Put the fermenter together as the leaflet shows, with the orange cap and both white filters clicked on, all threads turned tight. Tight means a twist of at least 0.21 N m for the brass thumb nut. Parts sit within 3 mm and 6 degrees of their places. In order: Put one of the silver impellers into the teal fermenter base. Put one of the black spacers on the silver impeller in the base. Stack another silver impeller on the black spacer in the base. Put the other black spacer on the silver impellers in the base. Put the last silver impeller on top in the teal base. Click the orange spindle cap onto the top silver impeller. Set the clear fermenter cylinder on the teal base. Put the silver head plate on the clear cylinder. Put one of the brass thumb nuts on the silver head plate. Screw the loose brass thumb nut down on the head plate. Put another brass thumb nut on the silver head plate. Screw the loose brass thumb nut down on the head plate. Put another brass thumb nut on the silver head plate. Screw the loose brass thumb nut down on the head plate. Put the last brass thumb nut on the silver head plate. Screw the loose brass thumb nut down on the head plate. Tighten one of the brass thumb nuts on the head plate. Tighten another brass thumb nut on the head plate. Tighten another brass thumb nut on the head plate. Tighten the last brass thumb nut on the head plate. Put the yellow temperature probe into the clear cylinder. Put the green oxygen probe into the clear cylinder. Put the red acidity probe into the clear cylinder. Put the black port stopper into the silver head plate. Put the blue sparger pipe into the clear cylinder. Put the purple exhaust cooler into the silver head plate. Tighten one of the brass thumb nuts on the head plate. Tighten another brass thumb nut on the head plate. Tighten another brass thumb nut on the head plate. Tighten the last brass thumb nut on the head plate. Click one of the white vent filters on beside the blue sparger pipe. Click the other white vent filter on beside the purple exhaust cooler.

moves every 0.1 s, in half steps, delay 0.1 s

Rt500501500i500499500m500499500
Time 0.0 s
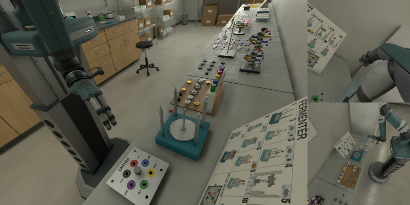C538 R461574324532588464551452429096t515488623i521606624m504606625e445458337

R509498504500496500500t500512501i500488501m500488500
R524494512501492502500t500511501i500487501
R547490521504486503500t500514501i500487501m500488500
R567486530506480503500t500513500i500488500m500488500
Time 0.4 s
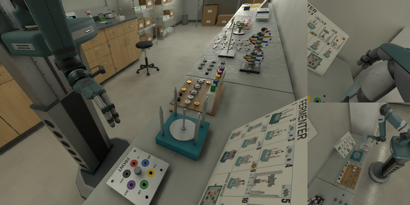C538 R464573325532588466555453431081t515498624i521594625m504596625e446457339

R584484536505476506500t500512500i500489500m500488500
R593482540505474506500t500512500i500490500m500488500
R594480544505474506500t500502500i500500499m500499500
R595480545505476506500t501516498i500491499m500495499
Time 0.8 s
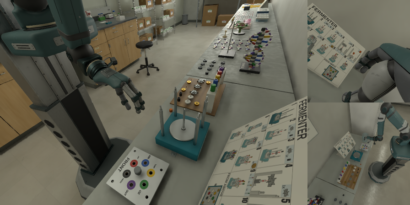C538 R482570334534591476568459440054t515512624i521581626m504582625e451447351

R596480547505476506500t500503500i500496500m500495500
R596478547506478508500t500503500m500495500
R593478549506478508500t500507500i500494500m500497500
R590478553506480508500t500499500i500501500m500499500
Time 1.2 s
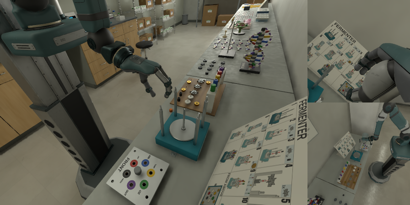C538 R503565344532594485580465451044t515518624i521577625m504578625e454439365

R587476556506480508500t500498500i500501500
R586476562505480509500
R583476565505480509500
R578476568505482509500
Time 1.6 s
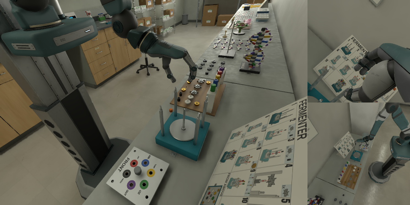C538 R521561356527596493589473463044t515518624i521576625m504577625e455434376

R572472573504482512500
R566472576504482512500
R562472581504482512500
R557472583504482512500
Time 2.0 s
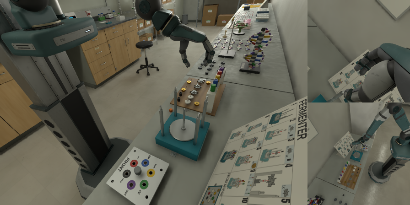C538 R536555372519598499595482475044t515517624i521577625m504577625e455432385

R549472587502482512500
R544470590502482512500
R536470592502482512500
R531470594502482512500
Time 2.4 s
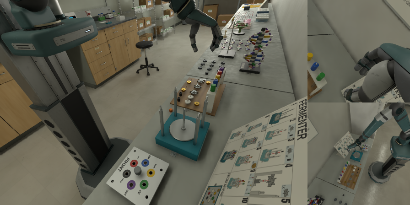C538 R546549391508600502599492489044t515517624i521577625m504577625e456432393

R524470595500482513500
R519470598501482515500
R511472600500484513500
R507472600500484513500
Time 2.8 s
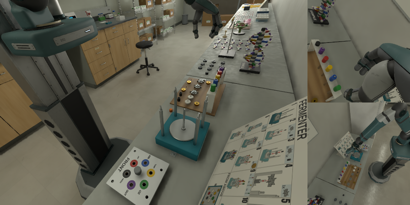C538 R550542412497600503600503502044t515517624i521577625m504577625e456432401

R502472596500484513500
R497474589499484512500
R495480573498486510500
R495486552499492507500
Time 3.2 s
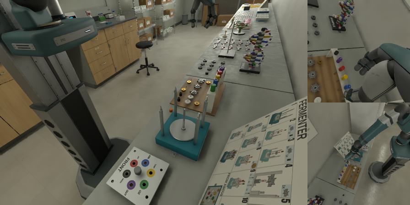C538 R550537431488599501598512514044t515517624i521577625m504577625e456432408

R497492529499496503500
R499498512500498500500
hold
hold
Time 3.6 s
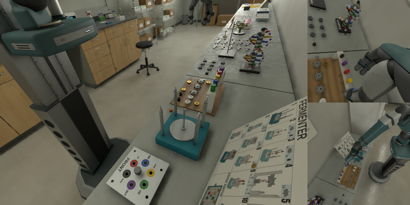C538 R549535436485599500597514517044t515517624i521577625m504577625e456433411

hold
hold
R499508498e500508500
R499516498e500518500
R500524500e500526500
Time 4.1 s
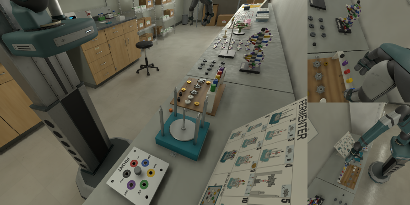C538 R549537436486599500597514517044t515517624i521577625m504577625e456434411

R500530500e500532500
R500540500e500540500
R500546500e503544501
R500552500e504546500
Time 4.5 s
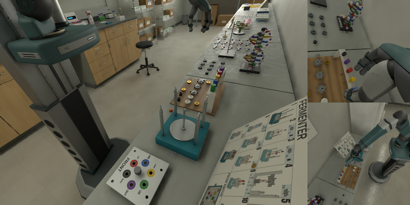C538 R549544436486599500597514517044t515517624i521577625m504577625e456441411

R500550500e503544501
R500542500e500542500
R500538500e500540500
R499538498e500540500
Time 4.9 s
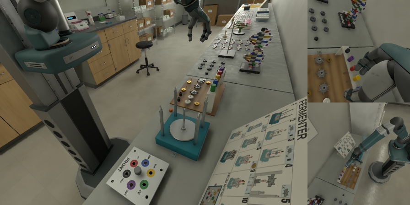C538 R549555436485599500597514517044t515517624i521577625m504577625e457450411

R499542498e500542500
R500540500e500542500
R500540500e500542500
R500542500e500542500
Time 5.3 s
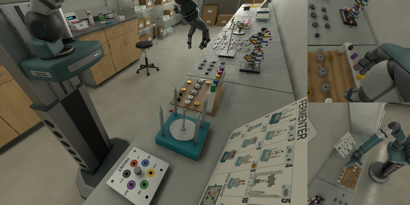C538 R549564436486599500597514517044t515517624i521577625m504577625e457459411

R500540500e500542500
R500542500e500542500
R500540500e500542500
R500542500e500542500
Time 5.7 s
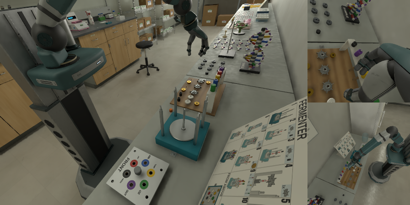C538 R549573436485599500597514517044t515517624i521577625m504577625e457469411

R500540500e500542500
R500542500e500542500
R500540500e500540500
R500540500e500540500
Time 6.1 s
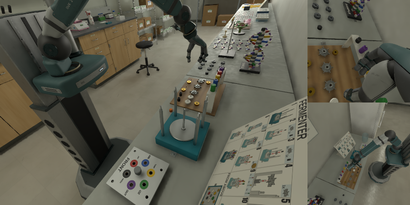C538 R549582436486599500597514517044t515517624i521577625m504577625e457478411

R499540498e500540500
R499538498e500540500
R500536500e500540500
R500540500e500542500
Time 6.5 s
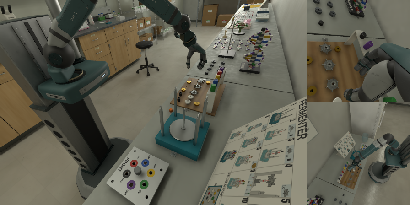C538 R549591436486599500597514517044t515517624i521577625m504577625e457487411

R500542500e500544500
R500542500e500544500
R500544500e500544500
R500544500e500544500
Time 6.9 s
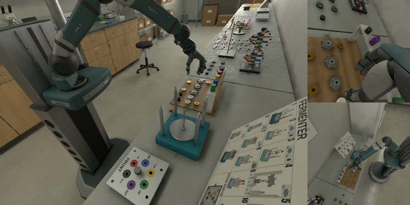C538 R549600436486599500597514517044t515517624i521577625m504577625e456496411

R500540500e500542500
R500534500e497538499
R500526500e497532499
R499518498e497522499
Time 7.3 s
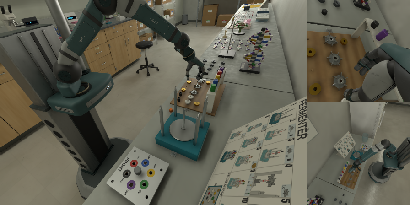C538 R549609436486599500597514517044t515517624i521577625m504577625e456505411

hold
hold
R500502500
hold
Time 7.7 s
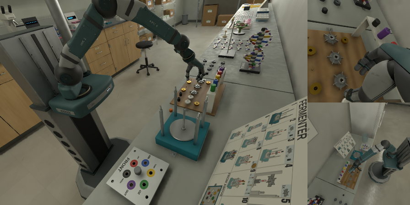C538 R549610436486599500598514517044t515517624i521577625m504577625e456508411

hold
R500502500
R500512500
R500526500
R500540500
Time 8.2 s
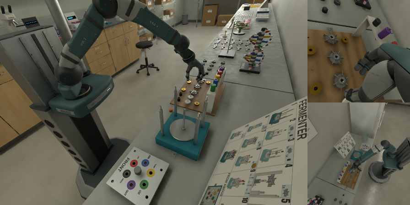C538 R549611436486599500597514517044t515517624i521577625m504577625e456508411

R501546502
R498540501
R500526500
R500514500
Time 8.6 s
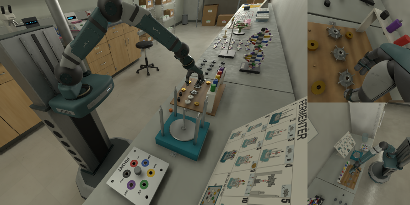C538 R549620436485599500597514517044t515517624i521577625m504577625e460512412

hold
hold
hold
R510510502
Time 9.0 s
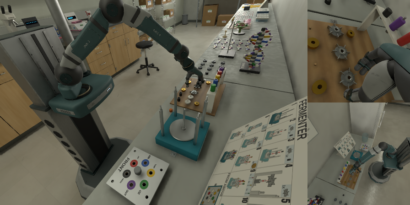C538 R549622436486599500597514517044t515517624i521577625m504577625e460513412

R522522504
R525540505
R519548506
R511542503
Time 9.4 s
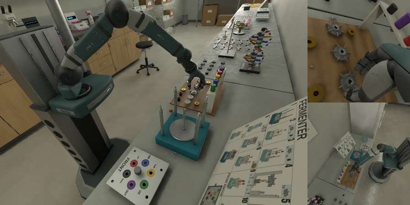C538 R554628437485599500597515517044t515517624i521577625m504577625e464518413

R503528501
R499514498
hold
hold
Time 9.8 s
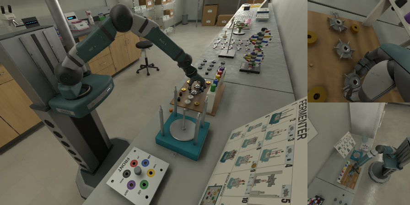C538 R554633438486599500597514517044t515517624i521577625m504577625e467522414

Rt500505500i500495500m500495500
hold
Ri500495500m500495500
Rt500504500i500495500m500495500
Rt500504500i500495500m500495500
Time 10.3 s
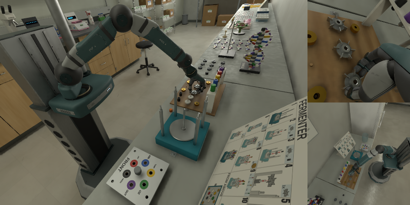C538 R554633437486599500597514517036t515521624i521572625m504573625e467522414

Ri500495500m500499500
Rt500501500i500501500m500501500
Rt500503499i500498499m500498499
Rt500507499i500495499m500496499
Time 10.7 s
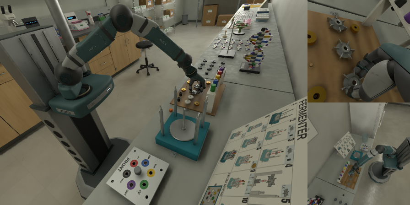C538 R554633437486599500597514517031t515523625i521568626m504570625e467522414

Rt501509498i500493499m500495499
hold
Rt501509498m500495499
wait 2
R500488500
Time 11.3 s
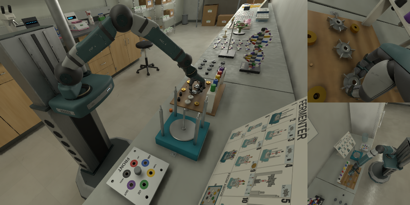C538 R554633437485599500597514517028t515525624i521566625m504569625e467522414

R500472500
R498450496500502500500
R495434487
R487430466500506500500
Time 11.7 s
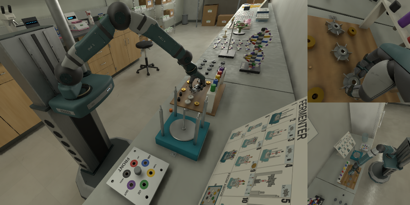C538 R554627437485599500598514517028t516524624i521566625m504569625e465519413

R477434442500510500500
R471444423500512500500
R468454413499514503500
R468460408499516503500
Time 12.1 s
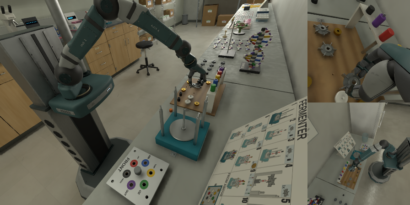C538 R550613426486599501599514510028t516524624i521566625m504569625e457508407

R467462406500518500500
R465462406500518500500t499509499
R465460406498518501500
R467460405498518501500
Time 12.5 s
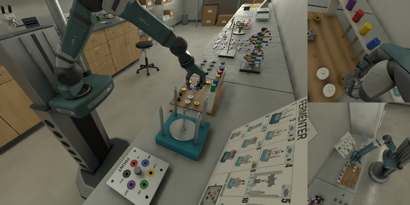C538 R543605406486599504599514497028t516524624i521566625m504569625e448500400

R467460405498518501500
R467460405498518501500
R465462406501520502500
R464462404501520502500
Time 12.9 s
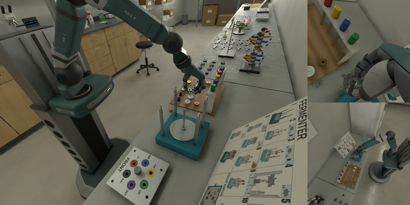C538 R536596387487599505598514484028t515525625i521566625m504569625e439494393

R467462405500520500500
R467462406500518500500
R469466415498518501500
R474486432500514500500
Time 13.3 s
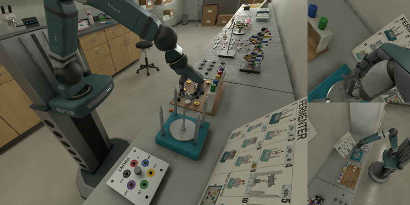C538 R529588367487599507594514469028t515525625i521566625m504569625e431491389

R481506451500510500500
R490522472
R495526487
R497518495500500500500
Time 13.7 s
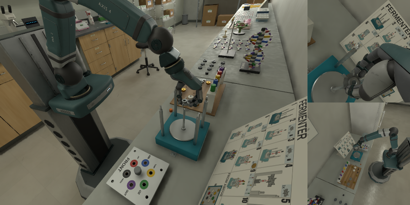C538 R525588356488599508591514462028t515525625i521566625m504569625e430490386

hold
R499500498500500500500
hold
hold
R502502499
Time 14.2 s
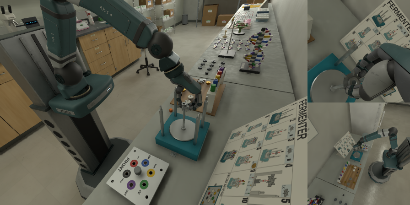C538 R525590356488599508591514462028t515525625i521566625m504569625e431491386

R503504496
R503506496
R502506499
R500508500
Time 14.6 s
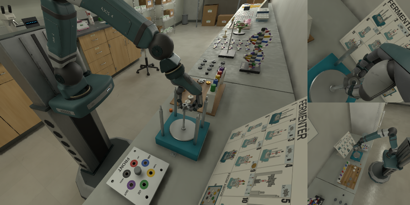C538 R525591355488599508591514461028t515525625i521566625m504569625e432491385

R498510501
R498510501
R500508500
hold
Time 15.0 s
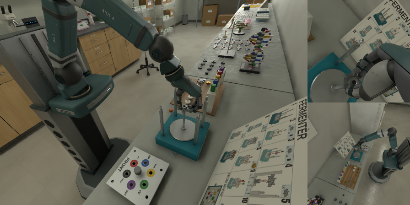C538 R525593355488599508591514462028t515525625i521566625m504569625e432492385

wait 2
R500500500t500505499i500498500m500498499
R500498500t500499500i500499500m500499500
Rt500498500i500502500m500502500
Rt500496500i500504500m500504500
Rt500496500i500504500m500504500
Ri500503500
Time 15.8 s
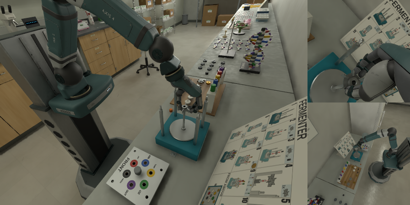C538 R525593355488599508591514461032t515522625i521568625m504571626e433492385

Ri500503500m500500499
Rt500500499m500499500
Rt500501500
hold
Rt500501500
hold
R500498500
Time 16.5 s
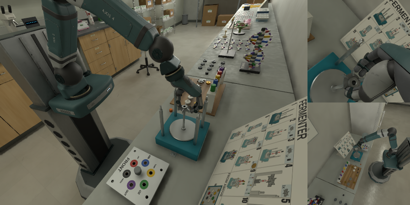C538 R525593355488599508591514462036t515521625i521572626m504572626e433492385

R500486500
R500476500t500506500i500493500m500493500
R496480502497498495500t500502500i500498500m500499500
R493490504494496489500t500506499i500496499m500498499
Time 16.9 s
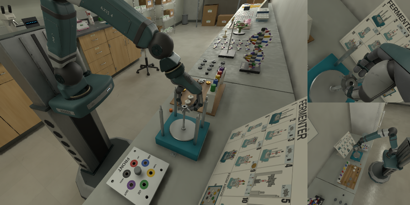C538 R525590355488599508591514462031t515523624i521569626m504569626e431491385

R489496506492496484500t500504500i500494500m500494500
R488498508490494480500i500495500m500495500
R490500507490494485500t500503500i500496500m500495500
R493500504493496490500t500504500i500496500m500496500
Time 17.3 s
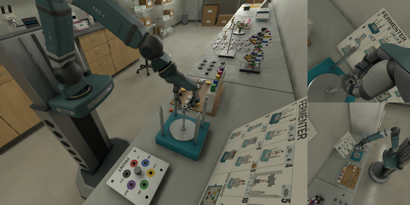C538 R523589356500600501594500465021t516528624i521564626m504565626e426489388

R496500502497498495500t500504500
hold
Rt500504499i500496499m500498499
R502500499500500500500t499504500i500495500m500495500
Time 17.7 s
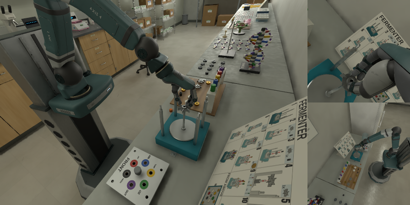C538 R523589357504600499594496466014t516532624i521561626m504561626e424488388

R500500500
Rt500503500
R500500500t500501500
Rt501505499i500496499m500498499
Rt500501499i500499499
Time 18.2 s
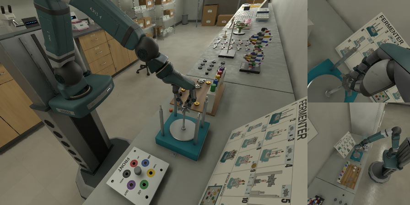C538 R523589357504600499594496466005t515536624i521556626m504557626e424488388

Rt500506498i500496498m500497499
Rt500499501i500502501m500501501
hold
R500502500m500502500
R500508500
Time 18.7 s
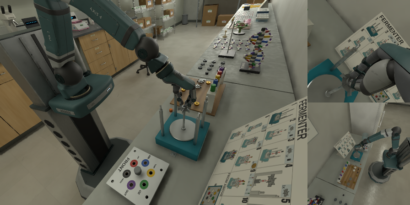C538 R523589357504600499594496466003t515538624i521555626m504556626e424488388

R498516501
R498520501
R498524501i500500499
R496528502498496501500m499500501
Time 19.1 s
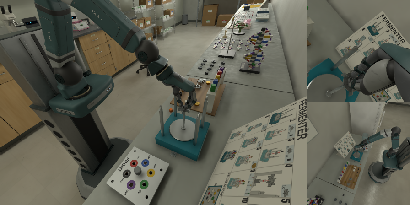C538 R523591357505600498594495466004t515537625i521556626m505556624e425488388

R496530502495492503500i501500499m499500502
R497530504490488503500
R497530504486482503500m500501502
R496530505483478502500t499501500m500502502
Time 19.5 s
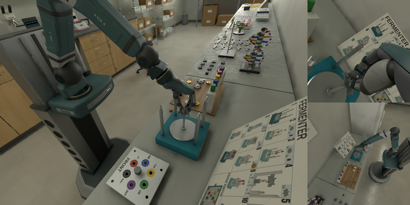C538 R523596357505600493596493473003t516537624i522556625m504554624e427489387

R496530505483478502500m500503502
R496532505481478503500i499499500m500503502
R497534504481478503500
R497534504482480505500
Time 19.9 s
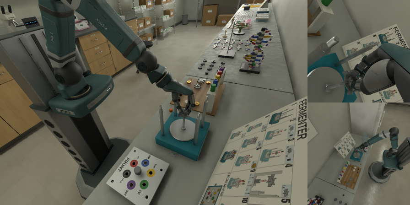C538 R523599357507598479599491491003t515538624i521557625m504555625e429490387

R496532502481480503500
R496532502481478503500i500498500m500502502
R496532502481478503500i500497500
R496534502481480503500
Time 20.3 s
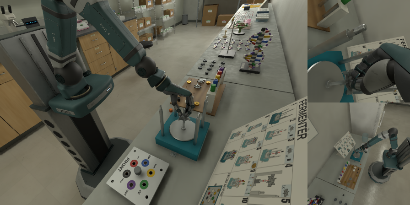C538 R522604357510594467599492507004t515538624i521557626m504557626e431491387

R496534500481480503500t500499500m501501500
R497532499483482502500m501500499
R497532499488488502500i499497499
R496540497493492504500t501501499m500499499
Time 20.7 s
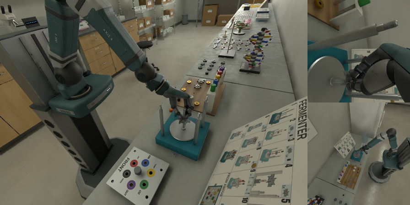C538 R522608358515589456597494522006t514536625i521556626m504558626e434492387

R497548495m500498499
R497552495t502502499
R497548495i500497499
R497540495t502505498i500494498m500497498
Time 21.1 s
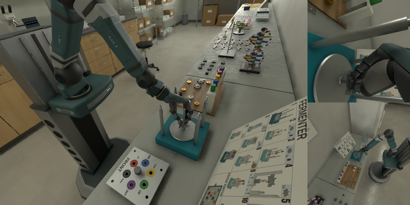C538 R523616358516588455597495524006t514536624i521557626m504558626e440495385

R497532495t501506498
R495524496m500498499
hold
Rt502506499i500496499
hold
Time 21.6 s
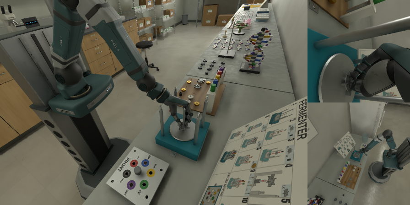C538 R523618358517588455597494524004t514537624i521556625m504557625e442497385

R495522494
R496508493t502503499i500498499m500499500
R499490494t501498500i500502500m500502500
R499464494t501495501i500504500m500503500
R499438494t500494501i500505500m500503500
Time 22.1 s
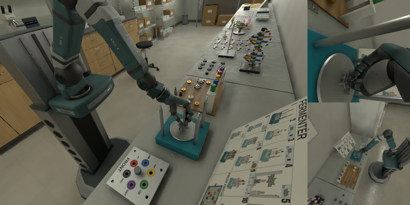C538 R523616357515588455597496524005t515537623i521557625m504559625e441496385

R499416498
R500406500
R496410500
R491420505
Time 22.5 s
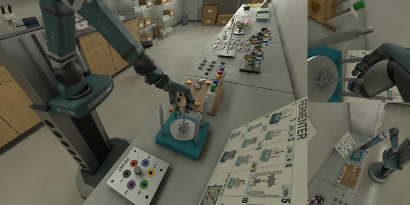C538 R522598357515588455597496524014t515532624i521561625m504561625e429490388

R484422517500498500500
R479424533503496501500t500494500i500506500m500506500
R480438558504492503500t500492500i500508500m500508500
R490460577505488502500
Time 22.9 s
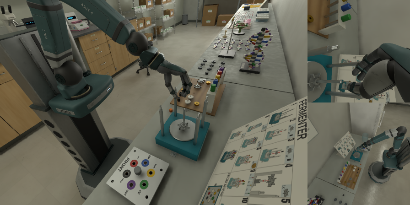C538 R518581363516589456596496526019t515530624i521564625m504564625e415485393

R499484590506484503500
R506502598507482505500
R508510604507482505500
R509516605507482505500
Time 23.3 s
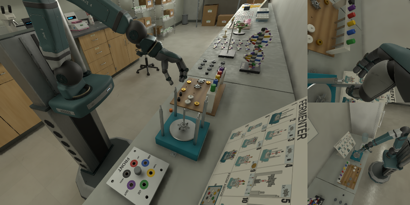C538 R518578382518591462593497537029t515525624i521569625m504569625e408484397

R511520605507482505500
R510526603506482503500
R509542596506484503500
R508556590505486504500
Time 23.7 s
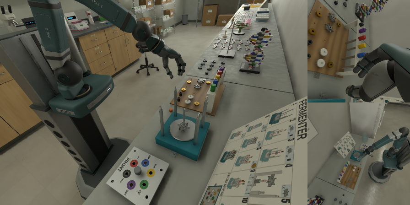C538 R520583404519593468587499549029t515525624i521569625m504569625e412484399

R506572578505488504500
R505586563504490503500
R503596546503494501500
R501600529503496501500
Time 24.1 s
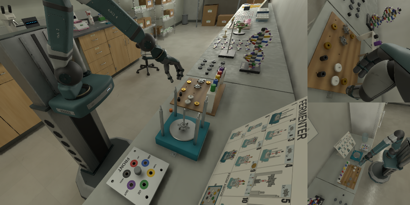C538 R521599418519594471583500556029t515525624i521569625m504569625e424487403

R499596516
R499586507
R499564503
R498540501
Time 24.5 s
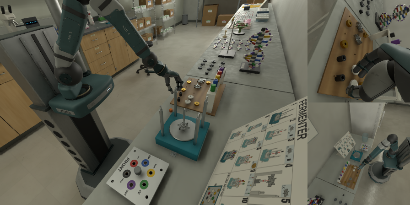C538 R521619421519594472582500557029t515525624i521569625m504569625e439495406

R498518501
hold
R500500500
hold
R502502499
R510510502
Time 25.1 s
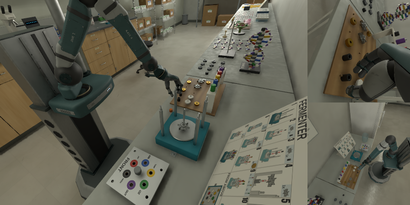C538 R521623421519594473582500557029t515525624i521569625m504569625e444497407

R520520503
R522534504
R520540503
R512534501
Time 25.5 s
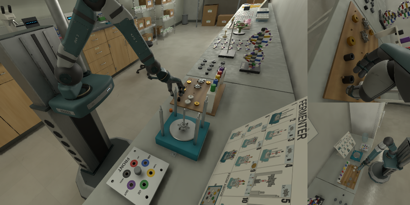C538 R525628422519594472582500557029t515525624i521569625m504569625e448501408

R503524501
hold
R500504500
R500500500
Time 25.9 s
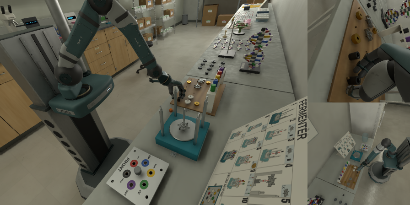C538 R526633422519594473582500557029t515525624i521569625m504569625e453505409

Rt500506500i500496500m500495500
hold
Ri500496500m500494500
Rt500504500i500495500m500494500
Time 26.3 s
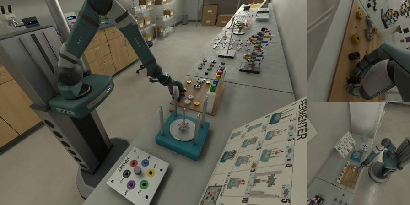C538 R526633422519594473582500557021t515529624i521566625m504565626e453505409

Rt500504500m500494500
Ri500495500m500494500
Rt500504500i500495500m500494500
Rt500499500i500495500m500500499
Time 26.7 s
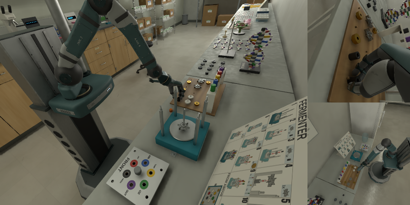C538 R526633422519594473582500557013t515532625i521561625m504559626e453505409

Ri500495500
Rt500504499i500499500m500496499
Rt501509498i500498499m500494499
Rt501510498
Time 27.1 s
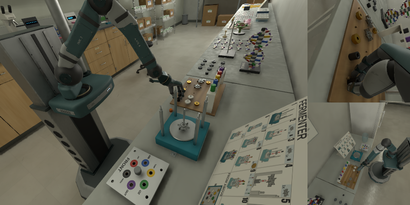C538 R526633422519594473582500557012t515531625i521558626m504558626e453505409

Ri500497499
hold
hold
R500488500m501495498
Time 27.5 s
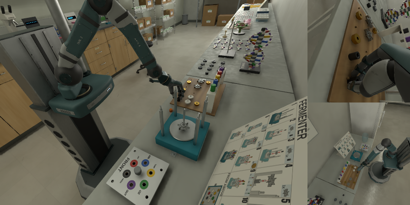C538 R526633422519594473582500557010t516533625i522558625m504558626e453505409

R500472500t499508498
R500450500
R500432500i499496498
R499414498m500494497
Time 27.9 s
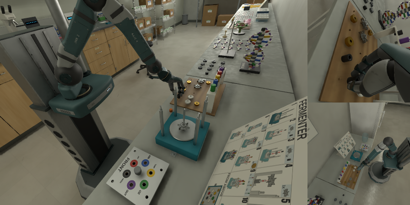C538 R526625422519594473582500557010t516533625i522558625m504558626e449501408

R499402498t499509497
R499396494
R500396487500502500500
R501400470500506500500
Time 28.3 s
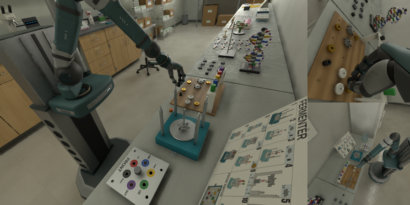C538 R526603421519594472582500557009t516533624i521558625m504558626e434492405

R499408454501510502500
R497422434501514502500
R496436419500518500500t499510497
R496454405500520500500
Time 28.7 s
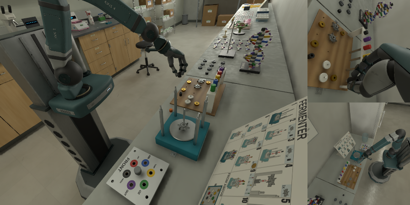C538 R525584410517594471587500549009t516533624i521558625m504558626e421486401

R496472396500522500500m501494497
R498486391500524500500
R495494390498524501500
R494496388498524501500
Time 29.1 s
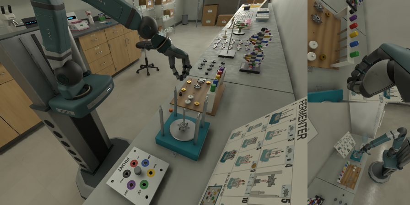C538 R525579389511594469594500534009t516533624i521558625m504558626e416485397

R494498388498524501500
R494504393498522501500
R495514399497520499500
R496534423499516498500t498509497
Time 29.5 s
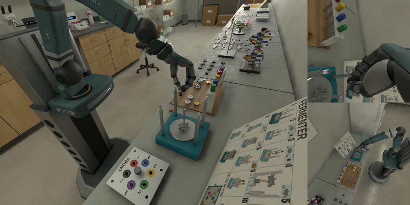C538 R524579366506594467598500517009t516533624i521558625m504558626e417485394

R497550450500510500500
R497550472
R498538488
R498520496
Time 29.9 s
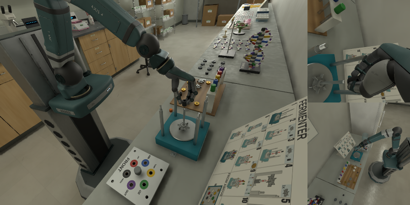C538 R523588357503594467599500511009t515533624i521557625m504558626e423487390

hold
R500500500500500500500
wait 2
R501502502
R503504501
R503506501
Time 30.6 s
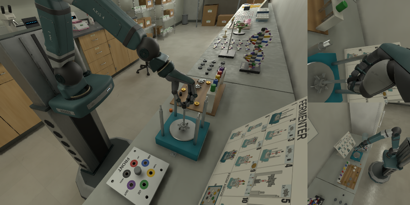C538 R523590357503594467599500511009t515533624i521557625m504558626e425488389

R500508500
R498510501
R500512500
R500514500
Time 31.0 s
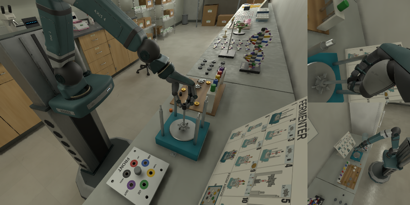C538 R523592357503594467599500511009t515533624i521557625m504558626e426488389

R500518500
R500526500
R500538500
R500556500i500497500m500493497
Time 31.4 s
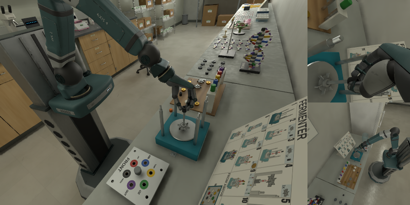C538 R523596357503594467599500511009t515533624i521557625m504558626e428489388

R500570500
R500566500
R500552500
R500536500
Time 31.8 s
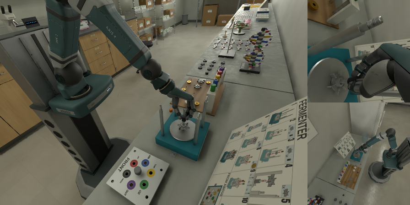C538 R523609357503594467599500511009t515533624i521557626m503558626e436494386

R500524500
hold
R498502501
hold
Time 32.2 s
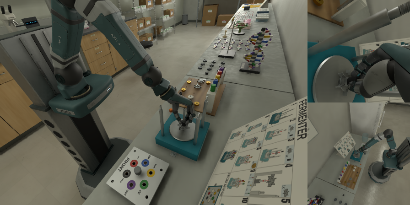C538 R524615357503594467599500511009t515533624i521557626m503558626e440496385

hold
Rt499507499i500498499m501494498
Rt500502499i500499499m500498499
Rt500499500i500501500m500501500
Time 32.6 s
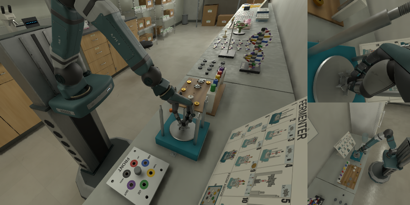C538 R523615357503594467599500511010t515533625i521557625m504558626e440496385

Rt500497500i500504501m500503500
Rt500495500i500506501m500505500
Rt500491500i500512500m500511499
Rt500495500i500508499
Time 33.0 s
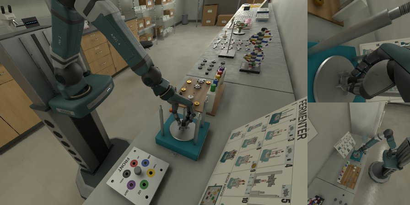C538 R523615357503594467599500511018t515529624i521562626m503562626e440496385

Rm501505500
hold
hold
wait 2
R500482500
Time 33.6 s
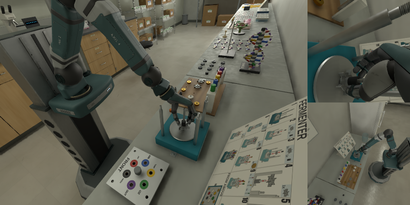C538 R523615357503594467599500511029t515525624i521569625m504569626e440496385

R500462500
R500436500
R500416500
R500400500
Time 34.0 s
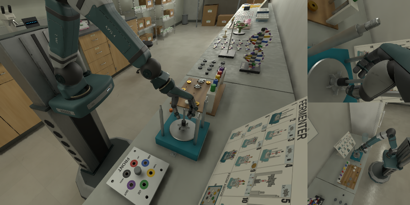C538 R523605357504594467599500511029t515525624i521569625m504569626e435493386

R501394502
R505398509502500499500
R508408520504502500500t500495500i500505500m500505500
R514436536509502500500t500492500i500508500m500508500
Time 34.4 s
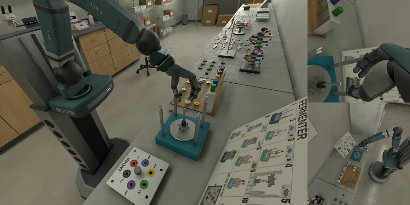C538 R524583359504595468599499511029t515525624i521569625m504569626e422487390

R521466550512502498500
R527498560514504497500
R528520567514504497500
R530532570515504499500
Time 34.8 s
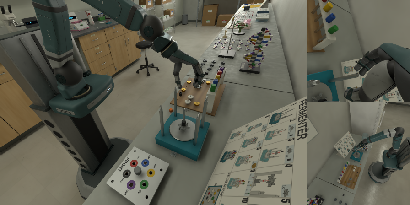C538 R528577370504597476600498508044t515517624i521577625m504576626e420486393

R528536571515504499500
R527538569515504499500
R528538571515504499500
R528538571515504499500
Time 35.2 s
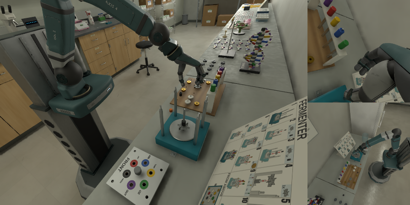C538 R534585385504599488600497505044t515517624i521577625m504577626e427488395

R528538571516506501500
R527538569516506501500
R527538569516506501500
R528538571516506501500
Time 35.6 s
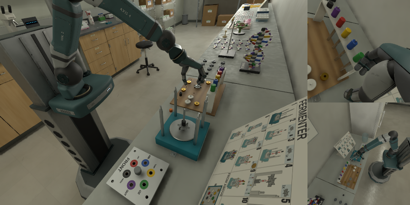C538 R540594401503600499600497500044t515517624i521577625m504577626e435492397

R525538570514506502500
R527538569514506502500
R527536569514506502500
R527536569514506502500
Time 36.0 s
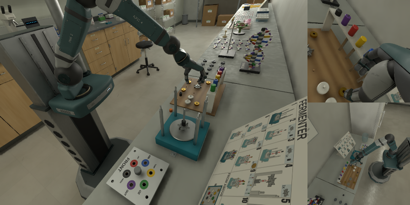C538 R546602416501599510600499496044t515517624i521577625m504577626e444497402

R527538569514508502500
R527538569514508502500
R527538569514508502500
R527538569513508504500
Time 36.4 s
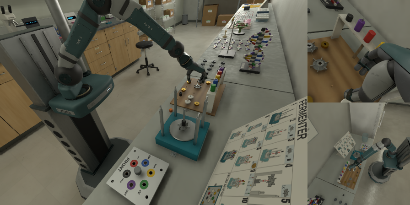C538 R552610431500598520599502490044t515517624i521577625m504577626e453504407

R525538566513508504500
R524536564513508503500
R522530556513508503500
R517522541508506503500
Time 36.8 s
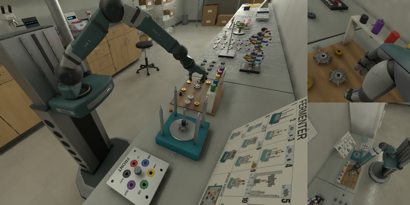C538 R557618446498595530599507485044t515517624i521577625m504577626e460513414

R509514527505504502500
R503508514
hold
hold
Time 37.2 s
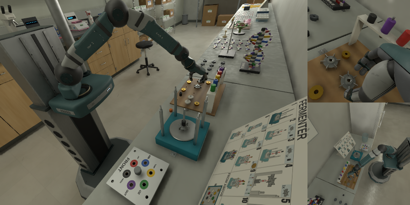C538 R559621451498594533598509482044t515517624i521577625m504577626e463517417

hold
R513510503
R523522506
R524540508
R517548507
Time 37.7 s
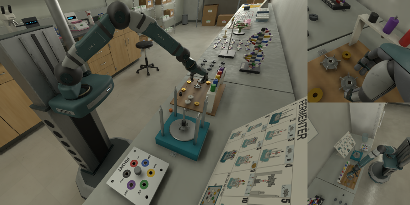C538 R561624452498594533598509482044t515517624i521577625m504577626e465520417

R508540503
R503526501
R500512500
R499504498
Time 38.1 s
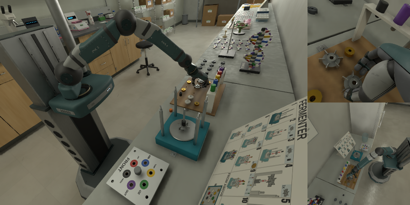C538 R564632453498594533598509482044t515517624i521577625m504577626e469527418

R499502498
Rt500506500i500496500m500495500
R500502500500500500500
Rt500506500i500496500m500495500
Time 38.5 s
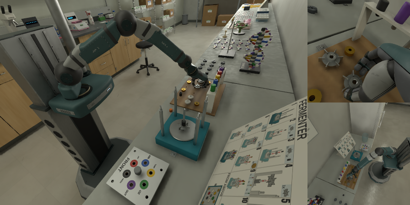C538 R564632453498594533598508482043t515518624i521576625m504576625e469527418

Rt500505500i500496500m500495500
Rt500505500i500496500m500495500
R500500500i500496500m500495500
Rt500501499i499500500m500500499
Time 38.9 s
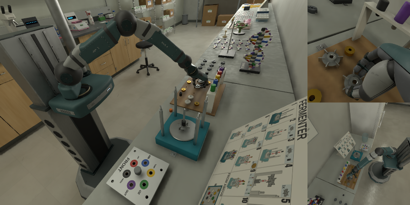C538 R564633453498594533598508482031t515524625i521571625m504569626e469527418

Rt500505498i500498499m500499499
Rt501507498i500497499
Rt500506499
hold
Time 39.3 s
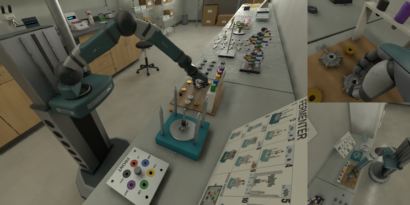C538 R564633453498594533598508482029t515525624i521570625m505569625e469527418

hold
R500486500
R496474497
R482464491
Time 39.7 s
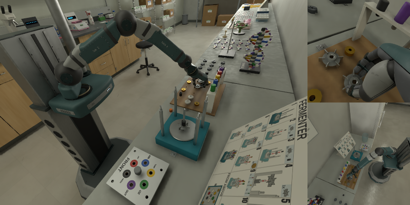C538 R564632453498594533598509482029t515526624i521570625m505569625e469527418

R468456478500502500500
R460452453500506500500
R458450432500510500500t501506499i500497500m500497499
R460454417500512500500t501507498i500496499
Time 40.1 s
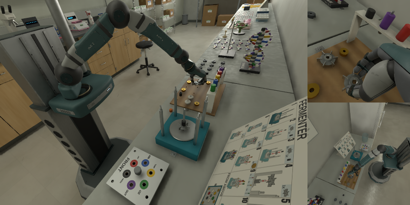C538 R558623447499594533598508480029t515526624i521570625m505569625e463517415

R462458409500514500500
R465460406501516502500t501508498i500496499m499496499
R466460403499516503500
R466460403499516503500
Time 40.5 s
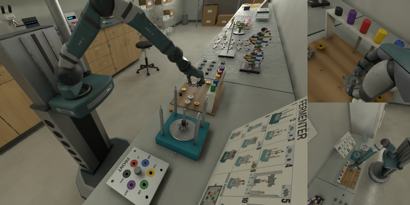C538 R550613428503594534595508470028t515526624i521569624m505569625e454505407

R466460403500518500500
R466460403500518500500
R466460403498518501500
R466462403498518501500
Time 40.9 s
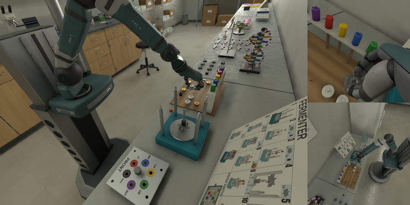C538 R543605408507594533590508457028t515526624i521569624m504569625e444497399

R465462401501520502500
R465460401501520502500
R465460401500520500500
R465460401500520500500
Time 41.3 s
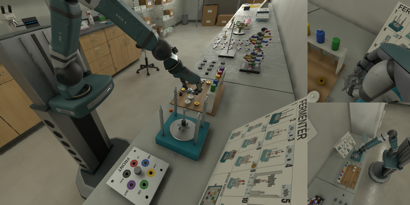C538 R535596387512594532583508445028t515526624i521569624m504569625e434492393

R465460401500520500500
R467462405498520501500
R468466411500518500500
R474484428500516500500
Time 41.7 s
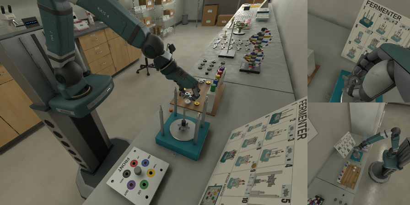C538 R528588367517594529573508433028t515526624i521569624m504568625e426488390

R481506447501512502500
R490522467
R494528485498502501500
R497518495
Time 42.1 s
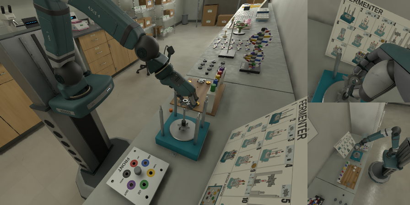C538 R525588356519594528567509426028t515526624i521569624m504568625e424488387

hold
R499500498
hold
hold
R500500500
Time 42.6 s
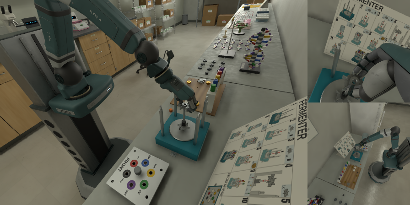C538 R524590355519594528567508426028t515526624i521569624m504568625e425489387

R501502502t500509499i500496500
R501506502500500500500
R501508502
R500510500
R500510500
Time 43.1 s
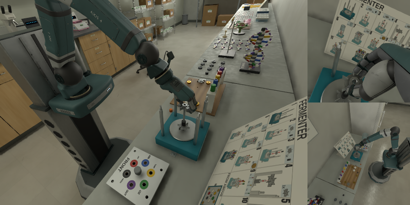C538 R524591355519594528567508426027t515526625i520569625m504568625e426489386

R500510500
R498508501
hold
hold
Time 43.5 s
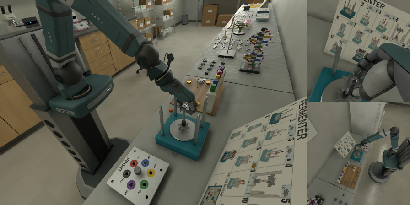C538 R524593355519594528567508426027t515526625i520568625m504568625e427489386

R500502500t500507498i500497499m500498499
R500498500t500502500i500499500m500499500
Rt500499500i500501500m500501500
Rt500497500i500503500m500503500
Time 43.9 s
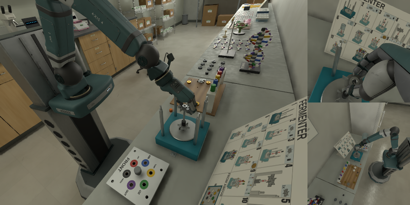C538 R524593355519594528567508426028t515526625i520569625m504569625e427489386

Rt500496500i500504500m500504500
hold
hold
Rt500498500
Ri501499500
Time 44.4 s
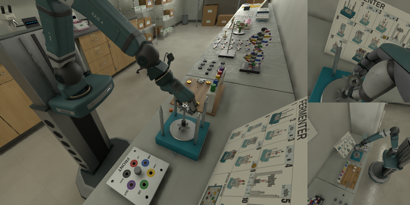C538 R524593355519594528567508426036t515522625i520573625m504573625e427489386

hold
Ri501500500
hold
R500498500
R500486500
R500476500t501507500i500495500m500494500
R498480501496494500500t501512500i500489500m500488500
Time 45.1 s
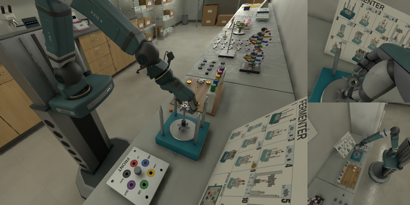C538 R524591355519594528567508426036t515521625i521572625m504573625e426489386

R499490503492488502500i500489500
R500496504488482504500t500505499i500498500m500498500
R500500504484476504500t500506498i500498499m500499499
R498500505482474505500t501510496i499496498m500498498
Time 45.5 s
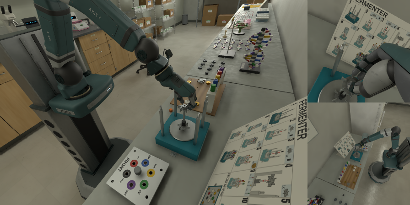C538 R524589355514596522574504433017t516532624i521563625m504564626e425488387

R498500505482474505500t501512497i499492498m500494498
R500500504480472506500t499497501i500499501m500497500
R498500505479472504500t499495502i500503501m500500501
R498502505481474503500t499492502i501503501m500501501
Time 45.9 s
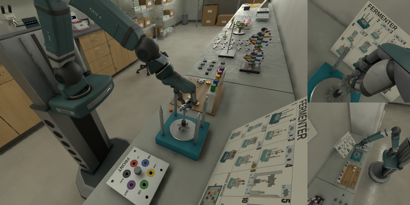C538 R523589356507599510587499450006t516539622i521559624m504560624e424488388

R498502505484476504500t500501500i500499500
R500502504488482504500t500498501i500502501
R500500504492488502500t500503500i500499500m500499500
R499500503t500497501i500500501m500499500
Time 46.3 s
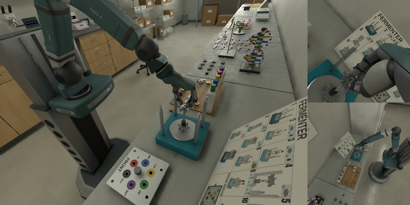C538 R523589356504600500593496464011t515535624i521561625m504561625e424488388

Ri500499500m500500501
Rm500501500
Rt500501500i500498500m500499500
Rt500506499i500496499m500498499
Rt500502500i500499500m500499500
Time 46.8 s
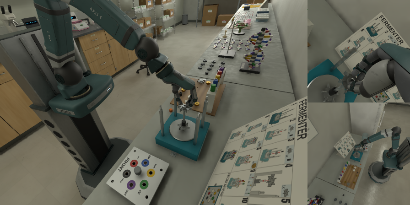C538 R523589357504600499594496466012t515533624i521560625m504561625e424488388

Rt500506498i500496498m500498499
Rt500499500i501500500m500499500
Rt500505498i500497499m500498499
Rt501508498i500495499m500498499
Rt501510497i499494498m500497499
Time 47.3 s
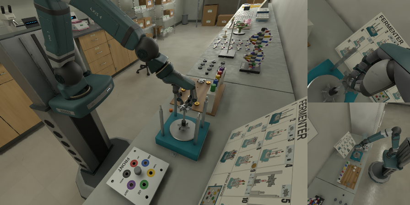C538 R523589357504600499594496466004t515538623i521557624m504558625e424488388

hold
Rt499494502i500502501m500499501
Rt500496502m500502501
Rt500494502m500500501
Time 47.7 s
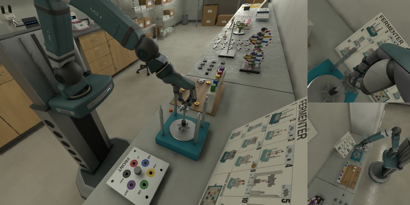C538 R523589357504600499594496466000t515543622i521554624m504556624e424488388

Rt500501500i500499500
Rt500498501i500502501m500501501
Rt500504499i500499500m500500499
Rt500498500i500501500m500499500
Rt500499500m500499500
R500504500t500497501
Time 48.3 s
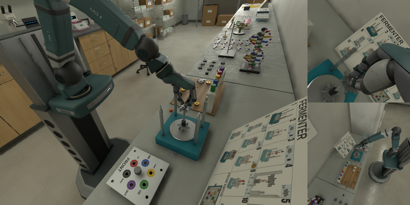C538 R523589357504600499594496466001t515540623i521555625m504556625e424488388

R500514500
R498520501
R496528502m500501501
R496540502i500500501
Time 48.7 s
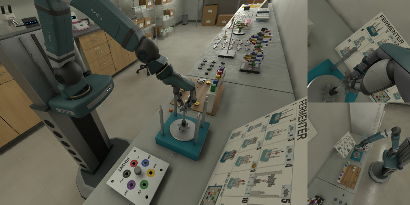C538 R523590357505600498594495466003t515537624i521556625m504555624e425488388

R496554502m500502502
R498564501m500503502
R496570502
R496568502m500503502
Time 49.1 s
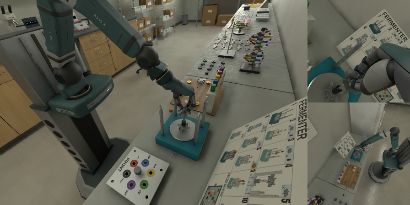C538 R523597357506600498594494466003t515537624i521556625m504555624e428490387

R496564502m500503502
R496556502
R496548502m500504502
R496538502
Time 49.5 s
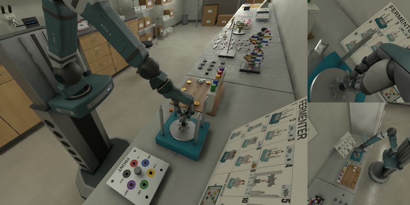C538 R523605357506600498594494466003t515538624i521556626m504555625e434492385

R496530502
Rm500505503
Ri500502501
Rm499505503
R496520502t500494500i501509501m499512503
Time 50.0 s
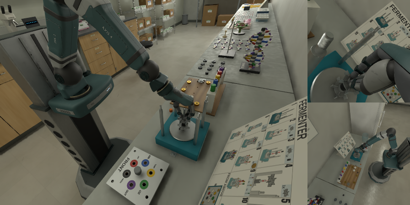C538 R523607357507600498594493466002t515537624i521555625m504555624e435493385

R496504502t500493500i501510500m499513503
R498480501t500492500i501510500m500514503
R502450499i500504500
R498426501t500499500i499499500m500499499
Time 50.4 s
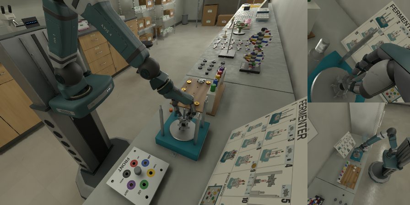C538 R523604357504600499594495466020t515531624i522564625m504567627e433492385

R495416503t500501500i499497500m500494498
R489412510501498502500t500502500m500493498
R482410525501496502500
R479422547500492500500t500493500i500507500m500506500
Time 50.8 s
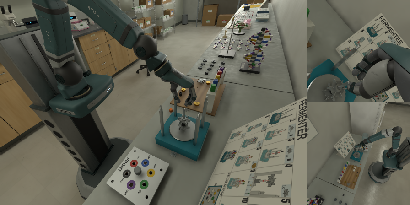C538 R521585358504600499594496466016t515532624i521562625m504563625e422487389

R484448569500486500500
R492482585501482502500
R499512598502478504500
R504530604501476502500
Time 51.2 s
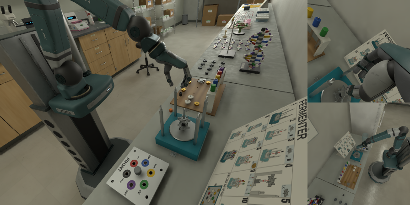C538 R518577374504600499597496477029t515525624i521569625m504569626e411484395

R507542605501476502500
R507546605501476502500
R507546605501476502500
R508546606501478502500
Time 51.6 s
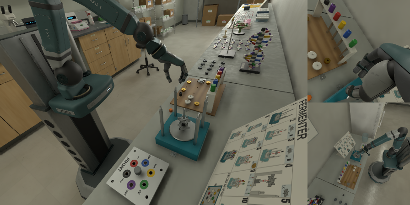C538 R519585395502600499600498495029t515524624i521569625m504569626e414485397

R508546606501478502500
R508550604501478502500
R508556599501480502500
R513566590501482502500
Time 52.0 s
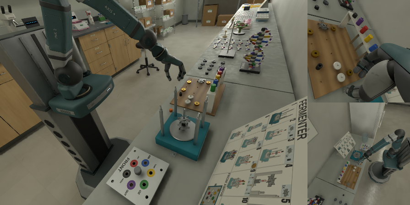C538 R520595416500600500599500512029t515524624i521569625m504569626e422487401

R518578578500484500500
R520586560502490499500
R523588540502494499500
R519576524
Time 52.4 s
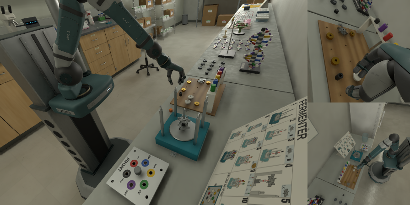C538 R524612431500600500598500522030t515524624i521569625m504569626e436493407

R515554512
R507530505
R503512501
hold
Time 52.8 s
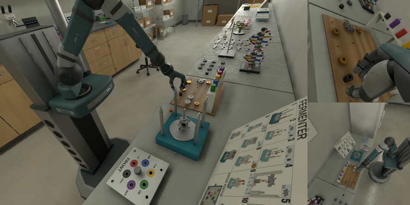C538 R526622433500600500597500523030t515524624i521569625m504569626e447500410

R500500500
hold
R505506502
R515514503
R521526505
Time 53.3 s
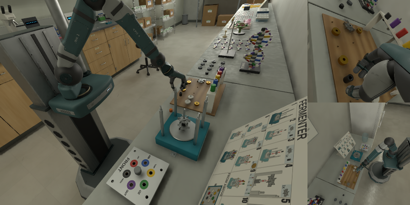C538 R527623433500600500597500523030t515524624i521569625m504569626e447500410

R521540505
R515540503
R508530503
R500516500
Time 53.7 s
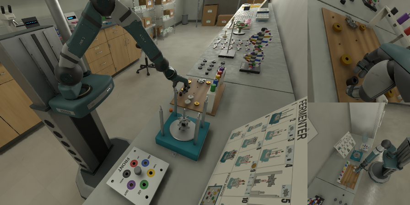C538 R531631434500600500597500523030t515524624i521569625m504569626e454506412

R500506500
hold
R500500500
Rt500505500i500495500m500494500
hold
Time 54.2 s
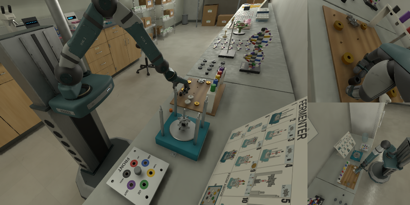C538 R531632434500600500597500523029t515524624i521569625m504569626e455507412

Rt500505500i500495500m500494500
Rt500504500i500495500m500494499
Rt500503500i500495500m500494500
Rt500503500i500495500m500495500
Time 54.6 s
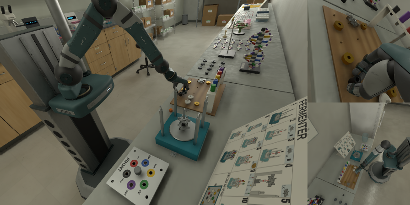C538 R531632434500600500597500523016t515530624i521562625m504561625e455507412

Rt500504500i500495500m500495500
Rt500499500i500495500m500500499
Rt500501500i500498500m500499500
Rt500505499i500498499m501498499
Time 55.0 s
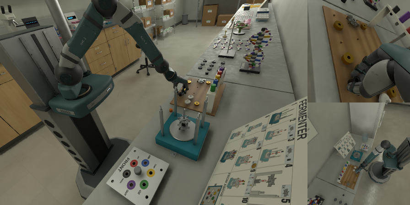C538 R531632434500600500597500523012t515531625i521558626m504558625e455507412

Rt501510498i500496498m501496499
Rt500508498
Rm500496499
hold
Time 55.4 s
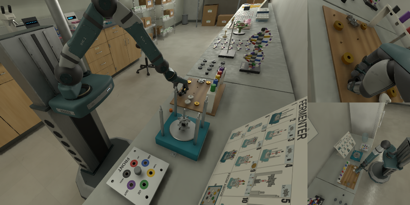C538 R531632434500600500597500523010t515532625i521557625m504558626e455507412

hold
R500486500m500496498
R500470500
R499446498
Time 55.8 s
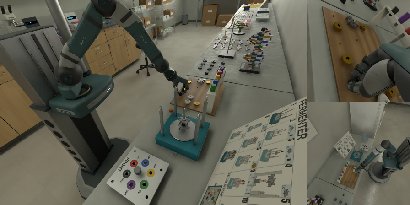C538 R531630434500600500597500523010t515532624i521557625m504558626e454507412

R498428492
R497410481500502500500
R496400471500506500500
R494402454501510502500
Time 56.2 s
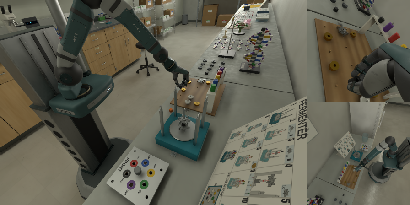C538 R531614432501600500598499522010t515532624i521557625m504557626e445499409

R493412438499512503500t501508498
R494424422500514500500t501509497i500495498m500496498
R493436412500518500500t501510497m500495498
R490448402500520500500
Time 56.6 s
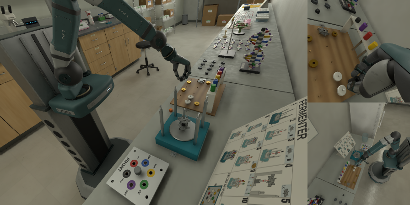C538 R529595418500600500599500511009t516533624i521557625m504557626e432491403

R489456395498522501500
R490460393498522501500i499496499
R490462393500522500500
R489464391500524500500
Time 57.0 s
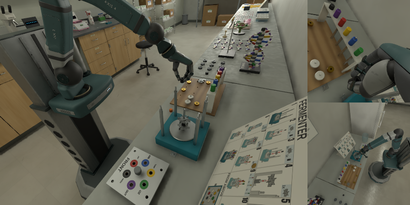C538 R527585396500600500600500495009t516533624i521557625m504557626e424487398

R489464391498524501500
R489464391498522501500
R489468391498522501500
R489486400500520500500
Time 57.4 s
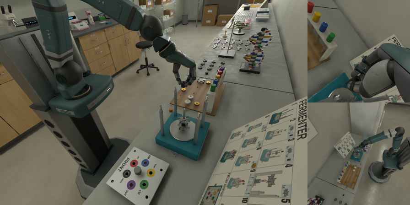C538 R525578374500600500598500478009t516533624i521557625m503557626e419486394

R491512412500518500500
R492542437498512501500
R495562460498506501500
R496556479500504500500t499508498
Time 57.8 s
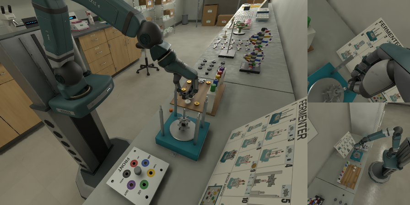C538 R524582358500600500594501467009t516533624i521557625m503557626e421487390

R497542490t499506498i500497499m501496498
R498522496
hold
hold
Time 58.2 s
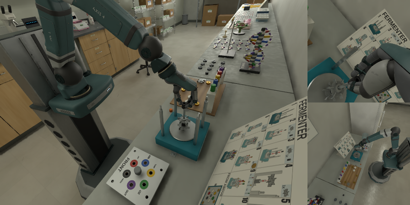C538 R523590357500600500594501466009t516532624i521557625m504557626e426489388

hold
R502502499
R504504500
R504506500
R502506499
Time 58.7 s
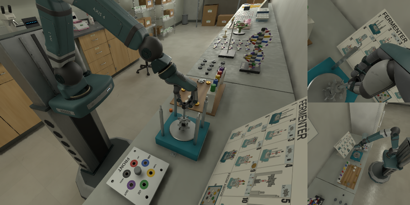C538 R524590356500600500594501466010t516532624i522557625m504557626e426489388

R500508500
R500512500
R500514500
R500518500
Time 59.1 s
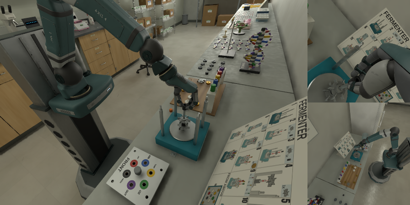C538 R524592356500600500594500466010t516532624i522557625m504557626e428489387

R500526500
R500534500
R498538501
R498538501
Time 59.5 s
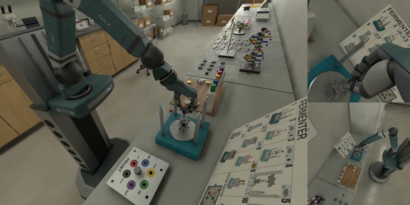C538 R524598356500600500594501466010t516532624i522557625m504557625e431491386

R500530500
R500522500
hold
hold
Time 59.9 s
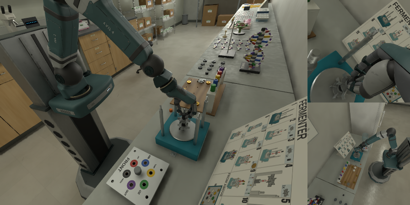C538 R524605357500600500594501466010t515532624i522557625m504557626e434493385

hold
Rt500505499i499498500m500497499
Rt500502500i500499500m500499500
Rt500499500i500501500m500501500
Rt500497500i500503500m500503500
R500502500t500495500i500505500m500505500
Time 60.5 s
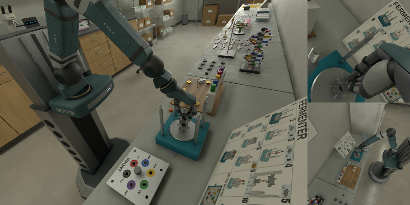C538 R524605357500600500594500466011t515531624i521557625m504558626e434493385

Rt500491500i500512500m500511500
Rt500496500i500509500m500509500
Rm500505500
hold
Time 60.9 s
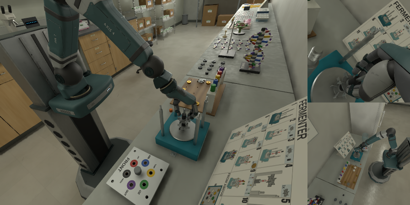C538 R524605357500600500594501466028t515524624i521567625m504567626e435493385

hold
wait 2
R500482500
R500462500
R500438500
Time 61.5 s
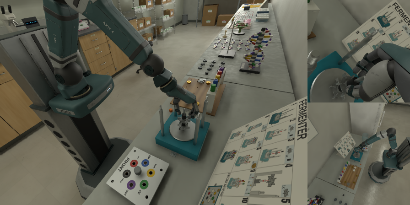C538 R524602357500600500594500466028t515525624i521568625m504568626e434492385

R501418502500498500500
R504414512500496500500
R509422527500492500500t500494500i500506500m500506500
R519450546499488503500t500492500i500508500m500509500
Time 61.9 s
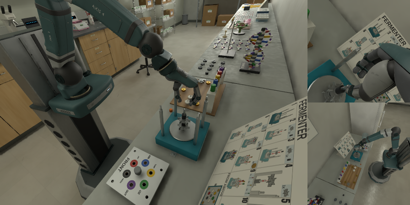C538 R525585358500600500595500468028t515525624i521568625m504568626e425488388

R529478566499482503500
R535508581499478503500i500504500
R538528591500476504500t500498500
R538536595500476504500
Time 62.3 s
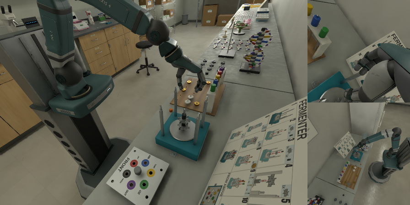C538 R531582373498600499598502481044t515518624i521576625m504577626e425488392

R538536595499476503500
R538538595499478503500
R538538595499478503500
R538538595499478503500
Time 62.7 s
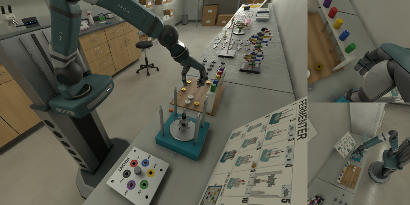C538 R539591393495600497600505499045t515517624i521577625m504577626e435492395

R536536596498478501500
R536536596498478501500
R537536593499480503500
R537538593497480504500
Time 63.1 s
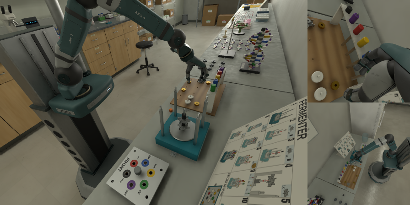C538 R546599413493600494599507515045t515517624i521577625m504577626e445498401

R535538594498480501500
R536536596498482501500
R535536594499482503500
R537536593498482501500
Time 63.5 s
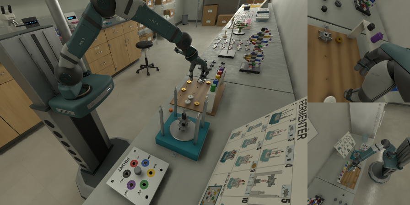C538 R554607433492599491595510529045t515517624i521577625m504577626e455507409

R536536592498482501500
R535538594498484501500
R534538593498484501500
R533534586498484501500
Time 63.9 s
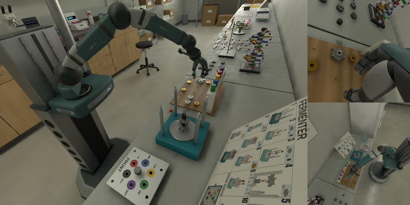C538 R562615453492599488590513541045t515517624i521577625m504577626e464520419

R530528577498486501500
R522522556498492501500
R512514537500494500500
R505506518
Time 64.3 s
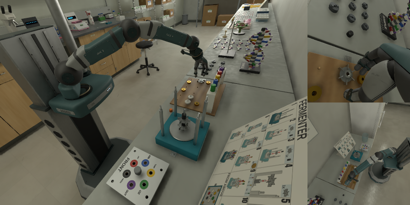C538 R568621467491598485586515549045t515517624i521577625m504577626e471536427

hold
hold
hold
R511510503
R522522509
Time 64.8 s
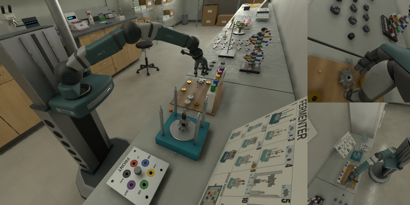C538 R568621469492599485586515549045t515517624i521577625m504577626e471538428

R522540509
R517550507
R509542504
R503528501
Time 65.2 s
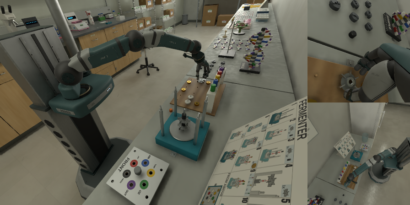C538 R572629470492599485586515549045t515517624i521577625m504577626e474550429

R500512500
hold
hold
Rt500505500i500495500m500494500
hold
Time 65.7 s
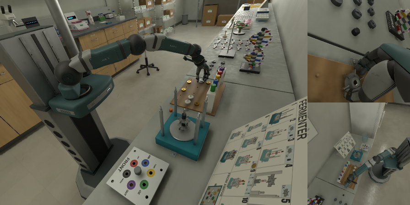C538 R573633471492599485586514549045t515517624i521576625m504577626e475553429

Rt500505500i500495500m500494500
Rt500504500i500495500m500494500
Rt500504500i500495500m500494500
Rt500504500i500498500m500494499
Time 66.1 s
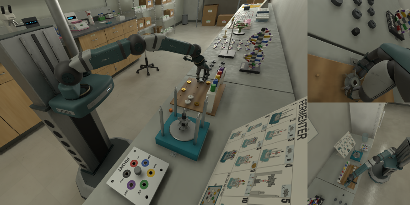C538 R573633471492599485586514549034t515522624i521571625m504570626e475553429

Rt500501499i500498499m500499499
Rt501505499i500496499m500499499
Rt501507499i500494499m500499499
Rt501505499i500495499
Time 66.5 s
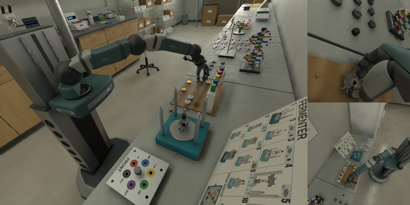C538 R573633471492599485586514549030t515523624i521570625m504568625e475553429

Rt501505499m500498499
hold
hold
R499486498
R496472497t501506499i500495499
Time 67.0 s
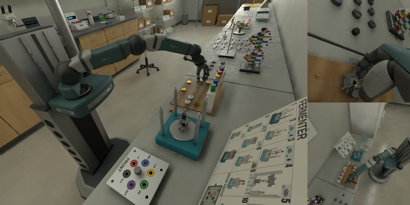C538 R573633471492599485586514549029t515524624i521569625m504568625e475553429

R483462489m500497500
R467458476500502500500
R459454451500506500500t501507499
R456454428500508500500t501508499i500495499
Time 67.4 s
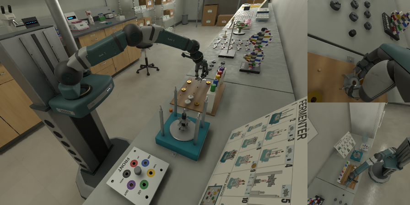C538 R568625467492599485586514549028t515524624i521568625m504567626e472541428

R457460412500512500500
R459466404499514503500
R463470402499514503500m500497499
R465470401498514501500t500509498i500494499m500495499
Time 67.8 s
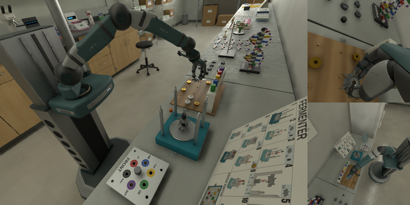C538 R559616448491599487590514541027t516525624i521567625m504567626e465521419

R465468401498514501500
R464468399499516503500
R464468399501516502500
R464468399500516500500
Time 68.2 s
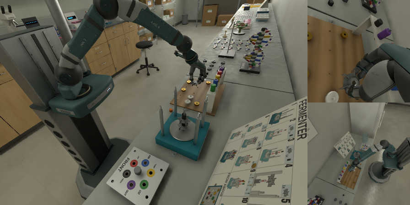C538 R551610427489599488594514530027t515525624i521567625m505567626e457509409

R464468399498518501500
R464468399499518503500
R464468399499518503500
R464468399500518500500
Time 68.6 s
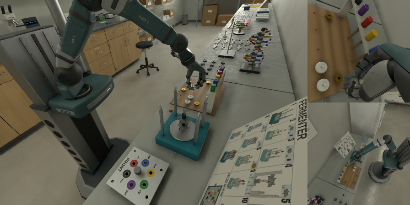C538 R543603405487599489597514517027t515525624i521566625m505567626e449500401

R463468398500520500500
R463468398500520500500
R463468398501520502500
R463468398499520503500
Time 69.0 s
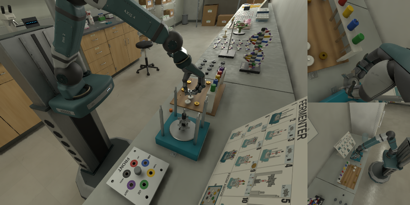C538 R535596384486599491599514502027t515525624i521566625m505567626e440495394

R464468399500520500500
R464470404500520500500
R468476415500518500500
R477484433500514500500
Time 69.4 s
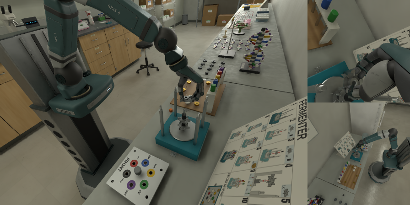C538 R528589364485599494598514487027t515525624i521566625m505567626e433491389

R485502458500508500500
R493514477
R496514488
R497506495501500502500
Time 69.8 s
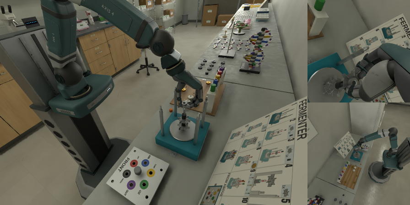C538 R525590356485599494597514481027t515525624i521566625m505567626e431491387

R499500498
R500500500500500500500
R500500500
hold
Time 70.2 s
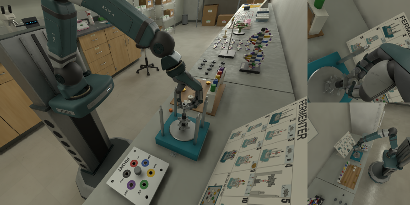C538 R525591356484599494597515481027t515525624i521566625m505567626e432491386

R504500498
R505502497
R504504498
R502504499
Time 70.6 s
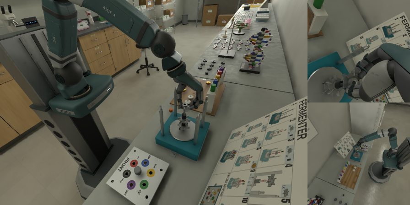C538 R526591356484599494597515481027t515525624i521566625m505567626e432491386

R500502500
R500502500
R500506500
R500510500
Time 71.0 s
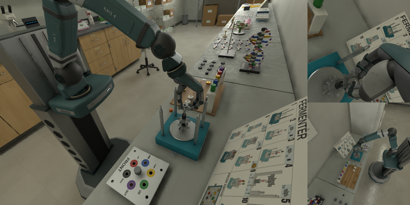C538 R526592356484599494597515481027t515525624i521566625m505567626e433492386

R500510500
R498508501
R500508500i500497499m499495498
R500506500
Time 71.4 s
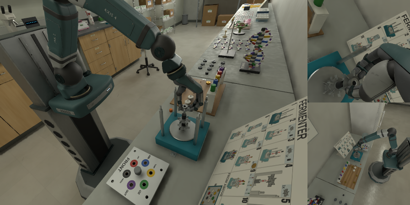C538 R526593356484599494597514481027t515524624i521566625m505566626e433492386

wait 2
R500502500t500505499i500498500m500498499
R500498500t500499500i501500500m501500500
Rt500498500i500502500m500502500
Rt500496500i500504500m500504500
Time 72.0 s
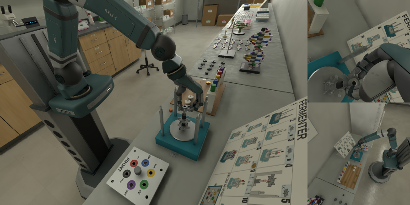C538 R526593356484599494597515481029t515523624i521567625m504567626e433492386

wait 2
Rt500501500i500501500m500503500
Rt500501500i500501500
Ri500501500
Ri500501500
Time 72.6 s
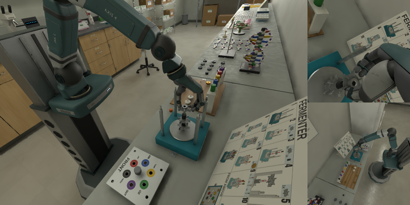C538 R526593356484599494597515481036t515521624i521571625m504572626e433492386

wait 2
R500488500
R497476499t500506500i500495500m500493499
R496478500500504496500t500502500i500499500m500499499
R496488502501506493500t501506499i500497500m500498499
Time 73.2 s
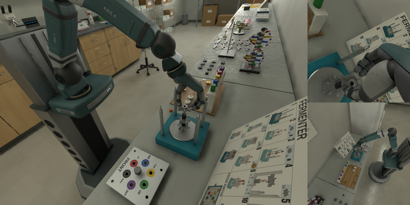C538 R526591356484599494597515481034t515522624i521571625m504572626e432491386

R494496501503510487500t500504500i501496500m500495500
R492498502502514483500
R488500502503514480500t500503500i500496500m500496500
R488502504504514482500t500504500i500496500m500495500
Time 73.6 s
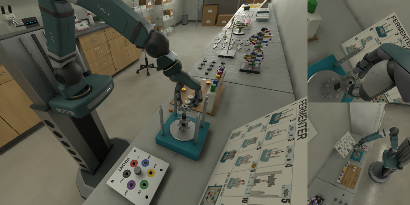C538 R525589356493600496596506474023t515527624i521566625m504566625e428489387

R492500502502510486500t500504500i500496500
R496500500502506490500
Rm500499500
Rt501507498i499495499m500498499
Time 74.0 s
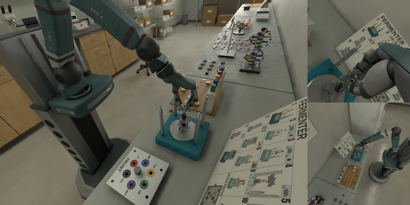C538 R523589357504600498594496467015t515531624i521562625m504561625e424488388

Rt500502500i500499500m500499500
Rt500505498i500497499m500498499
Rt499501501i500497501m500496501
hold
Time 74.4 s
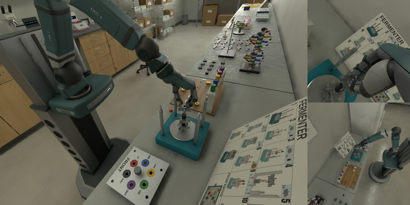C538 R523589357504600498594496466009t516535623i521559625m504560625e424488388

hold
Rt500501500i500498499m500499499
Ri500500499m500500499
Rt500501500i500501500
hold
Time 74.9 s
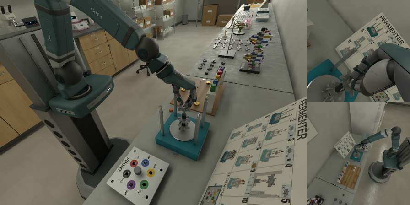C538 R523589357504600498594496466004t515537624i521556625m504556625e424488388

Rm500500501
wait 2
R498510501
R498518501
R498524501
R498530501
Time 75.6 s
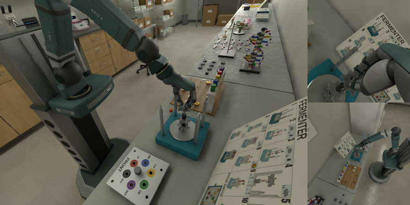C538 R523590357504600498594495466004t515537624i521556625m504556625e425488388

R498538501
R498542501
R498538501
R498532501i501500500
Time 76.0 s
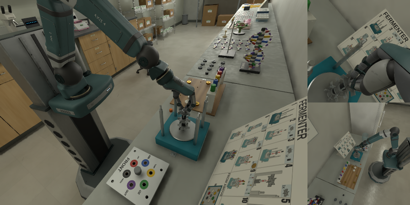C538 R523596357505600498594495466003t515537624i521556625m504556625e428490387

R496530502t500501500m500502501
hold
hold
R498514501t500494500i500506500m500508501
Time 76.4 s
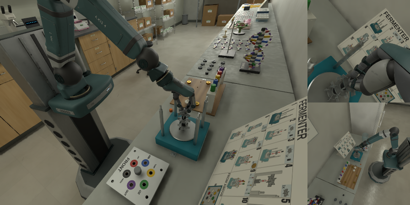C538 R523597357506600498594494466003t515538624i521556625m504556625e429490387

R500496500t500493500i500507500m500509501
R500470500t499492501i500508501m499509502
R499444503i500503501m500504501
R494430519500498500500t500500501i500499500m500499500
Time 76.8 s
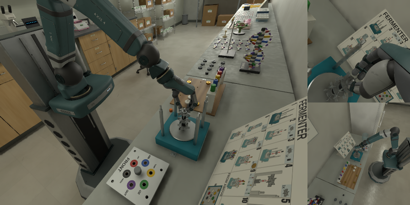C538 R523592357504600499594496466017t515531624i521563626m504564626e427489388

R488428538501494502500t500495500i500504500m500503500
R479442565501488502500t500494499i500507499m500506499
R472460586501482502500i500507500
R469476597502480504500
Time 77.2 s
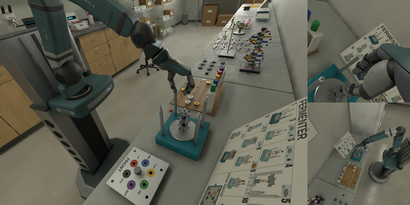C538 R519579367504600499596496473026t515526624i522567625m504568625e416485392

R469488601502478504500m500501500
R470504603502478504500
R471524601502478504500
R474554585502480504500
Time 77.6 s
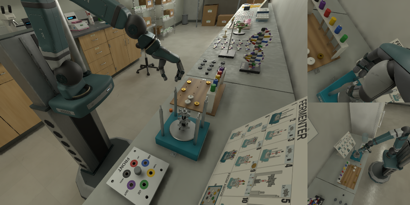C538 R512578388501600500599499488030t515525624i522570626m504570625e406483397

R480580566501484502500
R488598547501490502500
R494604528
R497606513502498499500
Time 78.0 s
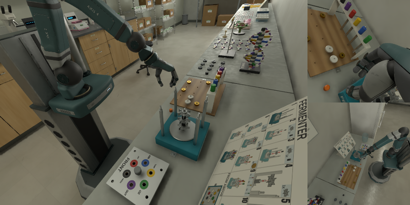C538 R508596400500600500600500498030t515524624i522570626m504570625e411484398

R498606505
R499600503500500500500
R500588500
R500564500
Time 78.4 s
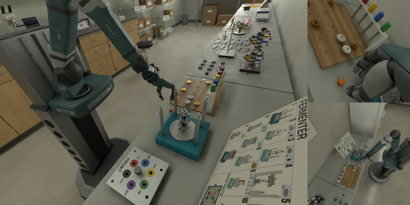C538 R508618401500600500600500499030t514524624i522570626m504570625e430490398

R500542500
R500520500
hold
hold
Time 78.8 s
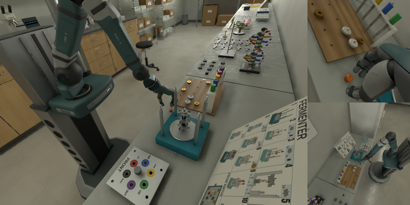C538 R508626401500600500600500499030t514524624i522570626m504570625e440494398

R509508500
R518520500
R522532500
R521538501
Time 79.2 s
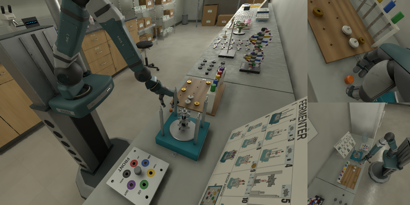C538 R511629401500600500600500499030t514524624i522570626m504570625e443496398

R513534500
R504522500
R500510500
hold
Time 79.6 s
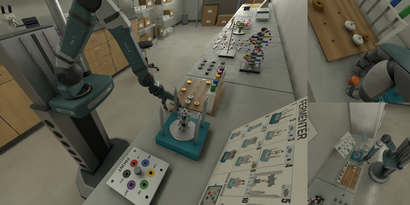C538 R513635401500600500600500499030t514524624i522570626m504570625e450501398

hold
Rt501504500i500495500m500495500
hold
Ri500494500m500495500
Rt500503501i500494500m500495500
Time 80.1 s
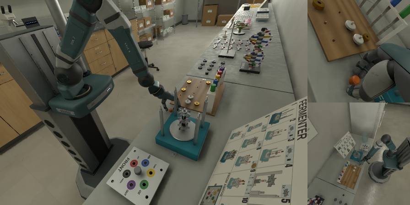C538 R513635401500600500600500499024t515527624i522566626m504567625e450501398

Ri500494500m500495500
Rt500503500i500494500m500495500
Rt500505500i500494500m500495500
Rt500506500i500494500m500495500
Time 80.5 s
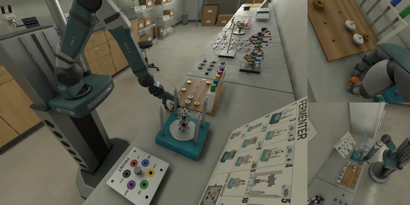C538 R513635401500600500600500499015t515530625i522560626m504561625e450501398

Rt500502499i499498499m500500499
Rt500506498i499496498m500499499
Rt501510496i499495497m500498498
Rt501510497i500494498
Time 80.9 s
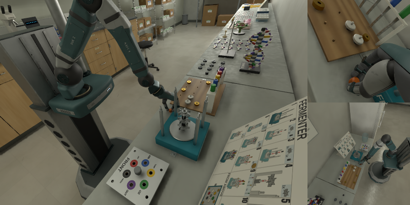C538 R513635401500600500600500499013t515531625i521557626m504560625e450501398

Rt500506498i500496498
Rt500505499i500496499
hold
hold
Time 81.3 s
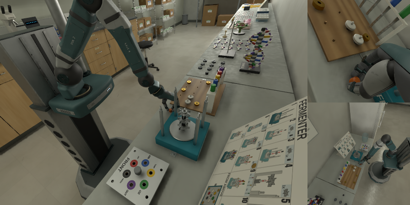C538 R513635401500600500600500499011t515532624i521557625m504560625e450501398

R497488499
R493476499
R477464499
R459454499
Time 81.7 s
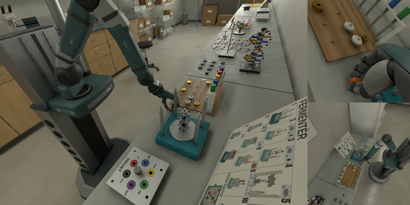C538 R512633401500600500600500499012t515531624i522557625m504559625e448500398

R444436493500502500500
R438422485500504500500
R446414469500508500500
R462410457501512502500t501508498i499496498
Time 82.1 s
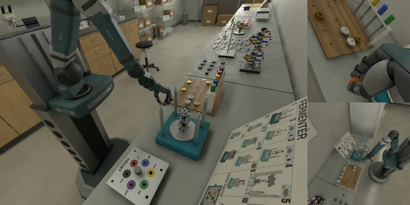C538 R501619399501600500600499497012t515531624i522557625m504559625e430490397

R481410442501516502500t501509498i499495498
R501416432501520502500
R520422422501520502500
R534430417498520501500m501497499
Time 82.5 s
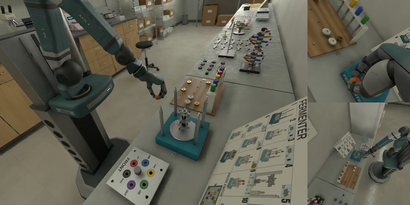C538 R497600388500600500599500485011t515532624i521557625m504560625e408484397

R542436415498518501500
R546444415498516501500
R554464418500514500500
R561484426499512498500
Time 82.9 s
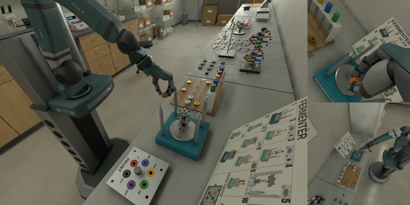C538 R506586371500600500596501472011t515532624i521557625m504560625e407484395

R564510440499508498500
R560530455
R546534472
R531526486
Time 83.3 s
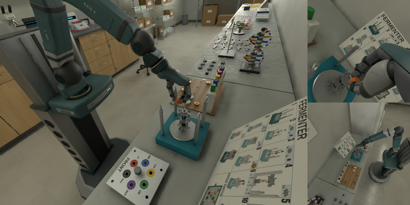C538 R519587358500600500594501466011t515532624i521557625m504560625e421487390

R515512494t500507498i500496499m500497499
Rt500505498i500497499
hold
hold
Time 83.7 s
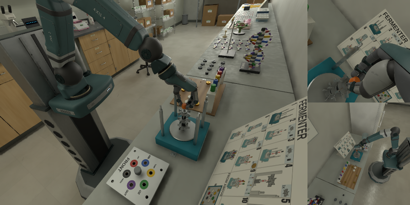C538 R524591357500600500594500466011t515532624i521557625m504560625e426489388

R500502500
R503504501
R503508501
R502508499
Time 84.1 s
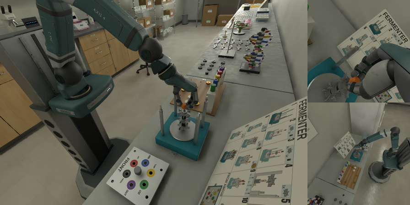C538 R524591357500600500594500466012t515531624i521557625m504560625e427489388

R500510500
R500512500
R500514500
R500512500
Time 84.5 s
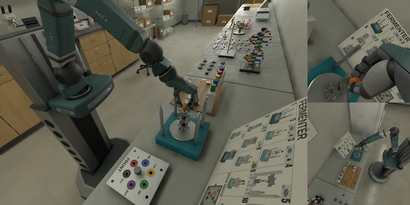C538 R524593357500600500594500466012t515531624i521557625m504560625e428490387

R500508500
hold
hold
Rt501505499i500498499m500498499
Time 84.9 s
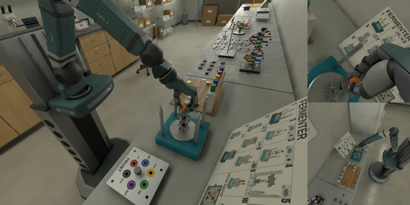C538 R524595357500600500594500466012t515531624i521557625m504559625e429490387

Rt500502500i500499500m500499500
Rt500499500i500501500m500501500
Rt500497500i500503500m500504500
Rt500495500i500505500m500506500
Rt500494500i500510500m500507500
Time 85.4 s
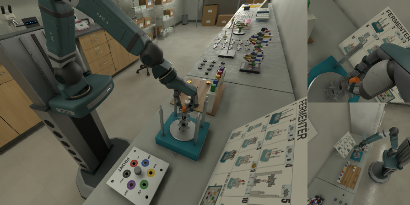C538 R524595357500600500594500466016t515529624i521558625m504562625e429490387

Rt500498500
Ri500505500
hold
hold
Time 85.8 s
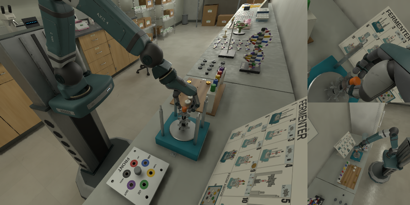C538 R524595357500600500594500466026t515526624i522567625m504568625e429490387

R500490500
R500480500t500505500i500496500m500495500
R498480501499500498500
R496484500498500496500t500505500i500496500
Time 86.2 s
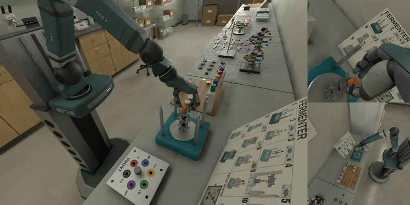C538 R524593357500600500594500466022t515528624i522565625m504565625e428489387

R494490501497500495500t500501500i500499500m499500500
R494496501497500495500t500504499i499497499m500499500
Rt500501500i500499500
Rt500505498i500496499m500498499
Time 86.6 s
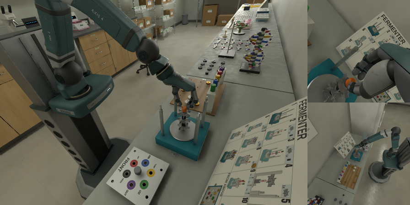C538 R523591357504600498594496466015t515532624i521562625m504563625e425488388

Rt501509498i500494499m500496499
Rt500502501i500497501m500496501
Ri500498501m500497501
Rt499499502i500498501m500496501
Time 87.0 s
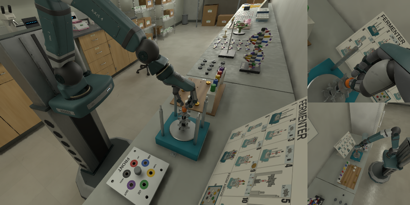C538 R523591357504600498594496466006t516537623i521558625m504559625e425488388

Rt500501500i500498500m500499500
Rt500507498i500495499m500497499
Rt500501500i500499500m500499500
Rm500499500
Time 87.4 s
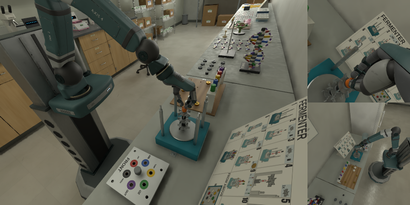C538 R523591357504600498594496466001t515539624i521554625m504556625e425488388

Rt500498501
Ri500501500
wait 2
R500508500
R498516501
R498520501
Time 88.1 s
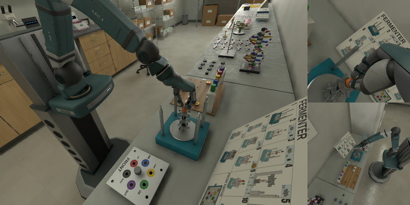C538 R523592357504600498594495466003t515538624i521556625m504555625e425488388

R496526502
R495532503
R493536504
R491536505m500502504
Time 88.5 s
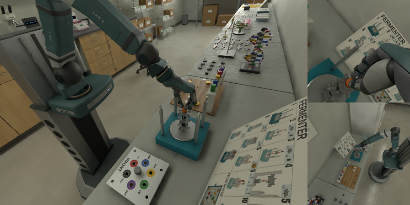C538 R524593356506600497594493467002t515538625i521556625m504555622e426489388

R493534504t500503499i500499499m500505503
R496522505t500507498i500496499m500503503
R497510504m500503502
R499498503
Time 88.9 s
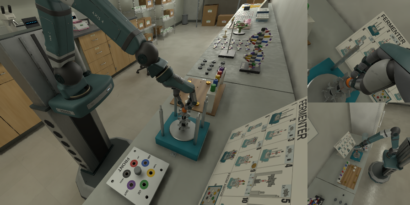C538 R523593356505600498594494467001t516540624i521556625m504556622e426489388

R501490502m500501502
R501490502
Rt500495501i500502500m500498501
hold
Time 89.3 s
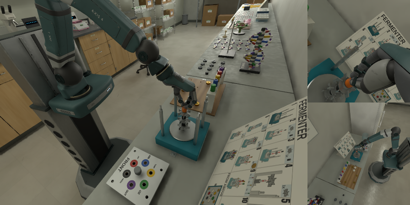C538 R523591357504600498594496466000t515543623i521554625m504558625e425488388

Rt500496501
R500496500t500493500i500506500m500505500
R500482500t500494500
R499468498
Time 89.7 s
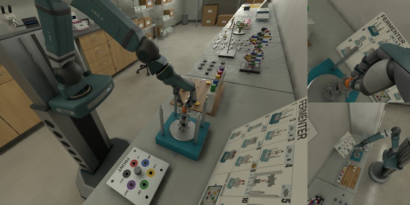C538 R523590357504600498594496466007t515536624i521558625m504558625e425488388

R491462491500502500500
R481462481497504499500t500493500i500507500m500506500
R465478462495506498500m500506500
R449496445493508499500
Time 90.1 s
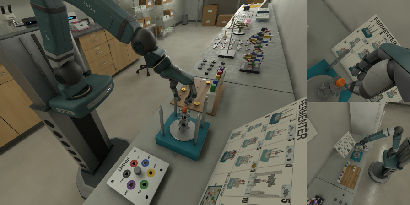C538 R520582354505600497593495465018t515530624i521564625m504564625e420486389

R440506436493510499500
R435508430490512498500
R431508428490512498500
R431508428488512499500
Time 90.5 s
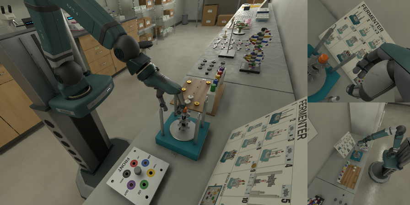C538 R507583340506599491590491458025t515527624i521567625m504567625e413485389

R432508425489512501500
R432508425489514501500
R430508426489514501500
R430508426489514501500
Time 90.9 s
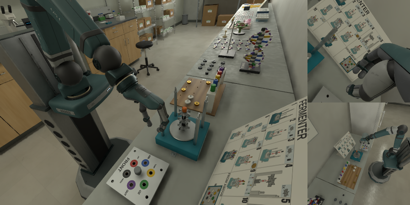C538 R493585324505598483586487450025t515527624i521567625m504567625e409484389

R432508425490514503500
R430510426490514503500
R430508426488514504500
R430508426488514504500
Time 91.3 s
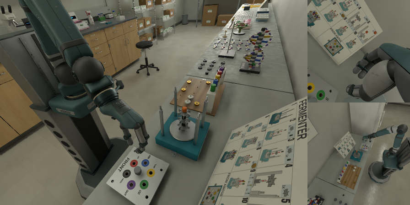C538 R479587308501597475580484442025t515527624i521567625m504567625e408484387

R430508426488514504500
R430508426489514506500
R430508426489514506500
R431508428489514506500
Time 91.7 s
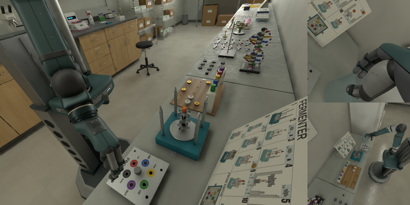C538 R465589293495595468574482436025t515527624i521567625m504567625e407485382

R437508434491512505500
R442506440491510505500
R456504455494506505500
R471504470495504503500
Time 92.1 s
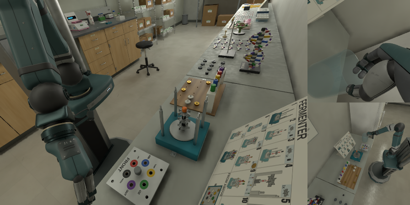C538 R452590279490592462569480431025t515527624i521567625m504567625e408487376

R485502485
hold
R497498499500500500500
hold
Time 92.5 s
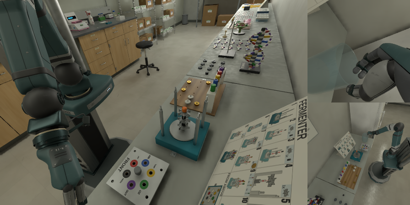C538 R450590276488591461568479430025t515527624i521567625m504567625e408487374

R501502497
R505514488
R509528478
R509550478
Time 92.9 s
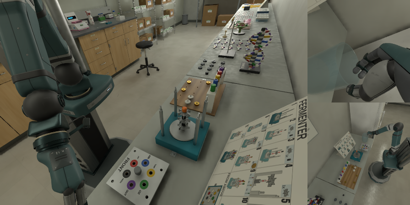C538 R450592274488591461568479430025t515527624i521567625m504567625e408488372

R507568483
R504574491
R501570497
R500552500
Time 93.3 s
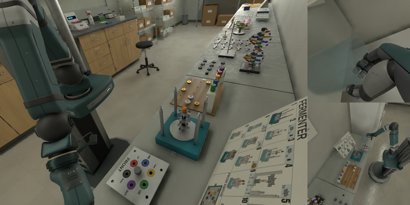C538 R452607271488591461568479430025t515527624i521567625m504567625e413493361

R501532502
R501514502
hold
hold
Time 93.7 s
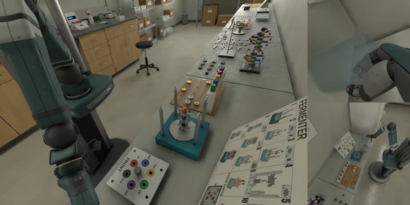C538 R452613271488591461568479430025t515527624i521567625m504567625e416497355

R500500500t500504500i500497500m500495500
hold
Ri500497500
Rt500503500i500497500m500495500
Rt500503500i500497500m500495500
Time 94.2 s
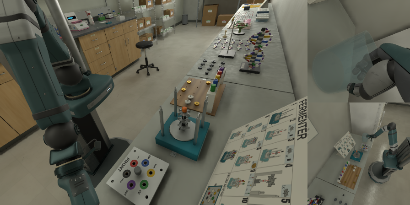C538 R452613271488591461568479430018t515530624i521564625m504562625e416497355

Ri500497500m500495500
Rt500503500i500496500m500495500
Rt500503500m500495500
Ri500496501m500501500
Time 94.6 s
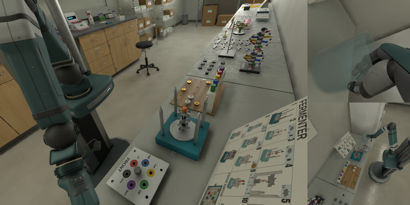C538 R452613271488591461568479430010t515533624i521560625m504557626e416497355

Rt500503500i500496500
Rt500503501i500495500m500502500
Rt500503501i500494500
Rt500498500i500495500
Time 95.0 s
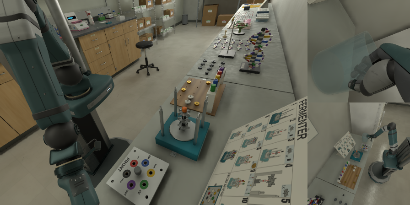C538 R452613271488591461568479430005t516537625i521555626m504558626e416497355

Rt500508497i499495498m500497499
Rt502524489i498487493m500492496
Rt504532484i498483490m500489494
Rt503526488i499485492m500492496
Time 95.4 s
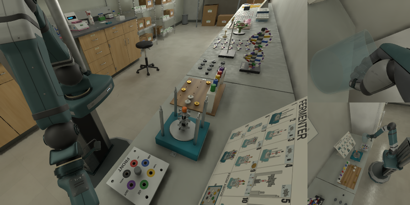C538 R452613271488591461568479430000t515540623i520552625m504556625e416497355

Rt505529485i499481490m501490495
Rt505534481i498478488m501488494
hold
Ri498477487
R500496500
R500486500
R500470500
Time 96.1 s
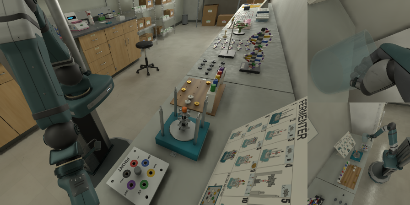C538 R452613271488591461568479430000t515541623i521552624m503555624e416497355

R499448503
R503430505t507538477i498475486m502485492
R511412517500496500500t508542473i497472483m502483491
R520404530500494500500t510546467i497469480m502482489
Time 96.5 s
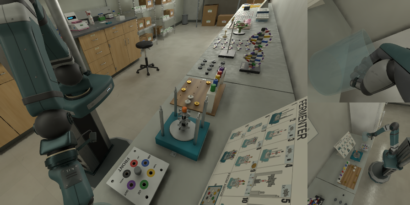C538 R452601272488592461569480430000t514541623i521552624m503556625e413492362

R528408546499492498500
R537418558499488498500t509545468m500481489
R546432567500484500500i497470480
R552446574500482500500
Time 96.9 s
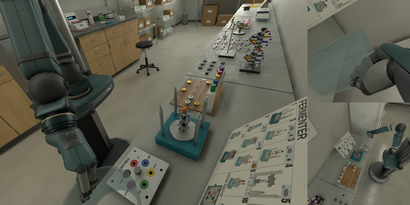C538 R458582282491591460574480436000t514541623i521551624m504556625e407486379

R556454582499480498500
R557456585499480498500
R558458587501478497500
R557460585502478499500
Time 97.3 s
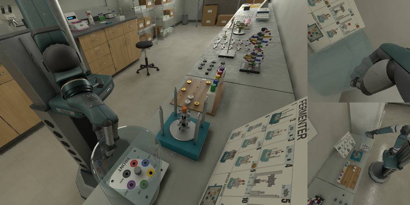C538 R469572300497591459583480448000t513541623i521551624m503556625e401483393

R557460585500476500500
R558458587499476498500
R558458587501476497500
R558458587501476497500
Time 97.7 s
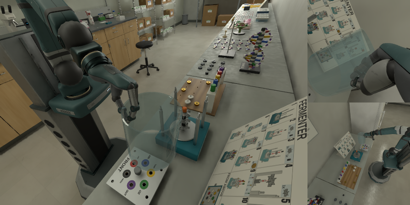C538 R481563318504591459591480463000t513541623i521551624m503556625e394483401

R560458586501474497500t511545468m502480488
R558458587501474497500
R559458589502474499500
R558458587502474499500
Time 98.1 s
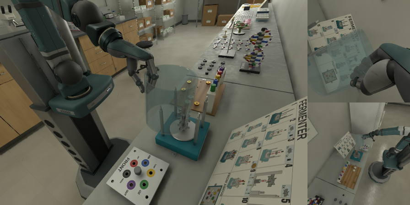C538 R492554336511591461596480480000t514541623i521551624m505556625e388484404

R557460583501476497500
R551468577501478497500
R540490565501482497500
R531514547501488497500
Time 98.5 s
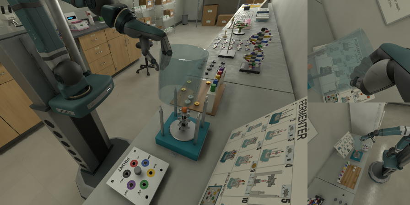C538 R503547352517591463598480496000t514541623i521551624m506556625e386484403

R518528527501494497500
R509530513
R504518507500498500500
Rt511545468m500479487
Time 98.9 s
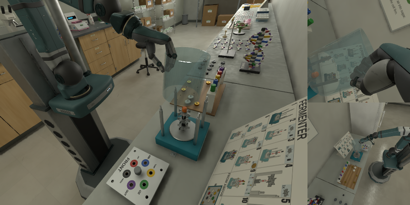C538 R506553356519592464598480500000t514541623i521551624m506556625e388483402

R499498503501500497500
hold
hold
R502504499501502493500
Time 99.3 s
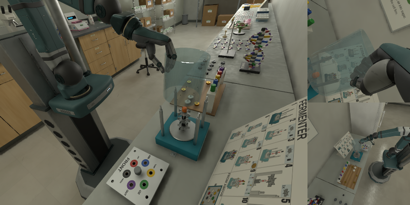C538 R506553357519591464598479500000t514541623i521551624m504556625e388483401

R503512496502504490500
R502518495503506487500
R502520495503506487500
R499526498502504490500
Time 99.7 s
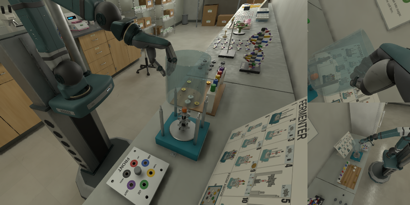C538 R507556356524590465596473497000t514541623i521551624m504556625e389483401

R500532500
R500542500
R500552500
R501564502
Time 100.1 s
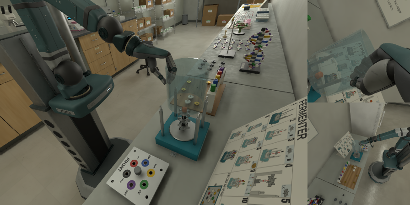C538 R507564355526590465595470495000t514541623i521551624m504556625e392483400

R499574503
R498580501
R500580500
R501580502t512545468
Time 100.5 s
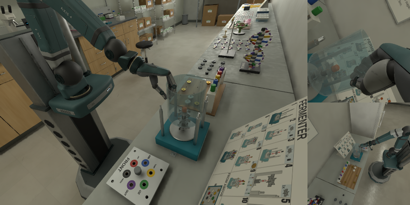C538 R507581355526590465595470495000t514541623i521551624m504556625e401483396

R499576503
R499558503
R498538501
R500518500
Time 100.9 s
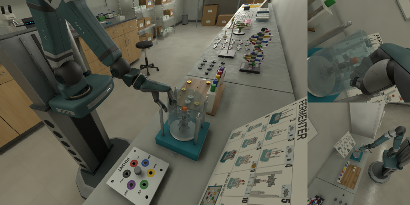C538 R507596355526590465595471495000t515541623i521551624m504556625e415485391

hold
hold
hold
hold
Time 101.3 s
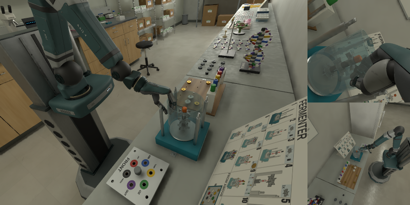C538 R507598355526590465595471495000t515541623i521551624m504555625e418486390

R499504503500498500500
R500510504499498503500
R500512504
R499512503
R498514501
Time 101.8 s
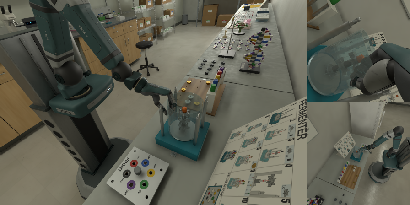C538 R507600356525590465596472496000t515541623i521551624m504555625e419486390

R500512500
R501506502m502479486
hold
hold
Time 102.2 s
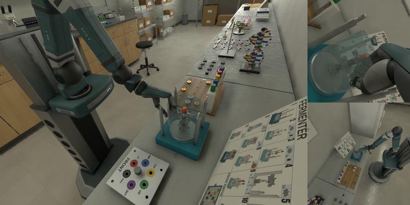C538 R507602356525590465596472496000t515541623i521551624m504555625e421487389

hold
R500502500500500500500t506525488i498484492m501489494
Rt501500500i500499500m500499500
Rt500498500i499502500m500502500
Rt500497500i499504500m500504500
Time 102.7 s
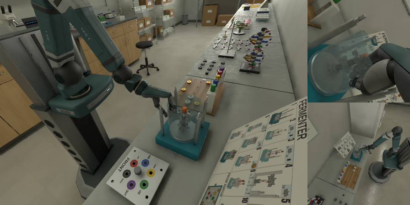C538 R507602356525590465596472496000t515539623i523552625m504556625e421487389

Rt500493500i499509500m500508500
Rt500491501i499510500m500509500
Rt500493501i499509500m500504500
Rt500497501i500504501
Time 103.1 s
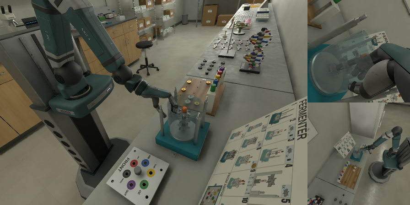C538 R507602356525590465596472496016t515532624i521561625m504565625e422487389

hold
Ri500499500
Ri500499500
Rm500499501
hold
R500492500
R500476500
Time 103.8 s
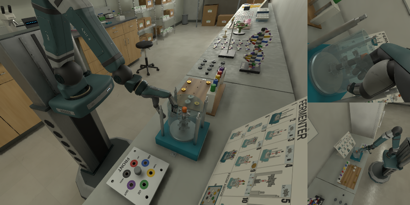C538 R507602356525590465596472496018t515530625i521563626m504563626e422487389

R500452500
R500430500
R497418499
R495420496499500503500
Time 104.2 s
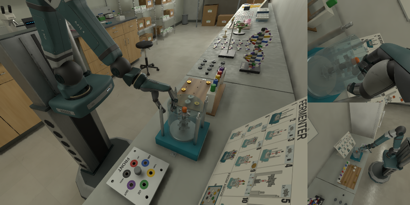C538 R507593356525590465596472497018t515530625i521563626m504563626e413485392

R488438486497502504500
R480466474498504505500
R469498462497508508500t500490500i500510500m500510500
R459526451497510511500
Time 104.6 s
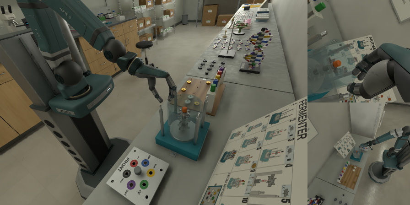C538 R504580353522590463597474495018t515530625i521563626m504563626e401483397

R453540443495510512500
R449546441495510512500
R447548437496512513500
R447548437496512513500
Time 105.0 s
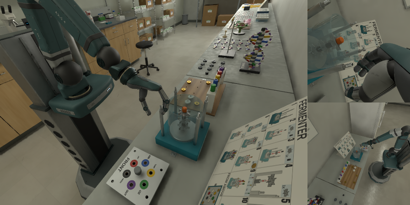C538 R494587342512591459598482489037t515520625i521573626m504573626e403483395

R447548437496510513500
R447546437496510513500
R447546437497512513500
R447548437499512512500
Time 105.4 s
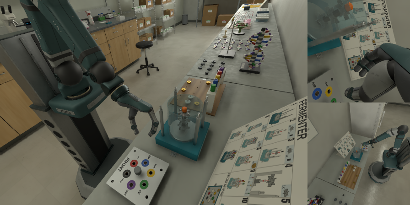C538 R483598329500590456598491482038t515520625i521573626m504573626e409484389

R454552445499510512500
R465560458498506510500
R477556473498504505500
R489544488
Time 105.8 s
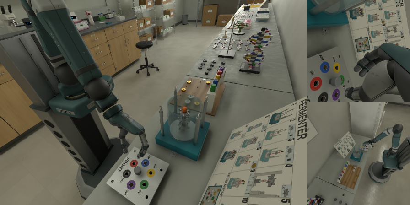C538 R474609317489589456597499475038t515520625i521573626m504573626e416487379

R495526496
hold
R500502500
hold
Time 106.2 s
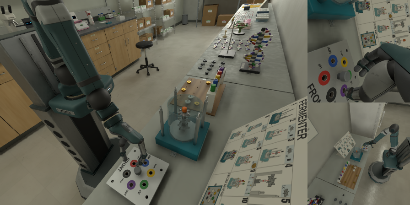C538 R472616316488589456596500474038t515520625i521573626m504573626e420490374

hold
R507510492
R514520484
R516534483
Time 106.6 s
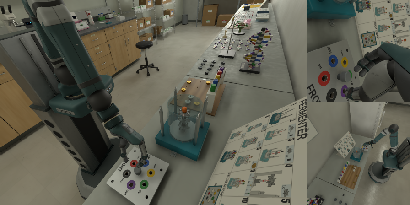C538 R473617315488589456596500474038t515520625i521573626m504573626e422491373

R513542486
R507538492
R503526496
hold
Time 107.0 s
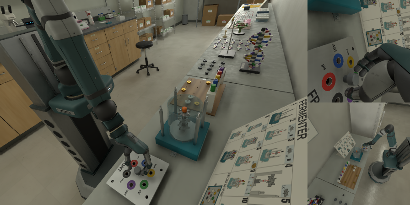C538 R476625312488589456596500474038t515520625i521573626m504573626e428496366

hold
hold
R500500500t501507500i500494500m500494500
hold
Ri500494500m500494500
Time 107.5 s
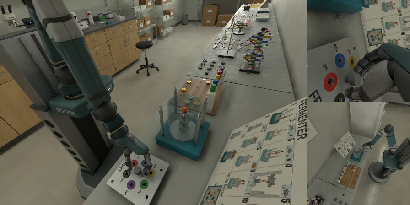C538 R476626312488589456596500474036t515521625i521572626m504572626e429497365

Rt500505500i500494500m500494500
Rt500505500i500494500m500494500
Ri500499500m500494500
Rt500500499i500497499m500498499
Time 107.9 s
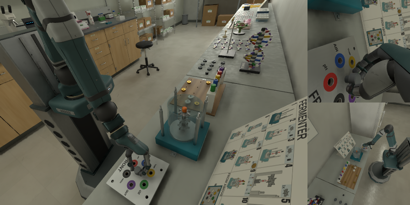C538 R476626312488589456596500474021t515529625i521566626m504564626e429497365

Rt500508498i500493498m501497498
Rt501516495i499487496m501495497
Rt502522493i499485495m501493497
hold
Rm500493497
hold
R500500500
hold
R500498500
R500494500502502499500
R499494498506506499500
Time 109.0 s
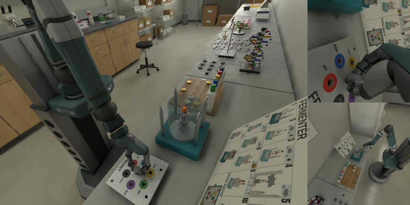C538 R476626312488589456596500474018t515530624i521564625m504563625e429497365

R500494496512512496500
R500494496515518494500
R501494497518522491500
R501494497520526490500
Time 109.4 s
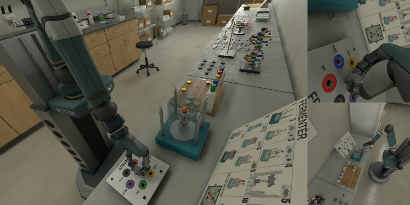C538 R476626312487593465594500465018t516530624i521564625m504562625e428496365

R498494496521528489500
R497496495520528490500
R497496495519528488500
R498496496518530486500
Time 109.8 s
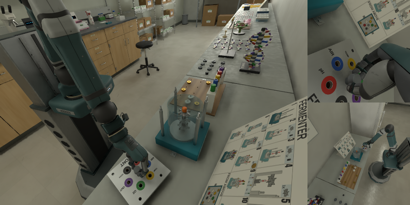C538 R476626312489598482585500447018t515530624i521563625m504562625e427496365

R498496496516530487500
R496496497513528486500
R496498497513528486500
R497498499511524487500
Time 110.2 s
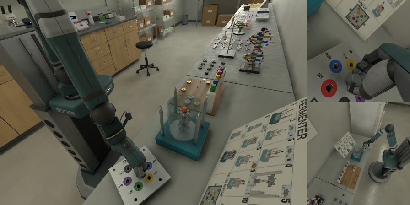C538 R476626312496600495571500430018t515530624i521563625m504562625e427496364

R497496499507516492500
R497496499504508495500
hold
R500498500
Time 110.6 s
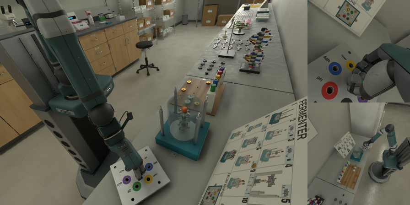C538 R475625312502600502561500421018t514530624i521563625m504562625e426496364

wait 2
Rt502511497i500493498m500497499
Rt499500500i500499500m500499500
Rt500498500i500502500m500502500
Rt500496500i500504500m500504500
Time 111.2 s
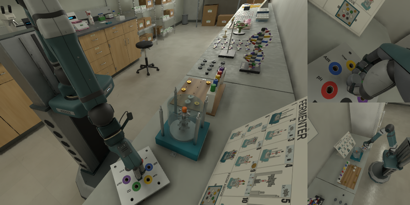C538 R475625311502600502561500421019t515529624i522564625m504562625e426496364

Rt500495500i500506500m500507500
Rt501495500i500506500m500507500
Rt501497500i499503500m500504500
hold
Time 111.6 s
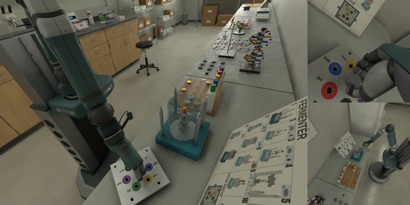C538 R476625312502600502561500421030t515524624i522569626m504569625e426496364

R500504500
R498510501498496501500
R499516503497494504500
R499518503497494504500
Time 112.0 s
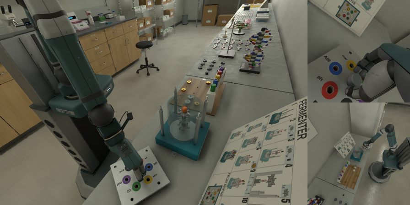C538 R475626312502600501562500422032t515523624i521570625m504570625e426496363

R498512501499496503500
hold
R500500500
Rt500506500i500495500m501496500
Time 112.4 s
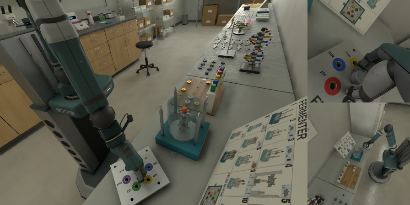C538 R475629312500600501564500424032t515523624i521570625m504570625e428498362

hold
Rt500506500i500494500m500496500
Rt500505500i500494500m500496500
Rt500504500i500494500m500496500
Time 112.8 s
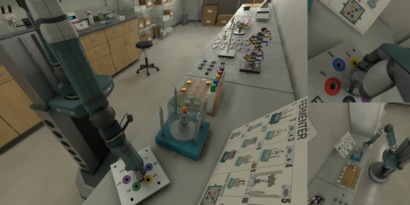C538 R475629312500600501564500424022t515529624i521565626m504566625e428498362

Rt500504500i500499500m500496501
Rt500499500m500496500
Rm500495500
Rt500502499i500496499m500499499
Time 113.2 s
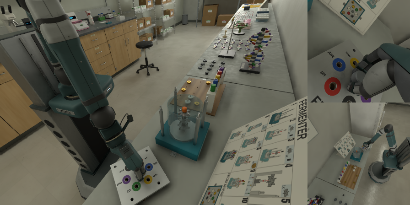C538 R475629312500600501564501424018t515530625i521564626m504562626e428498362

Rt500509498i500492498m500498499
Rt501514496i500489497m500496498
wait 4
Rt501512496i499490497
Rt501513496
hold
Rm500496498
Rt501514496i499489496
hold
R500494500
R500484500t502515495
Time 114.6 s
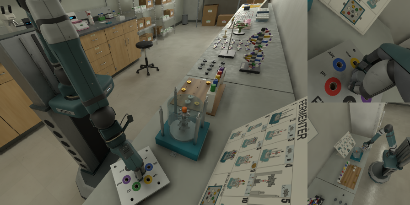C538 R475629312500600501564501424013t515533624i521562625m504560625e428498362

R500468500t502516495i500488496m501496498
R498446501
R497422499
R499402498
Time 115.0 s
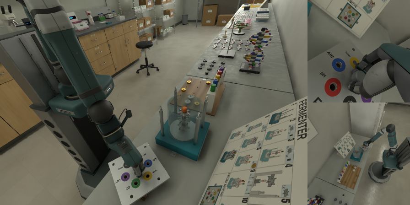C538 R475621312500600501564501424013t515533624i522561625m504560625e425494366

R500392500
R505390504500498500500
R511390508500496500500
R521394519500492500500
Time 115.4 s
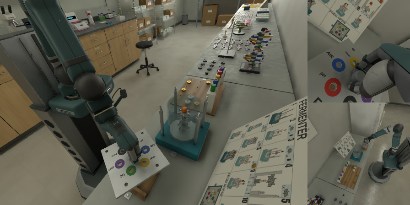C538 R476598312500600500565500424013t515533624i522561625m504560625e413487379

R531400529500490500500
R546414541500486500500
R558428551500482500500
R570442561500478500500
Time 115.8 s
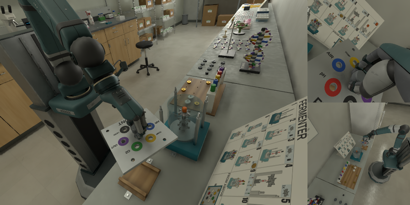C538 R483579320500600500572500430013t515533624i522561625m504560625e405484390

R576458569500476500500
R581470573500476500500
R581478575499476498500
R584482576499476498500
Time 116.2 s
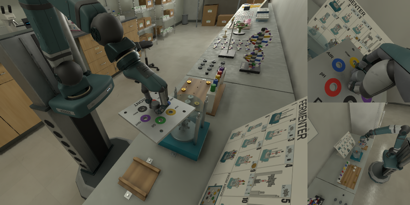C538 R499570334499600500583501444013t515533624i522561625m504560625e405483392

R584484576502476499500
R581488575502478499500
R574494570501480497500t503516494
R558512556499484498500
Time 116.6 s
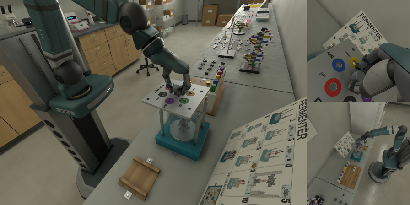C538 R516568349499600500591500459013t515533624i522561625m504560625e411484391

R540534538500490500500
R522540520502496499500
R509534509
R500516504
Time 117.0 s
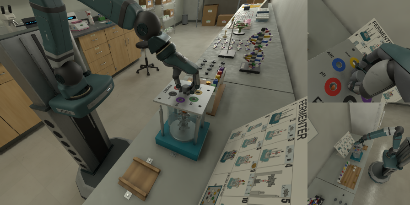C538 R523575356500600500594501465012t516533624i522561625m504560625e419486390

R499504503
hold
hold
R500504500498498501500
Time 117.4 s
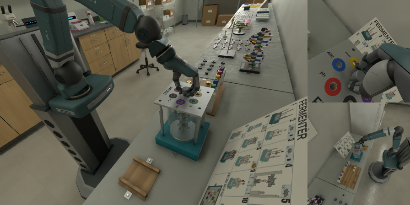C538 R523577356500600500594500465012t516533624i522561625m504560625e420486390

R500512500
R500516500
R500512500499500498500
R498512501
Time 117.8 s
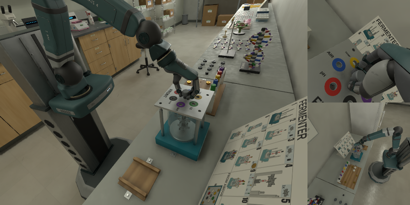C538 R523580356500600500594500466012t516533624i522561625m504560625e421487389

R498516501
R500520500
R500520500
R499510498
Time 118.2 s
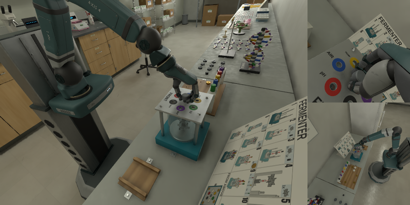C538 R523585356500600500594500466012t516533624i522561625m504560625e423487389

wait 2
R500500500t502508498i499494498m500498499
R500498500t501500500i500499500m500499500
Rt500498500i500502500m500502500
Rt500496500i500504500m500504500
Rt500492500i500509500m500510500
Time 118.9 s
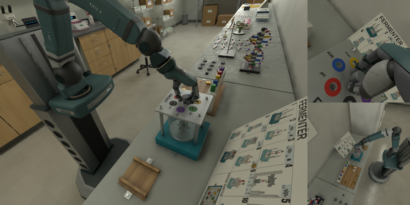C538 R523585356500600500594500466016t516531624i522563625m504561625e423488389

Rt500491500i499509500m500511500
Rt500494500i499506500m500507500
Rt500498500i499501500m500502500
hold
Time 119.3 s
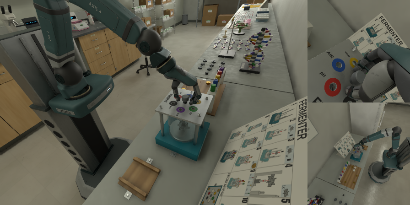C538 R523585356500600499594500466033t515523624i521571625m504571625e423488389

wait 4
R499502498
hold
hold
R498482501
R498464501
R502448504500498500500
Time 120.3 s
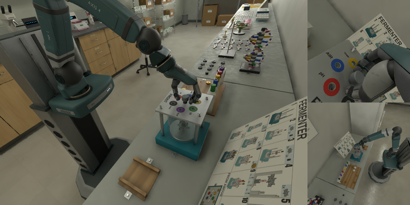C538 R523583356500600499594500466033t515523624i521571625m504571625e423487389

R506446511498496501500
R511466526496488502500
R518492544494482501500t500497500i500503500m500503500
R529514564492474502500
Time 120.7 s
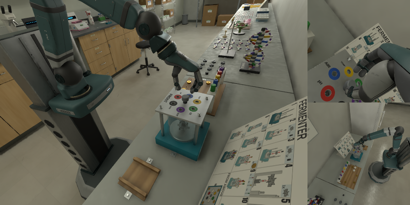C538 R525574360500600497596500472033t515523624i521571625m504571625e419486391

R533524577490468503500
R537528585489468501500
R536530587490468498500
R537532589490466498500
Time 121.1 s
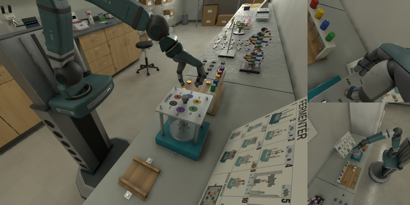C538 R532579376500599490600499495039t515520624i521573625m504574625e424487393

R537534589488466499500
R535542585490468498500
R531552581490472498500
R529566573493476499500
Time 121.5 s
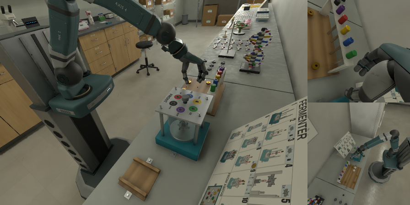C538 R539588394504598482598500520039t515520624i521573625m504574625e432491396

R526578563493478499500
R519590549495482498500
R512596537496488497500
R507596523499494498500
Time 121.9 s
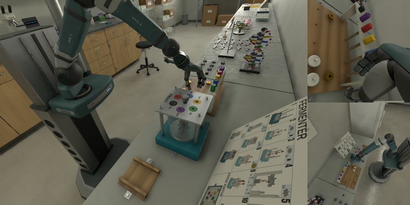C538 R544606406508597478594500535039t515520624i521574625m504574625e444497400

R502588512500496500500
R501566506
R499542503
R498520501
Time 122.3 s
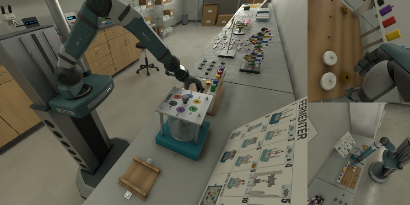C538 R545623408508597477593501537039t515520624i521574625m504574625e455505402

hold
hold
hold
hold
R512508501
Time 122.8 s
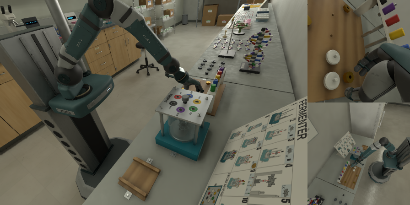C538 R545624408509597477593500537039t515520624i521574625m504574625e456507402

R521518501
R523532501
R519538502
R512532501
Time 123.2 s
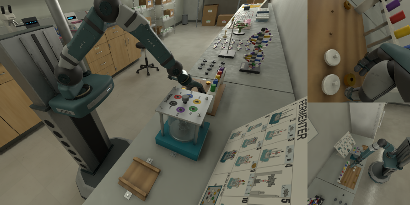C538 R549629408508597477593501537039t515520624i521574625m504574625e460511402

R504522500
hold
hold
hold
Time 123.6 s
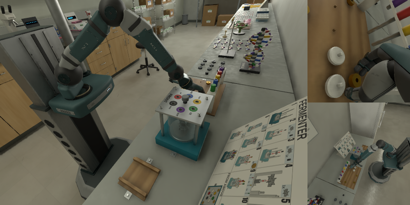C538 R550633408509597477593500537039t515520624i521574625m504574625e463514402

Rt500505500i500495500m500495500
hold
Ri500495500
Rt500503500i500495500m500495500
Rt500503500i500495500
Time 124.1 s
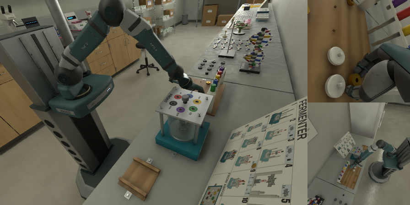C538 R550633408509597477593500537029t515525624i521568625m504569625e463514402

Ri500495500m500495500
Rt500503500i500495500m500495500
Rt500503500i500495500m500495500
Rt500499500m499500500
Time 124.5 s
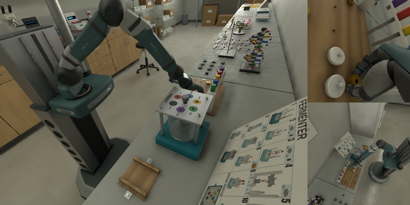C538 R550633408509597477593500537022t516527624i521563626m504564625e463514403

Rt500503499i500498499m500500499
Rt500508498i500496498m500499499
Rt501510498m501498499
Rt500507499i500497499
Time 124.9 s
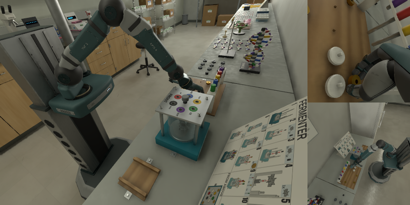C538 R550633408509597477593500537020t515527624i521561625m504564625e463514403

Ri500496499
hold
Rt501506499
hold
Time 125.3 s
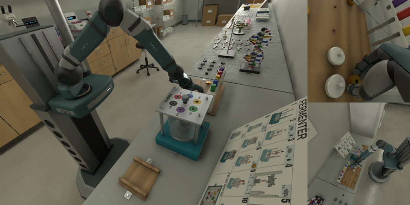C538 R550633408509597477593500537020t515528624i521561625m505564625e463514402

R500494500t501508498i499495499m500496499
R500482500
R499460498
R495438496500500500500
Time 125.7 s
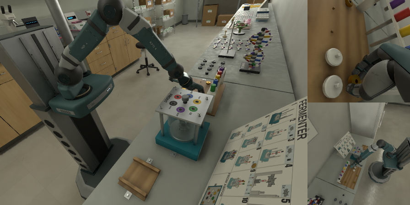C538 R550631408509597477593500537019t516528624i521562626m504563625e462513402

R488420490500502500500t501509498i500494498
R479408481500504500500t501510498i500493498
R467406470500506500500m500496499
R455410460500508500500
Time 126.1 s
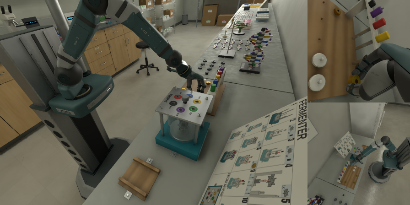C538 R547613406509597477594500535019t516528624i521561625m504563625e453504401

R448418455500508500500
R443424451500510500500
R439428448499510503500
R438428446499512503500
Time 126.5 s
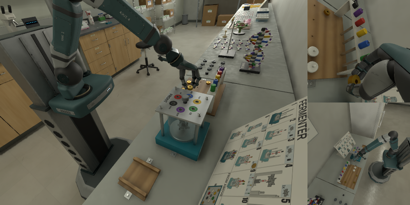C538 R535595396508597477596499529019t516528624i521561625m504563625e435492398

R440428445500512500500
R443430446500512500500
R449440454499512503500
R460456462499510503500
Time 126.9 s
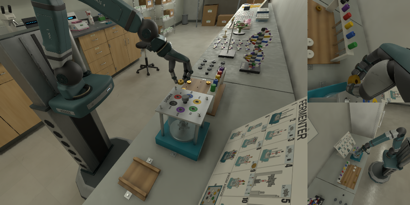C538 R522580385506597476598499520019t516528624i521561625m504563625e417485396

R474478471
R486502482500504500500
R494512492
R498508496
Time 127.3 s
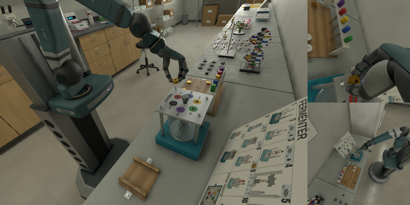C538 R517577380504597476599500516019t516528624i521561625m504563625e410484396

hold
hold
hold
R503506501
R504512500
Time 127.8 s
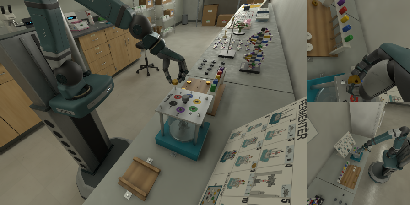C538 R517577380504597476599500516019t516528624i521561625m504563625e410484396

R504516500
R500514500
R498512501
R500514500
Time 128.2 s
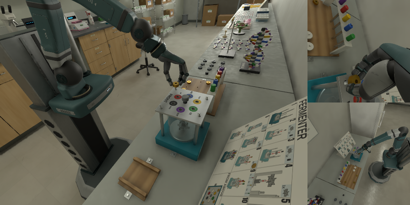C538 R518580380504597476599500516019t516528624i521561625m504563625e412484396

R500516500
R500514500
R500508500
hold
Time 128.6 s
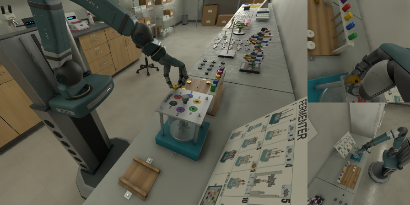C538 R518583380504597476599500516019t516528624i521561625m504563625e414485396

hold
Rt500506499i500497499m500498499
Rt500501500i500500501m500499500
Rt500498500i500502500m500502500
Rt500496500i500504500m500505500
Rt500494500i500509499m500508500
Ri500509500m500506500
R500500500t499499500i500506500
Ri500502500
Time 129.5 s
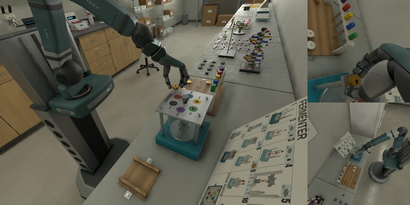C538 R518584380504597476599500516032t516522625i521569625m504570625e414485396

Rt499502500
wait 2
R499500498503504501500t500498500i500501500m500502500
R499500498507510501500
R500500496512516501500i500501500
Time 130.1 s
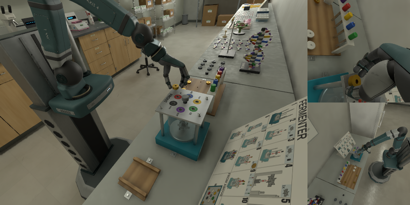C538 R518584380504597477599500515033t515523625i521571625m504571625e414485396

R500502496515520499500
R499502494517524498500
R499502494518526500500
R499500494518524500500
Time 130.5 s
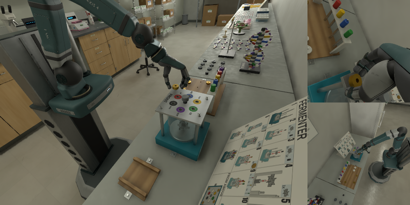C538 R517584380501599487600499500036t515521625i521572625m504572625e414485395

R499502494515522499500
R497502495512518501500
R498500496507512501500
hold
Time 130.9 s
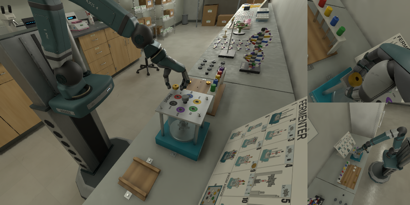C538 R517584379500600499599500483036t515521625i521572625m504572625e415485395

hold
R500500500500500500500
hold
R502500504t500502500i500499500
R506500520500496500500t501508498i500496499m500498499
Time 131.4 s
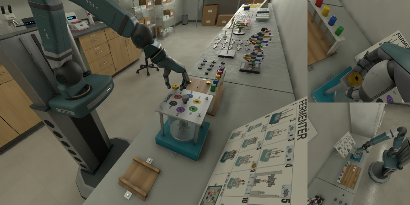C538 R517584379500600500598500481036t515521625i521572625m504572625e415485395

R506500533500492500500t500502500i500499500m500499500
R490500532500492500500m500498500
R472500519
R469500489500504500500t500499500
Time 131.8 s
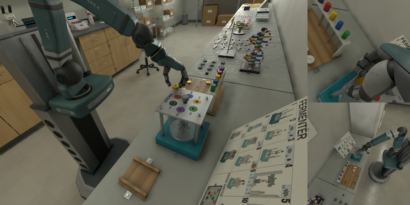C538 R516584385500600500599500486032t515524624i521570625m504571625e414485396

R480500461500510500500
R486502442501514502500m499491498
R493502438501514502500m499487498
R524502456i498491499m499490498
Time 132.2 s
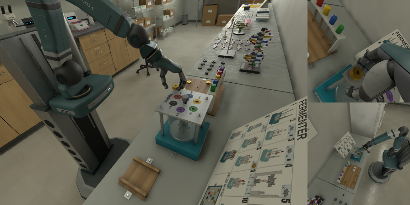C538 R513584378500600500598500479037t515523624i523579626m504573626e411484395

R558500486500500500500i498490499m500498500
R555502532500490500500i499497499m500502500
R524500569500484500500i500500499
R477498564499488498500t509507500i500502500
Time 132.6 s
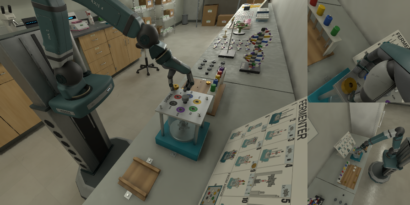C538 R522585378499600500598501482039t505514624i521569625m504569625e419486394

R446498535t511513500
R448500491500504500500t503505500
R470500459500510500500t500501500
R486502442501514502500t499499500
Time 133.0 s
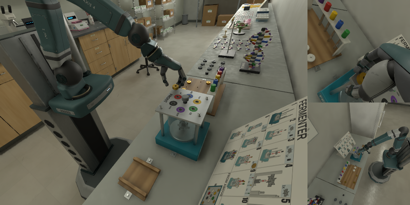C538 R514584383501600500599499484036t516525624i521571625m505580627e411484396

R493502438501516502500i500498500m499487498
R524502454t499499500i499491499m500490498
R558500486500500500500i499490499m500498500
R556502534498488501500i500498500m500502500
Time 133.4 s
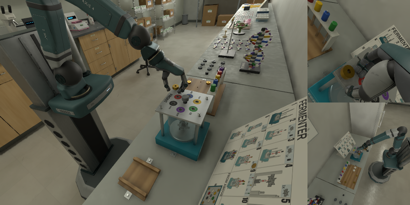C538 R517584374500600500597500477030t515524624i521570625m504567625e414485394

R525500570500482500500
R477498564499488498500t508507500i500502500
R445498533t511513499
R446500492502504499500t504505499
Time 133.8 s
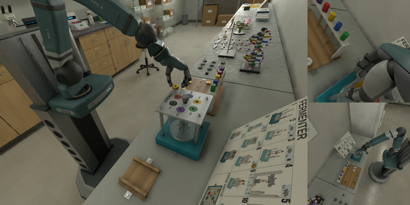C538 R518585385500600499599500486034t514521625i521570625m504570625e417485395

R471500461503512501500t500501500
R487502444501514502500m499491498
R495502437501514502500m499487498
R524502454i498491499m500489498
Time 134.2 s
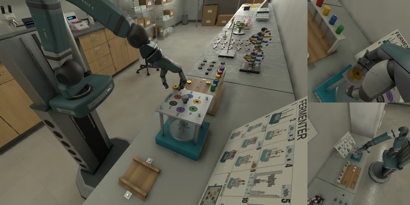C538 R514584378501600500598499479037t515524624i522578626m504573625e411484395

R558502486500500500500i499491499m500498500
R556502534498488501500i500498500m500502500
R522500569500482500500
R477498564499488498500t509507500
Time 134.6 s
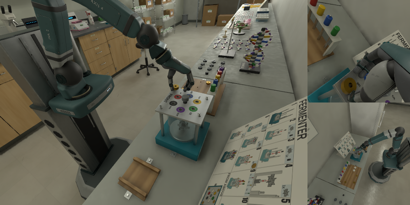C538 R522585378499600500598501482040t505514624i521569625m504569625e419486394

R446498535t511512499i500501500
R449500493502504499500t503505499
R473500460500512500500t500501500
R486502442501514502500m499491498
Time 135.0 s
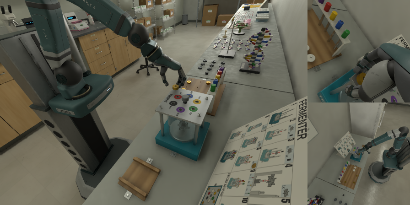C538 R514584383501600500599499484035t517525624i521570625m505580627e411484396

R486502438501514502500m499487498
R488502455501510502500t499499500i498492499m500490498
Ri499490499m500498500
Ri500496500m500502501
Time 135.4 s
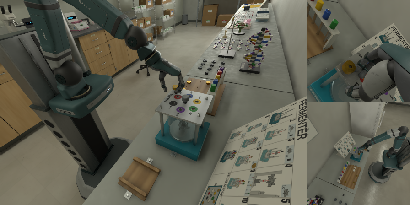C538 R512584374500600500597500476030t515524624i521571625m504567624e411484395

Ri500499500m500503501
Ri500501500
hold
R520500499i500501500
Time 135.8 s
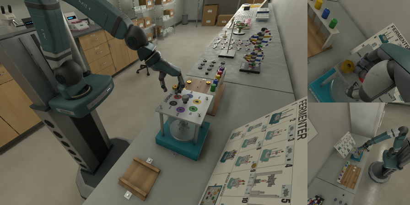C538 R512584373500600500597500476031t515523624i521569625m504570625e411484395

R554500499500498500500
R563502522500492500500
R543502561500484500500
R499498572499484498500
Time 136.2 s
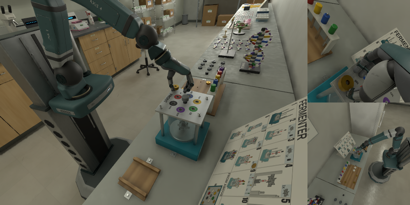C538 R522585376499600500598501480037t507518624i521570625m504570625e418486394

R458498553499492498500t513510501
R441500512500500500500t508510500
R457498473502508499500t502503500
R480502452501514502500t499500500
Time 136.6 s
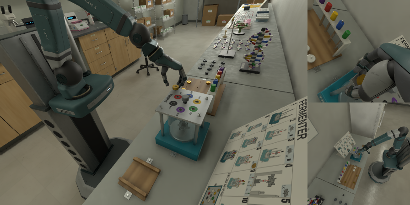C538 R514584384501600500599499485035t517524625i521570625m505578627e412484396

R488504438501516502500m499488497
R506502447m500487497
R546502476501502502500i498490499m500495499
R561502518498492501500m500501500
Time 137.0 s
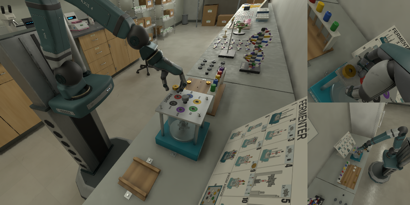C538 R515584375500600500597500477031t515523625i521572625m504568625e413484395

R537502551500486500500i500499500
R494498555499488498500i500501500
R459500535t510512499
R447500502500502500500t505508499
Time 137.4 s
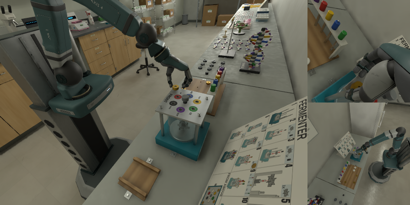C538 R519584383500600500599500485034t514520625i521570625m504570625e417485395

R462498475502508499500t501502499
R483502459501512502500t499499500
R491502448501512502500m500489498
R510502459501508502500i499493499m500491498
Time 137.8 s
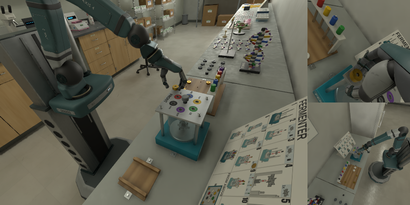C538 R514584378500600500598500480036t516524624i522577626m504573625e412484395

R546500485500500500500i499491499m500498500
R557500518500492500500i500496499
R534502548500488500500i500500501m500502501
R494500553500488500500t505506500i500502500
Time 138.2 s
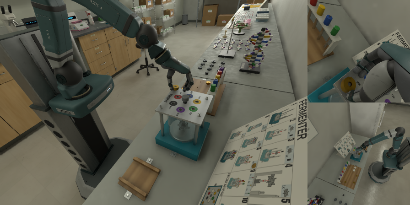C538 R521584378499600500598501481039t508515624i521568625m504569625e418486394

R460500536t510512500
R447500502502502499500t505508500
R464498474501508497500t501502500
R482502457500512500500
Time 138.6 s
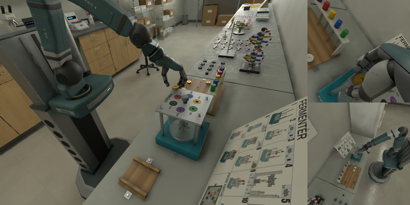C538 R514584383501600500599499484035t517525624i521570625m504579627e412484396

R490502449501512502500t498499500m500490497
R510502459501508502500t499499500i499493500m500492498
R548500484501500502500i499490499m500498499
R557500518500492500500i500496500m500501500
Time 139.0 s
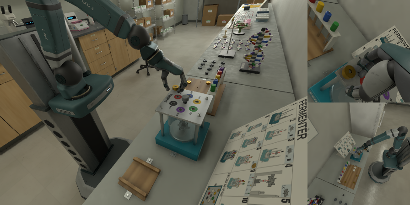C538 R516584375500600500597500477031t515524624i521571626m504569625e413484395

R533502551500488500500i500500499
R494500555499488498500i500502500
R459500535t513511500
R448500504500502500500
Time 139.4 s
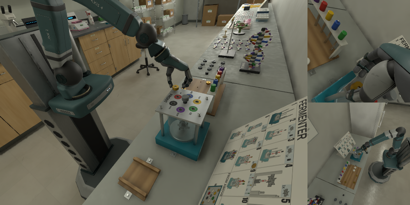C538 R520585383500600499599500485035t513520625i521570625m504570625e418485395

R462498475502508499500t501502500
R482502457501512502500t499499500
R490502446501514502500m499489498
R510502450i498498500m499489498
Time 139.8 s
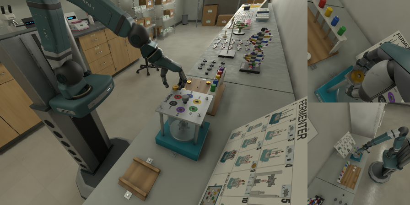C538 R514584380500600500598500480037t516524624i524576626m504576626e411484396

R545502474501502502500i497491499
R556500516500494500500m500500501
R533500551500486500500i500499500m500502501
R494498553499488498500t505507500
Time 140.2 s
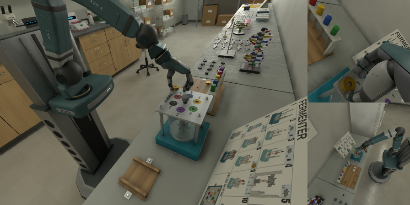C538 R521585378499600500598501481039t508515624i521569625m504569625e418486394

R459500535t509512500m500501500
R448500504500502500500
R464498474500508500500t501502500
R482502457501512502500t499499500
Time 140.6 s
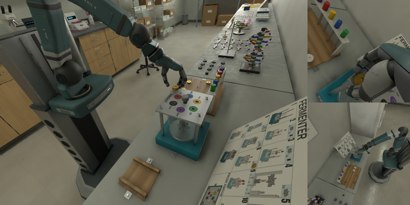C538 R514584383501600500599499484034t516524624i521570625m505578627e412484396

R490502446501512502500m499489497
R491500448500510500500m500489497
R492502466i497492499m500495499
Ri498494499m500500501
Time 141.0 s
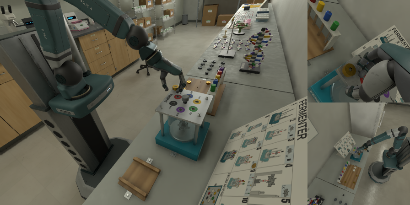C538 R513584374500600500597500477032t515523624i522572626m504568624e412484395

R501500497i499499500m500502501
hold
hold
R500482500m500501500
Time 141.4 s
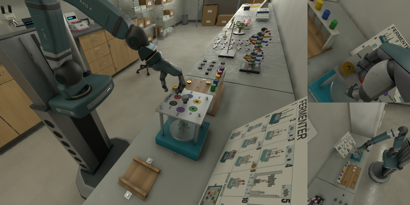C538 R513584374500600500597500476031t515523624i521570626m504570625e412484395

R500464500
R500450504
R505448513501498502500t500497500i501504500m500504500
R508470529501492502500
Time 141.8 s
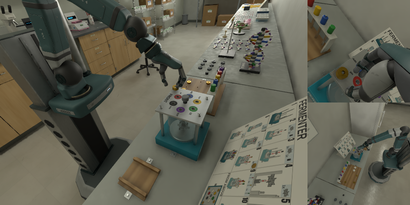C538 R513576375500600500597500477032t515523624i521570626m504571625e408484396

R515500546500488500500t500497500
R519532562500484500500i500501500m500501500
R521552575500482500500
R524560582500480500500
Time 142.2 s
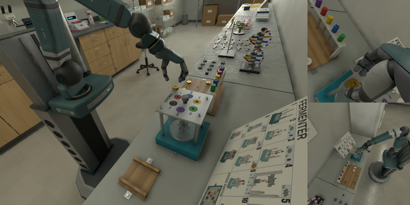C538 R516578385500600500599500486039t515520624i521574626m504574626e409484396

R524564586502480499500
R524564586502482499500
R523564585502482499500
R524564586502482499500
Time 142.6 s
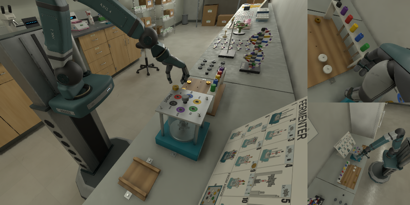C538 R521592403500600500600500501039t515520624i521574626m504574626e420486398

R525564588502482499500
R523564587500482500500
R523564587500482500500
R524562586501484497500
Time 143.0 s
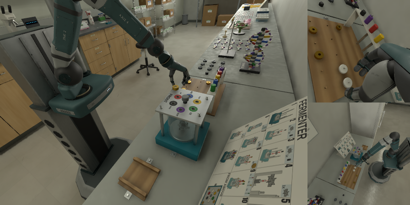C538 R526606421499600500599501515039t515520624i521574626m504574626e434491403

R523562585501484497500
R521560579502486499500
R519552571502488499500
R514538553502490499500
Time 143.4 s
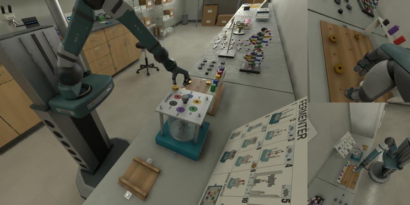C538 R531619438499600500597501526039t515520624i521574626m504574626e446500411

R508524534
R503510519
R499504507500498500500
hold
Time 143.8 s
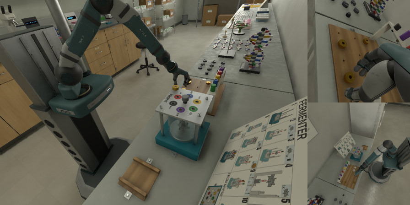C538 R533624444500600500596500529039t515520624i521574626m504574626e451505415

hold
R508508503
R518518504
R523530506
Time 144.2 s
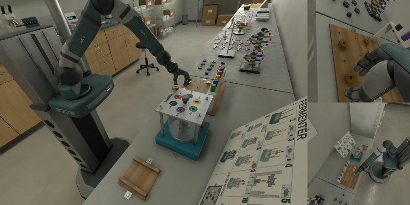C538 R534625445500600500595500530039t515520624i521574626m504574626e452505415

R519538506
R511532503
R505522502
R500510500
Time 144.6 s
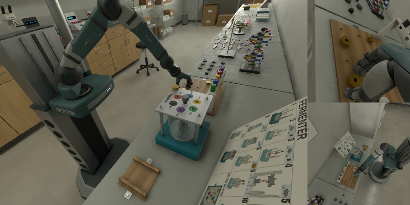C538 R537632446499600500595501530039t515520624i521574626m504574626e457511417

hold
hold
Rt500506500i500494500m500494500
hold
Ri500494500m500494500
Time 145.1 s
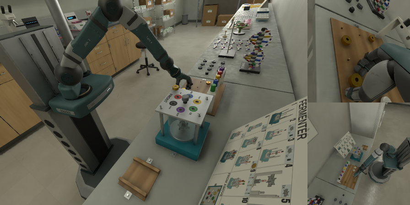C538 R537633446500600500595500530037t515521624i521573626m504573626e458512417

Rt500505500i500494500m500494500
Rt500504500i500494500m500494500
Rt500504500i500494500m500494500
Rt500501500i500498500m500499500
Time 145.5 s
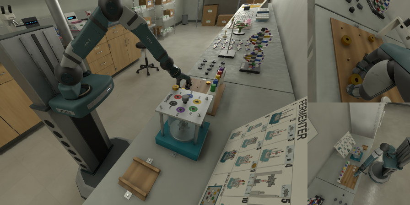C538 R537633446500600500595500530023t515527625i521565626m504565626e458512417

Rt501505499i500497499m500499499
Rt501510497i499495498m500498498
Rt501512497i499494498m500497498
hold
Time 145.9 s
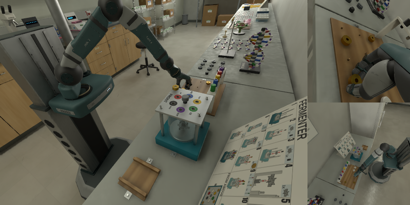C538 R537633446500600500595500530020t515528625i521563626m504564625e458512417

Ri500492498m501495499
hold
hold
R500486500
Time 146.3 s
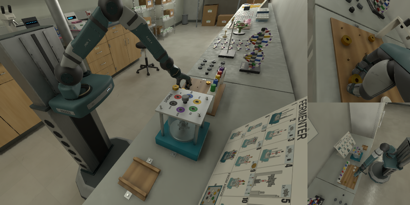C538 R537633446500600500595500530019t515529624i521562626m504564626e458512417

R500472500
R501452497
R501432493
R499414485500504500500
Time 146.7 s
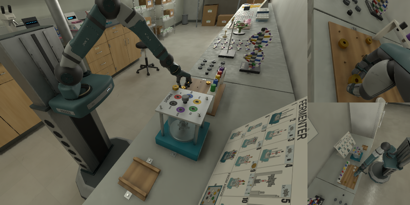C538 R537627446500600500595500530019t515529624i521562626m504564626e455509416

R498404474500506500500
R497404459500508500500
R496412444500510500500
R496426428500514500500
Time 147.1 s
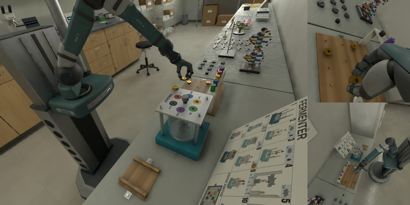C538 R537608440500600500597500526019t515529624i521562626m504564626e445499411

R495436417498516501500
R495448408498518501500
R495458403500518500500
R495464399500520500500
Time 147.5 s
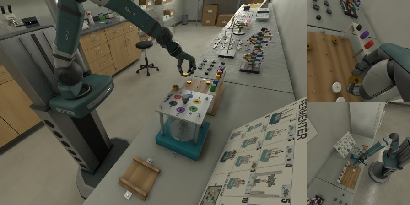C538 R536593423500600500599500515019t515529624i521562626m504564626e435492404

R495466395498520501500
R495468395498520501500
R493468395500520500500
R493466395500520500500
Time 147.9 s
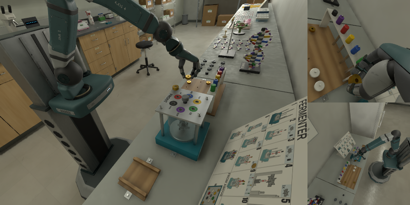C538 R535586402500600500600500499019t515529624i521562626m504564626e430489398

R493466395500520500500
R495468395500520500500
R495468395500520500500
R492466394500520500500
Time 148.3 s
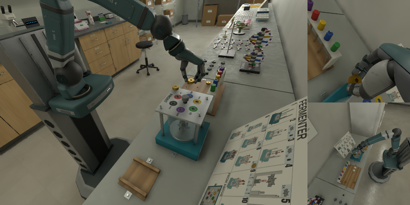C538 R534579380500600500599500484019t515529624i521562626m504564626e426488394

R492466394500520500500
R493466395500520500500
R492470398498518501500
R492476403498516501500
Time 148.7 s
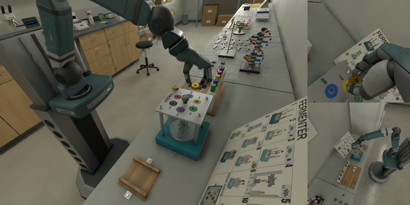C538 R533571358500600501595500468019t515529624i521562626m504564626e426488389

R493488412500516500500
R495516433500512500500
R497538454499508498500
R496542475
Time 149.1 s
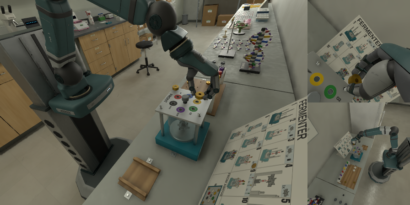C538 R532570340499600501591501458019t515529624i521562626m504564626e428490384

R497534490
R498520496
hold
hold
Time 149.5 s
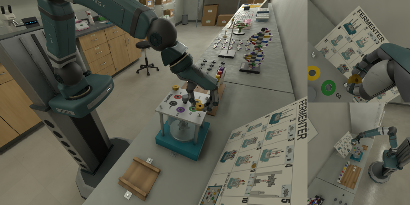C538 R532577337500600500590500456019t515529624i521562626m504564626e431491382

hold
R503506501
R503512501
R502516499
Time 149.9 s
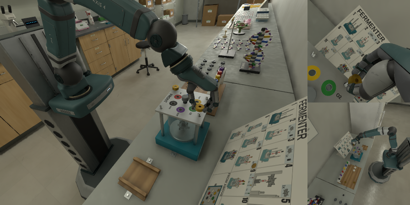C538 R532578337500600500590500456019t515529624i521562626m504564626e431492382

R500516500
R500516500
R500514500
R500514500
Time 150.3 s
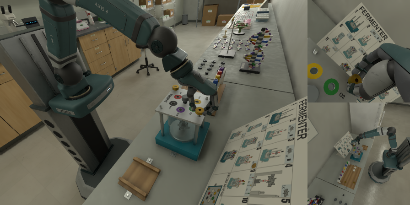C538 R533581337500600500590500456019t515529624i521562626m504564626e432492381

R500514500
R500508500
hold
Rt502512497i499494498m500496498
hold
Rt501508498i500496499m500497499
Rt500503500i500498500m500499500
Rt500499500i500501500m500501500
Rt500497500i500503500m500503500
Rt500495500i500505500m500505500
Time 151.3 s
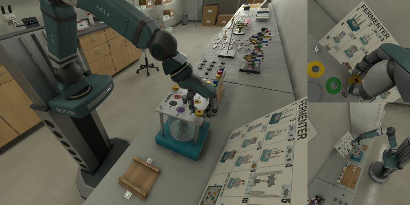C538 R532583337500600500590500456021t515527625i521562626m504564626e433493381

Rt500494500i500509500m500507500
Rt500497500i500506500m500504500
R500500500t500500499
Rt500501500
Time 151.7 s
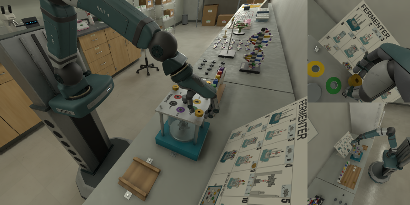C538 R532584337500600500590500456033t515522625i521570626m504570625e433493381

Rt500501500
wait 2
R507502514500496500500
R512504528500494500500
R496504531500494500500
R475502526
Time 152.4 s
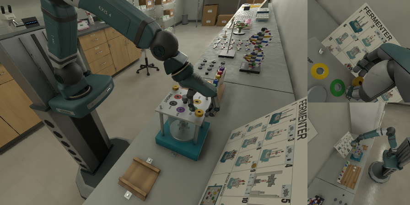C538 R534584340500600500591500458032t515523625i521571626m504570625e434493382

R468498499500504500500
R470500468501508502500
R471502448501512502500m499491498
R476502440501512502500m499487497
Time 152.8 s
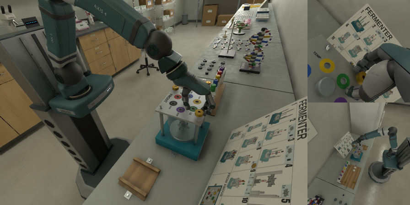C538 R529584340500600500591499457038t515523625i522571626m505581627e430491383

R512502449i498491499m499489497
R553500472500500500500i498490499m500498500
R562502520500492500500i499497500m500502501
R540500560500486500500i500501500
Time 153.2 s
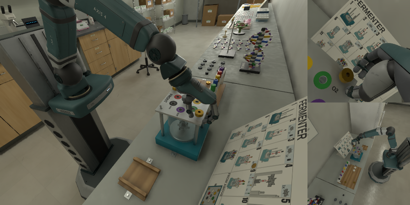C538 R533584331500600500589500453030t515523625i521570626m504567624e435494378

R495500568499490498500t508507500
R458500549t511512500
R446500505500504500500t503505500
R461498468500508500500t500501500
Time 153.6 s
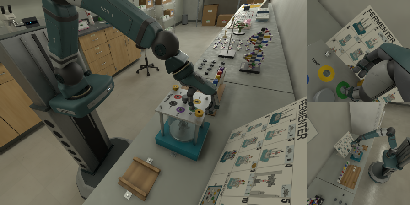C538 R533585343500600500591500460032t515523625i521571626m504570626e432492383

R472502445501512502500t499499500m499492498
R478502439501512502500i500499500m499487497
R509502448i498492499m500490497
R551502472500500500500i499491499m500498500
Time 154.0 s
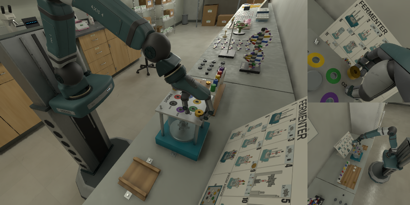C538 R527584334500600500589500454035t516524625i522577626m504571626e430491381

R562502520500492500500i500498500m500502501
R543500561500486500500
R496498567t507507500i500501500
R458500549t510512500
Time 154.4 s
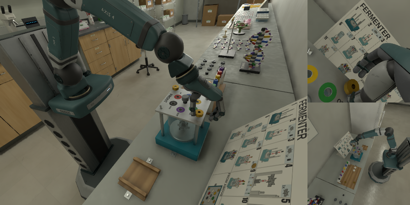C538 R536584337500600500591501458041t508513625i521569626m504570626e436495380

R446500505500504500500t503505500
R461498468500508500500t500501500
R471502448501512502500m499492498
R477502442501512502500m499487497
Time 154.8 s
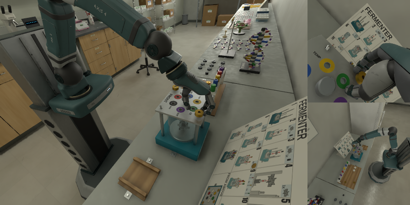C538 R529584340501600500590499457036t516524625i522571626m505581628e430491383

R511502447i498492499m500489497
R552502471501500502500i498491499m500498499
R562502520500490500500i499498499m500502500
R541500562500486500500
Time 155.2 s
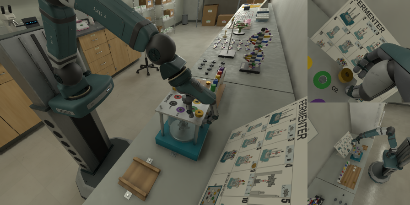C538 R533584331500600500588500453030t515524625i521570625m504567624e435494378

R496498570499490498500t509505500i501501500
R458500549t512511499
R446500505500504500500t504504499
R461498468500508500500t500501499
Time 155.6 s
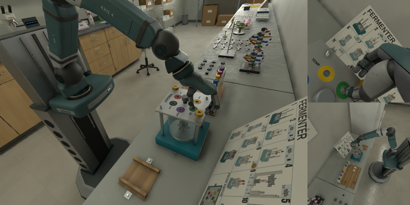C538 R532585343500600500592500460032t515523625i521570625m504570625e432492383

R472502447501512502500t498499500m499491498
R472502440501512502500m499487498
R475502456501510502500i497493499m500489498
Ri498490499m500498500
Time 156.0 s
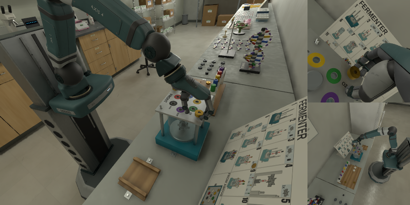C538 R527584335500600500589500454036t515523624i523578626m504571625e430491381

Ri499496499m500501500
Ri500499500m500503500
R499500498500500500500i500501500m500502500
hold
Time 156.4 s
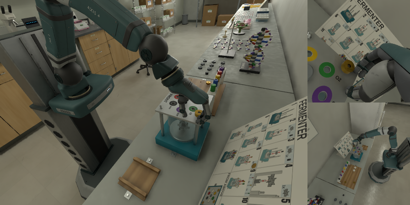C538 R525584332500600500588500452031t515523624i521569625m504569625e429491380

hold
R502500499
hold
hold
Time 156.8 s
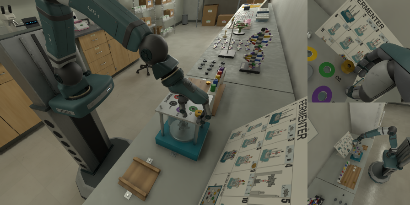C538 R526584332500600500588500452032t515523624i521570625m504570625e430491380

hold
R534500492500498500500
R566500488500496500500
R567502524500490500500
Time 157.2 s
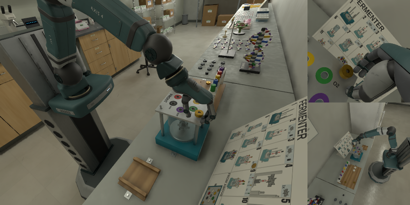C538 R531584331500600500588500453032t515523624i521570625m504570625e432493380

R542500564500486500500
R494498571499490498500t509506500
R457500547t512513500
R445500503500504500500t504505500
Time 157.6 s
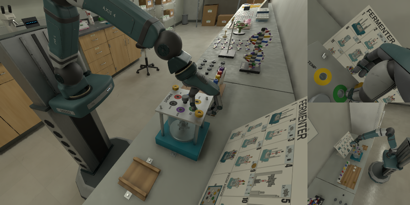C538 R535585342500600500592500460033t514521624i521570625m504570625e435494381

R461498468500508500500t500501500
R472502449501512502500
R478502444501512502500t499499500m499488498
R515502454m499489498
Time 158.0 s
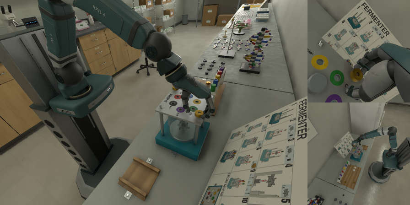C538 R528584336500600500589500455037t516524624i522578626m504574626e430491382

R557500480500498500500i499491499m500497500
R560502521500492500500i500497500m500501500
R531500551500488500500i500500501
R489500553t508509500i500501500
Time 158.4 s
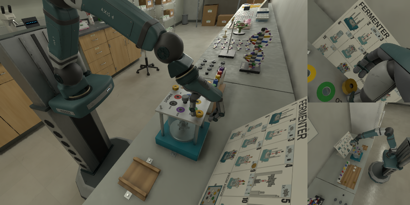C538 R536584336499600500590501457040t507514624i521569625m504569625e436495379

R457500534t508512500
R451498501499504498500t502504500
R466498473500508500500t500501500m500499500
R477502456501510502500t499498500m499491498
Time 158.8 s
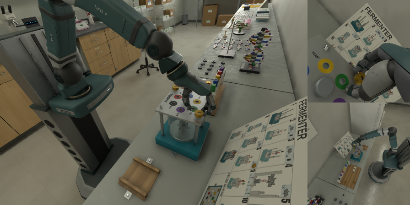C538 R530584340501600499591499458035t516525624i521570625m505579627e431491383

R484502452501510502500m499489498
R518502461i499493499
R555500485500498500500i499493499m500499500
R557502523500492500500i500498500m500502500
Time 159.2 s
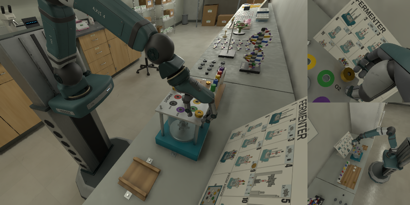C538 R532584332500600500589500454031t516523624i521570625m504568625e433493380

R528500551500488500500i500500501
R488500551t508510499i500501500
R456500532t506512499i500501500
R450498499499504498500t501504500
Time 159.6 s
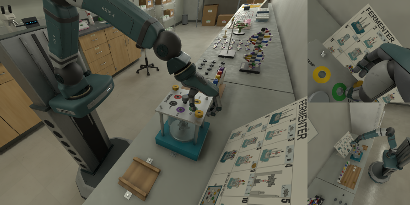C538 R534585341499600500591501459033t515522624i521570625m504570625e435494381

R467500472500508500500t500500501
R478502457501510502500m500490498
R485502454501510502500t499499500m500489498
R519500463i499492499
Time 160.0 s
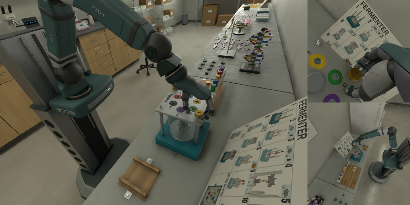C538 R528584336500600500589500455036t516524625i522577626m504571625e430491382

R555500485500498500500i499493499m500499500
R556502521500490500500i500498500m500502501
R528500551500488500500i500501500
R489500553t510510500
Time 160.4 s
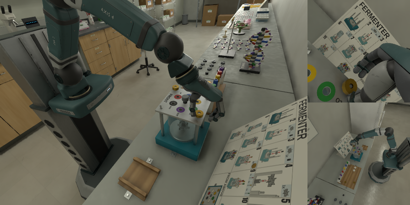C538 R536584335499600500590501457040t506514624i521569625m504569625e436495379

R458500535t509512499i500501500
R452498498499504498500t503504500
R467498470500508500500t499500500
R477502456501510502500t499498500m500491497
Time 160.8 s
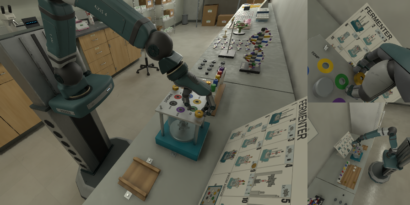C538 R530584340501600500591499458035t517525624i521571625m504579627e431491383

R478502453501510502500m500489497
R482500464i498493499m500493498
R492500484500504500500i499492499m500499500
R498500496i500497500m500502501
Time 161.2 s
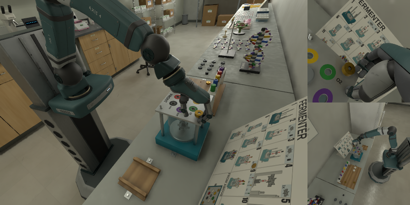C538 R527584333500600500588500453031t515523624i521571625m504568625e430492380

R499500498500500500500i501500500
Ri500501500
hold
R500490500
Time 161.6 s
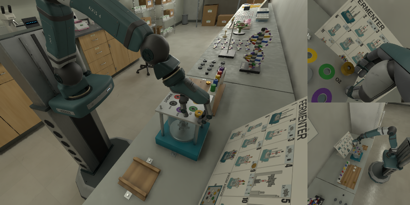C538 R526584333500600500588500452032t515523624i521570625m504570625e430492380

R500474500
R502452504
R501430511500498500500
R504430525500494500500t500497500i500504500m500504500
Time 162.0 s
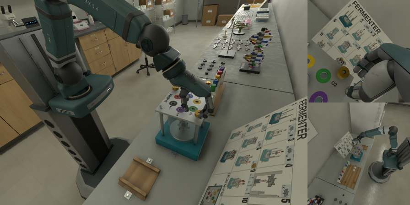C538 R527577333500600500588500453032t515523624i521570625m504570626e428491381

R506448546500492500500
R511478569500488500500
R515508589500482500500
R517528599500480500500
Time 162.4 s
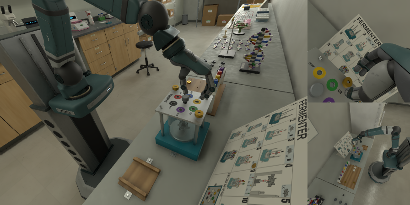C538 R528568345500600500592500460038t515520624i521574625m504574626e423488386

R519538603501480502500
R517540604501480502500
R516540604500480500500
R517538604502480499500
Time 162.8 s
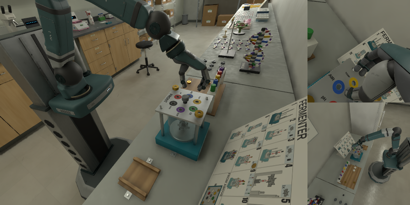C538 R531576366500600500597500475039t515520624i521574625m504574626e424488390

R517538604502480499500
R516540604500478500500
R516538604500478500500
R516538604502480499500
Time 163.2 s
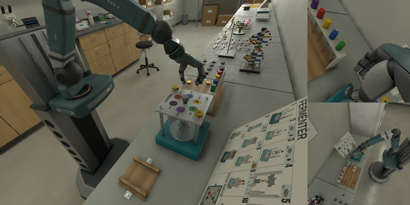C538 R535585388500600499600500490039t515520624i521574625m504574626e428489394

R517538604502480499500
R516538604500480500500
R516538604500480500500
R516538604502480499500
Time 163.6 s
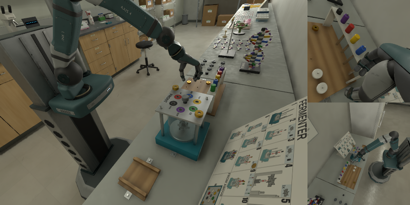C538 R538593410500600500600500506039t515520624i521574625m504574626e435492400

R515540603502482499500
R515538603502482499500
R515538603500482500500
R515538603500482500500
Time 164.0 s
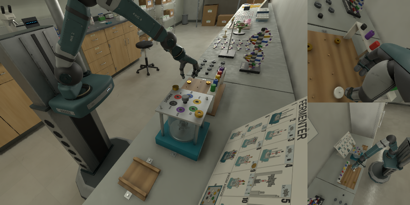C538 R541602431500600500598500520039t515520624i521574625m504574626e443497407

R515538603502482499500
R515538603502484499500
R514540601502484499500
R511546591502486499500
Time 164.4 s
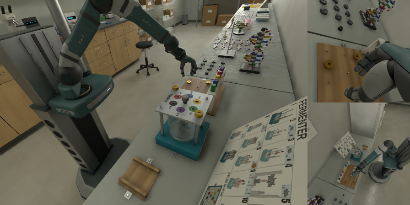C538 R544610453499600500595501533039t515520624i521574625m504574626e450504416

R509554570500490500500
R504554543500494500500
R501544520
R499528507
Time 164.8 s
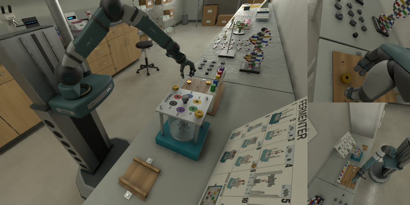C538 R546621466499600500592501539039t515520624i521574625m504574626e457513424

hold
R500502500
hold
hold
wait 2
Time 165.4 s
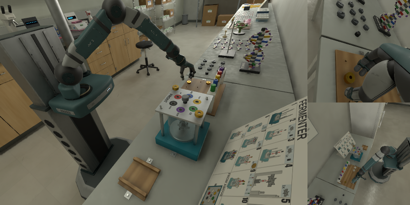C538 R546624466499600500592501539039t515520624i521574625m504574626e459515425

R499498498
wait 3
R509508504
R517518507
R521532510
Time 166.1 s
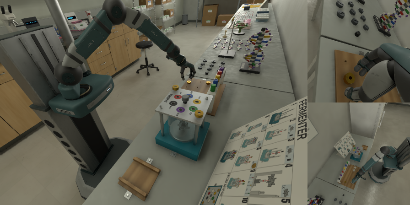C538 R547625467499600500592501539039t515520624i521574625m504574626e459516425

R518538509
R510532506
R504522503
hold
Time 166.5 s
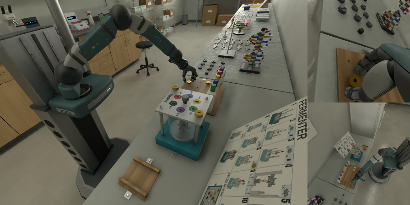C538 R550632468499600500592501539039t515520624i521574625m504574626e463522427

hold
hold
Rt500505500i500496500m500494500
hold
Rt500505500i500496500
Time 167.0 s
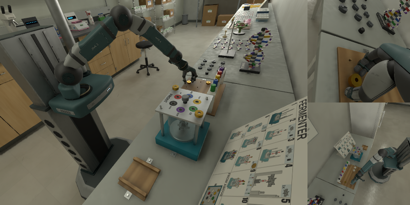C538 R550633468499600500592500539034t515522624i521572625m504571626e464523427

Rt500504500i500496500m500494499
Rt500503500i500496500m500494500
Rt500503500i500496500
Rt500503500i500496500m499500500
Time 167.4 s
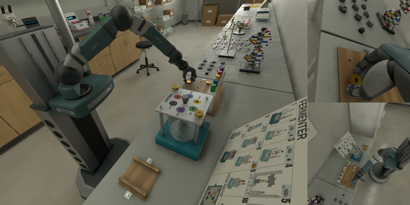C538 R550633468499600500592500539024t516527624i521567625m504565626e464523427

Rt500499500i500496500m500501499
Ri500495500
Rt500503500i500499500m500498500
Rt500508499i500497499m500496500
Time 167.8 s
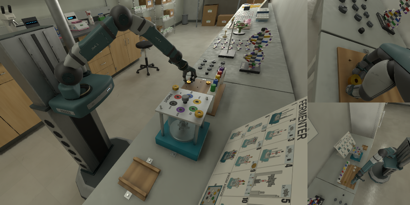C538 R550633468499600500592500539024t515526624i521563626m504565625e464523427

Rt500509498
Rt500506499
Rt500506499i500497499m500497499
hold
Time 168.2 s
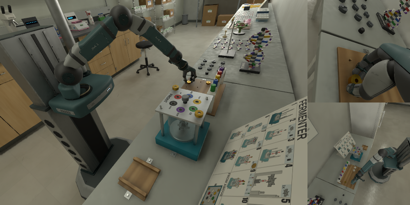C538 R550633468499600500592500539021t515528624i521563625m504564626e464523427

Rt500508498i500495498m500495498
Ri500495499
R500494500
R499482498
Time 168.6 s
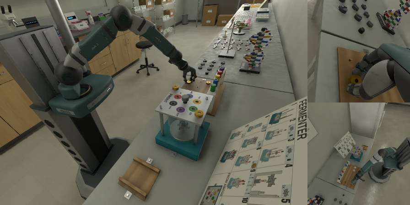C538 R550633468499600500592501539020t515528624i521563625m504564625e464523427

R495460496
R489440492
R483422484
R476410474500502500500t501510498
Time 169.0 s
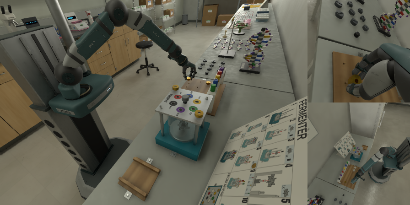C538 R549623467500600500592500539020t515528624i521562625m504563625e460518425

R471406461500504500500t501511497i499495498
R468412447500506500500m501495498
R467422436500508500500
R464434426499510503500
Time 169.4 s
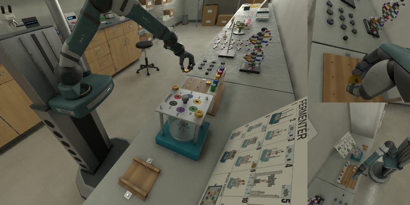C538 R542603458501600500593499536019t515529624i521562625m504564625e449504419

R463446415499514503500
R463456407500516500500
R461462403500516500500
R462468400498516501500
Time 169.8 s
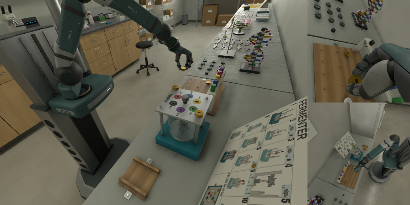C538 R534592440501600501597499526019t515528624i521562625m504564625e437494410

R464470399499518503500
R464470399499520503500
R464470399498520501500
R463470398498520501500
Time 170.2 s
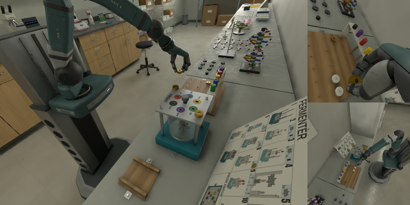C538 R526585419500600501599500512019t515528624i521562625m504564625e425488402

R462470396498522501500
R462470396500522500500
R462470396500524500500
R463470398498524501500
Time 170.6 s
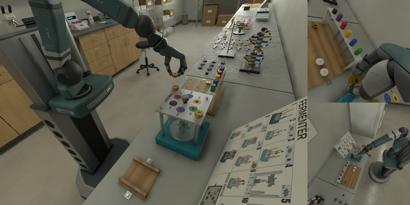C538 R518579398500600500600500496019t515528624i521562625m504564625e413484398

R462470396498524501500
R461470394498526501500
R461468394498526501500
R462468396498526501500
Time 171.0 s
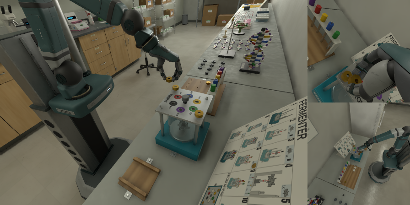C538 R510572377500600500597500477019t515528624i521562625m504564625e404483397

R463474398498526501500
R463482402498524501500
R470500416498520501500
R478528439500516500500
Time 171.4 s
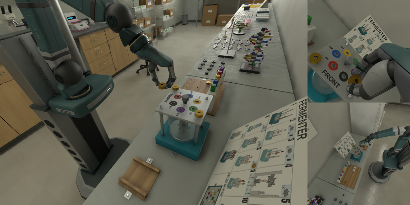C538 R503568357500600500592500460019t515529624i521562625m504564625e399483397

R487544462500510500500
R493542479
R495528491
hold
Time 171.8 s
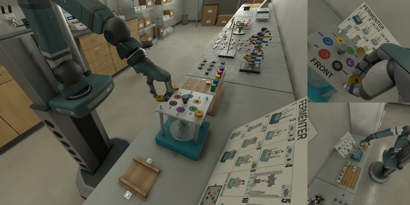C538 R500576351500600500589500455019t515529624i521562625m504564625e402483396

hold
R499500498
hold
R502502499
R504508500
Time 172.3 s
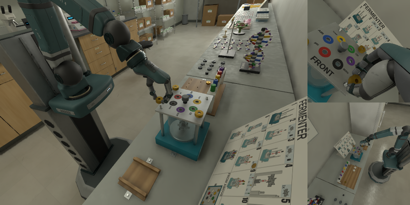C538 R500577350500600500589500455019t515529624i521562625m504564625e403483395

R504514500m500494498
R502518499
R500518500
R500514500
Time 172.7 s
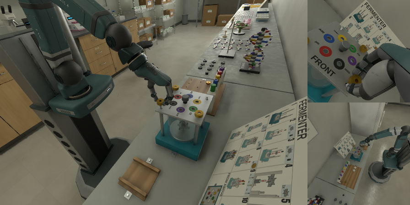C538 R501579350500600500589500455019t515528624i521562625m504563625e405483394

R500512500
R500514500
R500514500
hold
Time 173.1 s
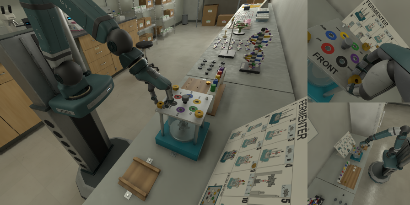C538 R501583350500600500589500455019t515528624i521562625m504563625e406484394

Rt501512497i500497499
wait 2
Rt500506499i500498500m500497499
Rt500499500i500499500m500499500
Rt500498500i500502500m500502500
Rt500496500i500504500m500504500
Rt500496500i500505500m500505500
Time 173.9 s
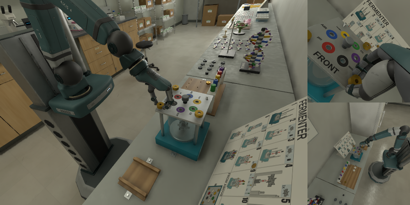C538 R501583350500600500589500455023t516526624i521563625m504564625e407484393

hold
Rt500499500i500503500m500504500
Ri500502500
Ri500502500
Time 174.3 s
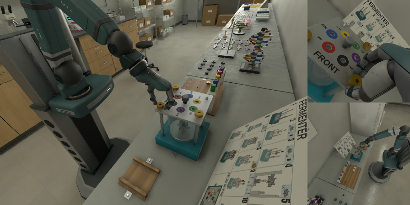C538 R501584350500600500589500455031t516523624i521568625m504569625e407484393

hold
hold
R507502514500496500500
R512506528500492500500
R496504531500492500500
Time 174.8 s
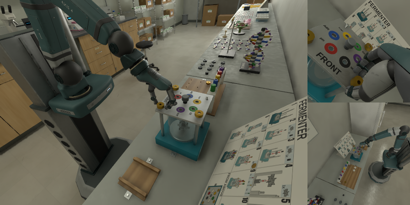C538 R502584352500600500590500457032t516523624i521570625m504570625e407484393

R475500526
R468498499500504500500
R470502468501512502500
R471502448501516502500m500490498
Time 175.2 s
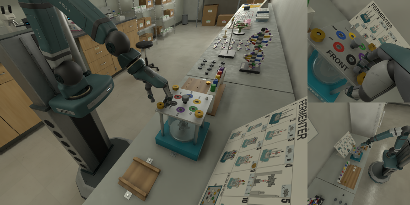C538 R498584355501600500590499457037t516523624i521570625m505580627e403483395

R476502440501516502500i499499500m499486497
R510502450m500489497
R552502471500498500500i499491499m500499500
R563502517498488501500i500498500m500503501
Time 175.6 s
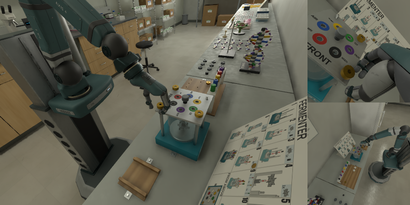C538 R499584345500600500587500450031t516523624i521571625m504567624e406484393

R542500559500482500500
R496498567499488498500t508508500
R457500547t509513499i500501500
R446500505500506500500t502505499
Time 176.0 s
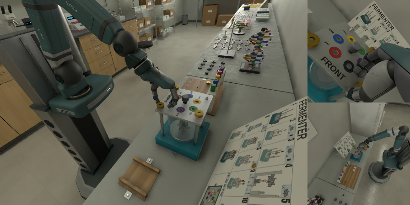C538 R503585355500600500591500459033t515522625i521569625m504570625e409484393

R462498470500512500500t500501500
R473502451501514502500t499499500m499491498
R477502442501516502500m499487497
R510502450i498492499m500490497
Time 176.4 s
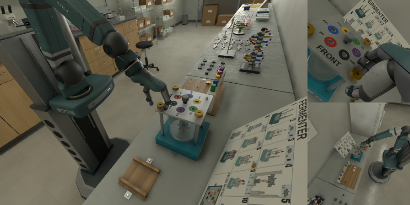C538 R496584348500600500587500451035t515524624i522577626m504571625e404483394

R552502471500498500500i499491499m500498499
R563502517498488501500i500498500m500502501
R542500559500482500500
R496498567499486498500t509507500i500501500
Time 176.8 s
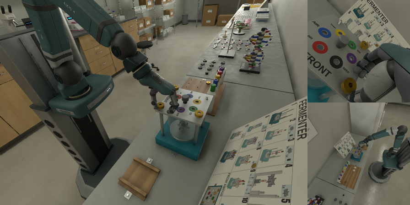C538 R504585348499600500590501455040t505515624i521569625m504569625e411484391

R458498549499496498500t511512500
R447500507502506499500t504505500
R462500470502512499500t500501500
R472504449501514502500m500491498
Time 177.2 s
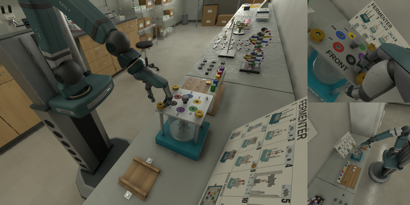C538 R498584354501600500590499457036t517524624i521570625m505580627e404483395

R475502443501514502500m500487497
R510502450t499499500i498492499m500491497
R552502471501500502500i499491499m500499499
R563502517500488500500i500498500m500502501
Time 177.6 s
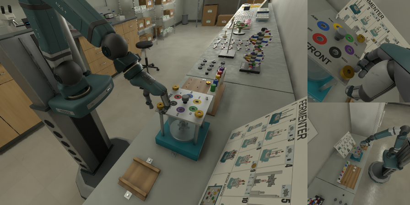C538 R499584345500600500587500451030t515524624i521571625m504568624e406484393

R542500559500482500500
R496498567499486498500t509507500i500501500
R457500547t511513500i500501500
R446500508502506499500t503505500
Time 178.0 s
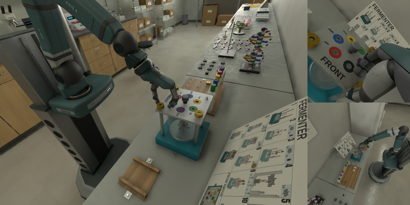C538 R503585355500600499591500459033t514521624i521570625m504570625e409484393

R460498471502512499500t500501500
R472502449501514502500m499491498
R471502443501516502500m499487497
R477502460i498492499m500489497
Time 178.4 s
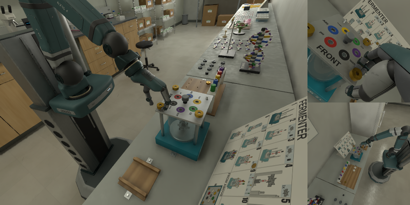C538 R496584349500600500588500452037t516524624i523579626m504573626e403483395

Ri499490499m500498499
Ri500497500m500502501
Rm500503501
R498500496i500501500
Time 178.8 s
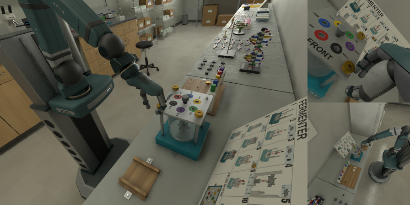C538 R494584346500600500586500449030t515524624i521569625m504569625e404483394

Ri500501500
R517500494
R550500483500498500500
R567500504500492500500
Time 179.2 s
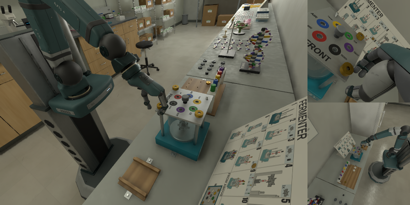C538 R497584345500600500586500450031t515524624i521570625m504570625e405483394

R558502547500482500500
R521498570499482498500
R474498563t513510500
R449500528502502499500t508510499
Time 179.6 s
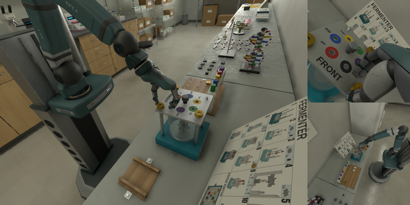C538 R504584354500600500591500459035t513519625i521570625m504570625e410484392

R451500487502508499500t502503500
R467502458501512502500t499500500
R471502443501516502500m499489498
R493502447m499488497
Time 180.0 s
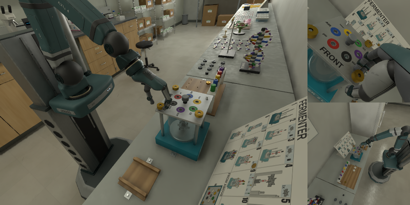C538 R497584351500600500589500454037t516524624i523577626m504576627e403483395

R539502466501502502500i498490499m500495499
R565502500500492500500m499500500
R549502538500486500500i500499500m500502501
R510498554499488498500i500501500
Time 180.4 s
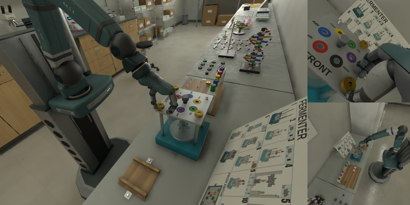C538 R504584347499600500589501454039t507515624i521569625m504569625e410484391

R469500545t510512500
R450500517500502500500t505508500
R459498485500508500500t501502500
R473502465501512502500t499499500
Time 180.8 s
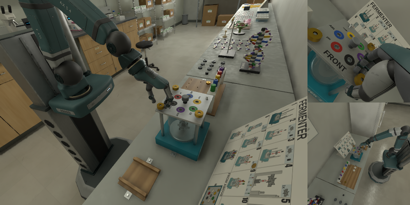C538 R498584354500600500590499457035t516525624i521570625m504579627e405483395

R476502454501514502500m500489497
R499502458i499493499m500492497
R542500472500500500500i499491499m500498499
R561500500500492500500i500496499m500501500
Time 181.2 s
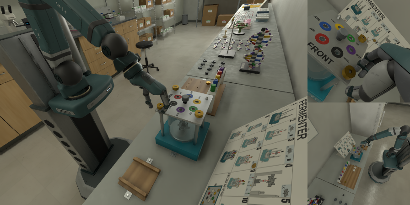C538 R498584346500600500587500451031t515523624i521571625m504568624e405483393

R544502538500486500500i500499500m500502501
R510500554499488498500t505507500i500501500
R470500547t510512500
R450500517500502500500t505508499i500501500
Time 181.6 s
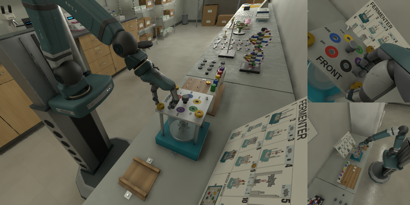C538 R504584353500600500591500458034t514520625i521569625m504570625e410484392

R459498485500508500500t501502500
R473502465501512502500t499499500
R476502454501514502500m500489498
R497502454m500490498
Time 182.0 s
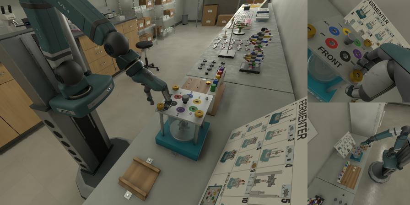C538 R497584350500600500588500453036t516524624i523577626m504574626e404483395

R539500466500500500500i498491499m500497499
R561500500500492500500i499496500m500501500
R545502540500486500500i500499500
R508500554499488498500t506506500i500501500
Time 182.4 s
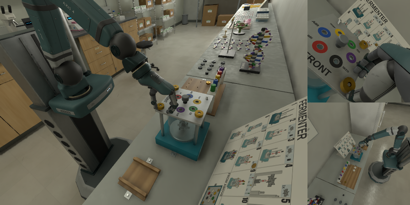C538 R504584347499600500589501454039t506515624i521569625m504569625e410484391

R470500547t512512500
R453500518500502500500
R458498484500508500500t501502500
R472502463501512502500t499499500
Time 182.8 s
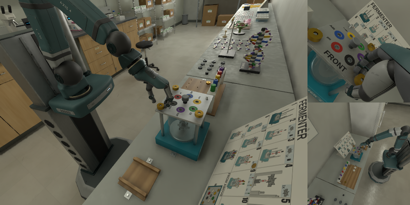C538 R499584354501600499590499457034t516525624i521570625m505578627e405483395

R476502454501514502500m499490498
R477502456501512502500m499490498
R486500473i499491499m500497499
R496500493m500501500
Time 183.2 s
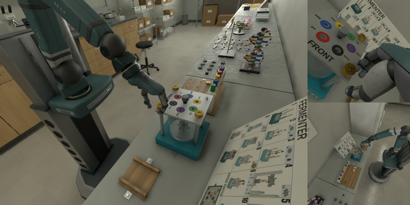C538 R495584346500600500587500450031t515524624i521572625m504569625e404483394

Ri500499500
R498500496
Ri500501500
R500498500
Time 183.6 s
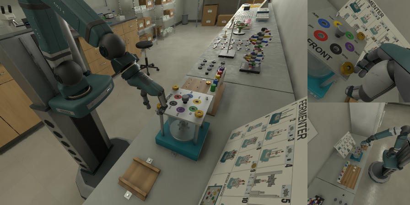C538 R495584346500600500587500450031t515523624i521569625m504570625e404483394

R500484500
R500464500
R503440505
R509426513500496500500t500496500i500504500m500504500
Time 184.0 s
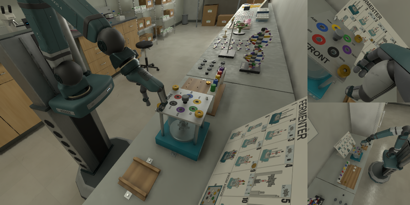C538 R495579346500600500587500450032t515523624i521570625m504570625e402483395

R520436530500490500500
R534456548500484500500t500497500i500503500m500503500
R547484566498478501500
R556510579498474501500
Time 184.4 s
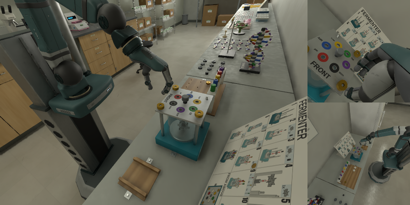C538 R500567354500600499591500458039t515520624i521574625m504574625e398483398

R560524586500474500500
R561530588500474500500
R560530590499474498500
R559532589499474498500
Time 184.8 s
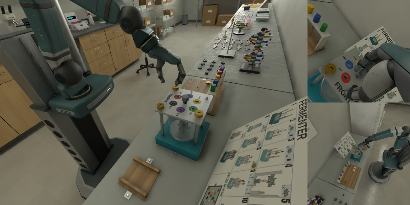C538 R512572371499600498597500477039t515520624i521574625m504574625e405483396

R560532590500476500500
R560532590500476500500
R559530589499476498500
R558530591499478498500
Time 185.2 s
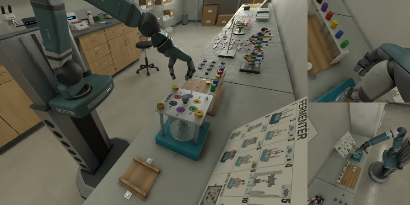C538 R525578389499600497600501495039t515520624i521574625m504574625e416485396

R558532591499480498500
R559534589499480498500
R558532587499480498500
R557530590499482498500
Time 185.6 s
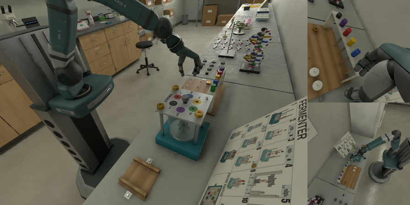C538 R537585407500600495599500511039t515520624i521574625m504574625e430489399

R557532590499482498500
R558532587499484498500
R558532587499484498500
R557532588499484498500
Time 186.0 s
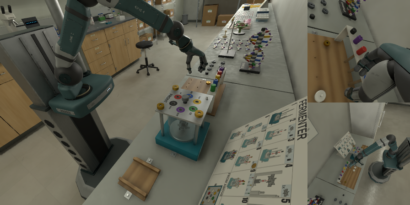C538 R550591426501600494597500524039t515520624i521574625m504574625e443497405

R557532588499486498500
R557532585499486498500
R557540581499488498500
R556550574499488498500
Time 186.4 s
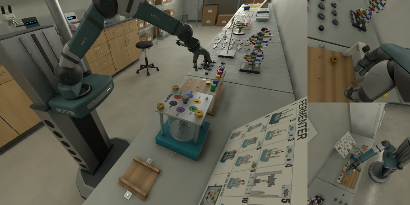C538 R562598444502600493594501534039t515520624i521574625m504574625e456508413

R552564566499490498500
R548576554499494498500
R540582538501496497500
R531578525
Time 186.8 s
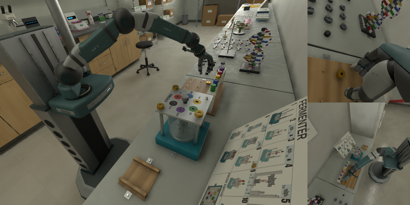C538 R573612457502600492592501540039t515520624i521574625m504574625e467525420

R521560514
R512540505
R505520502
R500508500500500500500
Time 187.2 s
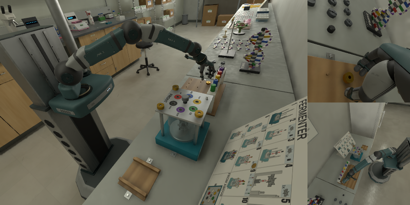C538 R577624460503600493591500541039t515520624i521574625m504574625e472537423

R500500500
hold
R502500499
R510508502
R517518507
R520532508
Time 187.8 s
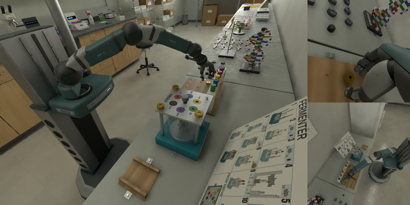C538 R578625460503600493591500541039t515520624i521574625m504574625e473540423

R519538506
R513532503
R505522502
R500510500
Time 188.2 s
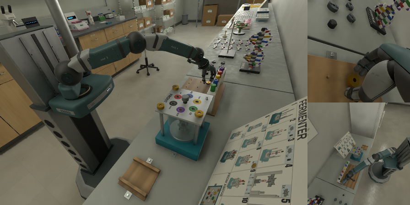C538 R582632462503600493591501541039t515520624i521574625m504574625e476550424

hold
hold
Rt500505500i500495500m500495500
hold
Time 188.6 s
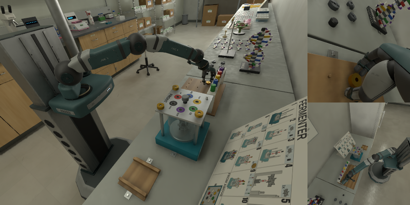C538 R582633462503600493591500541039t515520624i521574625m504574625e476551424

Rt500505500
Rt500504500i500495500m500495500
Rt500504500m500495500
Rt500504500i500495500m500495500
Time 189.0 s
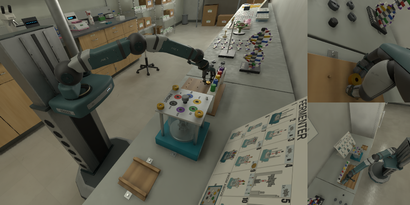C538 R582633462503600493591500541026t515526624i521567625m504567625e476550424

Rt500504500i500495500m500495500
Rt500499500i500497500m501500500
Rt500504499m500499499
Rt500509498i500497499m500499499
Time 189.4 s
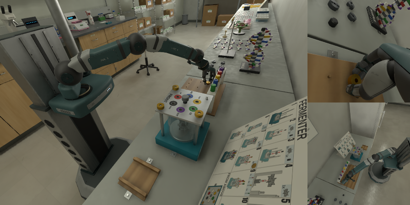C538 R582633462503600493591500541023t515526625i521564626m504565626e476550424

Rt501512497i500495498m500497499
Rt501509498i500496498
Rt501507498
Ri499495499m500496499
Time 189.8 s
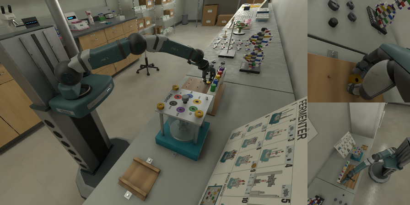C538 R582633462503600493591500541021t515529624i521564625m504565625e476550424

hold
R500498500
R500488500
R495474498
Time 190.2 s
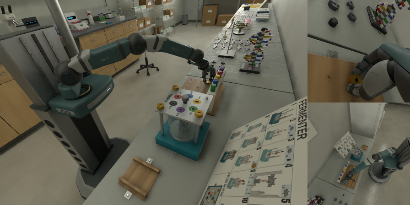C538 R582633462503600493591500541021t515528624i521564625m504564625e476550424

R483458493
R472444485
R462428475500502500500
R456420462500504500500
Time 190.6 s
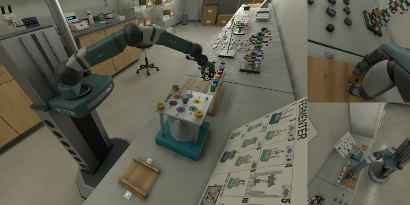C538 R578623459503600493591500541021t515528624i521564625m504564625e474540423

R454422450500506500500t501509498
R456428437499508503500t501510498i500494498
R461436425499510503500t501511498m500496499
R464444417498512501500
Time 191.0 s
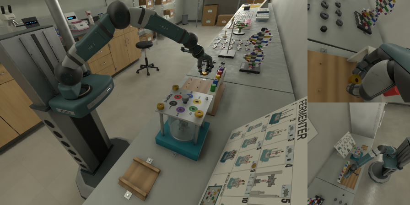C538 R568606448503600493593500536020t515528624i521564625m504564625e464519417

R469454410498512501500
R473462404499514503500
R475466400501516502500
R475466400500516500500i500494498m500495498
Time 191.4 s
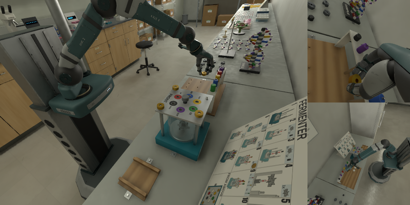C538 R561597429502600493596500526019t516529624i521563625m504564626e456507409

R475466400500516500500
R475466400498516501500
R475468400499516503500
R475468400501518502500t501509498i499496500
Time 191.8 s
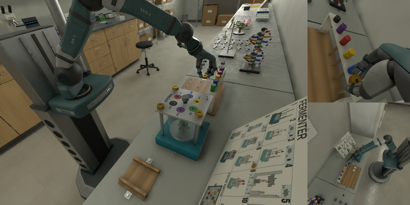C538 R556590407501600492599500514019t515529624i521563625m504564625e448500401

R475468400500518500500t501510497i499495499
R475466398500518500500t501511497
R475466398498518501500t500509498
R475468400498518501500t500510497
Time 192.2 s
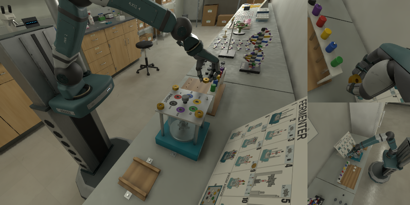C538 R551583386500600493600500500019t516529624i521563625m503564625e442496395

R475468400500518500500i500494498
R477468404500518500500
R480474418500514500500
R484486438498510501500
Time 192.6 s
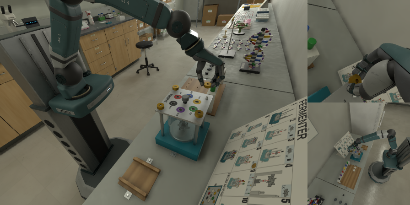C538 R546576366499600493599500487019t515529624i521563625m503564625e437493390

R489504461498506501500
R493514479500504500500
R497514490
Rt501507498i500497499
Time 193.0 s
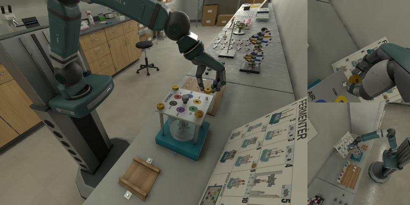C538 R544577359499600492598500482019t515529624i521563625m503564625e436493387

hold
hold
R503506501m501496499
R505512502
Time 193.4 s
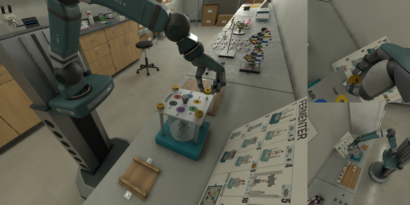C538 R544577359499600492598500483020t516529624i521563625m503564625e436493387

R503516501
R500516500
R500514500
R500512500
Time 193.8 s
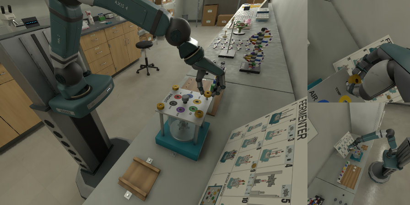C538 R545581359499600492598500483020t516529624i521563625m504564626e438494387

R500514500
R500516500
hold
hold
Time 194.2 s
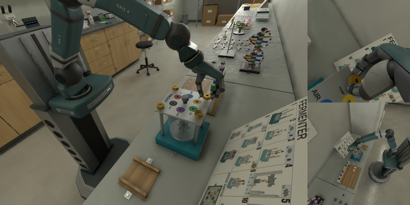C538 R545584359499600492598500483020t516528624i521562625m504563625e439495386

Rt500507499i500498500m500497499
Rt500502500i500499500m500499500
Rt500499500i500501500m500501500
Rt500497500i500503500m500503500
Rt500496500i500505500m500505500
R500502500
Ri500503500m500504500
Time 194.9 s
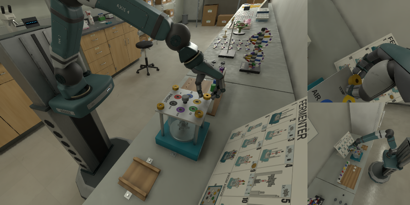C538 R545584359499600492598500483027t516524624i521566625m504567625e439495386

Ri500502500
Ri500502500
Rt499500500
hold
Ri500501500
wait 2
R499500498502504499500t500498500i500502500m500502500
R498500496504508500500
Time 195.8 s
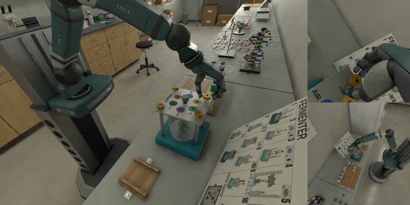C538 R545584359499600492598500483032t515523624i521570625m504570625e439495386

R498502496508510498500
R498502496508514498500
R498502496508512498500
R498500496505508497500
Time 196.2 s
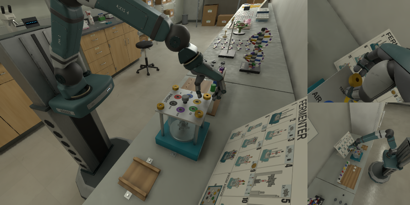C538 R545584359499600498597500475035t515522624i521572625m504572626e439495386

R499500498502504499500
R499500498
hold
hold
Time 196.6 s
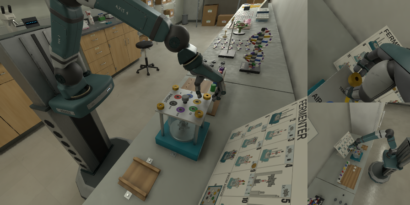C538 R544584358500600500596500471035t515521624i521572625m504572626e439495386

R507500519500496500500t500502500m500499500
R511500535500494500500t501508499i500496500m500497499
R493500535500494500500t500502500i499500500m500499500
R473498521i500499500
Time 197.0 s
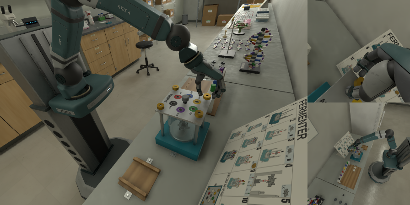C538 R545585363500600500597500474030t515525624i521570625m504570625e439495387

R469498491500504500500
R474500464501508502500t500498500m500496499
R480502443501512502500m499491498
R488502438500512500500m499486497
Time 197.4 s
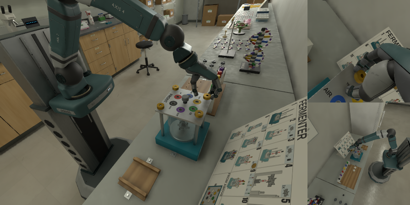C538 R541584360500600500596500472039t515524624i523575626m505580627e436493387

R520502451i497491499m500489497
R555502481501500502500i498491499m500498499
R558502529501492502500i499497500m500502501
R530500568500486500500i500501500
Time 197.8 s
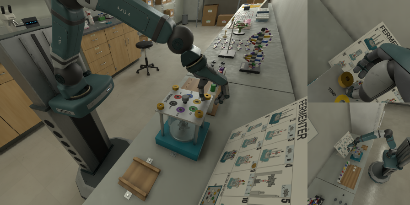C538 R548585354499600501595501469033t512520624i521569625m504568624e441496384

R485498566499490498500t508507500m500502501
R450500539499496498500t510513500
R446500496500504500500t503505500
R465498462500508500500t500501500
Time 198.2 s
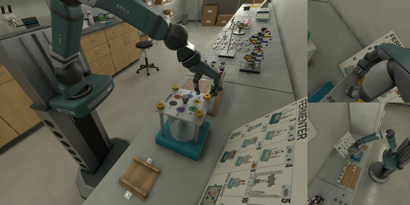C538 R543584364500600500597500475033t516524624i521571625m504574626e438494388

R480502443501512502500m499492498
R488502437501512502500i500499500m499487497
R519502450t499499500i498492499m500489497
R557502480500500500500i499490499m500498499
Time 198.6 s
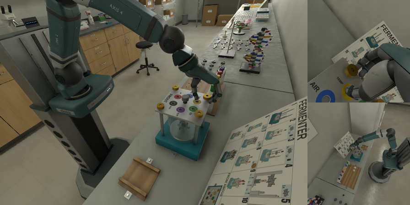C538 R541584354500600500595500468033t516524624i521574626m504570625e436493386

R559502531500492500500i500497500m500501501
R530500568500486500500i500500501m500503501
R483498567499490498500t509506500i500502500
R450498544t513512500i500501500
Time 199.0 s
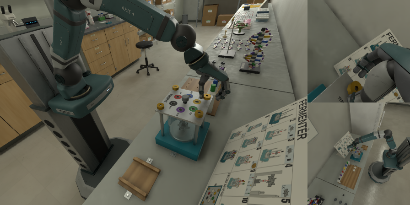C538 R549584361499600500597501475039t509516625i521570626m504570625e442497385

R446498496502504499500t504505500
R466498461500510500500t501501500
R481504442501512502500t499499500m499492498
R488502437501512502500m499487497
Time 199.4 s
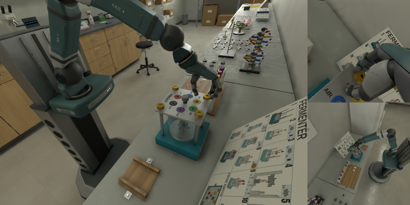C538 R541584361501600500596499472038t516524624i522574626m505580627e436493387

R519500450i498492499m500489498
R555500481500500500500t499500500i499491499m500498500
R559502531500490500500i500498500m500501501
R530500568500486500500m500503501
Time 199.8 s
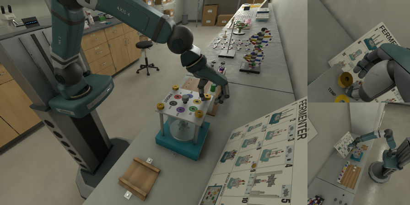C538 R548584354500600500595500469034t512520625i521569625m504568625e441496384

R485500566499490498500t508507500i500501500m500502500
R450500542t511512500
R446500496500504500500t504505500
R466498461500508500500t501501500
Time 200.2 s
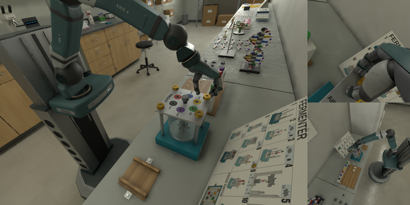C538 R543584364501600500597499475033t516524624i521570625m505574626e438494388

R481502442501512502500t499499500m499492498
R481502438501512502500m499487498
R482500453501508502500m499489498
R492500480i499490499m500498500
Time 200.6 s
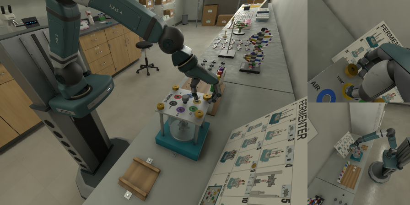C538 R539584354500600500595500468033t516524625i521575626m504570625e436493386

R500500496i500497499m500502500
hold
Ri500501500
hold
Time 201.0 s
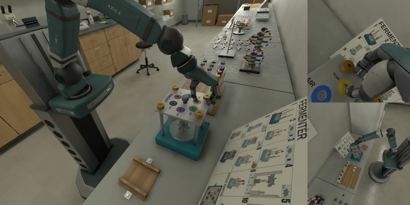C538 R539584353500600500595500467031t515523625i521569625m504570625e435493385

R519500497
R553500493500498500500
R565502516500494500500
R548502558500488500500
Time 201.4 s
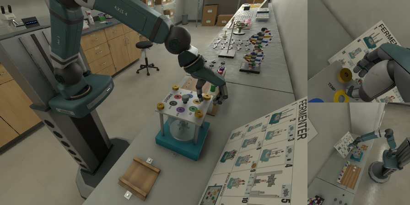C538 R546584353500600500595500469032t515523625i521570625m504570625e439496384

R506498573499488498500
R464498557499494498500t512510500
R444500518t507509499
R457498477500506500500t501502500
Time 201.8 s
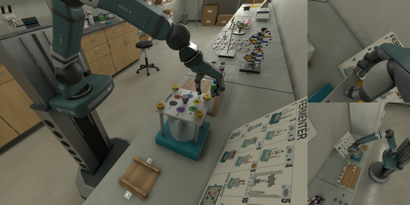C538 R544584364500600500597500475032t515523624i521570625m504570625e439495387

R475502452501510502500
R481502438501514502500m499489498
R501502445m499488498
R544500473500502500500i498490499
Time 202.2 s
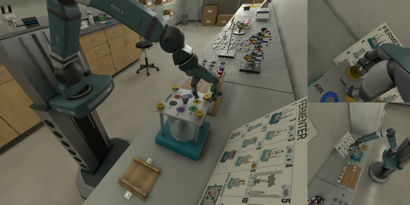C538 R540584355500600500595500469036t516523625i522577626m504571625e436493386

R563502513500494500500m499500500
R543502548500490500500i500499500m500502500
R502498555499490498500
R462500540t510512499i500501500
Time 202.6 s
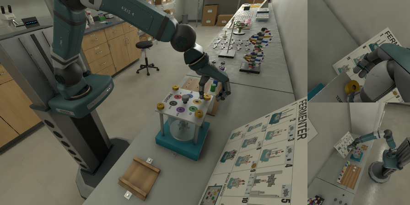C538 R549584360499600500596501473040t510514625i521569625m504570625e442497385

R448500509500502500500t505508499i500501500
R460498475502506499500t501502499
R478502457501510502500t499499500
R485502449501510502500m499489498
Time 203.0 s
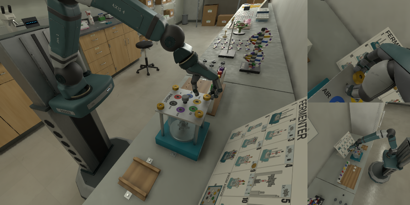C538 R542584360501600500596499472036t516525624i522574626m504578627e436493387

R507500456i499493499m500491498
R545500479i499491499m500497500
R559502514500494500500m500501500
R538502548500490500500i500500501
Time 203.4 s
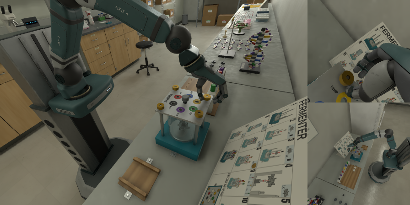C538 R547584354500600500595500469032t514521624i521569625m504568625e440496384

R499498555499490498500t505506500i500501500
R464500539t510512500
R448500509500502500500
R461498477502508499500t501502500
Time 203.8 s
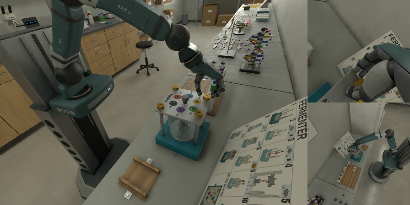C538 R544584363500600500597500474032t515523624i521570625m504571625e439495387

R478502457501510502500t499499500m500494499
R485502449501510502500m500489498
R507502456m500491498
R545500479500500500500i499491499m500498500
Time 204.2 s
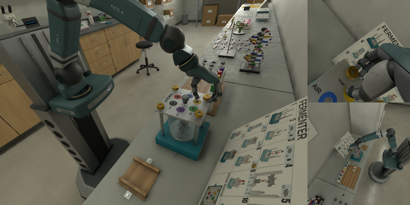C538 R541584355500600500595500468034t515524624i522575626m504570625e436493386

R558502513500494500500m500501500
R538502548500490500500i500499500
R500498556500490500500t505506500i500501500
R462500540t511512500m500501500
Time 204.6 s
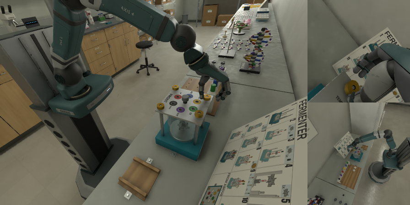C538 R549584360499600500596501473040t508514624i521569625m504570625e442497385

R448500509499502498500
R460498475501506497500t501502500
R478502457501510502500t499499500
R487502448501510502500m500489498
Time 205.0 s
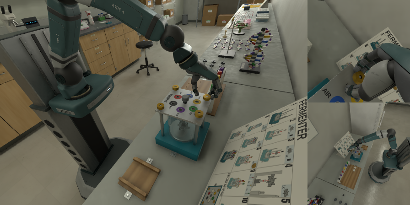C538 R542584360501600500596499472036t516525624i522573626m504579627e436493387

R506500454m500489498
R544500475i498491499m500496499
R558502513501494502500i499496500m500501500
R538502548500490500500i500499500
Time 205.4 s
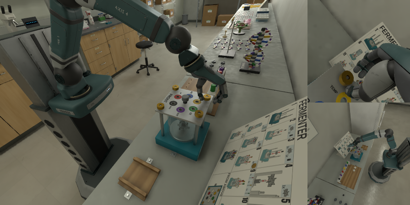C538 R547584354500600500595500469033t514521625i521570625m504568624e440496384

R499498555499490498500i500501500
R462498540t511512500
R450500508500502500500t505507499
R461498477502506499500t501502500
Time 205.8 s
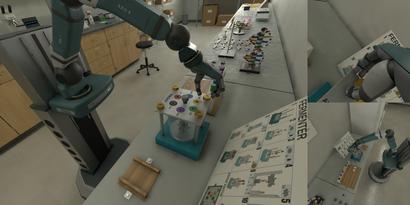C538 R544584363500600500597500474032t516523624i521570625m504571625e439495387

R478502457501510502500
R485502445501510502500t499499500m498489498
R486502447500510500500t499499500i498498500m499488498
R488502463i498493499
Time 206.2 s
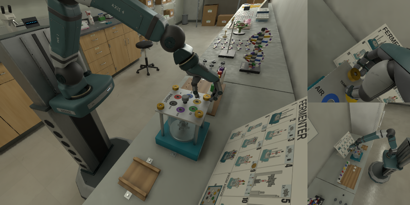C538 R541584356500600500595500469035t516524624i522577626m504571625e436493386

Ri499495499m501500500
R500500500i500499500m500503501
hold
R502500499498498501500m500501500
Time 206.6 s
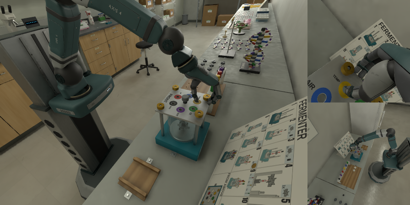C538 R540584353500600500595500467031t515523624i521570625m504569625e436493385

R504500503494492501500t500501500
R504500507490486503500
R506500511486478503500
R507502514483474502500
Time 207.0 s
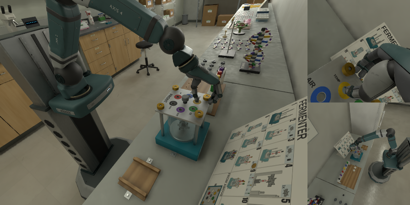C538 R540584354499600495597499475031t515524624i521570626m504570625e436494385

R509502518482472500500
R507502519480472501500i501498499
R507502519481472503500i501496499
R507502521481472503500
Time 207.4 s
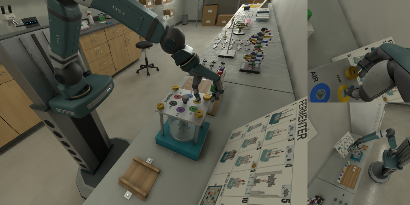C538 R542585356501598481600498496032t516524624i521574626m504570625e437494386

R507500519480472501500i500494499
R506500515485478501500
R503500510489486501500
R503500505494492501500
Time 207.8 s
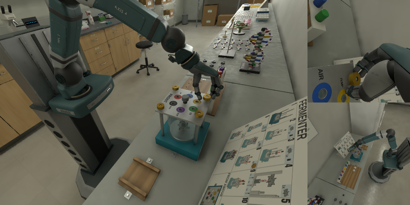C538 R544585359504595469599500514030t516524624i521568625m504570625e437494388

R502500504497496499500i500501501
Ri500502501
hold
Ri500502500
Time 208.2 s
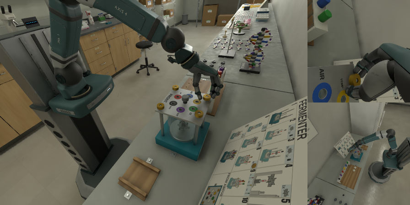C538 R544585359506594467599500516030t516524624i521568625m504570625e437494388

Rt500505500i500495500m500495500
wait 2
Rt500504500i500494500
Rt500501500i500499500
Rt501513496i500491497m500496498
R499502498t502525491i499484494m500491497
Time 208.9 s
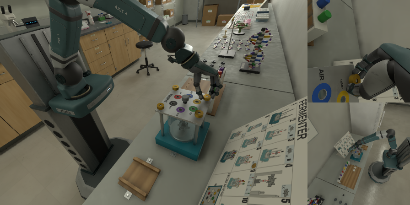C538 R544585359506594467599500516019t516530624i521563625m504565625e437494388

Rt502528489i499481493m500490496
R501500497505506502500t501522492i499485495m500492497
R502498495513516503500t502522492m501491497
R502498495519522502500
R502498495519524502500t503526490i499483494m501490497
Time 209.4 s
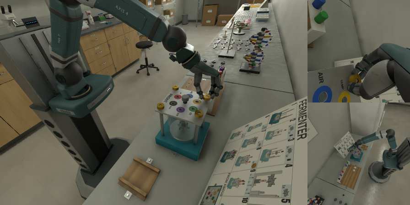C538 R544585359502596473600500509018t515531624i522562625m504565625e438494388

R501498493520526499500t504529488i499482493m500489496
R501498493520526499500t505533485i498480491m500488495
R501498493518526500500t506533485i498481492
R500498491517526498500m500487495
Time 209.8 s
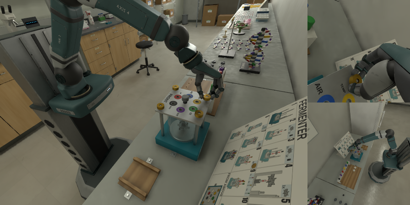C538 R544585360499599487600500490017t512530624i522560625m505565625e439495387

R498498492518526495500t509533485
R498498492518526495500
R499498494516526496500
R501498493517524494500t511532486
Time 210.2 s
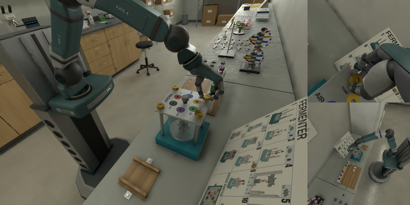C538 R544585359500600500596500472016t511532623i524559625m504566625e439495386

R499498494517526494500
R498498492517526494500
R498498492516526492500t514532486m501486495
R498498492515526490500
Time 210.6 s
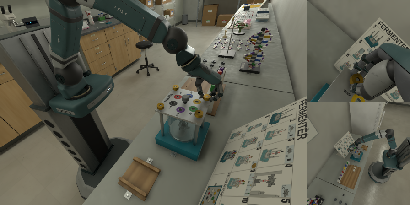C538 R544585359506599512589500455015t510532623i525559625m504566625e438494386

R498498492517526489500
R498498492517526489500t516532485i495482491
R496498493516526487500
R495498491517526485500
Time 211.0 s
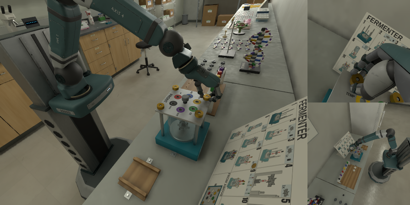C538 R545585359516596522580500439016t510531623i523559625m504566625e437494386

R492498488514522488500t508530486i498480491m501482494
Rt494515493m501487496
R487498497t495508497i498485494m500490497
Rt492495503i496495498m499499499
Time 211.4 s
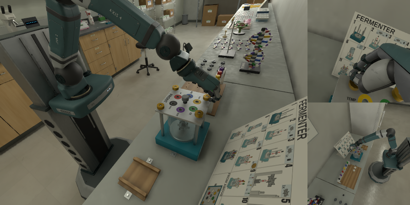C538 R545584358526593526572500430000t527551617i525557624m505561624e435493386

Rt489479506i497507500m499506500
Rt489473507i500512501m500508500
Rt487468507i500512501m500508501
Rt488469506
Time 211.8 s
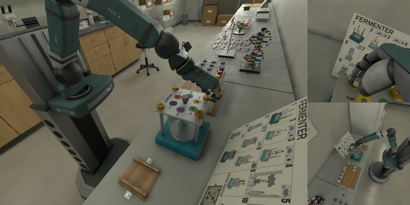C538 R545583358526593526572499430010t522542620i521566625m504567625e435493386

Rt488471504i500502500m500502500
Rt488471503
Rt488471502m500499500
Rt498496501
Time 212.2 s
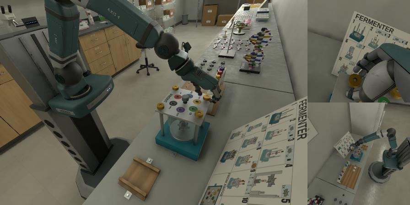C538 R544584358525593527572500430040t511515624i521570625m504570625e435493386

Rt505510500
Rt506514500
Rt504510500
R500492500
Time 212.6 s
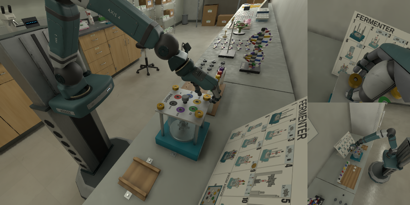C538 R544584358525593526572500430034t514520624i521570625m504569625e435493386

R500476500
R500468500
R499470498498498501500
R497480495495494503500
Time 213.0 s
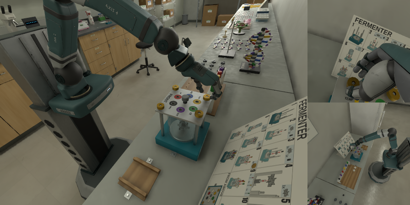C538 R544579358525593526572500431031t515524625i521570625m504570625e433492386

R494492489488488504500
R490500485483484506500
R488502481481480507500
R488500481480478508500
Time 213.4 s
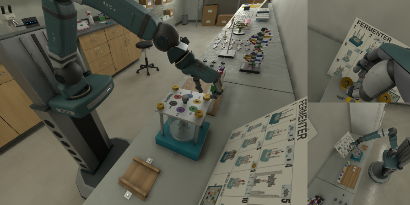C538 R542578355519596519579496438031t515524625i521570625m504570625e432491386

R487500480480478508500
R487502480477478507500
R487502480478476509500
R487502480478478509500
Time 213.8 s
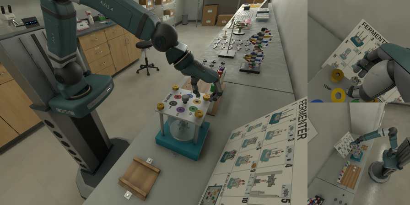C538 R539578350512599506588492454031t515524625i521570625m504570625e431491386

R489502479480478508500
R487502480480478508500
R488504481480478508500
R488504481479476511500
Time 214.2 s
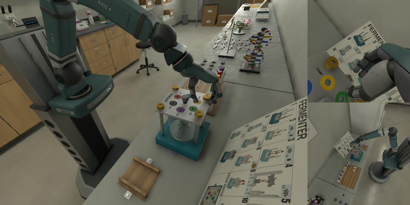C538 R537579346505599491595492471031t515524625i521570625m504570625e431491385

R485504481479476511500
R485502481480478508500
R485502481480478508500
R488506481482480509500
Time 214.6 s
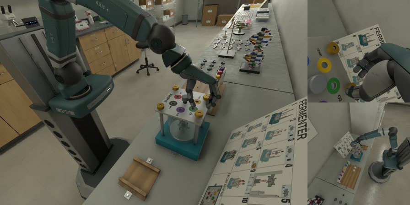C538 R534579341502597476599496489031t515524625i521570625m504570625e430491384

R492512484486484507500
R493520490491490505500
R495526496
R499522498498498501500
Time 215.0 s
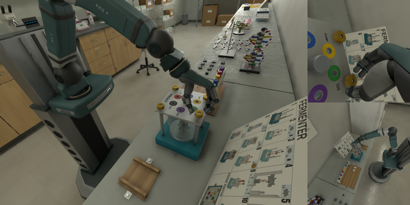C538 R532583338500594467600500500031t515524625i521570625m504570625e431491383

hold
hold
hold
Rt501505500i500496500m500495500
hold
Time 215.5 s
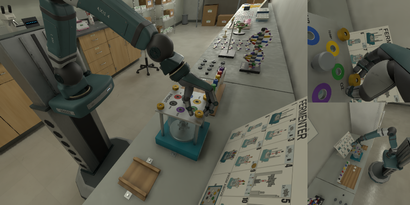C538 R532585338500594466600500500031t515524625i521570625m504570625e432492383

Rt500505500i500496500m500495500
R500502500t500505500i500496500
Rt500500499m500500499
Rt500502499i499500500m500499499
Rt501515496i499493498m500494498
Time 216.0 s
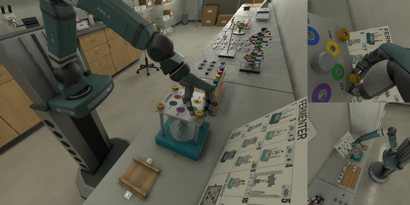C538 R532585338500594466600500500023t515527625i521565625m504566625e432492383

Rt503527491i499485495m500490497
Rt504535485i499479492m501487495
R500500500
R499500498504506500500t503527489i500483494m501490496
R501498497513516500500t502523492i500486495m500491497
R503498496520522499500
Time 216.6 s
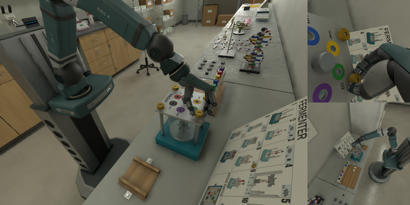C538 R532585338500595468600500499019t515530624i520564625m504564625e432492383

R502498495519524497500
R502498495519526497500
R500498496519526497500t503525490i500485495m501490496
R500498496518524495500t503524491i500486495
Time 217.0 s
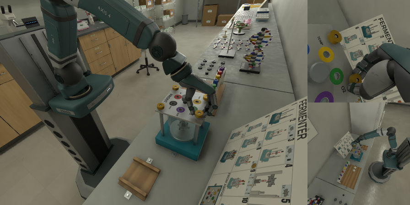C538 R532585338496598482598500481019t514530624i521564625m503564625e433493382

R499498494517524494500t503526490i499485495m501489496
R499498494517526494500t503529488i498483494m501488496
R499498494516526492500t504532486i498481493m501487495
R497498495516524492500
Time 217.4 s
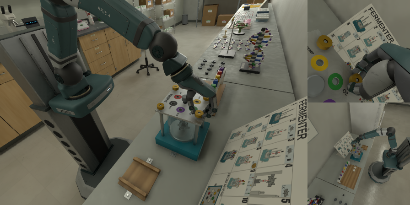C538 R532585338498600496593500463017t515531624i521563625m504564625e433493381

R497498495516524492500t503532486
R497498495515524490500
R495498496515524490500
R495500494515526490500
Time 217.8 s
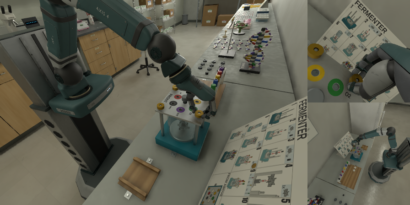C538 R532585337505600507584500446017t516531624i521562625m504564625e433493381

R495500494514526488500
R493498495514526488500
R493500495513524486500
R493500495514524484500
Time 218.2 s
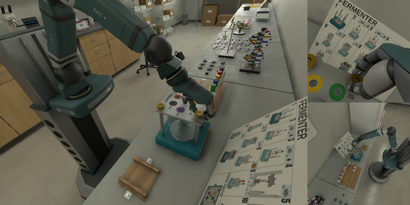C538 R532585337515598516573500432017t515531624i521562625m504564625e431492381

R493500495514526484500
R494500497511520487500
R494500497506510495500
Rt502517495i499491497m500493498
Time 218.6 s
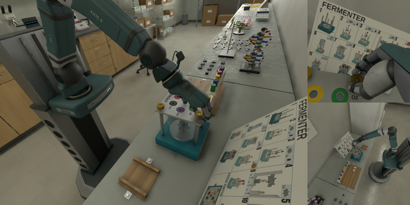C538 R532584337529593521561500421017t514531624i521561625m504565625e430491381

Rt501500500i500501500m500499500
Rt501498500i500502500m500502500
R495500498t501496500i500504500m500504500
Rt500494500i500506500m500506500
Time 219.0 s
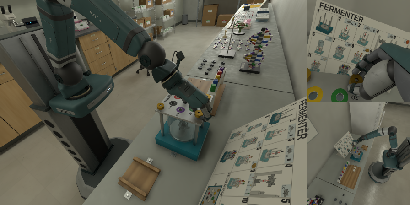C538 R532584337530593522560500420021t515529624i522564625m505566625e429491381

Rt500494500i499506500m500506500
Rt500497500i499505500m500503500
Ri500501500
hold
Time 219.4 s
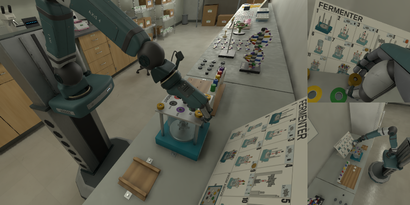C538 R531584337529593522559500419033t515523624i521571625m504572625e429491381

Ri500499500
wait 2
R500484500
R500468500m499499501
R496466502498498501500m499498500
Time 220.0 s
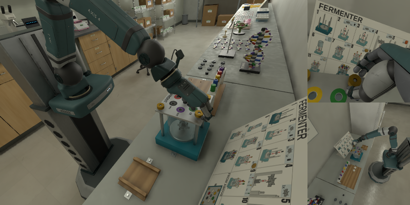C538 R532582337529593522559500420033t515523624i521570625m504572625e429491382

R493474504496494502500m500498500
R488486506491488505500
R480498513486482507500
R474500516482478509500
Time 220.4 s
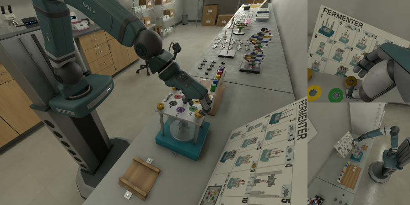C538 R529578338526595519565498424032t515523624i521570625m504570625e425489383

R471502517481474512500
R469502518481474512500
R469502518480474510500
R469502518479472511500
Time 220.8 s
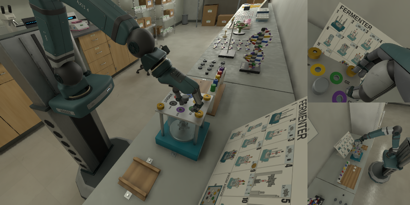C538 R522578341515598509578493438032t515523624i521570625m504570625e421487386

R467502519480472513500
R469502518481474512500
R469502518480474510500
R469502518480472510500
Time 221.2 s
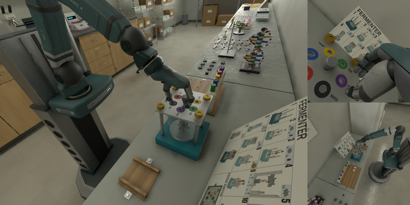C538 R515579344507600496590492457032t515523624i521570625m504570625e415485389

R469502518481472512500
R468502517481474512500
R468502517480474510500
R467502519480474510500
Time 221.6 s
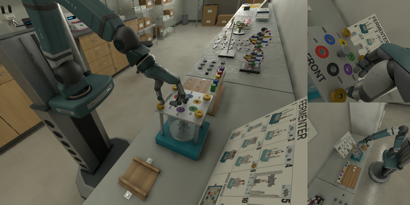C538 R507579347502598481597494477032t515523624i521570625m504570625e410484392

R469504518483474511500
R474510516485478510500
R481514512488482506500
R488522506493490504500
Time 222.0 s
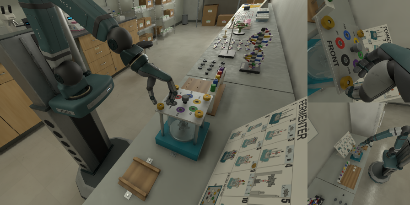C538 R501581350500595469600499496032t515523624i521570625m504570625e404483395

R495528503496496502500
R498520501
hold
hold
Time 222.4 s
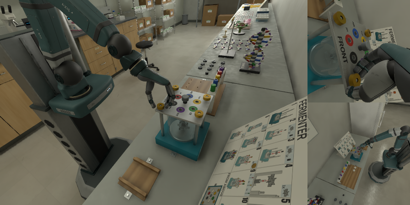C538 R500585351500594466600500500031t515523624i521570625m504570625e405483395

hold
Rt500505500i500496500m500495500
hold
Ri500496500m500495500
Rt500504500i500495500m499500500
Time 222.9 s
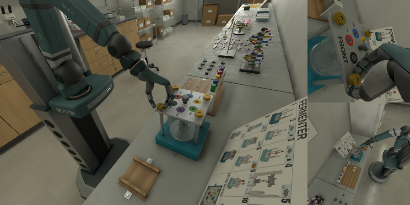C538 R500585351500594466600500500025t515526624i521567625m504567625e405483395

Rt500504500m500501500
Rt500499500i500495500
Rt501511497i500493498m500495499
Rt503523491i500485494m500490496
R499502498503502501500t504533486i499478491m500487495
R501500497509510500500t503529488i499481492m501490496
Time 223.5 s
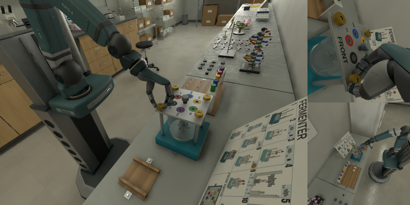C538 R500585351500594466600500500019t515530624i521564625m504565625e405483395

R502500495515520499500t502523492i499484495m501491497
R501498493520524499500t502522492i499485495
R502498495519526497500t502523492
R499500494519526497500t503527489i499483493m500489496
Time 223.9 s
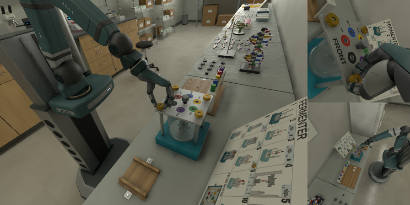C538 R500585351497597476599500487018t515531624i521563625m504565625e406483394

R499498494518526495500t505530487i499481493m500488496
R499498494518528495500t506532486i499481492m500487495
R498498492517528494500
R498500492517526494500m501487495
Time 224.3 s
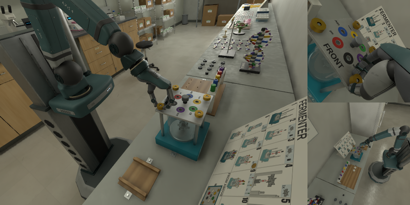C538 R500585351497600491595500469017t512531624i521561625m504565625e407484393

R495498491516526492500
R495498491516528492500
R495500491516528492500t509532486
R495500491515526490500
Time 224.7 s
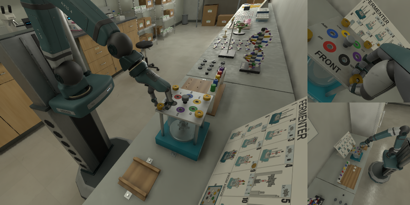C538 R501585351502600503587500451017t511531624i522561624m505566625e407484393

R494500492514526488500
R494500492514528488500
R494500492516528487500t511532486
R494500492516528487500
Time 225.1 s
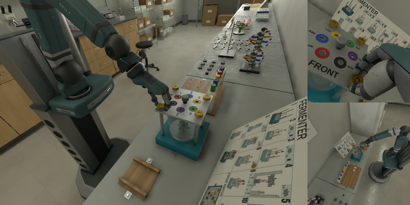C538 R501585351511599512577500436017t511531623i522561624m505566625e406483394

R492500493515526485500
R492500493514526484500
R492500493514526484500t513532486m500485495
R492500493508518489500
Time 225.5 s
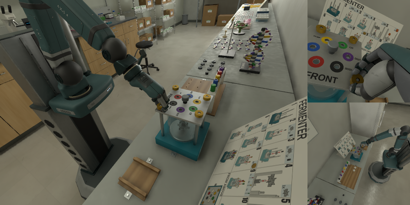C538 R501584351524595519563500423017t511531623i522561625m504567625e404483394

Rt511525491i498487495m500488496
Rt504509498i499495498m500496499
Rt500499500i500501500m500501500
Rt500497500i500503500m500503500
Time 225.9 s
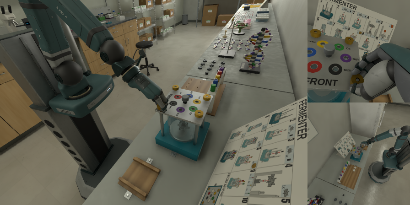C538 R501584351530593521558499419018t510531624i523562625m504567625e404483395

Rt500495500i500504500m500506501
Rt502494500i499505499m500506500
Rt504495501i498505500m500506501
R500500500500500500500t504498500m500503500
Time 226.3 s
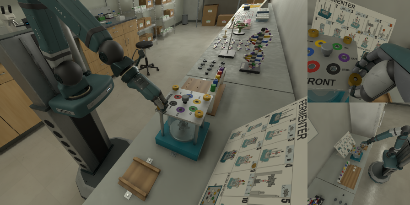C538 R500584350530593521557500418028t511526624i523567625m504572625e404483395

Ri499501500m500497500
Rt501500500
Ri500499500
Rm500498500
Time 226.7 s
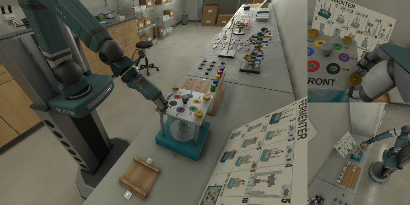C538 R500584350530593521557500418032t514523624i521570625m504571625e404483395

Rt501500500
R500498500
R500482500m500499500
R500468500
R502468504498496501500
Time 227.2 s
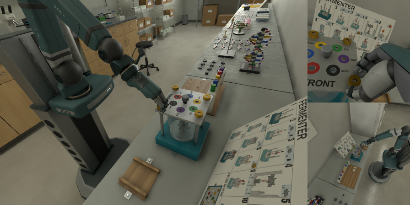C538 R500582350530593521557500418031t515524624i521569625m504570625e403483395

R506478508495490503500
R511488517491482505500
R515496524487476509500
R518500527485470510500
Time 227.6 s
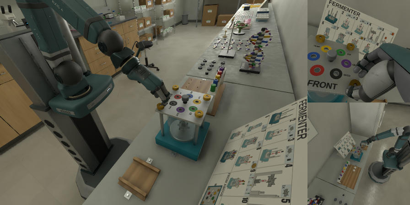C538 R501578352525595518565497424031t515524624i521569625m504569625e400483397

R520502530484470508500
R518502531484470508500
R517502532481468507500
R518502531481468507500
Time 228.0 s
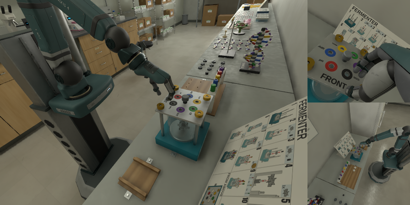C538 R505578358515598511581494442031t515524624i521569625m504569625e402483396

R518502531484468508500
R518502531484470508500
R517500532483470506500
R517500532482468505500
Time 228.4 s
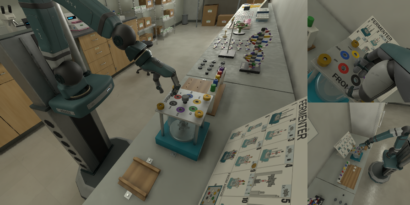C538 R508579364508600500593492464031t515524624i521569625m504569625e404483396

R517502532482468505500
R517504534483468506500
R517502532483470506500
R517502532482470505500
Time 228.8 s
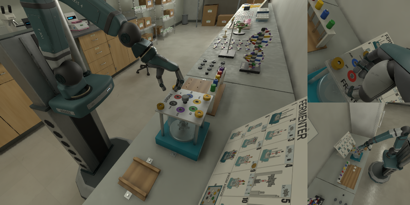C538 R511579370505599488599493488031t515524624i521569625m504569625e406483396

R517502532482468505500
R517502532482468505500
R515504533482470505500
R513508529484472504500
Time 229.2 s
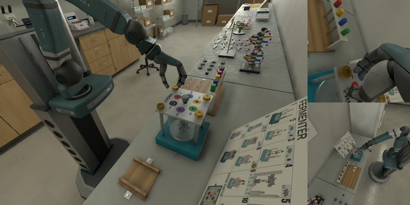C538 R515580376506597475599497512031t515524624i521569625m504569625e408484396

R510514524488476502500
R507522514491486500500
R505528509496494500500
R502518504
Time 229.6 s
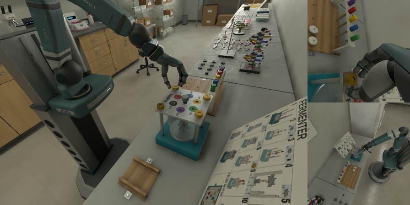C538 R517583380509594468596500527031t515524624i521569625m504569625e411484396

R499506503500500500500
R498500501
hold
Rt500504500i500496500m500495500
hold
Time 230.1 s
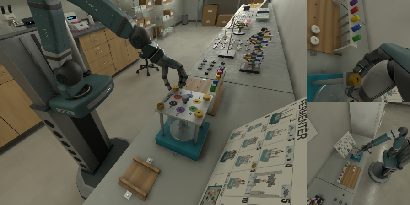C538 R517585380509594468596500527031t515524624i521569625m504569625e413484396

Rt500504500i500496500m500495500
Rt500504500i500501500m500500499
Ri500501500m500501499
Rt500499500i500499500m500499500
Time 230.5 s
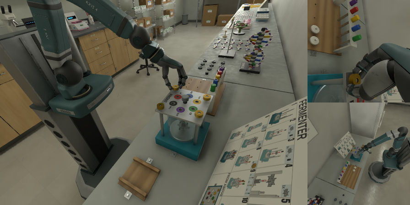C538 R517585380509594468596500527023t515528624i521566625m504566626e413484396

Rt501510497i500491498m500493499
Rt502523492i499483495m501489497
R500500500503502501500t503532487i499478492m501487495
R501498497508510503500
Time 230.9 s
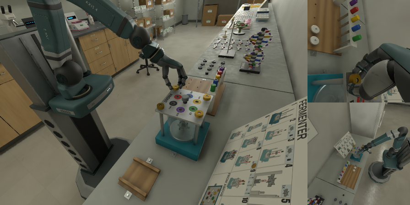C538 R517585380509594468596500527020t515530624i521564625m504565626e413484396

R503498496515520503500t504532486i499480492m500487494
R503498496520526503500
R502498495520526503500m501487495
R502498495519526502500
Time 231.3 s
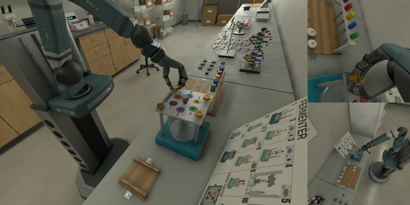C538 R517585380503597477599500515017t515531624i522562625m503565625e414485396

R502498495518526500500
R500498496518524500500
R500498496517524498500
R500498496517526498500
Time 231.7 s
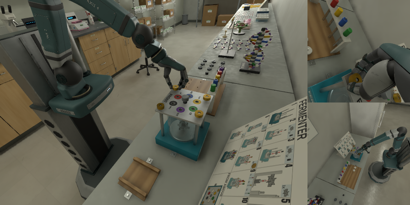C538 R517585380499600490600500496017t515531624i522562625m504565625e415485395

R500498496517526498500
R500498496517526498500
R500498496518526495500
R498498496517526494500
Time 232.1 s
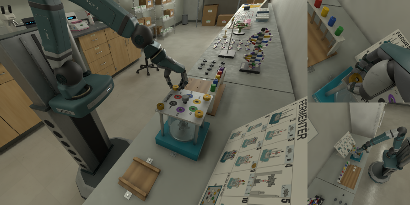C538 R517585380501600503597500477017t515531624i522562625m504565625e415485395

R498498496517524494500
R497498495517524494500
R497498495517526494500
R497500495518526491500
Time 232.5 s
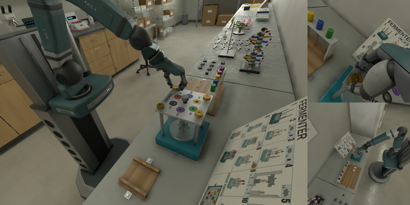C538 R517585380507599515591500459017t514531624i523562625m504565625e414485395

R497498495517526489500t507531486
R495498496519526488500
R495500494517524489500
R497500495510516493500
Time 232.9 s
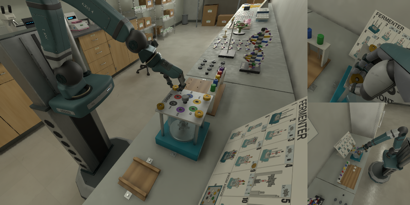C538 R517585380518595526582500443017t512531623i523562625m504565625e412484395

R497500495t508524491i497486495m500489497
R497500495502502499500t503509498i499495498m500496499
Rt500499500i500501500m500501500
Rt501497500i500503500m500503500
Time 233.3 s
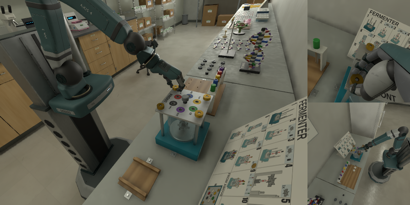C538 R517584380523593528578500438019t511530623i523563625m504565625e411484395

Rt500496499i500504499m500506500
Rt502495500i499505500m500507501
Rt503496501i498505500m500506501
Ri498502501m500505501
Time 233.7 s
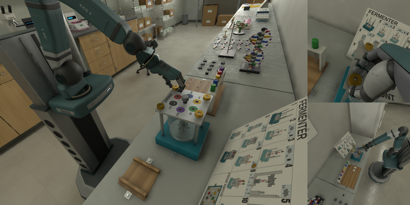C538 R517584379523593529578500437028t511526623i523567625m504570625e411484395

hold
Rt501500500
hold
hold
R501484502t501500500m499502501
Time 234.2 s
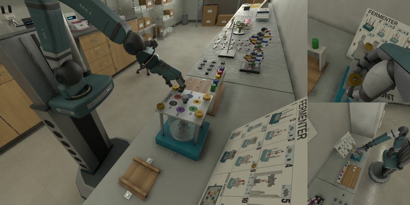C538 R517584379523593529578500437033t514524624i521569626m504573625e411484395

R501468502
R507468505498496501500m500497500
R517480511496492502500t500499500i500502500
R535494525495486503500
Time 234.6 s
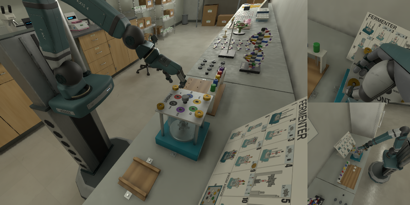C538 R518579380522593528579500439033t515523624i521569626m504573626e409484396

R551506537493480504500
R564512546489474506500
R572514553487470505500
R574514556486470503500
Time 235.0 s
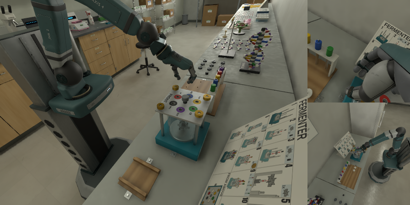C538 R529580388514596525588499453034t515523624i521571626m504571626e418485395

R574514556488470504500
R574514556488472504500
R574516556488472502500
R572514557488472502500
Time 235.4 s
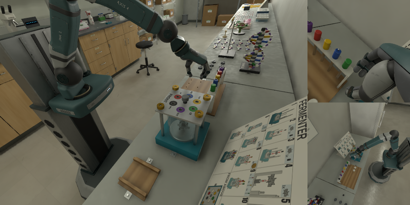C538 R545584399506598517596499474034t515523624i521571626m504571626e433491397

R572514557488472502500
R574514556488472502500
R573514555488474502500
R568514553489476501500
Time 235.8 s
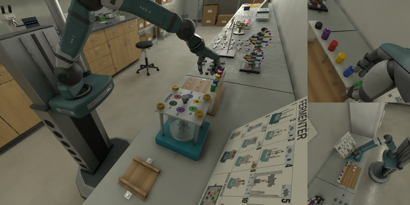C538 R561587411501600508600499495034t515523624i521571626m504571626e448500400

R558514547490478498500
R542510534493484499500
R529504521496490500500
R513502511
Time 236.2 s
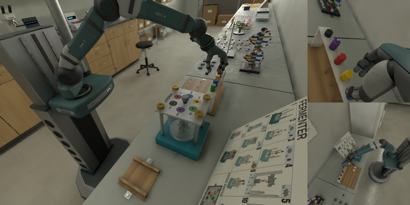C538 R572589420499600501600501509034t515523624i521571626m504571626e459510404

R503500505
hold
hold
R510510502
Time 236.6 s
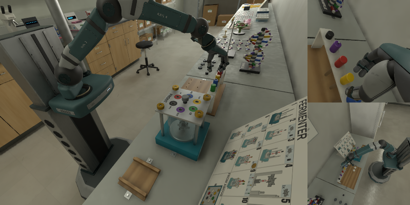C538 R573590421500600500599500510034t515523624i521571626m504571626e461512405

R521520502
R524534503
R519542502
R512534501
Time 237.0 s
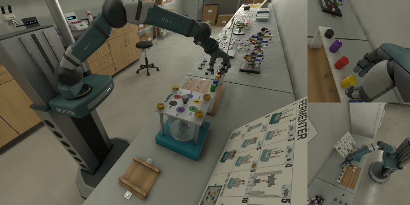C538 R577595421499600500599501510034t515523624i521571626m504571626e464516405

R504522500
hold
hold
R500500500
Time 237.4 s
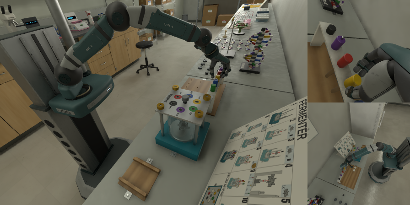C538 R578599421500600500599500510034t515523624i521571626m504571626e466519406

Rt500505500i500494500m500494500
hold
Ri500494500m500494500
Rt500504500i500494500m500494500
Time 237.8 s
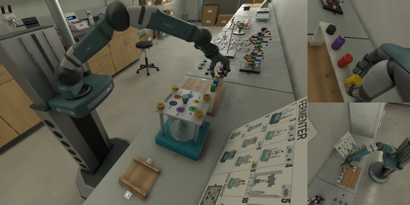C538 R578599422500600500599500510025t515527624i521566626m504566626e466519406

Rt500504500i500494500m500494500
Rt500504500i500494500m500494500
Rt500499500i500493499m500499499
Rt500503499i500497499m500498499
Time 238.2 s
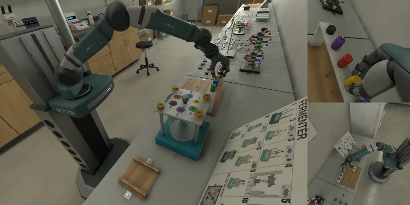C538 R578599422500600500599500510017t515529625i521561626m504561626e466519406

Rt501508498i500496498m500497498
R499500498t501510498
Rt501508498
Rt500508498i499496499
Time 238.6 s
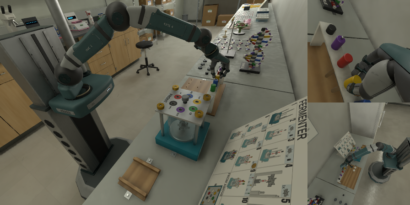C538 R578599421500600500599500510016t515529624i522560625m504561625e466519406

hold
hold
R500486500
R500470500
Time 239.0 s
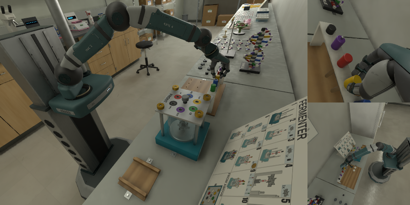C538 R578599421500600500599500510016t515530624i521560626m504561625e466519406

R500448500
R500430500
R500412500
R499400498
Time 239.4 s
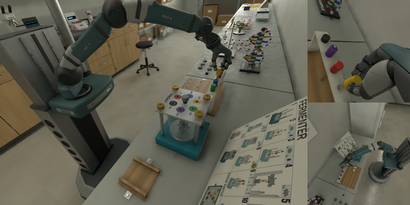C538 R578586421500600500599500510016t515530624i521560626m504561625e464516405

R493402490
R485410481500502500500
R472432458500506500500
R456456437500510500500
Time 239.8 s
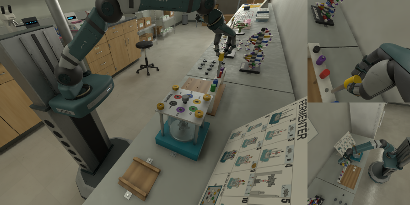C538 R576566418500600500600500509016t515530624i521560626m504561625e460511404

R445472420500512500500
R442478413500514500500
R441482411501514502500t500509498i500494498m500496499
R440484410499516503500t500510498i500493498
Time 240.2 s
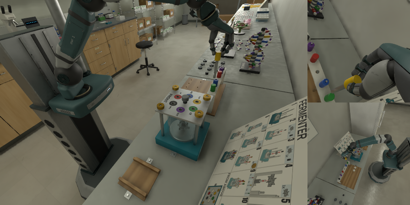C538 R564560401501600500600499499016t515530624i521560626m504561625e449500399

R440484410500516500500
R440484410500516500500t500510497
R442484409499516503500m501495498
R442484409499518503500
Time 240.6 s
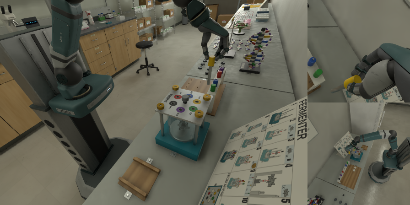C538 R551557382501600500599500487015t515530624i521560625m504561626e436493394

R442484409500518500500
R442484413500518500500
R450488425498516501500
R462494439499512503500
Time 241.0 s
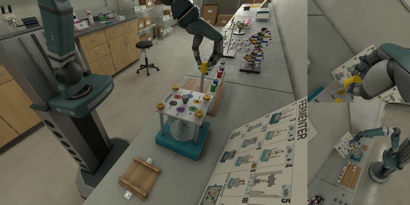C538 R539553364501600500596500473015t515530624i521559625m504561626e427489391

R475508461499508503500t500509498i499495499m500496499
R487518480500504500500t500507499i499496499
R495514491t500507498
hold
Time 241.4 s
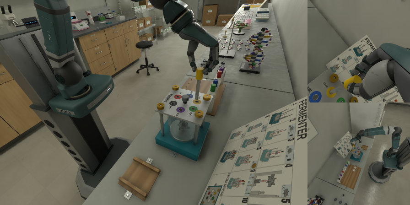C538 R535555357500600500595500468016t515530624i521560626m504561626e423488390

hold
hold
R502504499
R504506500497498499500
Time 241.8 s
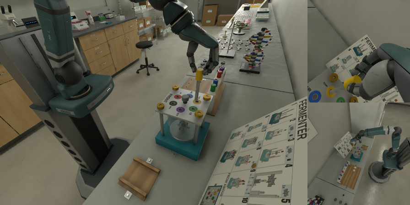C538 R535556357500600500595500469016t515530624i521560626m504561626e423488389

R504506500
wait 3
R500500500
R500502500
hold
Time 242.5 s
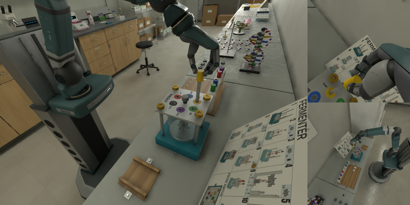C538 R536557357500600499595499470016t515530624i521560626m504561626e424488389

R500502500
R500506500
R500510500
R500512500500500500500
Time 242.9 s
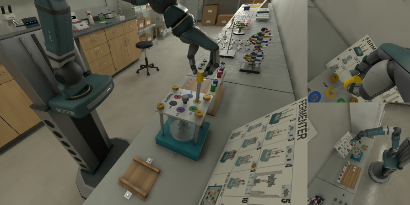C538 R536558357500600499595499470016t515530624i521560626m504561626e424488389

R500510500
hold
hold
hold
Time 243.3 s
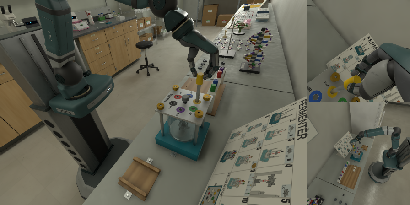C538 R536560357500600499595499470016t515530624i521560626m504561626e425488389

R500516500
R500534500
R500556500
R500568500
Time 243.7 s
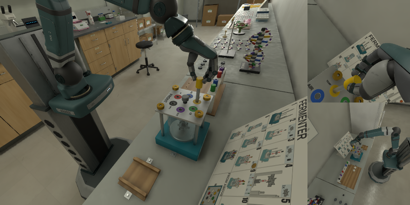C538 R536565357500600499595499470016t515530624i521560626m504561626e426488389

R500566500
R500556500
R498538501
R498524501
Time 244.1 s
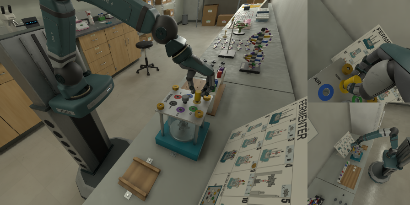C538 R536578357500600499595500470016t515530624i521560626m504561626e430490388

hold
R500502500
hold
hold
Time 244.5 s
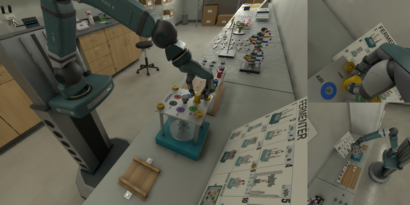C538 R536580357501600499595499470016t515530624i521559626m504561626e431491387

Rt500504499i500498499m500498499
Rt500499500i500499500m500499500
Rt500498500i500502500m500502500
Rt500496500i500504500m500505500
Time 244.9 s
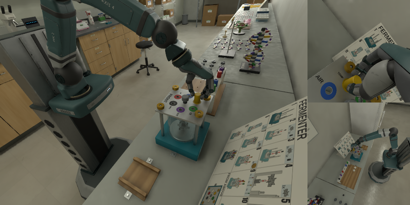C538 R536580357500600499595499470017t515528624i521560626m504561626e431491387

Rt500494500i500510500m500509500
Rt500495500i500508500m500507499
Rt501500500i500505500m500503499
Rt500502500
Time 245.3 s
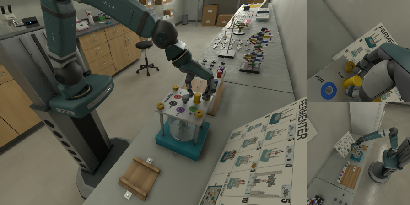C538 R536580357500600499595499470031t515523624i521568626m504569626e431491387

hold
hold
R500484500
R500472500
R503470505i500499500
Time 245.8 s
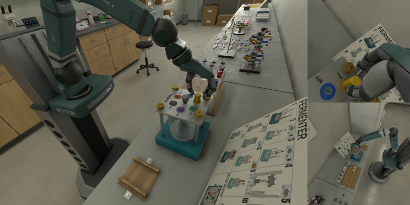C538 R536578357500600499595499470029t515525624i521569626m504569625e430490387

R508480512500498500500t500497500i500502500m500502500
R516496528500494500500
R526512545500490500500
R538522561500486500500
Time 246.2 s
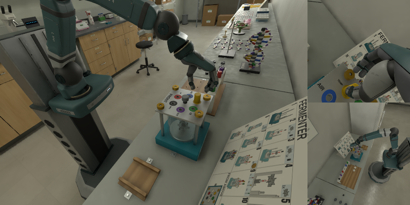C538 R538575361501600499596499473032t515523624i521570626m504571625e430490388

R546528575500484500500i500501500
R548530581500484500500
R549530583500484500500
R548530585502484499500
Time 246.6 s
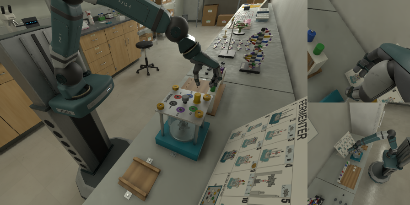C538 R548581377500600499599500484034t515522624i521571626m504571625e437493391

R548530585502486499500
R544526576500486500500
R538522566500488500500
R527516549502492499500
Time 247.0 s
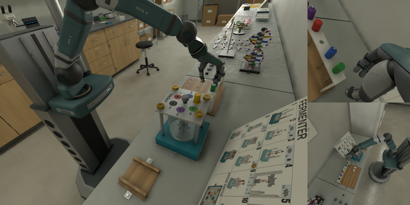C538 R557588394500600499600500495034t515522624i521571626m504571625e447499395

R517510532502496499500
R507504519
hold
R500500500
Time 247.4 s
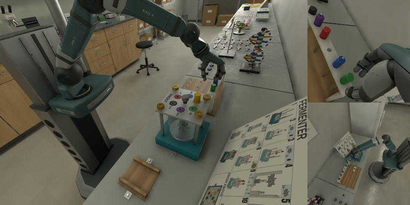C538 R561590400500600500600500498034t515522624i521571626m504571625e451502397

hold
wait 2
R509510500
R521520501
R525534501
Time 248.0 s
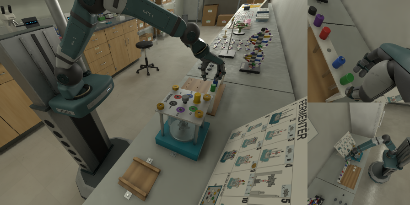C538 R561590400500600500600500498034t515522624i521571626m504571625e452503397

R521540501
R511534499
R504524498
hold
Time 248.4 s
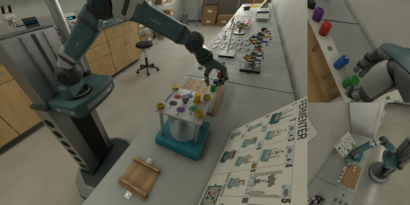C538 R566598400500600500600500498034t515522624i521571626m504571625e457507397

R500504500
hold
Rt500505500i500494500m500495500
hold
Ri500494499m500495500
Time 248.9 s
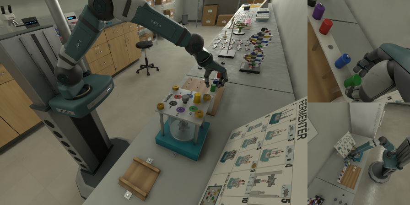C538 R566599400500600500600500498032t515523624i521570626m504570625e457508397

Rt500504500i500493499m500495500
Rt500504500i500494500m500495500
Ri500496500m500495500
Rt500499500i500501500m500495500
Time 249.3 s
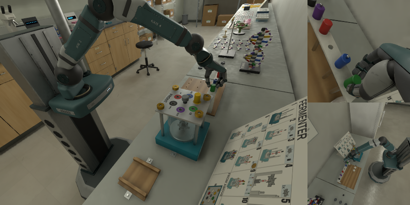C538 R566599400500600500600500498019t515528624i521562625m504563625e457508397

Rt500502499i500498499m500499499
Rt501506498i500496499
Rt501509498i500495499m501499499
Rt500506499i500496499
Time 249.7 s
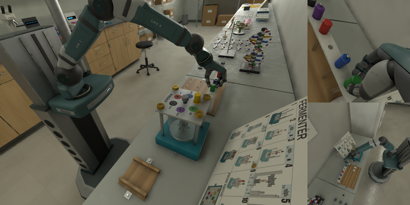C538 R566599400500600500600500498017t515529624i521561625m504562625e457508397

Rt500506499
hold
Ri499496499
Rt501507499i499495499m500497499
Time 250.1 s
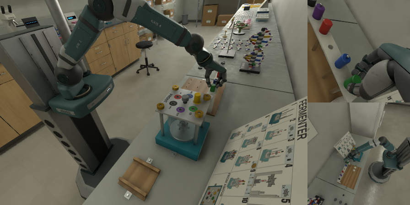C538 R566599400500600500600500498017t515530624i522561625m504562625e457508397

R500492500
R500480500t501508498
R500460500m500497499
R499438498i500494498
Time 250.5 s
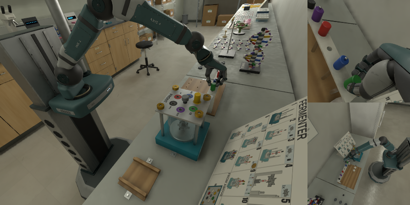C538 R566596400500600500600500498016t515530624i521561626m504562625e457507397

R499418498
R500402500t501508498m500496499
R496398497t501509498
R493408490
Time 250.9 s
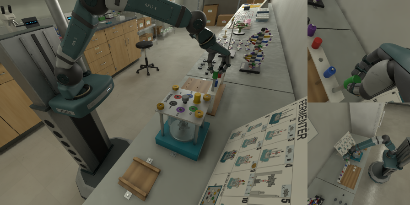C538 R566578400500600500600500498016t515530624i521560625m504562625e452503397

R482422473500504500500t501510497i499494498
R466438452500508500500
R453448434500512500500
R447452424500514500500
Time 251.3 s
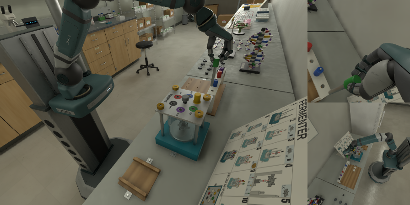C538 R560562392500600500600500494016t515530624i521560625m504562626e445498396

R445452420500514500500
R444452418499516503500
R443452417501516502500
R444452418500516500500
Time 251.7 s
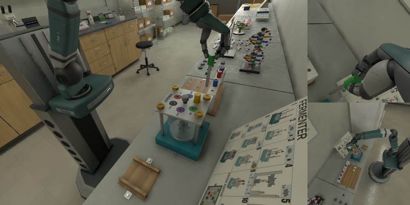C538 R549551375500600500598500482016t515530624i521560625m504562626e434491392

R442454418500516500500
R443454417501518502500
R448468421501518502500
R452490428498516501500
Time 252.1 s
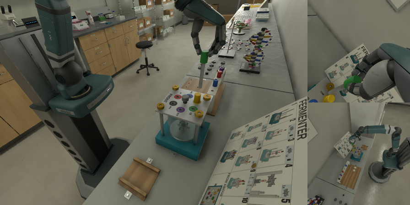C538 R537541358500600501595500469016t515530624i521560625m504562626e424488390

R462520443498512501500
R474548462
R486558478498504501500
R494548489500502500500
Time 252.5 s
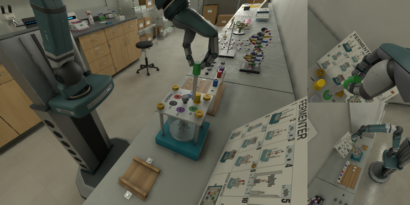C538 R530548348500600500593500462016t515530624i521560625m504562626e420487389

R498530496
hold
hold
hold
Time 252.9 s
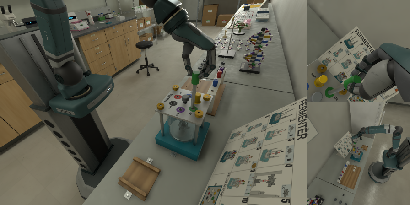C538 R529553347500600500592500461016t515530624i521560625m504562626e421487388

R502504499499500498500
R504506498
R502504499499500498500
hold
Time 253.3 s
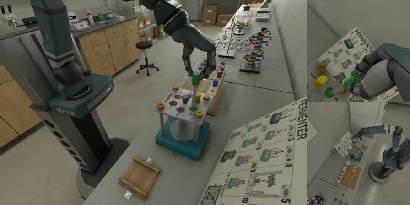C538 R530554347501600500592499461016t515530624i521560625m504562626e421487388

hold
R500500500
R500502500
R499504498
hold
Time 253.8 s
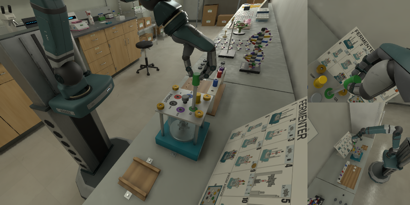C538 R530554347501600499592499461016t515530624i521560625m504562626e421487388

R500506500
R500510500
R500512500
R500510500
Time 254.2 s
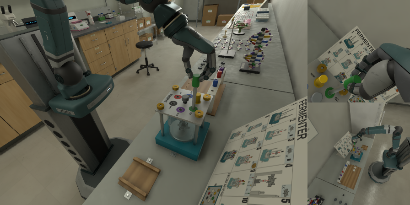C538 R530556347501600499592499461016t515530624i521560625m504562626e421487388

hold
R500502500
hold
hold
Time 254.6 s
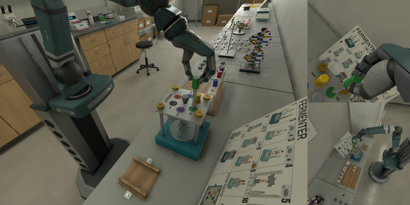C538 R530557347501600499592499461016t515530624i521560625m504562626e421487388

R500516500
R500536500
R500562500
R500578500
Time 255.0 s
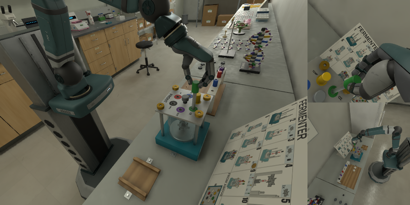C538 R530563347501600499592499461016t515530624i521560625m504562626e422487388

R500574500
R500562500
R498544501
R498526501
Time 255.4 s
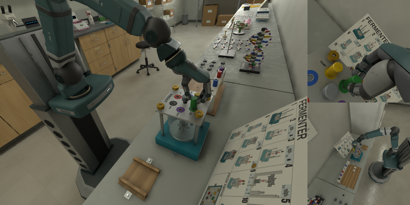C538 R530578347501600500592499461016t515530624i521560625m504562626e426489386

R498512501
R500502500t501509498i500493498m500496498
hold
hold
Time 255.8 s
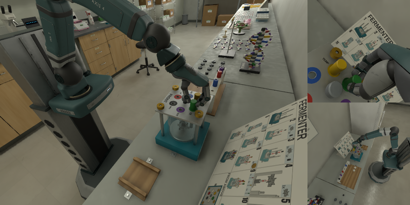C538 R530580347501600499592499461015t515530624i521560625m504561625e428490385

Rt501505499i500497499m500498499
Rt500501500i500501500m500500501
Rt500498500i500503500m500503500
Rt500496500i499504500m500505500
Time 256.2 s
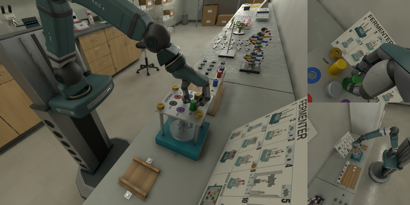C538 R530580347501600499592499461017t515529624i522561625m504562626e428490385

Rt500496500i499505500m500505500
Ri500506500m500505500
Rt500499500
hold
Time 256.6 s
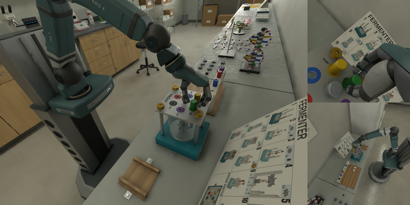C538 R530580347501600499592499461027t515525624i521567625m504568626e428490385

hold
hold
R500482500
R501464502
R506456511500498500500
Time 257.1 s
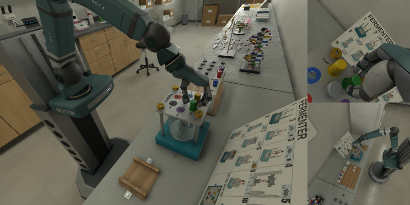C538 R530579347501600499592499461028t515525624i521568625m504569625e427489386

R515462524500494500500t500497500i500503500m500503500
R528482546498486501500
R542504568498482501500
R551518582498478501500
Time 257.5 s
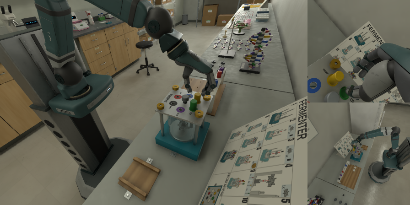C538 R533572352501600499594499467032t515524624i521570625m504571625e426489388

R554522591498476501500
R556520595498476501500
R558520599498478501500
R558522599498478501500
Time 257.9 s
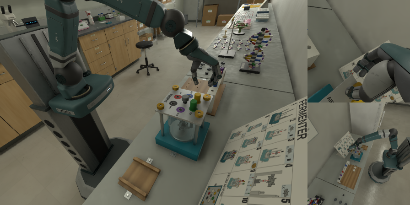C538 R544576371500600497599499483034t515523624i521571625m504572625e434492390

R558522599497478499500
R555522598499478498500
R555522598499480498500
R557522597497480499500
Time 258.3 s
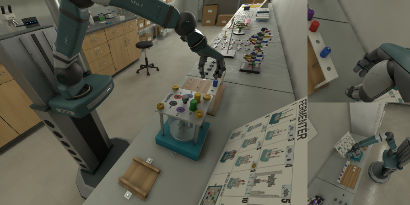C538 R556580391500600495600500500034t515523624i521571625m504572625e444497395

R557522597497480499500
R554522596497482499500
R553520594499482498500
R551520591499484498500
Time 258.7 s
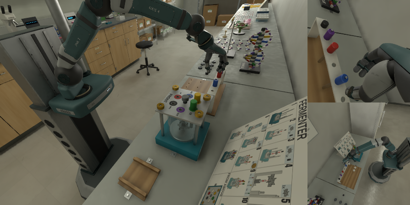C538 R568585412501600494599500515034t515523624i521571625m504572625e456506402

R547518582500486500500
R536514560500490500500
R520508539499494498500
R510502520499496498500
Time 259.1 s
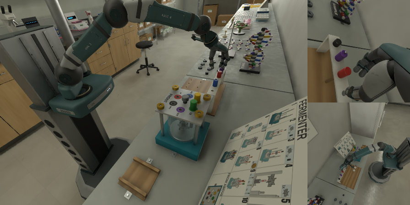C538 R578589429501600492597501525034t515523624i521571625m504572625e465518409

hold
hold
hold
R508510503
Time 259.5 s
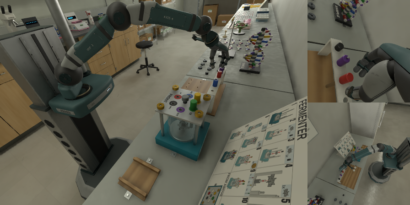C538 R579590431502600492596500527034t515523624i521571625m504572625e466519410

R520520503
R522534504
R520542503
R512536501
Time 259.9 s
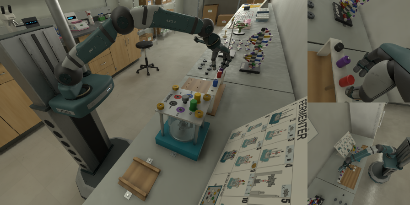C538 R583594432502600492596501527034t515523624i521571625m504572625e469524410

R504524500
R500510500
hold
hold
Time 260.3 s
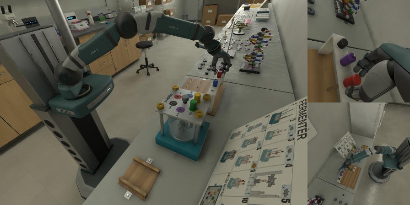C538 R584599432502600492596500527034t515523624i521571625m504572625e471528411

Rt500505500i500495500m500495500
hold
Rt500505500i500495500m500495500
Rt500504500i500495500m500494500
Rt500504500i500495500m500495500
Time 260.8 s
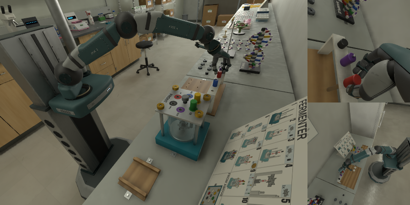C538 R584599432502600492596500527025t515527624i521567625m504567625e471528411

Rt500504500i500495500m500494500
Rt500504500i500495500m500494500
Rt500501500i500499500m501499500
Rt500505499i500497499m501499499
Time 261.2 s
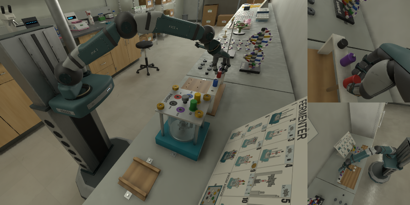C538 R584599432502600492596500527017t515529625i521562626m504562626e471528411

Rt501509497i499495498m501498498
Rt501511497i499494498m500496498
hold
Rt501506499i500496499m500497499
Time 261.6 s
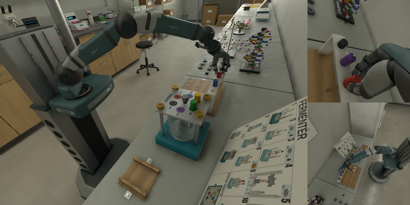C538 R584599432502600492596500527016t515531624i521561625m504562626e471528411

hold
Rt500506498
hold
hold
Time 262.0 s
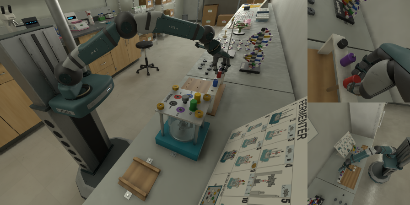C538 R584599432502600492596500527016t515530624i521561625m504562626e471528411

R500488500
R500472500
R500450500
R499432498
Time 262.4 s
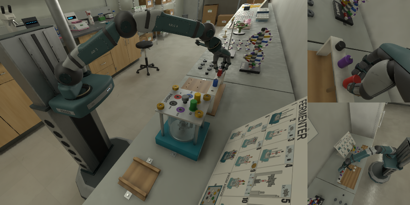C538 R584595432502600492596500527016t515530624i521561625m504562626e471527411

R499416498
R497408499
R496418500t501508498
R489432497t501509497i499495498m500496498
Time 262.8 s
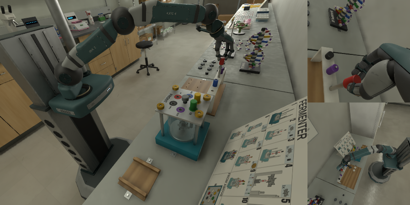C538 R584577432502600492596500527016t515530624i521561625m504562626e469524410

R471436488500502500500t501510497
R451438476i500494498
R437446456500506500500t501509498
R431460441501508502500
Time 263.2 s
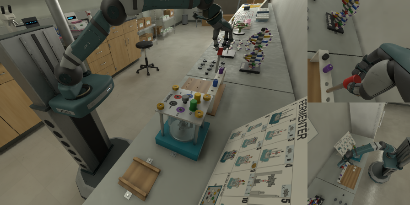C538 R576564428502600492597500525015t515531624i521561625m504562625e462514409

R430474430501510502500
R427482425500510500500
R428484422498512501500
R428484422499512503500
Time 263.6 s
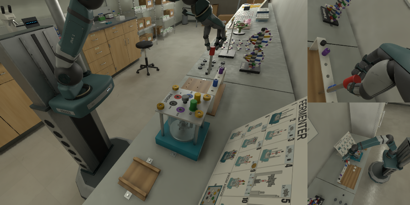C538 R561558413502600492598499518015t515531624i522561625m504562625e446499402

R428486422499514503500
R428486422501514502500
R430484421500516500500
R430484421498516501500
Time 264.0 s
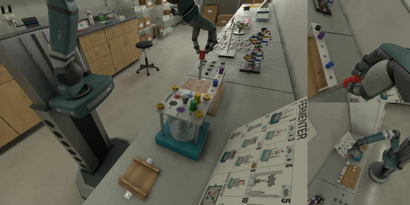C538 R545555397501600492600499507015t515531624i522561625m504562625e431490398

R429486420499516503500
R429484420499518503500
R430484421500518500500
R432486425498518501500
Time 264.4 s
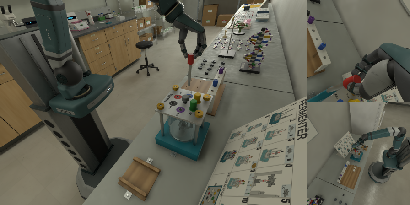C538 R530552380500600493600500494015t515531624i522561625m504562625e416485396

R443490433499516503500
R456496446499512503500
R474508466498508501500
R486518482t501508498i499496499m500497499
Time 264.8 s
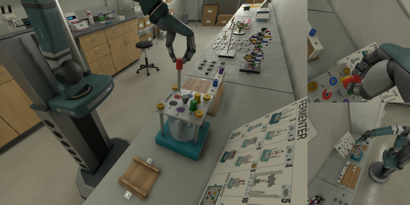C538 R519551368499600492599500484015t515531624i522561625m504562625e407483396

R495514491t501506499i499497499m500498499
hold
hold
hold
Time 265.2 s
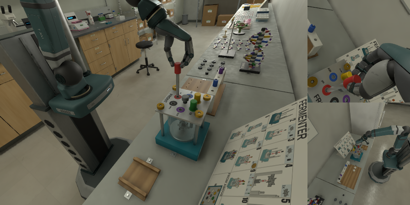C538 R518553367499600492599500483016t516530624i521561625m504562625e406483396

R503502501
R504504503
R502506504
R501508502500500500500
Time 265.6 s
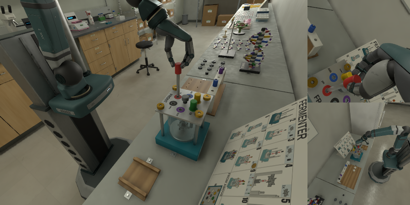C538 R518554367499600492599500483016t516530624i521561625m504562625e406483396

R500510500
R500512500
R500512500
R500510500
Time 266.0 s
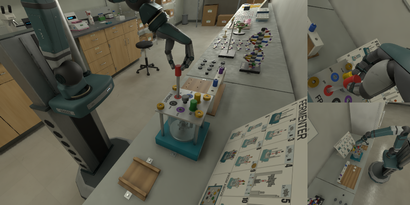C538 R518556367499600492599500483016t516530624i521561625m504562625e407483395

Rt499506498
hold
hold
R500518500
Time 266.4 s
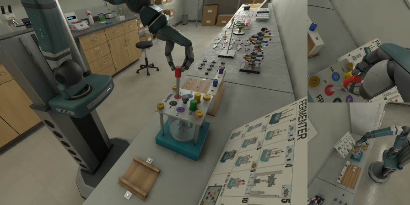C538 R518557367498600492599500483016t515530624i521561625m504562625e407484395

R499538498
R499562498
R499576498
R499576498
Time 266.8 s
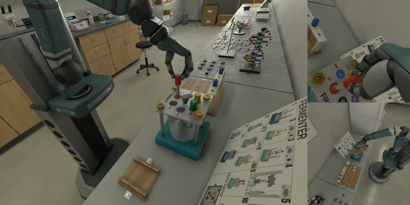C538 R518567367498600492599500483016t514530624i521561625m504562625e409484395

R500562500
R500542500
R500526500
hold
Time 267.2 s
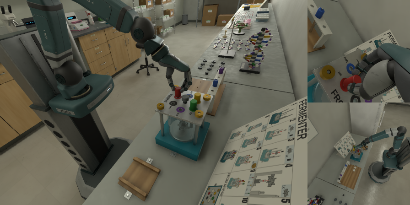C538 R518579367498600492599500483016t514530624i521561625m504562625e415485393

R499502498
hold
R500500500
Rt501505499i500497499m500498500
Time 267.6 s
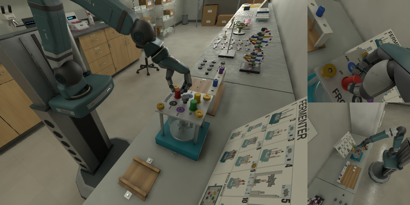C538 R518580366498600492599500483016t514530624i521561625m504562625e415485393

Rt500502500i500499500m500499500
Rt500499500i500501500m500501500
Rt500497500i500503500m500503500
Rt500496500i500505500m500505500
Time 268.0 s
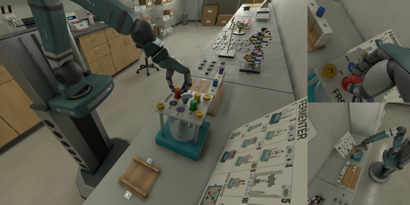C538 R518580367498600492599500483018t514529624i521562625m503563626e415485393

Ri500504500
Ri500504500m500503500
hold
hold
Rt501500500
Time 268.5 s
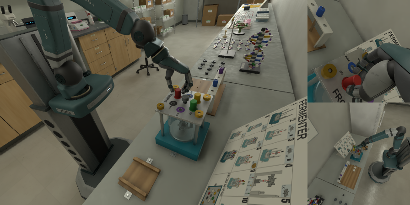C538 R518580367498600492599500483027t514526624i521568625m503568626e415485393

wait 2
R500484500
R500464500
R500444500
R498434501
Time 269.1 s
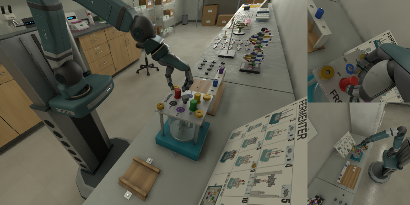C538 R518576367499600492599500483027t515526624i521568625m503568626e414485393

R500442500
R500460500
R500480500
hold
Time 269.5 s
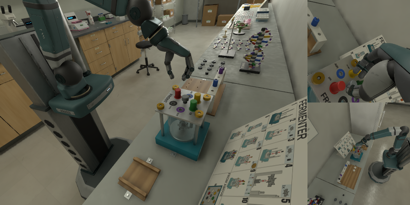C538 R518565367498600492599500483027t515526624i521568625m503568626e409484395

hold
hold
hold
B501500500
B510500500
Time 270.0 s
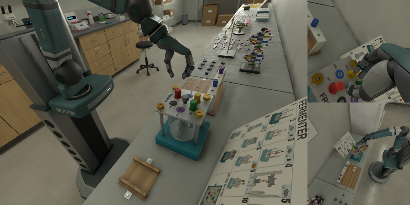C538 R518564367499600492599500483027t515526624i521568625m503568626e409484395

B524500500
R505504497 B534500501
B535500501
B524500501
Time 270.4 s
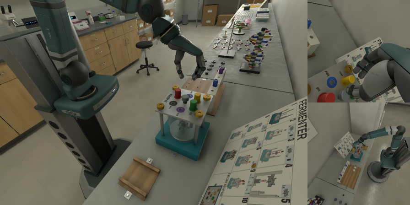C538 R529564363498600492599500483027t515526624i521568625m503568626e417484392

hold
hold
hold
hold
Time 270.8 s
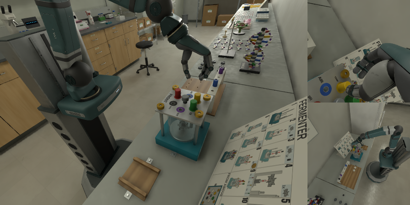C538 R532564362499600492599500483027t515526624i521568625m503568626e423484390

hold
hold
R506504512502498499500t500496500i500503500m501504500
R519510528
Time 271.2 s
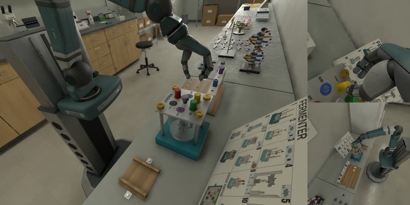C538 R532564362499600492599500483027t515526624i521568625m503568626e423484390

R533516546505496497500t500497500i500503500
R543520561504494495500m500501500
R548522572507492496500
R551524577507492496500
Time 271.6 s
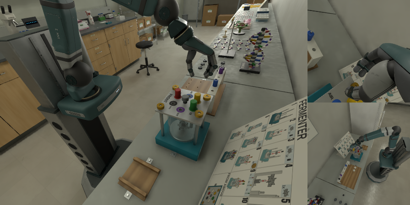C538 R540568373501600496599499487034t515522624i521571625m504572626e428485390

R553526581509494495500
R553526581509494495500
R553526581509494495500
R556526582509494495500
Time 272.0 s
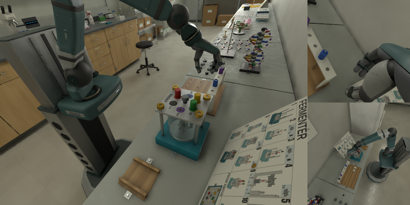C538 R551573390503600502600497492034t515522624i521571625m504572626e438487391

R555526580510496497500
R553526581510496497500
R553524581510496497500
R553524581510496497500
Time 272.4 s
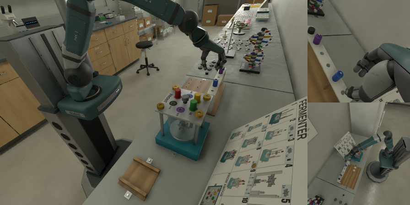C538 R563579408505600508600496495034t515522624i521571625m504572626e449492395

R553526581510498497500
R553526581510498497500
R552526579510498497500
R552526579510498497500
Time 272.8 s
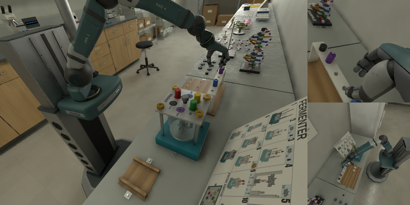C538 R575585425505599515600495497034t515522624i521571625m504572626e461500401

R552526579511500499500
R554526578511500499500
R548524572508500498500
R542520564508500498500
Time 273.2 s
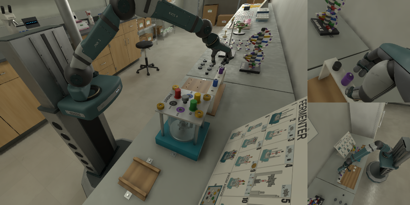C538 R586590442505597522600495497034t515522624i521571625m504572626e472511408

R531514547506500499500
R520510530
R509504513504500498500
hold
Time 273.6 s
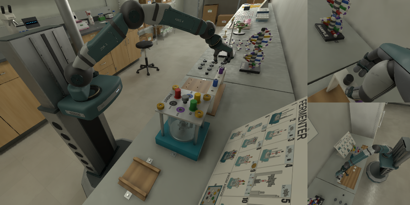C538 R592593452505597525600495497034t515522624i521571625m504572626e478520412

R500500500
R500500500500500500500
R502502499
R508510503
R516520505
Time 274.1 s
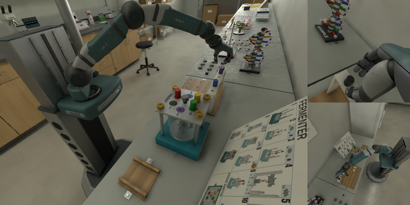C538 R592593452506596526600495496034t515522624i521571625m504572626e479520413

R522532507
R521538505
R513534503
R503522501
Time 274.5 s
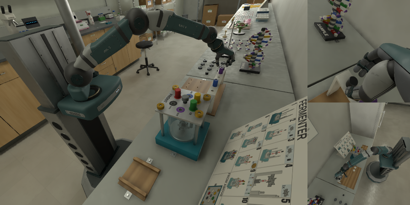C538 R596600453506596526600495496034t515522624i521571625m504572626e483527414

R500508500
R500502500
hold
Rt500505500i500496500m500494500
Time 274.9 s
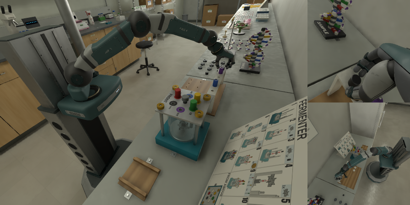C538 R597603453506596526600495496034t515522624i521571625m504572626e484529414

hold
Ri500496500m500494500
Rt500504500i500496500m500494499
Rt500503500i500496500m500494500
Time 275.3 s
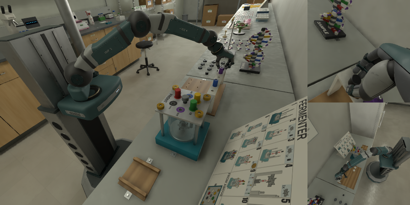C538 R597603453506596526600495496025t515527624i521568625m504566626e484529414

Rt500503500i500496500m500495500
Rt500501500i500495500m500501500
Rt500499500i500495500m500501499
Ri500495500
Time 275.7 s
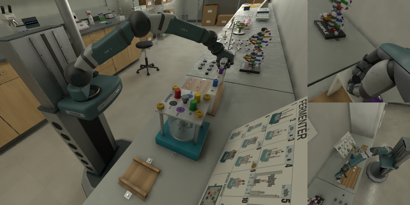C538 R597603453506596526600495496019t515529624i521563625m504562626e484529414

Rt500504499i500499499m500497499
Rt501509498i500498498m500496499
Rt501507499i500500499m500497500
Ri499498500
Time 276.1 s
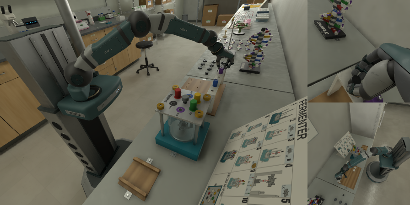C538 R597603453506596526600495496017t515529624i521561625m504562625e484529414

Rt500506499i499496499m500497499
Rm500496499
hold
hold
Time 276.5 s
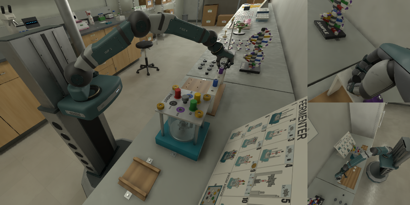C538 R597603453506596526600495496017t516530624i521561625m504562625e484529414

R500486500
R499470498
R496448497
R491432491
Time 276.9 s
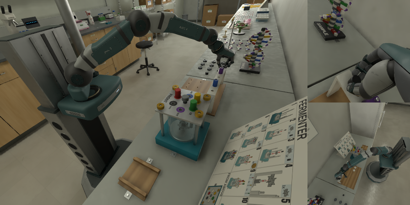C538 R597600453506596526600495496017t516530624i521561625m504562626e483527414

R478432475500502500500
R461442455500506500500
R445458436500508500500
R432474425501508502500t499507498m500497498
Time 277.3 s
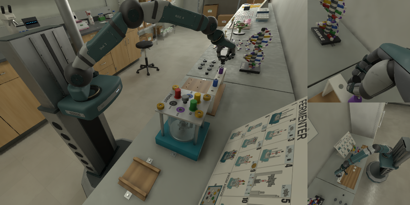C538 R592586448507596526600494494016t516530624i521561625m504561626e477517411

R427482420499510503500t499508498i500496499m500496498
R427482419499510503500t500509497
R428482418500512500500t500510497i500495499
R428484418500512500500
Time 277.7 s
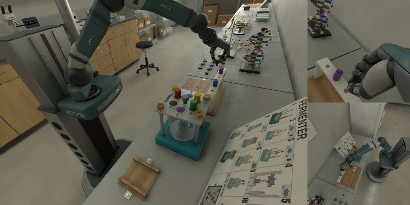C538 R577581431509596525599495487016t515530624i521561625m504562625e463501403

R428484418499512503500m501495498
R430482417499514503500
R430482417499514503500
R427484416498514501500
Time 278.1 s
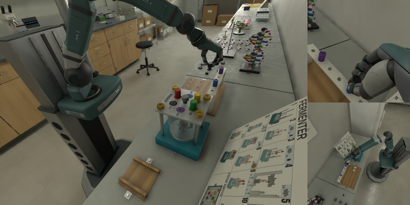C538 R562577414511596525597494477016t515530624i521561625m504562625e448491397

R427484416498516501500
R428482418499518503500
R429482415499518503500
R429482415498518501500
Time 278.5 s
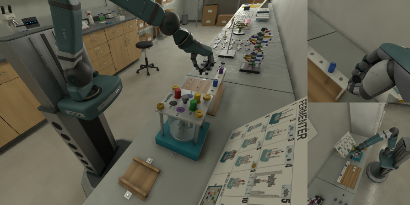C538 R545573394514596523593495464016t515530624i521561625m504562625e428485392

R429482415498520501500
R429482415501522502500
R428484413501524502500
R428484413498524501500
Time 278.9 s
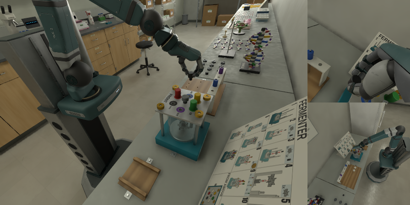C538 R531570379517596521588495452016t515530624i521561625m504562625e417483392

R430488417498522501500
R436498423499522503500
R451522440499518503500
R466544457498512501500
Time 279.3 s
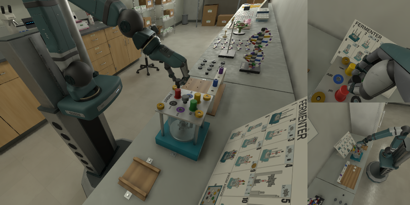C538 R517568362521596518578495438016t515530624i521561625m504562625e406483395

R483548475498506501500
R494538488t500507498i500496499
R497520495t500506499i500497499
R498506496m500496498
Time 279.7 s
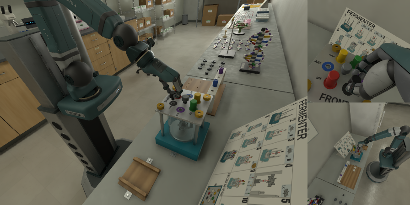C538 R512577356521596516575495434016t515530624i521561625m504562625e408483395

Ri500498499
hold
hold
R502502499
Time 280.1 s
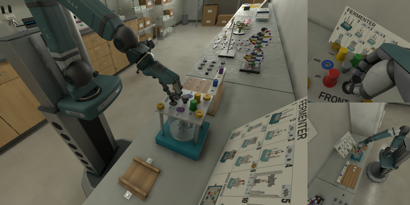C538 R512577356521596516575495434016t515530624i521561625m504561625e408483394

R503504501
R503506501
R500510500
R500514500
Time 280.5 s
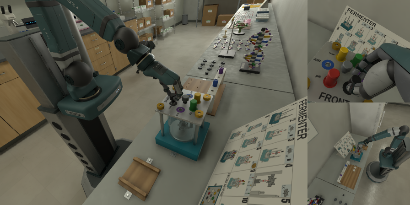C538 R512578356521596516575495434016t515530624i521561625m504562625e409483394

R500514500
hold
hold
Rt500505499m500497499
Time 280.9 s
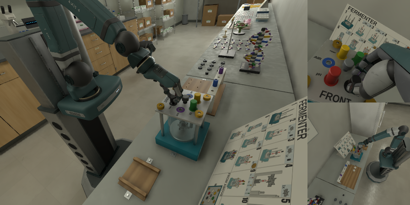C538 R512580356521596516575494434016t515530624i521561625m504561625e411483393

Rt500502500i500499500m500499500
Rt500499500i500501500m500501500
Rt500497500i500503500m500503500
Rt500496500i500505500m500505500
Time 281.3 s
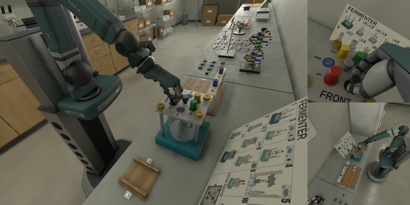C538 R512580356521596516575494434018t515529625i521561625m504562625e411483393

hold
Ri500503500m500503500
Ri500502500m500502500
Ri500502500
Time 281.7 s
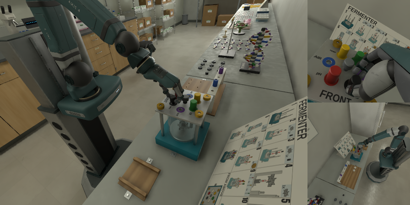C538 R512581356521596516575495434027t515525625i521567625m504567625e411483393

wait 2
R500488500
R500478500t500507499i500496500m500496500
R501480502496496502500
R501488502494490505500m500496500
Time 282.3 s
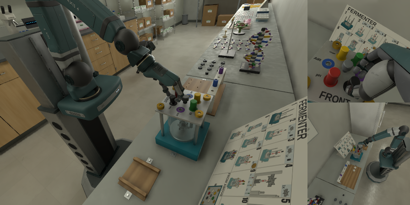C538 R512578356521596516575495434026t515526625i521567625m504567625e409483394

R501494502490484507500t500503500i500496500m500496500
R501496502487480509500t500499500i499500500m501500500
R502496504485476510500t500504499i499497499m500499499
R502498504485476510500t499500500i499500500m500499500
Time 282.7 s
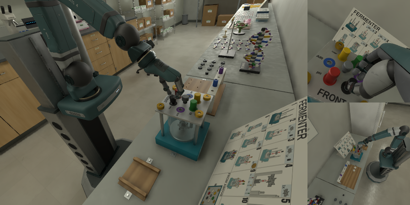C538 R512577356515598511582494443016t515532624i521563625m504562625e409483394

R500498504485478510500t500505499i500497500m500498500
R500498504487480509500t501508498i500494499m500497500
R501498502490484507500t500500501i501499501m500499501
R501498502494490505500t500500501i501500500m500499500
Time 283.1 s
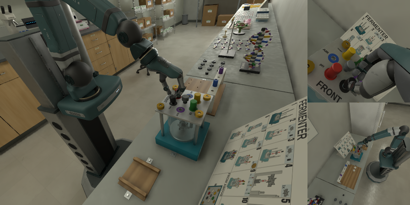C538 R512576357506600501591495458010t515536623i521560625m504561625e409483394

Rt499494502i500503501m500501501
R500500500498498501500t500498501i500501500
Rt500503500i500496500m500496500
Rt500501500i500499500m500499500
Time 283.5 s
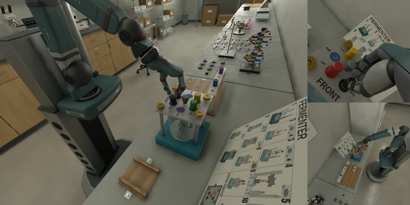C538 R512576357504600498593496463012t515533624i521561625m504561626e410483394

Rt500506498i500497499m500498499
Rt500502500i500498500m500498500
Rt500504499i500497499m500498499
Rt501507498i500495499m500497499
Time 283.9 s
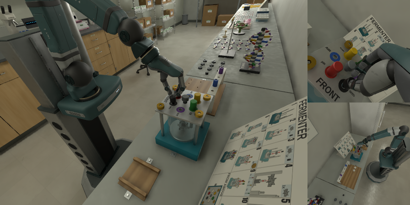C538 R512576357504600498593496463005t515538624i521558625m504558625e410483394

Rt500498500i500501500m500501500
Rt500501500i500499500m500499500
Rt500505498i499497499m500498499
Rt501510497i499494498m500496499
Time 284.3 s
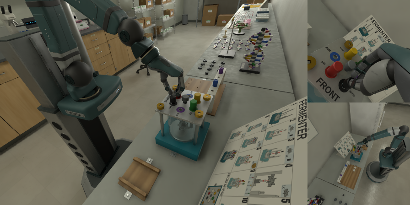C538 R512576357504600498593496463001t515539623i521555624m504557625e410483394

Rm500497499
Rt501503499i500498499m500499500
Rt500495502i500502501m500502501
Rt500494502i501502501
R498508501m500502501
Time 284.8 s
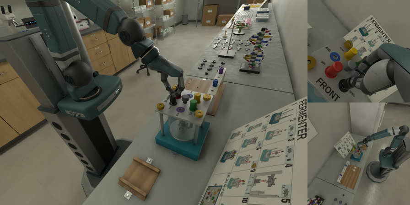C538 R512576357504600498593496463000t515542623i521555625m504554624e410483394

R496516502t500497501
R498520501
R498524501m500501501
R498530501
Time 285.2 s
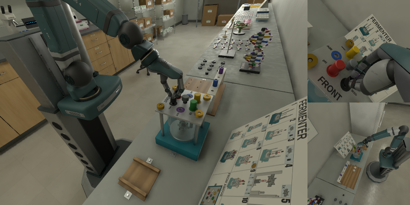C538 R512578357505600498593495463002t515538624i521555625m504555624e411483393

R498532501i499501501
R496530502m500502502
R495530503
R494532501i500504502m500503502
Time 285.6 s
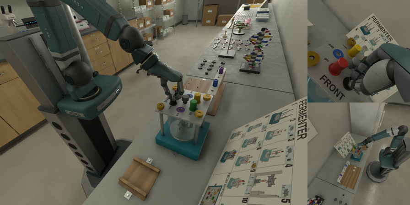C538 R512581357506600498593494463001t515537624i521554624m504554624e412483393

Rm500504502
Ri501505502
Rm499505502
R496530500t500498500i501509502m499508503
R497518499i501510502
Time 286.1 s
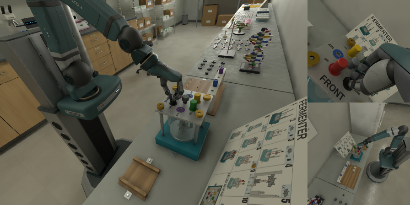C538 R512581357507600498593493463001t515537624i521554625m504555624e412483393

R502502499i501510502m500508503
R504480498i501510502m500508503
R504460500501500502500t500499500i500505501
R508452507500498500500i500497499m500499499
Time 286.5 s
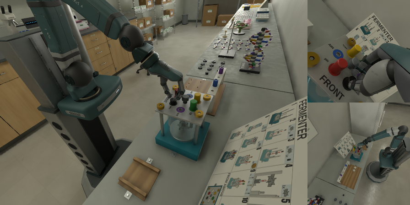C538 R512579357504600498593496463012t515536624i522563626m504562627e411483393

R518460518500494500500t500494500i500500499m500501498
R538482534501488502500t500487500i500508499m500508498
R554502549502484504500
R568514562502480504500
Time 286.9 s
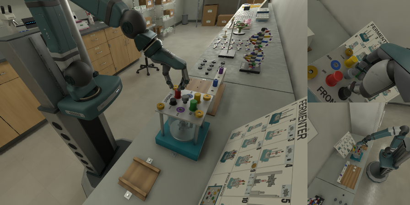C538 R516571361504600499594496467019t515530624i522564626m504565626e410483394

R575518571501478502500
R574518574501480502500
R574518574502480504500
R575520576502482504500
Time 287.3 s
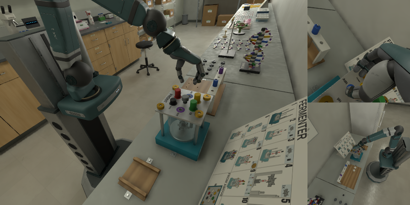C538 R531575375501600500598499482034t515523624i521571626m504571625e424484391

R576520578501482502500
R576518578501484502500
R575518576501484502500
R575520576501486502500
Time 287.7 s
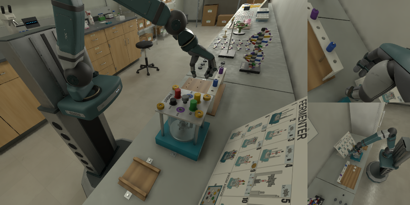C538 R547579390497600500600503496034t515523624i521572626m504571625e440488392

R574520574501486502500
R564518564501488502500
R551518550501492502500
R530522532500496500500
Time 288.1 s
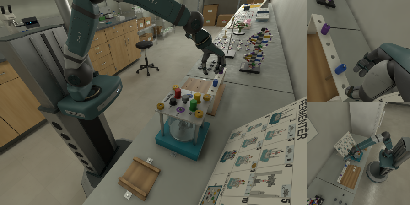C538 R563583405495600499600505506034t515523624i521572626m504571625e455495396

R513524516
R503516505
hold
R498502501500500500500
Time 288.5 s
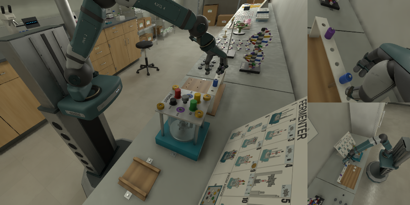C538 R567587410495600500600506508034t515523624i521572626m504571625e460499397

hold
hold
hold
R512510501
R523524501
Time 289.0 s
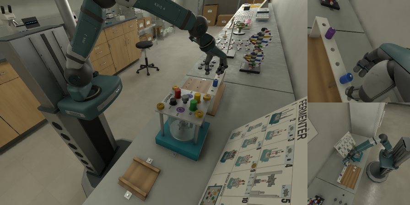C538 R567588410495600500600505508034t515523624i521572626m504571625e461499397

R526542502
R521550501
R512542501
R503528501
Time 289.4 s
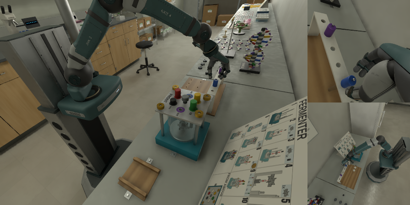C538 R571595410494600500599506508034t515523624i521572626m504571625e466504398

R498514501
hold
hold
Rt500505500i500495500m500495500
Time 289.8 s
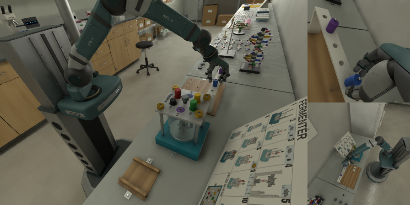C538 R572599411494600500600506508034t515523624i521572626m504571625e468505398

hold
Rt500505500i500494500m500495500
Rt500504500i500494500m500495500
Rt500504500i500494500m500495500
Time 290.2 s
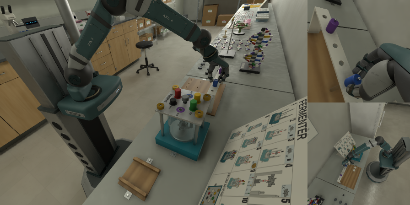C538 R572599411494600500600506508024t515527624i521566626m504566625e468505398

Rt500504500i500494500m500495500
Rt500501500i500494500m500495500
Rt500502499i499498499m500499499
Rt501507498i499496498m500499499
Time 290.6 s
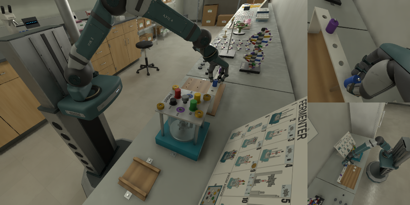C538 R572599411495600500600505508017t515529625i522561626m504562626e468505398

Rt501512497i499495498m500498499
Rt501511497i500494498m500497499
Rt501509498
Rt500506499
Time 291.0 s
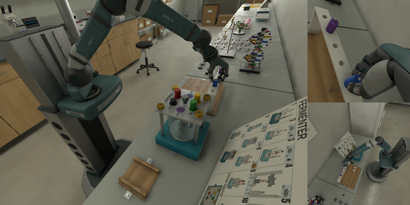C538 R572599411494600500600506508016t515531624i521561626m504562626e468505398

Ri499495499
hold
R500496500t500507498
R500486500
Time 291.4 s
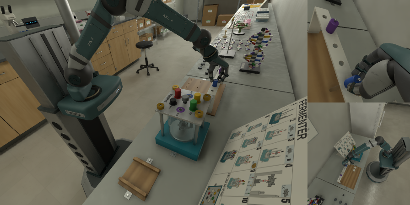C538 R572599411494600500600506508016t515530624i521561626m504562625e468505398

R499472498
R499450498
R500430500
R500410500
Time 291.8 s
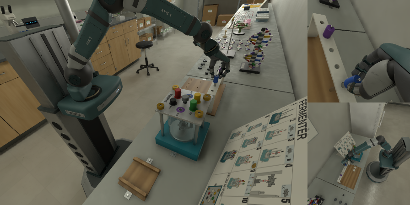C538 R572591410495600500600505508016t515530624i521561626m503562625e466503398

R500398500
R498400496t500508498i500494498
R491410491t500509498
R476436474500504500500t500510497i500493497m501496498
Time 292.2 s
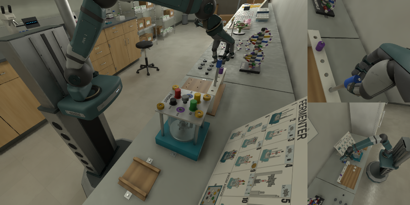C538 R572570410495600500600505508016t515530624i521560626m503562625e460499397

R457454457500508500500i500494498
R442466440500510500500
R432470429500512500500
R428472427501514502500
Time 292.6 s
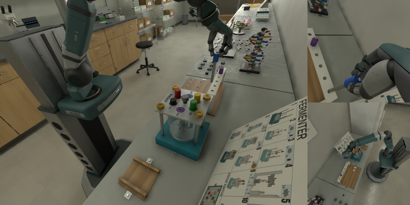C538 R562560400495600500600505502015t515531624i522560625m504562625e450492395

R427472425501516502500
R427472423501516502500
R426470421498516501500
R427470420498518501500
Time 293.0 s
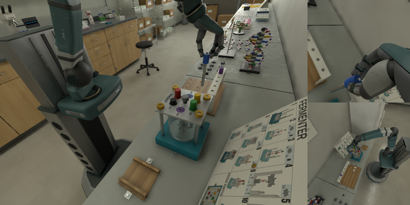C538 R546554384495600501599505490015t515531624i522560625m504562625e434486391

R431474423499518503500
R441480434499516503500
R453488448500512500500
R472502467500508500500
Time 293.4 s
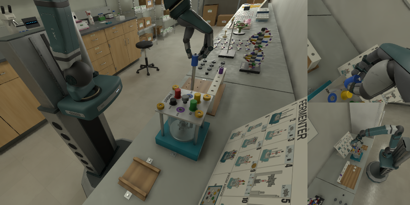C538 R532549370495600501597505478015t515531624i522560625m504562625e421484391

R486514482
R495514491
hold
R499500498500500500500
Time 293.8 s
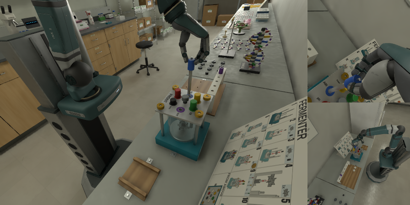C538 R529551367495600501597505475015t515531624i522560625m504562625e418483391

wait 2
R502502499
R504504498
R504506498
R502510499
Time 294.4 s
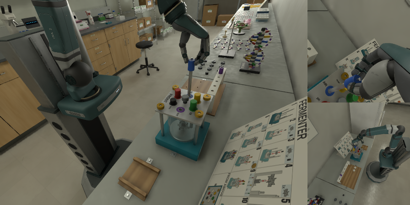C538 R530551366495600501597505475015t515531624i522560625m504562625e419483391

R500512500t502509498
R498512501
R500510500
R499508498
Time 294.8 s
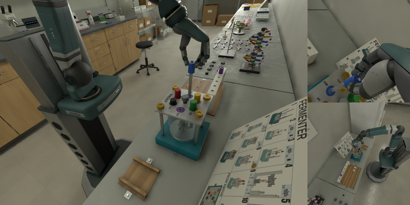C538 R530554366495600501597505475015t516531624i522560625m504562625e419483391

R499506498t500508498i499495498m500497499
Rt500506498
hold
Ri499496499
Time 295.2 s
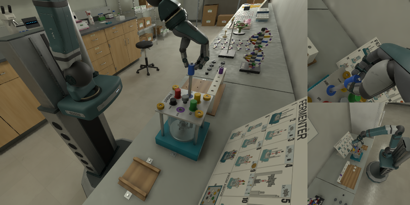C538 R530555366495600501597505475016t516531624i521561625m504562625e420483391

hold
R500504500
R500516500
R500532500
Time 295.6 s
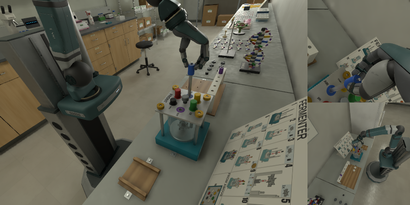C538 R530556366495600501597505475016t516530624i521561625m504562625e420483391

R500550500
R498566501
R500572500
R500568500
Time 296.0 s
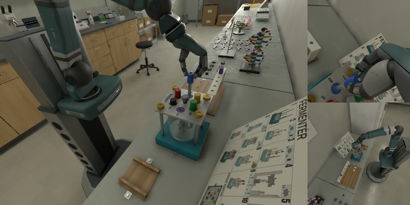C538 R530566366495600501597505475016t516530624i521561625m504562625e422484390

R500554500
R500538500
R498526501
R498516501
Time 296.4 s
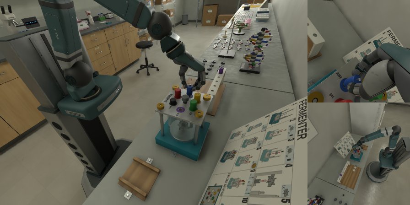C538 R530578366495600501597505475016t516530624i521561625m504562625e427485389

hold
hold
Rt499506499i500496499m500498500
Rt500502500i500498500m500499500
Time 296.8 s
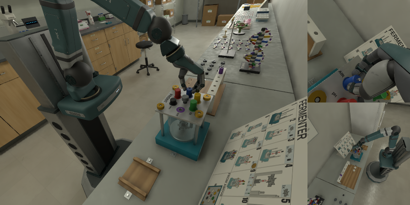C538 R530580366495600501597505475016t516530624i521561625m504562625e428485389

Rt500499500i500501500m500501500
Rt500497500i500503500m500503500
Rt500496500i500505500m500505500
hold
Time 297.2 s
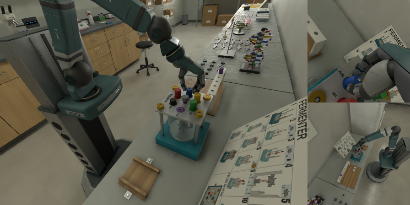C538 R530580366495600501597505475019t515529624i521562626m504563625e428485389

Rt500499500i500505500m500503500
Rt500499500
hold
hold
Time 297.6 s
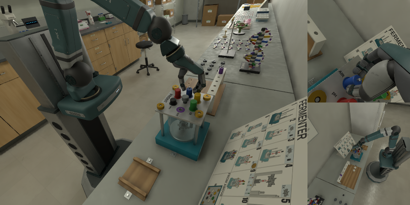C538 R530580366495600501597505475027t515526624i521568626m504568626e428485389

hold
R500484500
R502468499
R503462501
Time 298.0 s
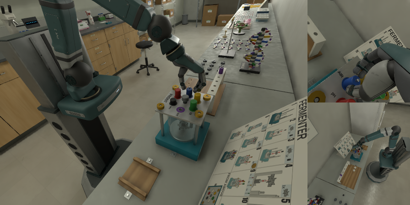C538 R530578366495600501597505475027t515526624i521568626m504568626e427485389

R505466506
R516482523502496499500
R529498539502492499500t500497500i500503500m500503500
R543512557504490498500
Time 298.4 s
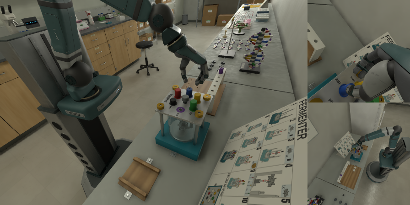C538 R532572370496600502597505477028t515525624i521569626m504568626e426484390

R554516569504490498500
R558516578505488497500
R562516581504488495500
R560516582504490495500
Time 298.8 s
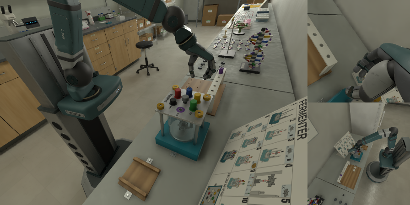C538 R544576385496600504599504485033t515523624i521571626m504571626e434486391

R560516582505490497500
R560516582505492497500
R560518582505492497500
R558518582505492497500
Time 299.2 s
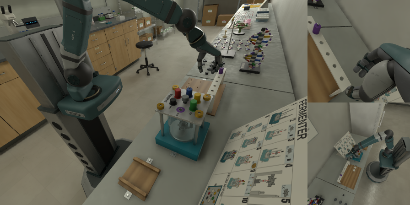C538 R557579402498600507600503493033t515523624i521571626m504571626e446491394

R557516581505492497500
R559516580505494497500
R561516579505494497500
R561516579507494496500
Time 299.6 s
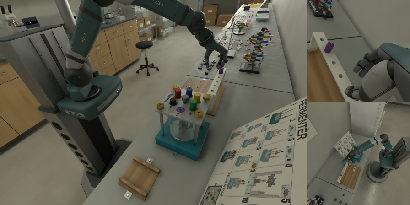C538 R570583419498599511600502498033t515523624i521571626m504571626e458498399

R558516578
R553514572505496497500
R546514564505496497500
R534510548
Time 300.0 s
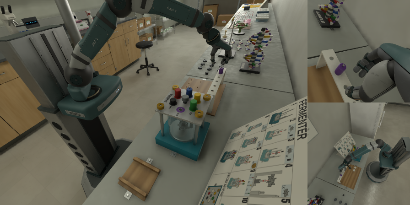C538 R582586435498599514600501502033t515523624i521571626m504571626e470508405

R523506531
R510502515
R503500505501500497500
hold
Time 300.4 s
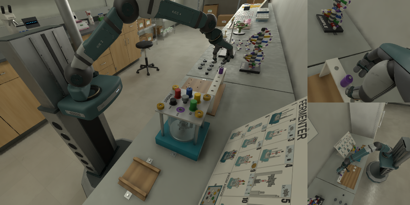C538 R586588441499599516600501503033t515523624i521571626m504571626e475514409

hold
R512510501
R522524504
R522542504
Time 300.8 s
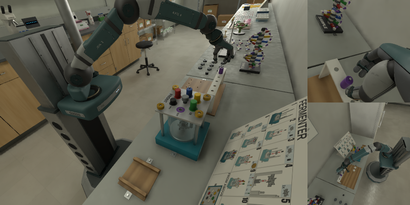C538 R588589442500599516600500503033t515523624i521571626m504571626e475514409

R518550504
R510540502
R503526501
R500512500
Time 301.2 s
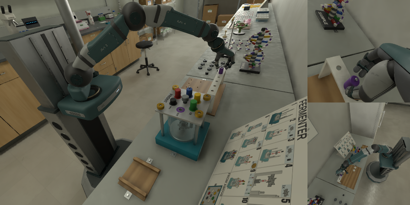C538 R591598443499599516600500503033t515523624i521571626m504571626e480521410

R497504499
hold
Rt500505500i500494500m500494500
hold
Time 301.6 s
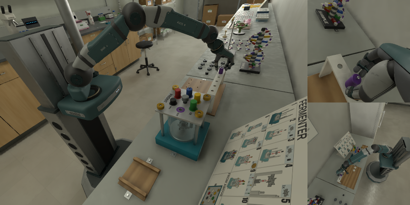C538 R591599443500599516600500503033t515523624i521571626m504571626e480521410

Rt500505500i500494500m500494500
Rt500504500i500494500m500494500
Rt500504500i500494500m500494500
Rt500504500i500494499m500494499
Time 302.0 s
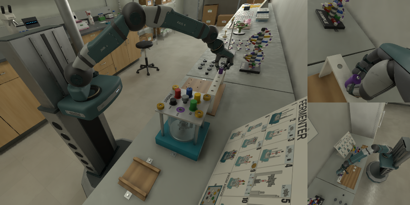C538 R591599443500599516600500503019t515529624i521563626m504563626e480521410

Rt500501500i500498499m500499499
R500500500t500505499i500497499m500499499
Rt501509497i500495498m501498499
Rt501511497i500494498m501497499
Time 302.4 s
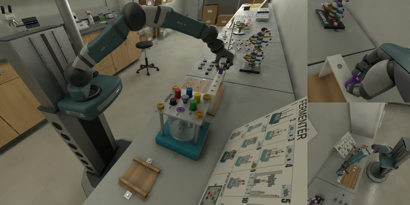C538 R591599443500599516600500503017t515529625i521561625m504561625e480521410

hold
Ri499493498m500495498
hold
hold
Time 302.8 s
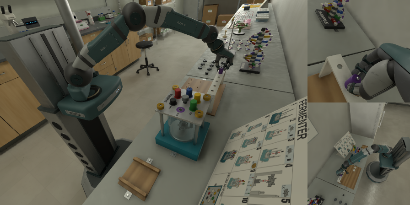C538 R591599443500599516600500503016t515530624i521561625m504561625e480521410

R500486500
R500470500
R499450498
R495434494
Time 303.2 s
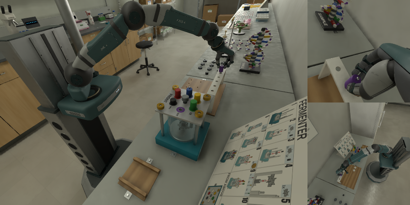C538 R591595443500599516600500503016t515530624i521561625m504561625e480520410

R482428478500502500500
R467432458500506500500
R453448439501508502500
R444466426501510502500
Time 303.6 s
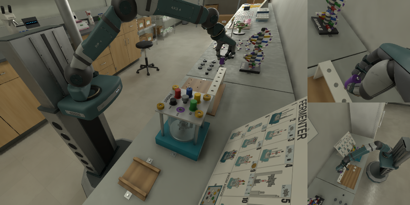C538 R586580436501599516600499500016t515530624i521561625m504561625e474512407

R437474418500512500500
R435476417500512500500
R434476415499512503500
R436478416499514503500
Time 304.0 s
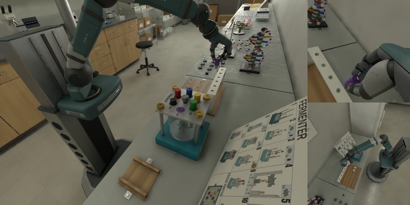C538 R572574419502599516600499491016t515530624i521561625m504561625e460499400

R438478415498514501500
R437476413498514501500
R435476414499516503500
R435476414501518502500
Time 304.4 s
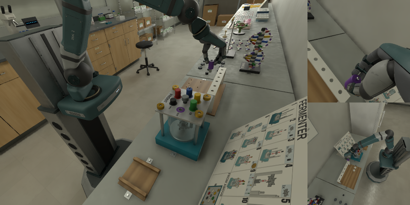C538 R559569400504599516598499480016t515530624i521561625m504561625e446490394

R437476413500518500500
R437476413498518501500
R436476411499518503500
R436476411499520503500
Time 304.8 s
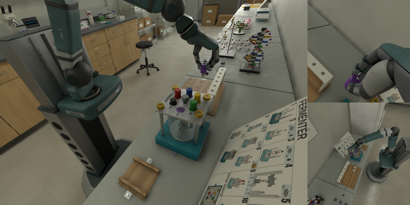C538 R545564383506599515594499467016t515530624i521561625m504561625e432485391

R434476412499520503500
R434478412498522501500
R436478411500522500500
R437482413500524500500t501511497m500497499
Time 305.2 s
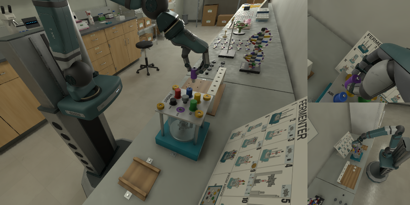C538 R531559364508599514588500452016t515530624i521561625m504561625e419483391

R443502419499522503500
R450526429499518503500
R467550449498512501500
R479564468498508501500
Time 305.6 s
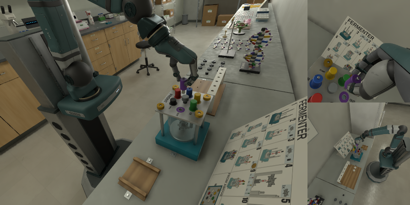C538 R520562349510599513580500440016t515530624i521561625m504561625e413483392

R489558483
R495538491500502500500
R498520496
hold
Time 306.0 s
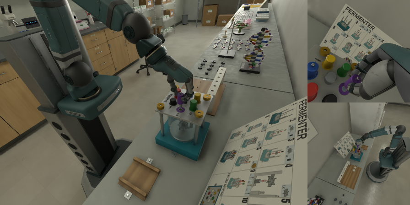C538 R518573347510599513578500438016t515530624i521561625m504561625e416483391

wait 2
R499502498
R499504498
R500506500
R500510500
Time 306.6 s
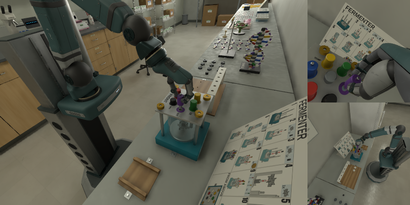C538 R518573346510599513578500438016t515530624i521561625m504561625e417483390

R500512500
R500512500
R500510500
R500510500
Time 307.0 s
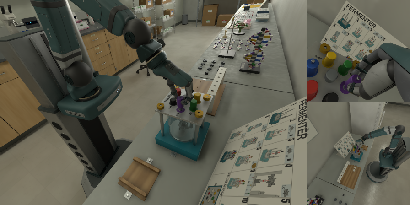C538 R518576346510599513578500438016t515530624i521561625m504561625e418483390

hold
hold
hold
R500506500
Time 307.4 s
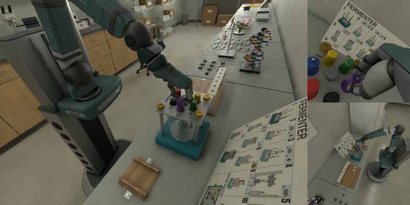C538 R518577346510599513578500438016t515530624i521561625m504561625e419483389

R502512499
R502514499
R500512500
R498508501
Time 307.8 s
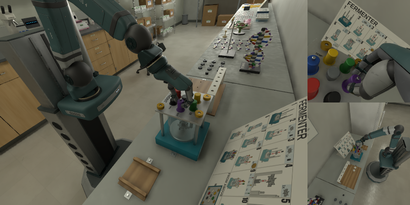C538 R518579346510599513578500438016t515530624i521561625m504561625e420483389

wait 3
Rt500505498i500497499m500498499
Rt500501500i500499500m500499500
Rt500498500i500502500m500502500
Rt500496500i500504500m500505500
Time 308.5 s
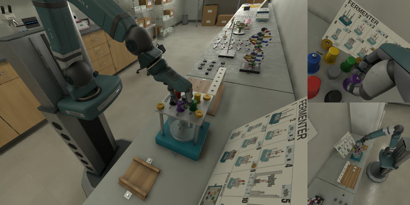C538 R518580346510599513578500438017t515529624i521561625m504561625e420484389

Rt500496500i500505500m500505500
hold
Rt500499500i500503500m500504500
Ri500502500
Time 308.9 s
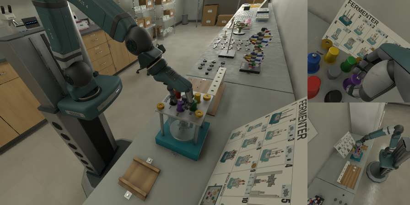C538 R518580346510599513578500438026t515525624i521566625m504566626e420484389

hold
hold
hold
R500484500
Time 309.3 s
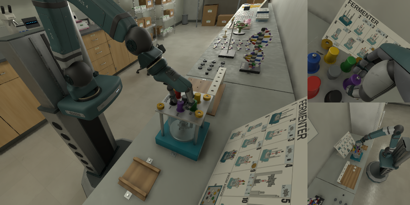C538 R518580346510599513578500438028t515525624i521568625m504569625e420484389

R500468500
R490466503
R481472507
R472480512496494502500
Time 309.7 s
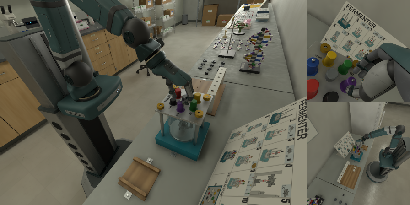C538 R517574347510599513578500437028t515525624i521568626m504569625e417483390

R467488515493488504500t500499500i500502500m501501500
R471496513487482505500
R479500507483476506500m500501500
R484504504481474507500
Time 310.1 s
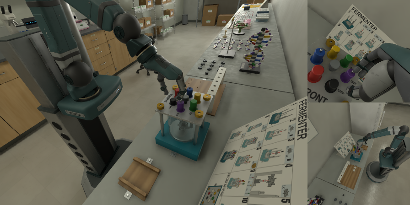C538 R510572349507600506584497446030t515525624i521570626m504570625e410483394

R485506506480472508500
R483506506480472508500
R483506506480474508500
R483506506481474507500
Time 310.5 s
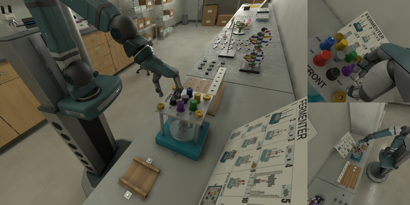C538 R506573349501600491594496465030t515524624i521570626m504570625e407483395

R483506506480474508500
R482506505480472508500
R484506504480474508500
R485508506483478506500
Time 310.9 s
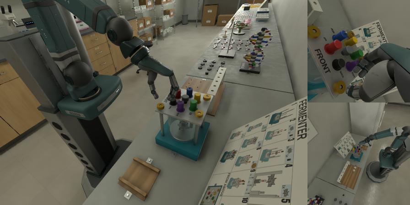C538 R503575350499597475599497486030t515524624i521570626m504570625e403483397

R488512506487482505500
R493518504490488503500
R498524501
R500516500498498501500
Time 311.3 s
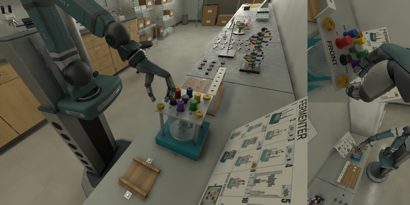C538 R500578351500594467600499498030t515524624i521570626m504570625e402483398

hold
hold
R500500500
hold
hold
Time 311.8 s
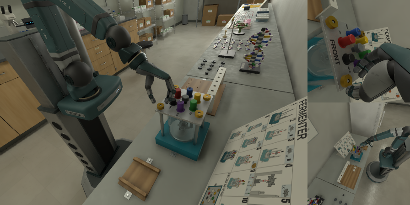C538 R500579351500594466600500498030t515524624i521570626m504570625e403483397

R498512501
R498524501
R498526501
R498522501
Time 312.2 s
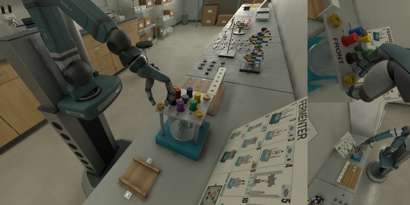C538 R500582351500594466600500498030t515524624i521570626m504570625e404483397

R498514501
hold
hold
Rt500504500i500495500m500495500
hold
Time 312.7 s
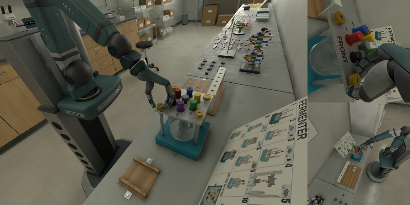C538 R500585351500594466600500498030t515524624i521570625m504570625e406483396

Ri500494500m500495500
Rt500503501i500494500
Rt500499500i500499499m500499499
Rt501511497i500491497m500495498
Rt502524491i499484494m501491496
Rt504533486i499478491m501488495
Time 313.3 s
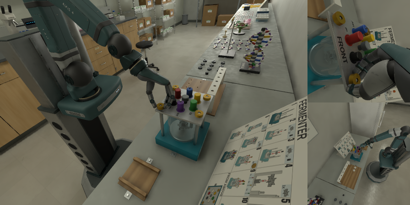C538 R500585351500594466600500498021t515529624i521565625m504565625e406483396

R500500500503502501500t503531487
R501498497509510500500i499478491m500487495
R500498496515520499500
R500498496519526497500i499478492
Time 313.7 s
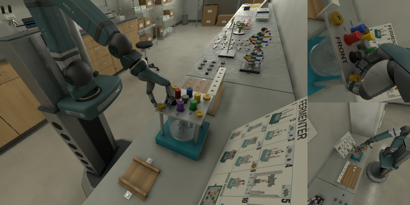C538 R500585351498596471600500493017t517532623i521564625m504564625e406483396

R500498496521526496500t500528488
R499498494519526497500
R499498494518526495500
R499498494517528494500
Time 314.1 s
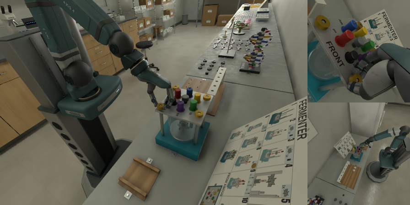C538 R500585351496599485597500474016t515532623i523562625m503564625e408483395

R496498493517528494500
R496498493517526494500
R496498493514524493500t505529487i497482492
R496498493509516495500
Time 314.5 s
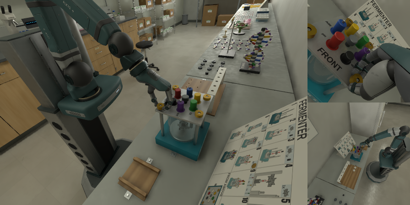C538 R500585351499600498590500456016t513532623i523560625m503566625e408483395

R497498495504508498500
hold
hold
R496498493507512496500
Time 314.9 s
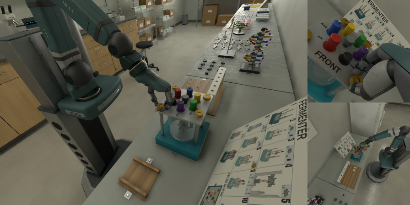C538 R501585351501600501588500452016t512532623i522561625m503566625e408483395

R495498491514524493500t507530487
R494498492515528490500
R494498492514528488500
R494498492514528488500
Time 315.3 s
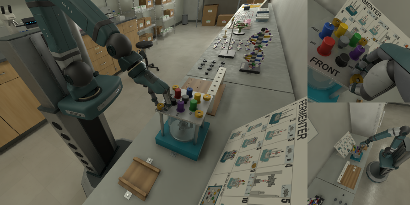C538 R501585351507599509580500439017t512532623i522561625m503566625e408483395

R491498491514528488500t509530487i498483493m502485494
R491500491515528485500
R492500493514528484500
R492500493514528484500t511530487m500484494
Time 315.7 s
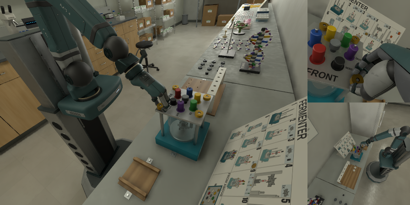C538 R501584351519597517567499425017t511532623i522561625m505567625e406483396

R489500492512526485500
R492500493509516491500
R492500493504508495500t510523491i498486494m500488496
Rt504508498i499495498m501496499
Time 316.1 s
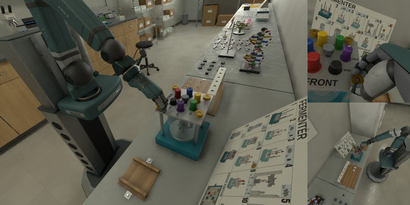C538 R501584351530593520556500417017t510532623i522561625m504567625e405483397

Rt500499500i500501500m501501500
Rt500497500i500503500m501504500
Rt500495500i499504500m500505501
Rt502494500i499505499m500506500
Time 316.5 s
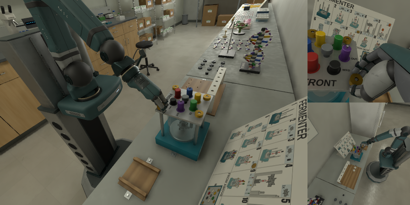C538 R500584350531593520555500417023t510529623i523566626m505569625e405483397

Rt504495501i498505500
R500498500i498504500m500502500
Rt503499501i499501500m500497500
hold
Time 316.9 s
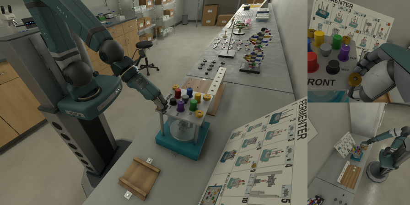C538 R500584350531593520555500416034t514523624i521571625m505574625e404483397

Rt501501500
hold
hold
R500484500
R500464500
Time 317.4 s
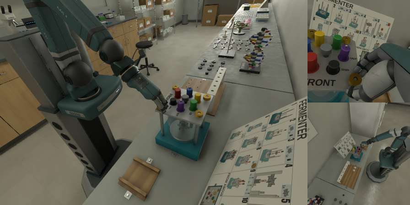C538 R500584350531593520555500416031t515524624i521570625m505570625e404483397

R502454499498496501500
R505452497495492503500
R513468495489484506500
R520486494484478508500
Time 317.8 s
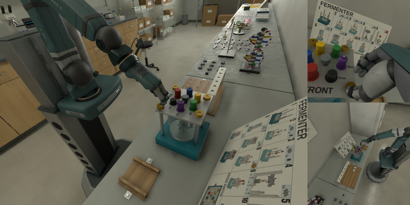C538 R501574349529594518558498419031t515524624i521570625m505570625e399484400

R524496494482474509500
R526496493480472510500
R526496493480472510500
R524496494480472508500
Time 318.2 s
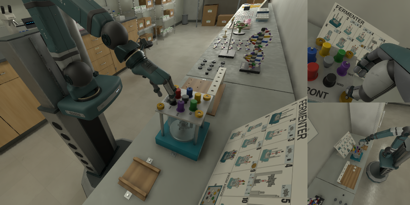C538 R505573348519598509574492433031t515524624i521570625m505570625e403483398

R524496494480472508500
R524496494480472508500
R524498494480472508500
R524498494480474508500
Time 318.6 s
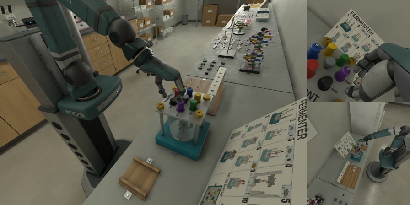C538 R510572346511599496587488451031t515524624i521570625m505570625e408483395

R523498497480474508500
R523496497478472509500
R522498495478472509500
R524498494479474507500
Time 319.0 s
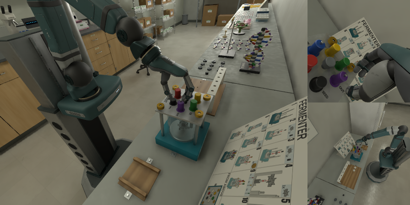C538 R515572344507598482596488473031t515524624i521570625m505570625e412483393

R522498495479474507500
R522498495478474509500
R522498495478474509500
R524500494477474507500
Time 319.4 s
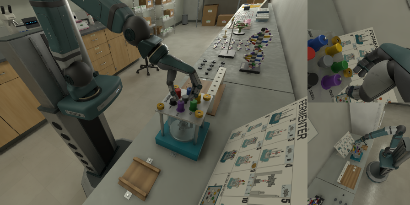C538 R520571342506594467599492494031t515524624i521570625m505570625e416483391

R524500494477474507500
R526506493480476508500
R531522491483480506500
R536538486488486504500
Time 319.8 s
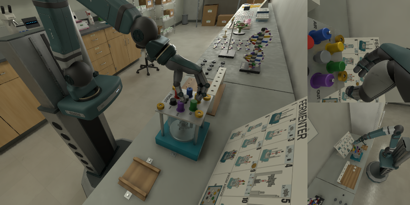C538 R526572340508588454599498514031t515524624i521570625m505570625e421484389

R531536486494494501500
R520528492497498499500
R510516497
hold
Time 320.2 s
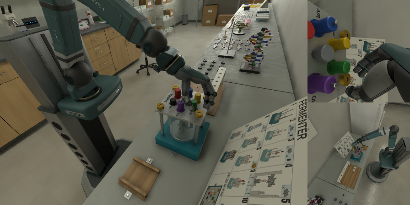C538 R532579338509586450598500518031t515524624i521570625m505570625e430485385

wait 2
R500500500
R500502500
R497512499
R496520500
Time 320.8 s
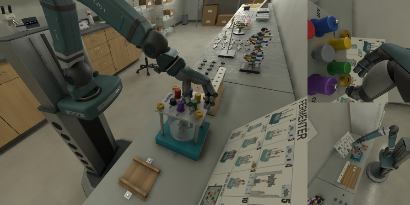C538 R532580338510586450598500518031t515524624i521570625m505570625e430486385

R498524501
R498522501
R498512501
hold
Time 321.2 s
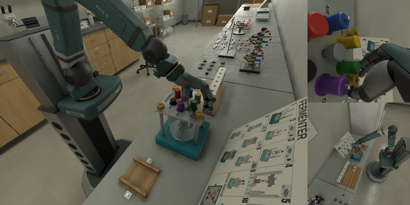C538 R531585338510586450598500518031t515524624i521570625m505570625e432486384

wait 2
Rt500504500i500496500m500496500
hold
Rt500504500i500496500m500496500
Rt500504500i500496500
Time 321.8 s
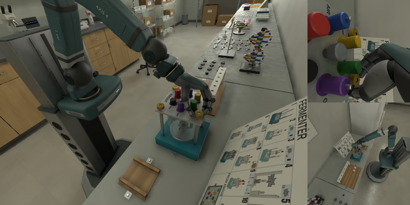C538 R531585338510586450598500518026t515526624i521567625m505568625e432486384

Rt500504500i500496500m500501500
Rt500504500i500501500
Rt501505499i500496499m500497499
Rt502518494i500487496m500492498
Rt502523491i499483494m500491497
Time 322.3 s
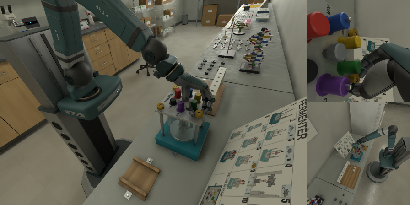C538 R531585338510586450598500518021t515530624i521566625m505567625e432486384

hold
R501500497505504502500i499484495m500491497
R503498496514514502500
R503498496520520503500t502523491i500483494
R502500495521520502500t502527489i499482493m500490496
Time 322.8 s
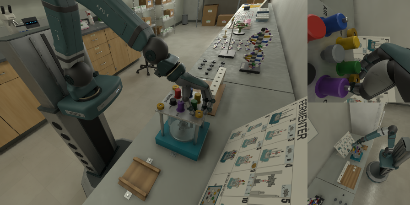C538 R531585338507589454599500514018t515531624i521564625m504565625e433486384

R502500495521522501500t503528488i499481493
R501500493518522500500t504532486i498480492m501489496
R499500494518520500500
R499500494518522500500
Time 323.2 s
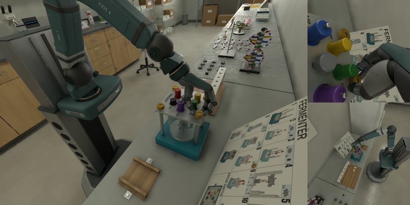C538 R532585338500595467600500498017t514531624i521562625m504565624e435487383

R500500491517522498500m500488496
R498500492516522496500
R498500492516522496500
R498500492516522496500
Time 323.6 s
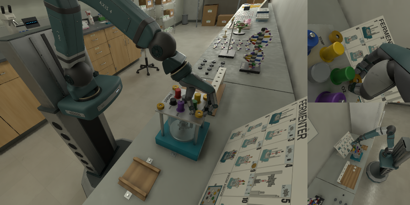C538 R532585338497598480598500482017t513532624i520562625m504565625e436487382

R498500492512518496500
hold
hold
Rt507532486
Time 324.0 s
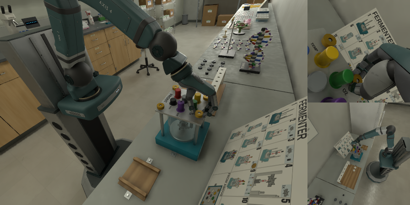C538 R532585338497599488596500472017t513532624i520562625m504565625e436488381

hold
R497500495503504501500
R496500493508512498500
R496500493512518496500
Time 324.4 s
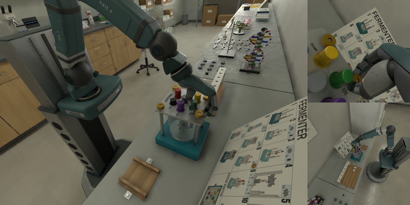C538 R532585338497599489596500471017t514532624i520562625m504565625e436488381

R496500493513522495500
R495500491512522494500
R495500491512522494500
R495500491514522493500
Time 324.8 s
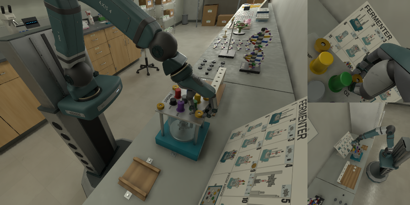C538 R532584338499600498591500458017t514532624i520562625m504565625e436488381

R494500492514522493500
R493500490513522491500
R493500490513522491500
R493500490513522491500
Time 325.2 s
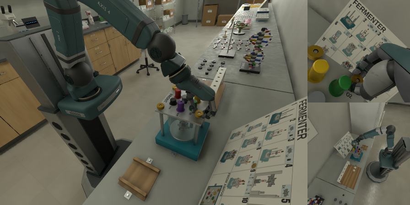C538 R532584338505600508583500444017t513532624i520562625m504566625e435487381

R493500490512522489500
R491500491511520490500
R491500491506512495500t509532486i500482493
Rt506521492i500488495m500491497
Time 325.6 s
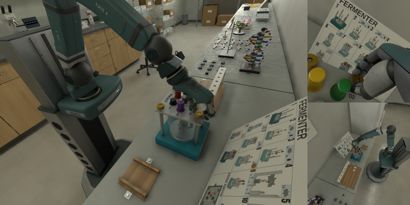C538 R532584338514598515574499432017t512532624i520562625m504567625e435487381

Rt501505499i499497499m500498500
R495500494t499498500i499502500m500501500
Rt499496500i499503500m500503500
Rt499493500i499505500m500505500
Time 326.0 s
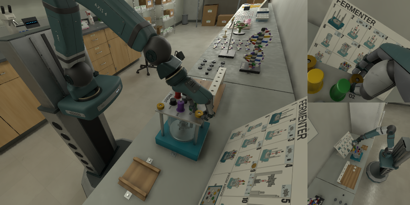C538 R532584337515598515573500431020t513530624i521564625m504568625e434487381

Rt501493500i499505500m500505500
R497500499t502496500i500505500m500501500
Rm500498500
R500500500i501500500
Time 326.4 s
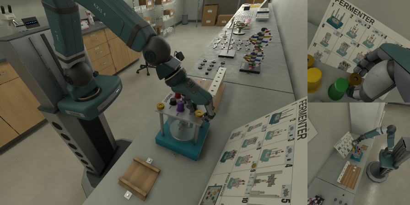C538 R531584337515598515572500431033t513523624i520570625m504572625e434487381

hold
hold
R500484500
R500466500
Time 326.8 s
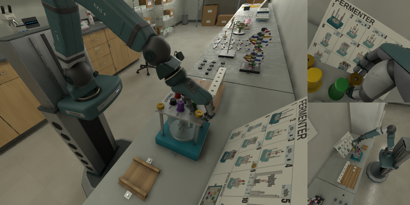C538 R532584337515598515572500431031t514523624i521570625m504570625e434487381

R502454504498498501500
R505454509496494502500
R511470517494486505500
R518486527490478507500
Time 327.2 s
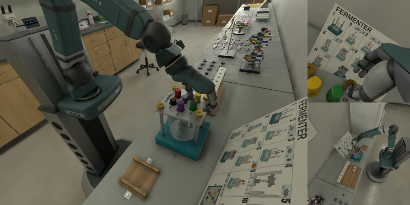C538 R532575338514598514575499434031t514523624i521570625m504570625e431486383

R522498534488472506500
R523500535486470507500
R522502538486470507500
R522502538488472506500
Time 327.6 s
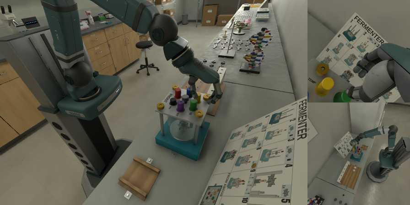C538 R536574345506600506587498451031t514523624i521570625m504570625e432486384

R522502538488472506500
R522502538486470507500
R522502538485470506500
R522502538487472505500
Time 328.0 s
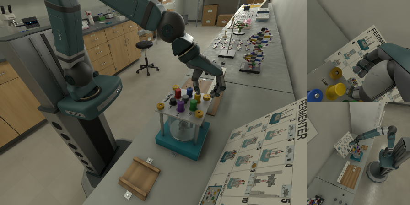C538 R541575352500600496596499472031t514523624i521570625m504570625e435487385

R519506533488474504500
R516510528490478503500
R510516520494486501500
R506520511498494501500
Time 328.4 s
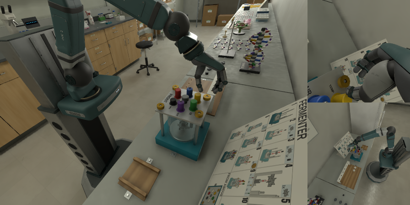C538 R544576358499599487599500489031t514523624i521570625m504570625e438488386

R502516504
R500506500500500500500
Rt501500501
hold
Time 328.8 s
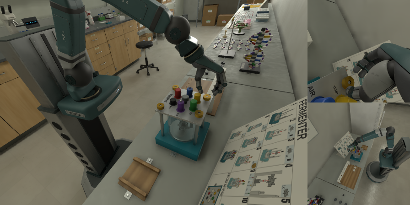C538 R545579359499599487600500491031t514523624i521570625m504570625e439488386

hold
hold
hold
R498512501
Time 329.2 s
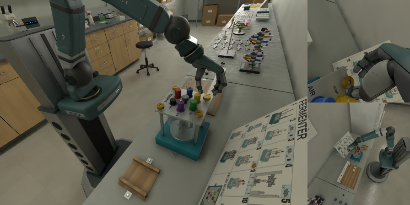C538 R545579359499599487600500491031t515523625i521570625m504570625e439488386

R498524501
R498526501
R500522500
R497514499
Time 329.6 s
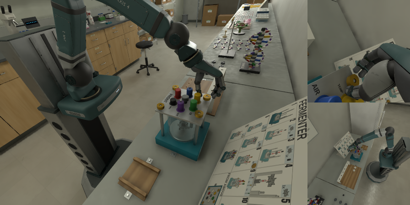C538 R544583359499599487600500491031t515523625i521570625m504570625e441489385

hold
hold
hold
Rt499504499i500498500m500497500
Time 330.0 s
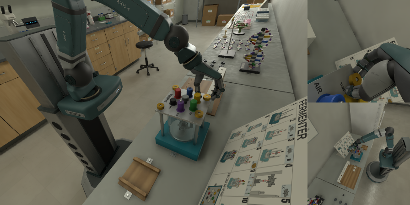C538 R544585359499599487600500491031t516524625i521570625m504570625e441489385

Rt499506500i500496500m500495500
Ri500496500m500495500
Rt500504500i500496500m500499500
R500500500t500505500i500501500
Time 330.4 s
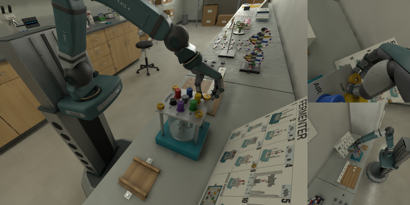C538 R544585359499599487600500491023t515529625i521567625m504567626e441489385

Rt500503499i500499500m500498499
Rt501515495i499490497m500493497
Rt503525490i499482494m501489496
Rt503529488i499480493m501488496
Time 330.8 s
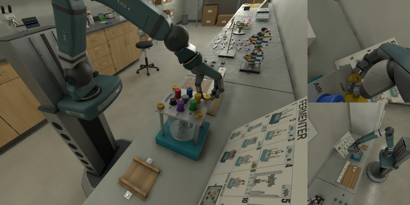C538 R544585359499599487600500491020t515531624i521565625m504566625e441489385

R500498500504506500500m501488496
R501498497511516499500
R501498497514520497500i499483494
R500498496514522497500t505529487
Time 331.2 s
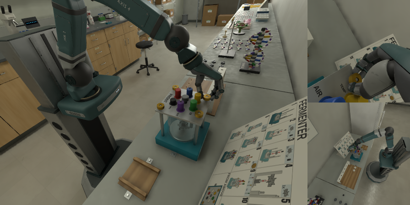C538 R544585359499600492599500483018t514531624i522564625m504565625e441489385

R500498496516522496500t506532486i498481493m500487495
R500498496515522494500
R500498496515522494500
R499498494515522494500t509532486
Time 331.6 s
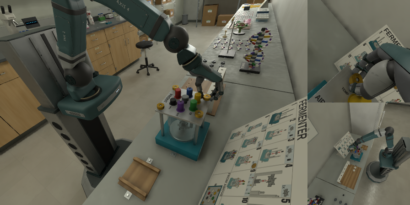C538 R544585359501600503595500468017t511532624i522563625m503565625e441489385

R499498494515522494500
R498498492514522493500
R497498495511516494500
R497498495t512532485
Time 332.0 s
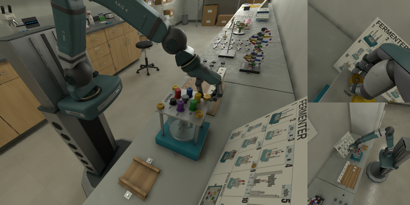C538 R544585359507599513588500453017t510532624i522563625m503565625e441489384

hold
hold
hold
hold
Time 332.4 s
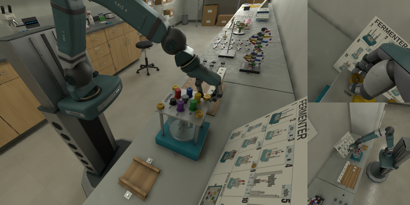C538 R544585359507599514588500452017t512532623i522563625m503565625e440489384

hold
R497498495507510496500
R497498495512520492500t511532486i498480492
R496498493515524490500
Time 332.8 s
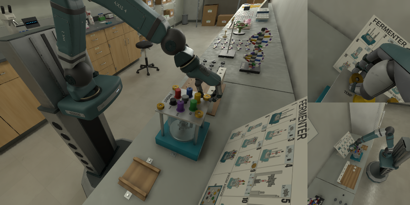C538 R544585359510598516585500448017t512532623i522563625m503565625e440489384

R496498493515524490500
R496498493514522488500
R495498494516524487500t513532485i498480491
R495500494515524485500
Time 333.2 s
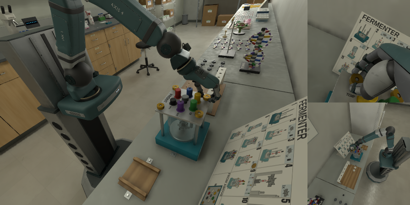C538 R544584359521595524576500435018t511532624i522564625m503565625e439488385

R495500496515522485500
R495500496516522483500
R495500496516522483500t515533485i497479491m501489496
R496500497511514490500
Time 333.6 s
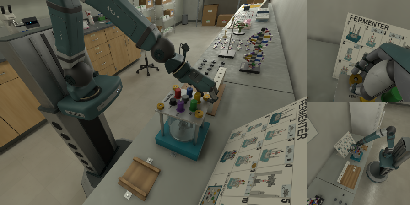C538 R544584358537588530564499423017t510531623i523563625m503565625e437487385

Rt513526490i498485495m501491497
Rt505509498i500497500m500496499
Rt500499500i501504501m500500499
Rt500496500i501506501m500502499
Rt500495500i501509501m500504499
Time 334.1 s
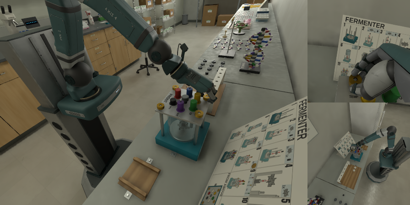C538 R544584358541586531561499421017t510531624i522560624m504566626e436487385

Rt503492500i500512501m500505499
Rt504495500i499511501m500504500
Rt504497501i498503501m500500501
Ri499499500
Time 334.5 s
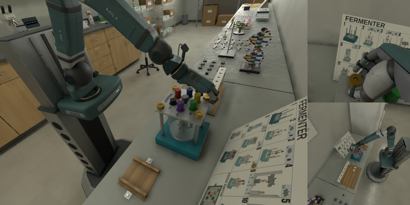C538 R544584358540586531561500421033t512524624i522572625m504571624e436487385

Rt502501501i499497500m501499501
Rt501501500i500498500
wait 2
R500500500
R500498500
R500484500
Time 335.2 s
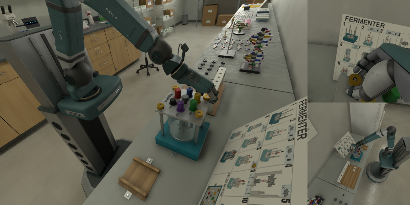C538 R544584358540586531561500421031t515524624i521570626m505570625e436487385

R496464502m499500500
R483448506
R470442511496496502500
R465450516489488506500
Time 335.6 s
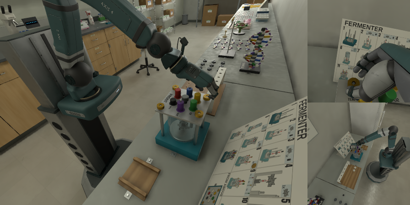C538 R542577359540586531561500421031t515524624i521570626m504570626e431486387

R469464518483482506500
R477484521480476508500
R482498523479474511500
R486504521478472509500
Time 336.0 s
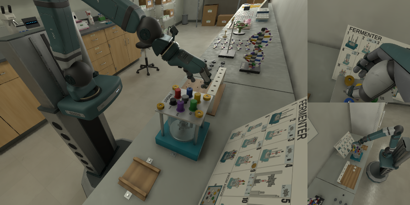C538 R535570362533591525571494430031t515524624i521570626m504570626e421484390

R486504521478472509500
R484504522478472509500
R484506522480472508500
R484506522480472508500
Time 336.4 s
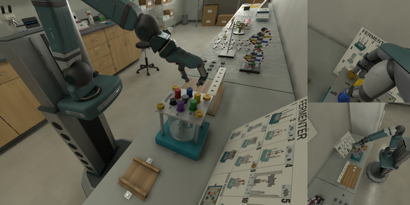C538 R531571366522596515585489448031t515524624i521570626m504570626e418483391

R486504521480472508500
R484504522480472508500
R484506522479472507500
R483506520479470507500
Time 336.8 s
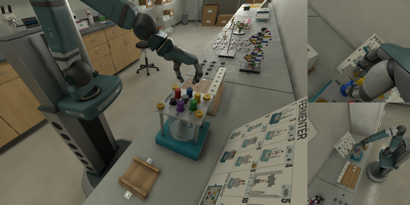C538 R527572370514599503594488469031t515524624i521570626m504570626e416483392

R483506520480470508500
R484506522480472508500
R484506522479472507500
R483506520479470507500
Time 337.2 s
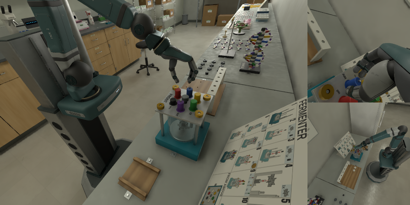C538 R524573373510599489599489492031t515524624i521570626m504570626e413483393

R483506520479470507500
R484506522480472506500
R484506522480472506500
R483508520482474505500
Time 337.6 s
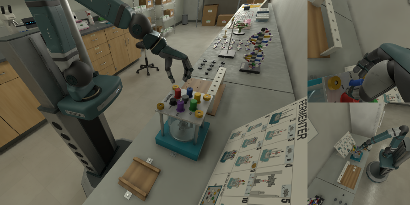C538 R520574377510596475599494516031t515524624i521570626m504570626e410483393

R486510516484478504500
R492518511490484503500
R497524506
R499518503498498501500
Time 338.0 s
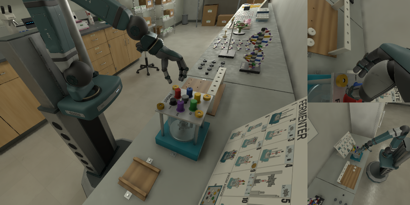C538 R517577380512593466595500533031t515524624i521570626m504570626e408483394

R500506500
hold
hold
R500510500
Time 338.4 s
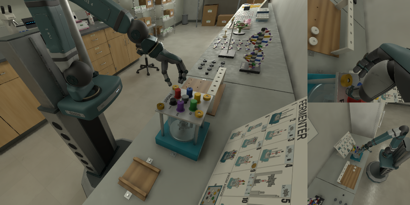C538 R517579380512593465594500534031t515524624i521570626m504570626e410483393

R498522501
R498526501
R498524501
R498512501
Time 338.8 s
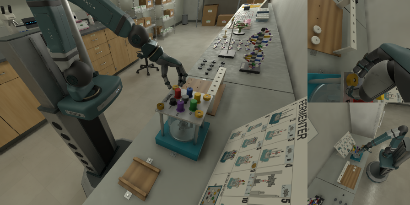C538 R517584380512593465594500534031t515524624i521570626m504570626e412483393

R498504501
hold
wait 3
Rt500505500i500495500m500494500
hold
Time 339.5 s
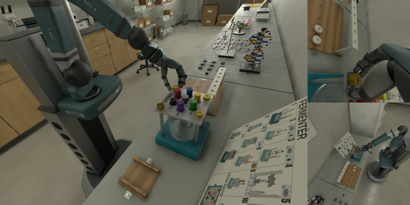C538 R516585380512593465594500534031t515524624i521570626m504570626e413483393

Ri500494500m500494500
R500500500500500500500t500504500i500499500m500500499
Rt501500500i500498500m501498499
Rt501512496i499491497m501494497
Rt503524491i499482494m501489496
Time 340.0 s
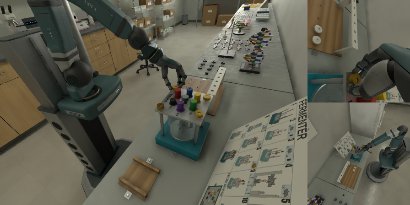C538 R516585380512593465594500534023t515528625i521566626m504567626e413483393

Rt504533486i499476491m500486495
R499498498505506502500t503529488i499479492m500488495
R501498497513516504500t502522493i498485495m500490497
R502498495518524504500t502522492m501490496
R503498494520526503500t503523491m501489496
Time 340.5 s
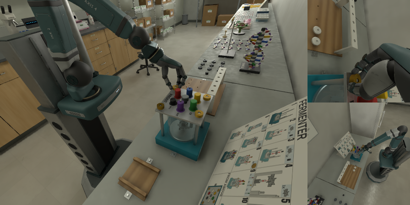C538 R516585381509595469596500528018t515531624i522562625m503565626e413483393

R503498492520526503500t502525490i499484494m501487495
R502498490520526503500t502527488i499483493m501486494
R502498490519526502500t502528487i498482492
R502498490518526500500t502530487i498482493m502484494
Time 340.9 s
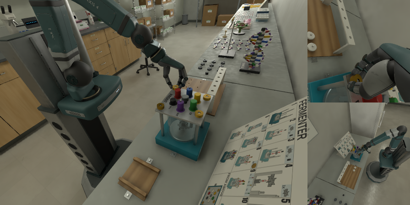C538 R517585381502598483600500510015t516533623i522560624m503565625e415483393

R501498488518526500500
R498498488518528500500
R499498489515522499500
hold
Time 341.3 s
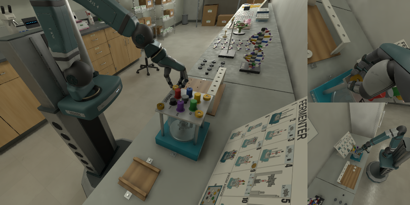C538 R517585381499600496600500491014t516533623i523558624m505566626e415483393

hold
R498500492
hold
hold
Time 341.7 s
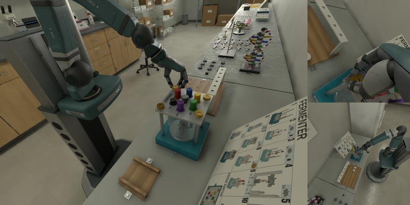C538 R517585381500600499599500486014t516533623i523558624m505566626e415483393

hold
hold
hold
R498500492508512498500
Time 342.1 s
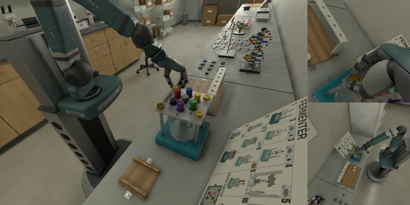C538 R517585381500600499599500486014t517533623i523558624m505566626e415483393

R497500490514522497500
R496498488518526495500
R496498488518528495500i497485493m500482493
R496498488518528495500
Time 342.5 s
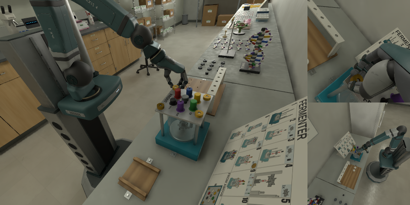C538 R517585381502600507597499474014t516533623i523558624m505566626e415483393

R495498487517526494500
R495498487518526491500
R495500487518528491500i497484492m500484494
R493500486520528490500
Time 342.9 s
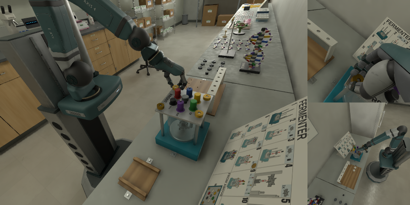C538 R517585381510598518590499457014t514533623i523558624m504567626e414483393

R493500486518526491500
R493500486512518496500
R494500488506508499500t505523491i497490496m500487496
Rt501508498i499500501m500495499
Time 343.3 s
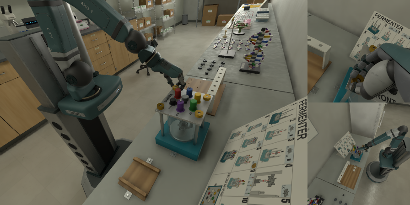C538 R517584381519594527582499443012t512533623i523552621m504568626e412483393

Rt500499500i501505502m500501500
Rt500497500i502508502m500503499
Rt500496500i502510502m500505499
Rt502492500i501517503m500505499
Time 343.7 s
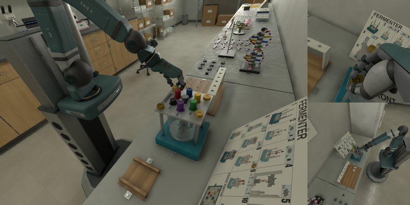C538 R517584381520594527582500442015t512531624i523553622m504570627e412483393

Rt502494500i499520503
Ri498523504m500499499
Rt501499501i497523504m500496500
Ri495523504m500496500
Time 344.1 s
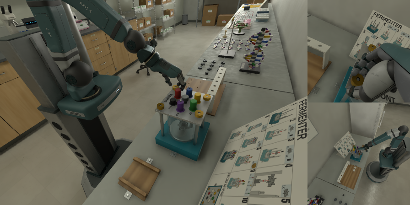C538 R517584381520594528582500442028t514524624i523560622m504574625e412483393

R500502496i498501500
Rt501500500i500492500m500499500
Ri501490500
Ri501494500
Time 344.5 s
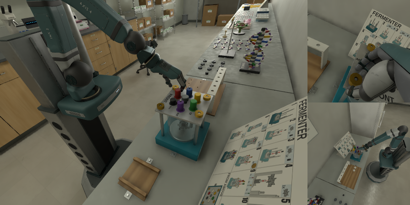C538 R517584379520594527581500442034t514524625i520576626m504570625e412483393

hold
R500492500
R500476500
R501462502500498500500
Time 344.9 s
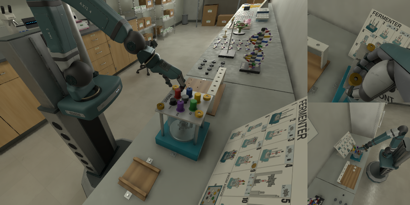C538 R517584379519594527581500442031t515524624i521571626m504570625e412483393

R502460504498496501500
R508476512496492502500t500493500i500506500m500507500
R514502522495486503500
R519526533490478503500
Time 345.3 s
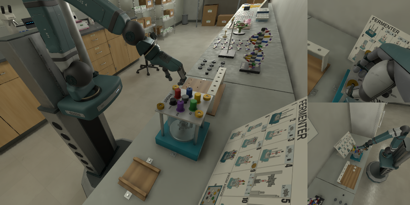C538 R517577380518595527583500444033t515523624i521571626m504571625e408483394

R522544543488474504500
R525552548487470505500
R527554549487470505500
R527554552487470505500
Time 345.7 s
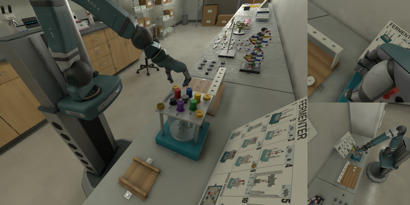C538 R522585388510597521592498461044t515517624i521576626m504577625e417483393

R525554552488470502500
R525554552488468502500
R528554553486468503500
R528556553486470503500
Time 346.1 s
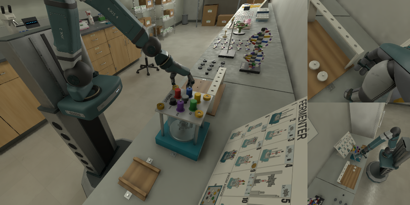C538 R527597399504599512599498484044t515517624i521576626m504577625e432485393

R525556552488470502500
R522560547489474501500
R517566536491480500500
R509560522496488500500
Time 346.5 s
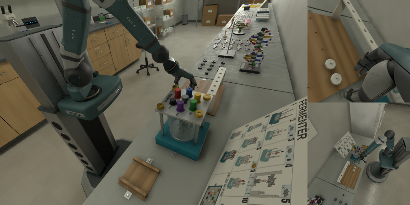C538 R532610409500600502600500506044t515517624i521576626m504577625e446491397

R503546510
R499528503
R498512501500500500500
hold
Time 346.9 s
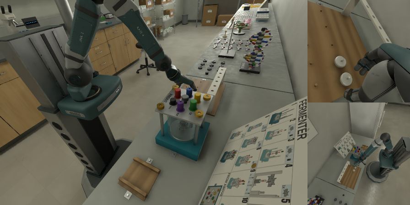C538 R534620412500600500599500512044t515517624i521576626m504577625e455495399

R500498500
hold
hold
R513510503
R522524504
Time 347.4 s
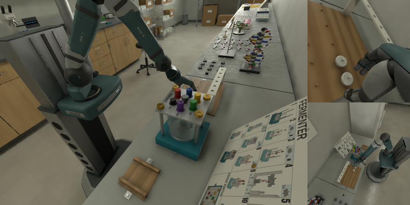C538 R534620412500600500599500512044t515517624i521576626m504577625e455496399

R522542504
R517550502
R510542502
R503528501
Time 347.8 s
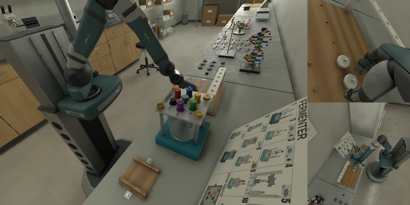C538 R538628413499600500599501512044t515517624i521576626m504577625e463501400

hold
R499502498
R500500500
Rt500506500i500494500m500495500
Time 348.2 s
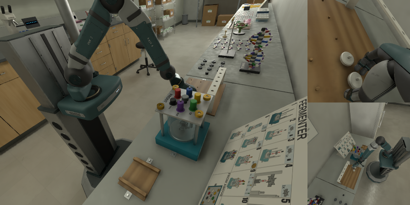C538 R538632413500600500599500512044t515517624i521576626m504577625e466503400

R500500500
Ri500493500m500495500
Rt500504500i500493500m500495500
Rt500504500i500493500m500495500
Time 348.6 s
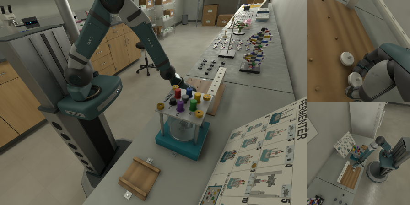C538 R538632413500600500599500512033t515523624i521570626m504571625e466503400

Rt500504500i500496500m500495500
Rt500499500i500499499m500498500
Rt500504499i500494498
Rt501508498i499492498m500498499
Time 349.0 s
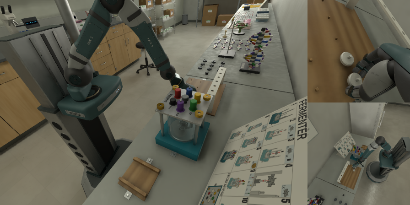C538 R538632413500600500599500512029t515523625i521567626m504568626e466503400

Ri499493499
Rt501507499
hold
Ri500493498
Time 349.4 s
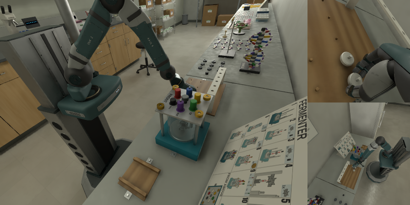C538 R538632413500600500599500512028t515525624i521567626m504568625e466503400

hold
hold
R500488500t501508498i499492498
R499472498
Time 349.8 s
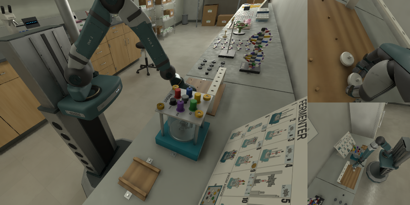C538 R538632413500600500599500512028t515525624i521566626m504568625e466503400

R499450498t501509498
R498434496m500498499
R498418488500502500500
R495406478500504500500
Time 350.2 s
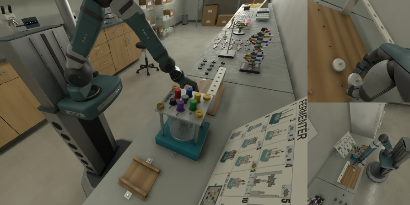C538 R538620412500600500599500512027t515524624i521566626m504568625e459498399

R492406463500508500500
R491410453500510500500
R489416443500514500500
R486422433500516500500
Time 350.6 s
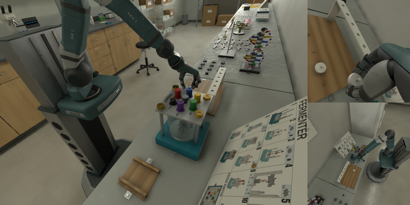C538 R537600404501600500600499505027t515524624i521566626m504568625e444490395

R484430425499516503500
R486432420498518501500
R485434418500518500500
R484436416500518500500
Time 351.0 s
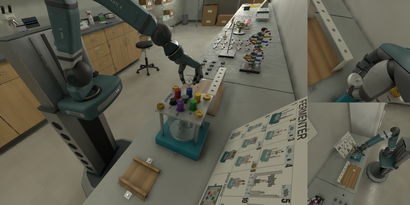C538 R533584388500600500600500492027t515524624i521566626m504568625e431485392

R485438418498518501500
R485442422498518501500
R488456437500514500500
R491472453500510500500
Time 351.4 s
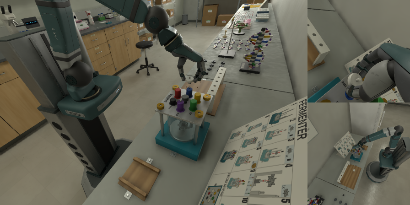C538 R530571372500600500598500479027t515524624i521566626m504568625e422484391

R496494471498506501500
R496510484
R498512492
hold
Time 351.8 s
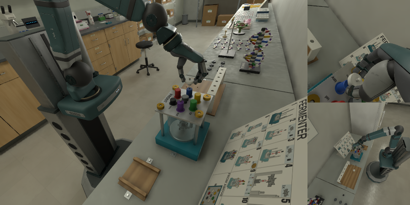C538 R529571367500600500597500475027t515524624i521566626m504568625e421484391

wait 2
R500502500t500509498
R501504502
R501504502
R500506500
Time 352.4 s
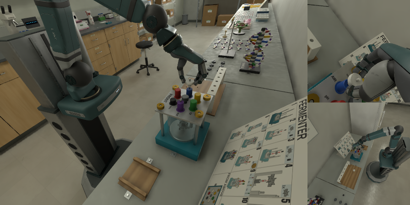C538 R529571366500600500597500475027t514524624i521566626m504568625e422484390

R500510500
R500512500
R500510500
R500508500
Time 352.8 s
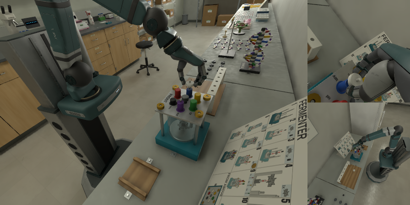C538 R530573366500600500597500475027t514524624i521566626m504568625e423484390

hold
hold
hold
Rt500505499i500496499m500499500
Rt501500500i500499500m500499500
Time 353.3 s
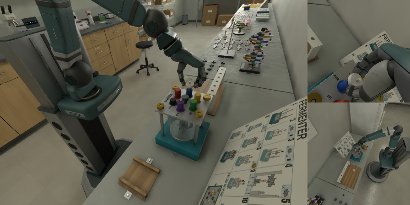C538 R530574366500600500597500475027t514524624i521566626m504568625e423484390

Rt500498500i500502500m500502500
Rt500496500i500504500m500504500
Rt500496500i500505500m500505500
Rt500497500i500505500m500503500
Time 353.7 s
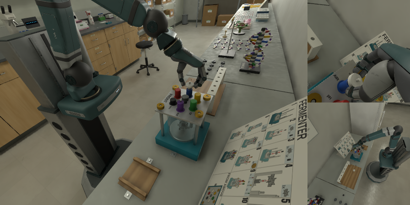C538 R530574366500600500597500475032t514522624i521568626m504570625e423484390

Rt501499500i500504500
Rm500501500
Rt501501500
hold
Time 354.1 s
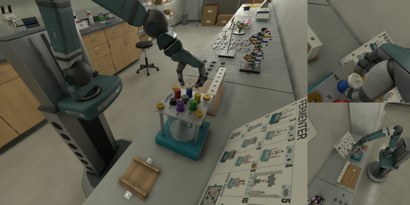C538 R530574366500600500597500475038t515520624i521574626m504573625e423484390

hold
R500488500
R498478501t500506500i500492499m500494500
R496480500501502497500t500512500i500487499m500488500
R496486497500502496500t500509500i500491500m500491500
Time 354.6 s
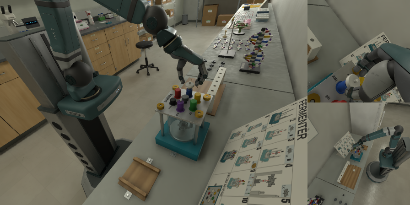C538 R529571367500600500597500475032t515523624i521570625m504571625e422484390

R497494499498500496500t500504499i500497499m501499499
Rt500502500i500497500m500497500
R500500500t500501500m500498500
Rt501506499i500495499m500496500
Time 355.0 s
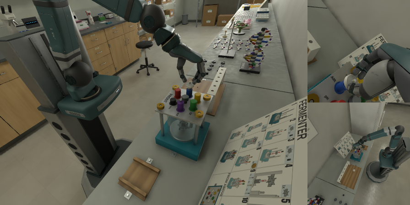C538 R529570366503600499597497475018t515530624i521562625m504564625e420483391

Rt500504500i500496500m500495500
hold
Rt499502501
Rt500502500
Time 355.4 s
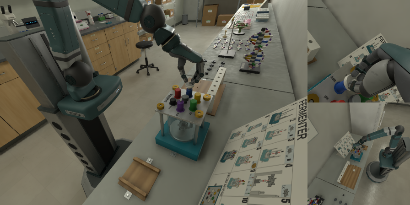C538 R529570366502600499597497475009t515534624i521558625m504559625e420483391

Rt501507498i500495499m500497499
Rt500501500i500500501m501500500
Ri500501500m500501500
Rm500501500
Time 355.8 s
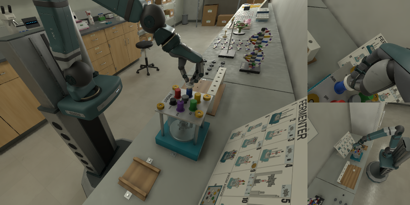C538 R529570366502600499597497475004t516538624i521556626m504557625e420483391

hold
hold
R500508500
R499514498
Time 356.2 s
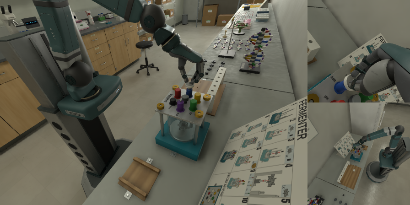C538 R529570366503600499597497475006t515536624i521558625m504558625e420483391

R497518499
R496522502
R496528502m500500501
R496532500
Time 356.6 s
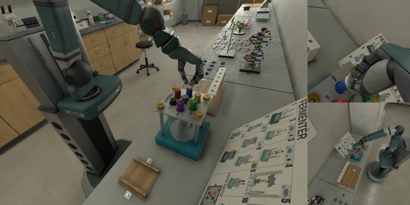C538 R529572366504600499597496475007t515536624i521557625m504558624e421483391

R496534500
Ri500500501
Rt501500500
Ri500501501
R497532499t501498500i500504501m500503501
R498518501t501497500i500505501m500504501
R500502500m500505501
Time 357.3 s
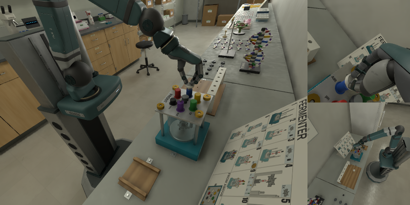C538 R529572366505600499597495475007t515535624i521557625m504557625e421483391

R501482497i500505501
R502466499i500504501m500504501
R500470504500498500500t500501500i500500499m500499500
R502490512t500495500i500504499m500504499
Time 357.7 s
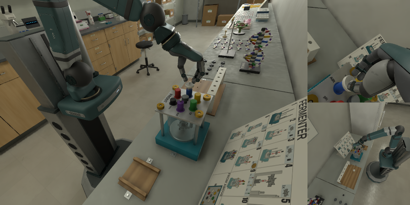C538 R529568366503600499597497475014t515533624i521562626m504562626e419483391

R508516528500494500500t500484500i500515499m500514499
R510538542501490502500m500515500
R511556557501486502500i500510500
R515568569500484500500
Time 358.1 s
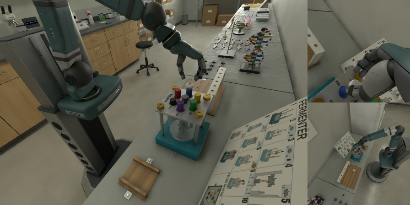C538 R530570372502600500598498479037t515521625i521574625m504573625e421483391

R516572575500482500500
R515574578501482502500
R515574578501482502500
R515574578500482500500
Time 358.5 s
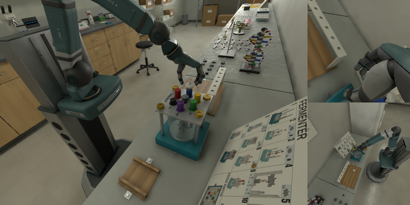C538 R533586387501600500600499492045t515517624i521576625m504577625e430485392

R515574578502484499500
R515572578502484499500
R516572579500484500500
R515572578501484502500
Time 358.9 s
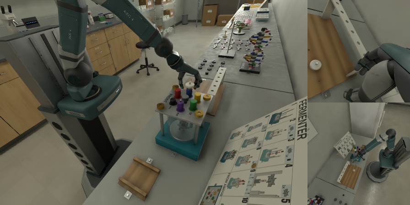C538 R536602403501600500600499505045t515517624i521576625m504577625e443489395

R513568572501486502500
R511560564500486500500
R510544549500490500500
R505528531502494499500
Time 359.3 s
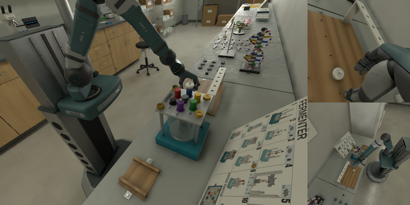C538 R539617418500600500599500516045t515517624i521576625m504577625e456496401

R501512515
R499504507
hold
hold
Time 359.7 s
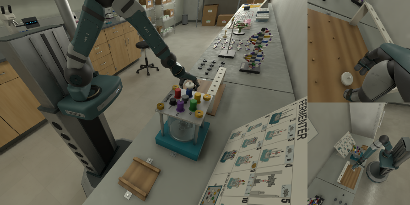C538 R540621422500600500598500519045t515517624i521576625m504577625e459498403

R510510502
R521524505
R523540506
R518550504
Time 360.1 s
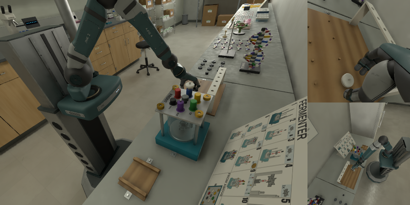C538 R542623423500600500598500519045t515517624i521576625m504577625e462500403

R510542502
R503528501
R500512500
hold
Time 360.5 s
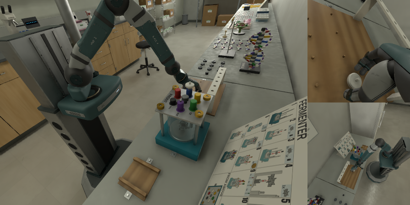C538 R544632424500600500598500519045t515517624i521576625m504577625e468506405

hold
Rt500506500i500496500m500495500
hold
Rt500506500i500495500m500495500
Rt500504500i500496500m500495500
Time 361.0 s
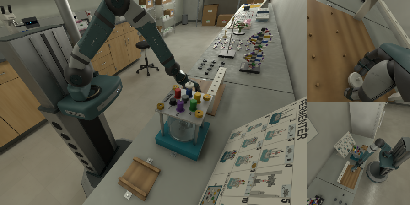C538 R544632424500600500598500519038t515521624i521574625m504574625e469506405

Rt500504500i500496500m500495500
Rt500504500i500496500m500495500
Rt499504500i500496500m500499500
Rt499499500i500496500
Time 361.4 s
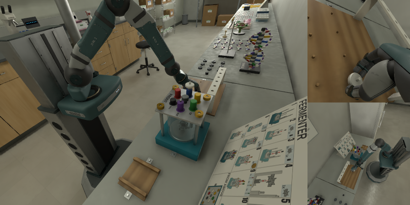C538 R544632424500600500598500519029t516525625i521569625m504569626e469506405

Rt500503499i500499500m500497499
Rt501508498i500497499m500495498
Rt501508498i500498499m500496499
Ri500497499m500496499
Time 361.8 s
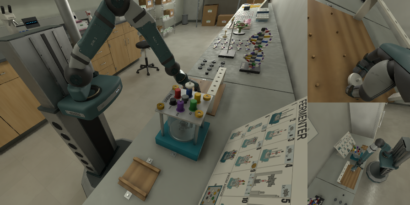C538 R545632424500600500598500519028t515525624i521568625m504569626e469506405

hold
Rt500506499
hold
R500498500
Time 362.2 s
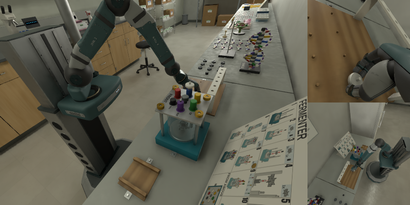C538 R544632424500600500598500519028t516526624i521568625m504569626e469506405

R500488500
R499474498
R495454498
R489434497
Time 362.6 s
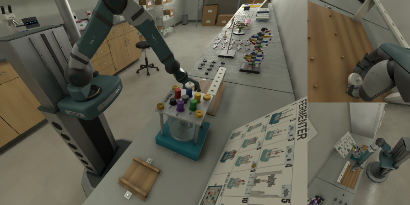C538 R544628423500600500598500519028t516525624i521568625m504569626e467505404

R485418492
R482406487500502500500
R477404478500504500500t500507499i500496500
R475406470500506500500t500508498i500495499m501495498
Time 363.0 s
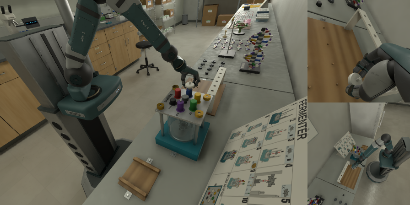C538 R541610421501600500598499518028t516525624i521568625m504569626e455495402

R474410457499508503500t500509498
R472416447499510503500
R472424438500512500500i499496499
R470430430500516500500m500496499
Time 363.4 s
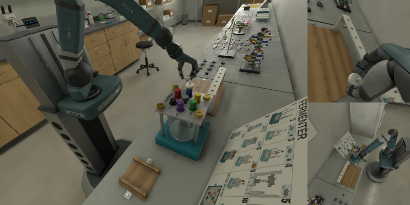C538 R535591412500600500599500511027t516525624i522567625m504568625e438487397

R470438421500518500500
R469444415498518501500
R470450412499520503500
R468452408499522503500
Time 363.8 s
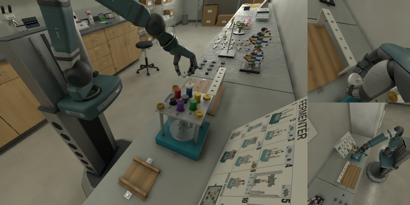C538 R528577395500600500600500498027t516525624i521567625m504568625e423484393

R468452408500522500500
R468452408500522500500
R467452406498524501500
R469452406498524501500
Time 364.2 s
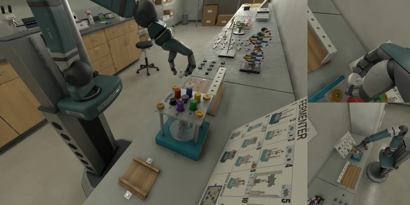C538 R522567377500600501598500481027t516525624i521567625m504568625e412483393

R469456406498524501500
R472464406498524501500
R481488415498520501500
R493514425498516501500
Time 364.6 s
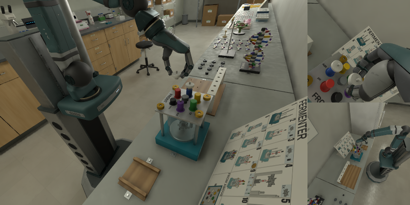C538 R516558358500600500593500464027t516525624i521567625m504568625e407483395

R504540442500512500500
R511556460500508500500t500508498i500497499
R512552476t500507498
R510536488t500506499m500497499
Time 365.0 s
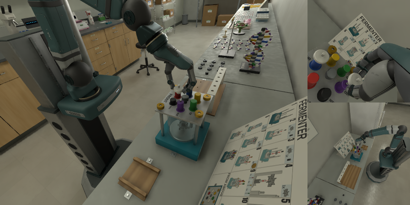C538 R517567348500600501590501457027t516526624i521567625m504568625e414483392

R504518495
hold
hold
hold
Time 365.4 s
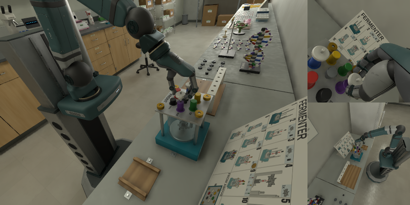C538 R518571347500600500590500457028t516525624i521567625m504568625e417483390

R500502500
R501504502
R501504502
R500506500
R500510500
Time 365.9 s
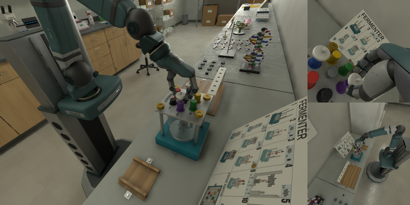C538 R518572347500600500590500457028t516525624i521567625m504568625e417483390

R500512500
R500510500
R500508500
hold
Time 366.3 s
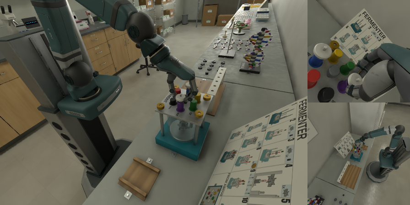C538 R518574347500600500590500457028t516525624i521567625m504568625e418483390

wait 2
Rt500504500i500499500m500498500
Rt501500500i500499500m500499500
Rt500498500i500502500m500502500
Rt500496500i500504500m500504500
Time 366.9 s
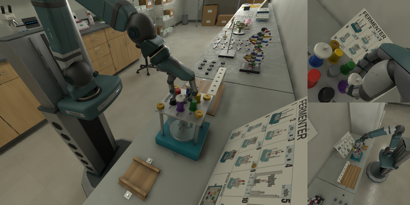C538 R518574347500600500590500457029t516525625i521568625m504569626e418483390

Ri500504500
Rm500503500
hold
Ri500501500
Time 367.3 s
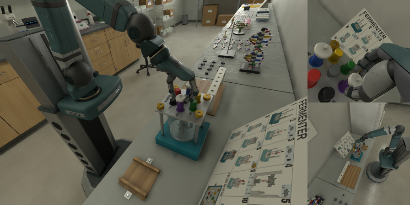C538 R518574347500600500590500457036t516521625i521572625m504573626e418483390

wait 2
R500488500
R499478498t499507500i500495501m500493500
R497480499498500496500t499512500i500489501m500488500
R496488500497500495500t500506500i500494500m500494500
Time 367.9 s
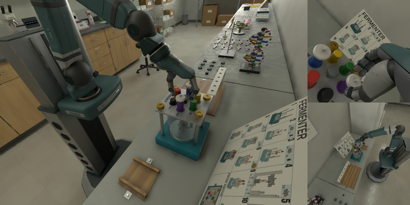C538 R518572347500600500590500457035t516522625i521572625m504572626e417483390

R497494499t501507499i500496499m500497499
Rt500503499i500496499m500497499
R500500500t500503499i500495499m500497499
Rt500502500i500496500m500496500
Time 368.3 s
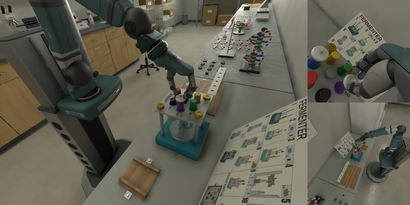C538 R518570347502600499590498457017t515531624i521564625m504564625e416483391

Rt500502500i500496500m500496500
Rt500502501
Rt500499500i499500500m501500500
Rt500505499i500497499m500499500
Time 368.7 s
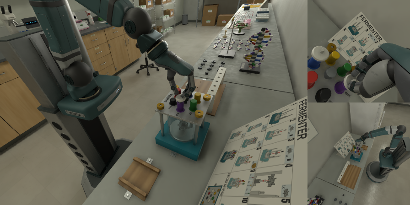C538 R518570347502600499590498457010t515534624i521558625m504559625e416483391

Rt500501500i500501500m500501500
Rt500505499i500497500m500499500
Rt500508498i500495499m500497499
Rt501511496i500492497m500496498
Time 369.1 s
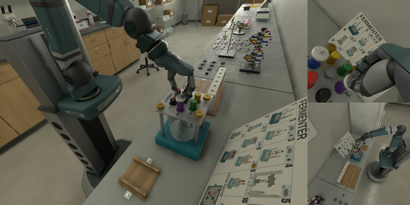C538 R518570347502600499590498457006t516537624i521557625m504559625e416483391

Rt500497501i500502500m500501500
Rm500501501
Ri500504502
R500504500
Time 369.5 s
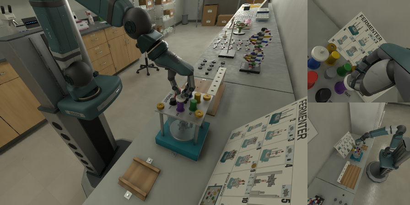C538 R518570347502600499590498457005t515537624i521557625m504558625e416483391

R500510500
R498516501
R498518501
R496524500
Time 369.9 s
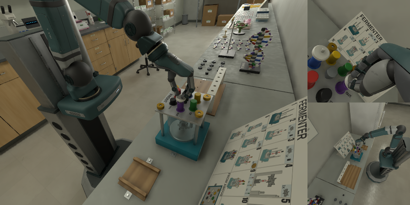C538 R518571347503600499590497457007t515535624i521557625m504558625e416483391

R496532500
R494534501t500501500i500501500
R496534500
hold
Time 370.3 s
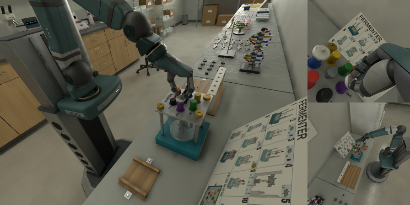C538 R518572347504600498590495457007t515535624i521558625m504558625e416483391

Rm500500501
hold
hold
R497518499t500499500i500504500m500503501
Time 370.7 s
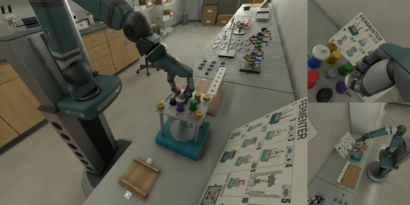C538 R518572347504600498590495457007t515535624i521558625m504558625e416483391

R500500500t500498501i500504501m500504502
R502478499i500504501m500504502
R501456502t500498500i500503501m500504501
R492446515500496500500i500499500m500500499
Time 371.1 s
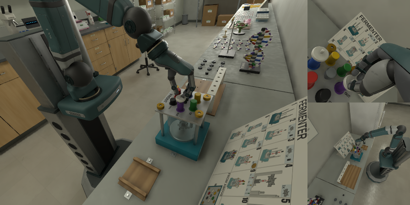C538 R518569347502600499590498457013t515533625i521561626m504561626e415483391

R485442532501494502500t500496500i500503500m500503499
R478440545502492504500t500484500i500515500m500515500
R478442549502490504500t500484500m500515500
R484454542501492502500
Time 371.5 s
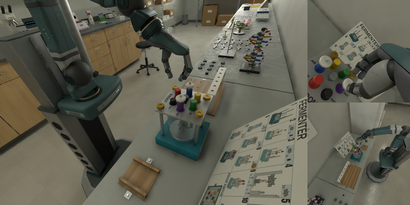C538 R514556355501600500592499462029t515525625i521570626m504570626e407483395

R490470528501494502500
R497486515
hold
hold
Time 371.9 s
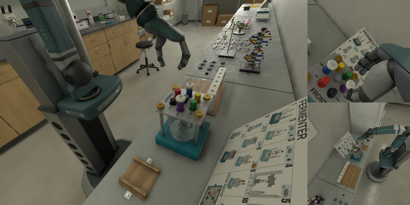C538 R512550360500600500594500465044t515517625i521577626m504577626e402483397

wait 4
R500502500
hold
hold
hold
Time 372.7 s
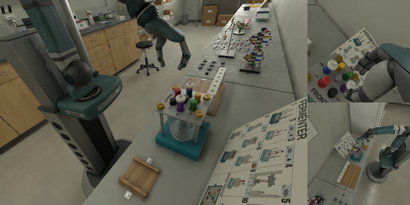C538 R512550360500600500594500465045t515517625i521577626m504577626e402483397

hold
hold
hold
hold
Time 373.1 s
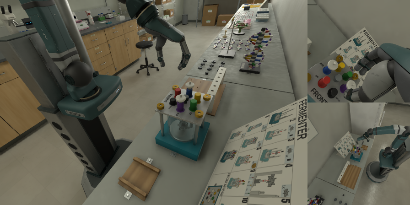C538 R512550360500600500594500465045t515517625i521577626m504577626e402483397

hold
hold
hold
hold
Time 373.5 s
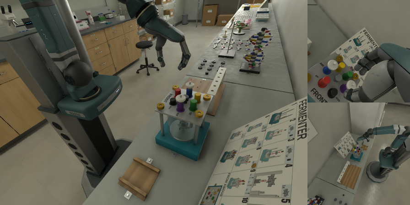C538 R512550360500600500594500465045t515517625i521577626m504577626e402483397

done
